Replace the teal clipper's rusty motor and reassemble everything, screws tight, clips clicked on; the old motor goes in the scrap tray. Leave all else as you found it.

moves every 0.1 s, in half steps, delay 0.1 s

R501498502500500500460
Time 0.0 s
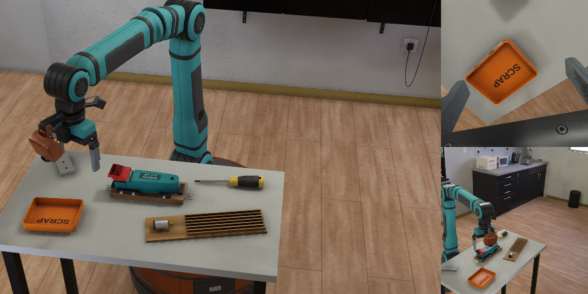C536 R416735556500600500585500447110

R505498504500490500500
R508496512500474500500
R516492523500450500500
R524490533500426500500
R530488541500406500500
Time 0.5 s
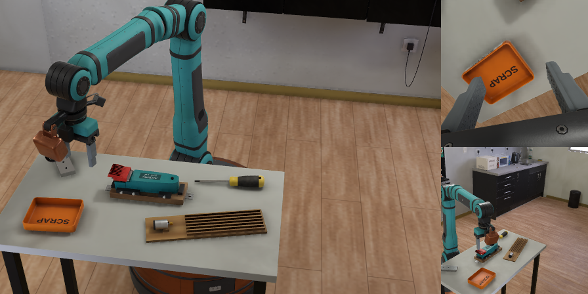C536 R418734559500600500596500470070

R535486545500396500500
R536486547500390500500
R536488547500388500500
R536486549499386498500
R535488550499386498500
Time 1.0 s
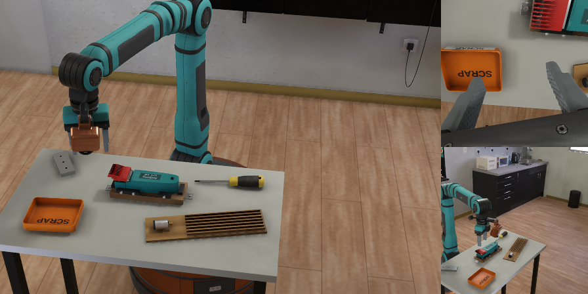C536 R424732566500600500594500533070

R535486550500388500500
R536486547500388500500
R536488547500388500500
R535488545502390499500
R530488541500402500500
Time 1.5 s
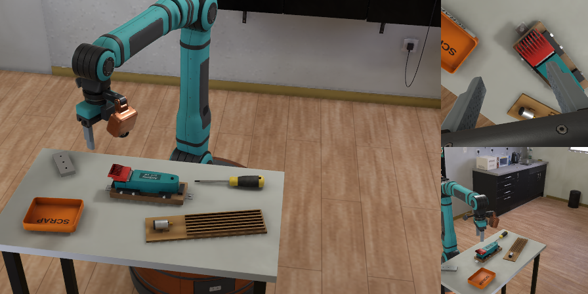C536 R430730575500600500548500588070

R525490535500420500500
R517494525500444500500
hold
R506496508
hold
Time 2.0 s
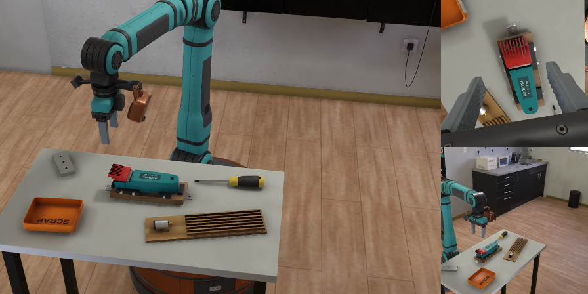C536 R433729579500600500513500599070

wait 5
R502496504
hold
hold
hold
R501500502500500500496
R504516500
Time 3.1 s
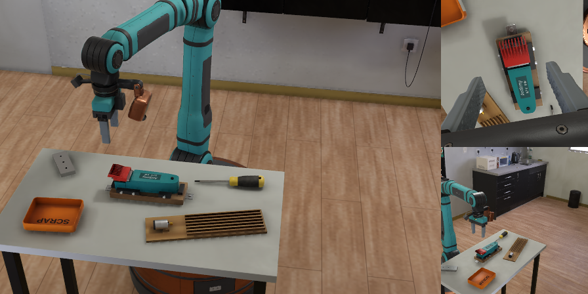C536 R433729579500600500513500599069

R509536500
R515566499
R519590497
R523610497
R523618497
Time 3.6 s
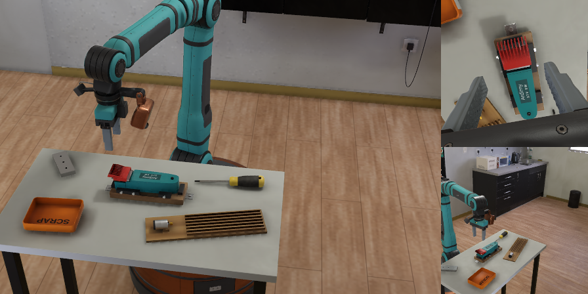C536 R436741579500600500513500599066

R521616498
R517604498
R511584499
R504564500
R503538501
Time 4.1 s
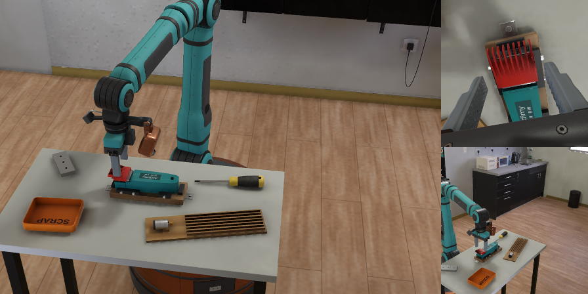C536 R439759578500600500513500599066

R501520502
R501506502
hold
hold
hold
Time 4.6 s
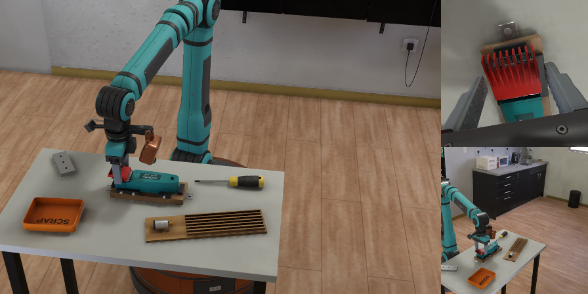C536 R439763578500600500513500599066

R501498502500500500460
R501498502500500500460
R501498502500500500460
R501498502500500500490
R501490502500500500490
R501478502500500500490
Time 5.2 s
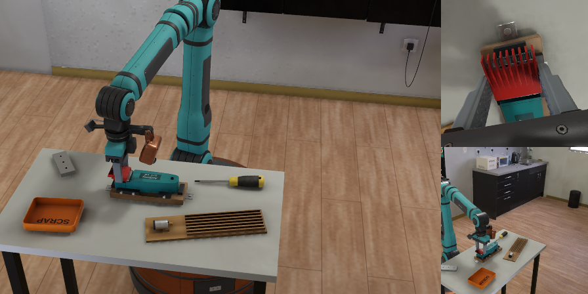C536 R439763578500600500513500599052

R504462503
R509452500
R533450499
R570458495
R604470491
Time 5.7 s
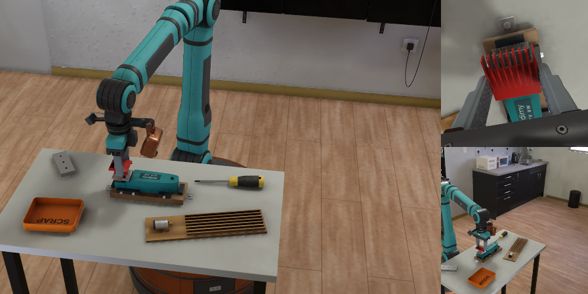C536 R444755578500600500513500599052

R628484490
R640494488
R647500487
R648502486
R648502486
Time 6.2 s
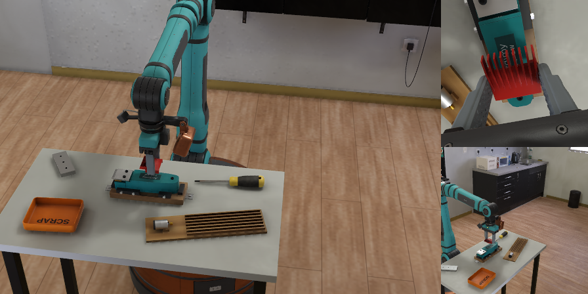C536 R470754575499600500513500599052

R648504486
R648510486
R640528488
R625556489
R600584493
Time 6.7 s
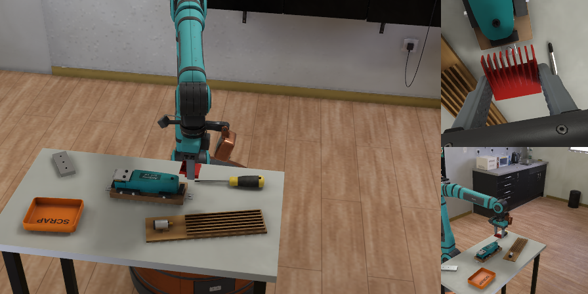C536 R494757573499600500513500599052

R574602495
R546602498
R525586501499502498500
R512560501
R505534502
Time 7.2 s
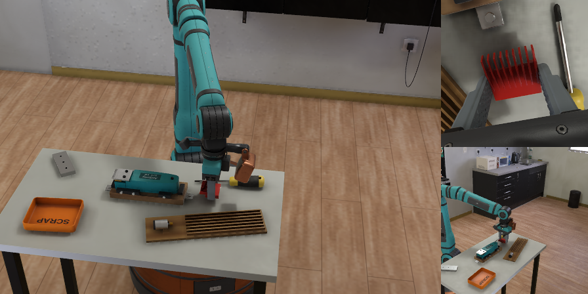C536 R503774572500600500513500599052

R501516502
hold
hold
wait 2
R501498502500500500513
hold
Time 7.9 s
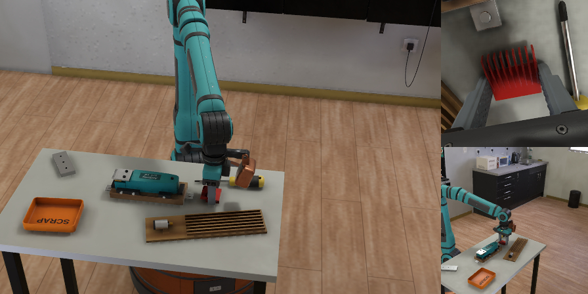C536 R503777572500600500514500599054

hold
hold
R499494503
R499476503
R505452504
R525432514500496504500
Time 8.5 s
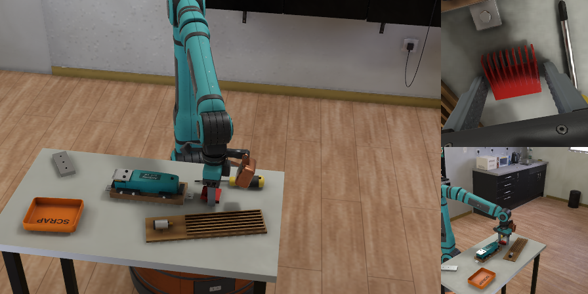C536 R504775572500600500514500599065

R552424527501494511500
R586434543502490517500
R609452554502490521500
R621466559503488523500
R622476558503488523500
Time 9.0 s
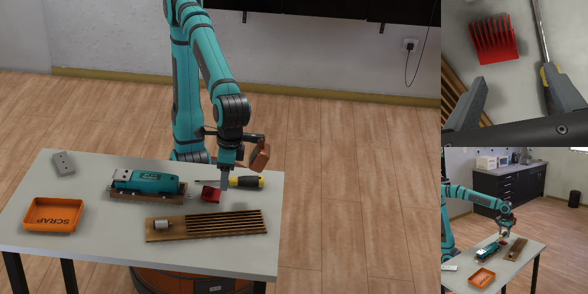C536 R518763579490599501508500600065

R606482553501490520500
R586486543501492515500
R553490529
R529494517
R511498508501498502500
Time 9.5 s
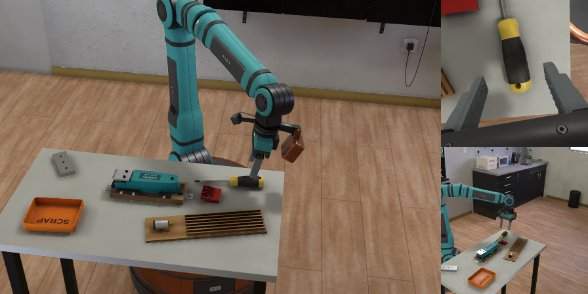C536 R533761586480598500503500600065

hold
hold
hold
R497514499500502500483
R495532498500504500500
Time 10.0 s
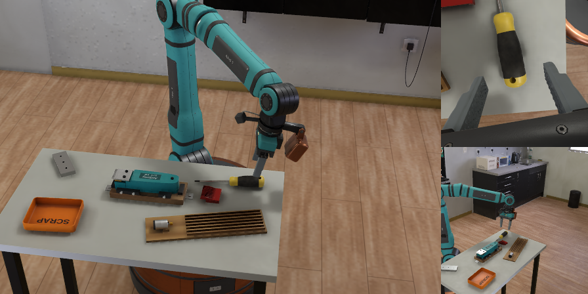C536 R534761586480598501503500600065

R494556497
R494570497500504500500
R496568500
R496558502
R497536504
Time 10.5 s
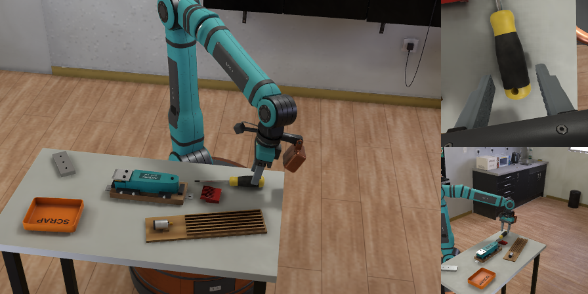C536 R533773586479598502505499600048

R499518503
hold
hold
hold
hold
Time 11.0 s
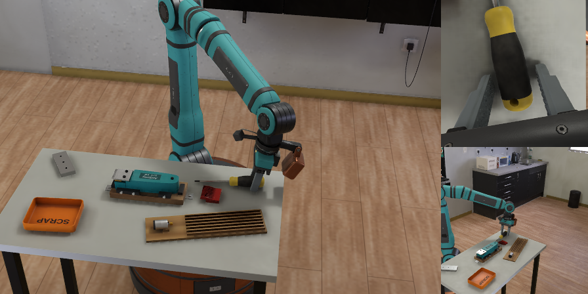C536 R533775586479598502505499600048

R499498503500500500497
hold
R499498503500500500497
hold
R499498503498500501497
hold
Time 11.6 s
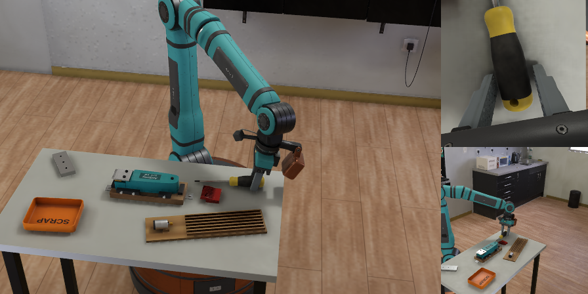C536 R533776586479598502505499600039

R499498503500500500497
hold
R500498500500500500497
hold
R501498502500500500497
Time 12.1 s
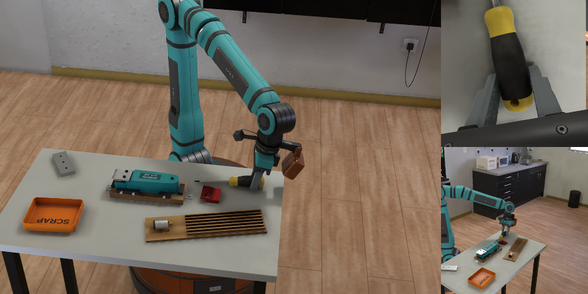C536 R533776586479598501505500600034

R499498503
R499488503499506498500
R502474504498516496500
R505460504497536490500
R510452506493560483500
R513444507491578473500
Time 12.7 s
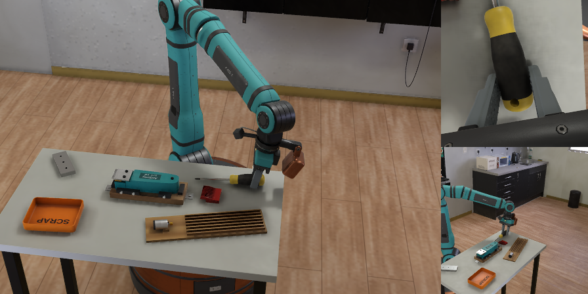C536 R533772586482598503515500599033

R515436508483588464500
R515426508475588457500
R514416506467586454500
R513408504458582454500
R511404503449580454500
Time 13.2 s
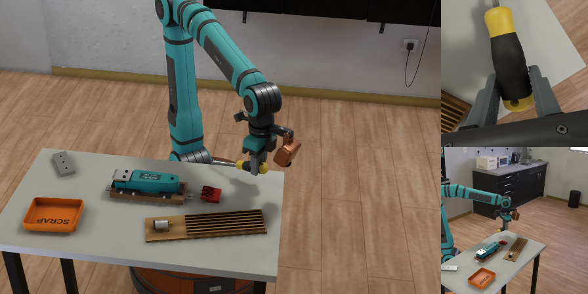C536 R536759586509599490569501573033

R511404503442576458500
R507406505435574462500
R507410505432570468500
R505418506430564473500
R505426506430558478500
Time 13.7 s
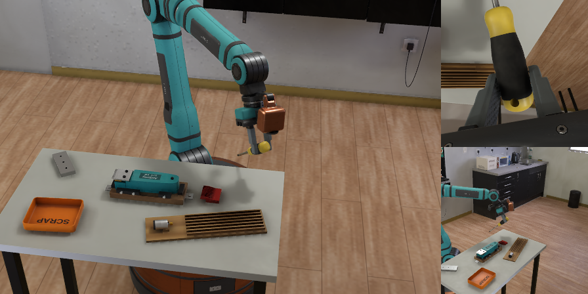C536 R537744587517586451594502535033

R505436506431554484500
R507444505431552488500
R507454505428550497500
R507460505424552501500
R508470507424550506500
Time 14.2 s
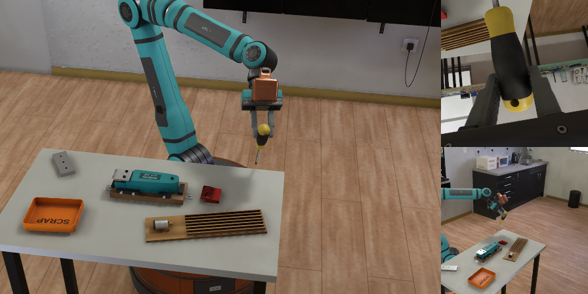C536 R537733588498555416600502500033

R509478509429546507500
R509492509440536506500
R508510507458524506500
R505522504475514504500
R502520504
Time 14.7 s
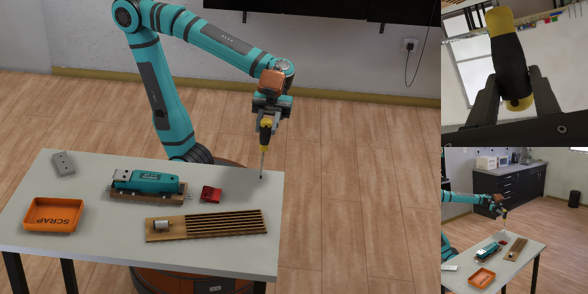C536 R539732589474518405597500474033

R501516502505504497500
R501510502528502492500
R501512502549502486500
R501514502563500483500
R502516504569500480500
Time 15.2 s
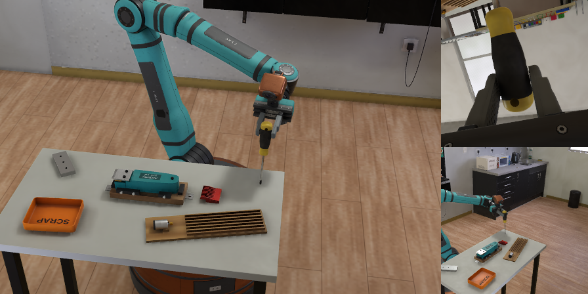C536 R539734589473529408596500471033

R502516504572500478500
R505516504572500478500
R505514506572500478497
R505512506572498478500
R506512508572498478497
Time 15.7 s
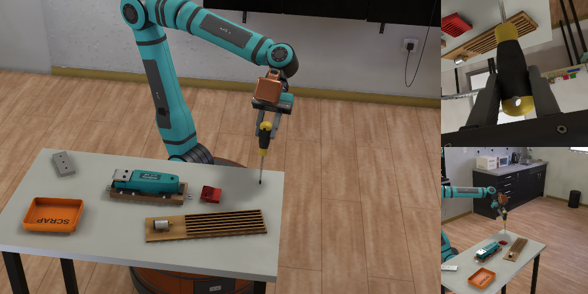C536 R538736589479569430596500471032

R506512508574498477500
R507512510574498477500
R507512510573498476500
R507512510573500476500
R506510508563500479500
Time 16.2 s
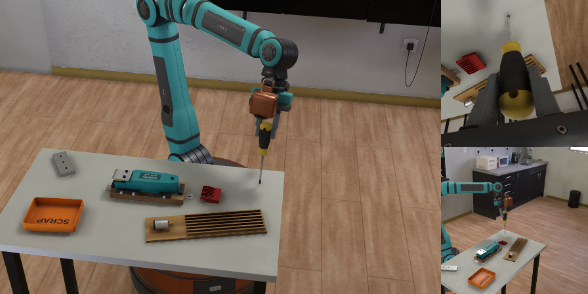C536 R539737591490594467596501471032

R506510503546500485500
hold
R504508503
hold
hold
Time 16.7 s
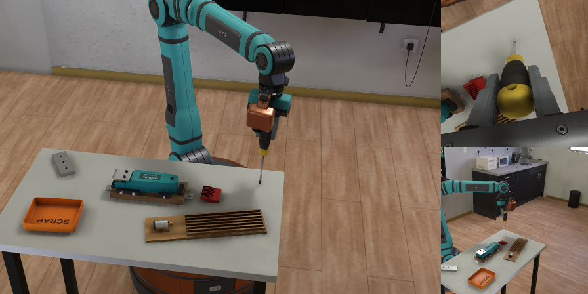C536 R539738592496599490596501471032

hold
R493490499504508498490
R482472496504520498490
R456460489503550496490
R434454485503578496500
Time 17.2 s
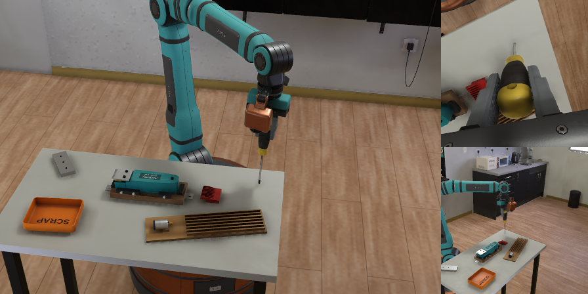C536 R536735590497600493591500459031

R413460480501602497500
R403464478502614499500
R399466476502618499500
R398466476502620499500
R398468476501620497500
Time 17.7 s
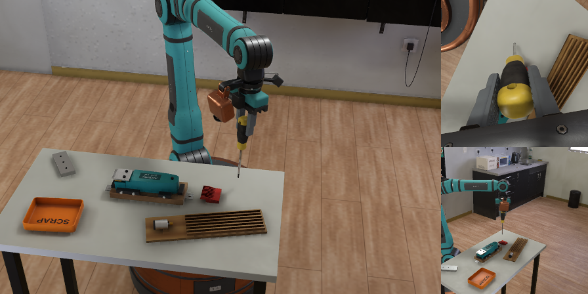C536 R520729586495600497548500412031

R397468475501622497500
R399468474501622497500
R399468474501622497500
R399468474499622498500
R399468474499622498500
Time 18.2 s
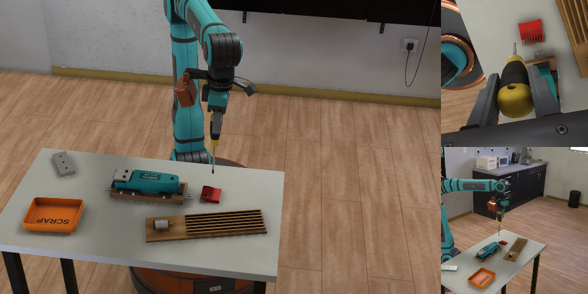C536 R500723580497600501464500407031

R399468474499622498500
R399470471496620497500
R400476473496620497500
R403484474496614500500
R419494479497598499500
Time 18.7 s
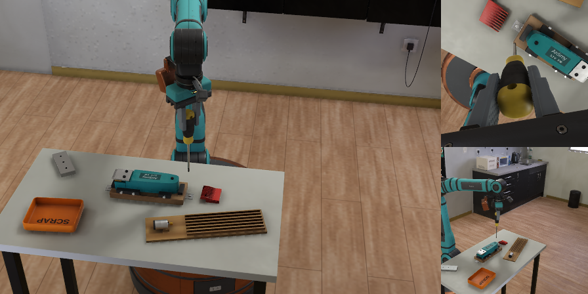C536 R483719575500600501412500452031

R437502483498576501500
R461502491498548501500
hold
R491498500
hold
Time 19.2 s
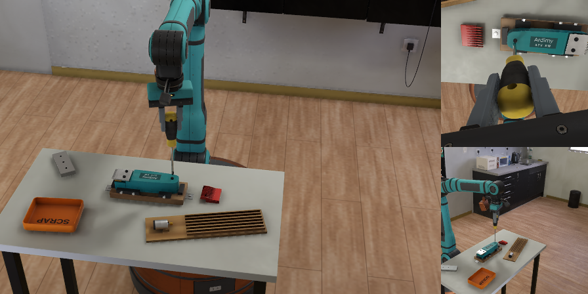C536 R475719573500600500401500484031

hold
hold
R501504502
R501510502
R501516502
R501516502500496500500
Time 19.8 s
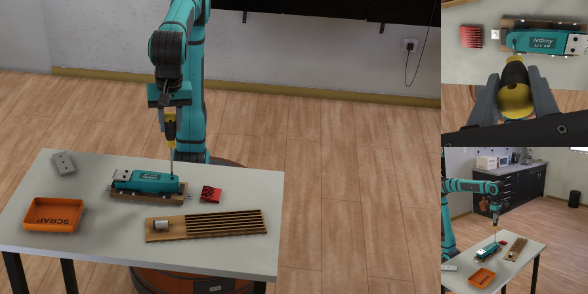C536 R475720572500600500401500484031

R502512504500476500500
R502506504500450500500
R502506504502430499500
R502508504502416499500
R502508504502394499500
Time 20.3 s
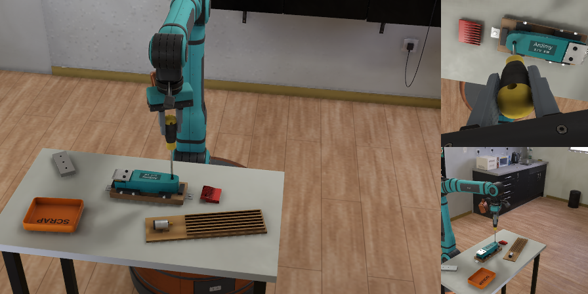C536 R475722573500600499408500462031

R503508505502372499500
R503508505503356501500
R503508505503346501500
R503508505501344502500
R501508506501342502500
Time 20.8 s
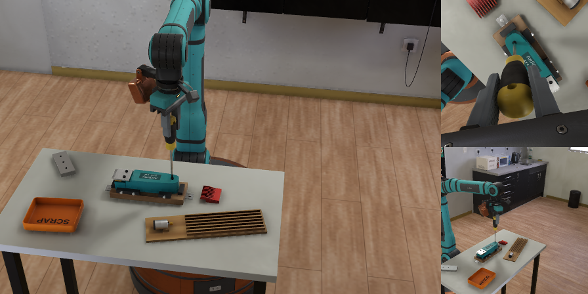C536 R475722573500600500476500403031

R499508507501340502500
R499508507501340502500
R498508505501340502500
R497508506501340502500
R496508505501340502500
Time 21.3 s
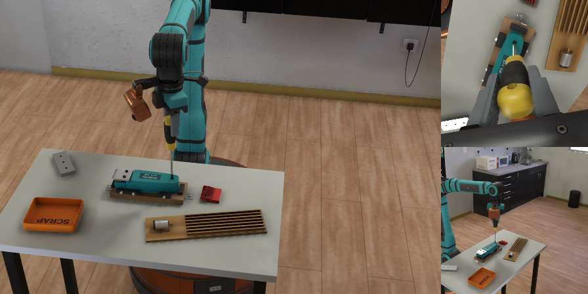C536 R475722574500600500562500422031

R496508505500342500500
R495508503500342500500
R495508503498342501500
R496508502498340501500
R496508500498340501500
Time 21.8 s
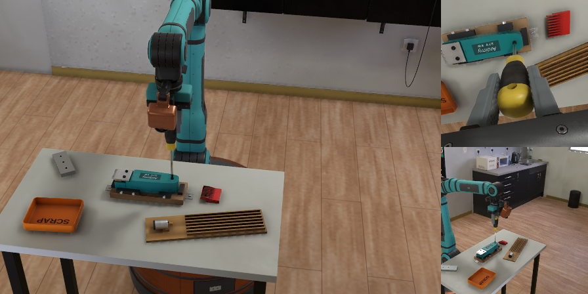C536 R474722574500600500599500512031

R496508500498340501500
R496508497500340500500
R498508496500340500500
R498508496500342500500
R500508496500342500500
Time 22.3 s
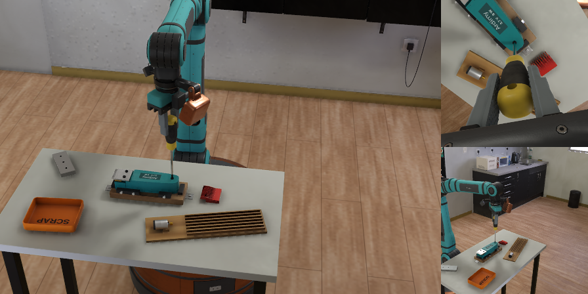C536 R474722574500600500542500591031

R500508496500342500500
R501508497500340500500
R503508496500340500500
R504508498500340500500
R504508498500342500500
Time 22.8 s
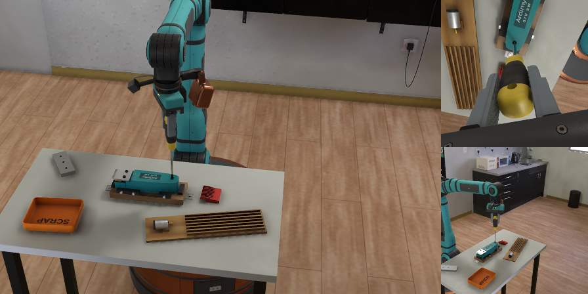C536 R474722573500600500445500583031

R504500498500368500500
R503490501
R503486501500484500500
R500484504500554500500
R498488505500608500500
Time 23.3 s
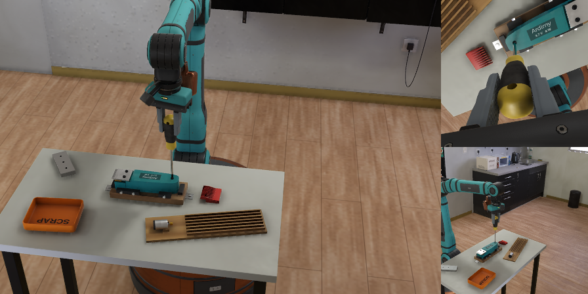C536 R474721572500600500407500536031

R498492505500638500500
R498496505500650500500
R498496505500654500500
R499498507499656498500
R499498507499656498500
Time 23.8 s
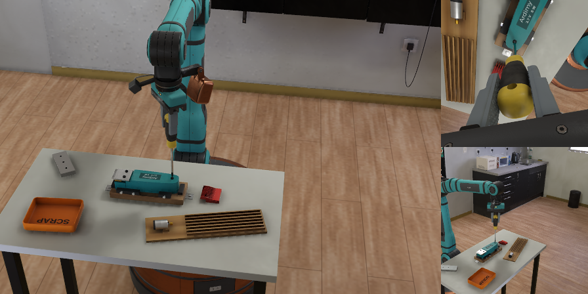C536 R474720573500600500468500595031

R501498506498658501500
R501496506500658500500
R503496505500658500500
R504496507500658500500
R504498507498658501500
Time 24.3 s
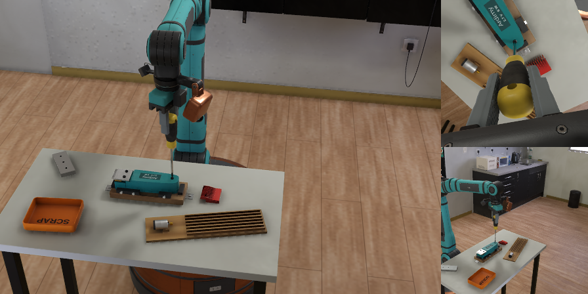C536 R474720574500600500571500570031

R505498504498658501500
R504498503498658501500
R505498502500658500500
R505498502500658500500
R504498500500658500500
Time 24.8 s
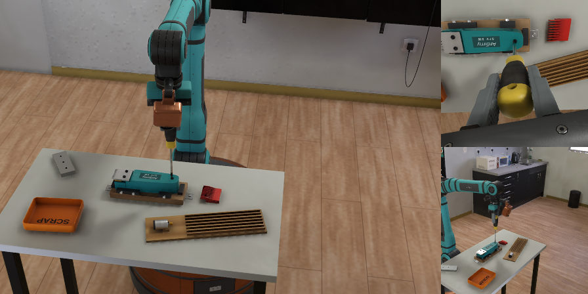C536 R475720574500600500597500476031

R504498500500658500500
R504498498500658500500
R504498498500658500500
R502500499500658500500
R502500499500658500500
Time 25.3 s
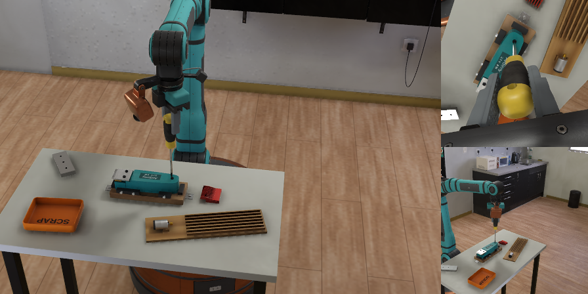C536 R475720573500600500540500408031

R500504500500634500500
R500508500502590499500
R501512502502522499500
R501510502502450499500
R501508506501396502500
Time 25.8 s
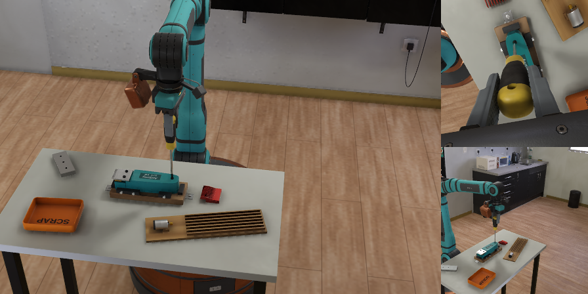C536 R475722573500600500481500402031

R499508507501362502500
R499508507501348502500
R497506506500342500500
R497506506501342502500
R496506505501340502500
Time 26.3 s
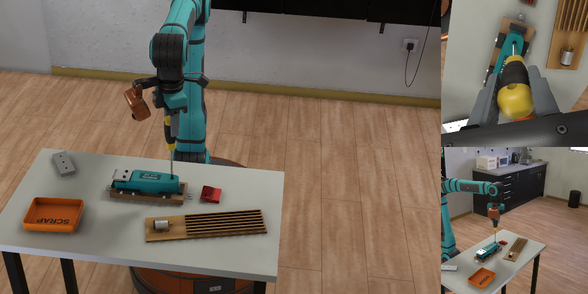C536 R475722574500600500567500426031

R496506505501340502500
R495506503501340502500
R495506503500340500500
R494506501500340500500
R496506500500340500500
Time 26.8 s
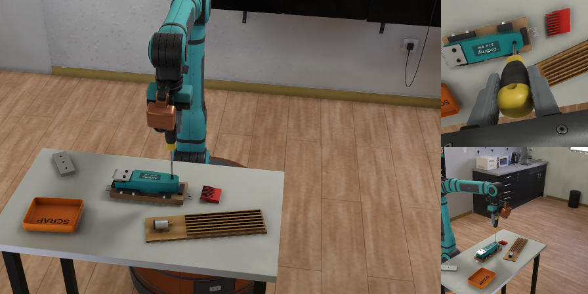C536 R474722574500600500598500518031

R496506500500340500500
R496506497500340500500
R496506497500340500500
R498506496500340500500
R498506496500340500500
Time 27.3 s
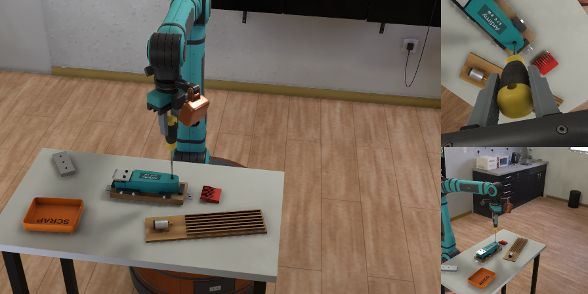C536 R474722574500600500545500589031

R501506497500340500500
R501506497500340500500
R501506497500340500500
R504506498500340500500
R504506498500340500500
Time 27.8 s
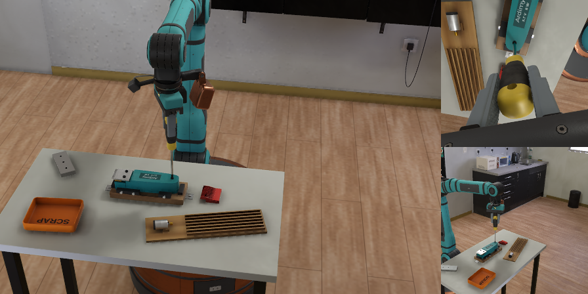C536 R474722573500600500448500585031

R504506500500360500500
R503506501502402499500
hold
hold
R501506502
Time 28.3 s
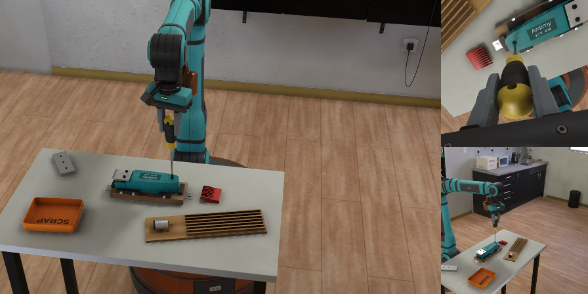C536 R474722573500600500405500531031

hold
hold
R501494502
R499484503500506500500
R499482503500544500500
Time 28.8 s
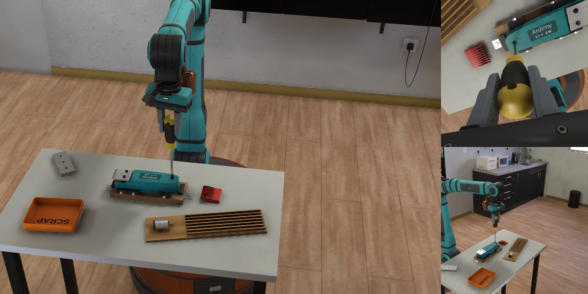C536 R474721572500600500405500530031

R498484505500588500500
R497490506500628500500
R497494506500646500500
R497496506500654500500
R499496507498656501500
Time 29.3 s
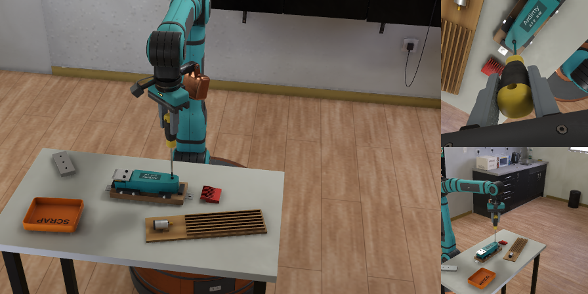C536 R474720573500600501447499585031

R501498506498658501500
R502498508498658501500
R502498508497658499500
R504498507499658498500
R503496505500658500500
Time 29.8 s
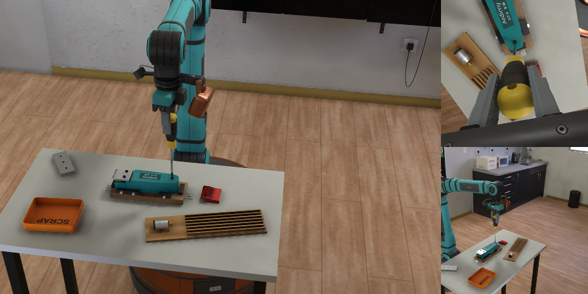C536 R474720574500600500545500589031

R505498504500658500500
R505498504500658500500
R505498504498658501500
R505496504498658501500
R505496502500658500500
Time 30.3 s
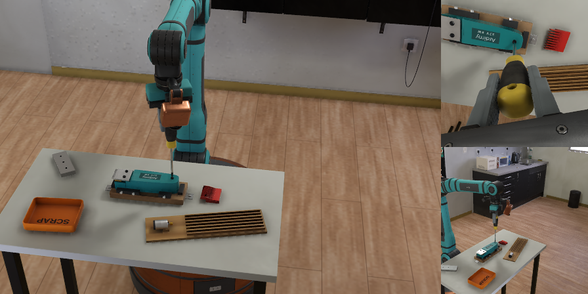C536 R475720574500600500600500498031

R504498500500658500500
R504498498500658500500
R504498498501658502500
R504498498501658502500
R504500498500658500500
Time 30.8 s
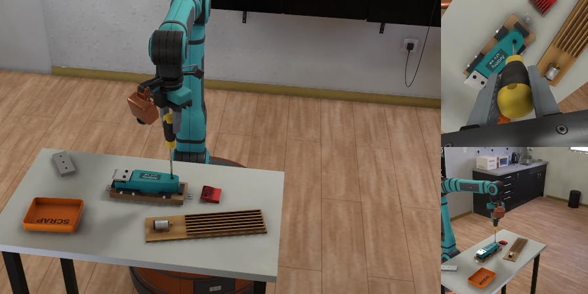C536 R475720574500600500551500414031

R501500497500658500500
R501502497500652500500
R500506500500616500500
R500510500500568500500
R500510504500492500500
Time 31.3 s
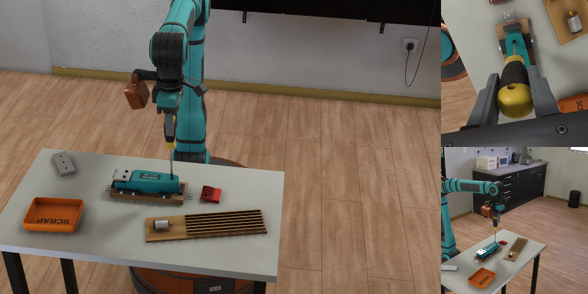C536 R475722573500600500476500403031

R500508504500428500500
R501504506501380502500
R501506506501356502500
R498506505501346502500
R497506506500342500500
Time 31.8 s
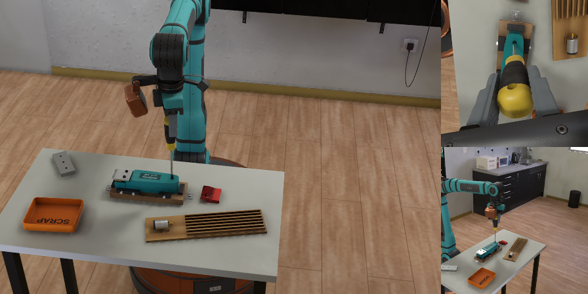C536 R475722574500600500539500408031

R497506506500340500500
R496506505501340502500
R496506505501340502500
R495506503501340502500
R495506503500340500500
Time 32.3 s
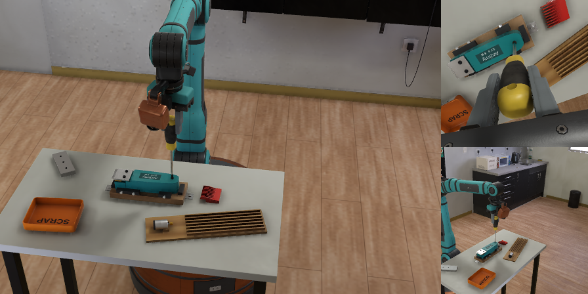C536 R475722574500600500599500485031

R495506503500340500500
R496506500500340500500
R496506500500340500500
R496506497501340502500
R496506497500340500500
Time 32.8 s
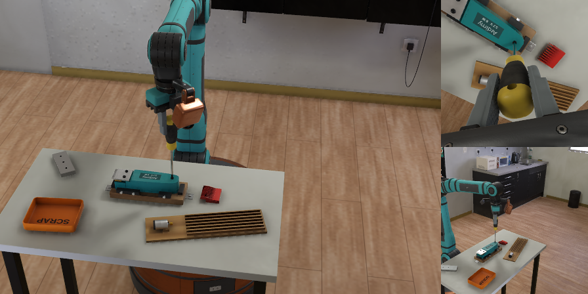C536 R474722574500600500564500576031

R498506496500340500500
R498506496500338500500
R500506496500338500500
R501506497500340500500
R501506497500340500500
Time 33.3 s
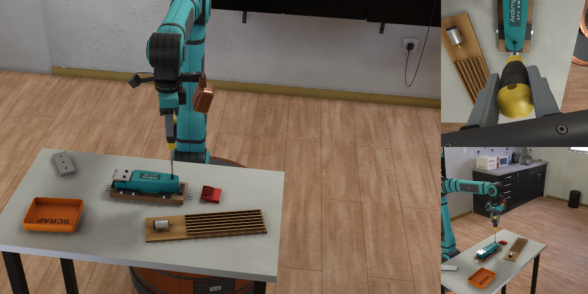C536 R474722573500600500459500591031

R503506496500340500500
R504504498500342500500
R504496498503376501500
R503486501
R501482502500498500500
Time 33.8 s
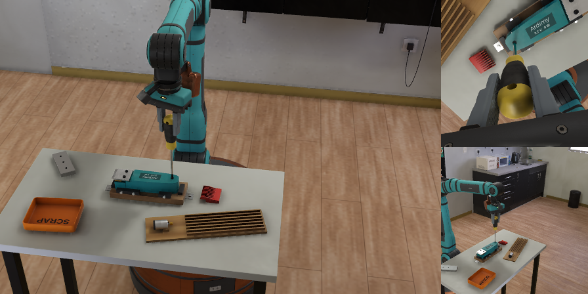C536 R474722572500600500406500535031

R498482505500566500500
R498488505500616500500
R498494505500642500500
R498496505500652500500
R499498507498656501500
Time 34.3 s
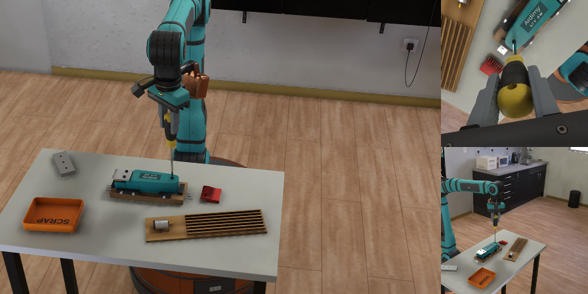C536 R474720573500600501453499588031

R499498507498658501500
R499498507498658501500
R501498506497658499500
R501496506499658498500
R504496507500658500500
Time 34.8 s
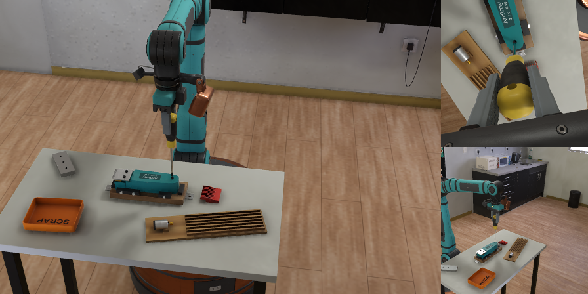C536 R474720574500600500550500586031

R505496506500658500500
R505498504500658500500
R506498503498658501500
R505498502498658501500
R505498502500658500500
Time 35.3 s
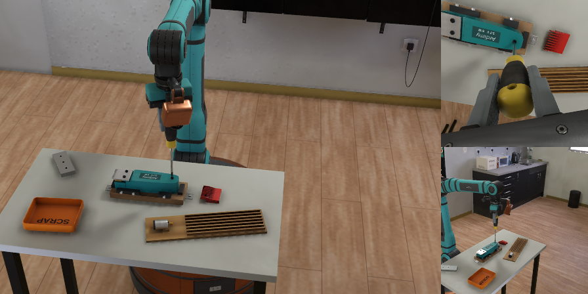C536 R475720574500600500600500502031

R504498500500658500500
R504498500500658500500
R504498498501658502500
R504498498501658502500
R502500499500658500500
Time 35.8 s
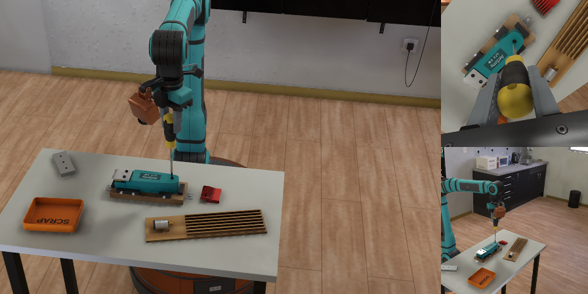C536 R475720574500600500563500422031

R502500499500658500500
R500500500500656500500
R500500500500624500500
R500500500500580500500
R500498500500540500500
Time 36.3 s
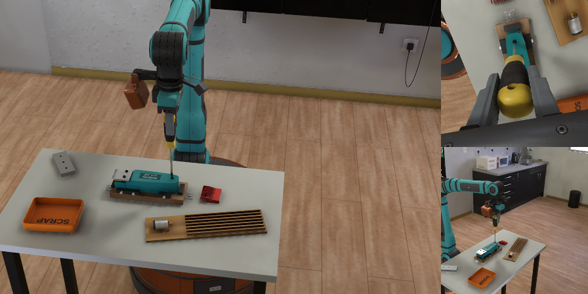C536 R475721573500600500478500402031

hold
hold
hold
hold
R501504502
R501508502500492500500
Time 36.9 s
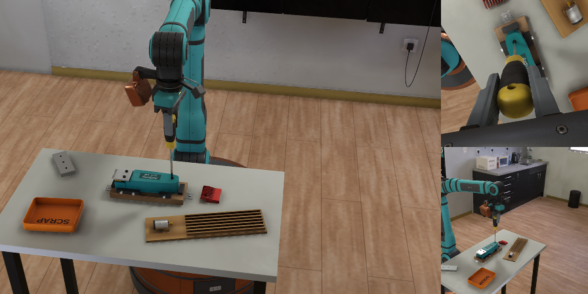C536 R475721573500600500471500404031

R502510504500456500500
R501508506500412500500
R499506507500374500500
R499506507500354500500
R499506507500346500500
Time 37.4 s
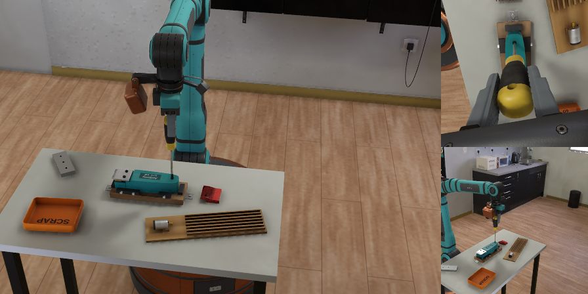C536 R475722573500600500522500403031

R498506505500342500500
R497506506500340500500
R497506506500340500500
R496506505500340500500
R496506505500342500500
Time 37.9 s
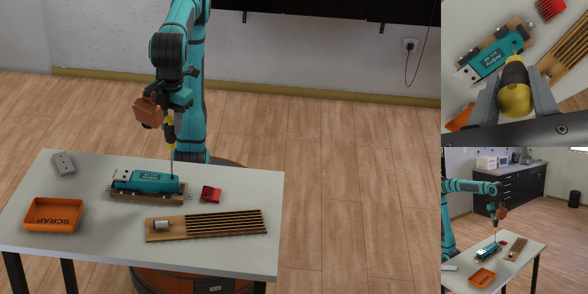C536 R475722574500600500595500468031

R496506502500342500500
R496506500500342500500
R496506500500340500500
R496506500500340500500
R496506497500340500500
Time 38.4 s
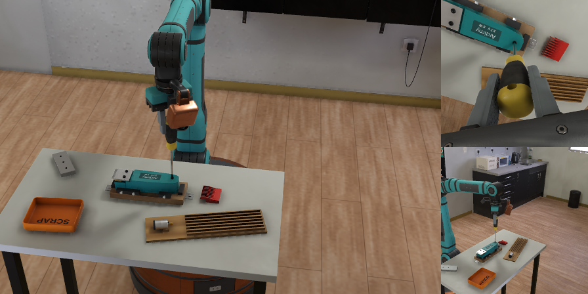C536 R474722574500600500577500564031

R496506497500340500500
R498506496500342500500
R498504496500342500500
R500504496500342500500
R501504497500340500500
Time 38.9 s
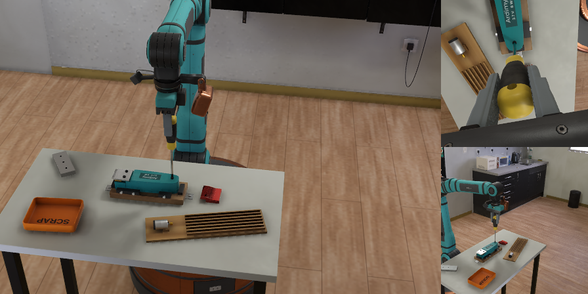C536 R474722573500600500476500597031

R503504496500340500500
R504504498500340500500
R504504498500346500500
R504496498500382500500
R502486499502432499500
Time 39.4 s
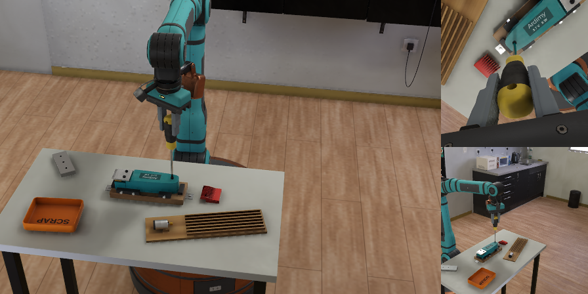C536 R474722573500600500410500543031

R501482502500506500500
R500482504500572500500
R498488505500620500500
R497494506500644500500
R497496506500652500500
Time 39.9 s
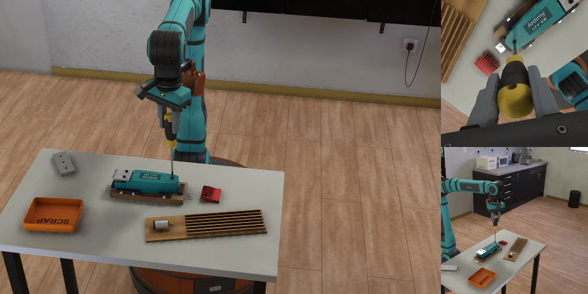C536 R474720573500600500431500572031

R499498507500656500500
R499498507500656500500
R501498506498658501500
R501498506498658501500
R504496507498658501500
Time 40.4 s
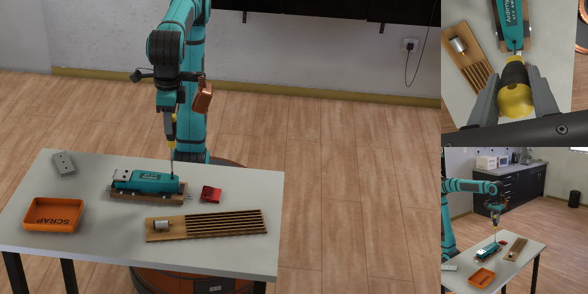C536 R474720574500600500524500597031

R504496507500658500500
R505496506500658500500
R505498504500658500500
R504498503498658501500
R505498502498658501500
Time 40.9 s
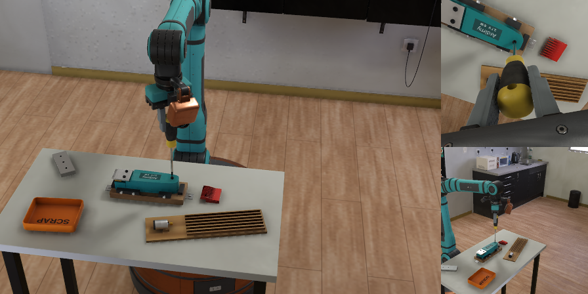C536 R474720574500600500595500530031

R505498502498658501500
R505498502500658500500
R504498500500658500500
R504498498500656500500
R504498498500658500500
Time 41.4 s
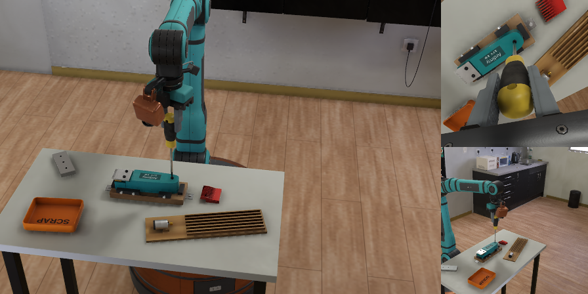C536 R475720574500600500576500435031

R502500499500658500500
R502500499500658500500
R499502498500654500500
R499504498500620500500
R500510500
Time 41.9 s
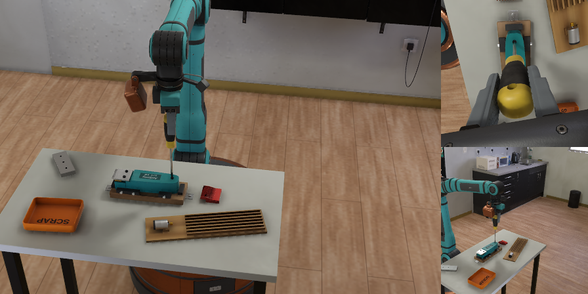C536 R475721573500600500487500401031

R501510502502500499500
R502510504500434500500
R501506506501384502500
R499506507501356502500
R499504507500346500500
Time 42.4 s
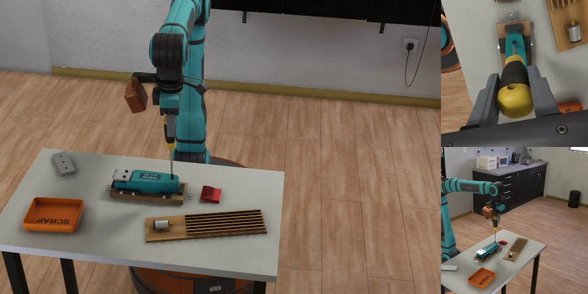C536 R475722573500600500519500402031

R498504505500342500500
R497504506501340502500
R497506506501340502500
R496506505500340500500
R496504505500340500500
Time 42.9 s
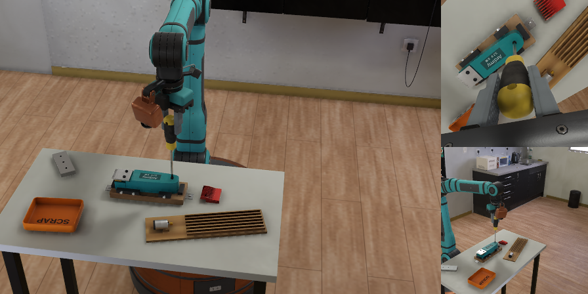C536 R475722574500600500593500464031

R495504503500340500500
R495504503500340500500
R496506500500340500500
R496504500500340500500
R496504497500340500500
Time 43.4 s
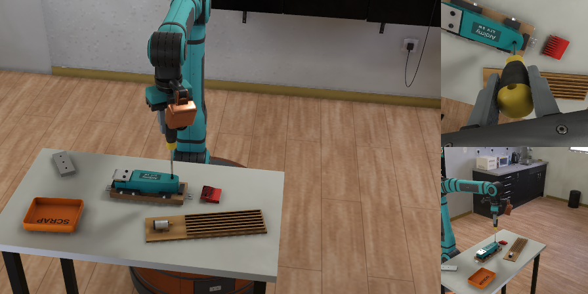C536 R474721574500600500580500561031

R496504497500340500500
R498506496500340500500
R498504496500340500500
R499504498500340500500
R501504497500340500500
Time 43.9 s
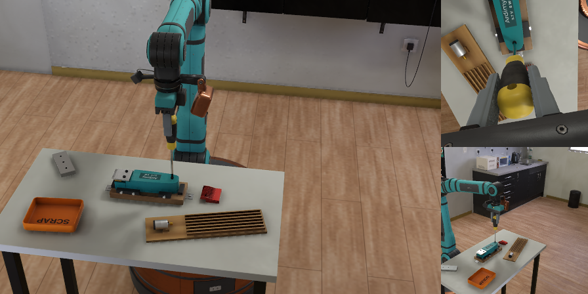C536 R474721573500600500480500598031

R501504497500340500500
R504504498500340500500
R504504498500342500500
R504506498500372500500
R503506501502416499500
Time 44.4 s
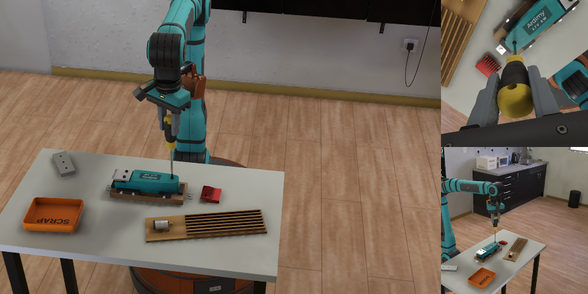C536 R474721573500600500411500546031

hold
hold
R501506502
hold
hold
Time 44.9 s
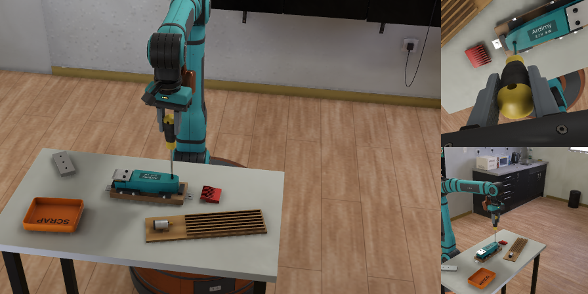C536 R474721573500600500404500529031

R501498502
R501486502500500500500
R500482504500532500500
R498482505500576500500
R498488505500618500500
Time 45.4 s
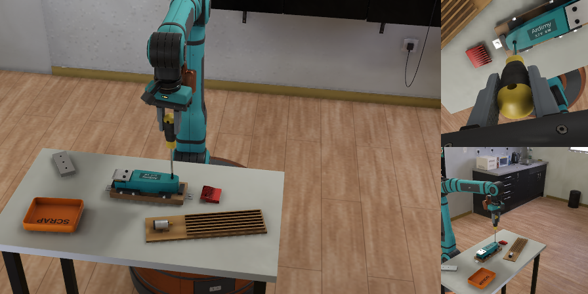C536 R474720573500600500408500540031

R498494505500642500500
R498496505500652500500
R499496507498656501500
R499496507498658501500
R499498507498658501500
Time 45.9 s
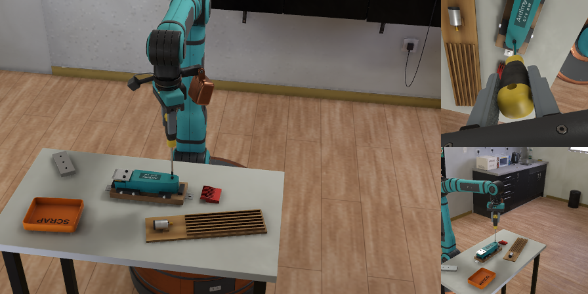C536 R474720573500600500479500598031

R501498506500658500500
R501498506500658500500
R504498507500658500500
R505498506498658501500
R505496506498658501500
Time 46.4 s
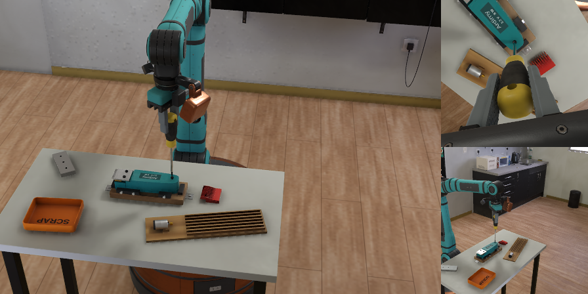C536 R474720574500600500573500569031

R505496504498658501500
R504496503500658500500
R504498500500658500500
R504498500500658500500
R504498500500658500500
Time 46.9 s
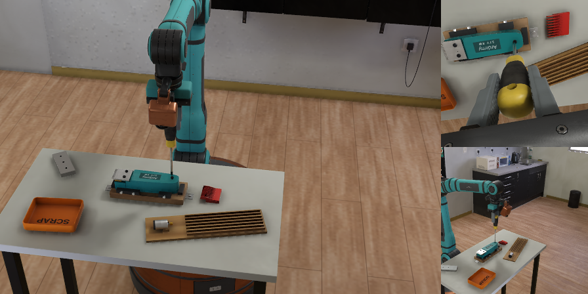C536 R475720574500600500593500464031

R504498500500658500500
R504498500500658500500
R504500498501658502500
R501500497501658502500
R501502497501656502500
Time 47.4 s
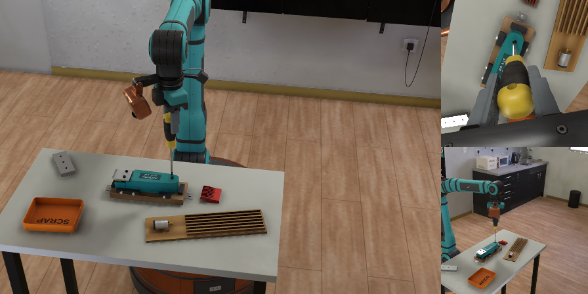C536 R475720573500600500518500402031

R499504498500628500500
R500508500500584500500
R501510502500516500500
R502510504500446500500
R501508506500392500500
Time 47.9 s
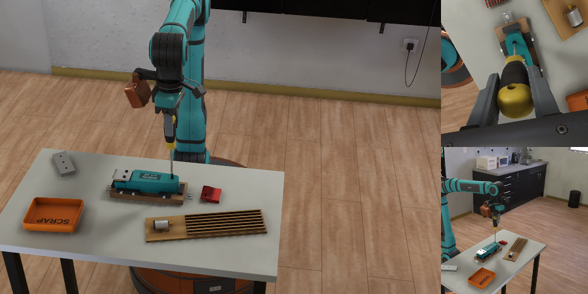C536 R475721573500600500482500402031

R499506507500360500500
R499506507500348500500
R499506507500342500500
R498506505501340502500
R497506506501340502500
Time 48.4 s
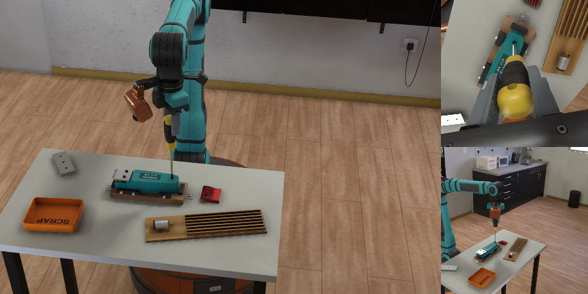C536 R475721574500600500568500427031

R496506505501340502500
R496506505500340500500
R495506503500340500500
R494506501500340500500
R496506500500340500500
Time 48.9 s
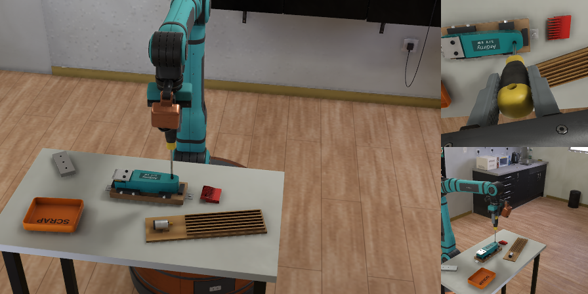C536 R474721574500600500595500530031

R496506500500340500500
R497506499500340500500
R496506497500340500500
R496506497500340500500
R498506496500340500500
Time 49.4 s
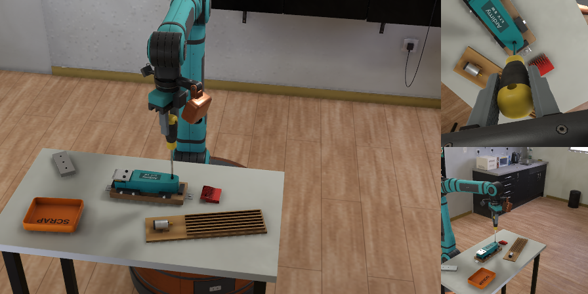C536 R474721574500600500534500594031

R498506496500340500500
R501506497501340502500
R503506496501340502500
R503506496501340502500
R503506496500340500500
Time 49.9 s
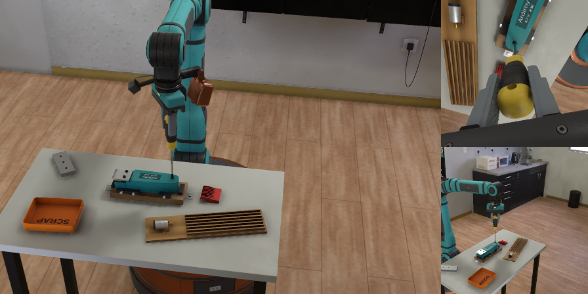C536 R474721573500600500430500572031

R504500498502364499500
R502490499500408500500
R501482502500476500500
R496480505500548500500
R492482506500606500500
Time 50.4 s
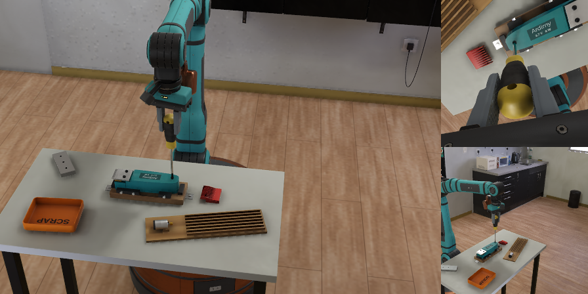C536 R474720573500600500411500545031

R485490506500640500500
R480492506500654500500
R475494508500660500500
R471494508500664500500
R464494509498668501500
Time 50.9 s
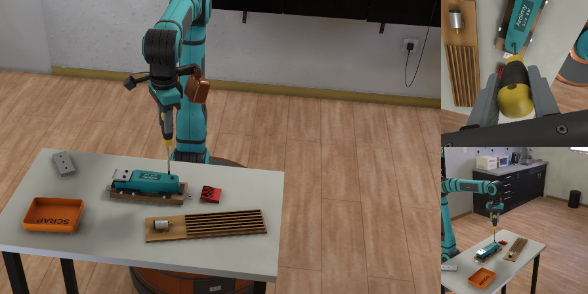C536 R470719573500600500489500599031

R462496509498668501500
R460496510498670501500
R457496509500668500500
R454496508500670500500
R454496506500668500500
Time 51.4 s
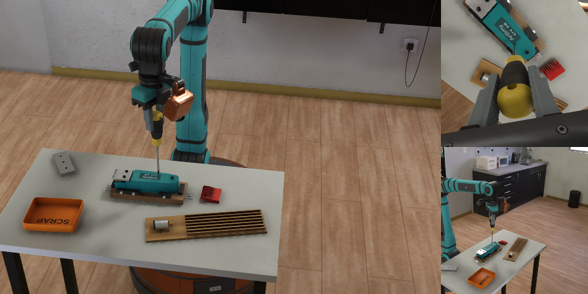C536 R462719574500600500583500556031

R454498506500670500500
R454498506501668502500
R453500504501670502500
R454500503501668502500
R455500501501670502500
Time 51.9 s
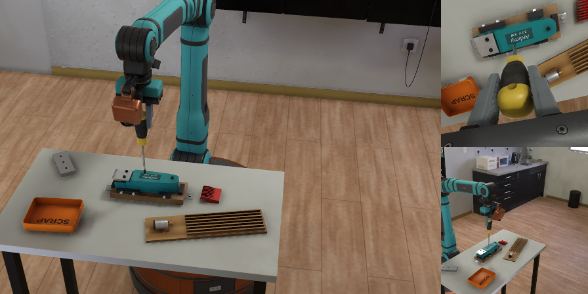C536 R454719575500600500592500462031

R457500500500668500500
R457500500500670500500
R462502500500668500500
R463502499501670502500
R468502499501668502500
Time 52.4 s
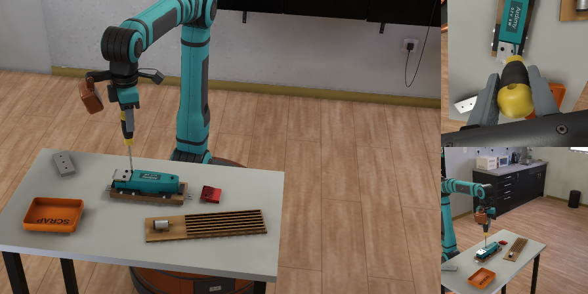C536 R446719574501600500509500400031

R472502499501666502500
R476502501500664500500
R482502500500662500500
R487502500500662500500
R491502500502662499500
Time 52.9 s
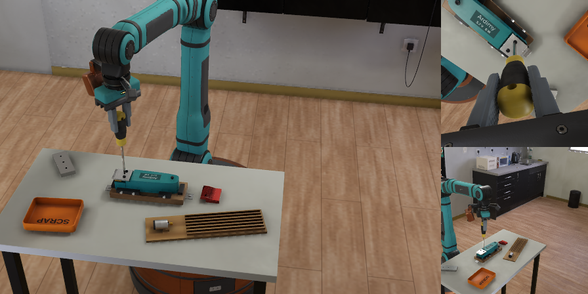C536 R441720574500600500417500444031

R494502501502654499500
R496502502500614500500
R499500503500570500500
hold
hold
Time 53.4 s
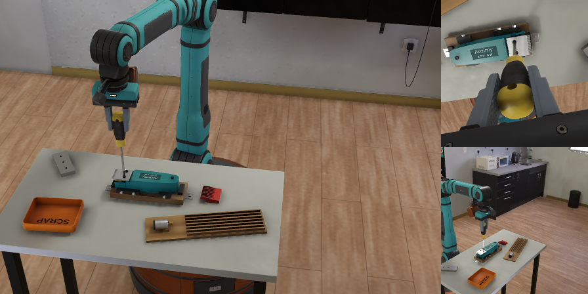C536 R441721574500600500401500512031

hold
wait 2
R501504502
R501510502500492500500
R501512502500456500500
R504510503500412500500
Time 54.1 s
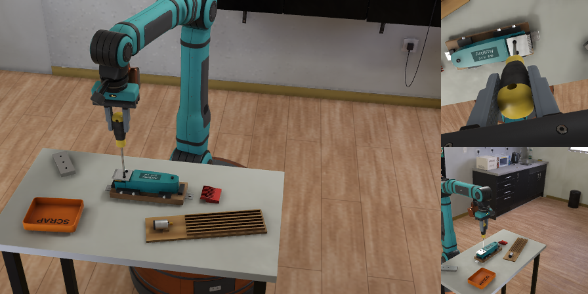C536 R441722574500600500400500508031

R504506503500374500500
R506504503500352500500
R505504504500344500500
R505504504500342500500
R503504505500342500500
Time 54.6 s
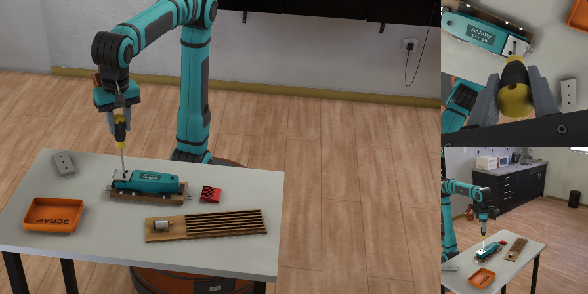C536 R441722574500600500430500429031

R503504505500342500500
R504504507500342500500
R502504508500340500500
R502504508500340500500
R499504507500340500500
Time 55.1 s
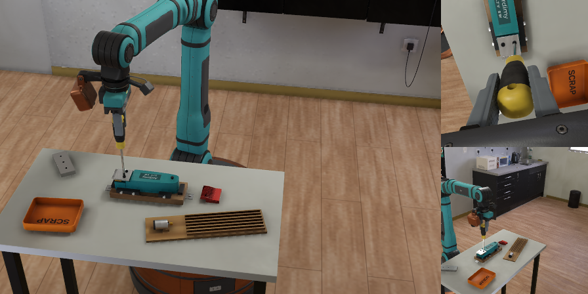C536 R442722575500600500524500403031

R498504505500342500500
R497504506500342500500
R497504506500342500500
R496504505500340500500
R496504505500340500500
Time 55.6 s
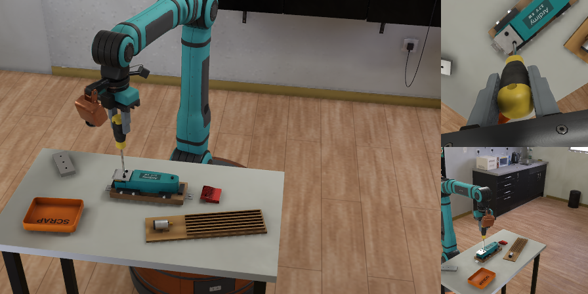C536 R441722575500600500595500469031

R496504502500340500500
R496504502500340500500
R496504500500340500500
R496504500500342500500
R497504499500342500500
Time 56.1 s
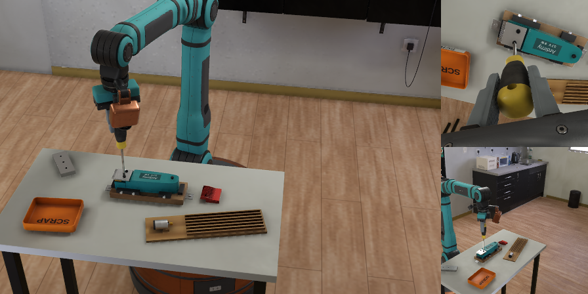C536 R440722575500600500576500565031

R497504499500342500500
R498504496500340500500
R498504496500340500500
R500504496500340500500
R501504497500340500500
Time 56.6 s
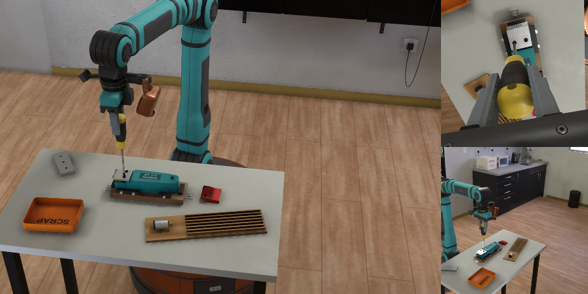C536 R440722575500600500494500600031

R503504496500342500500
R504500498500362500500
R504490498500404500500
R503484501500468500500
R502482504500540500500
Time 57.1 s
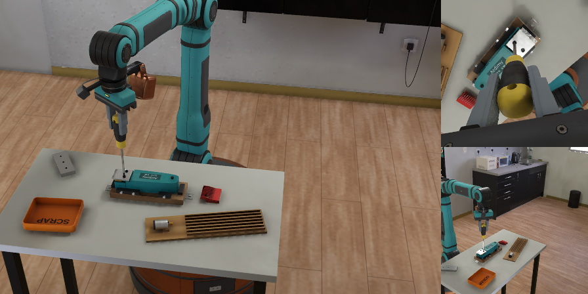C536 R440722574500600500420500560031

R498486505500598500500
R499492507500634500500
R499496507500650500500
R501496506500654500500
R501496506500656500500
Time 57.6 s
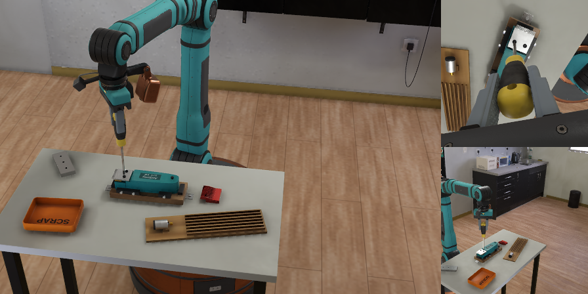C536 R440721575500600500472500596031

R501496506500656500500
R504498507498658501500
R504498507498658501500
R505498506498658501500
R505498504500658500500
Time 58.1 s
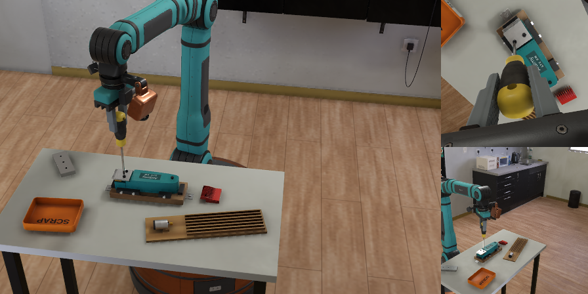C536 R440721575500600500567500574031

R505498502500658500500
R505498502500658500500
R505496502500658500500
R505496502500658500500
R504496500500658500500
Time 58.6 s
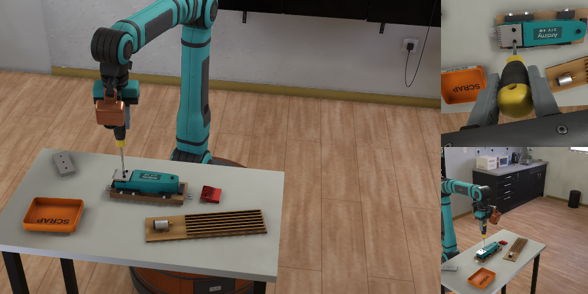C536 R441721575500600500598500482031

R504498500501658502500
R504498498501658502500
R504498498501658502500
R501498497500658500500
R501500497500658500500
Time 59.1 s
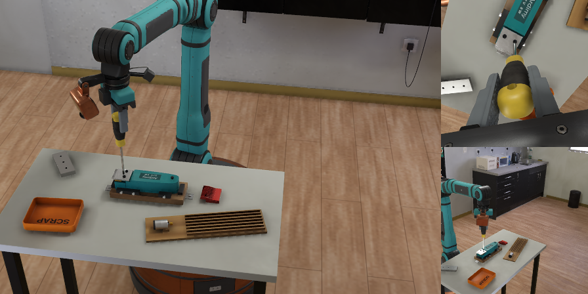C536 R442721575500600500526500404031

R499502498500658500500
R499504498500640500500
R500508500500598500500
R500510500500538500500
R501510502500466500500
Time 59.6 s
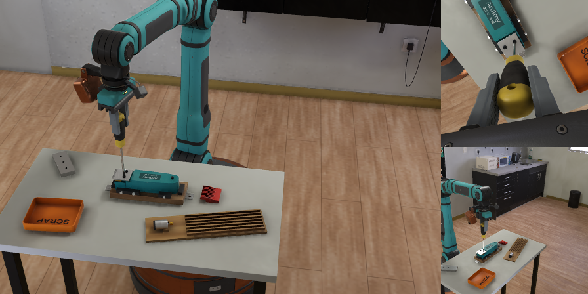C536 R441722574500600500451500413031

R503506505500406500500
R503504505500368500500
R501504506500350500500
R501504506501344502500
R499504507500342500500
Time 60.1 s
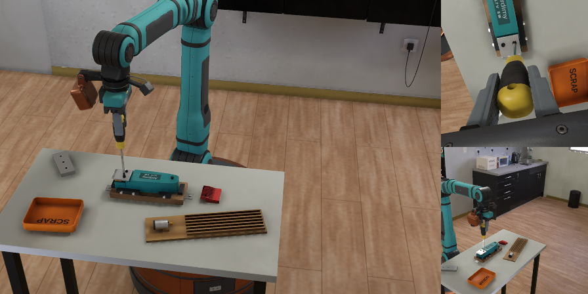C536 R442722575500600500510500401031

R499504507500340500500
R497504506500340500500
R497504506500340500500
R496504505500340500500
R496504505500340500500
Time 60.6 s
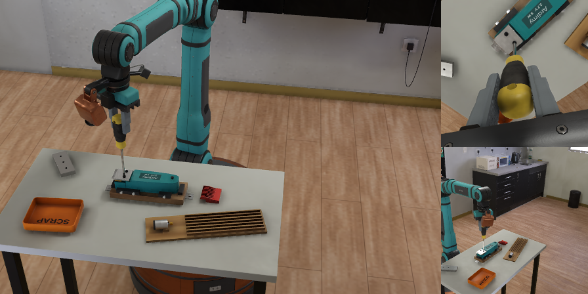C536 R441722575500600500594500466031

R495504503500340500500
R496504500500340500500
R496504500500340500500
R496504500500340500500
R497504499500340500500
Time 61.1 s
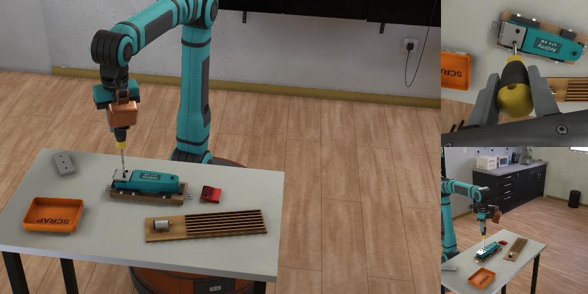C536 R440722575500600500584500554031

R496504497500340500500
R498504496500340500500
R498504496500340500500
R501504497500340500500
R501504497500340500500
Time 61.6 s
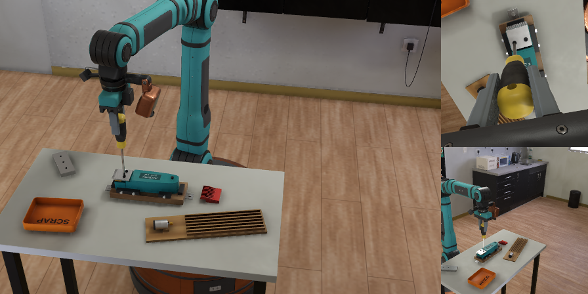C536 R440722575500600500499500600031

R503504496500340500500
R503504496500352500500
R504506498500394500500
R502506499500438500500
hold
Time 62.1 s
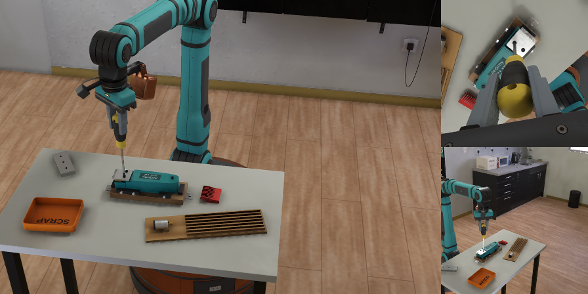C536 R440722574500600500419500559031

hold
R501506502
hold
R501502502
R501492502
R499484503500512500500
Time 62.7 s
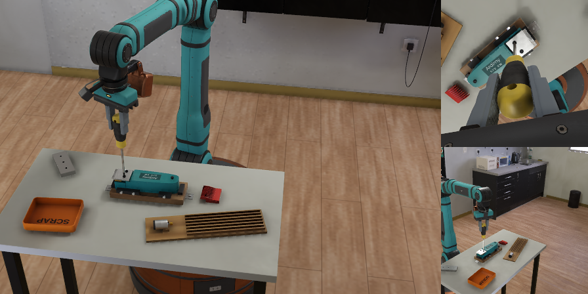C536 R440722574500600500417500555031

R500482504500552500500
R498484505500598500500
R499490507500632500500
R498496505500648500500
R501496506500654500500
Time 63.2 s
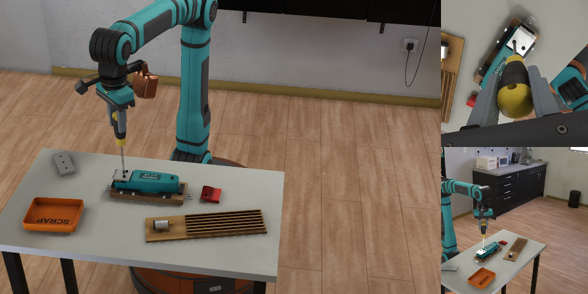C536 R440720574500600500450500587031

R501498506500656500500
R504498507500658500500
R504498507498658501500
R504498507498658501500
R505496504498658501500
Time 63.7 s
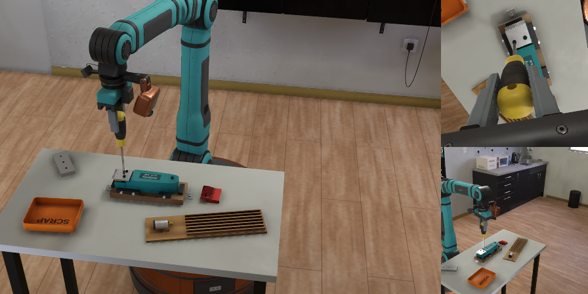C536 R440720575500600500547500588031

R505496504500658500500
R506496503500658500500
R506498503500658500500
R505498502500658500500
R504498500498658501500
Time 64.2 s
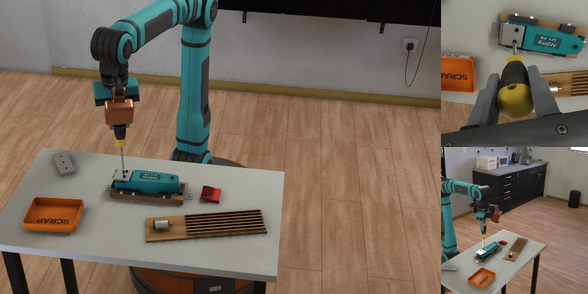C536 R441720576500600500600500496031

R504498500500658500500
R504498500501658502500
R504498498500658500500
R503498496501658502500
R501498497500658500500
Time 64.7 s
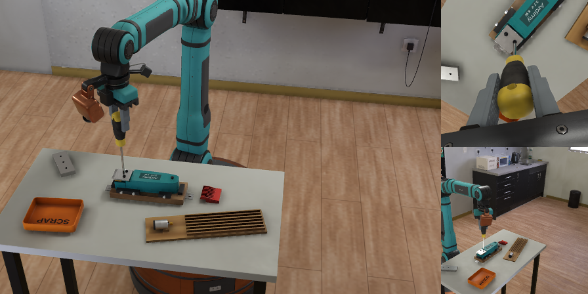C536 R441721575500600500558500418031

R501500497500658500500
R499500498500658500500
R499502498500648500500
R499506498500608500500
R500510500500554500500
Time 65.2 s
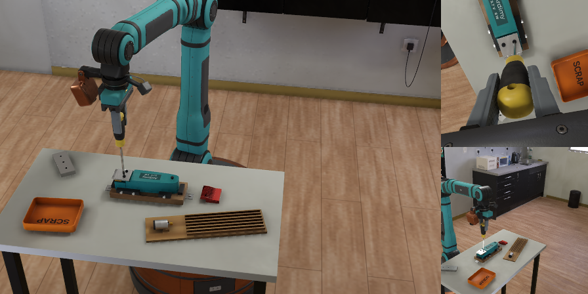C536 R441721574500600500462500407031

R502510504500478500500
R503508505500416500500
R503504505500374500500
R501504506501352502500
R501504506501344502500
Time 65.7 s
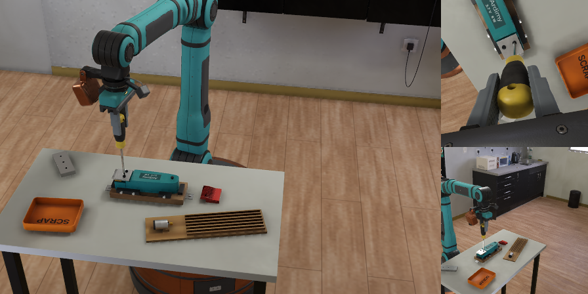C536 R442722575500600500496500400031

R499504507500342500500
R499504507500340500500
R497504506500340500500
R497504506500340500500
R496504505500340500500
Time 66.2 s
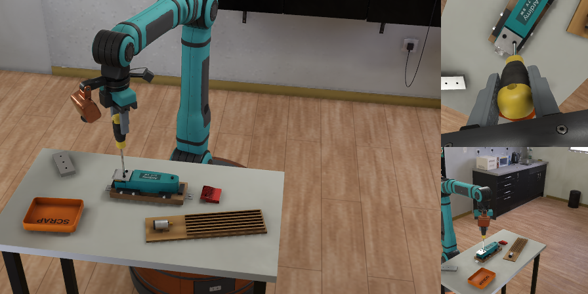C536 R441722575500600500583500444031

R496504505500340500500
R495504503500340500500
R496504502500340500500
R496504500500340500500
R496504500500340500500
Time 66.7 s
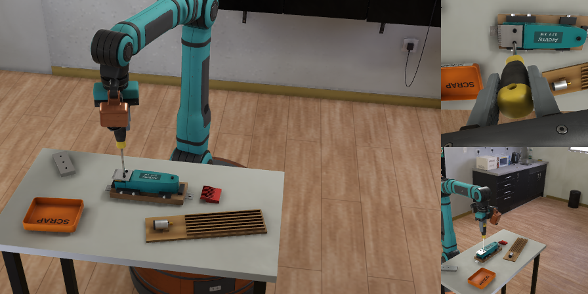C536 R441722576500600500595500532031

R496504500500340500500
R497504499500340500500
R499504498500340500500
R498504496500340500500
R500504496500340500500
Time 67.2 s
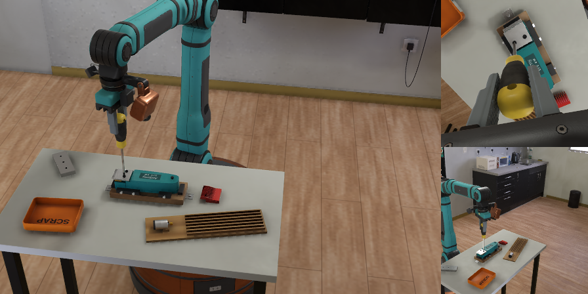C536 R440722575500600500513500599031

R501504497500340500500
R503504496500340500500
R503504496500346500500
R502494499500384500500
R502484499500436500500
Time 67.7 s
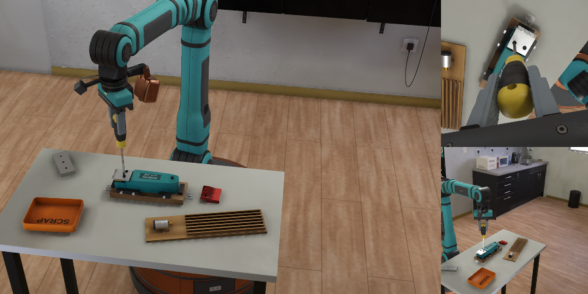C536 R440722574500600500430500571031

R501482502500512500500
R500484504500578500500
R499490507500624500500
R499496507500646500500
R499496507500654500500
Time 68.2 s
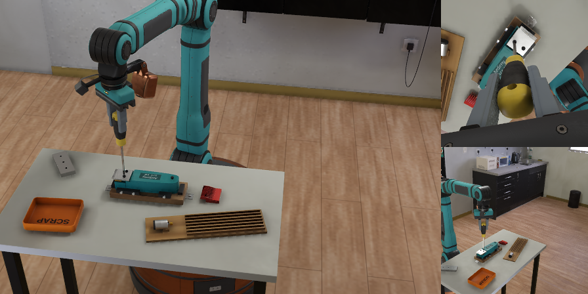C536 R440720574500600500455500590031

R501496506500656500500
R501496506500656500500
R504498507500656500500
R504498507500658500500
R505498506498658501500
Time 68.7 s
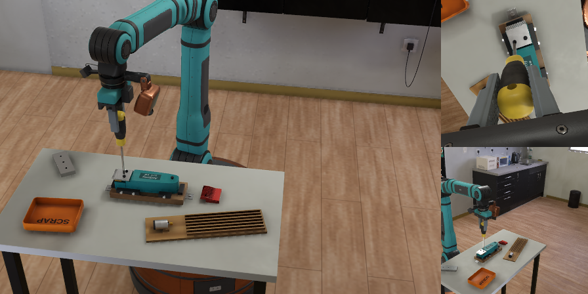C536 R440720575500600500543500590031

R505498504498658501500
R506496503498658501500
R505496502500658500500
R505496502500658500500
R505498502500658500500
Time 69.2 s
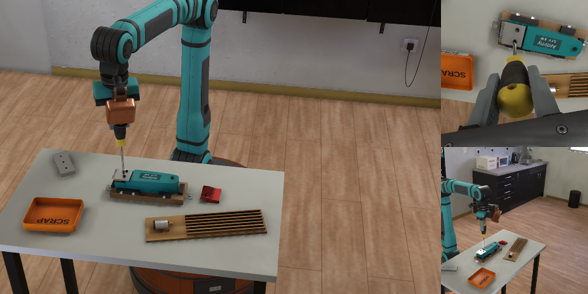C536 R441720576500600500599500511031

R504498500500658500500
R504498500500658500500
R504498498500658500500
R504498498501658502500
R503498496501658502500
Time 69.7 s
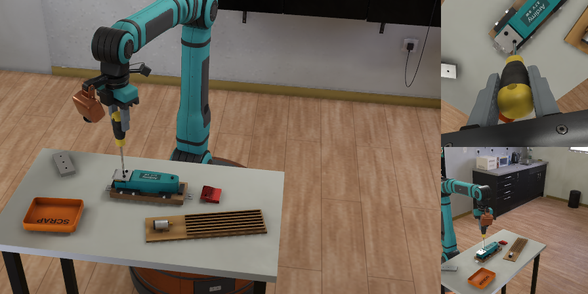C536 R441720575500600500553500415031

R501500497500658500500
R501500497500658500500
R499502498500654500500
R499500498500618500500
hold
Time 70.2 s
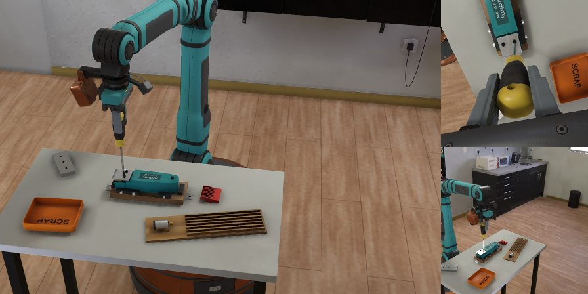C536 R441721574500600500465500406031

hold
R501498502500512500500
hold
hold
hold
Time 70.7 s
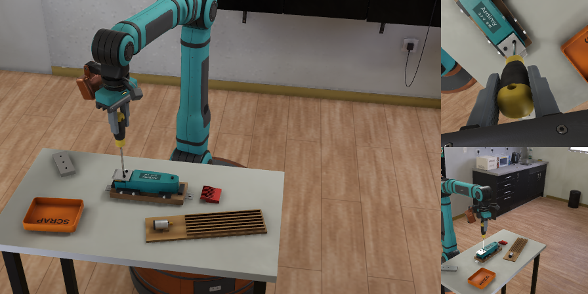C536 R441721574500600500445500416031

R501502502
R501508502500492500500
R502510504500456500500
R503508505500412500500
R501506506500374500500
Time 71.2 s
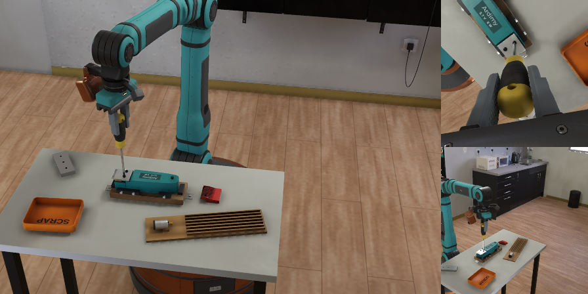C536 R442722574500600500459500409031

R501504506500354500500
R499504507500346500500
R499504507500342500500
R499504507500342500500
R498504505501340502500
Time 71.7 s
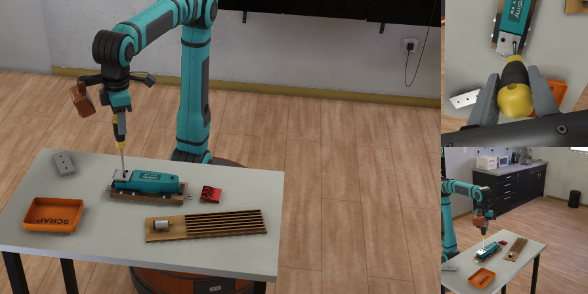C536 R442722575500600500552500414031

R497504506501340502500
R496504505500340500500
R496504505500342500500
R495504503500342500500
R495504503500342500500
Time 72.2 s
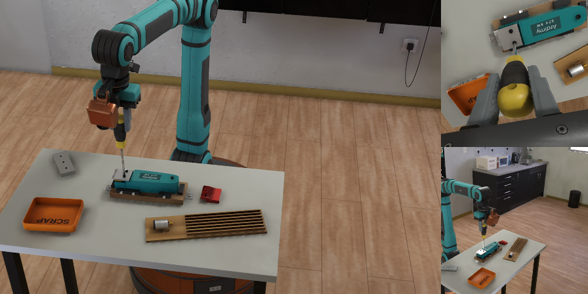C536 R441722576500600500600500499031

R495504503500340500500
R496504500500340500500
R496504500500340500500
R496504497500342500500
R496504497500342500500
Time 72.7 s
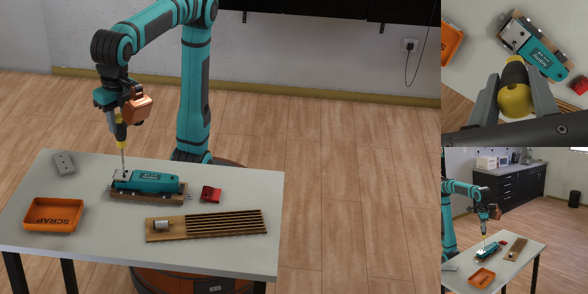C536 R440722575500600500544500590031

R498504496500342500500
R501504497500340500500
R501504497500340500500
R503504496500340500500
R503504496500346500500
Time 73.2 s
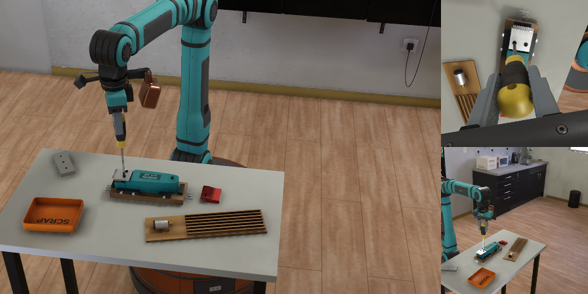C536 R440722575500600500455500589031

R504494498500382500500
R502484499500432500500
R501482502500506500500
R500482504500572500500
R499490507500620500500
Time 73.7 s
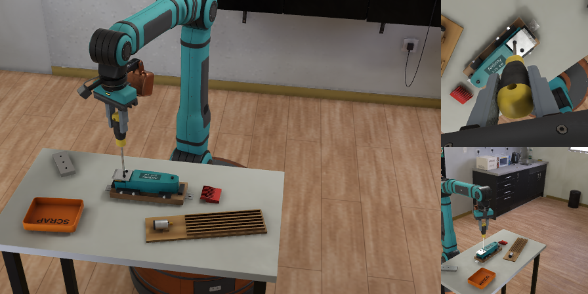C536 R440720574500600500426500567031

R499494507500644500500
R499496507500654500500
R501496506500656500500
R501498506500656500500
R504498507500656500500
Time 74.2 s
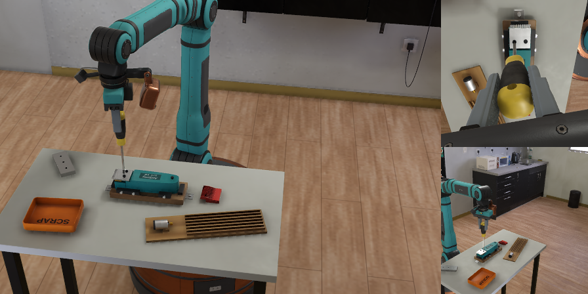C536 R440720575500600500522500598031

R504498507498658501500
R505498506498658501500
R505498504498658501500
R505498504500658500500
R505498502500658500500
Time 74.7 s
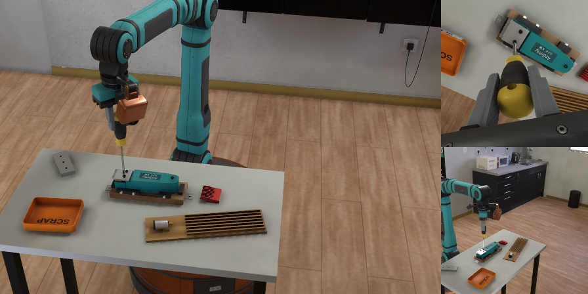C536 R441720576500600500591500542031

R505496502500658500500
R505496502500658500500
R504496500500658500500
R504498500500658500500
R504498498501658502500
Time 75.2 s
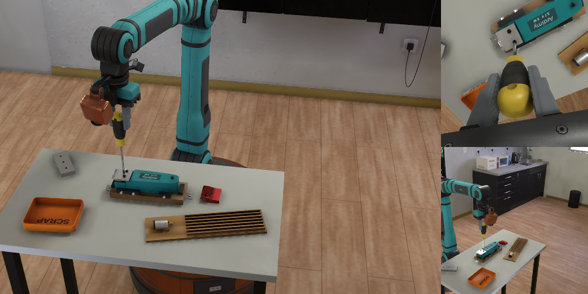C536 R441720575500600500577500436031

R504498498501658502500
R503498496501658502500
R501500497500658500500
R501500497500658500500
R499502498500654500500
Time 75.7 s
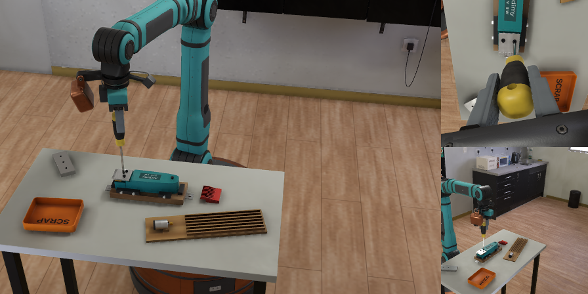C536 R442720575500600500496500400031

R499504498500622500500
R500510500500574500500
R501512502500500500500
R502510504500432500500
R503506505500382500500
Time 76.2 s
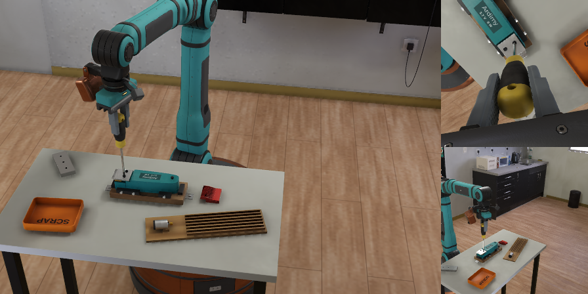C536 R442722574500600500464500407031

R501504506500356500500
R501504506500346500500
R499504507500342500500
R499504507501342502500
R499504507500340500500
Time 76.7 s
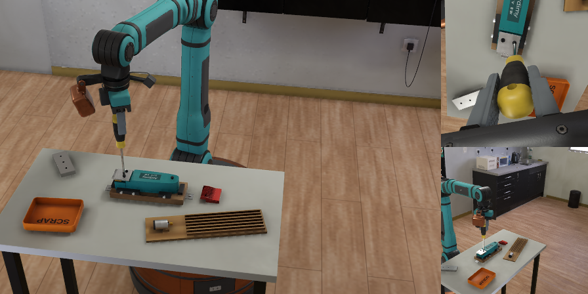C536 R442722575500600500557500418031

R497504506500340500500
R496504505500340500500
R496504505500340500500
R495504503500340500500
R495504503500340500500
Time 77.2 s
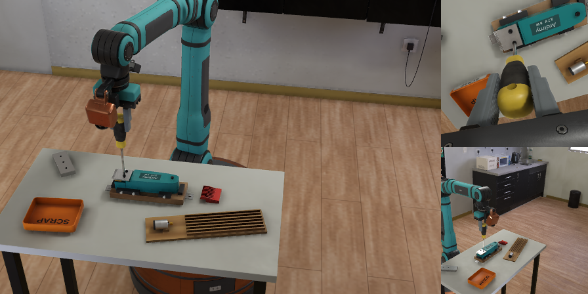C536 R441722576500600500600500496031

R496504502500340500500
R496504500500340500500
R496504500500340500500
R496504497500340500500
R496504497500340500500
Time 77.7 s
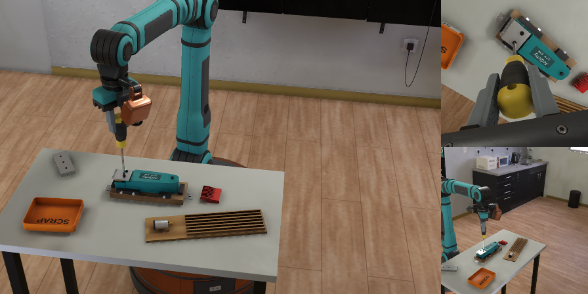C536 R440722575500600500556500583031

R498504496500340500500
R501504497500340500500
R501504497500340500500
R501504497500340500500
R503504496500342500500
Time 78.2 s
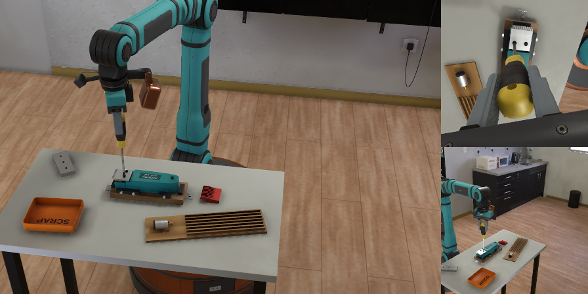C536 R440722575500600500459500591031

R502504499500372500500
R502504499500416500500
hold
hold
hold
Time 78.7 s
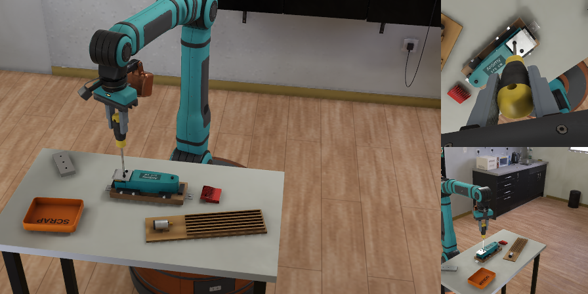C536 R440722574500600500417500556031

hold
R501494502
R501484502500506500500
R501482502500544500500
R500482504500588500500
R499490507500628500500
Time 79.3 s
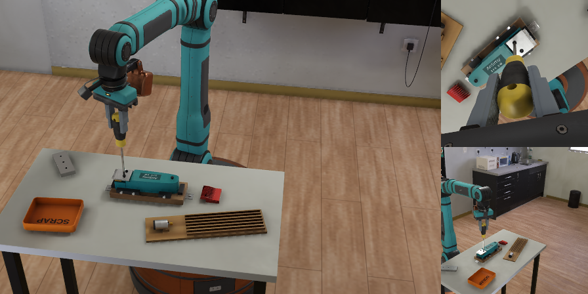C536 R440720574500600500422500562031

R499494507500646500500
R499496507500654500500
R501496506500656500500
R501498506500658500500
R504498507500658500500
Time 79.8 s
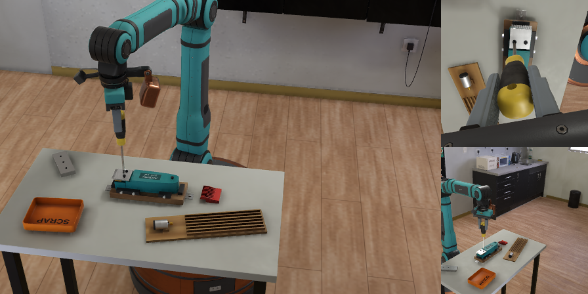C536 R440720575500600500514500599031

R504498507500658500500
R505498506498658501500
R505498504498658501500
R506498503498658501500
R506496503500658500500
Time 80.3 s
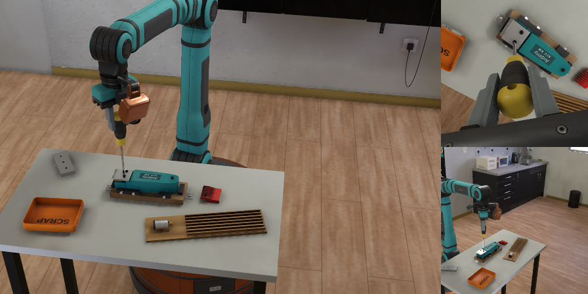C536 R440720576500600500587500549031

R505496502500658500500
R505496502500658500500
R504498500500658500500
R504498500500658500500
R504498498500658500500
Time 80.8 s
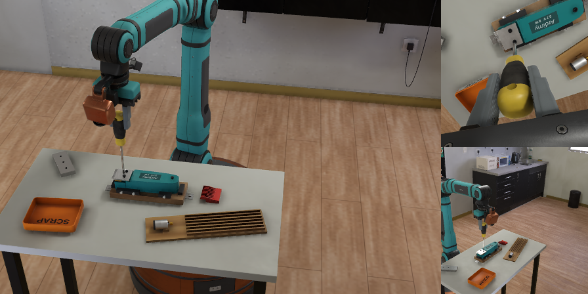C536 R441720575500600500587500451031

R503498496501658502500
R503498496501658502500
R501500497501658502500
R501500497500658500500
R499502498500652500500
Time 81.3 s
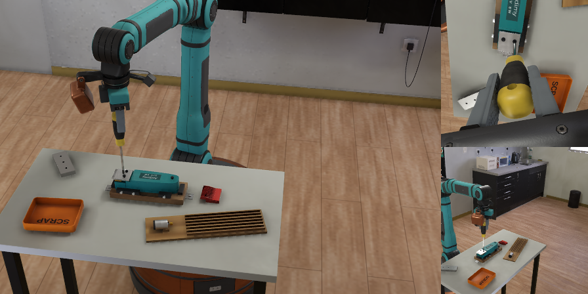C536 R442720575500600500494500400031

R499506498500616500500
R500510500500568500500
R501510502500494500500
R502508504500428500500
R501506506500380500500
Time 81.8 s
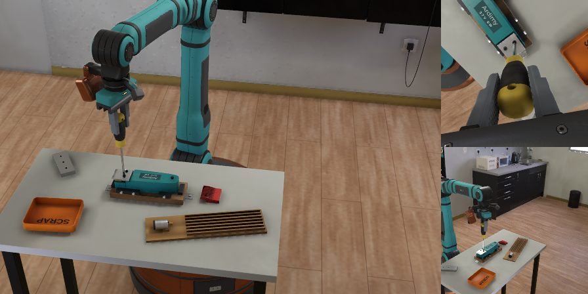C536 R442722574500600500458500409031

R501504506500354500500
R501504506500344500500
R499504507500342500500
R499504507500340500500
R499504507500340500500
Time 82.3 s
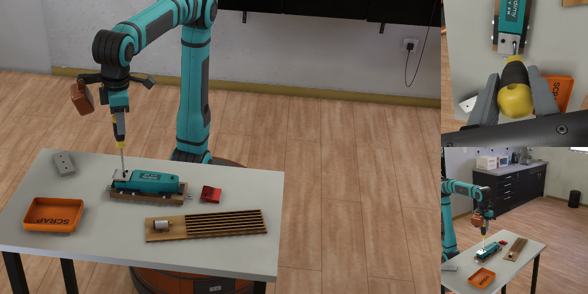C536 R442722575500600500541500409031

R498504505500340500500
R497504506500340500500
R496504505500340500500
R495504503500340500500
R495504503500340500500
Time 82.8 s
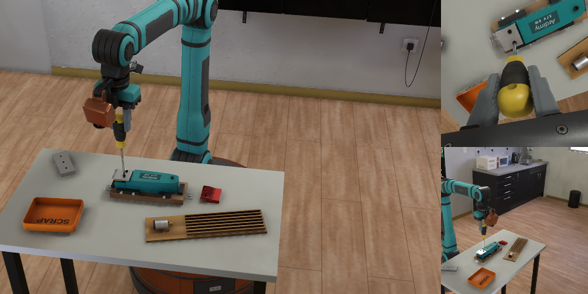C536 R441722576500600500600500498031

R496504500500340500500
R496504500500340500500
R496504500500340500500
R497504499500340500500
R496504497500340500500
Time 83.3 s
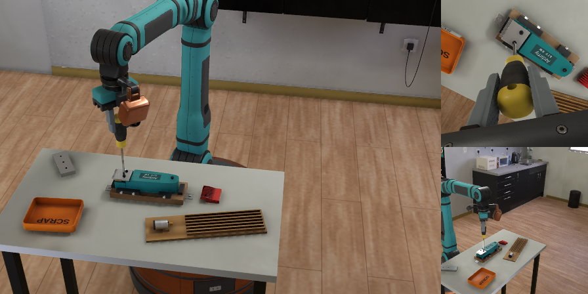C536 R440722575500600500554500584031

R498504496500340500500
R498504496500340500500
R500504496500340500500
R503504496500340500500
R503504496501344502500
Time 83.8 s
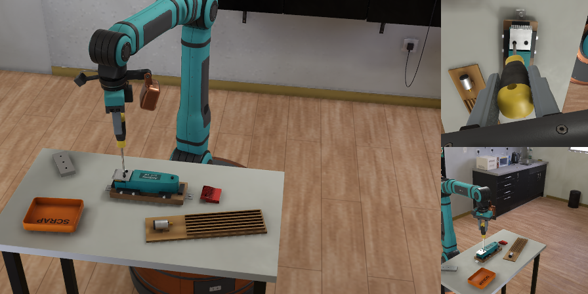C536 R440722575500600500466500594031

R504494498501378502500
R502484499
R501480502500498500500
R500480504500568500500
R500488509500620500500
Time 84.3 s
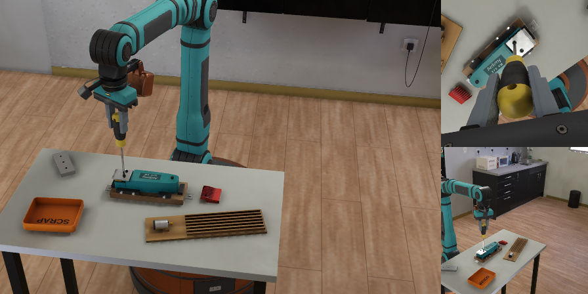C536 R440720574500600500425500566031

R498492510500646500500
R499496512500656500500
R502496512498660501500
R502498512498660501500
R505498513498660501500
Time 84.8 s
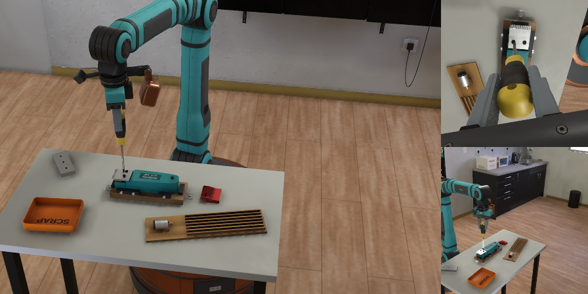C536 R440719576500600500513500599031

R505498513500660500500
R506498515500662500500
R507498514500662500500
R506498512498662501500
R508498512498662501500
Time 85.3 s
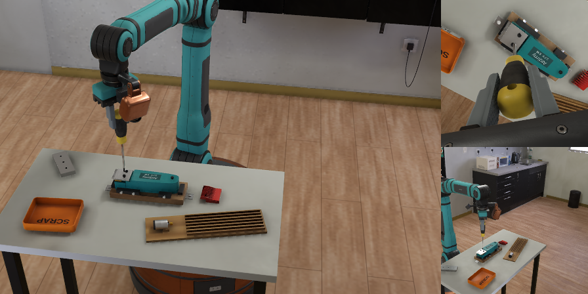C536 R441720578500600501587500549031

R507500510498662501500
R507500510500662500500
R507500510500662500500
R505498509500662500500
R504498507500662500500
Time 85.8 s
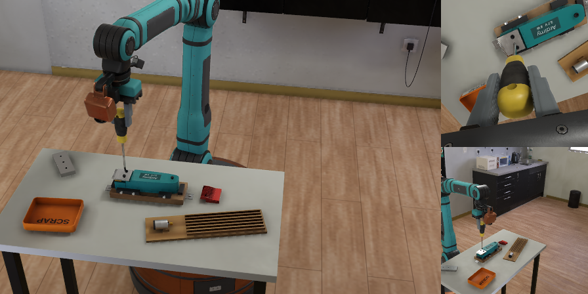C536 R442720579500600500580500440031

R504498507500660500500
R503500505500660500500
R503500505501662502500
R502500504501662502500
R499500503500662500500
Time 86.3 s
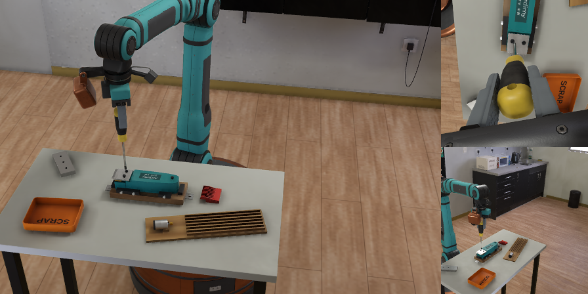C536 R442720580500600500489500401031

R499500503500662500500
R496500502500662500500
R496500502500662500500
R496500502500662500500
R496498502500658500500
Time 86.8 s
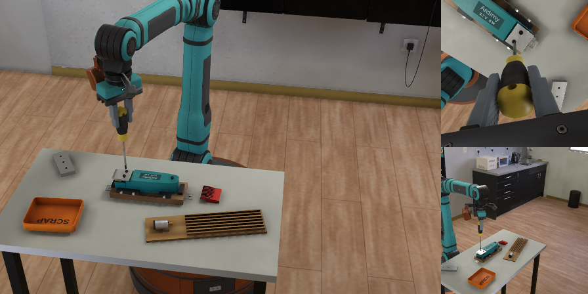C536 R442721580500600500408500460031

R496498502500624500500
R499498503499578498500
hold
hold
hold
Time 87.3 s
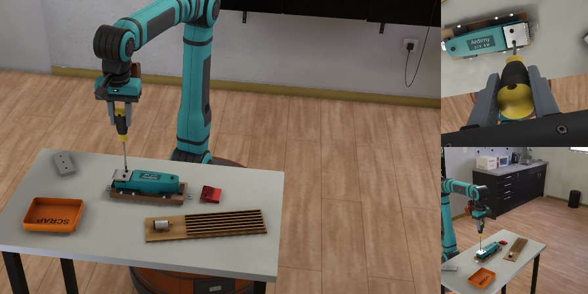C536 R441721580500600500401500513031

R501496502500502500500
hold
hold
R501504502
R501512502500492500500
R503514501500454500500
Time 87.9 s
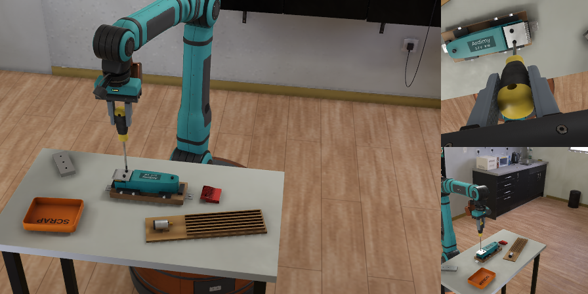C536 R441722580500600500401500512031

R503510501500408500500
R505504502500370500500
R505504502500350500500
R506504503500344500500
R505504504500342500500
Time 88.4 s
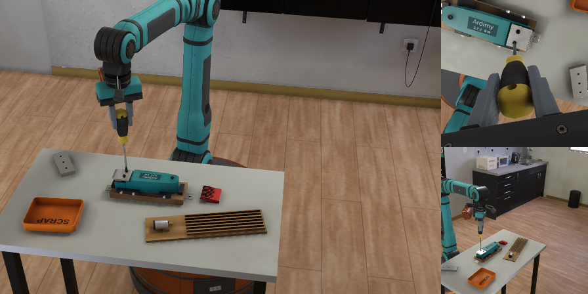C536 R442722580500600500417500444031

R505504504500340500500
R503504505500340500500
R504504507500340500500
R502504508500342500500
R501504506500342500500
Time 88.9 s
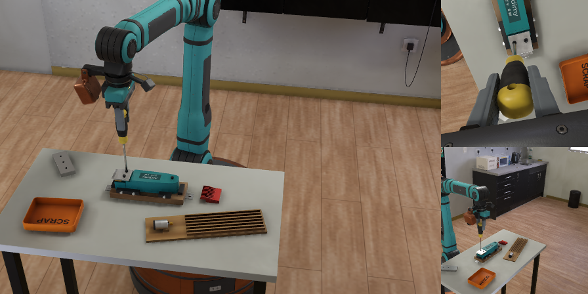C536 R443722581500600500515500401031

R499504507500342500500
R498504505500340500500
R497504506500340500500
R497504506500340500500
R496504505500342500500
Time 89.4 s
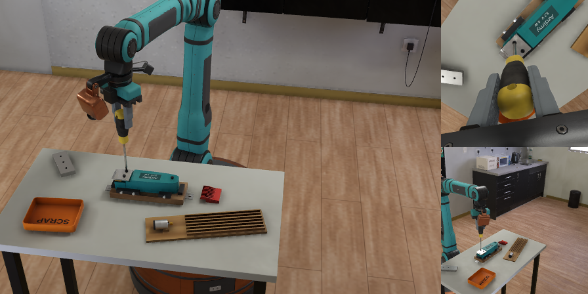C536 R442722582500600500592500461031

R496504505500342500500
R496504502500342500500
R496504500500340500500
R496504500500340500500
R495504498500340500500
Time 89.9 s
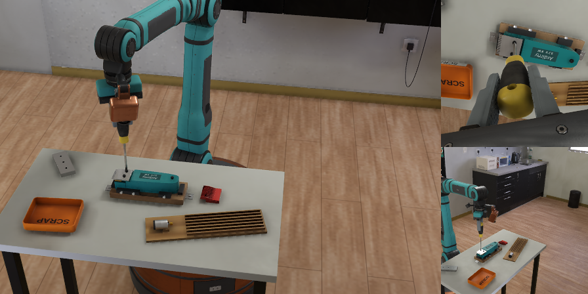C536 R441722582500600500582500558031

R496504497500340500500
R496504497500340500500
R498504496500342500500
R498504496500342500500
R500504496500342500500
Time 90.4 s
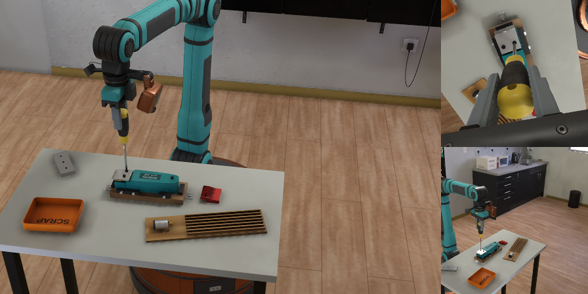C536 R441722581500600500504500600031

R503504496500340500500
R503504496500340500500
R503498496500364500500
R502488499500408500500
R502482499500476500500
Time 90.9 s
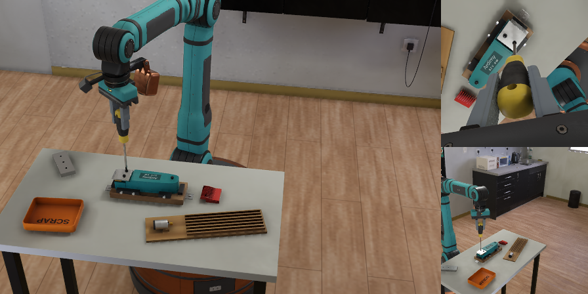C536 R441722580500600500422500563031

R502482504500548500500
R501486506500604500500
R499494507500636500500
R499496507500650500500
R499496507500654500500
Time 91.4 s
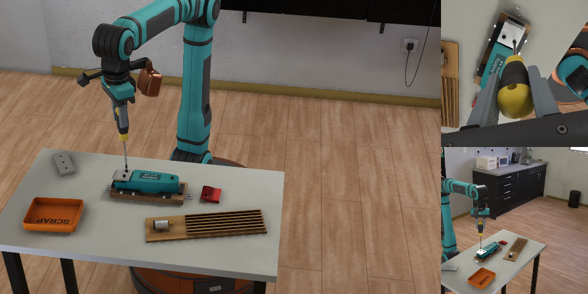C536 R441720581500600500475500597031

R501496506500656500500
R503498505500658500500
R504498507500658500500
R505498506500658500500
R505498506498658501500
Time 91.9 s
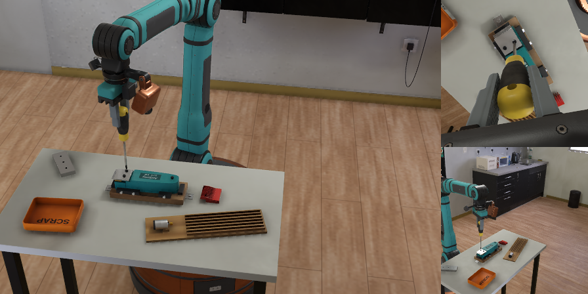C536 R441720582500600500562499579031

R505498504498658501500
R505498502498658501500
R505498502500658500500
R507498501500658500500
R504498500500658500500
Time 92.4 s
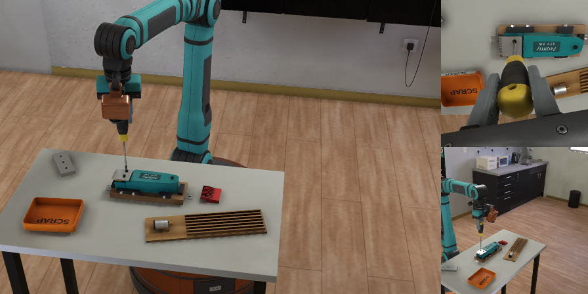C536 R442721582500600500599500489031

R504496500500658500500
R504496498500658500500
R504496498500658500500
R503498496500658500500
R503500496500658500500
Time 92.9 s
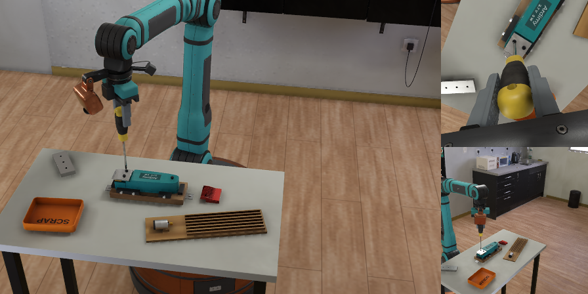C536 R442720581500600500542500409031

R501500497500658500500
R499502498502658499500
R499504498502636499500
R499508498502594499500
R500510500500530500500
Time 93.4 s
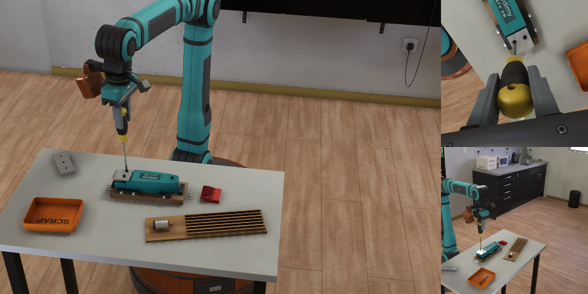C536 R442722580500600500449500414031

R502510504500458500500
R503506505500402500500
R503506505500366500500
R501504506500350500500
R501504506500344500500
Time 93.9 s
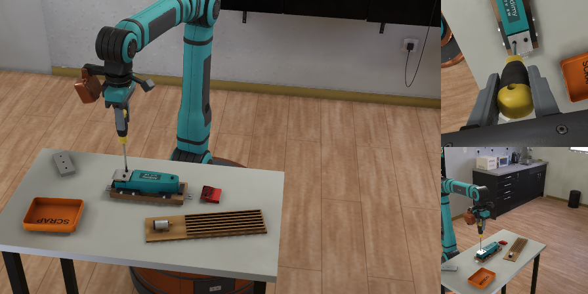C536 R443722581500600500511500401031

R499504507500342500500
R499504507500340500500
R497504506500340500500
R497504506500340500500
R496504505500340500500
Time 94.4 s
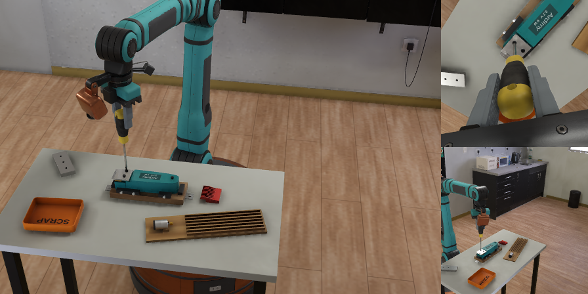C536 R442722582500600500585500448031

R496504505500340500500
R495504503500340500500
R496504502500340500500
R496504500500340500500
R496504500500340500500
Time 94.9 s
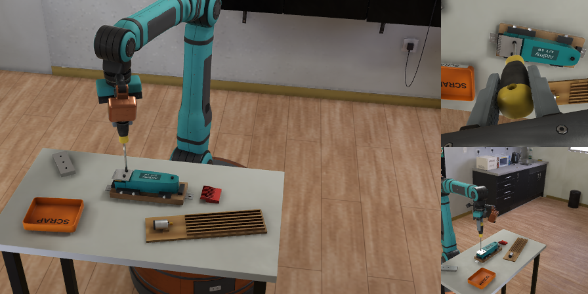C536 R441722582500600500589500545031

R497504499500340500500
R496504497500340500500
R498504496500340500500
R498504496500340500500
R500504496500340500500
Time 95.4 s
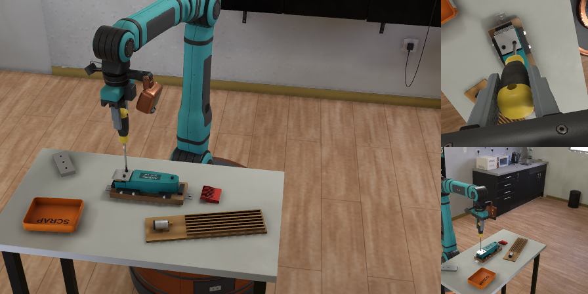C536 R441722581500600500498500600031

R501504497500340500500
R503504496500340500500
R503504496500356500500
R504504498500398500500
hold
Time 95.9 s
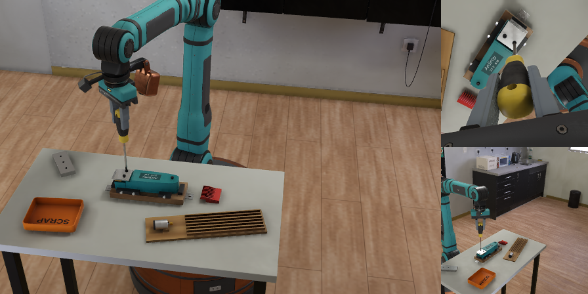C536 R441722580500600500423500564031

hold
hold
hold
hold
R501494502
R501484502500506500500
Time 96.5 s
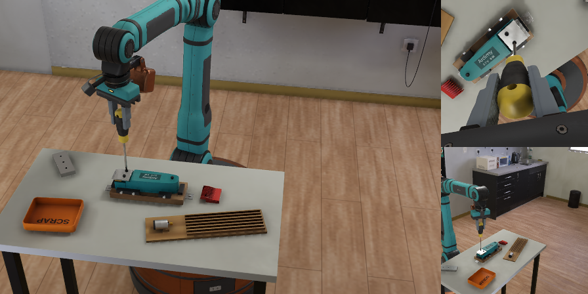C536 R441722580500600500417500556031

R500482504500544500500
R500482504500588500500
R499490507500628500500
R499494507500646500500
R501496506500654500500
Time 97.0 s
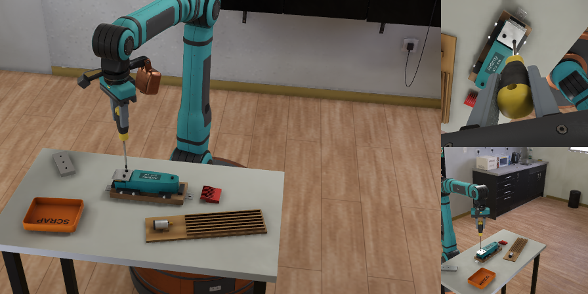C536 R441720581500600500466500594031

R502496508500656500500
R504498507500658500500
R504498507498658501500
R503498505498658501500
R505498504498658501500
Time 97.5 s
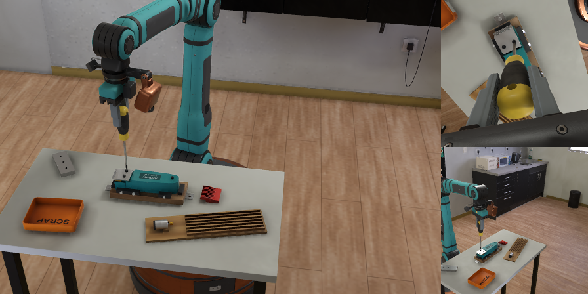C536 R441720582500600500553500585031

R505498504500658500500
R506498503500658500500
R505498502500658500500
R505498502500658500500
R504498500500658500500
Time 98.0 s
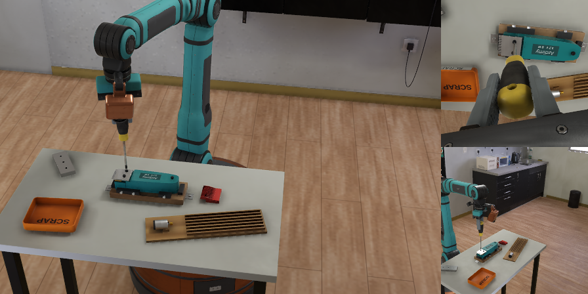C536 R442720582500600500599500489031

R504496500500658500500
R506496499501658502500
R504496498501658502500
R504498498501658502500
R501500497500658500500
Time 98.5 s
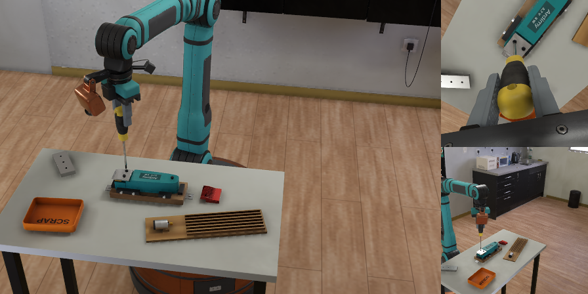C536 R442720581500600500551500414031

R501500497500658500500
R501500497500658500500
R499502498500652500500
R499506498500616500500
R500510500500568500500
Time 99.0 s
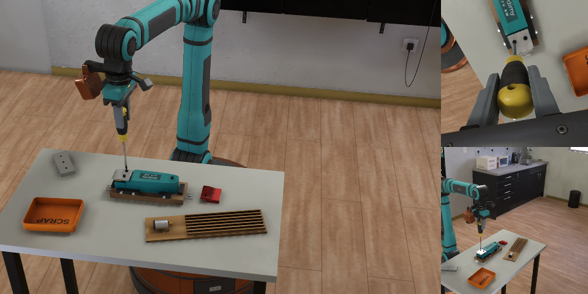C536 R442721580500600500457500410031

R501510502500494500500
R502508504500428500500
R503504505500380500500
R501504506500354500500
R501504506500346500500
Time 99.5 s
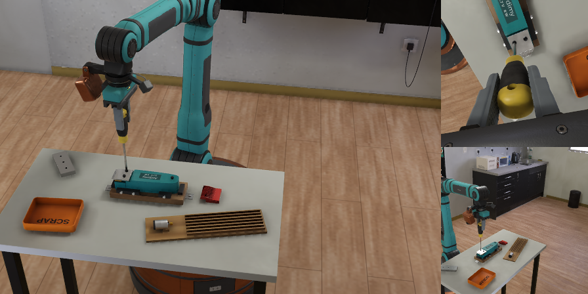C536 R443722581500600500501500400031

R501504506500342500500
R499504507500340500500
R499504507500340500500
R497504506500340500500
R497504506500340500500
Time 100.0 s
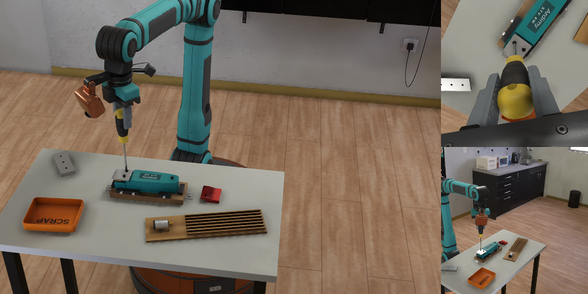C536 R442722582500600500585500448031

R496504505500340500500
R495504503500340500500
R496504502500340500500
R496504500500340500500
R496504500500340500500
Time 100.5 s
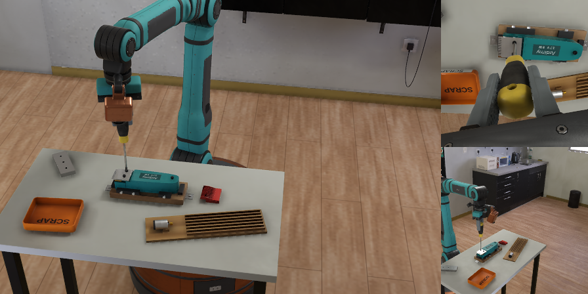C536 R441722582500600500593500536031

R497504499500340500500
R496504497500340500500
R498504496500340500500
R498504496500340500500
R498504496500338500500
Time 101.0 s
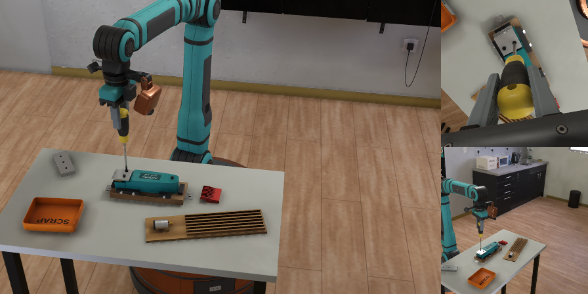C536 R441722581500600500519500598031

R501504497500338500500
R501504497500340500500
R503504496500342500500
R504496498500376500500
R502486499500424500500
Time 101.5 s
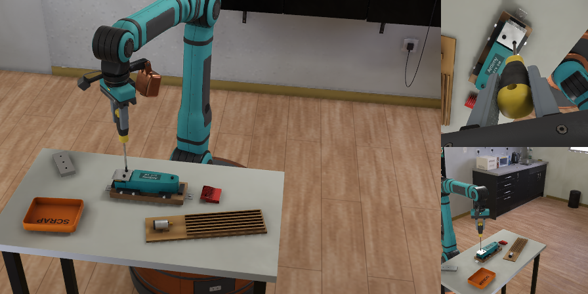C536 R441722580500600500424500564031

R501482502501498502500
R500482504500566500500
R501488506500616500500
R501494506500642500500
R501496506500652500500
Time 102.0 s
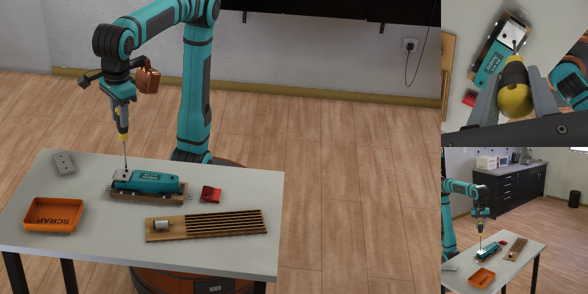C536 R441720581500600500453500588031

R501496506500656500500
R501498506500658500500
R504498507498658501500
R504498507498658501500
R505498506498658501500
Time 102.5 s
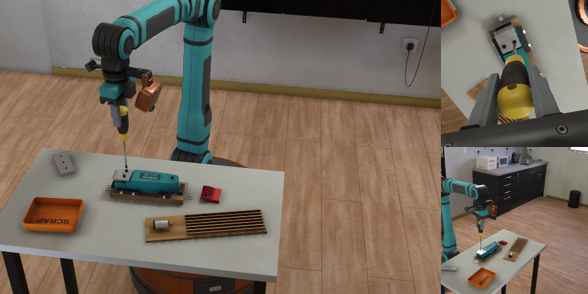C536 R441720582500600500559500581031

R505496504500658500500
R505498502500658500500
R505498502500656500500
R505498502500656500500
R505498502500658500500
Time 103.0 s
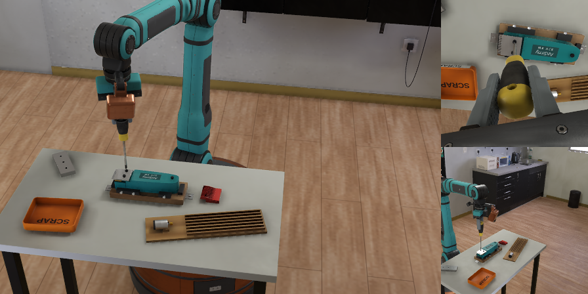C536 R442720582500600500600500503031

R504496500500658500500
R506498499500658500500
R504498498501658502500
R504498498501658502500
R501498497501658502500
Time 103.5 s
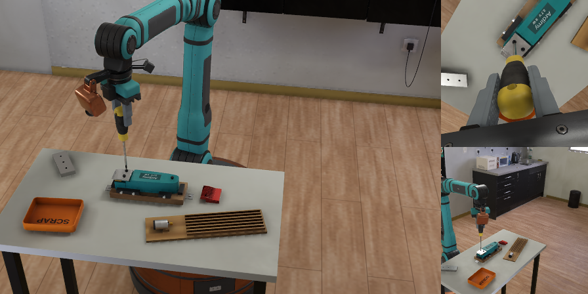C536 R442720581500600500555500416031

R501498497500658500500
R501500497500658500500
R499500498500656500500
R499500498500626500500
R500500500500582500500
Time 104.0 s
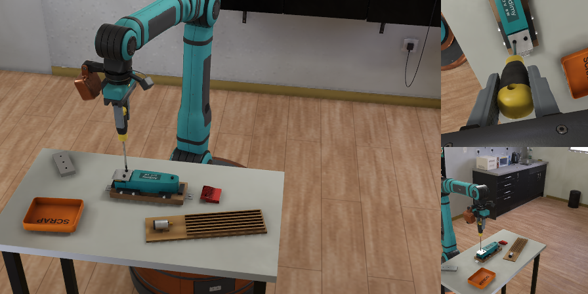C536 R442721580500600500454500411031

hold
R501498502
hold
R501498502500502500500
hold
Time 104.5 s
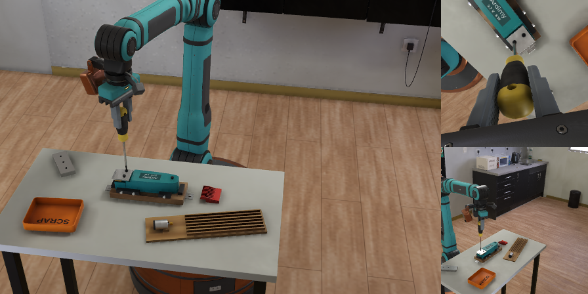C536 R442721580500600500444500417031

hold
R501502502
R499508503500492500500
R502510504500456500500
R502508504500410500500
R503504505500374500500
R503504505500354500500
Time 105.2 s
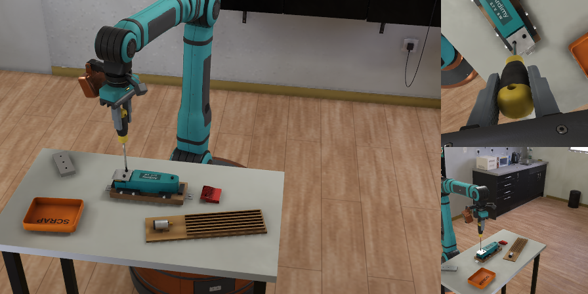C536 R442722580500600500465500406031

R501504506500346500500
R501504506500342500500
R499504507500340500500
R498504505500340500500
R497504506500340500500
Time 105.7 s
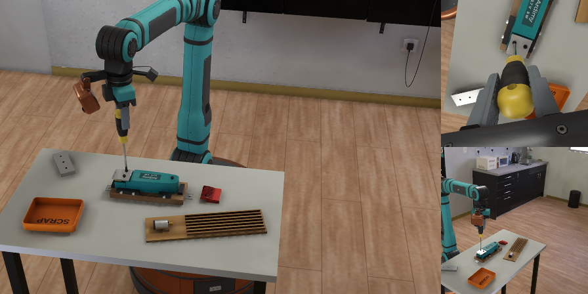C536 R442722581500600500567500426031

R497504506500342500500
R496504505500342500500
R495504503500342500500
R496504502500340500500
R496504500500340500500
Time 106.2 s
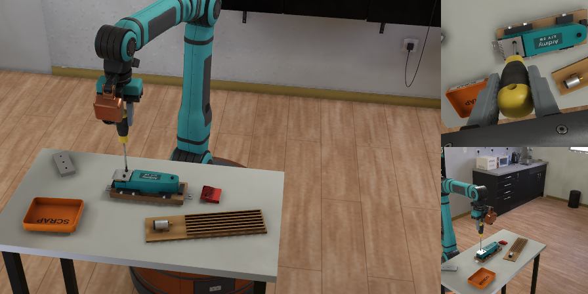C536 R442722582500600500598500518031

R496504500500340500500
R497504499500340500500
R496504497500340500500
R498504496500342500500
R498504496500342500500
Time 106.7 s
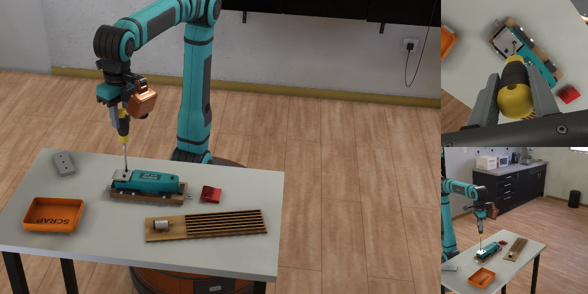C536 R441722582500600500545500589031

R500504496500342500500
R501504497500340500500
R503504496500340500500
R503502496500346500500
R504494498500382500500
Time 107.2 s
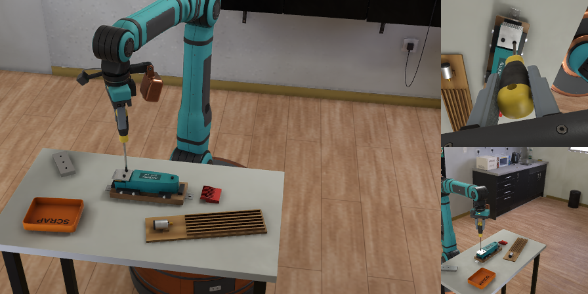C536 R441722581500600500439500580031

R502484499500430500500
R501482502500506500500
R500482504500572500500
R501490506500620500500
R499494507500644500500
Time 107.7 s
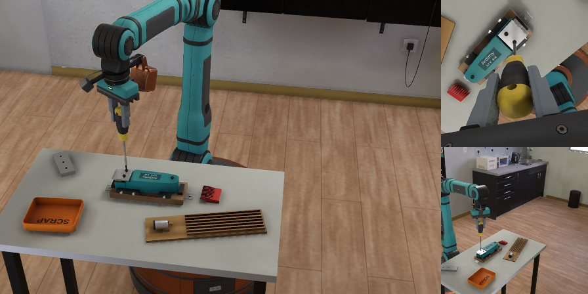C536 R441720581500600500439500579031

R501496506500652500500
R501496506500656500500
R503498505500656500500
R503498505500658500500
R504498507500658500500
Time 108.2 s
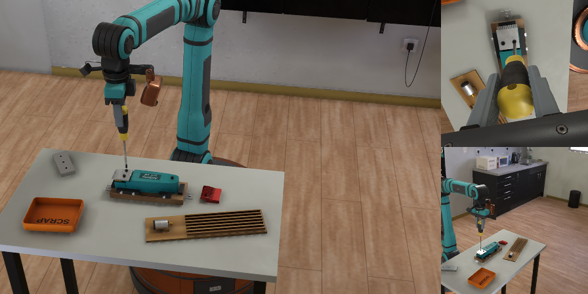C536 R441720581500600500533500594031

R505498506500658500500
R505498504498658501500
R506498503498658501500
R505498502498658501500
R505498502500658500500
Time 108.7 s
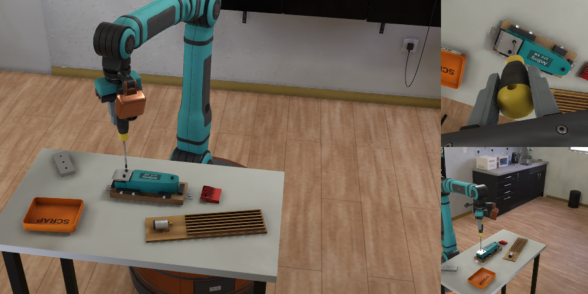C536 R442720582500600500595500531031

R504498500500658500500
R504498500500658500500
R504496498500658500500
R504496498500658500500
R504496498500658500500
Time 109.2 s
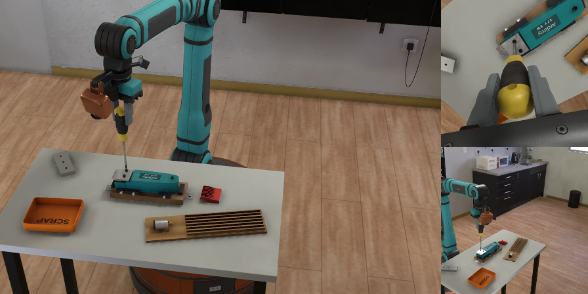C536 R442720581500600500569500428031

R503498496500658500500
R501500497500658500500
R501502497500658500500
R499502498502654499500
R499506498502620499500
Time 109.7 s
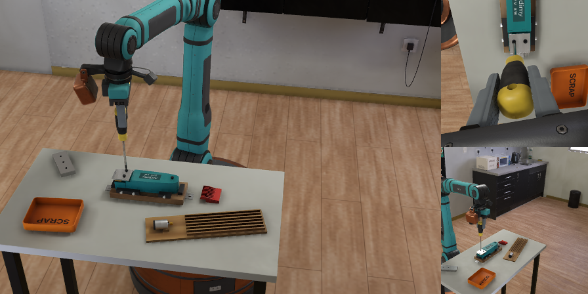C536 R442720580500600499484499401031

R500510500
R501510502500500500500
R502508504500434500500
R503506505500382500500
R501506506500356500500
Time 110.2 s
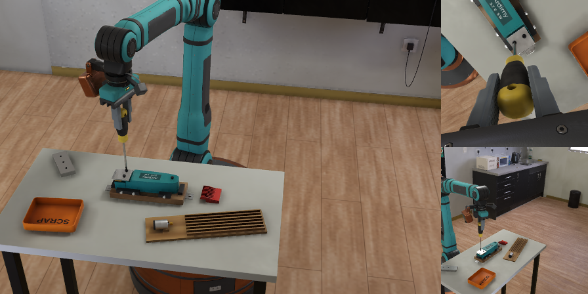C536 R442722580500600500463500407031

R501504506500346500500
R502504508500342500500
R499504507500342500500
R499504507500340500500
R497504506500340500500
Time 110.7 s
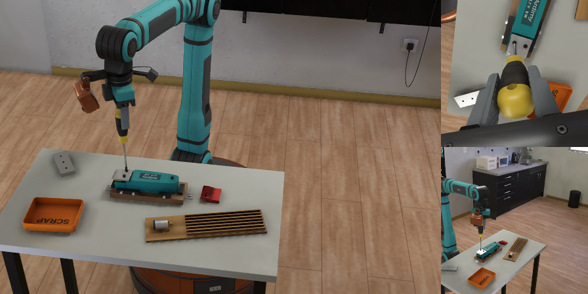C536 R443722581500600500556500417031

R497504506500340500500
R496504505500340500500
R495504503500340500500
R496504502500340500500
R496504500500340500500
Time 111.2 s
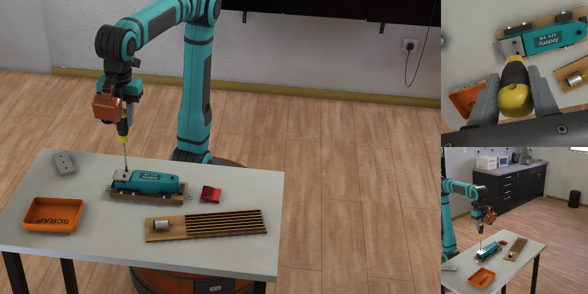C536 R442722582500600500599500514031

R496504500500340500500
R497504499500340500500
R497504499500340500500
R499504498500340500500
R498504496500340500500
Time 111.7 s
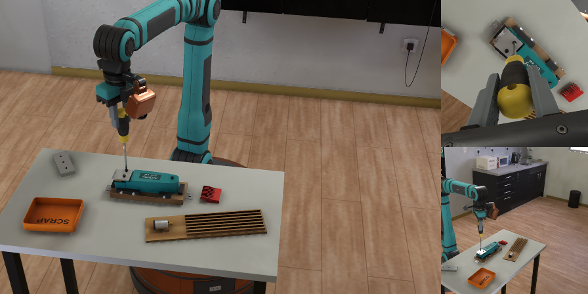C536 R441722582500600500540500592031

R498504496500340500500
R500504496502340499500
R501504497500340500500
R503504496500340500500
R504504498500372500500
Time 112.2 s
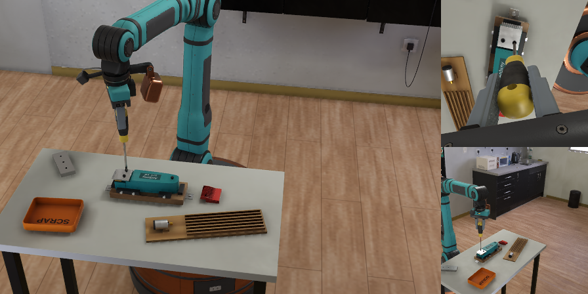C536 R441722581500600500443500582031

R502504499500416500500
hold
hold
hold
hold
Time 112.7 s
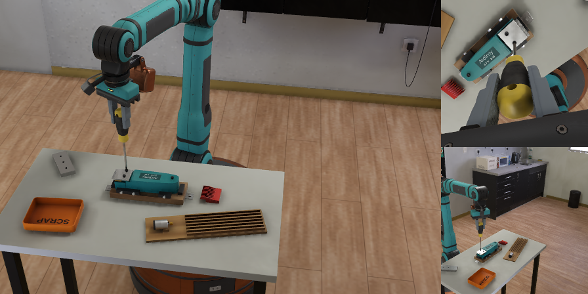C536 R441722580500600500418500557031

R501492502
R501484502501506502500
R502482504501544502500
R501482506501588502500
R501490506500626500500
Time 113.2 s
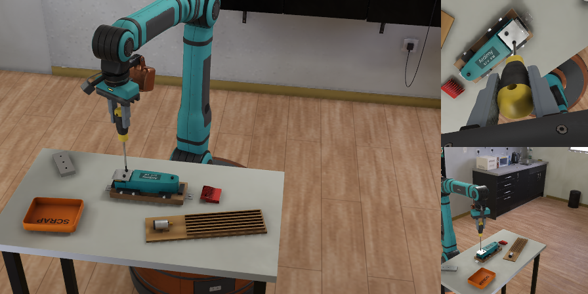C536 R441720580500600500427499569031

R499494507500646500500
R501496506498654501500
R501496506498656501500
R503498505498658501500
R503498505497658499500
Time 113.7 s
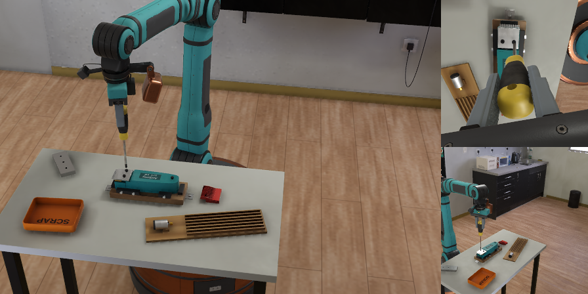C536 R441720581500600500505500600031

R503498505499658498500
R505498506500658500500
R505498506500658500500
R506498503500658500500
R505496502498658501500
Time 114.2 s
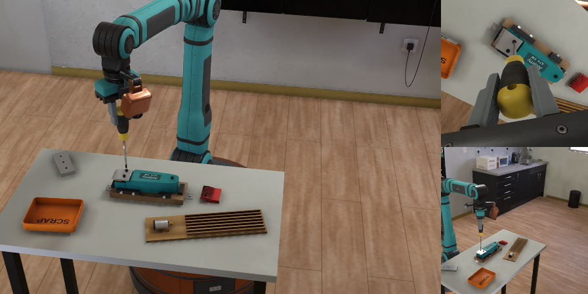C536 R441720582500600500592500539031

R505496502500658500500
R504498500500658500500
R504498500500658500500
R504498498501658502500
R504498498501658502500
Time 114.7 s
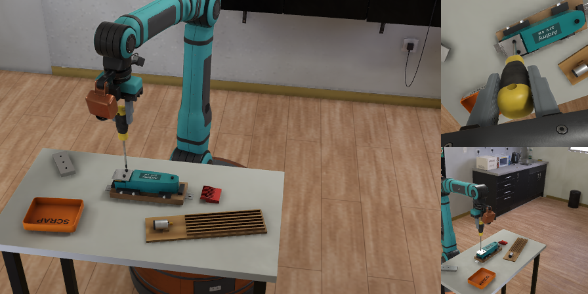C536 R442720581500600500581500442031

R504498498501658502500
R503498496500658500500
R501500497500658500500
R501500497500658500500
R499502498500652500500
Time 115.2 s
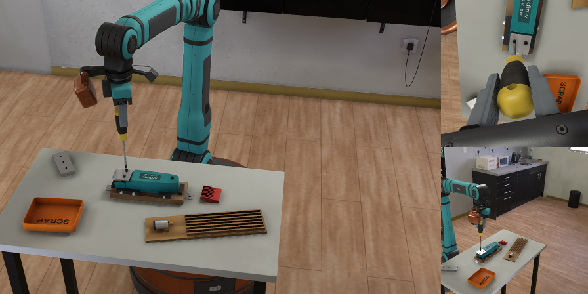C536 R442720581500600500493500400031

R500506500500616500500
R500510500500568500500
R501510502500492500500
R502508504500428500500
R503504505500380500500
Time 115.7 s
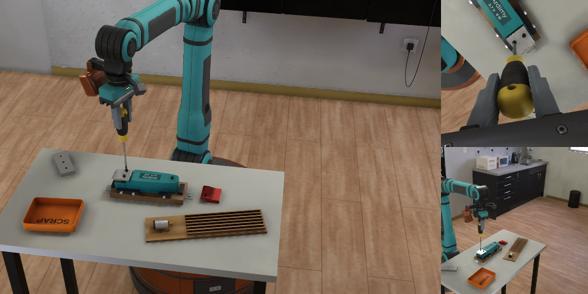C536 R442722580500600500452500412031

R501504506500356500500
R501504506500346500500
R499504507500342500500
R499504507500342500500
R499504507500340500500
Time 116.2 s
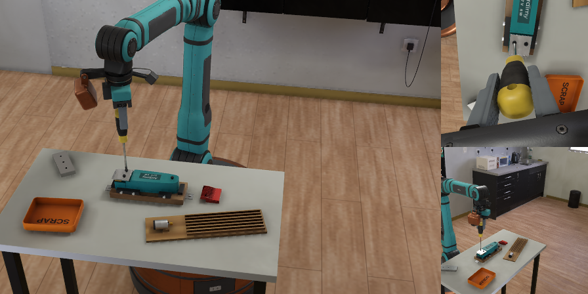C536 R442722581500600500540500408031

R498504505500340500500
R497504504500340500500
R497504504500340500500
R495504503500340500500
R496504502500340500500
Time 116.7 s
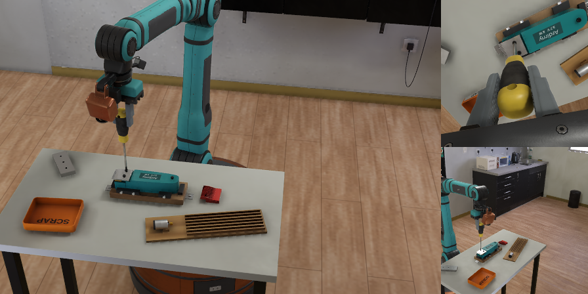C536 R442722582500600500599500486031

R496504502500340500500
R496504500500340500500
R496504500502340499500
R496504497502340499500
R496504497502342499500
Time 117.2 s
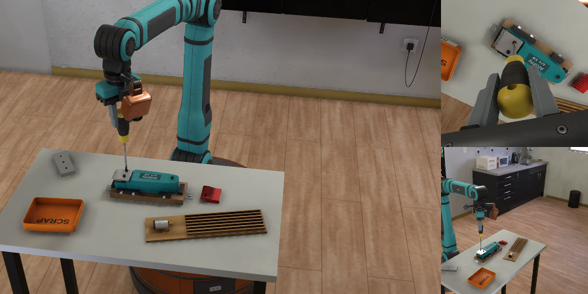C536 R441722582500600500564500577031

R498504496500340500500
R499504498500340500500
R501504497500340500500
R503504496500340500500
R503504496501344502500
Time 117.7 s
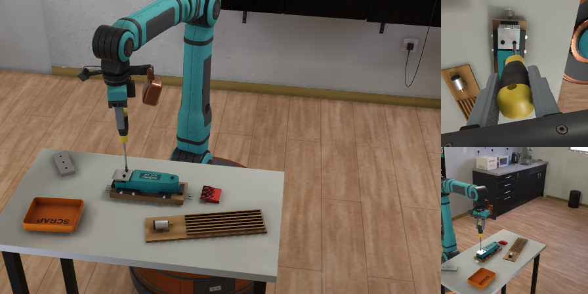C536 R441722581500600500468500595031

R504504498500378500500
R502504499500422500500
hold
hold
R501504502
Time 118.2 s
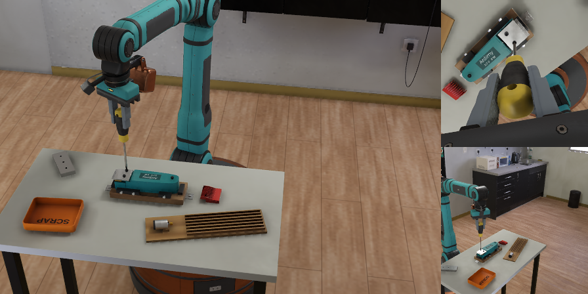C536 R441722580500600500418500557031

hold
hold
R504482503
R511462503499504503500
R543452505497520506500
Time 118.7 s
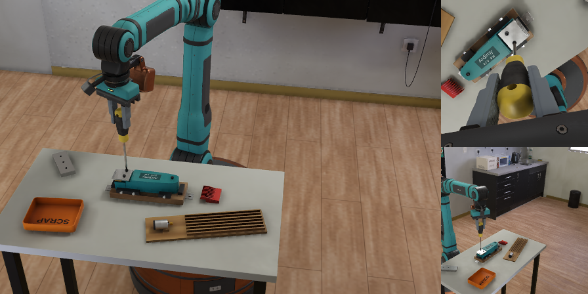C536 R441720580500600500418500557031

R582456510492538511500
R616472512488554515500
R635486513484562517500
R642494514484566517500
R643498516484568517500
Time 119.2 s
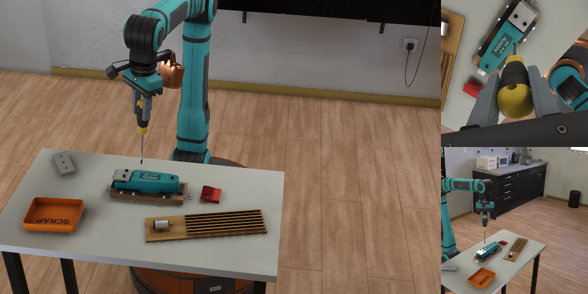C536 R460715582490599495439498579031

R643500516486568516500
R642500517487568518500
R642506519490566521500
R641514519493566522500
R629542519495560521500
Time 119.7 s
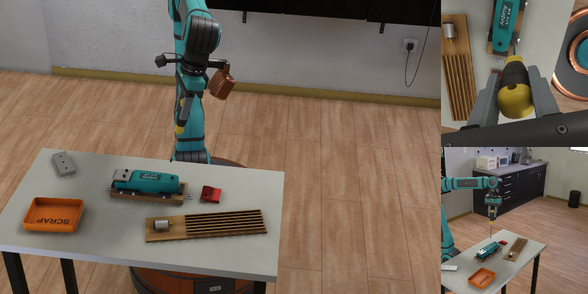C536 R489717585473596496483499598031

R614570515498554517500
R583598513497540513500
R555610510499526507500
R527600509
R512580505
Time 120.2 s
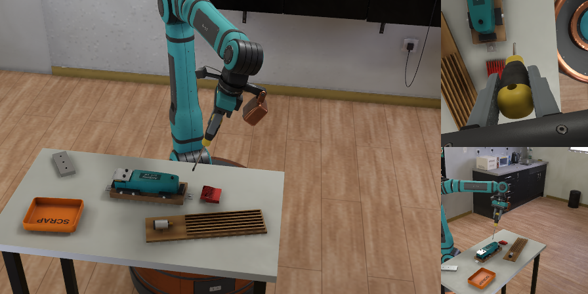C536 R502732587466594502504500600031

R505552504
hold
hold
hold
hold
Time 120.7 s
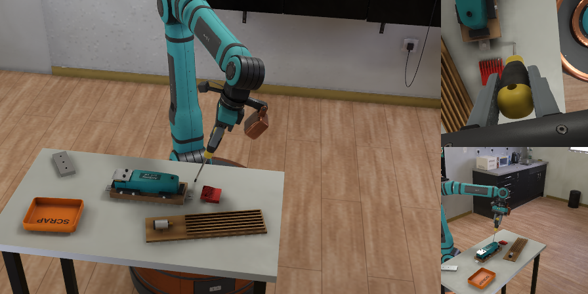C536 R502739587466594502505500600031

hold
R521506501499502494508
R543518500499502489500
R571536497499500480500
R588554495498500474508
R592570495498500470500
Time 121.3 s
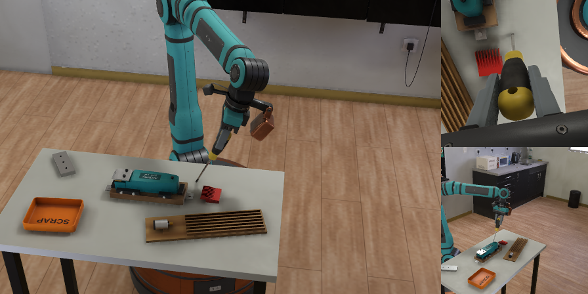C536 R510743587472596501505500600032

R590580496500500469500
R582588498499500467500
R574594500499500467500
R564598501498500470500
R552598500498500474500
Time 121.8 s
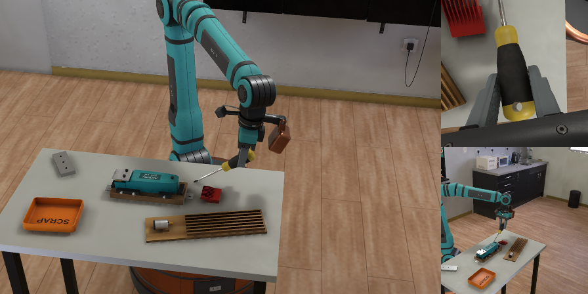C536 R526761586492600501505500600032

R538588500498500479500
R525574501
R516560501
R510548502
R505534502
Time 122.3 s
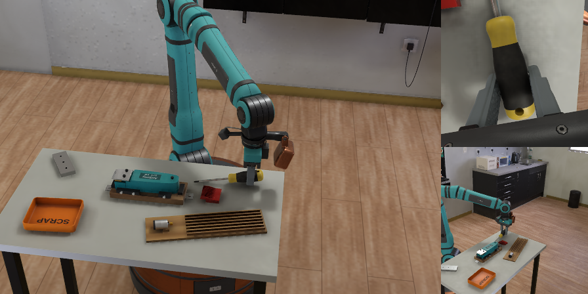C536 R530774586499600500505500600032

R504518503
hold
hold
hold
R501500502499500498527
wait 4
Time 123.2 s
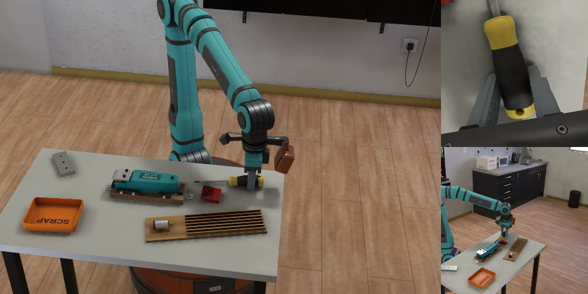C536 R531776586499600500505500600032

hold
R499498503
hold
R499486503
R499464503
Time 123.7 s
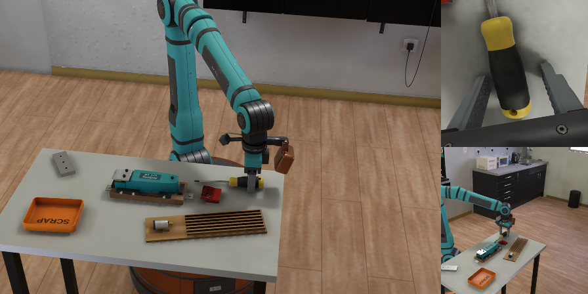C536 R531776586500600500505500600059

R488440502500502500500
R463420499
R429418498
R396430495500502500500
R373448494500504500500
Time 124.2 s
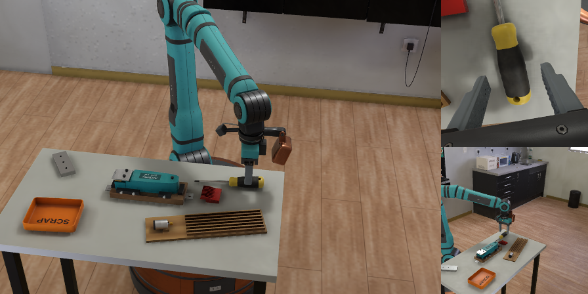C536 R523764585500600500506500600059

R360460491
R356468491500504500500
R352470493501504502500
R351474491499504503500
R351480491499504503500
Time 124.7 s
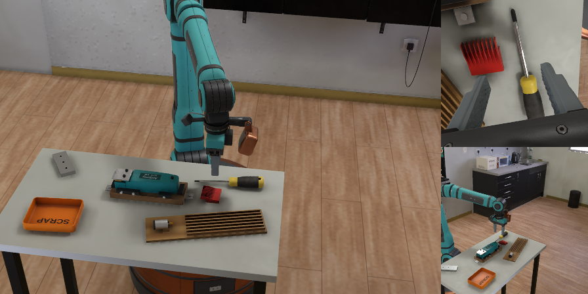C536 R500758583501600500508500600059

R349486491499504503500
R349492491
R349494491501504502500
R349496491501504502500
R349498491501504502500
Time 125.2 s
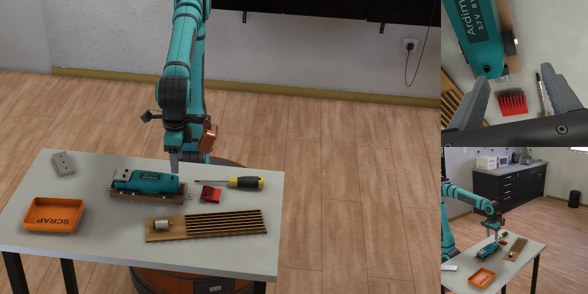C536 R472756581501600500510500599059

R349498491499504503500
R354506492499504503500
R367518492
R396534495
R434544498
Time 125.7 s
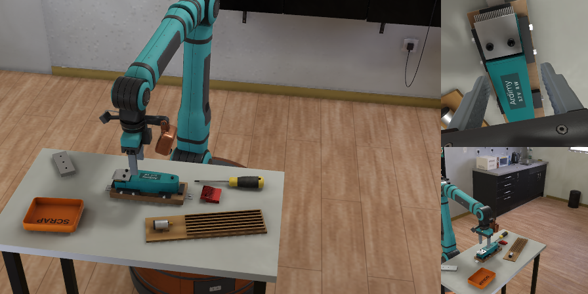C536 R443757578501600500513500599059

R466542500
hold
hold
hold
R501500502
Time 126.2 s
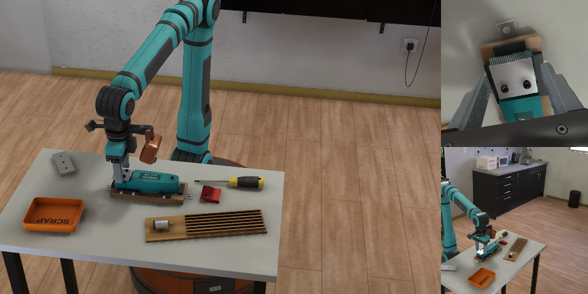C536 R439763578500600500513500599059

R501500502500502500500
hold
hold
hold
R501498502500500500460
R501498502500500500460
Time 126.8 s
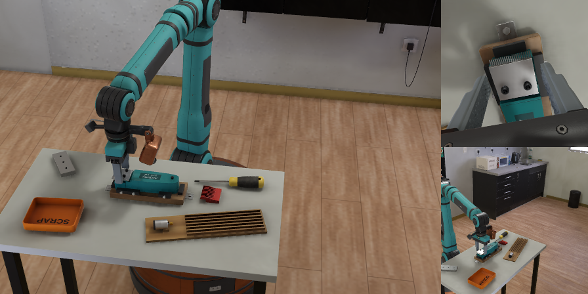C536 R439763578500600500514500599054

R501498502500500500460
R501498502500500500490
R501496502500500500490
R501494502500500500490
R501490502
R501486502
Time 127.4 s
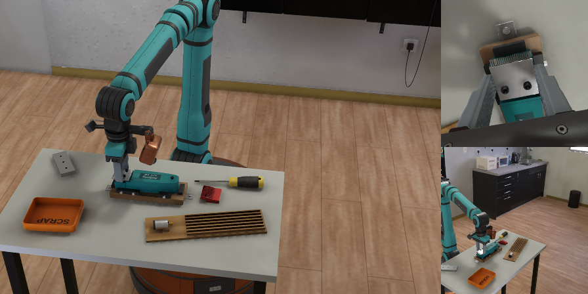C536 R439763578500600500514500599045

R501486502
hold
hold
hold
hold
R506478499
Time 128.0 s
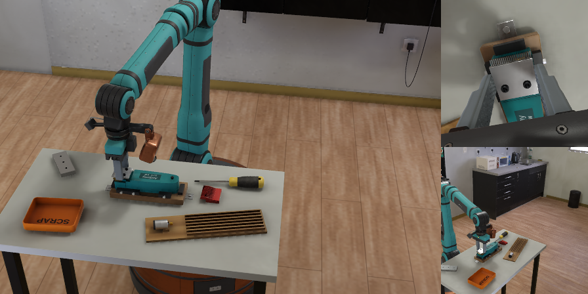C536 R439761578500600500514500599045

R515462494
R543454478
R575462461
R602474445
R619486438
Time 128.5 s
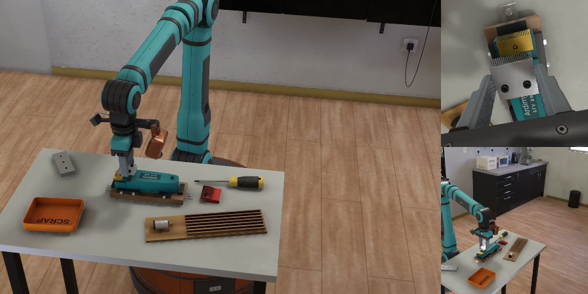C536 R447755574500600500514500599045

R626494435500500500500
R628496434
R630498433
R631502435
R628514434
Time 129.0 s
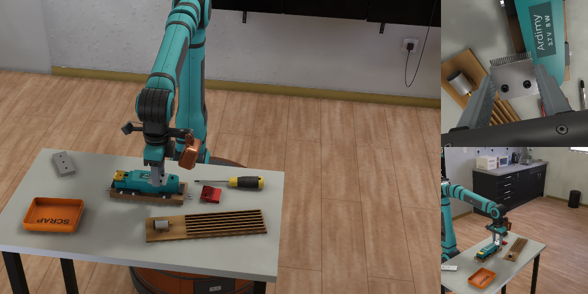C536 R471755561499600501514499599045

R625528437
R619542438
R612550442
R594548451
R574540464
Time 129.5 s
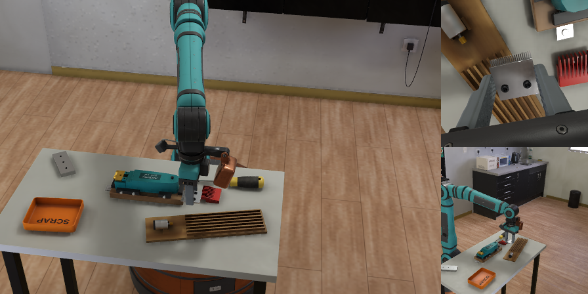C536 R493762550499600501514499599045

R545526479
R524512490
R510502497498500501500
hold
R501498502
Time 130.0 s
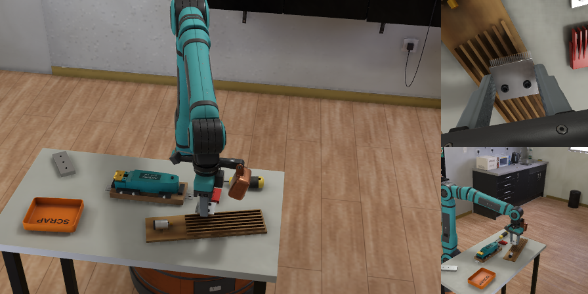C536 R499765547499600500514500599045

hold
hold
hold
R497496504
hold
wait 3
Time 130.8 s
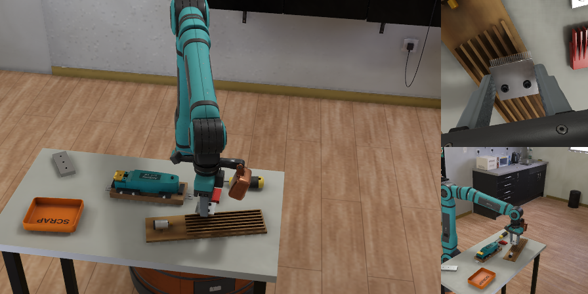C536 R498765547499600500514500599045

R500510491
R500520482
R501530479
R500532487
R500528496
R500522500
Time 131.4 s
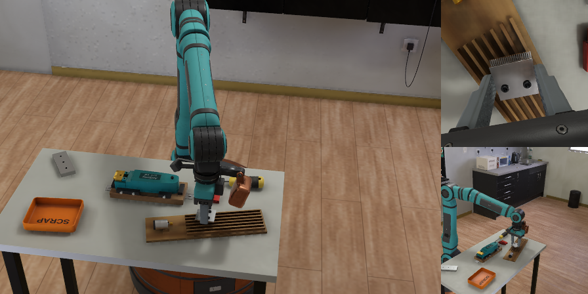C536 R499770544499600500514500599045

R499516503
R499508503
hold
hold
hold
R499498503500500500516
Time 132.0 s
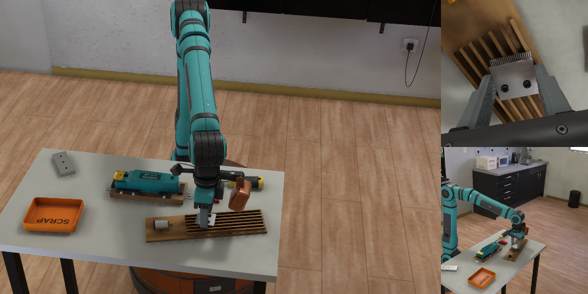C536 R499773544499600500514500599045

hold
hold
hold
R499486503
R497468504
R484446517
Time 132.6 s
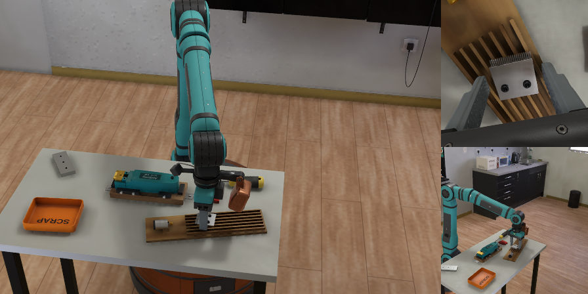C536 R498772544499600500514500599061

R461430538
R437424562
R419428578499500498500
R408440588
R401456596
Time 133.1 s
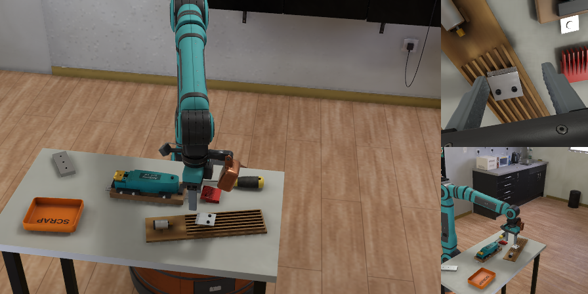C536 R488759554500600500514500599061

R398472598
R395484602
R404506593
R420532580
R444552556
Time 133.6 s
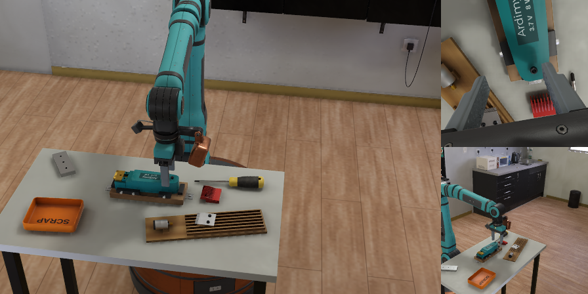C536 R469757571500600500514500599061

R467558533
R484548517
R495530507
hold
hold
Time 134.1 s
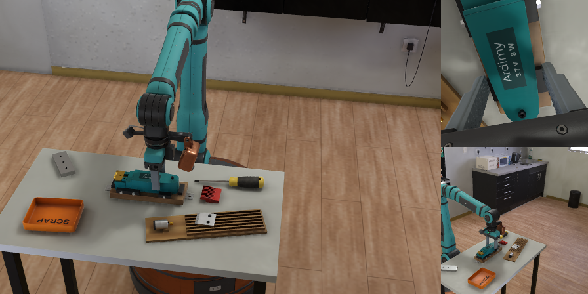C536 R465766575500600500514500599061

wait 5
R503498501
hold
hold
hold
hold
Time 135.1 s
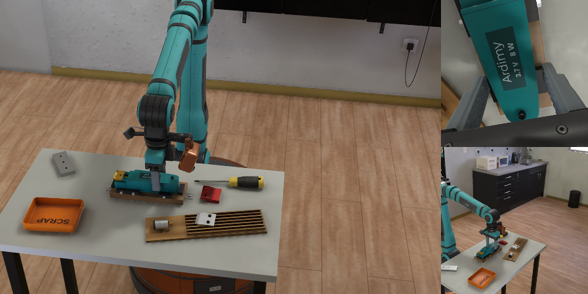C536 R465766575500600500514500599061

R501498502500498500460
R501498502500498500460
R501498502500500500460
R501498502500500500490
R499498503500500500490
R499494503500500500490
R499492503
R501488502
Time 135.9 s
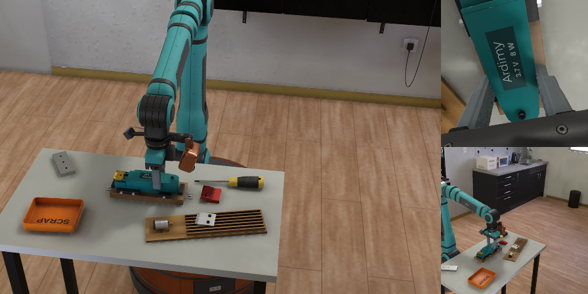C536 R465766575500600500513500599045

R501488502
hold
hold
hold
R501496502
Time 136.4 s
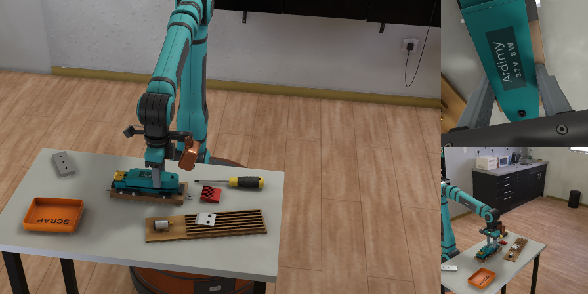C536 R465764575500600500513500599045

hold
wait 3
R501478502
R501458506
R504440529
R508434559
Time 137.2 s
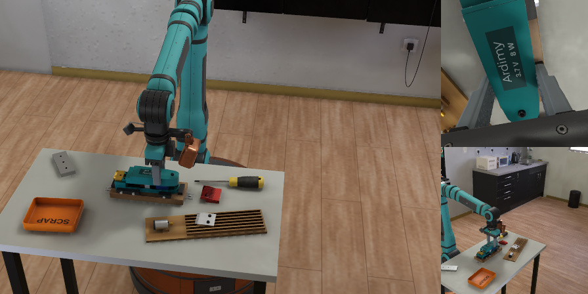C536 R466759576500600500513500599045

R512448597
R517470624
R517510629
R515548616
R510584580
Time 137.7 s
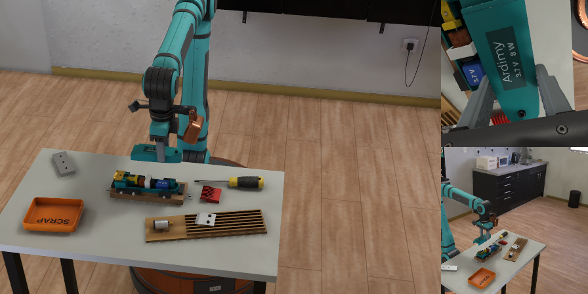C536 R468756595500600500513500599045

R506604546
R504600521
R502580508
R502550504
R501526502
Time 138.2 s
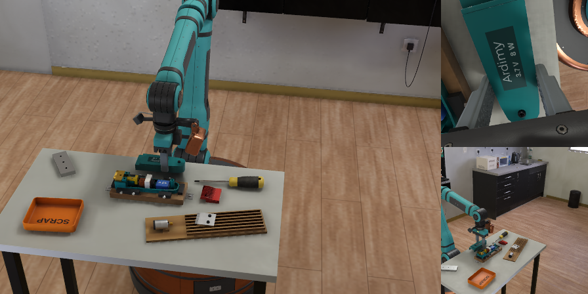C536 R468773601500600500513500599045

hold
hold
hold
R501498502500500500515
hold
hold
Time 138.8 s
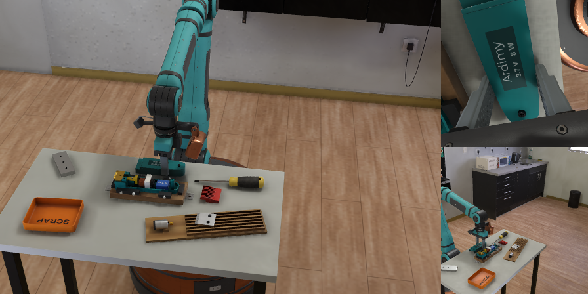C536 R468774601500600500513500599060

hold
R501496502
R501480502
R500458500
R489430488
R476414472
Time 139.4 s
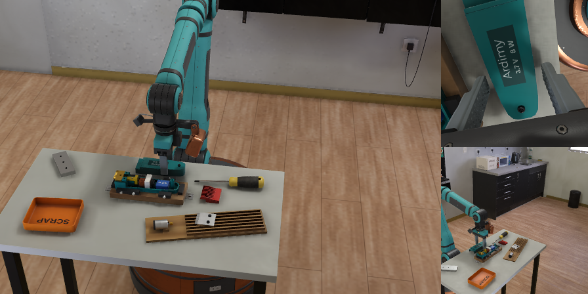C536 R468768600500600500513500599060

R452420446
R434438424
R419462409
R414482403
R420506411
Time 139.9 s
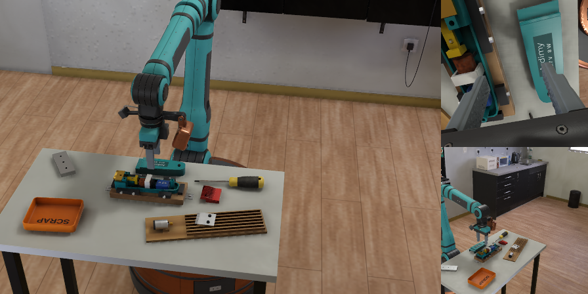C536 R457759587500600500513500599060

R432526425
R454538450
R475542473
R488530490
R497518499
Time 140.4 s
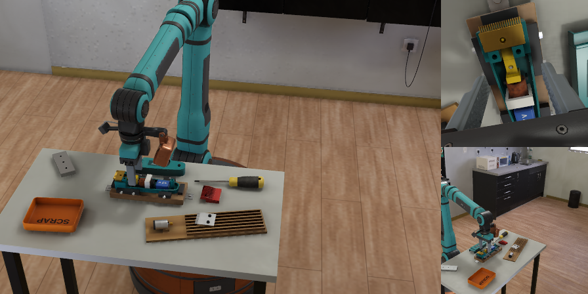C536 R448765577500600500513500599060

hold
hold
hold
R501498502500500500460
R501498502500500500460
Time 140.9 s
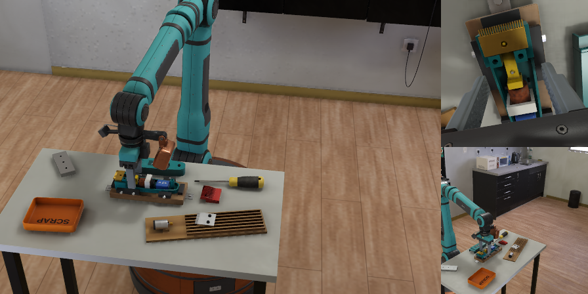C536 R448766577500600500513500599034

R501498502500500500460
R501498502500500500477
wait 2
R501496502
R501480502
R499462498499500498500
R497442481498500496500
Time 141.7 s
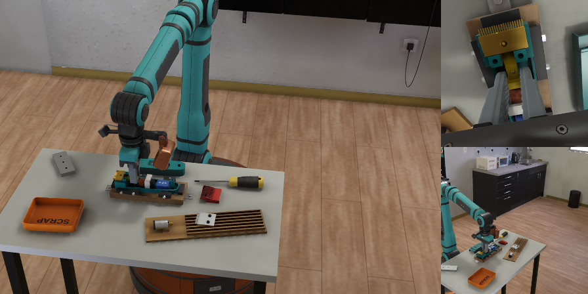C536 R448764577500600500513500599015

R492436459497500490500
R487448423496500484500
R481472395497500477500
R480506380496500475500
R481540386496500475500
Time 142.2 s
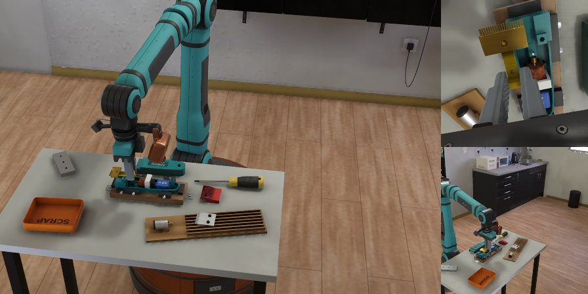C536 R446756566508600499513500599015

R486572417497500481500
R492592450
R498590479
R499572494
R500546500
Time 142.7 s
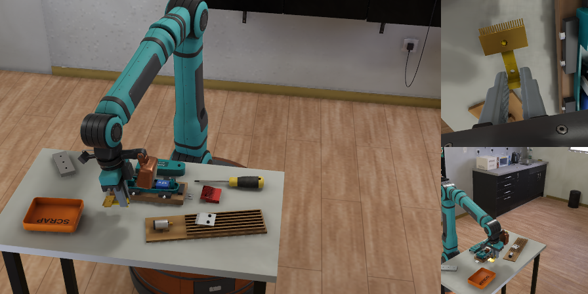C536 R444770552518598498513500599015

hold
hold
hold
hold
hold
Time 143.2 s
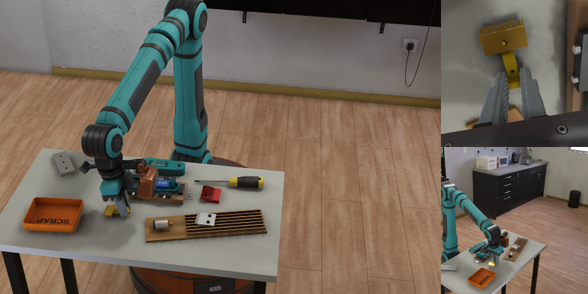C536 R444774552518598498513500599015

R501498502500500500533
hold
hold
hold
R499484503
R499462503
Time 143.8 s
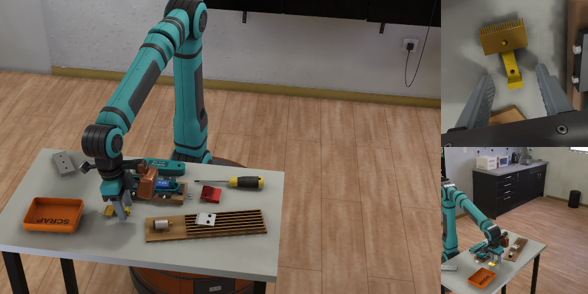C536 R444774552518598498513500599048

R507434514499500503500
R521412536499500507500
R539412567501500515500
R557432597502500521500
R565466613504500525500
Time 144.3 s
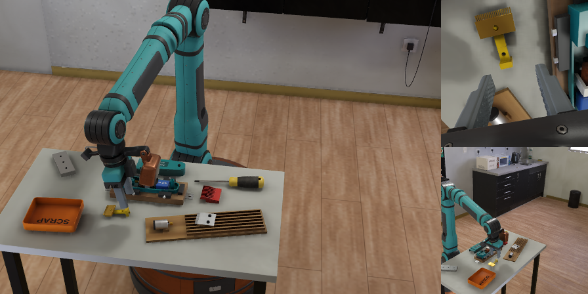C536 R448761559513599498513500599048

R566502614504500525500
R553528594504500521500
R534544561
R516542530
R505530513
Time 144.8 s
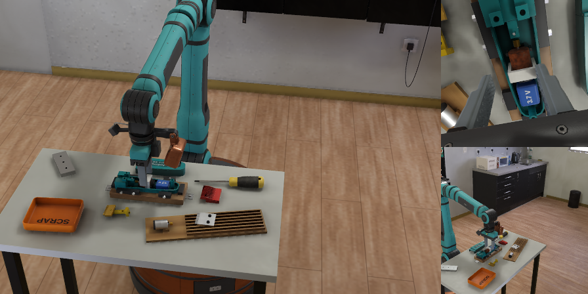C536 R457765575500600500513500599048

hold
R502504504
hold
hold
R501498502500498500460
R501498502500498500460
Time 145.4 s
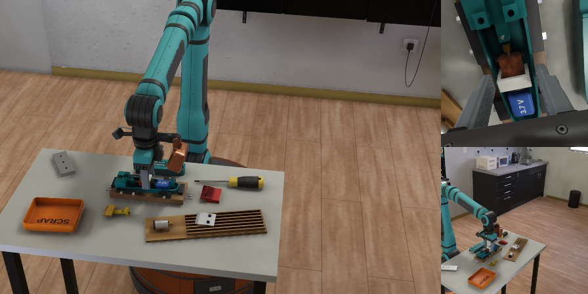C536 R457767576500600500513500599048

R501498502500500500460
R501498502500500500490
R501496502500500500490
R501484502500500500490
R501468502
R501454502
R497438506
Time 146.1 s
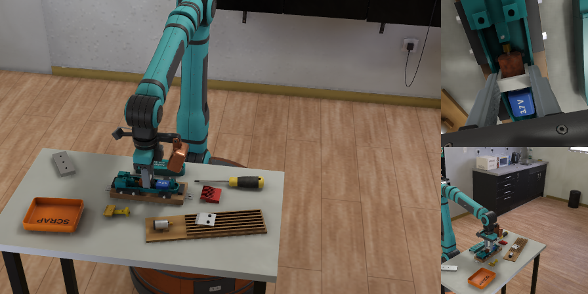C536 R457766576500600500513500599033

R485420523
R469432545
R447458575
R430478599
R419508617
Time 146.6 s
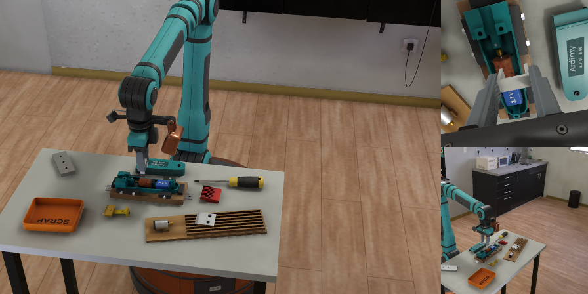C536 R450755586501600500513500599033

R419536617
R432568598
R451588575
R470590547
R486578525
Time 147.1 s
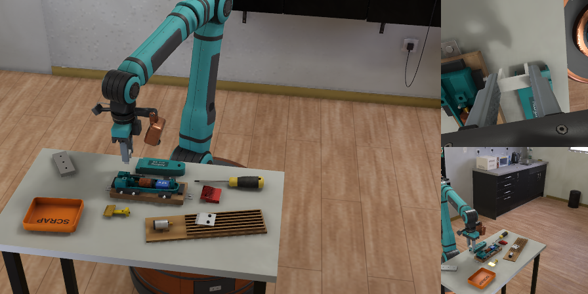C536 R439768601501600500513500599033

R495550512
hold
hold
R501502502
hold
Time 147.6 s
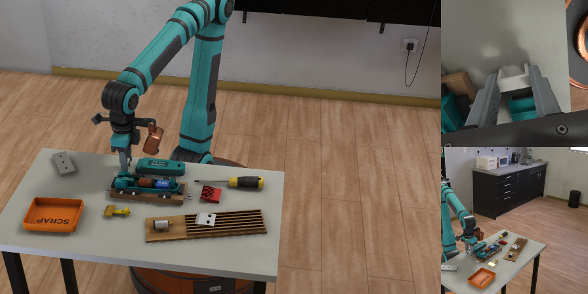C536 R438773602500600500513500599033

hold
R501498502500500500513
hold
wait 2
R501488502
R501468502
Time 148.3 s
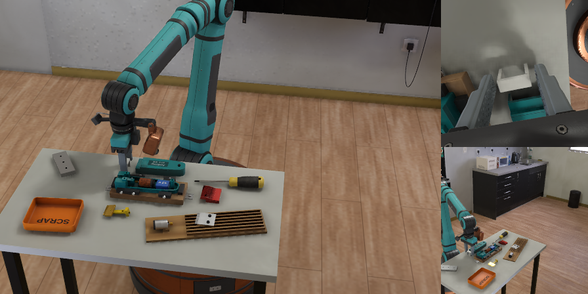C536 R438773602500600500513500599046

R507444492
R518422475
R536420448
R554436422
R568460402
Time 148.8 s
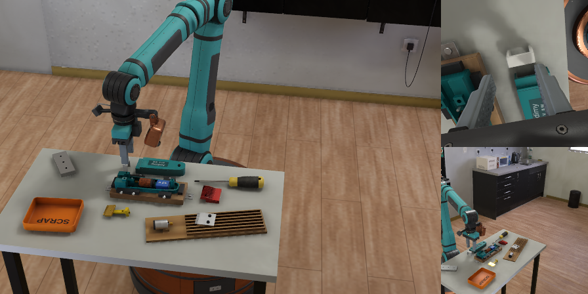C536 R442761596500600500513500599046

R576480391
R574504394
R563530409
R547548435
R528554463
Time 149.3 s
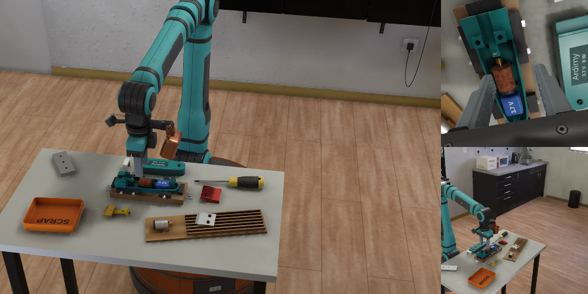C536 R455763577500600501513499599046

R514544484
R506528495
R502514499
hold
hold
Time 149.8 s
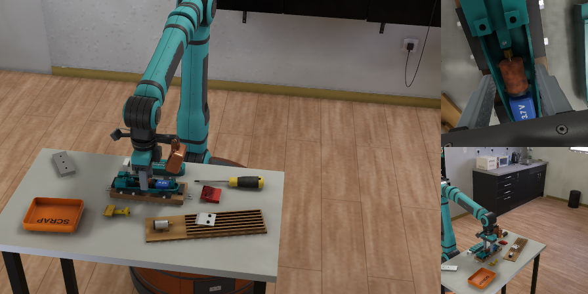C536 R456768576500600500513500599046

hold
R501498502500500500460
R501498502500500500460
R501498502500500500470
hold
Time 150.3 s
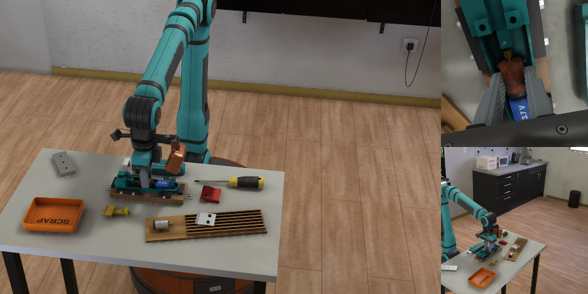C536 R456768576500600500513500599023

R501494502
R501480502
R498458501
R487436496498508501500
R469426489498522501500
R436438472500546500500
R403460456500568500500
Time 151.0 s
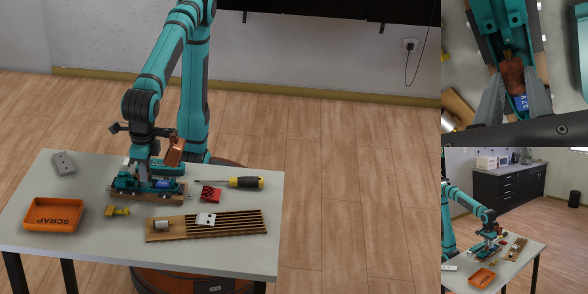C536 R454760575500600500518500598023

R378480444500586500500
R364492438501594502500
R361500437501598502500
R360506438501598502500
R359512436499598503500
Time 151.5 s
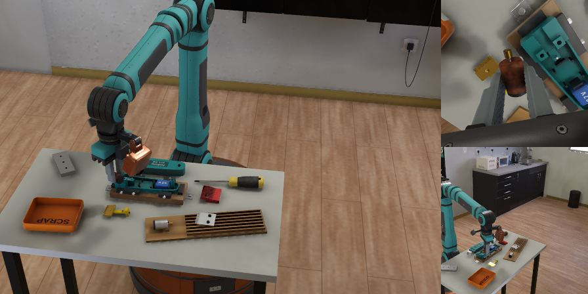C536 R429757562501600500572499570023

R359516436499598503500
R361518437499598503500
R366518441499594503500
R386516449499580503500
R409512459499564503500
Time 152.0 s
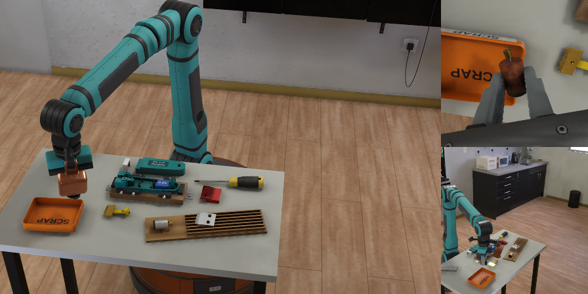C536 R404760551500600500599500515023

R441506474500540500500
R470502486500522500500
hold
R498498501
hold
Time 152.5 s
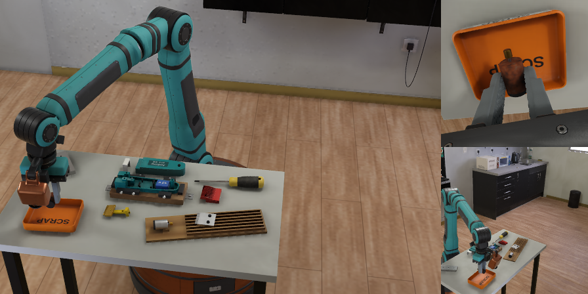C536 R396761547500600500600500497023

hold
R501514502
R501530502
R501548502
R501558502
R501554502
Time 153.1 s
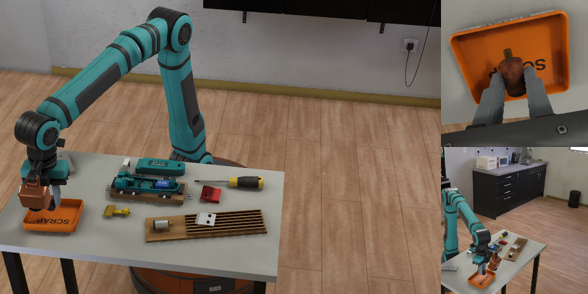C536 R396766547500600500600500497023

R501546502
R501528502
hold
hold
hold
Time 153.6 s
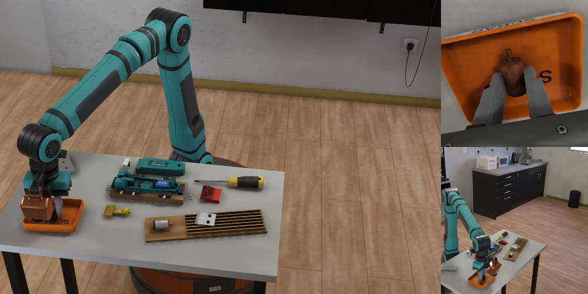C536 R396773547500600500600500498023

hold
R503498501500500500514
hold
hold
R501498502
R501486502
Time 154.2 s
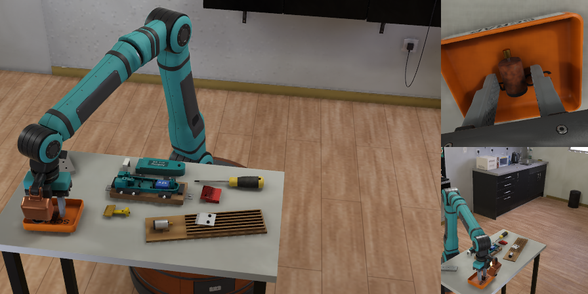C536 R397773547500600500600500498037

R501464502498502501500
R521446498498514501500
R555436494500534500500
R596444489500556500500
R625458485500572500500
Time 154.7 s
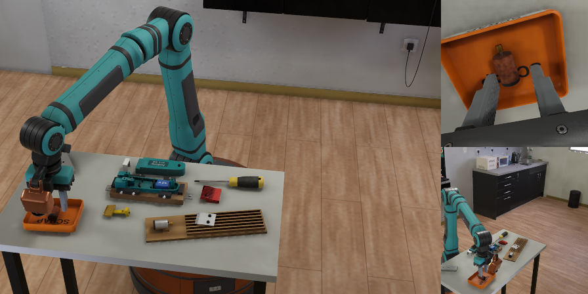C536 R404764546500600500598500480037

R642472483500582500500
R651484483500588500500
R653488482500590500500
R654488483500590500500
R653488482500590500500
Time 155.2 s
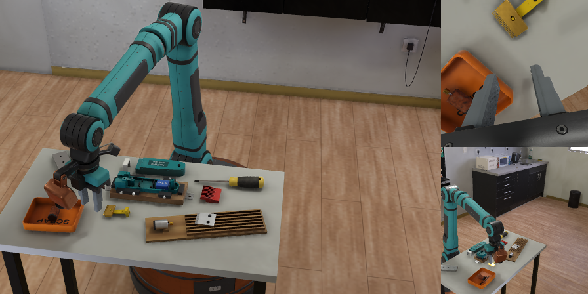C536 R432762543499600500573501431037

R654488483500592500500
R653490482499590498500
R651490483499590498500
R636488484499580498500
R613490487499568498500
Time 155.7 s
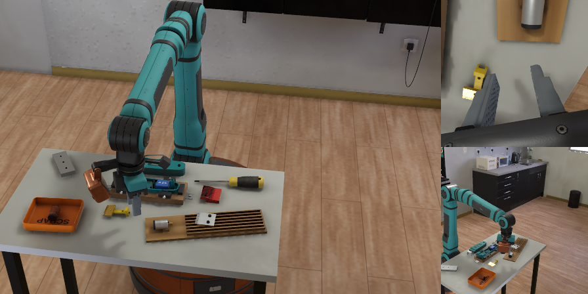C536 R460760539499600500524500403037

R580492493499548498500
R546494497499530498500
hold
hold
hold
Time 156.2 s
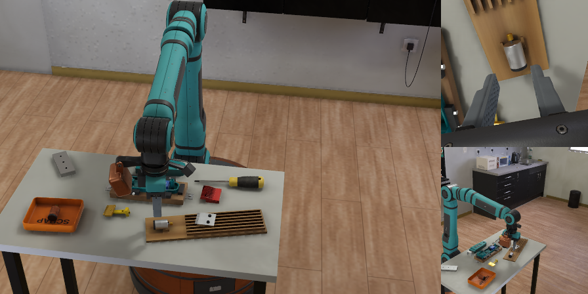C536 R468759538500600500507500400037

hold
hold
R504512500500494500503
R508528498500490500500
R508550498500488500500
R506562499
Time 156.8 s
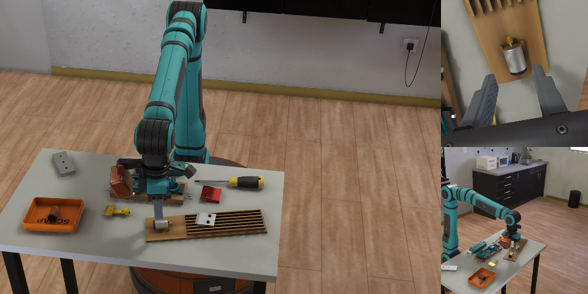C536 R469764538500600500512500401040

R503560501
R503552501
R501532502500498500500
hold
hold
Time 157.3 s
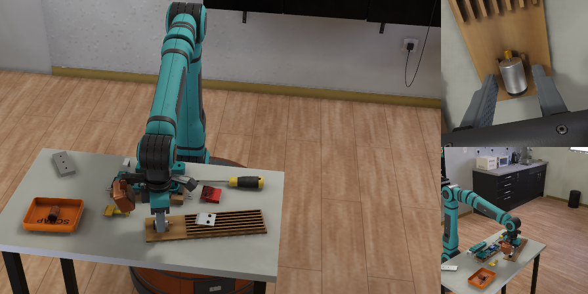C536 R469772537500600500513500401040

R499500503
hold
hold
R499498503500500500460
hold
hold
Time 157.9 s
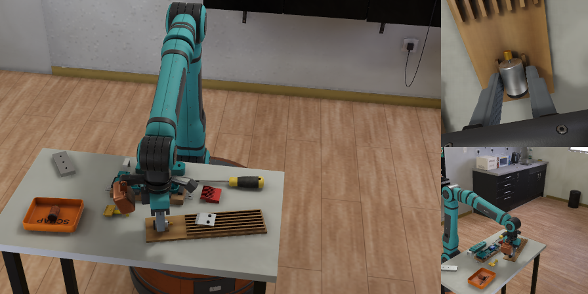C536 R469772538500600500513500401023

hold
R500486504500498500500
R499464507500492500500
R495448516500470500500
R489442531500438500500
R485450544500410500500
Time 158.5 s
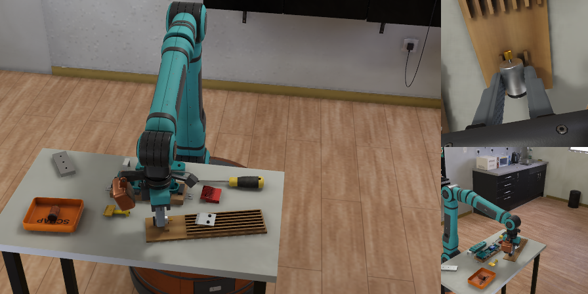C536 R468766540500600501530501405023

R483458554500390500500
R481464559499382498500
R479468560500380500500
R479470560500378500500
R481472559500378500500
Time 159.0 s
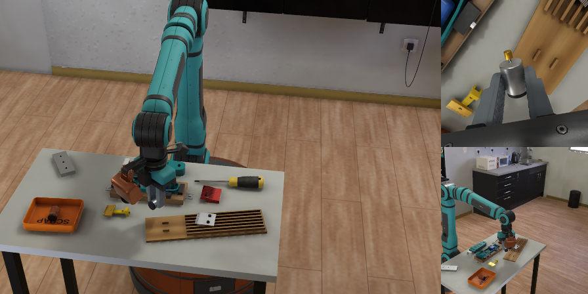C536 R465760549500600500583500445023

R481472559500378500500
R481476559499378498500
R479480560499378498500
R481486559500378500500
R481490559500376500500
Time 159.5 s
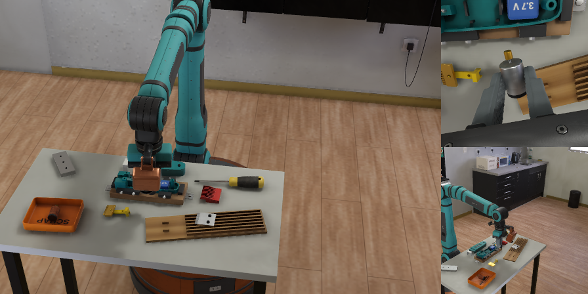C536 R461757560500600500598500520023

R481494559500376500500
R480496558500376500500
R480496558500378500500
R482502557500380500500
R481510555500386500500
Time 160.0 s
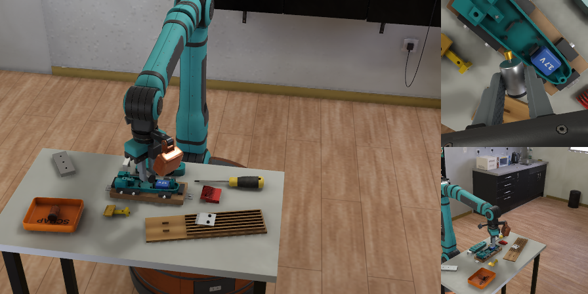C536 R457756571500600499548500588023

R485522546500406500500
R492536531500436500500
R496536518500464500500
hold
hold
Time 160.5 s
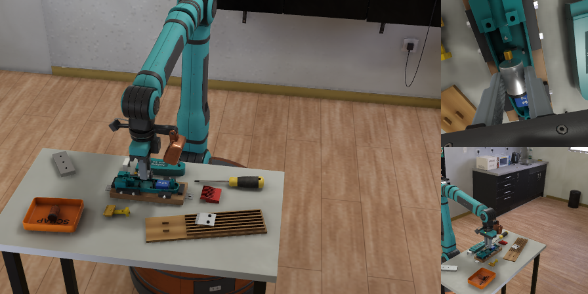C536 R456762576500600500514500599023

hold
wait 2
R501506502
R499514503
R499520503
R501520502
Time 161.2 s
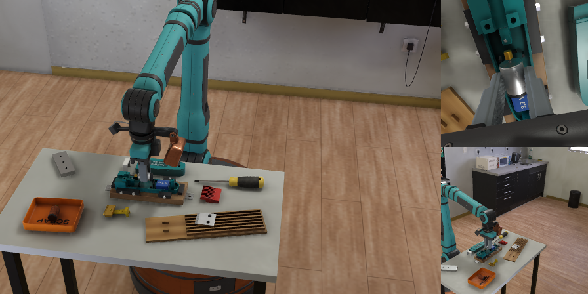C536 R455764576500600500513500599023

R503514501
R505510502
R505508502
R504510503
R501510502
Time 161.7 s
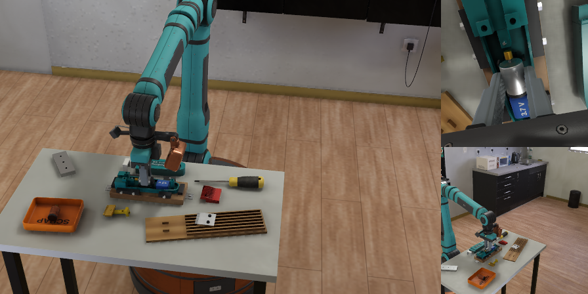C536 R456767576500600500513500599023

R501510502
hold
hold
hold
R501500502500498500514
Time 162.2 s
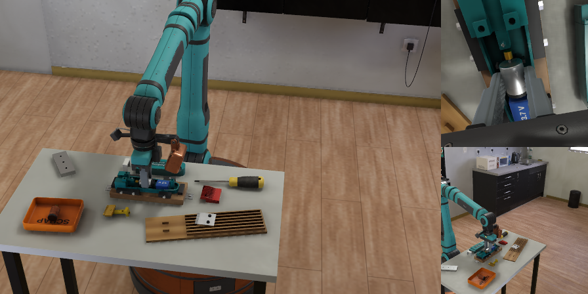C536 R456768576500600500513500599023

hold
hold
R499500503500500500500
R499496503
R499480503
R497460506
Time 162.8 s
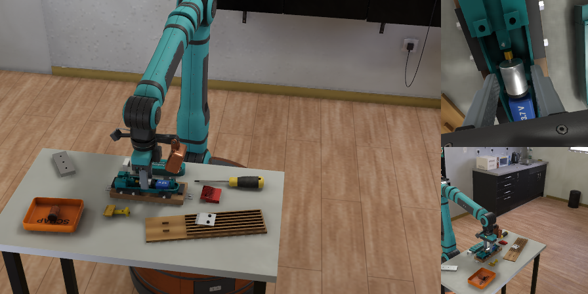C536 R456767576500600500513500599037

R484444526
R468442551
R449456580
R436472598
R430488608
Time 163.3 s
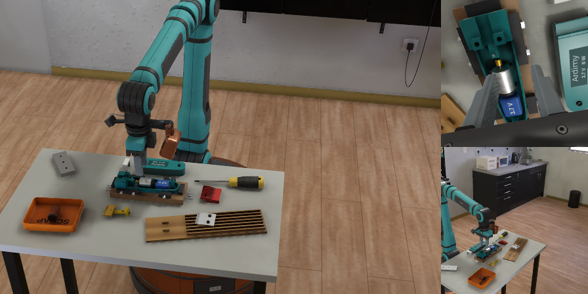C536 R450759585501600500513500599037

R432498607
R442504593
R455506573
R470506547
R484502526
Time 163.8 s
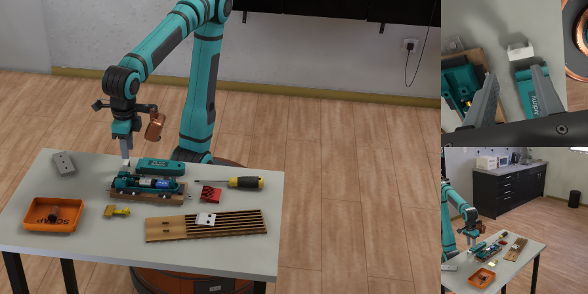C536 R439760601501600499513501599037

hold
hold
hold
hold
R501514502500500500511
R499530503
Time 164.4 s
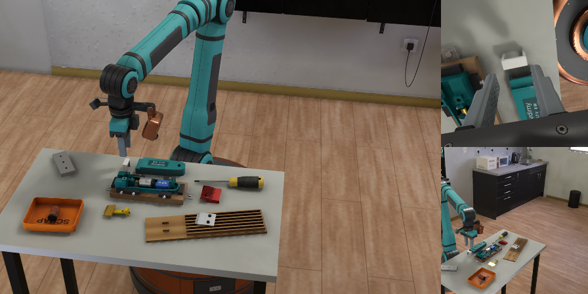C536 R438761602500600500513500599048

R499550503
R499562503
R501562502
R501552502
R501534502
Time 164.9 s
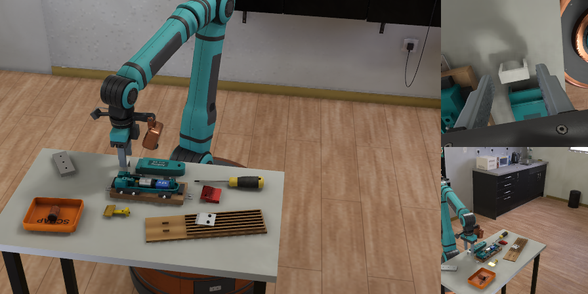C536 R438771602500600500513500599048

hold
hold
hold
hold
R503498501500500500460
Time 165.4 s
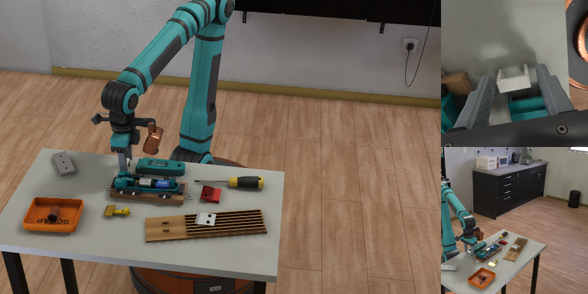C536 R438773602500600500513500599046

R503498501500500500460
R501498502501500502465
hold
R501496502
R500478500
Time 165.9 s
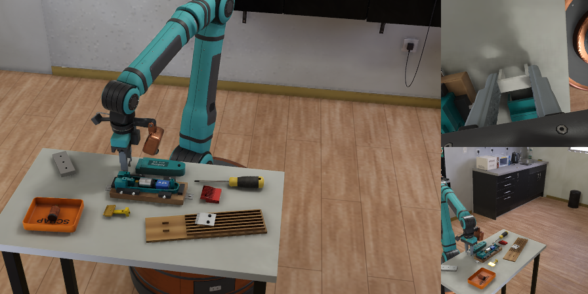C536 R438773602500600500513500599033

R502456499
R510428488
R522410473
R539410446499500498500
R556424421
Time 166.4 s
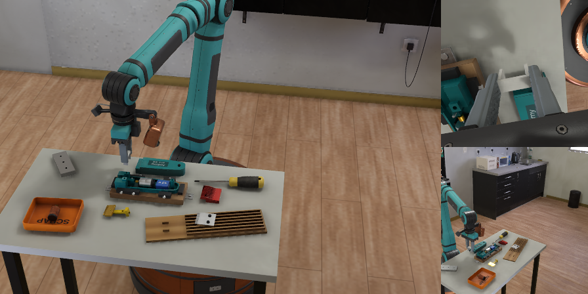C536 R440761599499600500513500599033

R569448403
R579470396
R577492397
R569506408
R551522433
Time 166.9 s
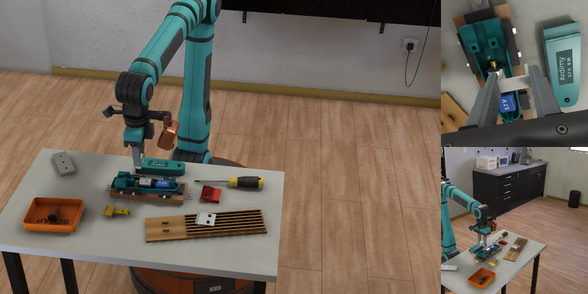C536 R454756579500600500513500599033

R532530461
R516528483
hold
hold
hold
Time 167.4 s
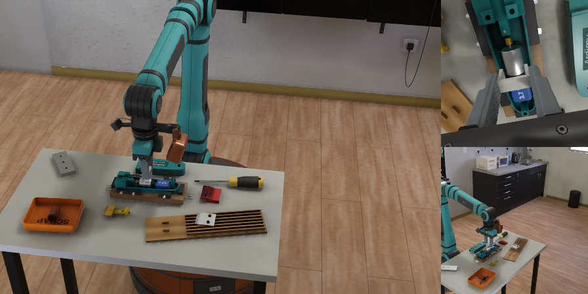C536 R457760576500600500513500599033

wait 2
R499508503
R500516504
R500524504
R501528502
R501528502
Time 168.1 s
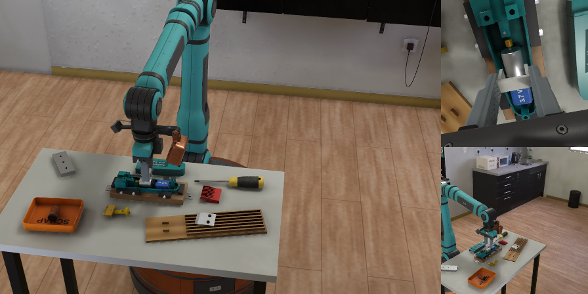C536 R457763576500600500513500599033

R501526502
R501522502
R501520502
R501518502
R501516502
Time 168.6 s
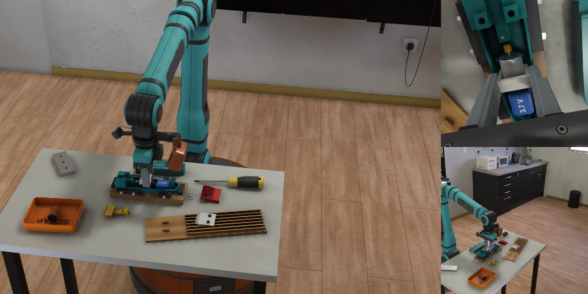C536 R457767576500600500513500599033

R501518502
R501516502
R501510502
R501502502
hold
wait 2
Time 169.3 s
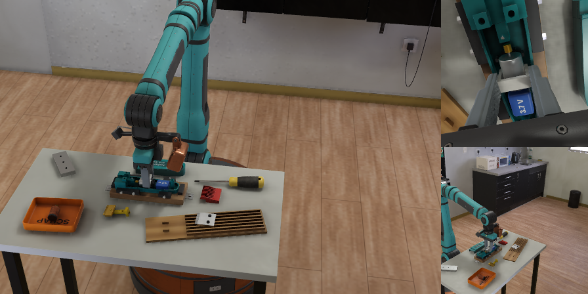C536 R457767576500600500513500599033

R501510502
R501518502
R501524502
R501532502
R501538502
R501540502
hold
R501538502
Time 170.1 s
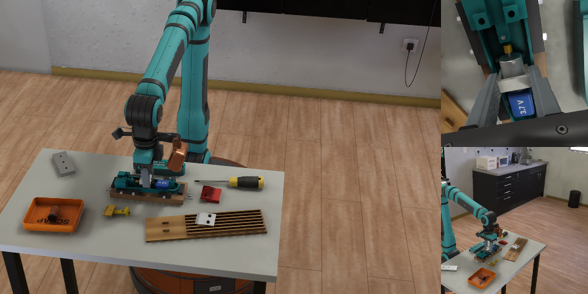C536 R457767576500600499513501599033

R501520502
R501504502
R501500502
R501498502
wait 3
R501498502500500500513
hold
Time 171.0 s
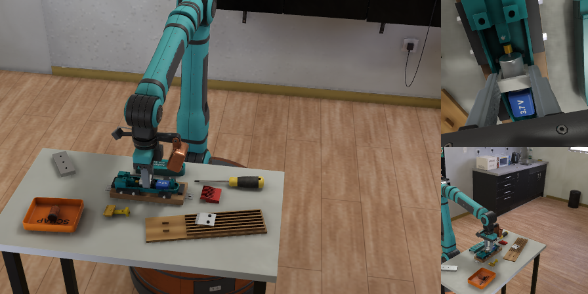C536 R457767576500600500513500599033

hold
hold
R498486501
R497462499499500498500
R482448478499500494500
R459448447498500488500
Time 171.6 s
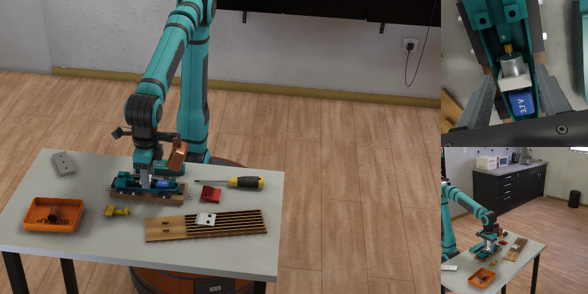C536 R457765575501600500513500599046

R435464414499500480500
R420484393497500477500
R418500394497500477500
R429510411496502479500
R449512436497502486500
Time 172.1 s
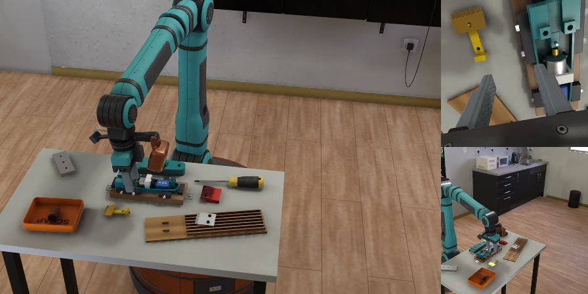C536 R445760559513599499513500599046

R470510464
R487504484498500496500
R495500496
hold
hold
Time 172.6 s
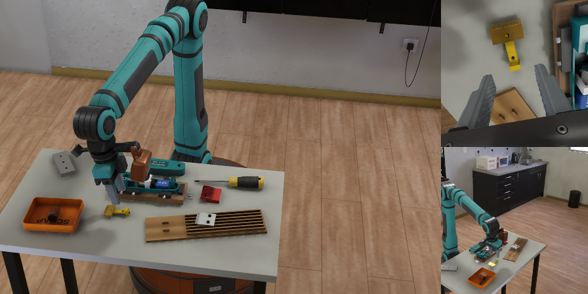C536 R440761553518598498513500599046

R511510499500500500484
R521522498
R526546498
R522562500
R514566502
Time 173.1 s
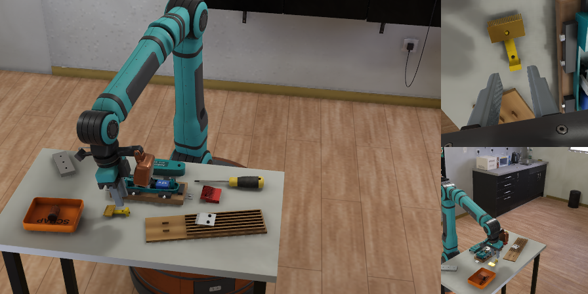C536 R444768552518598498513500599030

R507556501
R503536501
R501518502
hold
hold
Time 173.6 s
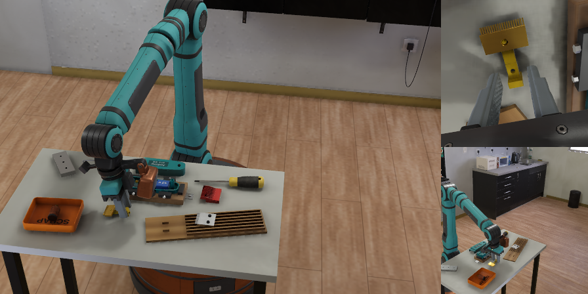C536 R444775552518598498513500599030

hold
hold
R501498502500498500470
hold
hold
hold
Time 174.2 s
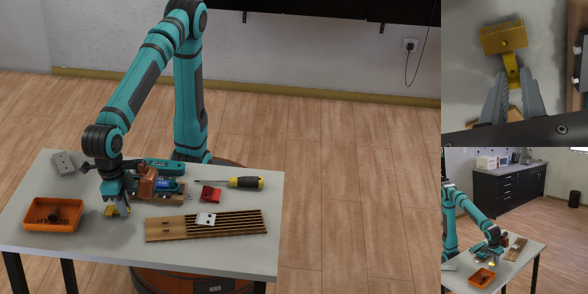C536 R444775552518598498513500599015

R499484503
R499460503
R500426509
R504394521500500504500
R510390549501502511500
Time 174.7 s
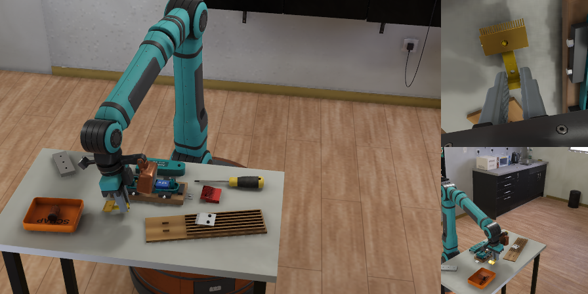C536 R444764553518598498512500599015

R515414589501502520500
R520450620502500526500
R523486635504500529500
R520514616504500525500
R511536578505500518500
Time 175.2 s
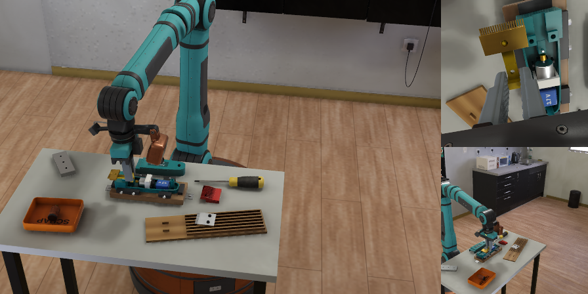C536 R447757572504600499513501599015

R506540542
hold
hold
R502502504
hold
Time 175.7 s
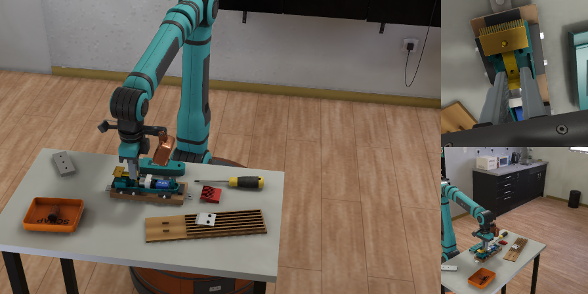C536 R448762577500600500513500599015

hold
R501500502
R501504502
R499508503
R498510501
R498512501
R501512502
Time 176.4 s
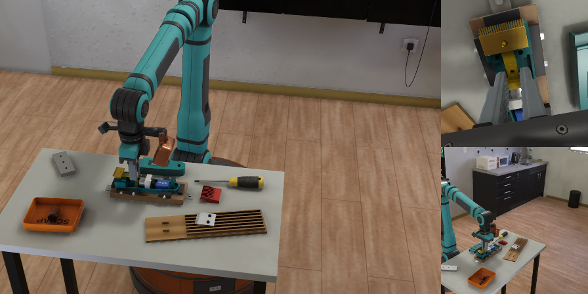C536 R448764577500600500513500599015

R501510502
R501510502
R501494502
hold
hold
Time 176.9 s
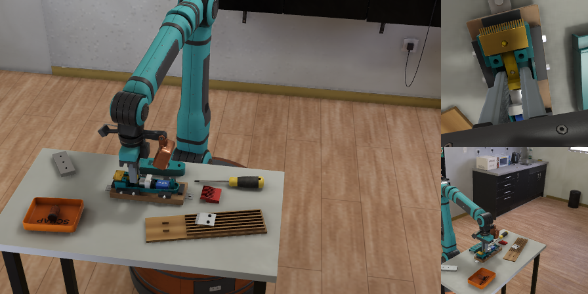C536 R448766577500600501513499599015

hold
hold
hold
R500500500499500498500
hold
R499500503
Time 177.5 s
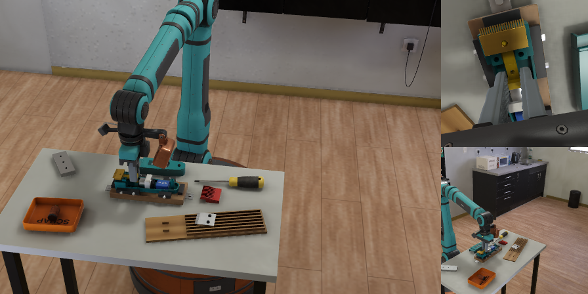C536 R448765577500600500513500599015

R500500504
hold
R499500503
R500498500
R503498501498502501500
hold
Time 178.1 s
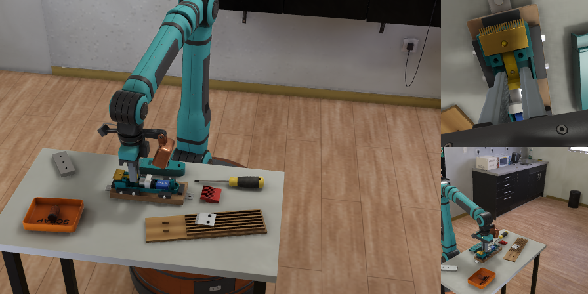C536 R448765577501600500513500599015

R501498502
R501498502500500500500
hold
hold
hold
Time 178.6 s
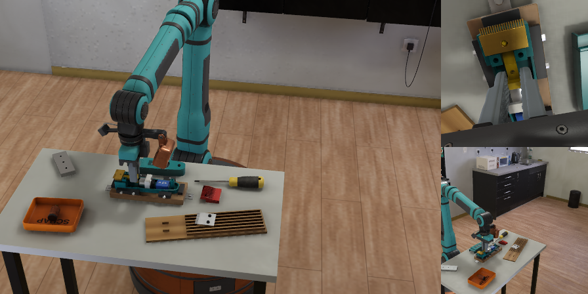C536 R448765577500600500513500599015

hold
R499500503
hold
R499502503
R501504502
hold
R501504502
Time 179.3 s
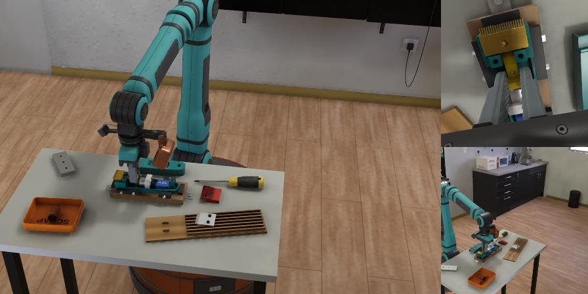C536 R448766577500600500513500599015

hold
hold
hold
hold
R501500502499500498514
hold
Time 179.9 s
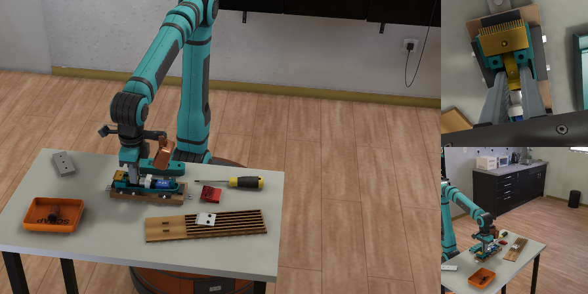C536 R448766577500600500513500599029

hold
hold
R501494502
R501480502
R505462506
R524454528
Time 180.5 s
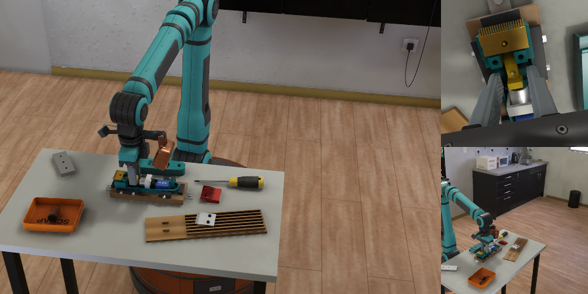C536 R448765577501600500513500599029

R545454553
R567468578
R578482590
R583498595
R581508591
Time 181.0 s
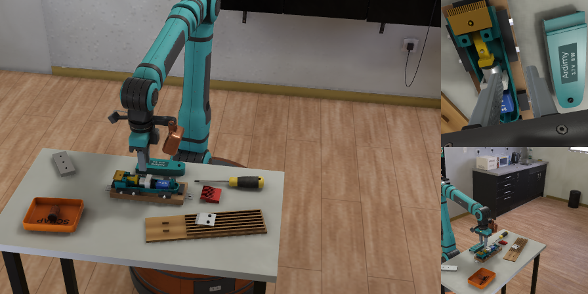C536 R457759588500600499513501599029

R569512577500500500500
R554512560
R534510539
hold
hold
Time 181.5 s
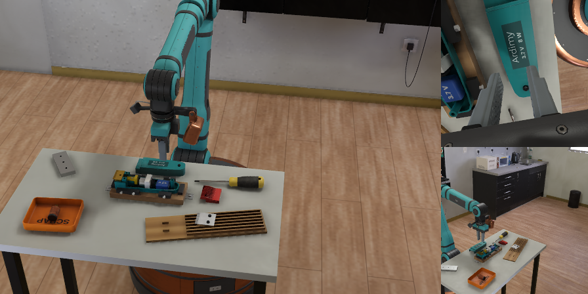C536 R468761600500600499513501599029

hold
hold
R501512502500500500534
R501530502
R501550502503498501500
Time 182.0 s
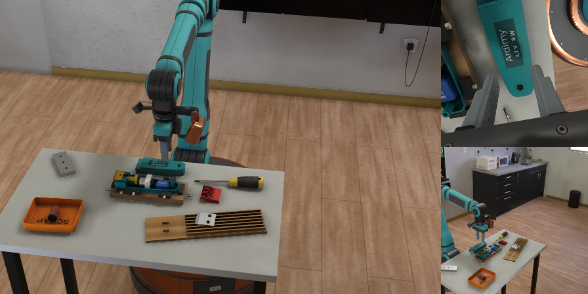C536 R469763601500600499513500599059

R501562502
R501562502
R501552502
R501534502
hold
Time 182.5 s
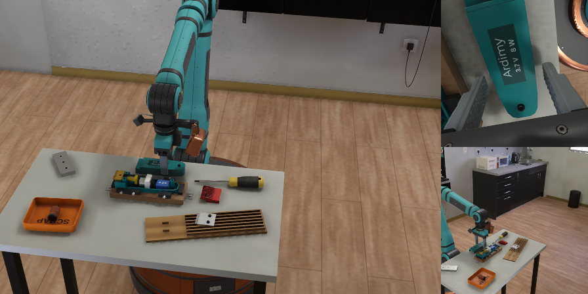C536 R469774601500600501512499599063

R501506502
hold
hold
hold
R501498502500500500460
R501498502500500500460
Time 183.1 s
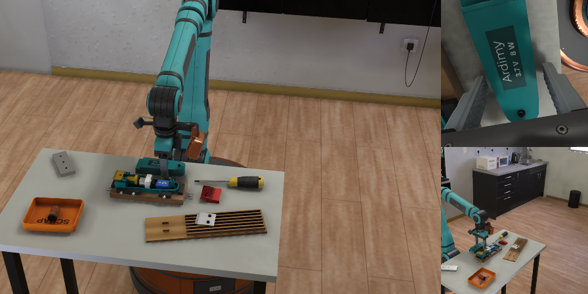C536 R469775601500600501512499599047

R501498502500500500460
R501498502500500500490
R501486502500500500490
R501462502498500501490
R500428496
R499394485
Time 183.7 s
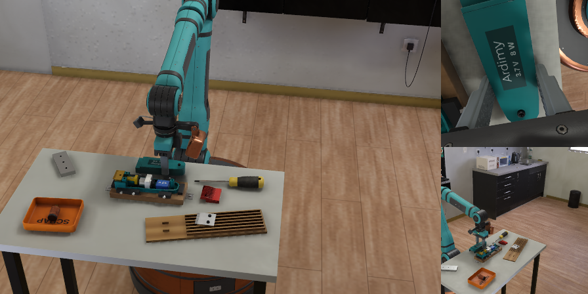C536 R469771601500600500512500599045

R496390457
R490412415
R487448383
R484480364500502500500
R487504379
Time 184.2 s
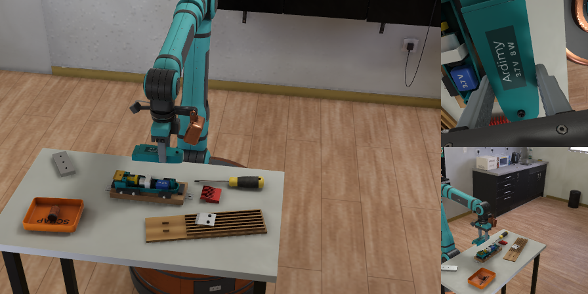C536 R467756586500600500513500599045

R491524412
R496528453
R499522480
hold
hold
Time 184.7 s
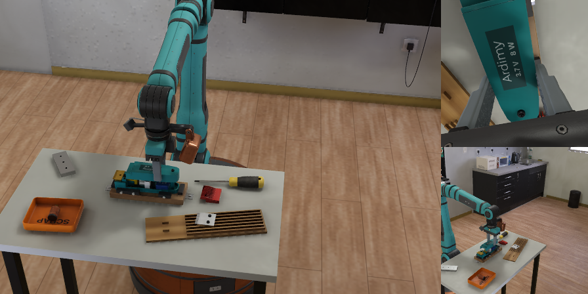C536 R466760575500600500513500599045

hold
hold
hold
R499506503
R499512503500498500500
R499518503
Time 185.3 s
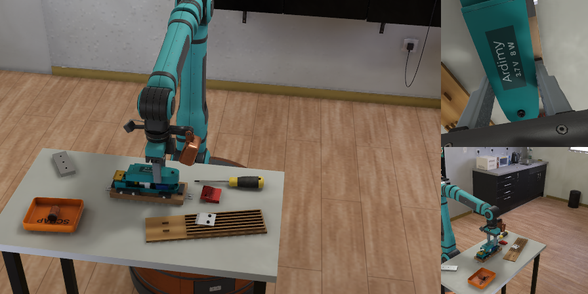C536 R466761575500600500513500599045

R498518501
R498516501
R499512503
R499508503
hold
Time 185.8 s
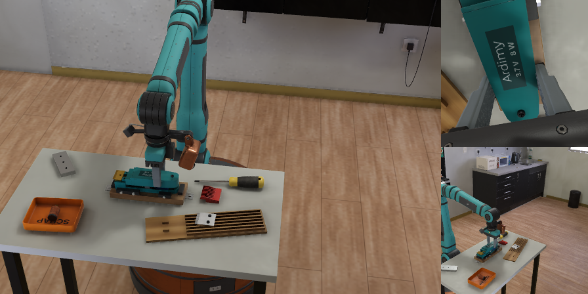C536 R465764575500600500513500599045

R501500502
hold
hold
R501502502
R501508502
R501510502
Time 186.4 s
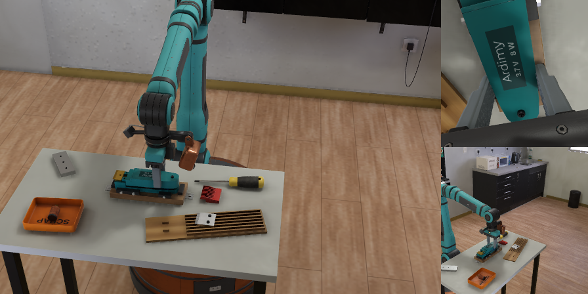C536 R465765575500600500512500599045

R501508502500502500500
hold
hold
hold
R500500500500500500515
hold
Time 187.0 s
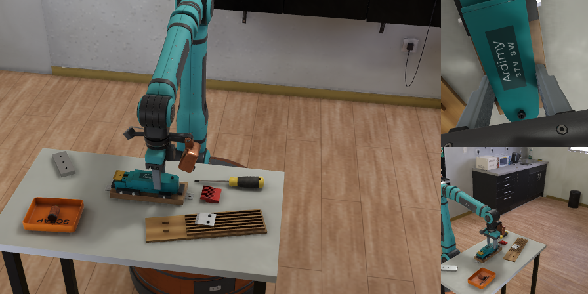C536 R466766575500600500513500599045

hold
hold
R499494503
R499476503
R504456500
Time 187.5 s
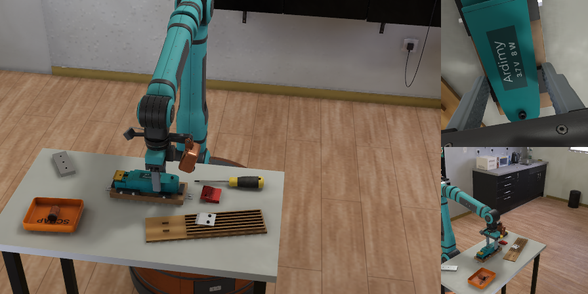C536 R465766574500600500513500599060

R526442480
R549440456
R577454431
R593474414
R602490406
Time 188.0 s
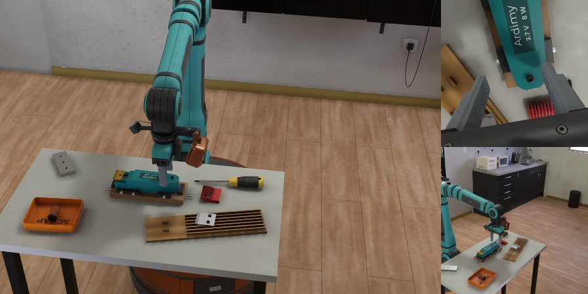C536 R476757565500600500513500599060

R605502403
R606510405
R602514409
R587516421
R568514440
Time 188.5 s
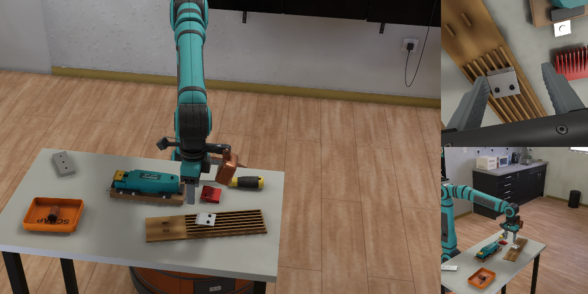C536 R493758549500600501513499599060

R543508462
hold
hold
hold
hold
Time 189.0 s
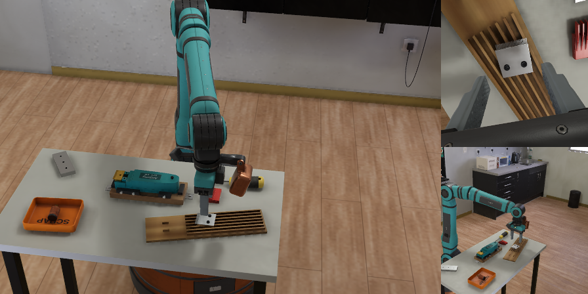C536 R499760544500600500513500599060

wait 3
R497496504
hold
hold
R497512504
R497530504
R497550504
R497562504
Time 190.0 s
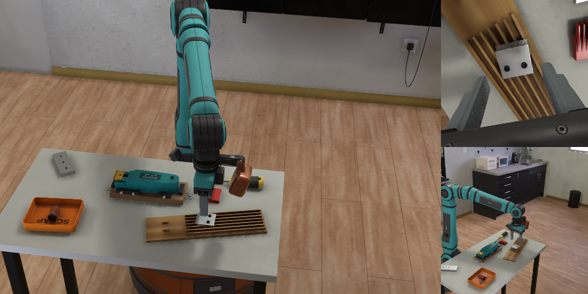C536 R499762544500600500513500599060

R497560504
R499550503
R499534503
hold
hold
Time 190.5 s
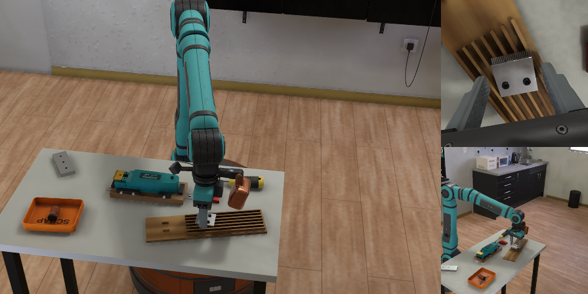C536 R498772544500600500513500599060

hold
hold
hold
R499496503500500500460
R499496503500500500460
R499496503500500500460
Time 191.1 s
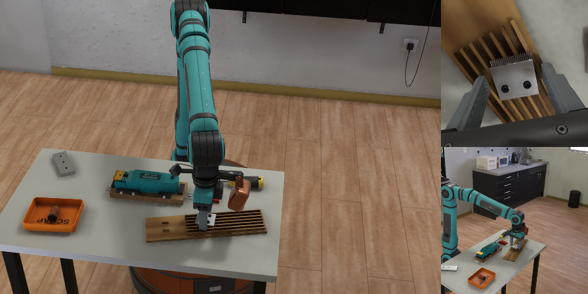C536 R498773544500600500513500599045

R499498503500500500490
R499498503500500500490
R499498503498500501490
hold
hold
R499498503500500500500
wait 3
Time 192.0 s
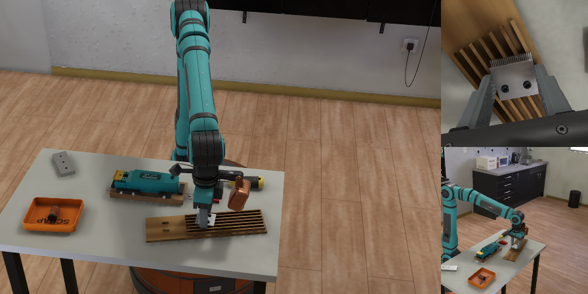C536 R498773544500600500513500599045

hold
R499490503
R499482503
R494462505
R486444512
R457432529
R426426545
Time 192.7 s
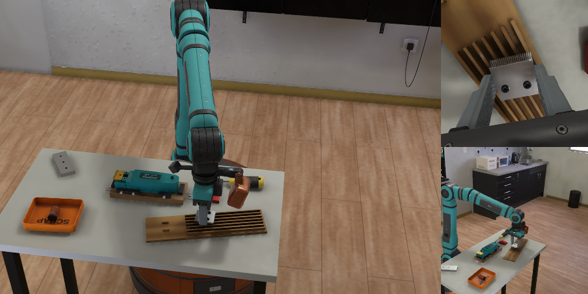C536 R497768545500600500513500599045

R399428561
R383436570
R373450577
R369464582
R365476583
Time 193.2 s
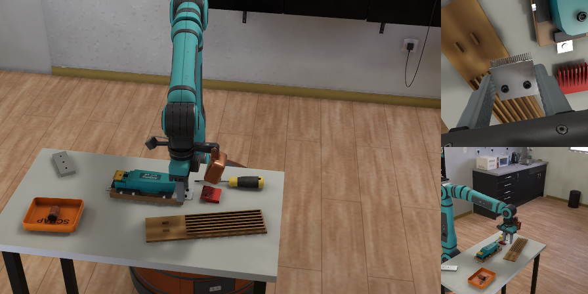C536 R478756555501600500513500599045

R365484583
R363490583
R364494582
R370500579
R380508573
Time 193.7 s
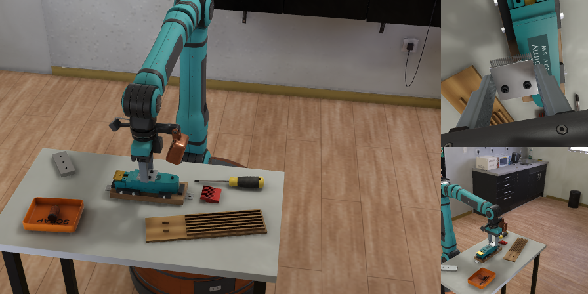C536 R453754570501600500513500599045

R411522555
R442530537
R472528519
hold
hold
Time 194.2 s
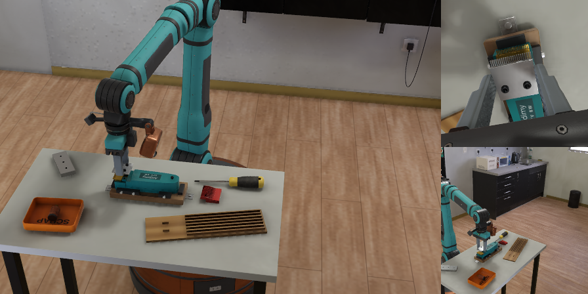C536 R439758578500600500513500599045

hold
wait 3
R503498501
hold
hold
hold
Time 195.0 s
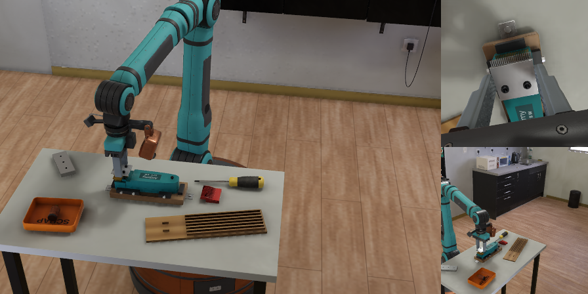C536 R439759578500600500513500599045

hold
R501506502
R501512502500498500500
R501516502
R501514502
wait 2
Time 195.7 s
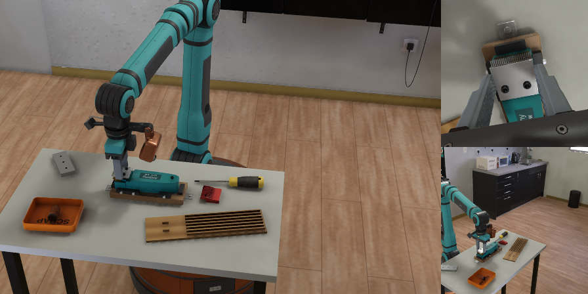C536 R439761578500600500512500599045

hold
R501498502
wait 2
R501496502
R501494502
hold
R501498502
hold
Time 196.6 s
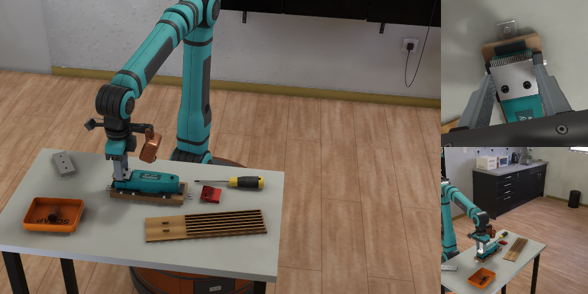C536 R439761578500600500512500599045

hold
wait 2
R501496502
R501494502
R501496502
R501498502
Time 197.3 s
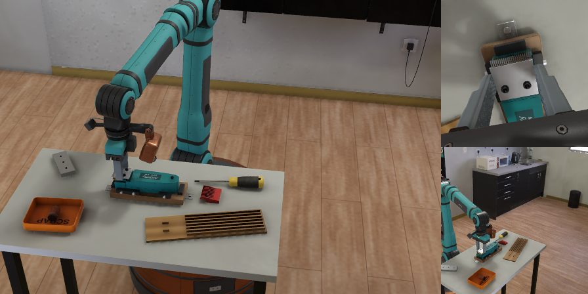C536 R439761578500600500512500599045

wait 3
R501496502
hold
hold
R499498503
hold
hold
R501498502
hold
hold
R501504502
R501508502
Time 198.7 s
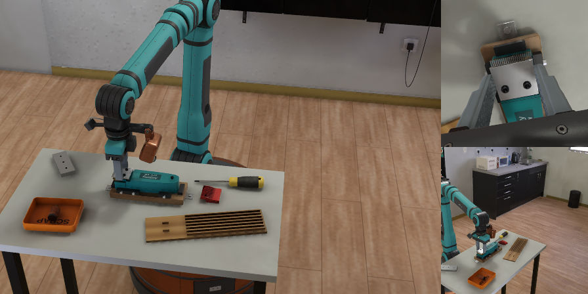C536 R439762578500600500512500599045

R503510501
R503506501498502501500
hold
R501500502
hold
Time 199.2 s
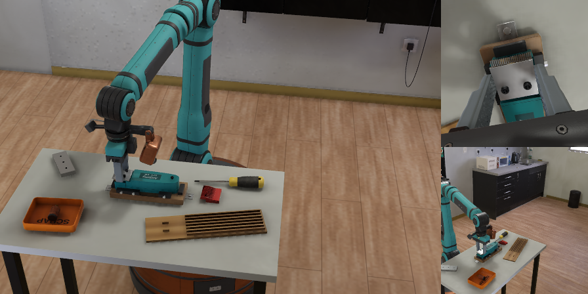C536 R439763578500600500513500599045

hold
R501500502500500500513
hold
hold
hold
R503488501
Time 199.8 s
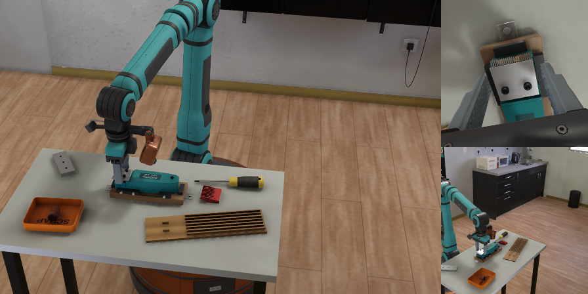C536 R439763578500600500513500599058

R507468501
R529454503501498502500
R566452506500498504500
R604464509501496506500
R631478513500496509500
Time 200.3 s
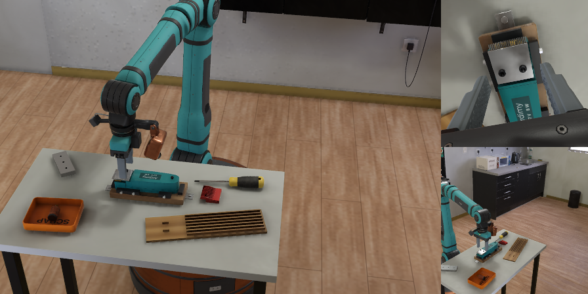C536 R446757579498600500512500599058

R642490512500496509500
R647496514500496509500
R649500513502496508500
R651500514502496508500
R651502514502496508500
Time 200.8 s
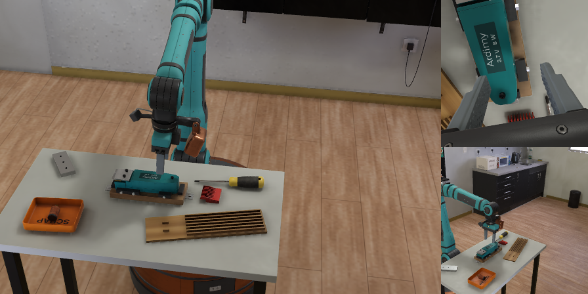C536 R473756581491600501510500600058

R651504514499496507500
R650506512499496507500
R650510512499496507500
R650512512502496508500
R651516514502496508500
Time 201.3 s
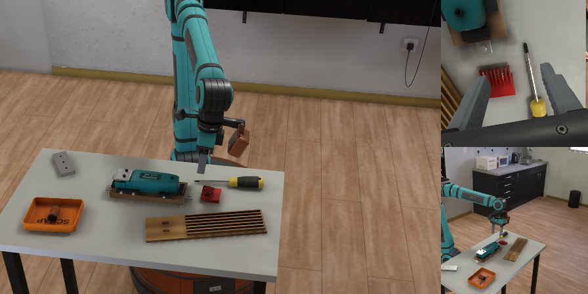C536 R501757583485599500507501600058

R649516513502496508500
R649516513501496506500
R634514511501498506500
R613512509500498504500
R581508508
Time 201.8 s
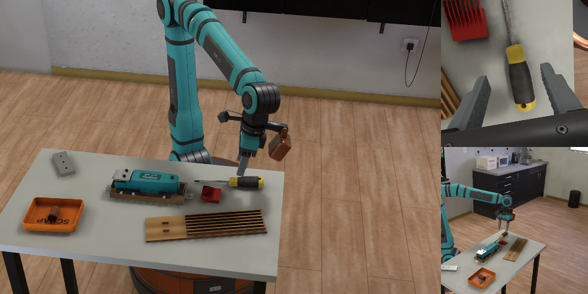C536 R526760585480598501505500600058

hold
R522502504500500500500
hold
hold
hold
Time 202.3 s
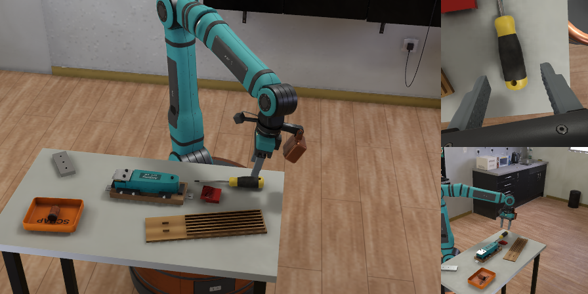C536 R533761586479598501505500600058

hold
R498514501500502500490
R499532498
R498556496500504500500
R498568496
R499568498
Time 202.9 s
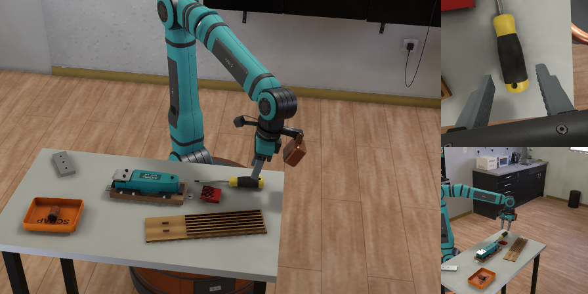C536 R532768585479598501506500600048

R498558501
R499538503
hold
hold
hold
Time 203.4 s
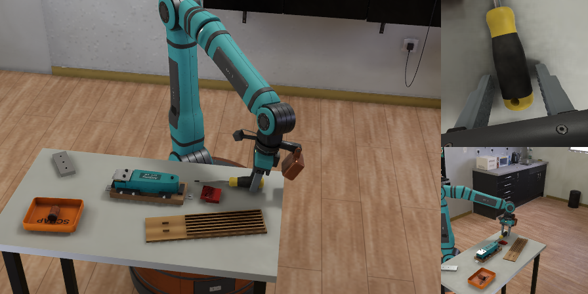C536 R532775585479598501507500600048

hold
hold
R501498502500500500497
hold
R501498502500500500497
R499496503
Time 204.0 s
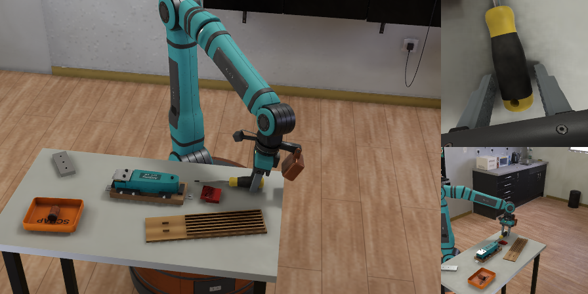C536 R532776585479598501507500600042

R499496503500500500497
hold
R499498503500500500497
hold
R499498503500500500497
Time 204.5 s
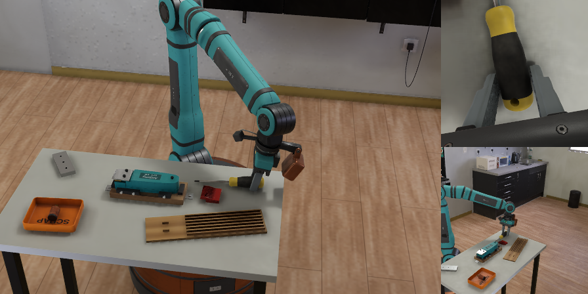C536 R532776585479598501507500600036

hold
R499498503500500500497
hold
R499486503499500498500
R499464503499500494500
R496430502497500486500
R494394501497498472500
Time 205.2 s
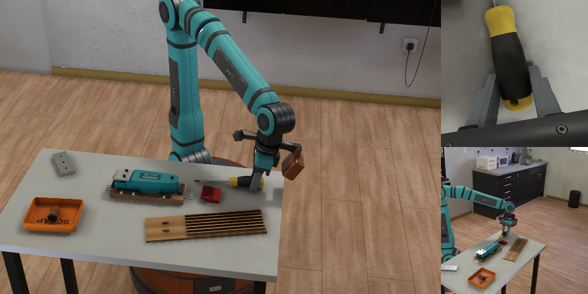C536 R532774585481598501506500600033

R492368502498498456500
R488356499496496437500
R487358500495494421500
R484366499493494409500
R482380500495494403500
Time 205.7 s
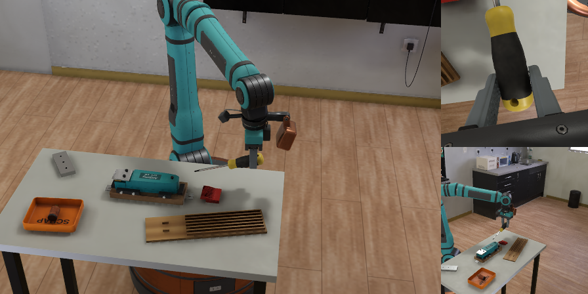C536 R531750584515599500504499600033

R481396498496494401500
R480410497495494399500
R480420497497494398500
R478436498497494398500
R477460499499494397500
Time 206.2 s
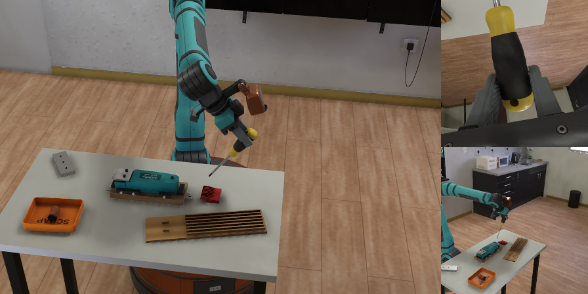C536 R527733584571570501500499600033

R476484497500496405500
R478500496500496417500
R483512498501498436500
R489522501499498460500
R495526503
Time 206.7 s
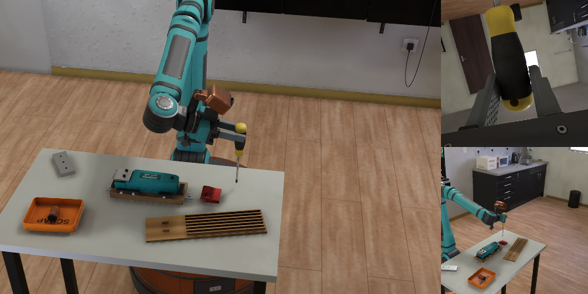C536 R523731583598520503497500600033

R499522503
R501516502500500509500
R501510502500500530500
R501512502500500552500
R498514501498500566500
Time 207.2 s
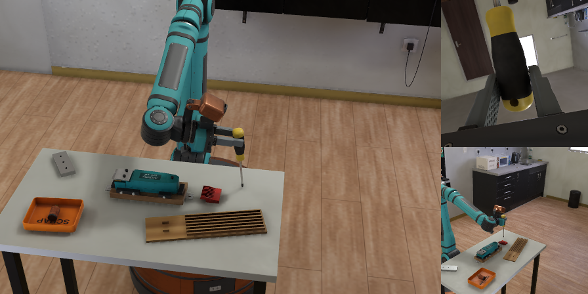C536 R523734583597522504496500600033

R498516501497500573500
R497516499497500576500
R498516501497500576500
R496514500497500576497
R494512501497502576500
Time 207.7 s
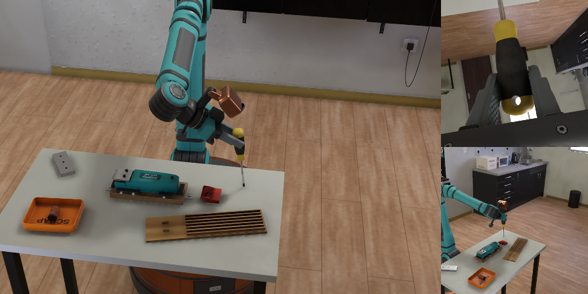C536 R522736583578562504495499600032

R494512501497502576500
R493512499497502576500
R491510500497500576500
R491510500497500576500
R490508498495500577500
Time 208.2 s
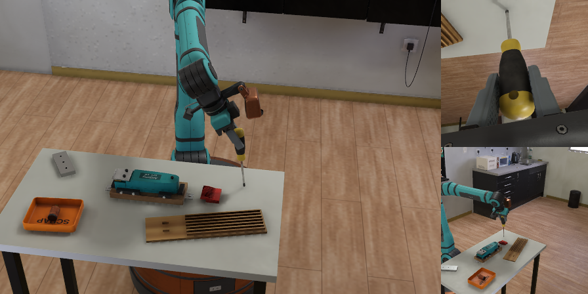C536 R521738583537593502496499600032

R493508499496500565500
R495506498497500547500
hold
R497504499497500513500
hold
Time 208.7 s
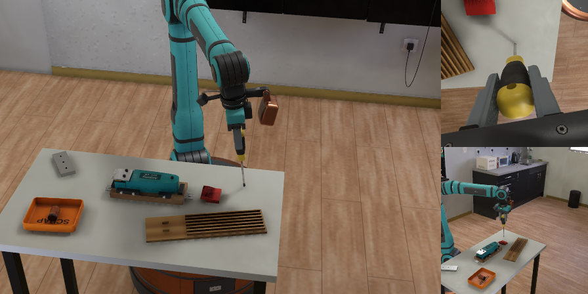C536 R520738583510599501496499600032

hold
R500504500497500504497
hold
R497494499497498504490
R490476498497492504490
R467458492497476504490
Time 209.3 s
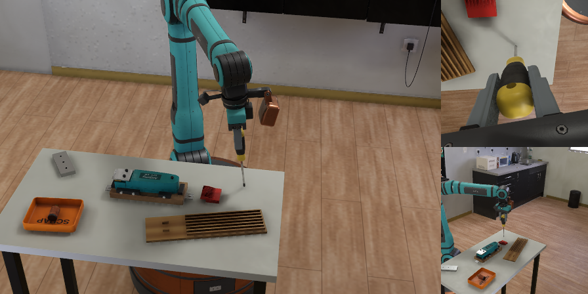C536 R519738583509600501495500600031

R435442487497450504500
R402436481498426505500
R381436474497410506500
R370436471497402508500
R364436469497398508500
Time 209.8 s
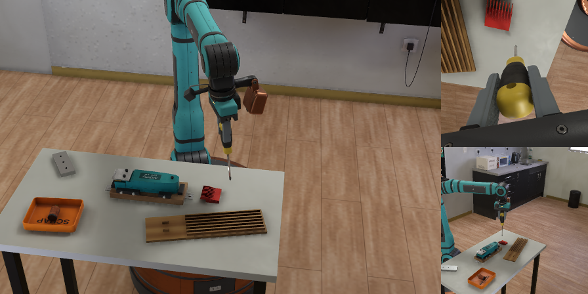C536 R506728579506600502459501591031

R364442469495396507500
R364454467495394507500
R374468471494404505500
R395482476496420505500
R424492483496442505500
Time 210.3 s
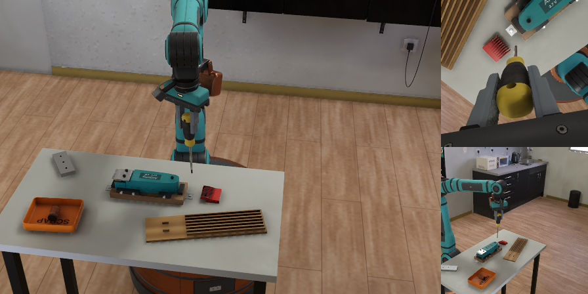C536 R479720572502600501410501543031

R455496492
hold
hold
hold
hold
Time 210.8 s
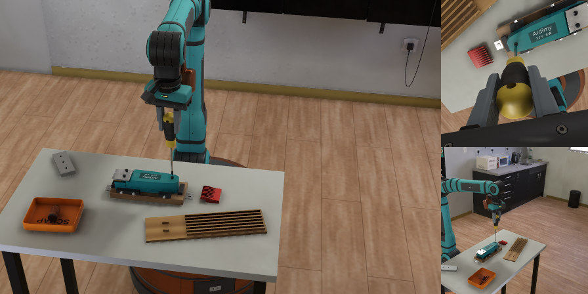C536 R474719571500600500404500529031

hold
R499502503
R499508503
R499512503
R499514503500508500500
R497512504500548500500
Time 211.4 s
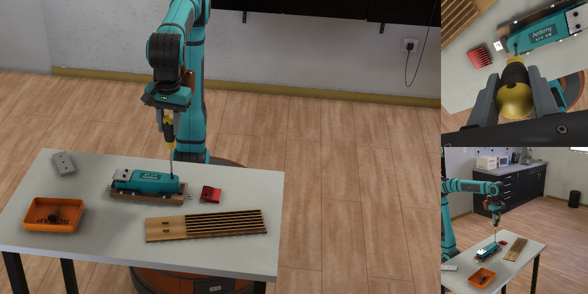C536 R474721571500600500405500531031

R494510505500594500500
R491506509500630500500
R490506512500648500500
R493506513500656500500
R494506514500658500500
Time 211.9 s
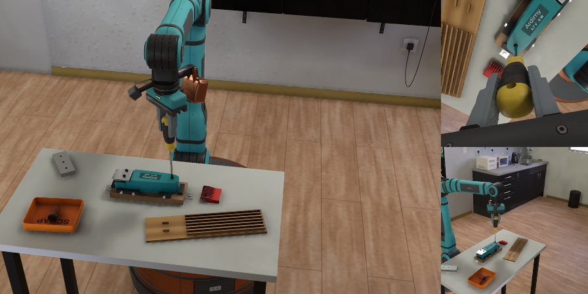C536 R472722572500600500449500586031

R498506514500658500500
R501506515500658500500
R503506514501658502500
R506506515501660502500
R507506514501660502500
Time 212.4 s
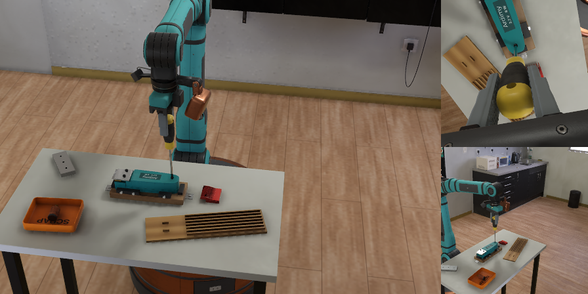C536 R472722574500600500546500589031

R511506512501660502500
R512506510501658502500
R513506507501658502500
R513506504501658502500
R514506502501658502500
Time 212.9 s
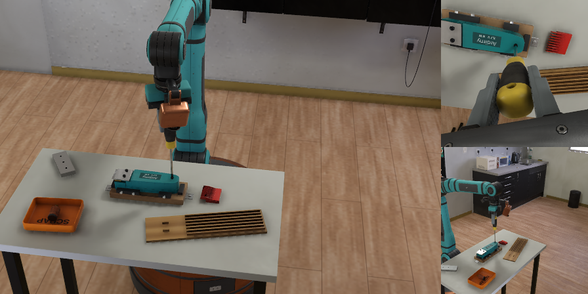C536 R474722576500600500600500497031

R513506500501660502500
R513506495501660502500
R511506494501660502500
R510506493501658502500
R506506490501658502500
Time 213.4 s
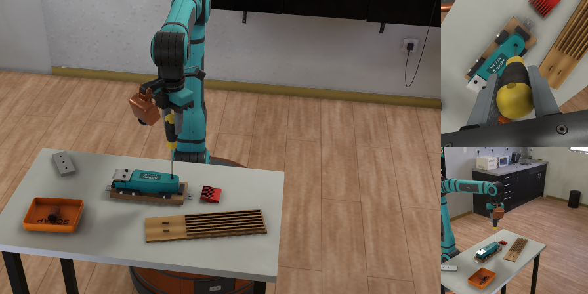C536 R476722575500600500550500413031

R505506488501658502500
R503506487501660502500
R501506488501660502500
R497506490500660500500
R493506490500658500500
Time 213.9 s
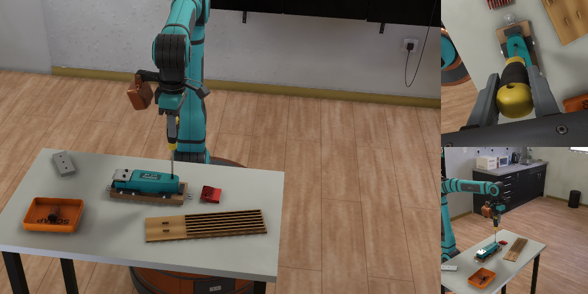C536 R477722572500600500461500408031

R491506491500660500500
R489506492500662500500
R491498496500634500500
R493488499500590500500
R499482503500518500500
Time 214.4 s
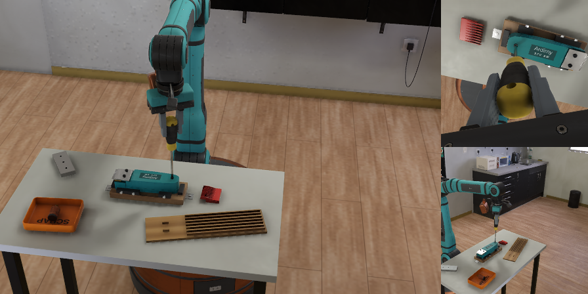C536 R475722571500600500403500476031

R505482504500446500500
R509486509500392500500
R512494510500360500500
R510496511500350500500
R509498513498346501500
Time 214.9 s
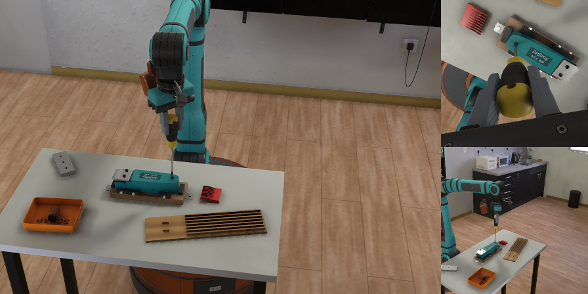C536 R476720572500600501438501421031

R506496515498344501500
R504496516498342501500
R499496516500342500500
R497498515500342500500
R494498514500342500500
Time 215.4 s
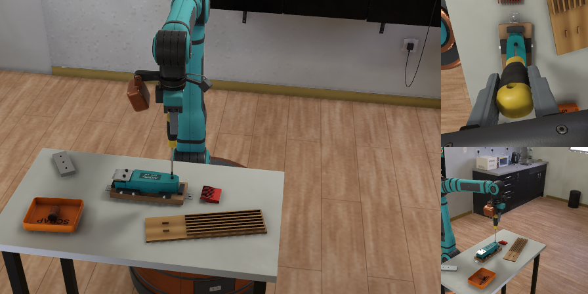C536 R477720574500600500534500406031

R493498513500342500500
R490498512500342500500
R489498510500342500500
R488498508500342500500
R487496505499342498500
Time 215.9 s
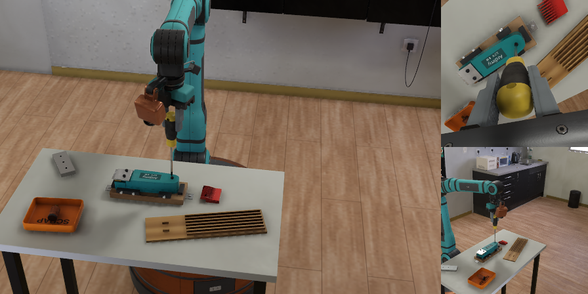C536 R475720576499600500598501480031

R488496502499342498500
R487498497500342500500
R488498495500342500500
R490498494500342500500
R492500493500342500500
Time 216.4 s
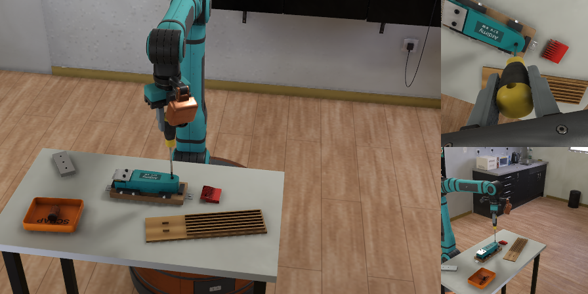C536 R473720575500600500575500566031

R494500492500342500500
R497502490500342500500
R497504490500366500500
R499508494500410500500
R500510500500478500500
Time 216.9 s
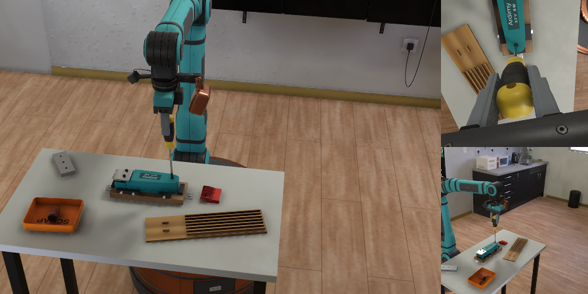C536 R472721573500600500489500599031

R502510508500550500500
R501508511500604500500
R503506514500638500500
R505506513500652500500
R506506512500658500500
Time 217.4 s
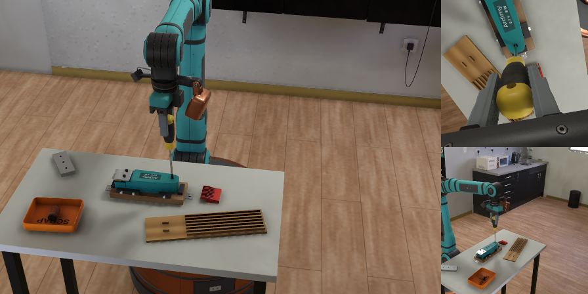C536 R472722574500600500545500589031

R510506511501658502500
R512506510501658502500
R513506507501660502500
R513506504501660502500
R514506502501660502500
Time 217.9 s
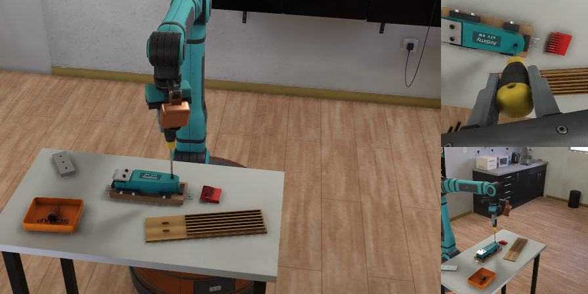C536 R474722576500600500600500509031

R513506500501660502500
R512506496501660502500
R511506494501660502500
R510506493501660502500
R508506489501660502500
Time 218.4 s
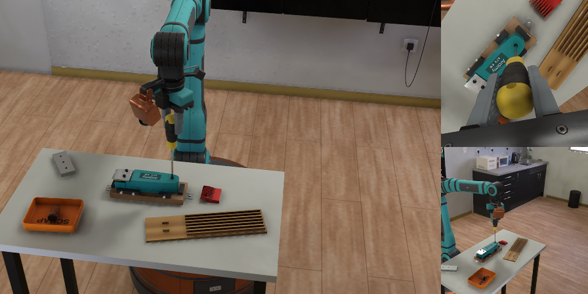C536 R477722575500600500551500414031

R505506488501660502500
R501506488502660499500
R499506489500660500500
R496506488500660500500
R494506489501660502500
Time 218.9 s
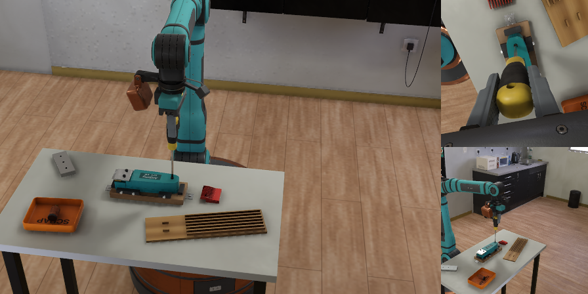C536 R477722572500600500454500411031

R491506491502660499500
R490506494502660499500
R489506497500640500500
R493506499500598500500
hold
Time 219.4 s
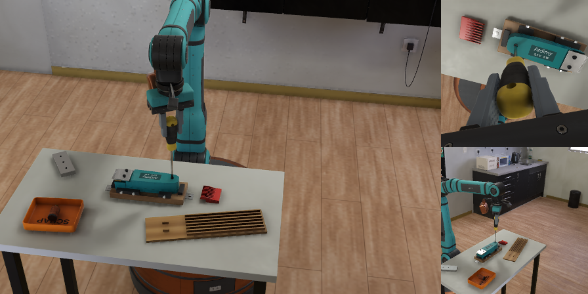C536 R475722571500600500402500479031

hold
hold
hold
hold
R501494502
R503484501500494500500
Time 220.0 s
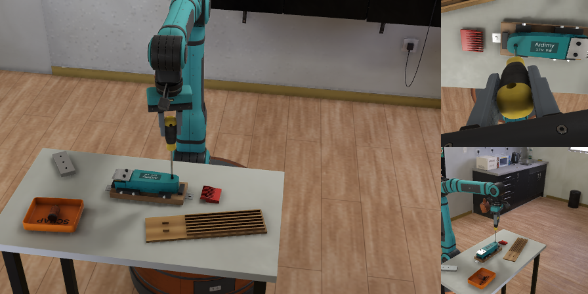C536 R475722571500600500401500484031

R506482503500456500500
R508484507500410500500
R509490509500372500500
R510494511500352500500
R508496512500346500500
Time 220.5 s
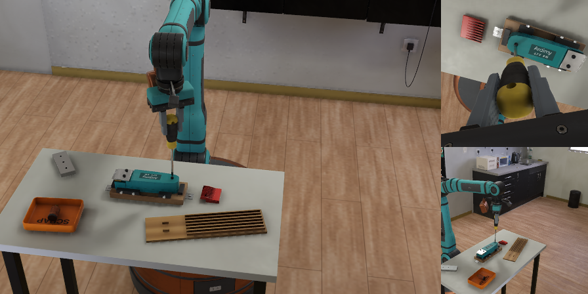C536 R476720571500600500422501437031

R507496514500344500500
R506498515498344501500
R502498517498342501500
R499498516498342501500
R497496515500342500500
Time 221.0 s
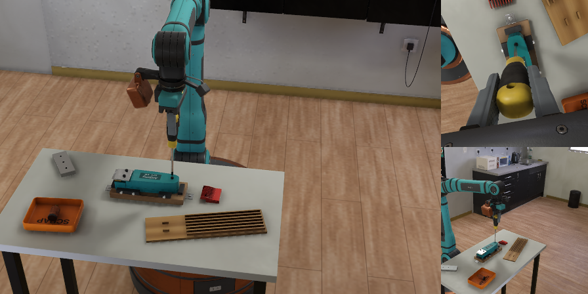C536 R477720574500600500513500401031

R494496514500342500500
R490498512500342500500
R489498510500342500500
R488498508500342500500
R488498506500342500500
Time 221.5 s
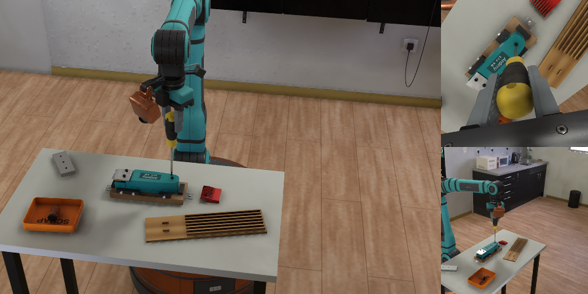C536 R475720576499600500591501459031

R488498504499342498500
R487496500499342498500
R487496497500342500500
R488496495500342500500
R490498494500342500500
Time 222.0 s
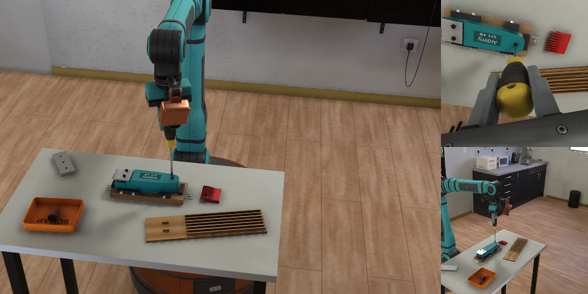C536 R473720575500600500583500556031

R493500490500342500500
R494502489500342500500
R497502490500348500500
R499506494500382500500
R501510497500432500500
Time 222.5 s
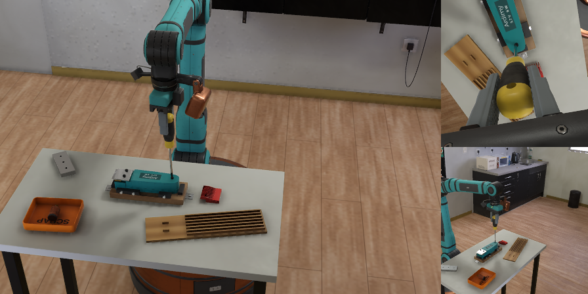C536 R472721573500600500507500600031

R502512504500506500500
R502510508500574500500
R502506512500620500500
R503506514500644500500
R506506512500654500500
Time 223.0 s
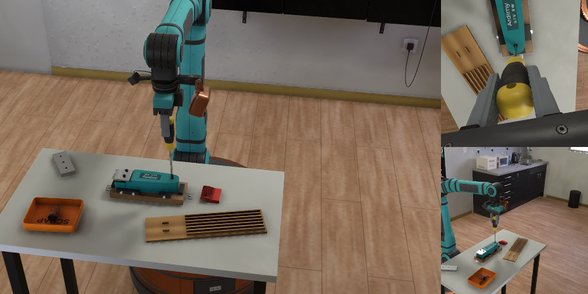C536 R472722574500600500525500597031

R508506512500658500500
R510506511501660502500
R511506508500660500500
R513506507501660502500
R513506504501660502500
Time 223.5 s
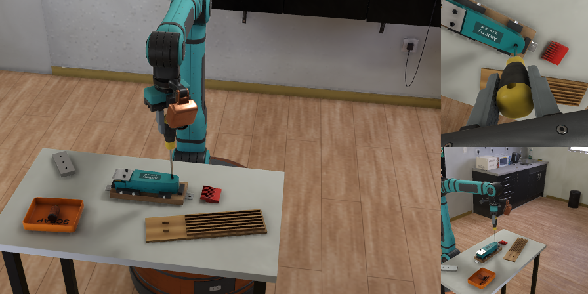C536 R474722576500600500595500531031

R513506500501660502500
R512506498501660502500
R512506496501662502500
R510506493501662502500
R509506491501660502500
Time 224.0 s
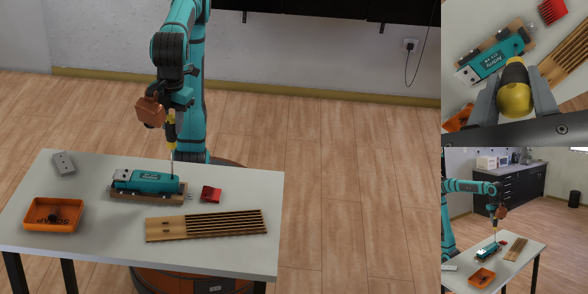C536 R476722575500600500569500428031

R506506490501660502500
R503506489501660502500
R501506488501660502500
R498506488500660500500
R494506489502660499500
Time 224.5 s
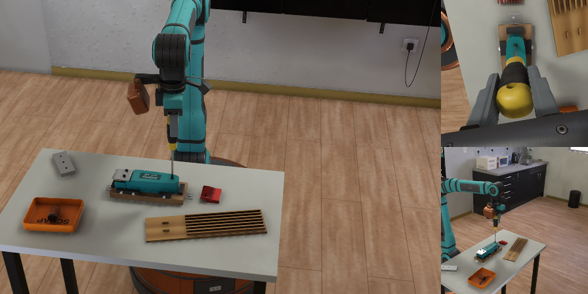C536 R477722573500600500475500403031

R493506490500660500500
R492506493500660500500
R490504494500658500500
R492496497500624500500
R495486498
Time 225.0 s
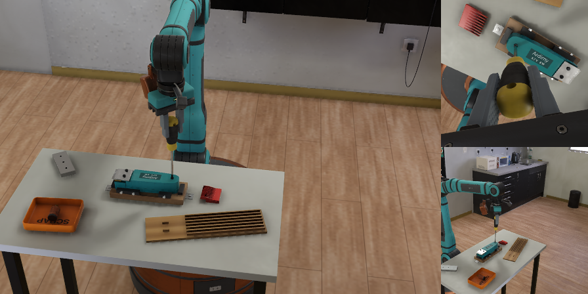C536 R475722571500600500408500460031

R501482502500502500500
R506482503500434500500
R509488509500384500500
R510494511500358500500
R509496513500348500500
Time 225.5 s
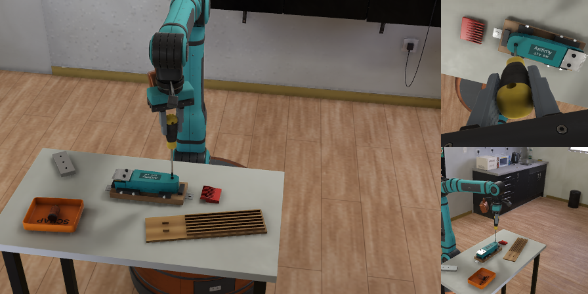C536 R476720571500600500415500448031

R507498514500344500500
R506498515500342500500
R501498515500342500500
R499496516498342501500
R497496515498342501500
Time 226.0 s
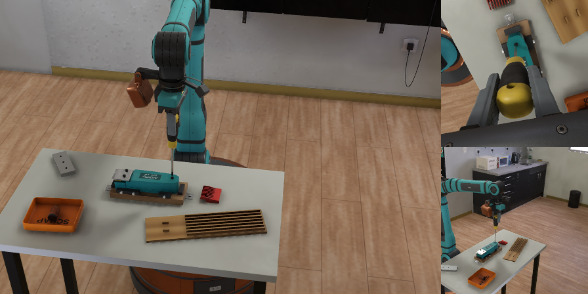C536 R477720573500600501499501400031

R494498514498342501500
R491498514500342500500
R489498510500342500500
R488498508500342500500
R488498506500342500500
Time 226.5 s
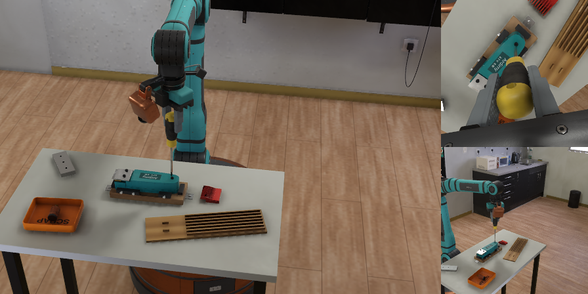C536 R475720575500600500589500455031

R488498504500342500500
R488496502500342500500
R487496497500342500500
R488496495500342500500
R490498494500342500500
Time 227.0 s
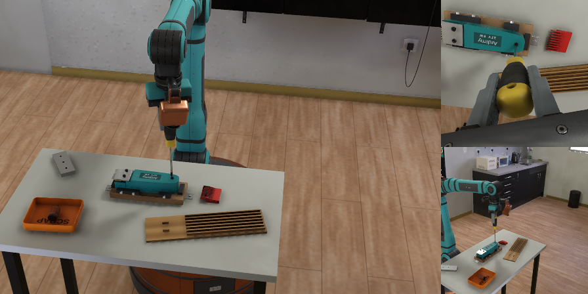C536 R473720575499600500585501553031

R492500493500342500500
R495502491502342499500
R497502490502344499500
R500500491502376499500
R500500496500420500500
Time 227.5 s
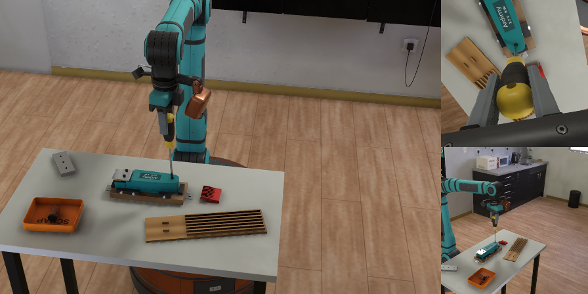C536 R472721573500600500510500599031

R500498500500460500500
hold
hold
hold
hold
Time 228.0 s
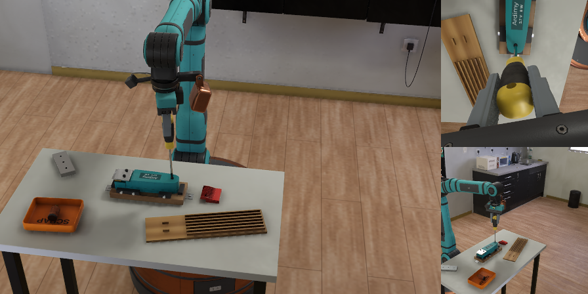C536 R472721573500600500485500599031

R501502502
R501508502500508500500
R501510506500544500500
R501508511500588500500
R502506512498626501500
R503504514498646501500
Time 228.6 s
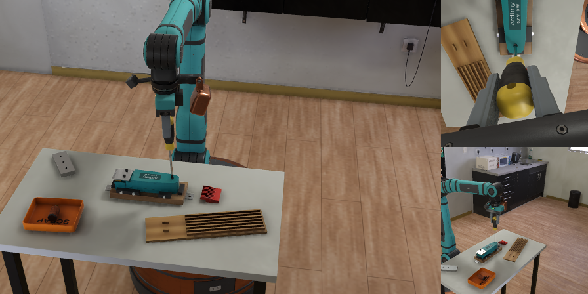C536 R472722574500600500517500599031

R506504512500654500500
R508504512500658500500
R510504511500660500500
R513504507501660502500
R513504504501660502500
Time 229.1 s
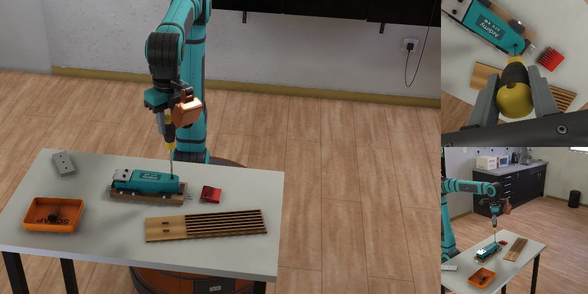C536 R473722576500600500592500539031

R514504502501658502500
R513504500501658502500
R512504498500658500500
R512504496500660500500
R510504493501660502500
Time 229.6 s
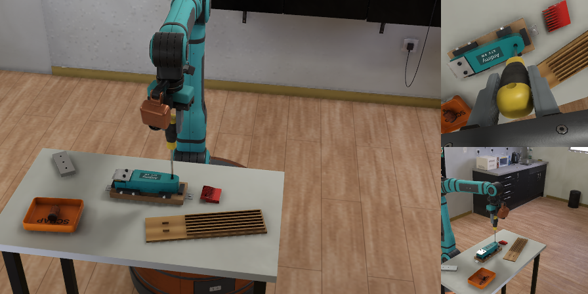C536 R476722575500600500582500442031

R509504491501660502500
R506504490501660502500
R503504489501660502500
R501504488500660500500
R498504488502660499500
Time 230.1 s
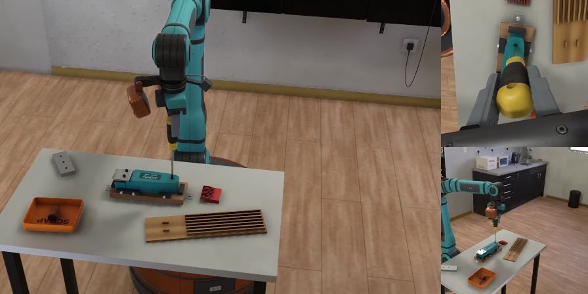C536 R477722573500600500493500400031

R494504489502658499500
R493504490502660499500
R490504494500660500500
R490504494500656500500
R492494497502618499500
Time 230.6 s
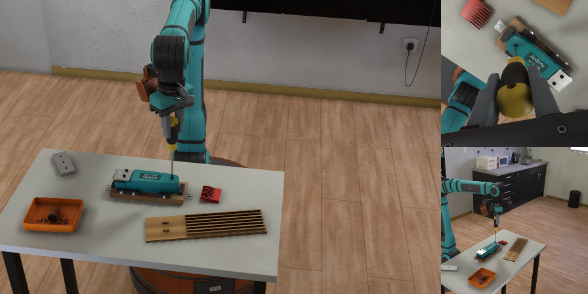C536 R476722571500600500411500454031

R496484500502566499500
R501482502502486499500
R507484505500418500500
R509490509500372500500
R510494511500352500500
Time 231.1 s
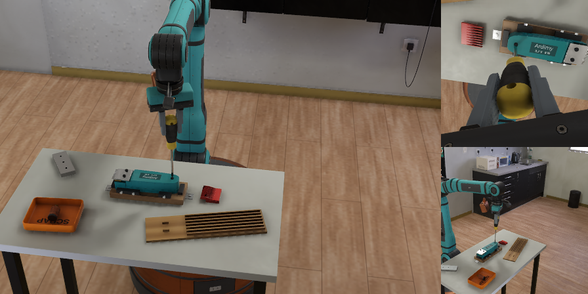C536 R476721571500600501413501451031

R509496513500346500500
R507496514500344500500
R506498515498344501500
R501498515497344499500
R499498516499342498500
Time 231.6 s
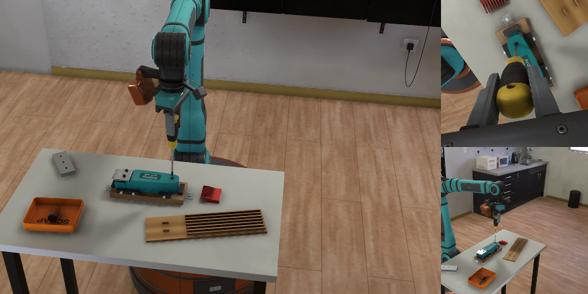C536 R477720573500600501484501401031

R495498516500342500500
R494498514500342500500
R490496512500342500500
R489496510500342500500
R488496508500342500500
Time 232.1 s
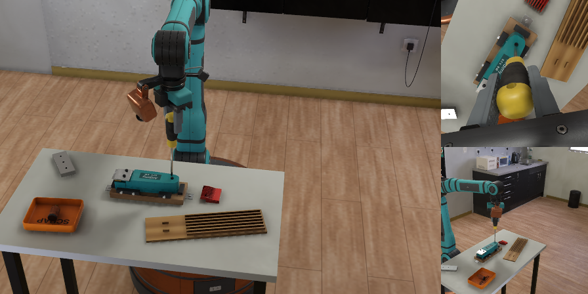C536 R476720575500600501582501443031

R488498506499342498500
R488498502499342498500
R487498500499342498500
R487498497500342500500
R488498495500342500500
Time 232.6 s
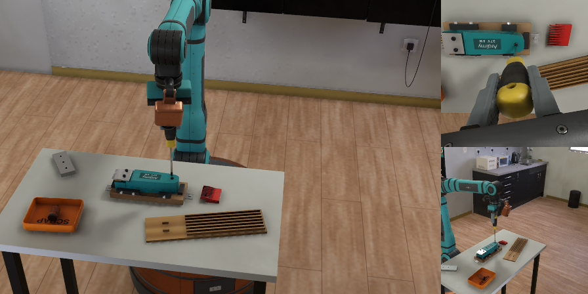C536 R474721576500600500595500530031

R492498493500342500500
R493500490500342500500
R497500490500342500500
R497502490500350500500
R499506494500388500500
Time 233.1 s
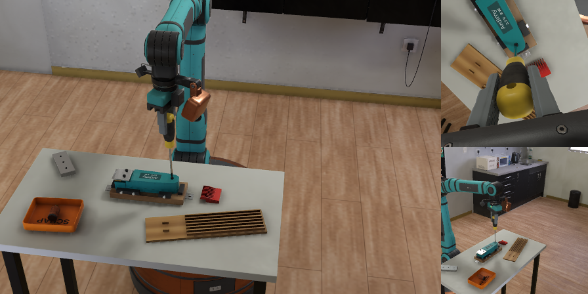C536 R472721574500600500524500597031

R500510496500432500500
R500508500
R501504502500488500500
hold
hold
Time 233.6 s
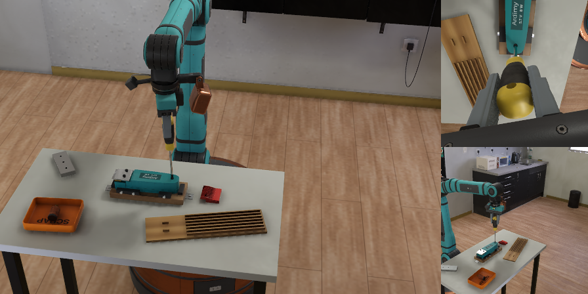C536 R472722573500600500485500599031

hold
hold
R501502506500546500500
R501504511500592500500
R503506514500632500500
R506506515500650500500
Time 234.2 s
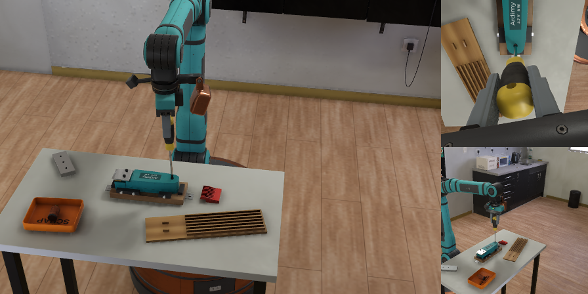C536 R472722573500600500508500600031

R507506514500656500500
R510506511500658500500
R512506510500660500500
R513506507500660500500
R513506504500660500500
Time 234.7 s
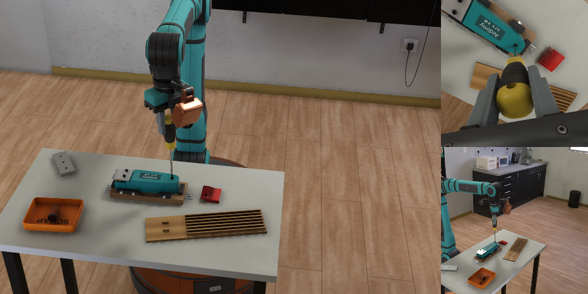C536 R473722576500600500588500548031

R513506503500660500500
R513506500500660500500
R512506498501660502500
R513506495501660502500
R510506493501660502500
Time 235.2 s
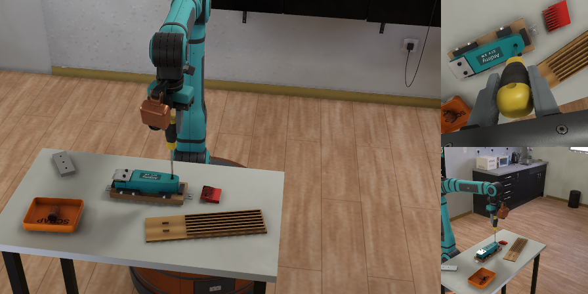C536 R476722576500600500587500450031

R509506491501660502500
R506506490500660500500
R503506489502660499500
R501506488502660499500
R498506488502660499500
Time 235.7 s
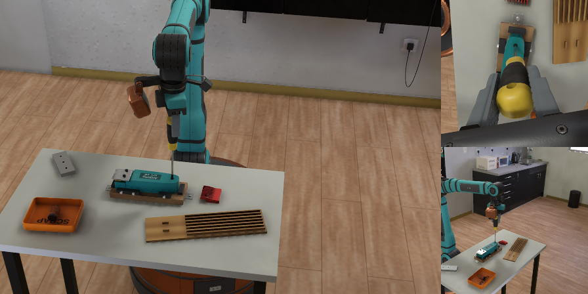C536 R477722573500600500493500400031

R494506489502660499500
R493506490502662499500
R490506494500664500500
R491504496500658500500
R492494497500618500500
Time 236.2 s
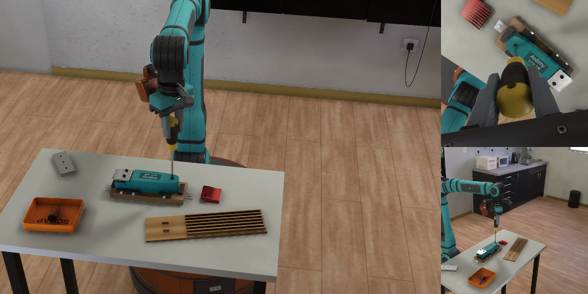C536 R476722571500600500416500446031

R496484500502564499500
R501482502502486499500
R507484505500420500500
R509490509500374500500
R510494511500352500500
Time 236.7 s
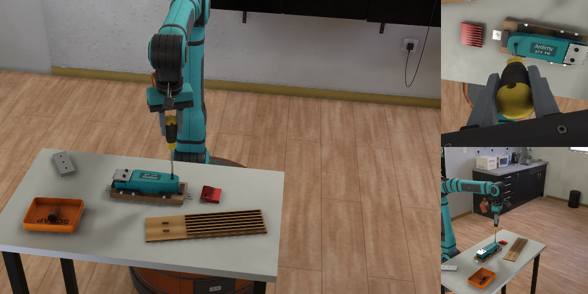C536 R476721571500600500413500451031

R509496513500346500500
R507498514500342500500
R506498515498342501500
R503498514498342501500
R499498516499342498500
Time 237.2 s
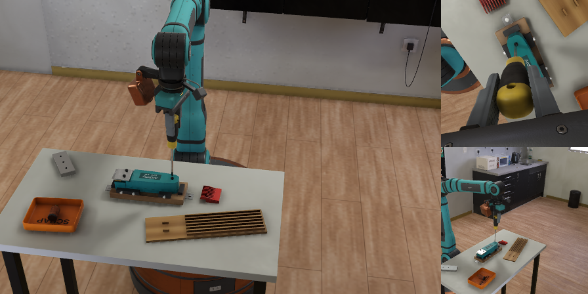C536 R477721573500600500495500400031

R497498515500342500500
R494498514500342500500
R491498514500342500500
R490498512500342500500
R488500508500342500500
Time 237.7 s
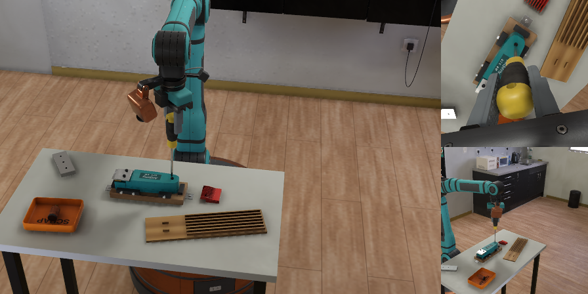C536 R476721575499600500582501443031

R488500506499344498500
R490504503499376498500
R493510504499420498500
R499512503500492500500
R505510502500560500500
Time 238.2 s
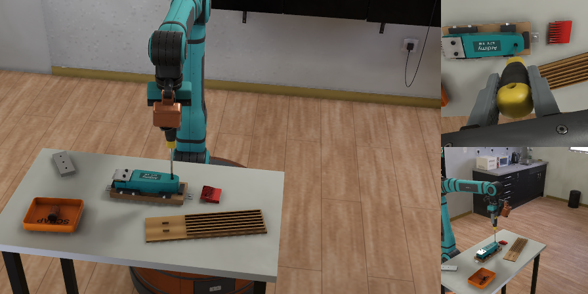C536 R474722576500600500599500511031

R509508500500612500500
R512506498500640500500
R512506496500652500500
R512506494501658502500
R510506493501660502500
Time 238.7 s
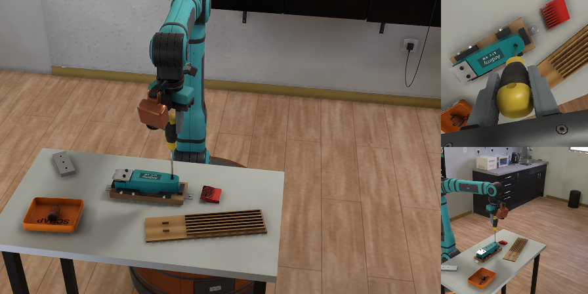C536 R476722575500600500577500436031

R508506489501660502500
R505506488500656500500
R503506492502620499500
R502506495500578500500
hold
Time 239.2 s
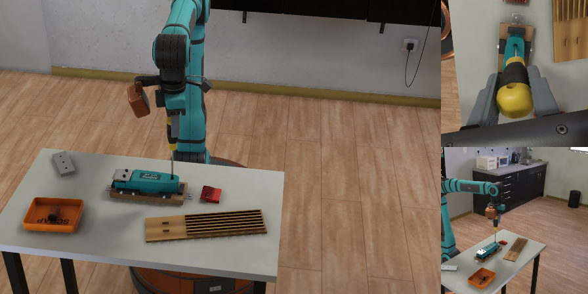C536 R477723573500600500503500400031

hold
hold
hold
hold
R499496503500498500500
R500488504500492500500
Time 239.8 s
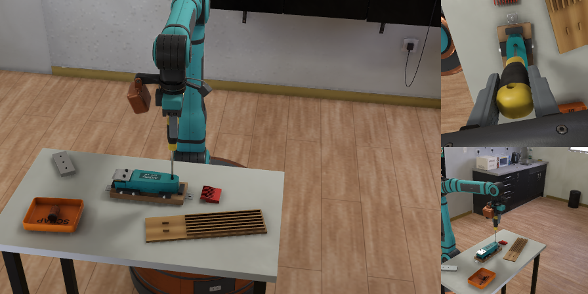C536 R477723573500600500497500400031

R500482504
R500478504500486500500
R497478506500452500500
R489484510500412500500
R480488513500378500500
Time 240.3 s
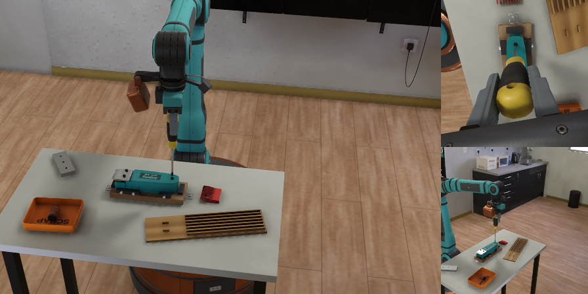C536 R477720574500600500510500401031

R470490516500362500500
R458492515500358500500
R448494513500356500500
R438496512500356500500
R433496510498358501500
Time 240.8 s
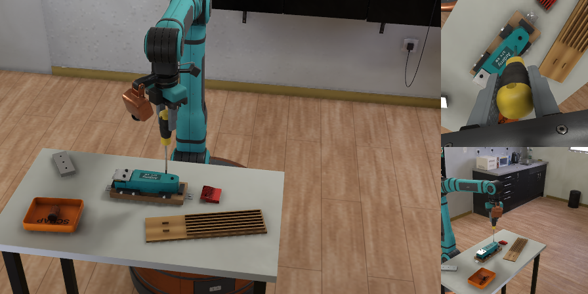C536 R469719576500600501588500452031

R429496507498360501500
R428496504498362501500
R427496502500362500500
R427498502500360500500
R428498499500360500500
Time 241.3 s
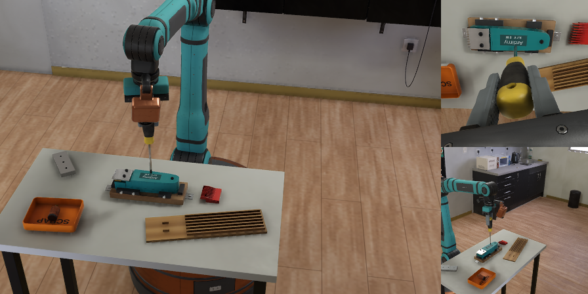C536 R455719576500600500592500539031

R430498500500360500500
R435500496501358502500
R441500495501356502500
R446502492501354502500
R455502492500350500500
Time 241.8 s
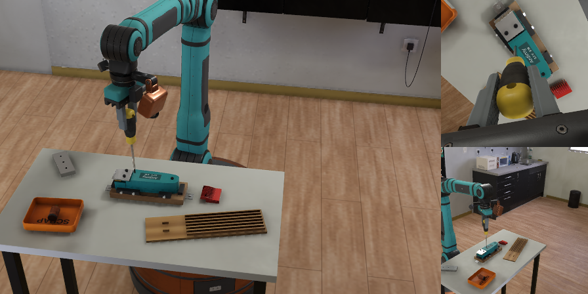C536 R443719575500600500525500597031

R467504492500346500500
R480504492500344500500
R494504492500342500500
R501504493500358500500
R503502494500400500500
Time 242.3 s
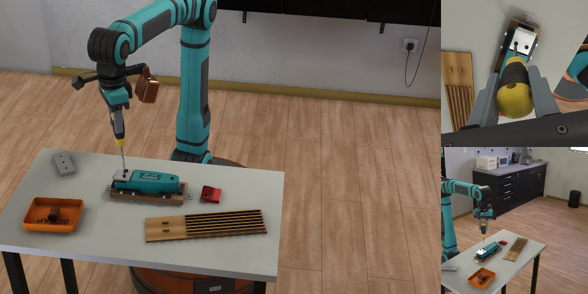C536 R439720573500600500440500580031

R504500498500444500500
hold
hold
hold
R501496502500498500500
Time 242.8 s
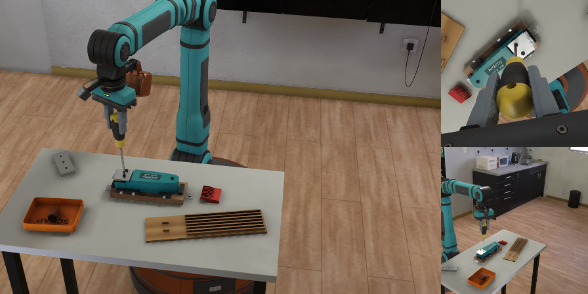C536 R440721573500600500417500555031

hold
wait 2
R499504503
R497512504500508500500
R497514506500546500500
R495510507500590500500
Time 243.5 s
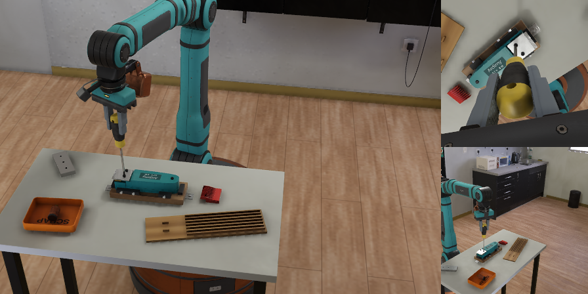C536 R439722573500600500419500559031

R495506512500626500500
R495506512500646500500
R497506513500654500500
R500506513500658500500
R503504514500658500500
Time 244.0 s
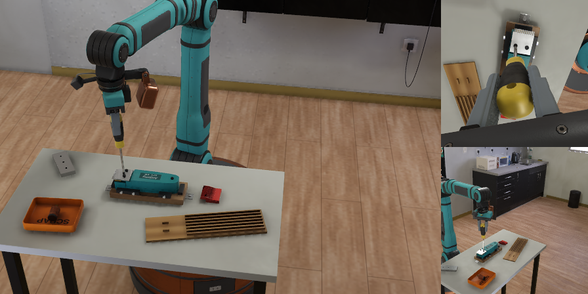C536 R438722575500600500504500600031

R505506513500658500500
R506506512500658500500
R508506512500660500500
R510504511500660500500
R514504509501660502500
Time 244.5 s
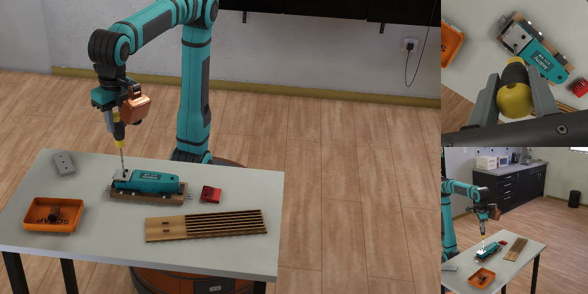C536 R439722577501600500587499549031

R514506506501658502500
R515506503501658502500
R513506500501658502500
R512506498501660502500
R511506494501660502500
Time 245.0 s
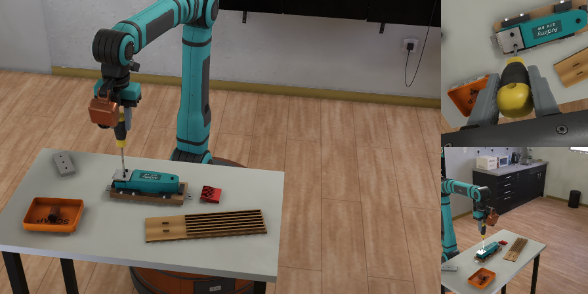C536 R442722577500600500592500461031

R510506493501660502500
R509506491501658502500
R506504490501658502500
R503506489501658502500
R501506488501660502500
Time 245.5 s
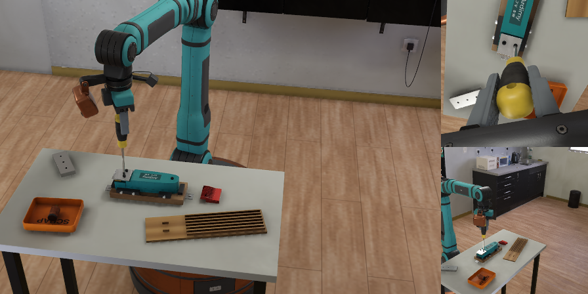C536 R443722575500600500516500401031

R499506489500660500500
R494504489500660500500
R493504490500660500500
R491506491500658500500
R490506494500660500500
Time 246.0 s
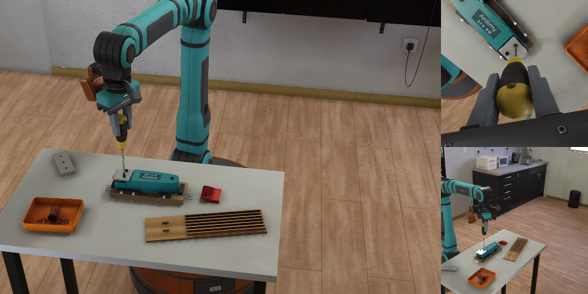C536 R442722573500600500424500435031

R489504497500662500500
R488498499500640500500
R493488499500594500500
R498482501500526500500
R505482502500452500500
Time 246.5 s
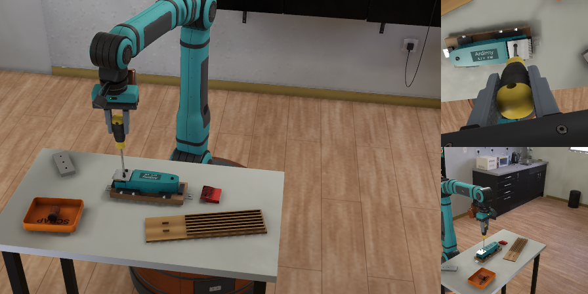C536 R441722572500600500400500508031

R509486504500396500500
R513492507500364500500
R514496509500350500500
R512498510500346500500
R510498511500344500500
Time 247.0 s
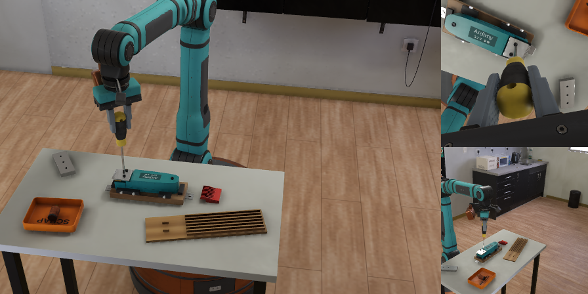C536 R443720573500600500431500428031

R506498512500344500500
R506498515500342500500
R504498516498342501500
R499496516498342501500
R497496515498342501500
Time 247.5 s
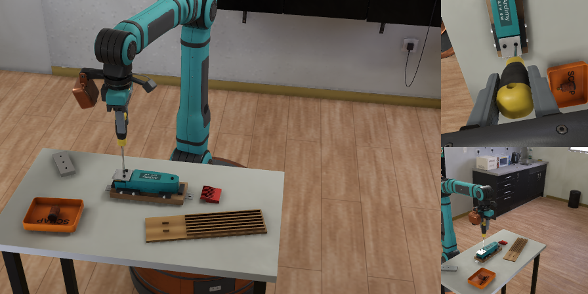C536 R443720575500600500515500401031

R494496514500342500500
R493498513500342500500
R492498511500342500500
R488498508500342500500
R488498506500342500500
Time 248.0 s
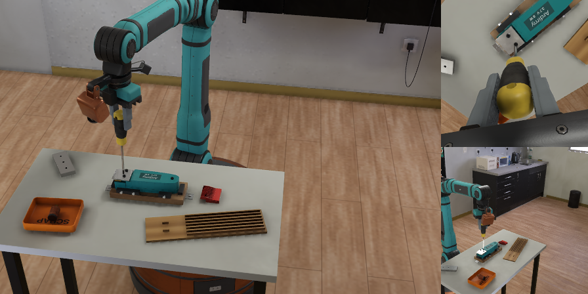C536 R442720577499600500595501470031

R486498503500342500500
R487498500500342500500
R487498497500342500500
R491498496500342500500
R492500493500342500500
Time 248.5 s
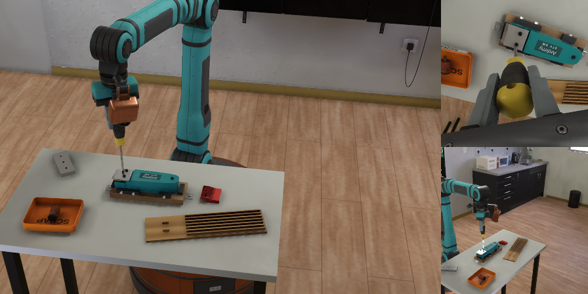C536 R439721576499600500575501566031

R494500492502342499500
R495504491502364499500
R497508495502406499500
R500510500500470500500
R503510505500542500500
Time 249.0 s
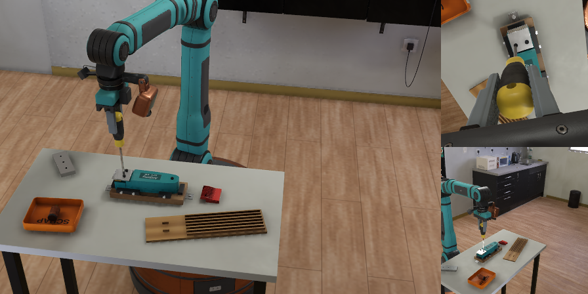C536 R438722575500600500519500598031

R505508509498598501500
R506504512500634500500
R508504512500650500500
R510504511500656500500
R513504507500658500500
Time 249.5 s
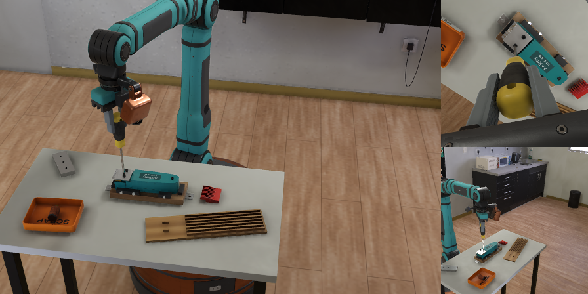C536 R439722577500600500580500560031

R514506506501660502500
R515506503501660502500
R513506500501660502500
R512506498500660500500
R511506494500660500500
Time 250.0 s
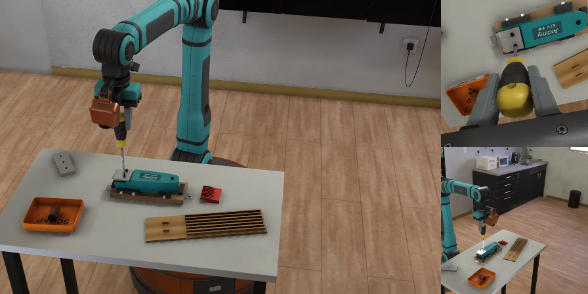C536 R442722577500600500593500463031

R510506493500660500500
R509506491501660502500
R506504490501660502500
R503506489501660502500
R501506488500660500500
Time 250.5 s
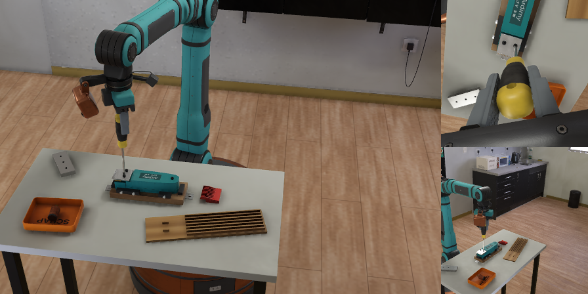C536 R443722575500600500507500400031

R499506489500660500500
R494506489502660499500
R493506490502660499500
R491506491502660499500
R490506494502660499500
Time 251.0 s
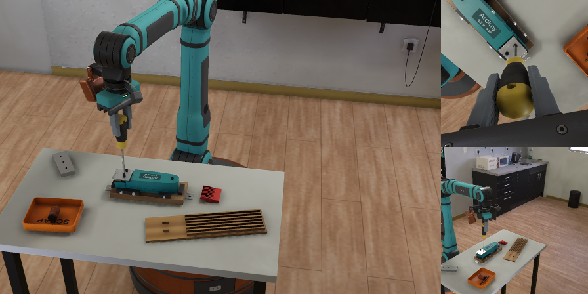C536 R442722573500600500419500442031

R489506497500660500500
R490504498500644500500
R494504501500602500500
hold
R498504501
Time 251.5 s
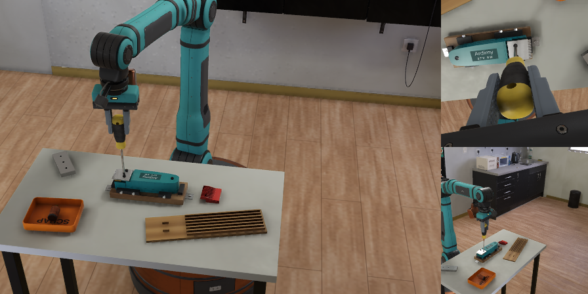C536 R441722572500600500401500510031

hold
hold
hold
R501494502
R501484502500494500500
R504482503500456500500
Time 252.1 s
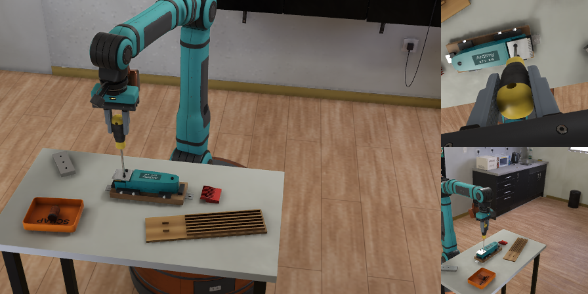C536 R440722572500600500401500512031

R508484503500412500500
R512490505500372500500
R513494507500354500500
R514496509500346500500
R512496510500344500500
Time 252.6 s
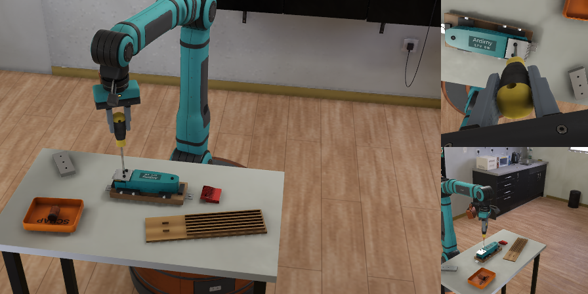C536 R442720573500600500417500444031

R509498513500342500500
R507498514500342500500
R504498516500342500500
R501498515500342500500
R497496515498342501500
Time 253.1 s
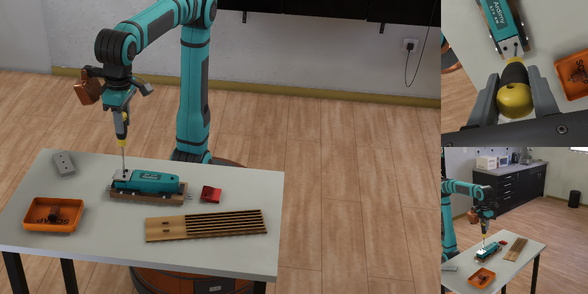C536 R443721575500600501504501400031

R495496516498342501500
R494496514499342498500
R492498511500342500500
R490498507500342500500
R488498506500342500500
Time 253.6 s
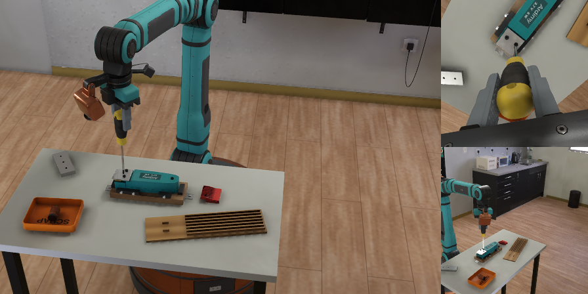C536 R442721577500600500587500452031

R488496506500342500500
R488498502500342500500
R488498499500342500500
R489500497500342500500
R490500494500342500500
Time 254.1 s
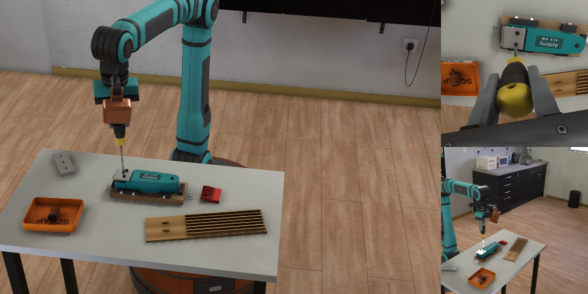C536 R440721577499600500587501549031

R492500493500342500500
R493500490500348500500
R496506493502384499500
R498510496502432499500
R502512504502508499500
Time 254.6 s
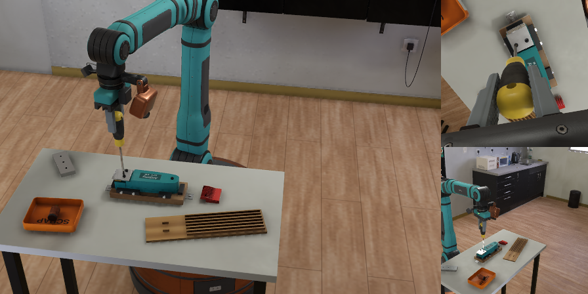C536 R438722575500600500519500598031

R504510507500572500500
R506506511498620501500
R508504512500644500500
R510504511500654500500
R512504510500658500500
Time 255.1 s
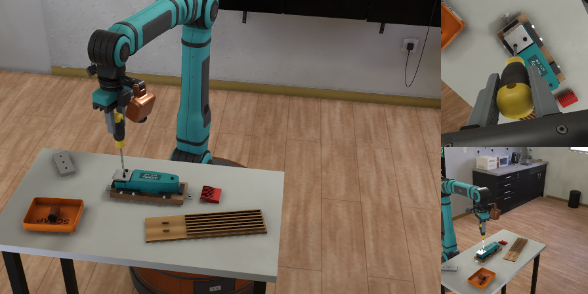C536 R439722576500600500574500568031

R513504507500660500500
R513504504501660502500
R514504502501660502500
R513504500501660502500
R512506498501660502500
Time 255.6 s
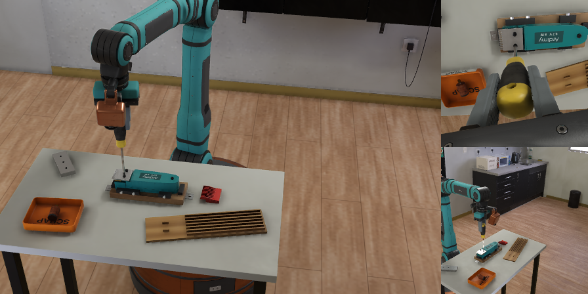C536 R441722577500600500599500483031

R511504494501660502500
R510504493501660502500
R506504490501660502500
R505504488501660502500
R502504490501660502500
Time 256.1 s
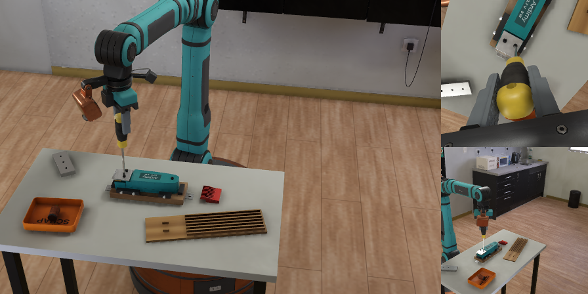C536 R443722575500600500528500404031

R499504489501660502500
R497504490500660500500
R494504489500662500500
R491504491502662499500
R490504494502660499500
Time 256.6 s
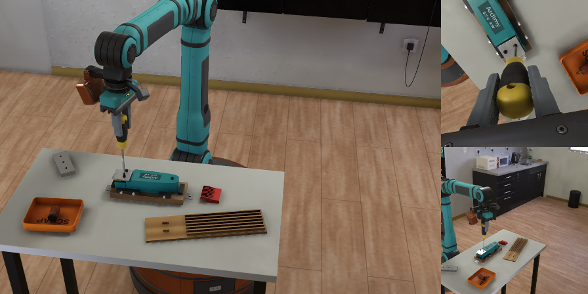C536 R443722573500600500432500426031

R489504497502660499500
R488504499500656500500
R491496500502624499500
R494486501502576499500
R501482502502502499500
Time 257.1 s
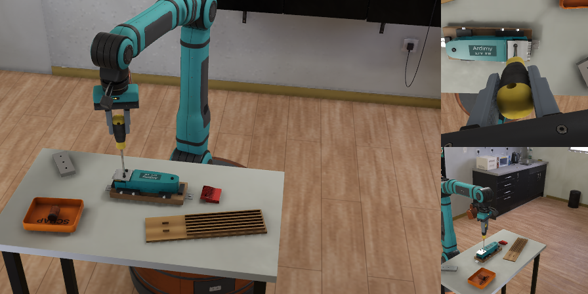C536 R441723572500600500400500502031

R508482503500434500500
R512488505500384500500
R512494505498358501500
R511496508500348500500
R512498510500344500500
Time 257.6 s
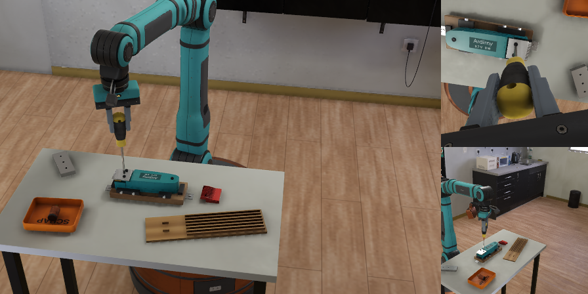C536 R442721573500600500415500447031

R509498513500344500500
R507498514498342501500
R504498516498342501500
R501496515498342501500
R499496516500342500500
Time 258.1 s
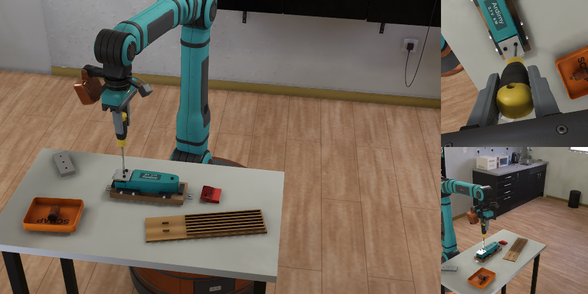C536 R443721575500600500501500400031

R497496515500342500500
R494498514500342500500
R492498511500342500500
R491498509500342500500
R489498506500342500500
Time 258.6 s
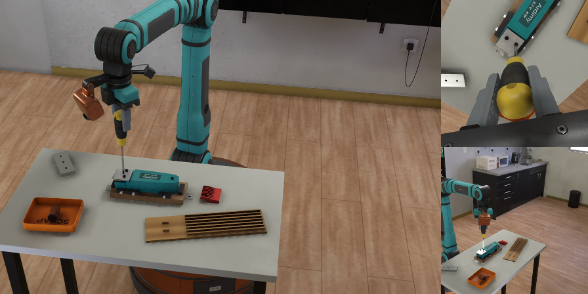C536 R442721577500600500585501448031

R487498505500342500500
R488496502499342498500
R487496500499342498500
R487498497500342500500
R491500496500342500500
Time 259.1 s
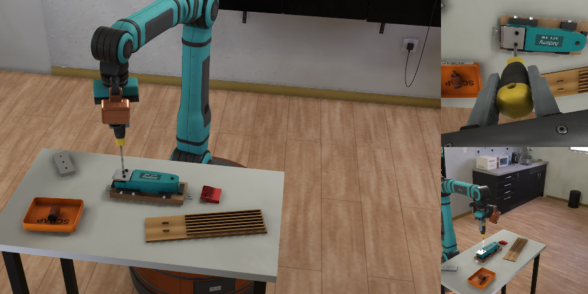C536 R440721577500600500589500546031

R492502493500342500500
R494502492500344500500
R496500493500376500500
R498498496500420500500
R499498498500460500500
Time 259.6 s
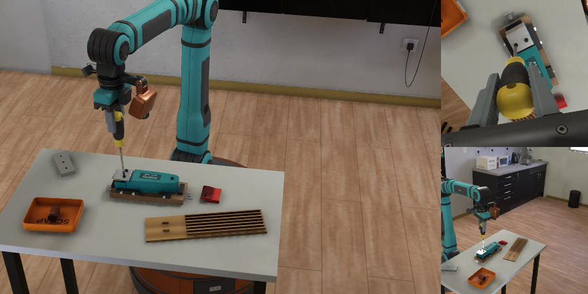C536 R438721575500600500524500597031

R500498500
hold
hold
hold
R502502504
R502508504500508500500
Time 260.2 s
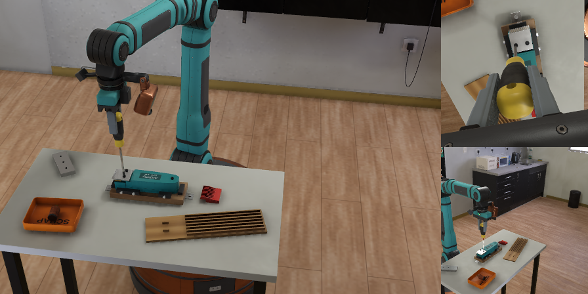C536 R438721575500600500513500599031

R504510507500544500500
R505508509500588500500
R506506511500626500500
R508504512500646500500
R510504511500654500500
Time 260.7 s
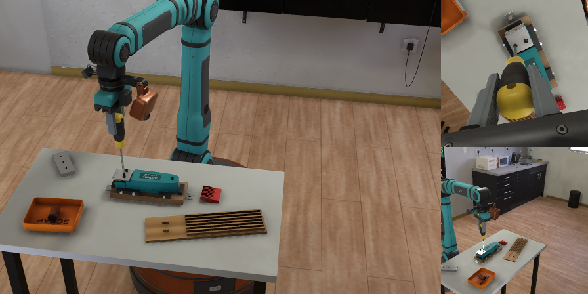C536 R439723576500600500552500585031

R511504508500658500500
R513504507500658500500
R513504504500660500500
R514504502500660500500
R513504500501660502500
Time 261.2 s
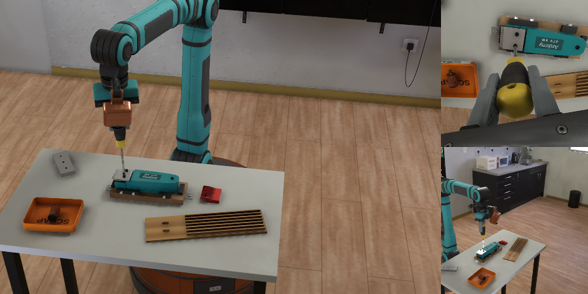C536 R441723577500600500600500491031

R512504496501660502500
R511504494500658500500
R509504491500658500500
R506504490500658500500
R505504488503660501500
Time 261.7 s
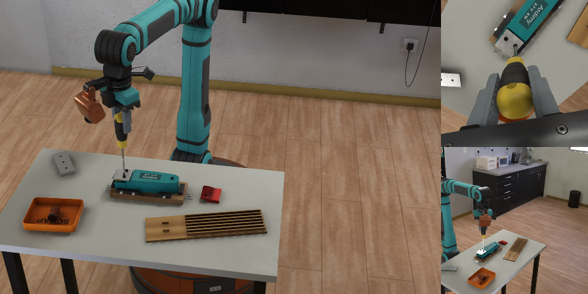C536 R443723576500600500554499416031

R503504487503660501500
R501504488503660501500
R497504490500660500500
R494504492500660500500
R492504493500660500500
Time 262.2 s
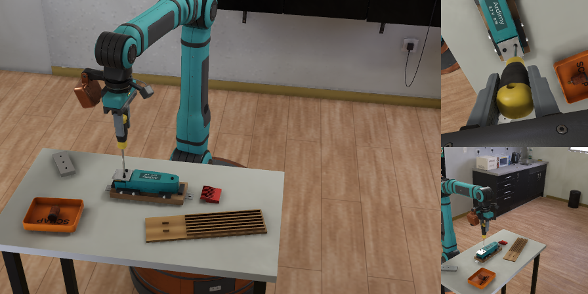C536 R443723573500600499447500415031

R490504494502658499500
R488504495502658499500
R487504497502654499500
R491494500502618499500
R496484502500570500500
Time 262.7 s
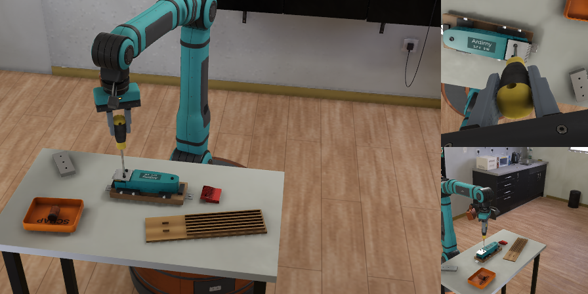C536 R441723572500600500400500497031

R501482502500494500500
R508482503500428500500
R511490503500380500500
R512494505500356500500
R512496510500348500500
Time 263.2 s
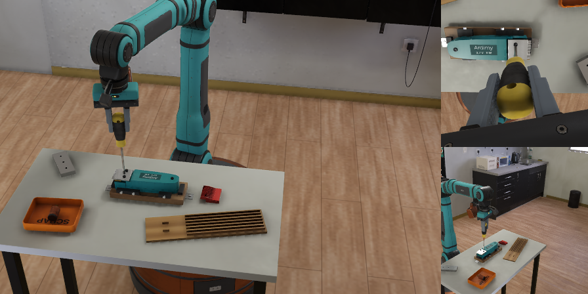C536 R441721572500600500404500472031

R511496512500344500500
R509498513500344500500
R507498514500342500500
R505498513498342501500
R501498515498342501500
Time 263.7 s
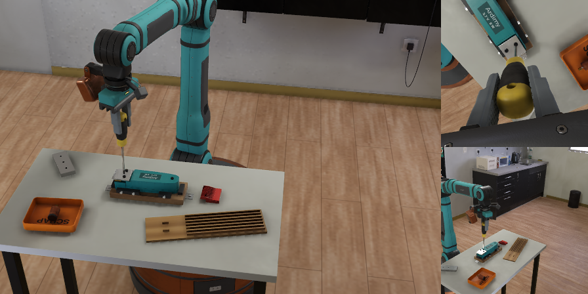C536 R443721574500600501472501404031

R499498516498342501500
R497498515500344500500
R494496514500342500500
R492496511500342500500
R489496510500342500500
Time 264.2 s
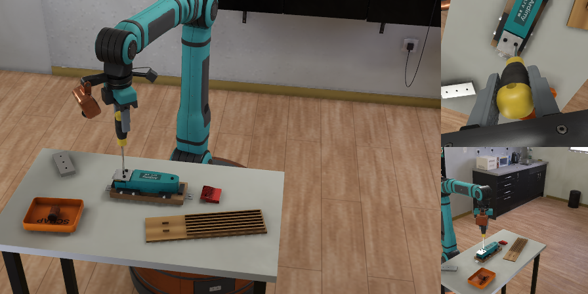C536 R443721576500600500567500426031

R488498506500342500500
R487498505500342500500
R488498502500342500500
R488498499500342500500
R489498497500342500500
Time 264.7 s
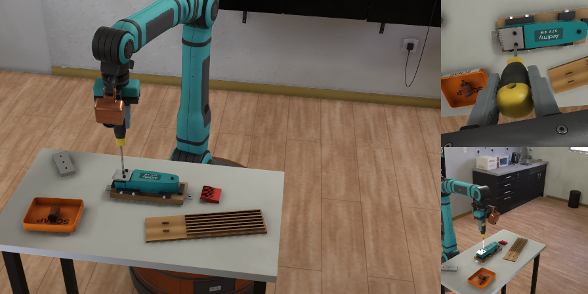C536 R440721577499600500596501529031

R490500494500342500500
R492500493500342500500
R494502492500346500500
R496504493502378499500
R498510496
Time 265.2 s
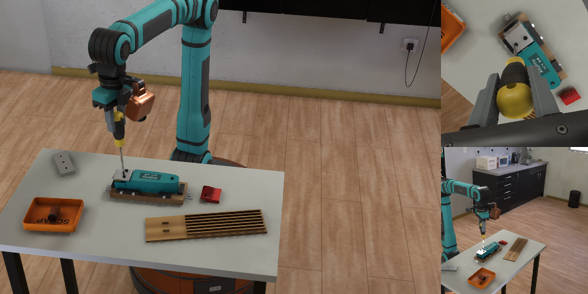C536 R439721576500600500536501593031

hold
R501506502500486500500
hold
hold
hold
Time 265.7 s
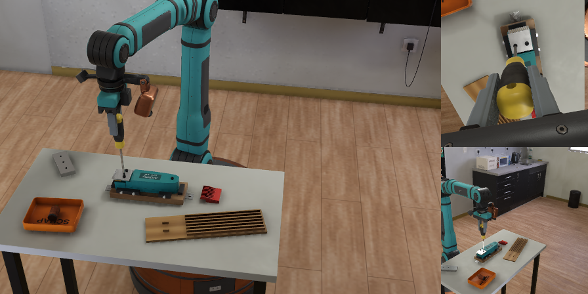C536 R438723575500600500513500599031

hold
R501502506500546500500
R503504510500592500500
R506504512500632500500
R508504512500650500500
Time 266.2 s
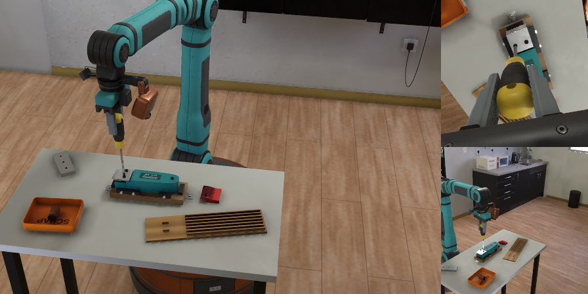C536 R439723576500600500552500585031

R510504511500656500500
R512504510500658500500
R513504507500660500500
R513504504501660502500
R514504502501660502500
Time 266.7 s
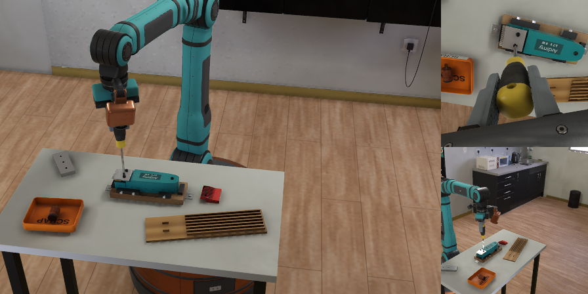C536 R441723577500600500599500511031

R515504499501660502500
R513504495501660502500
R511504494500660500500
R509504491500660500500
R506506490500660500500
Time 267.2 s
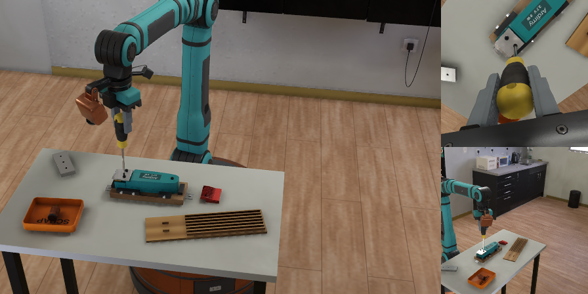C536 R443723576500600500553500415031

R505506488503660501500
R501506488503660501500
R499506489502660499500
R497506490500660500500
R495506491500660500500
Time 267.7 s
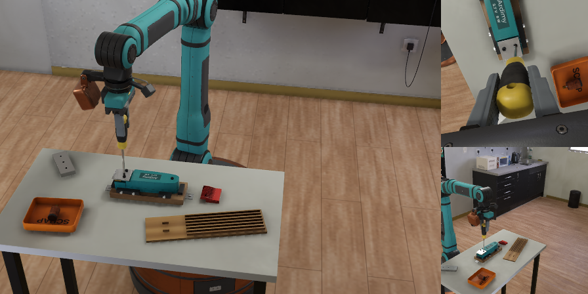C536 R443723574500600500456500410031

R492506493502660499500
R490506494502660499500
R489506497502660499500
R488504499502654499500
R491494500502618499500
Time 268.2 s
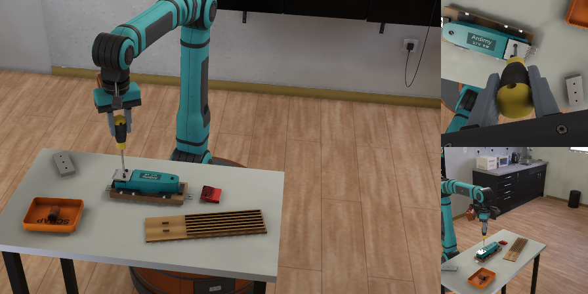C536 R441723572500600500401500490031

R494484501502570499500
R501482502502494499500
R508484503500426500500
R512490505500376500500
R513494507498352501500
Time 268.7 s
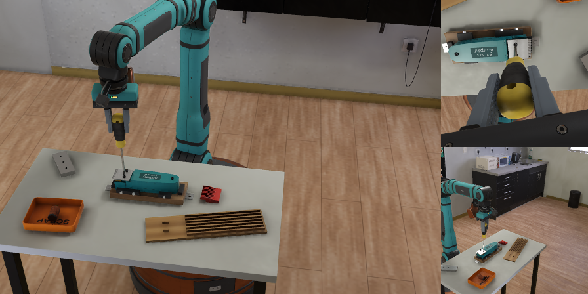C536 R441721572500600500404500471031

R514496509500344500500
R512498510500342500500
R511498512500342500500
R507498514500342500500
R504496516498344501500
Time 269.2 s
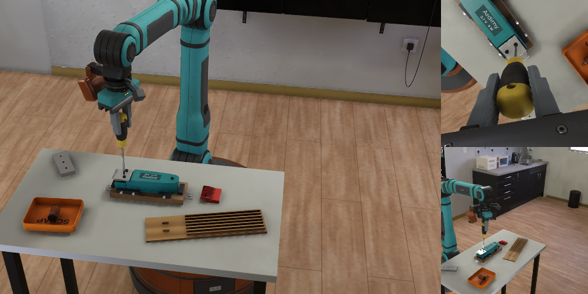C536 R443721574500600501465501406031

R501496515498342501500
R498498517498342501500
R497498515500342500500
R494500514500342500500
R492500511500342500500
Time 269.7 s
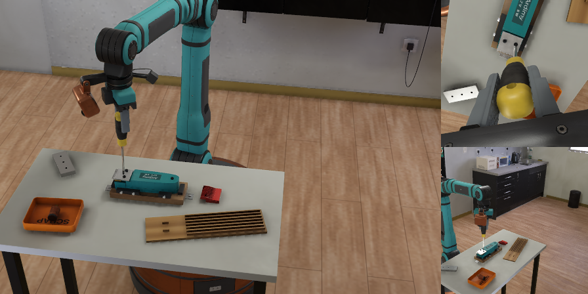C536 R443721576500600500569500427031

R489502510500342500500
R490504507500370500500
R494508505500416500500
R499512503500486500500
R504510500499556498500
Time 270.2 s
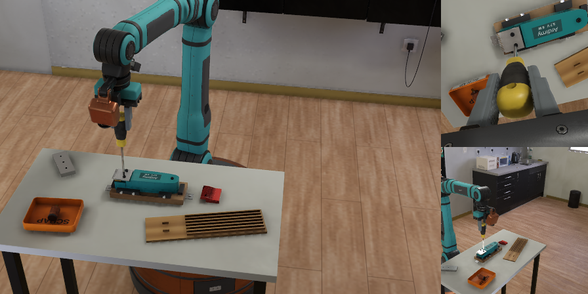C536 R441722577500600500599500483031

R508508498500608500500
R509508495500638500500
R510506493503650501500
R509506491502656499500
R506506490503658501500
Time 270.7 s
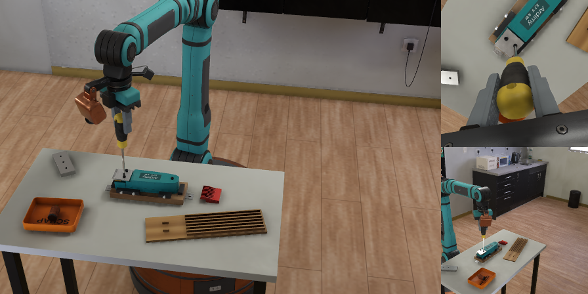C536 R443723576500600500549500413031

R503506489501660502500
R501506488501656502500
R500506491500624500500
R500506496500580500500
R500506500500542500500
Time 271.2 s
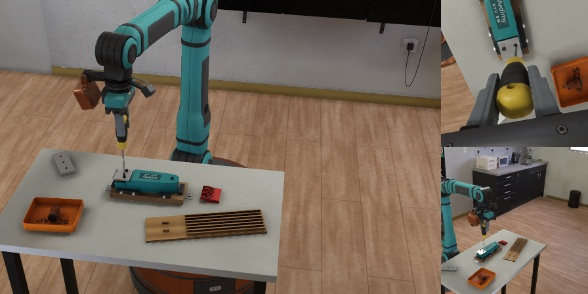C536 R443723574500600500473500404031

hold
R501506502
hold
hold
R501496502502500499500
R501486502502494499500
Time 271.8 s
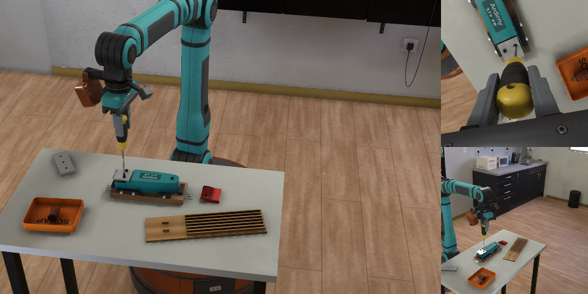C536 R443723574500600500469500405031

R502480504
R503474505500486500500
R502478508498452501500
R502486512498410501500
R501492515500374500500
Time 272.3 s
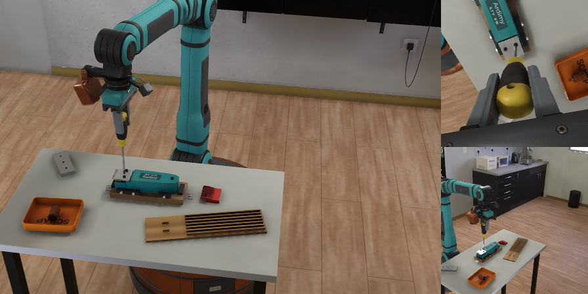C536 R443720574500600500487500401031

R499496521500356500500
R498496522500350500500
R496498522498346501500
R493498522498346501500
R492498520498346501500
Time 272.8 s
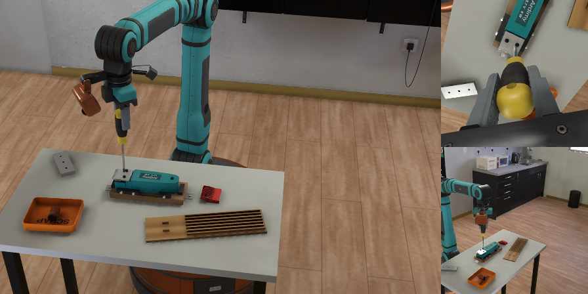C536 R443720578500600500574500432031

R490498519500346500500
R489496517500346500500
R489498514500344500500
R490498512500344500500
R491498509500344500500
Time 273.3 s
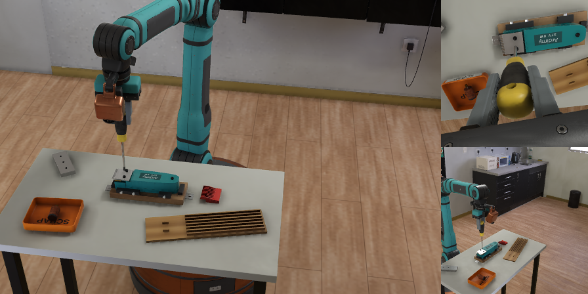C536 R441720580500600500599500515031

R492498506500346500500
R493498504500346500500
R494498501500344500500
R496500500500342500500
R498500496500340500500
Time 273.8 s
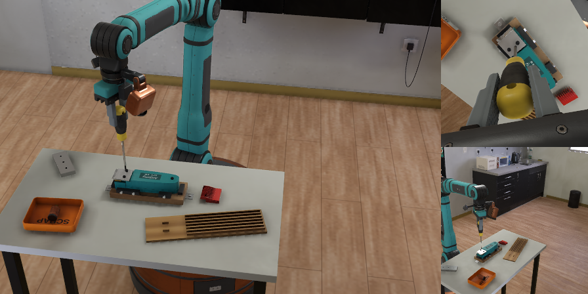C536 R439720581500600500540501592031

R502500495500338500500
R505500493500338500500
R507500492500338500500
R507500492500354500500
R506498495500398500500
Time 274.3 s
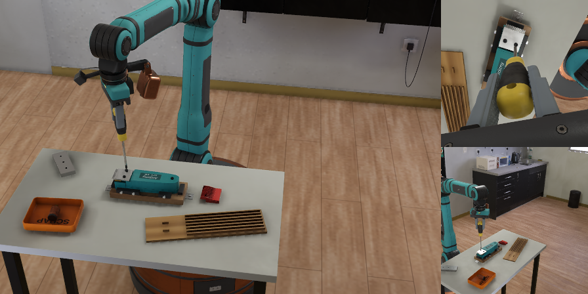C536 R440721579500600500434501575031

R504498498501442502500
hold
hold
hold
hold
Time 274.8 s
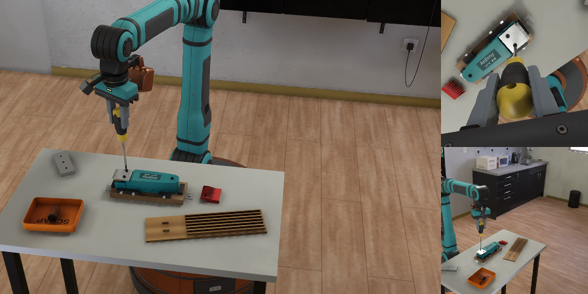C536 R440721579500600500417500556031

R501504502
R501510502500508500500
R498512505500546500500
R496510509500592500500
R495506512500630500500
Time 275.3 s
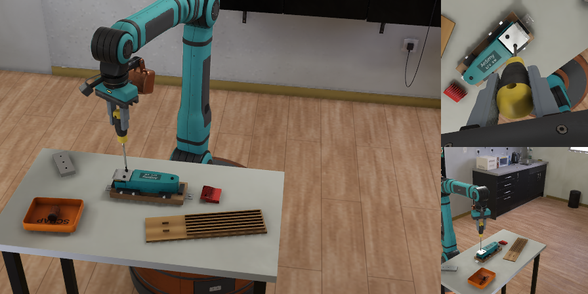C536 R440722579500600500428500569031

R495504512500648500500
R496504513500656500500
R498504514500658500500
R501504515500660500500
R506504515498660501500
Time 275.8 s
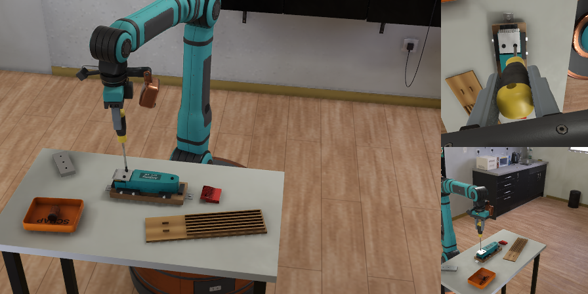C536 R439722582500600500527500596031

R507504514498660501500
R511504512498658501500
R512504510500658500500
R513504507500658500500
R513504504500660500500
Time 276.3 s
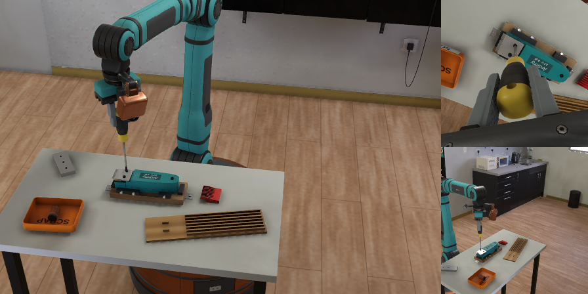C536 R441722583500600500593500538031

R514504502500660500500
R513504500501660502500
R512504496501658502500
R511504494501658502500
R510504493501658502500
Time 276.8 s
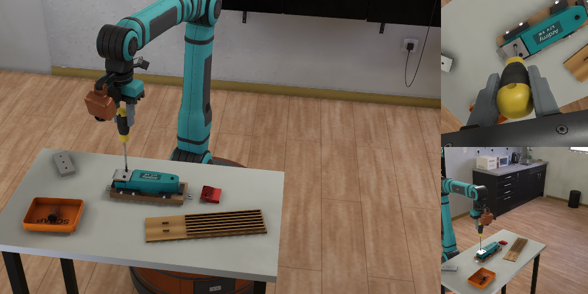C536 R443722583500600500581500441031

R507504492500660500500
R506504490500660500500
R503504489500660500500
R501504488502658499500
R496504488502658499500
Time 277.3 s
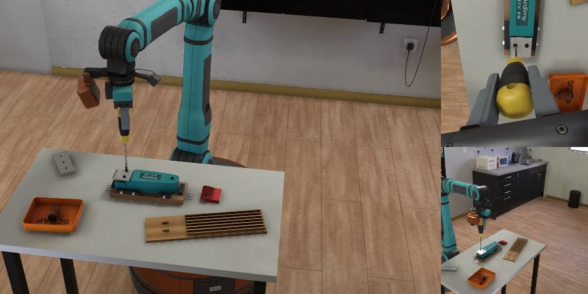C536 R444722581500600500492500400031

R494504489502658499500
R493504490502660499500
R492504493502660499500
R488504495500662500500
R487504497500662500500
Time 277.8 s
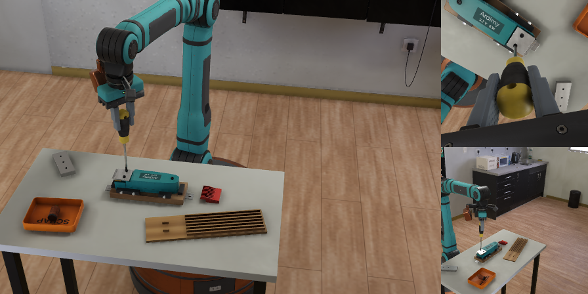C536 R442722579500600500407500464031

R488498499500636500500
R494486501500590500500
R499482503500516500500
R506482503500442500500
R511488503500388500500
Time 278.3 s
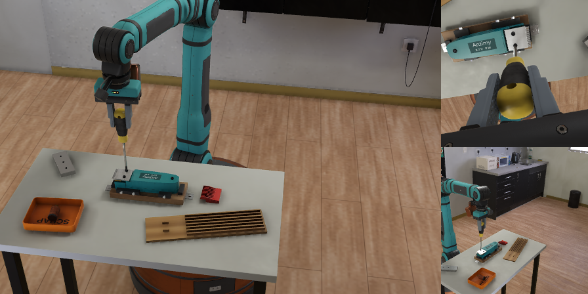C536 R442721578500600500400500501031

R512494505500358500500
R513496507500348500500
R512496510500344500500
R511496512500344500500
R507496514500342500500
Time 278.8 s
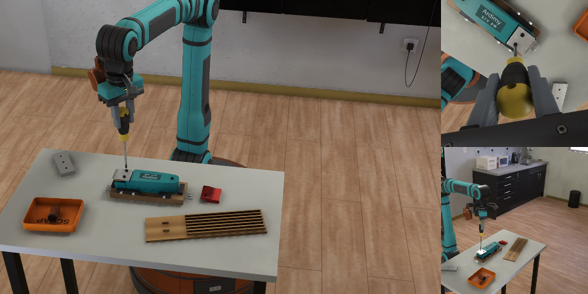C536 R444720579500600500441500420031

R506498515500342500500
R502498517500342500500
R499498516500342500500
R497498515500342500500
R496498513499342498500
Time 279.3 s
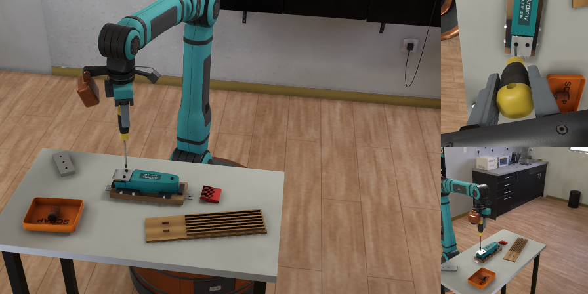C536 R444720582500600501537501407031

R492498511499342498500
R491498509499344498500
R488496508498342501500
R488496506498342501500
R488496504500342500500
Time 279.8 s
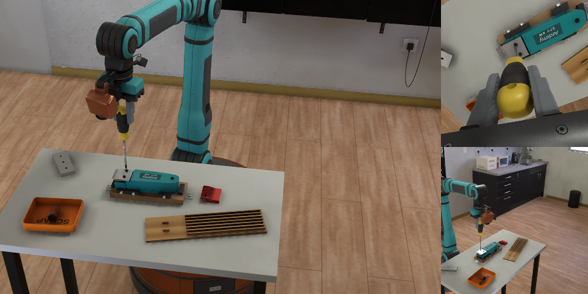C536 R442720583500600500599500483031

R487498500500342500500
R487498497500342500500
R488500495500342500500
R492500493500342500500
R494502492500342500500
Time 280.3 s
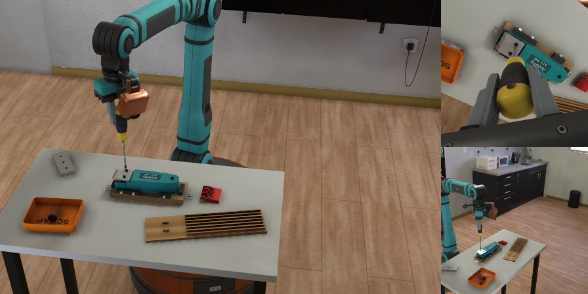C536 R440721583500600500566501575031

R496504493502370499500
R497510495502414499500
R500510500500486500500
R503510505500556500500
R506506511498610501500
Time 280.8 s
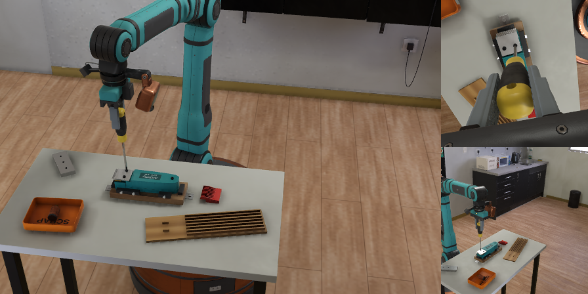C536 R439722582500600500525500597031

R506506512500640500500
R508504512500652500500
R512504510500656500500
R513504507501658502500
R513504504501660502500
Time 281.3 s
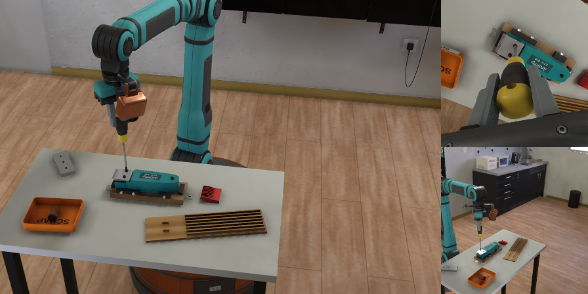C536 R441722583500600500593500538031

R514504502501660502500
R513504500501660502500
R514504497501660502500
R512504496501660502500
R510504493501660502500
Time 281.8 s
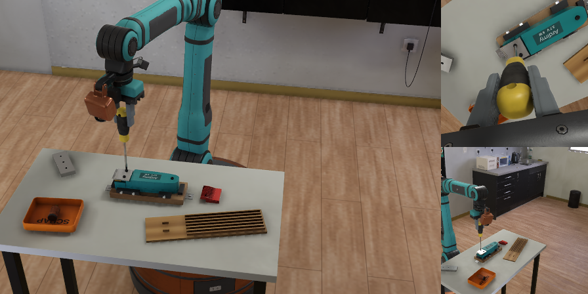C536 R443722583500600500574500433031

R509504491501660502500
R506504490501660502500
R503504489501660502500
R499504489502660499500
R496504488502660499500
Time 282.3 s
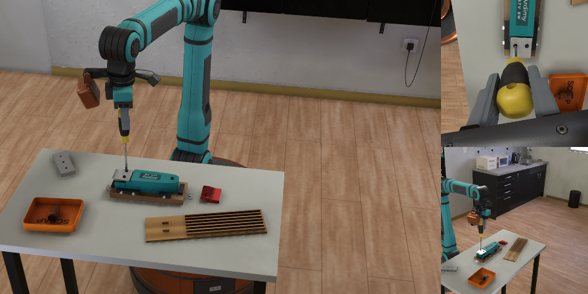C536 R444722581500600500492500400031

R494504489502660499500
R493504490502660499500
R492504493502660499500
R489504497500662500500
R487504497500664500500
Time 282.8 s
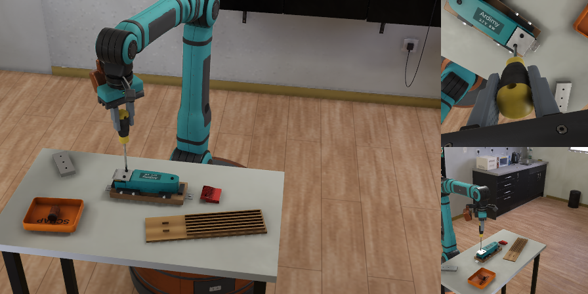C536 R442722579500600500407500464031

R491504500500636500500
R494504501502592499500
hold
hold
hold
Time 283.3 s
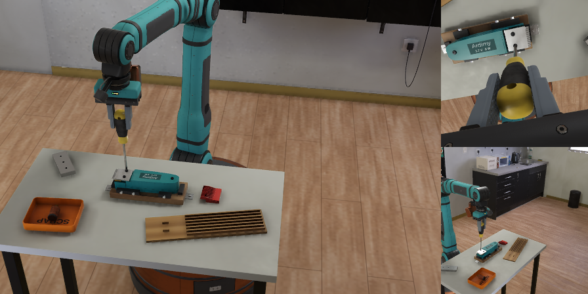C536 R441722578500600500401500513031

R501504502
hold
R501498502
R501486502
R504482503500472500500
R508482503500426500500
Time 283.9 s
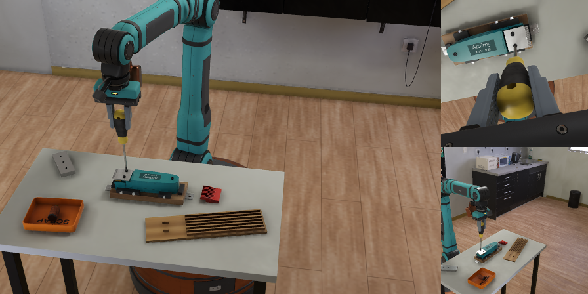C536 R441722578500600500401500512031

R512488505500382500500
R513492504500356500500
R513496507500346500500
R512496510498342501500
R509498513498342501500
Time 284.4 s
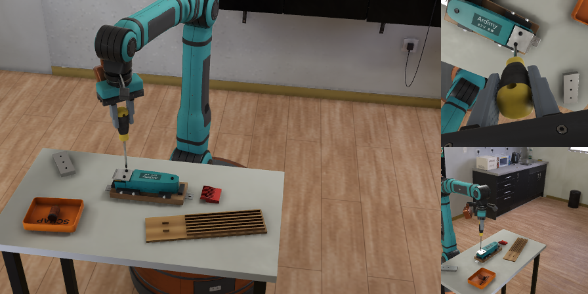C536 R443720579500600501425501434031

R507498514498342501500
R506498515500342500500
R503498514500342500500
R501496515500342500500
R497496515500342500500
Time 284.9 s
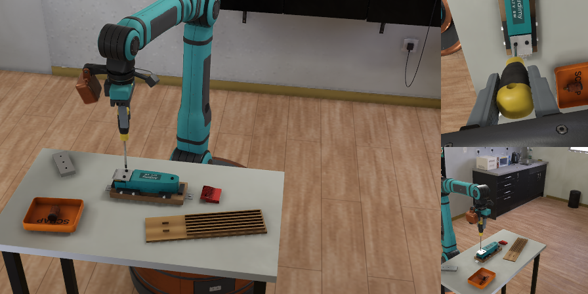C536 R444721581500600500518500402031

R494496514500342500500
R493498513500342500500
R489498510500342500500
R488498508500342500500
R488498506499342498500
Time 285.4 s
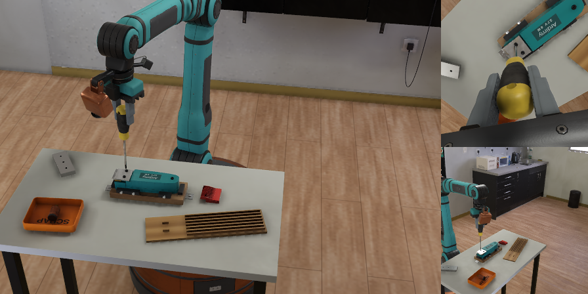C536 R442721583499600500596501473031

R488498504499342498500
R489498501499342498500
R489498497500342500500
R488498495500342500500
R490500494500342500500
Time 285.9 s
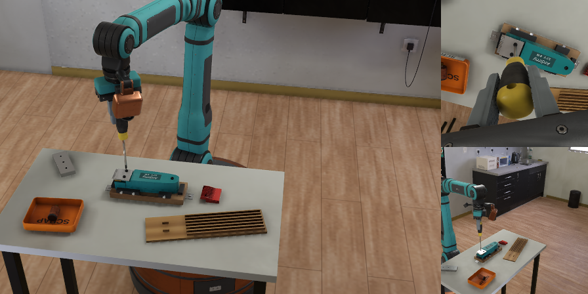C536 R440721583500600500580500560031

R493502490500342500500
R496504493500370500500
R497508495500416500500
R501510502500486500500
R502510508500556500500
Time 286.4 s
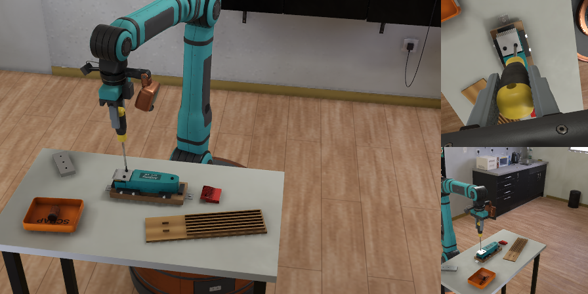C536 R439722581500600500518500598031

R506506511500608500500
R508504512500638500500
R510504511500652500500
R511504508500658500500
R513504507500660500500
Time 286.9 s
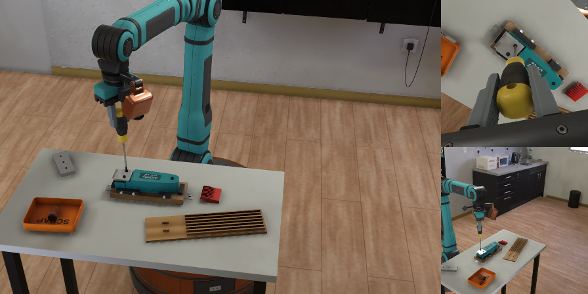C536 R441722583500600500588500547031

R513504504500660500500
R514504502501660502500
R513504500501660502500
R513504495501660502500
R511504494501660502500
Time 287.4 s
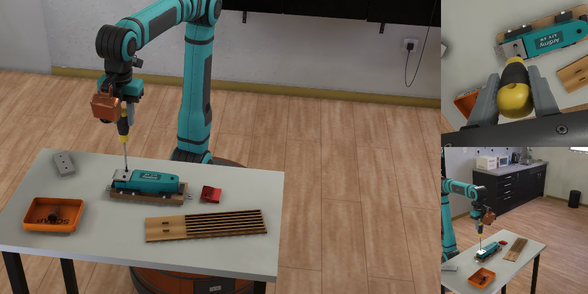C536 R443722583500600500591500458031

R510504493501660502500
R507504492501660502500
R506504490501660502500
R503504489501660502500
R501504488501660502500
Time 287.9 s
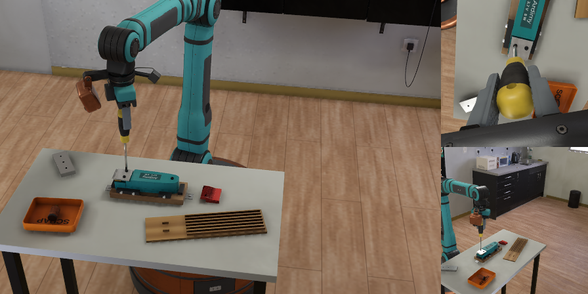C536 R444723581500600500502500400031

R496504488500660500500
R494504489502660499500
R491504491502660499500
R490504494502660499500
R489504497500660500500
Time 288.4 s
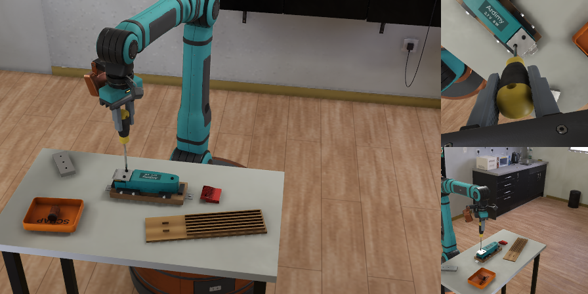C536 R443723579500600500416500446031

R488504499500662500500
R489498501502636499500
R494486501502592499500
R498482501502518499500
R505482502500444500500
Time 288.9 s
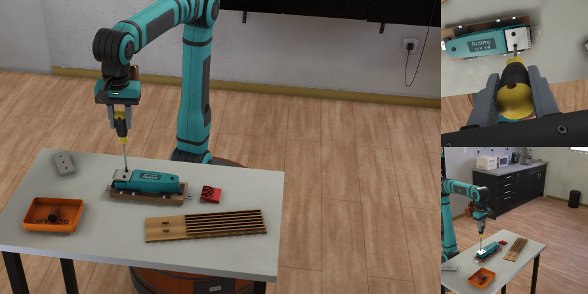C536 R441722578500600500400500509031

R511488503500388500500
R513494504500358500500
R513496507500346500500
R512496510500344500500
R511496512498342501500
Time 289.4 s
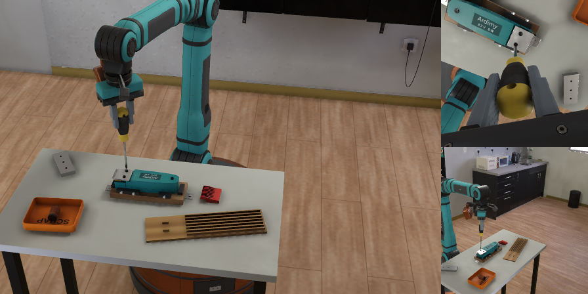C536 R443721579501600501426501433031

R507498514498342501500
R506498515498342501500
R503498514500342500500
R501498515500344500500
R497498515500342500500
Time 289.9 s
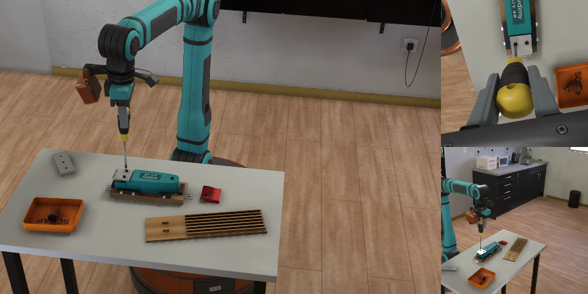C536 R444721581500600501518501402031

R494498514500342500500
R493496513500342500500
R489496510500342500500
R488496508499342498500
R488498506499342498500
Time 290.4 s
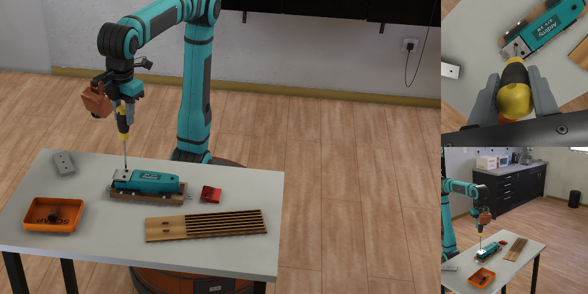C536 R442721583500600500593501463031

R488498504499342498500
R489498501500342500500
R489498497500342500500
R488500495500342500500
R490500494500342500500
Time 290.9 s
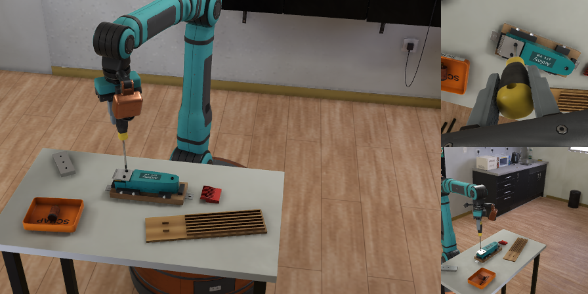C536 R440721583500600500573500568031

R494502492500342500500
R496500493500370500500
R497500495500414500500
R499498498
hold
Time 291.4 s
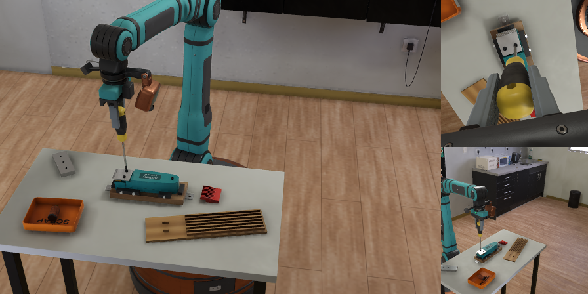C536 R439721581500600500515500599031

hold
hold
R501498502
R501504502
R502508504500506500500
R503510505500544500500
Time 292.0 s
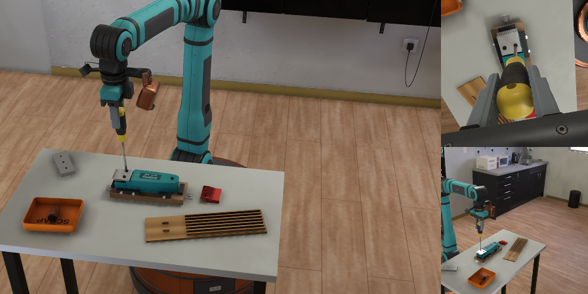C536 R439722581500600500515500599031

R503508510500588500500
R506506511500626500500
R508504512500646500500
R510504511500654500500
R511504508500658500500
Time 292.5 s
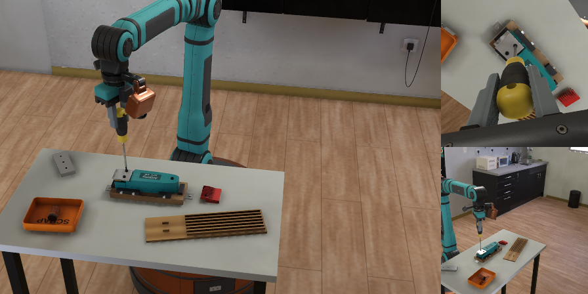C536 R440723583500600500582500558031

R512504505500660500500
R513504503500660500500
R513504500501660502500
R514504497501658502500
R513504495501658502500
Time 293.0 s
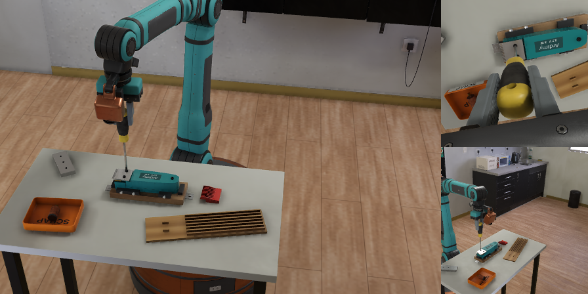C536 R443723583500600500592500460031

R511504494501658502500
R510504493501660502500
R506504490501660502500
R503504489501660502500
R501504488501658502500
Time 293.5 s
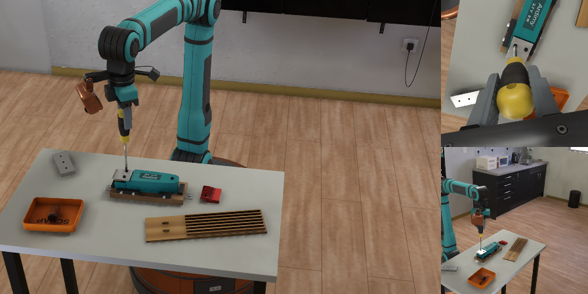C536 R444723581500600500514500401031

R499504489501658502500
R496504488503658501500
R493504490502660499500
R491504491502660499500
R490504494500660500500
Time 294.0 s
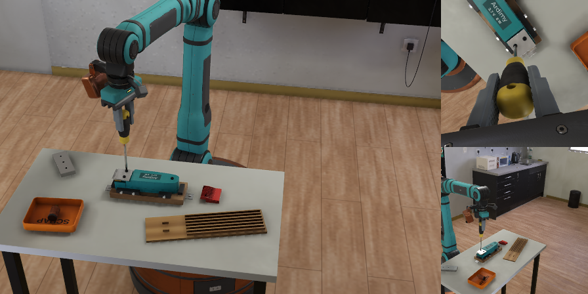C536 R443723579500600500430500428031

R489504497500660500500
R488504499502654499500
R491494500502618499500
R494484501502568499500
R501482502500494500500
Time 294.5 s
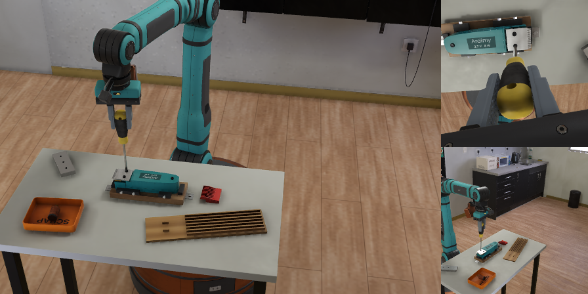C536 R441722578500600500400500509031

R508482503500428500500
R512490505500380500500
R513494507500356500500
R511496508500348500500
R512498510500344500500
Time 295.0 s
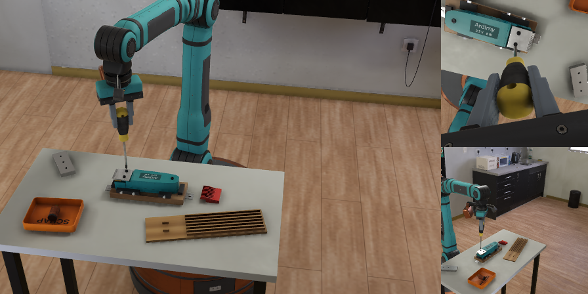C536 R443721579500600500416501446031

R510498511498344501500
R507498514498342501500
R506496515498342501500
R502496517500342500500
R499498516500342500500
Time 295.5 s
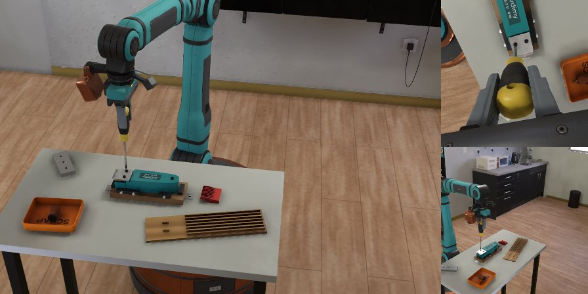C536 R444721581500600500512500401031

R497498515500342500500
R493498513500342500500
R492498511500342500500
R491498509500342500500
R488498508500342500500
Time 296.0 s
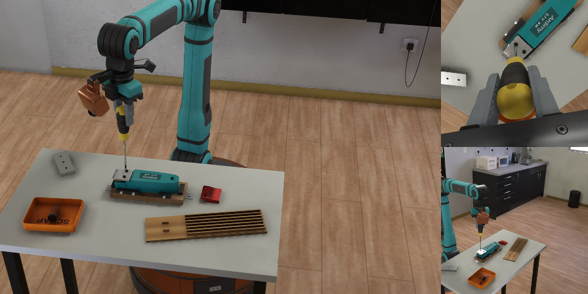C536 R443721583500600500586501449031

R488496506499342498500
R488496502499342498500
R488498499499342498500
R489498497500342500500
R490500494500342500500
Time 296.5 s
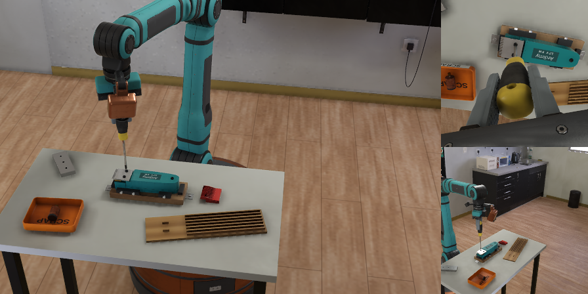C536 R440721583500600500583500555031

R492500493500342500500
R494502492500346500500
R495506494500380500500
R498510496500424500500
R500510500
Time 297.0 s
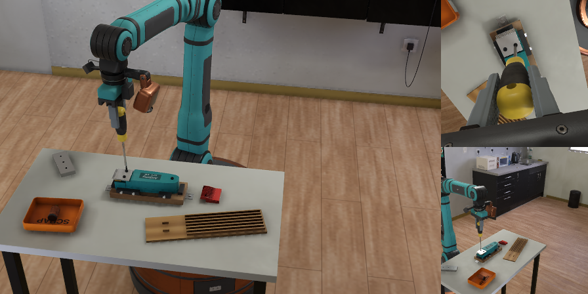C536 R439722581500600500520500598031

R501506502500486500500
hold
hold
hold
R503502505500546500500
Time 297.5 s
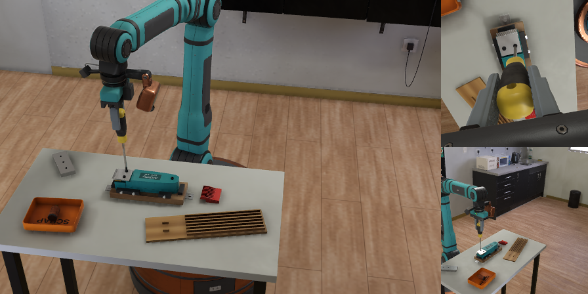C536 R439723581500600500514500599031

R505504509500590500500
R506504511500632500500
R508504512500650500500
R512504510500656500500
R513504507500658500500
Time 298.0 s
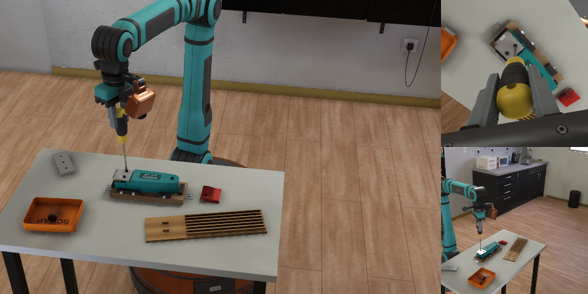C536 R440723583500600500582500557031

R514504506500660500500
R513504503500660500500
R513504500500660500500
R514504497501660502500
R513504495501660502500
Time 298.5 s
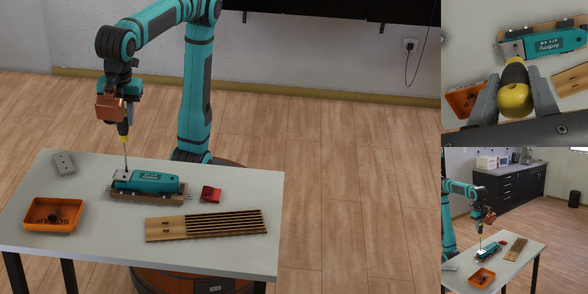C536 R442723583501600500595500470031

R512504494501660502500
R509504491501660502500
R506504490501660502500
R503504489500660500500
R501504488501660502500
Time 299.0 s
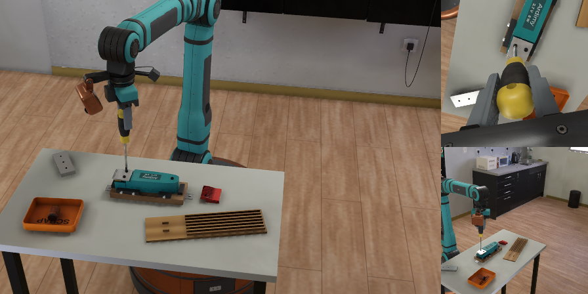C536 R444723581500600500525500403031

R499504489501660502500
R496504488501660502500
R494504492501662502500
R492504493500662500500
R488504495500660500500
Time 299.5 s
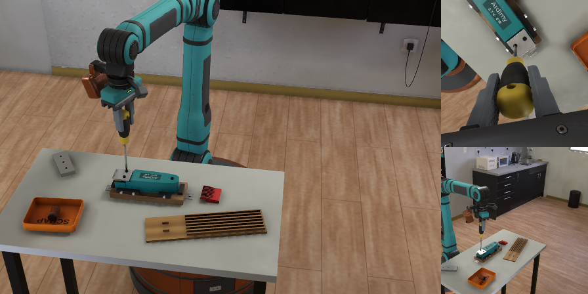C536 R443723579500600500430500429031

R487504497502660499500
R488504499502654499500
R491494500502620499500
R496484502500570500500
R501482502500494500500
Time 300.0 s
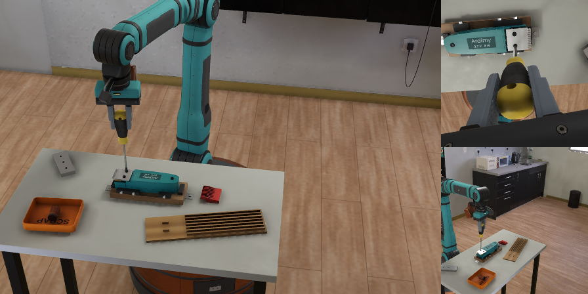C536 R441723578500600500400500508031

R508482503500424500500
R512490505500376500500
R514496506500352500500
R514496509500346500500
R510498511500344500500
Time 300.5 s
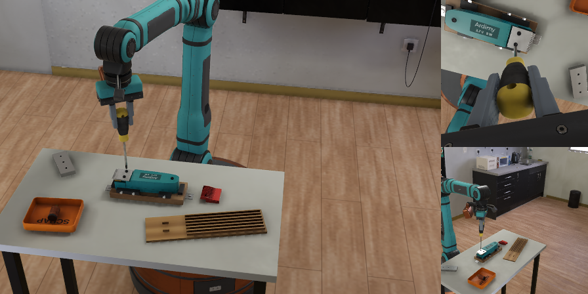C536 R443721579501600500417501444031

R508498512498342501500
R506498512498342501500
R506498515498342501500
R504496516500342500500
R499498516500342500500
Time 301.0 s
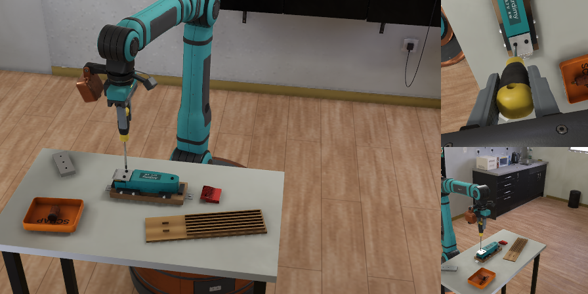C536 R444721581500600500514500401031

R496498513500342500500
R493500513500342500500
R492500511498342501500
R489500510500344500500
R491504509500372500500
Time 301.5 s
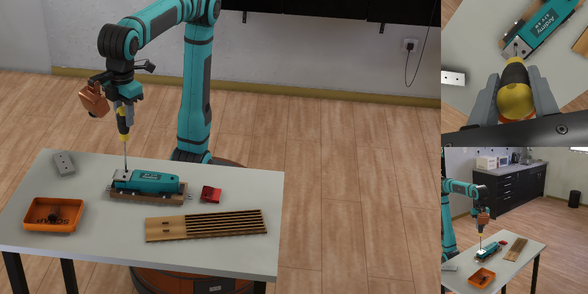C536 R443721583499600500591501459031

R494508505500416500500
R499512503499484498500
R506510499499554498500
R510508497500608500500
R511506494501638502500
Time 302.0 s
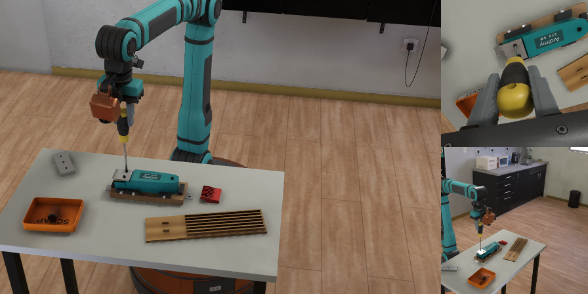C536 R443723583500600500588500453031

R510506493501650502500
R507506492500656500500
R506506490500658500500
R503506489500660500500
R501506488503656501500
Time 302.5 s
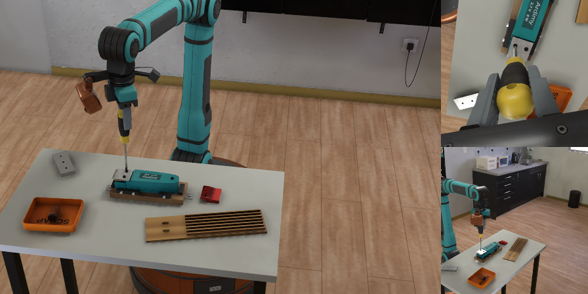C536 R444723581500600500520500402031

R500506491502624499500
R499506494500580500500
R499506498500542500500
hold
hold
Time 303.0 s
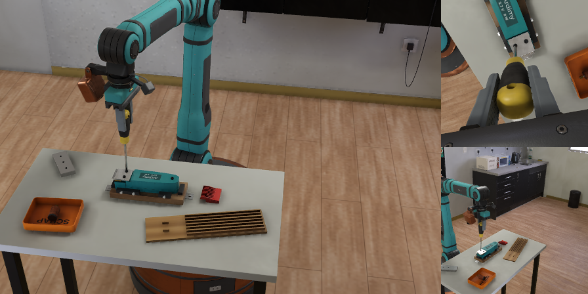C536 R444723580500600500468500405031

R501506502
hold
R501504502
R503488501500498500500
R505466502500488500500
R520454503501462497500
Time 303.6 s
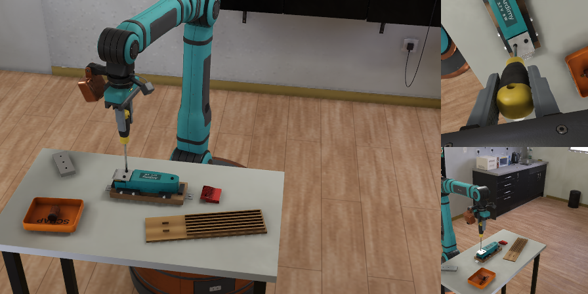C536 R444721580500600500470500405031

R540452508499430494500
R559468510502410490500
R569482512501400488500
R572490512503396487500
R574496513503390487500
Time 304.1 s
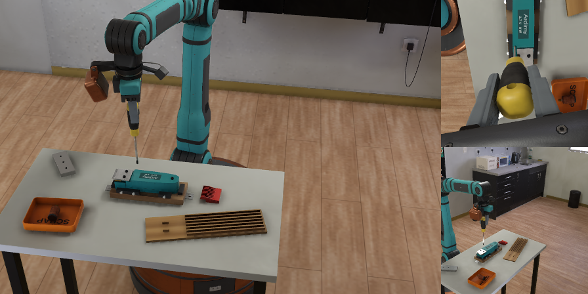C536 R453716581505600502520501402031

R573496514505384488500
R573498514506382490500
R573496514508380489500
R571498515509380491500
R570496513510380493500
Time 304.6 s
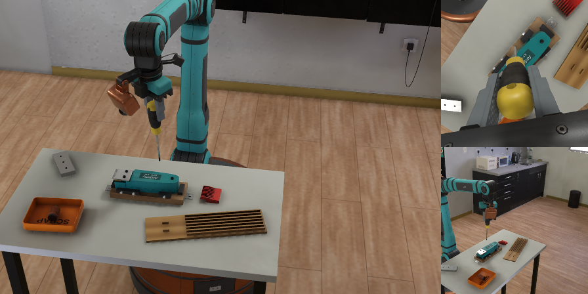C536 R468716584506599513586501449031

R568498514511380494500
R568496514512380496500
R566496515512380498500
R567496512513380500500
R565496512514382502500
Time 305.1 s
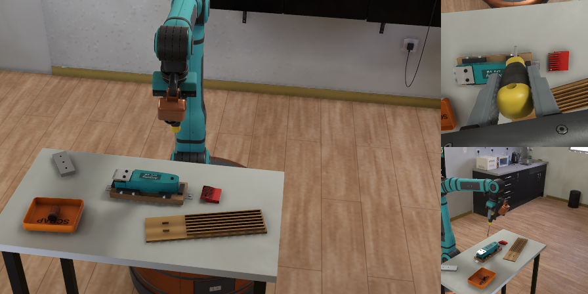C536 R480716586495598520598502517031

R564498510513382503500
R563498508512382505500
R565504507510380506500
R565514507509380509500
R565536504507382510500
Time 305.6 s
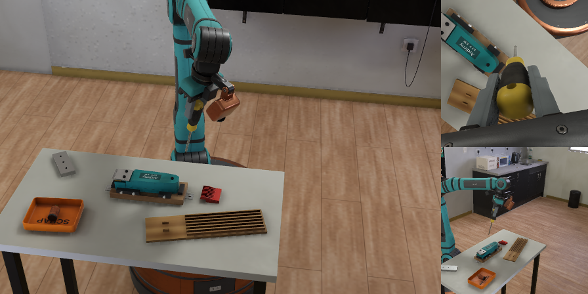C536 R493717587474595515552501586031

R563558504506386511500
R550582501504408507500
R533600503502440504500
R517598502501468502500
R508584503
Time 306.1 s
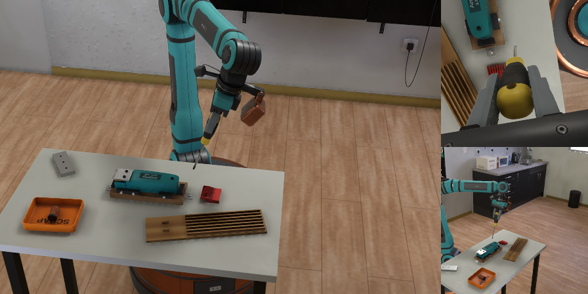C536 R500732587466594502507500600031

R504556503
hold
hold
hold
hold
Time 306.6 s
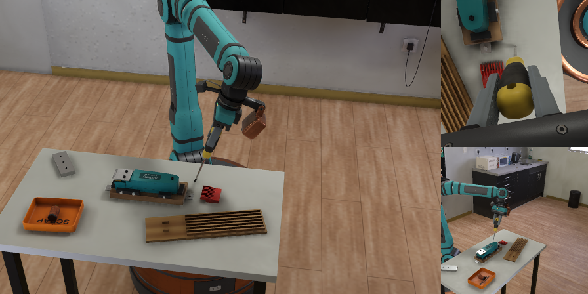C536 R501739587466594502505500600031

R522506500499500494508
R546518498499500489500
R573534498499500480500
R593552497500500473508
R597568497500500469500
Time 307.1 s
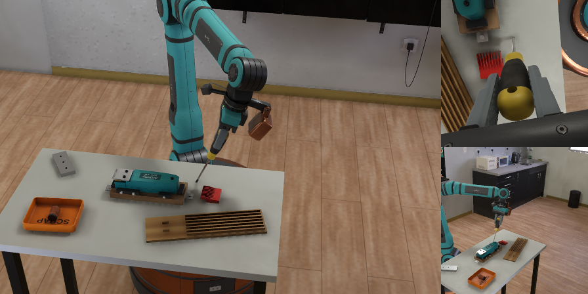C536 R511744587474596501505500600032

R596578498498500470500
R589588497498500470500
R580596497497500468500
R569602498498500470500
R556604500499500471500
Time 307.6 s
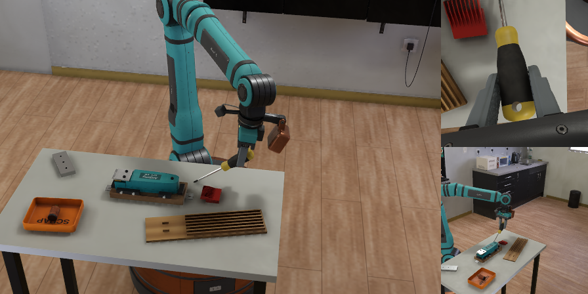C536 R525759586490599500505500600032

R541592501500500478500
R528578501499500485500
R519562502
R513550503
R508534503
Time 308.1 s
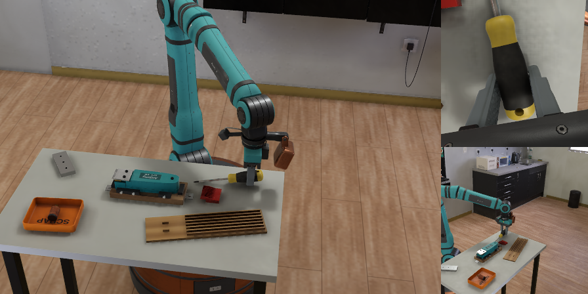C536 R531775586499600500505500600032

hold
hold
hold
hold
R499500503501500497514
hold
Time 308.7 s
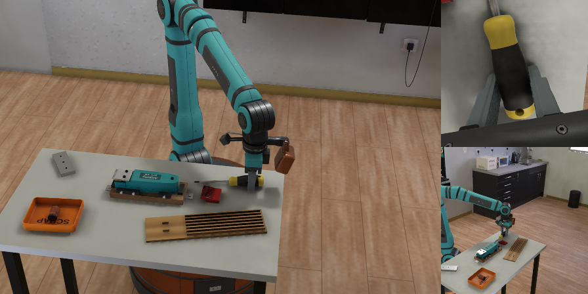C536 R531776586499600500505500600033

hold
hold
R501486502
R501468502
R489444497
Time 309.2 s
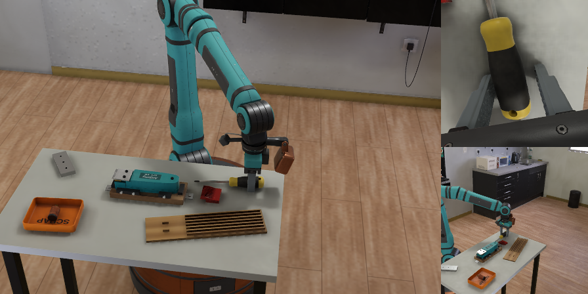C536 R531776586500600500504500600046

R471426488498502501500
R441428474498504501500
R414446459500508500500
R393468450500510500500
R384484445500510500500
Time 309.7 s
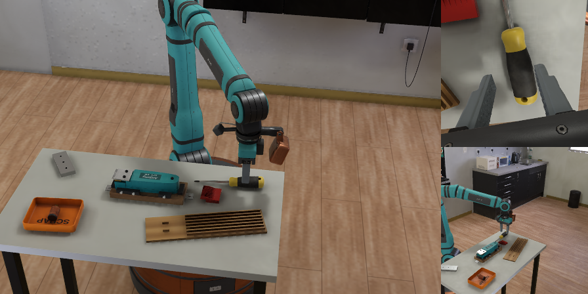C536 R523765581500600500507500600046

R391492451500510500500
R408494458499508503500
R433496471499506503500
R460496484
hold
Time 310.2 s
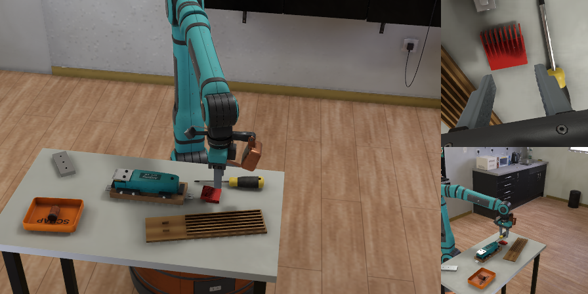C536 R505764573500600500512500599046

R493498499
hold
hold
hold
R499512503500500500521
R499530503500502500500
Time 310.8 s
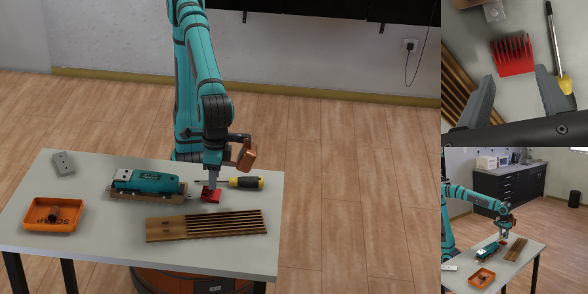C536 R504764572500600500513500599047

R499550503
R501562502
R501560502
R501552502
R499534503
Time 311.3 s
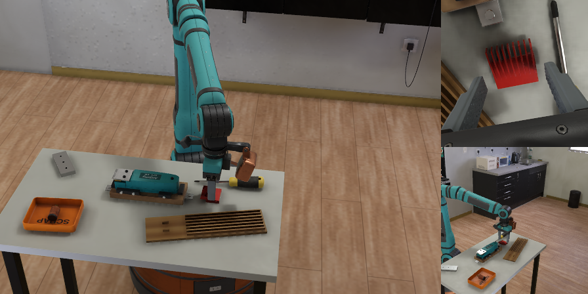C536 R504773572500600500513500599067

hold
hold
hold
hold
R501498502500500500460
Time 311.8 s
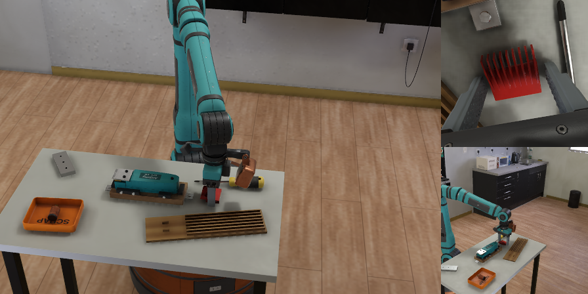C536 R503777572500600500513500599067

R501498502500500500460
R501498502500500500460
R501498502499500498490
R498494501499500498490
R498474501500500500490
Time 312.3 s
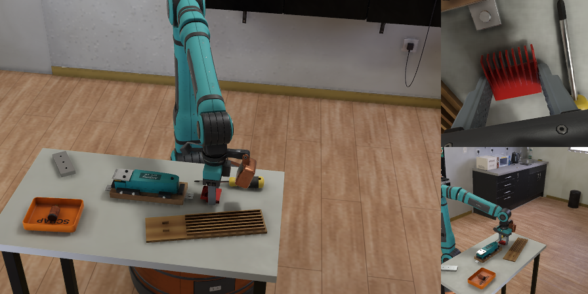C536 R504777572500600500513500599052

R492446502500500500500
R475412504
R450390508
R416392512
R387410516
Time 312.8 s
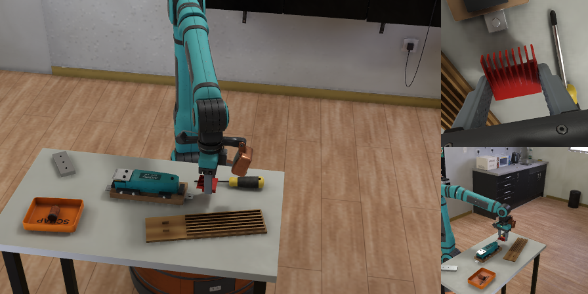C536 R498762572501600500513500599052

R362440517
R349462517
R341478519
R339486520
R338488521
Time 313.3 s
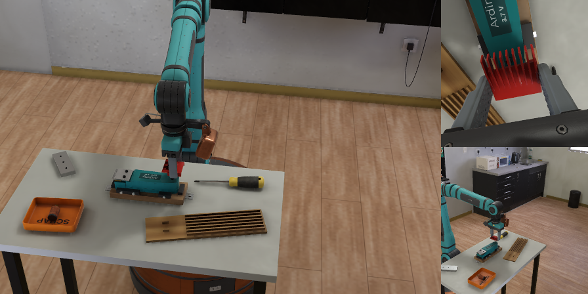C536 R468754575501600500513500599052

R337490519
R343496518
R355504516500498500500
R390518514
R429530510
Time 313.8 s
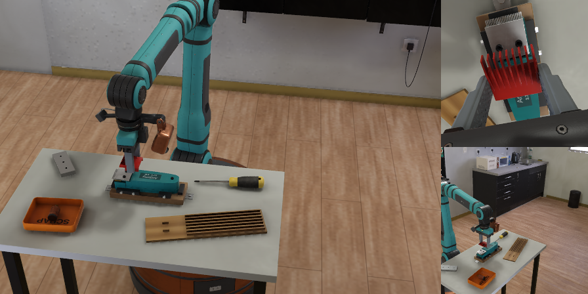C536 R442754578502600500513500599052

R465528507
hold
R495508503
hold
hold
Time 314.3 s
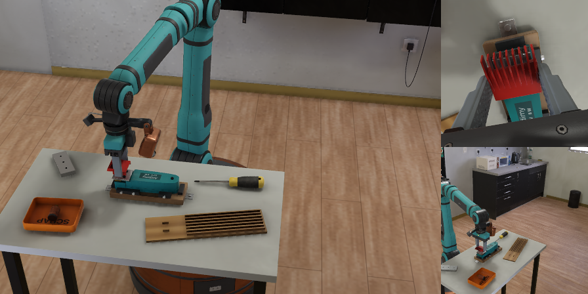C536 R439758578501600500512500599052

hold
R502506499499502503500
R502516499
R502522499
R500522500
R501518502
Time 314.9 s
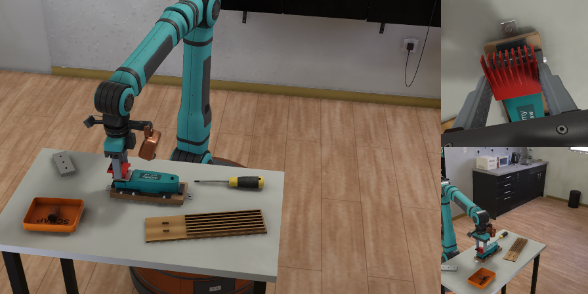C536 R439760578500600500513500599052

R501512502
hold
R502502504
R500504504
R501504506
R501504506500500500500
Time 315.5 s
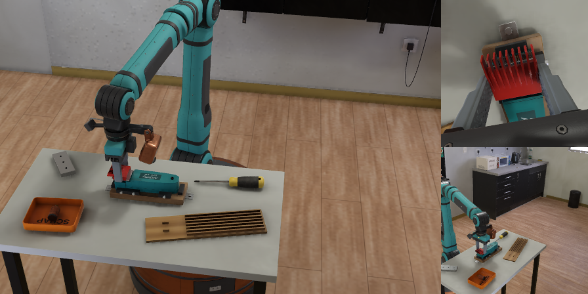C536 R439762578500600500513500599052

R503506505
R501510502
R498508501
R498512501
R498516501
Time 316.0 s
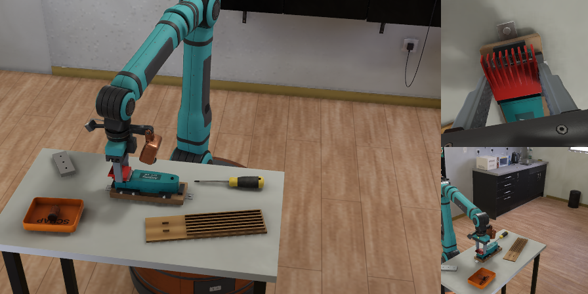C536 R439763578500600500513500599052

R498518501
R498516501
R498510501
R498502501
hold
R498500501
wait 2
R498508501
R498518501
R498524501
R498532501
R498538501
R498542501
hold
R498536501
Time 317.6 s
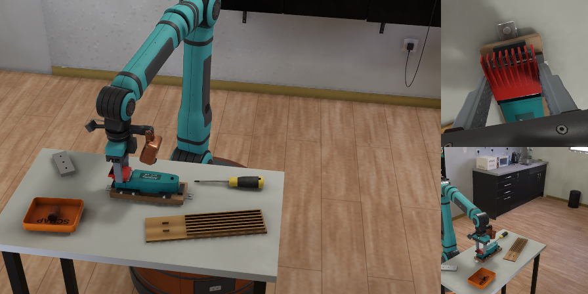C536 R439763578500600500513500599052

R498520501
R498502501
R498498501
hold
hold
hold
hold
R501498502
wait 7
R501498502500500500513
hold
hold
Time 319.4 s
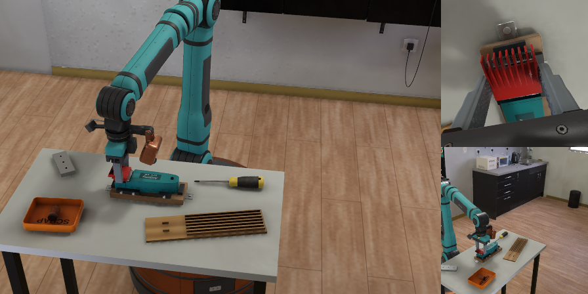C536 R439763578500600500513500599065

hold
R501492502
R499476503
R498454501
R498424501
R498404501
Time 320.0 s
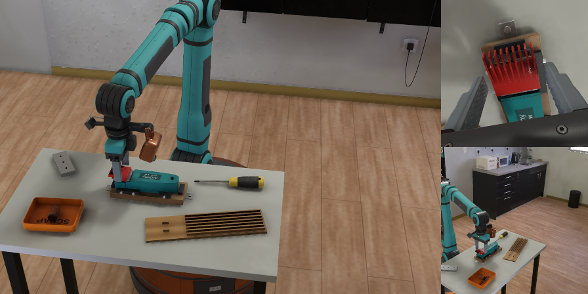C536 R439758578500600500513500599065

R501406502
R501420502
R501448502
hold
hold
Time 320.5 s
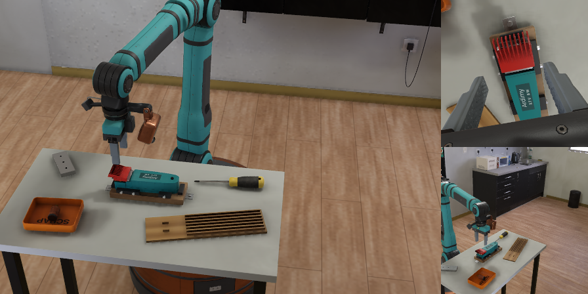C536 R439744578500600500513500599065

hold
hold
hold
hold
hold
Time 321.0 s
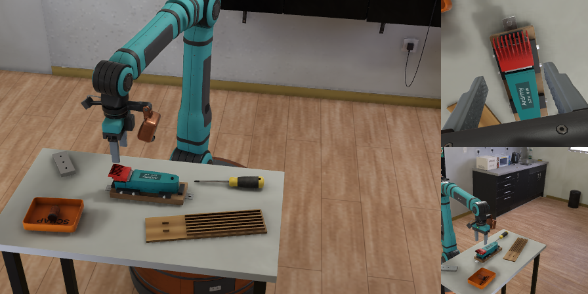C536 R439744578500600500513500599065

hold
hold
hold
hold
hold
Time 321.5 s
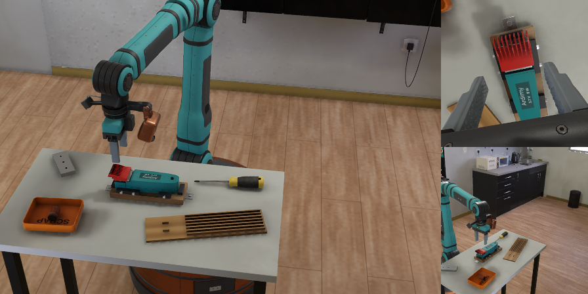C536 R439744578500600500513500599065

done
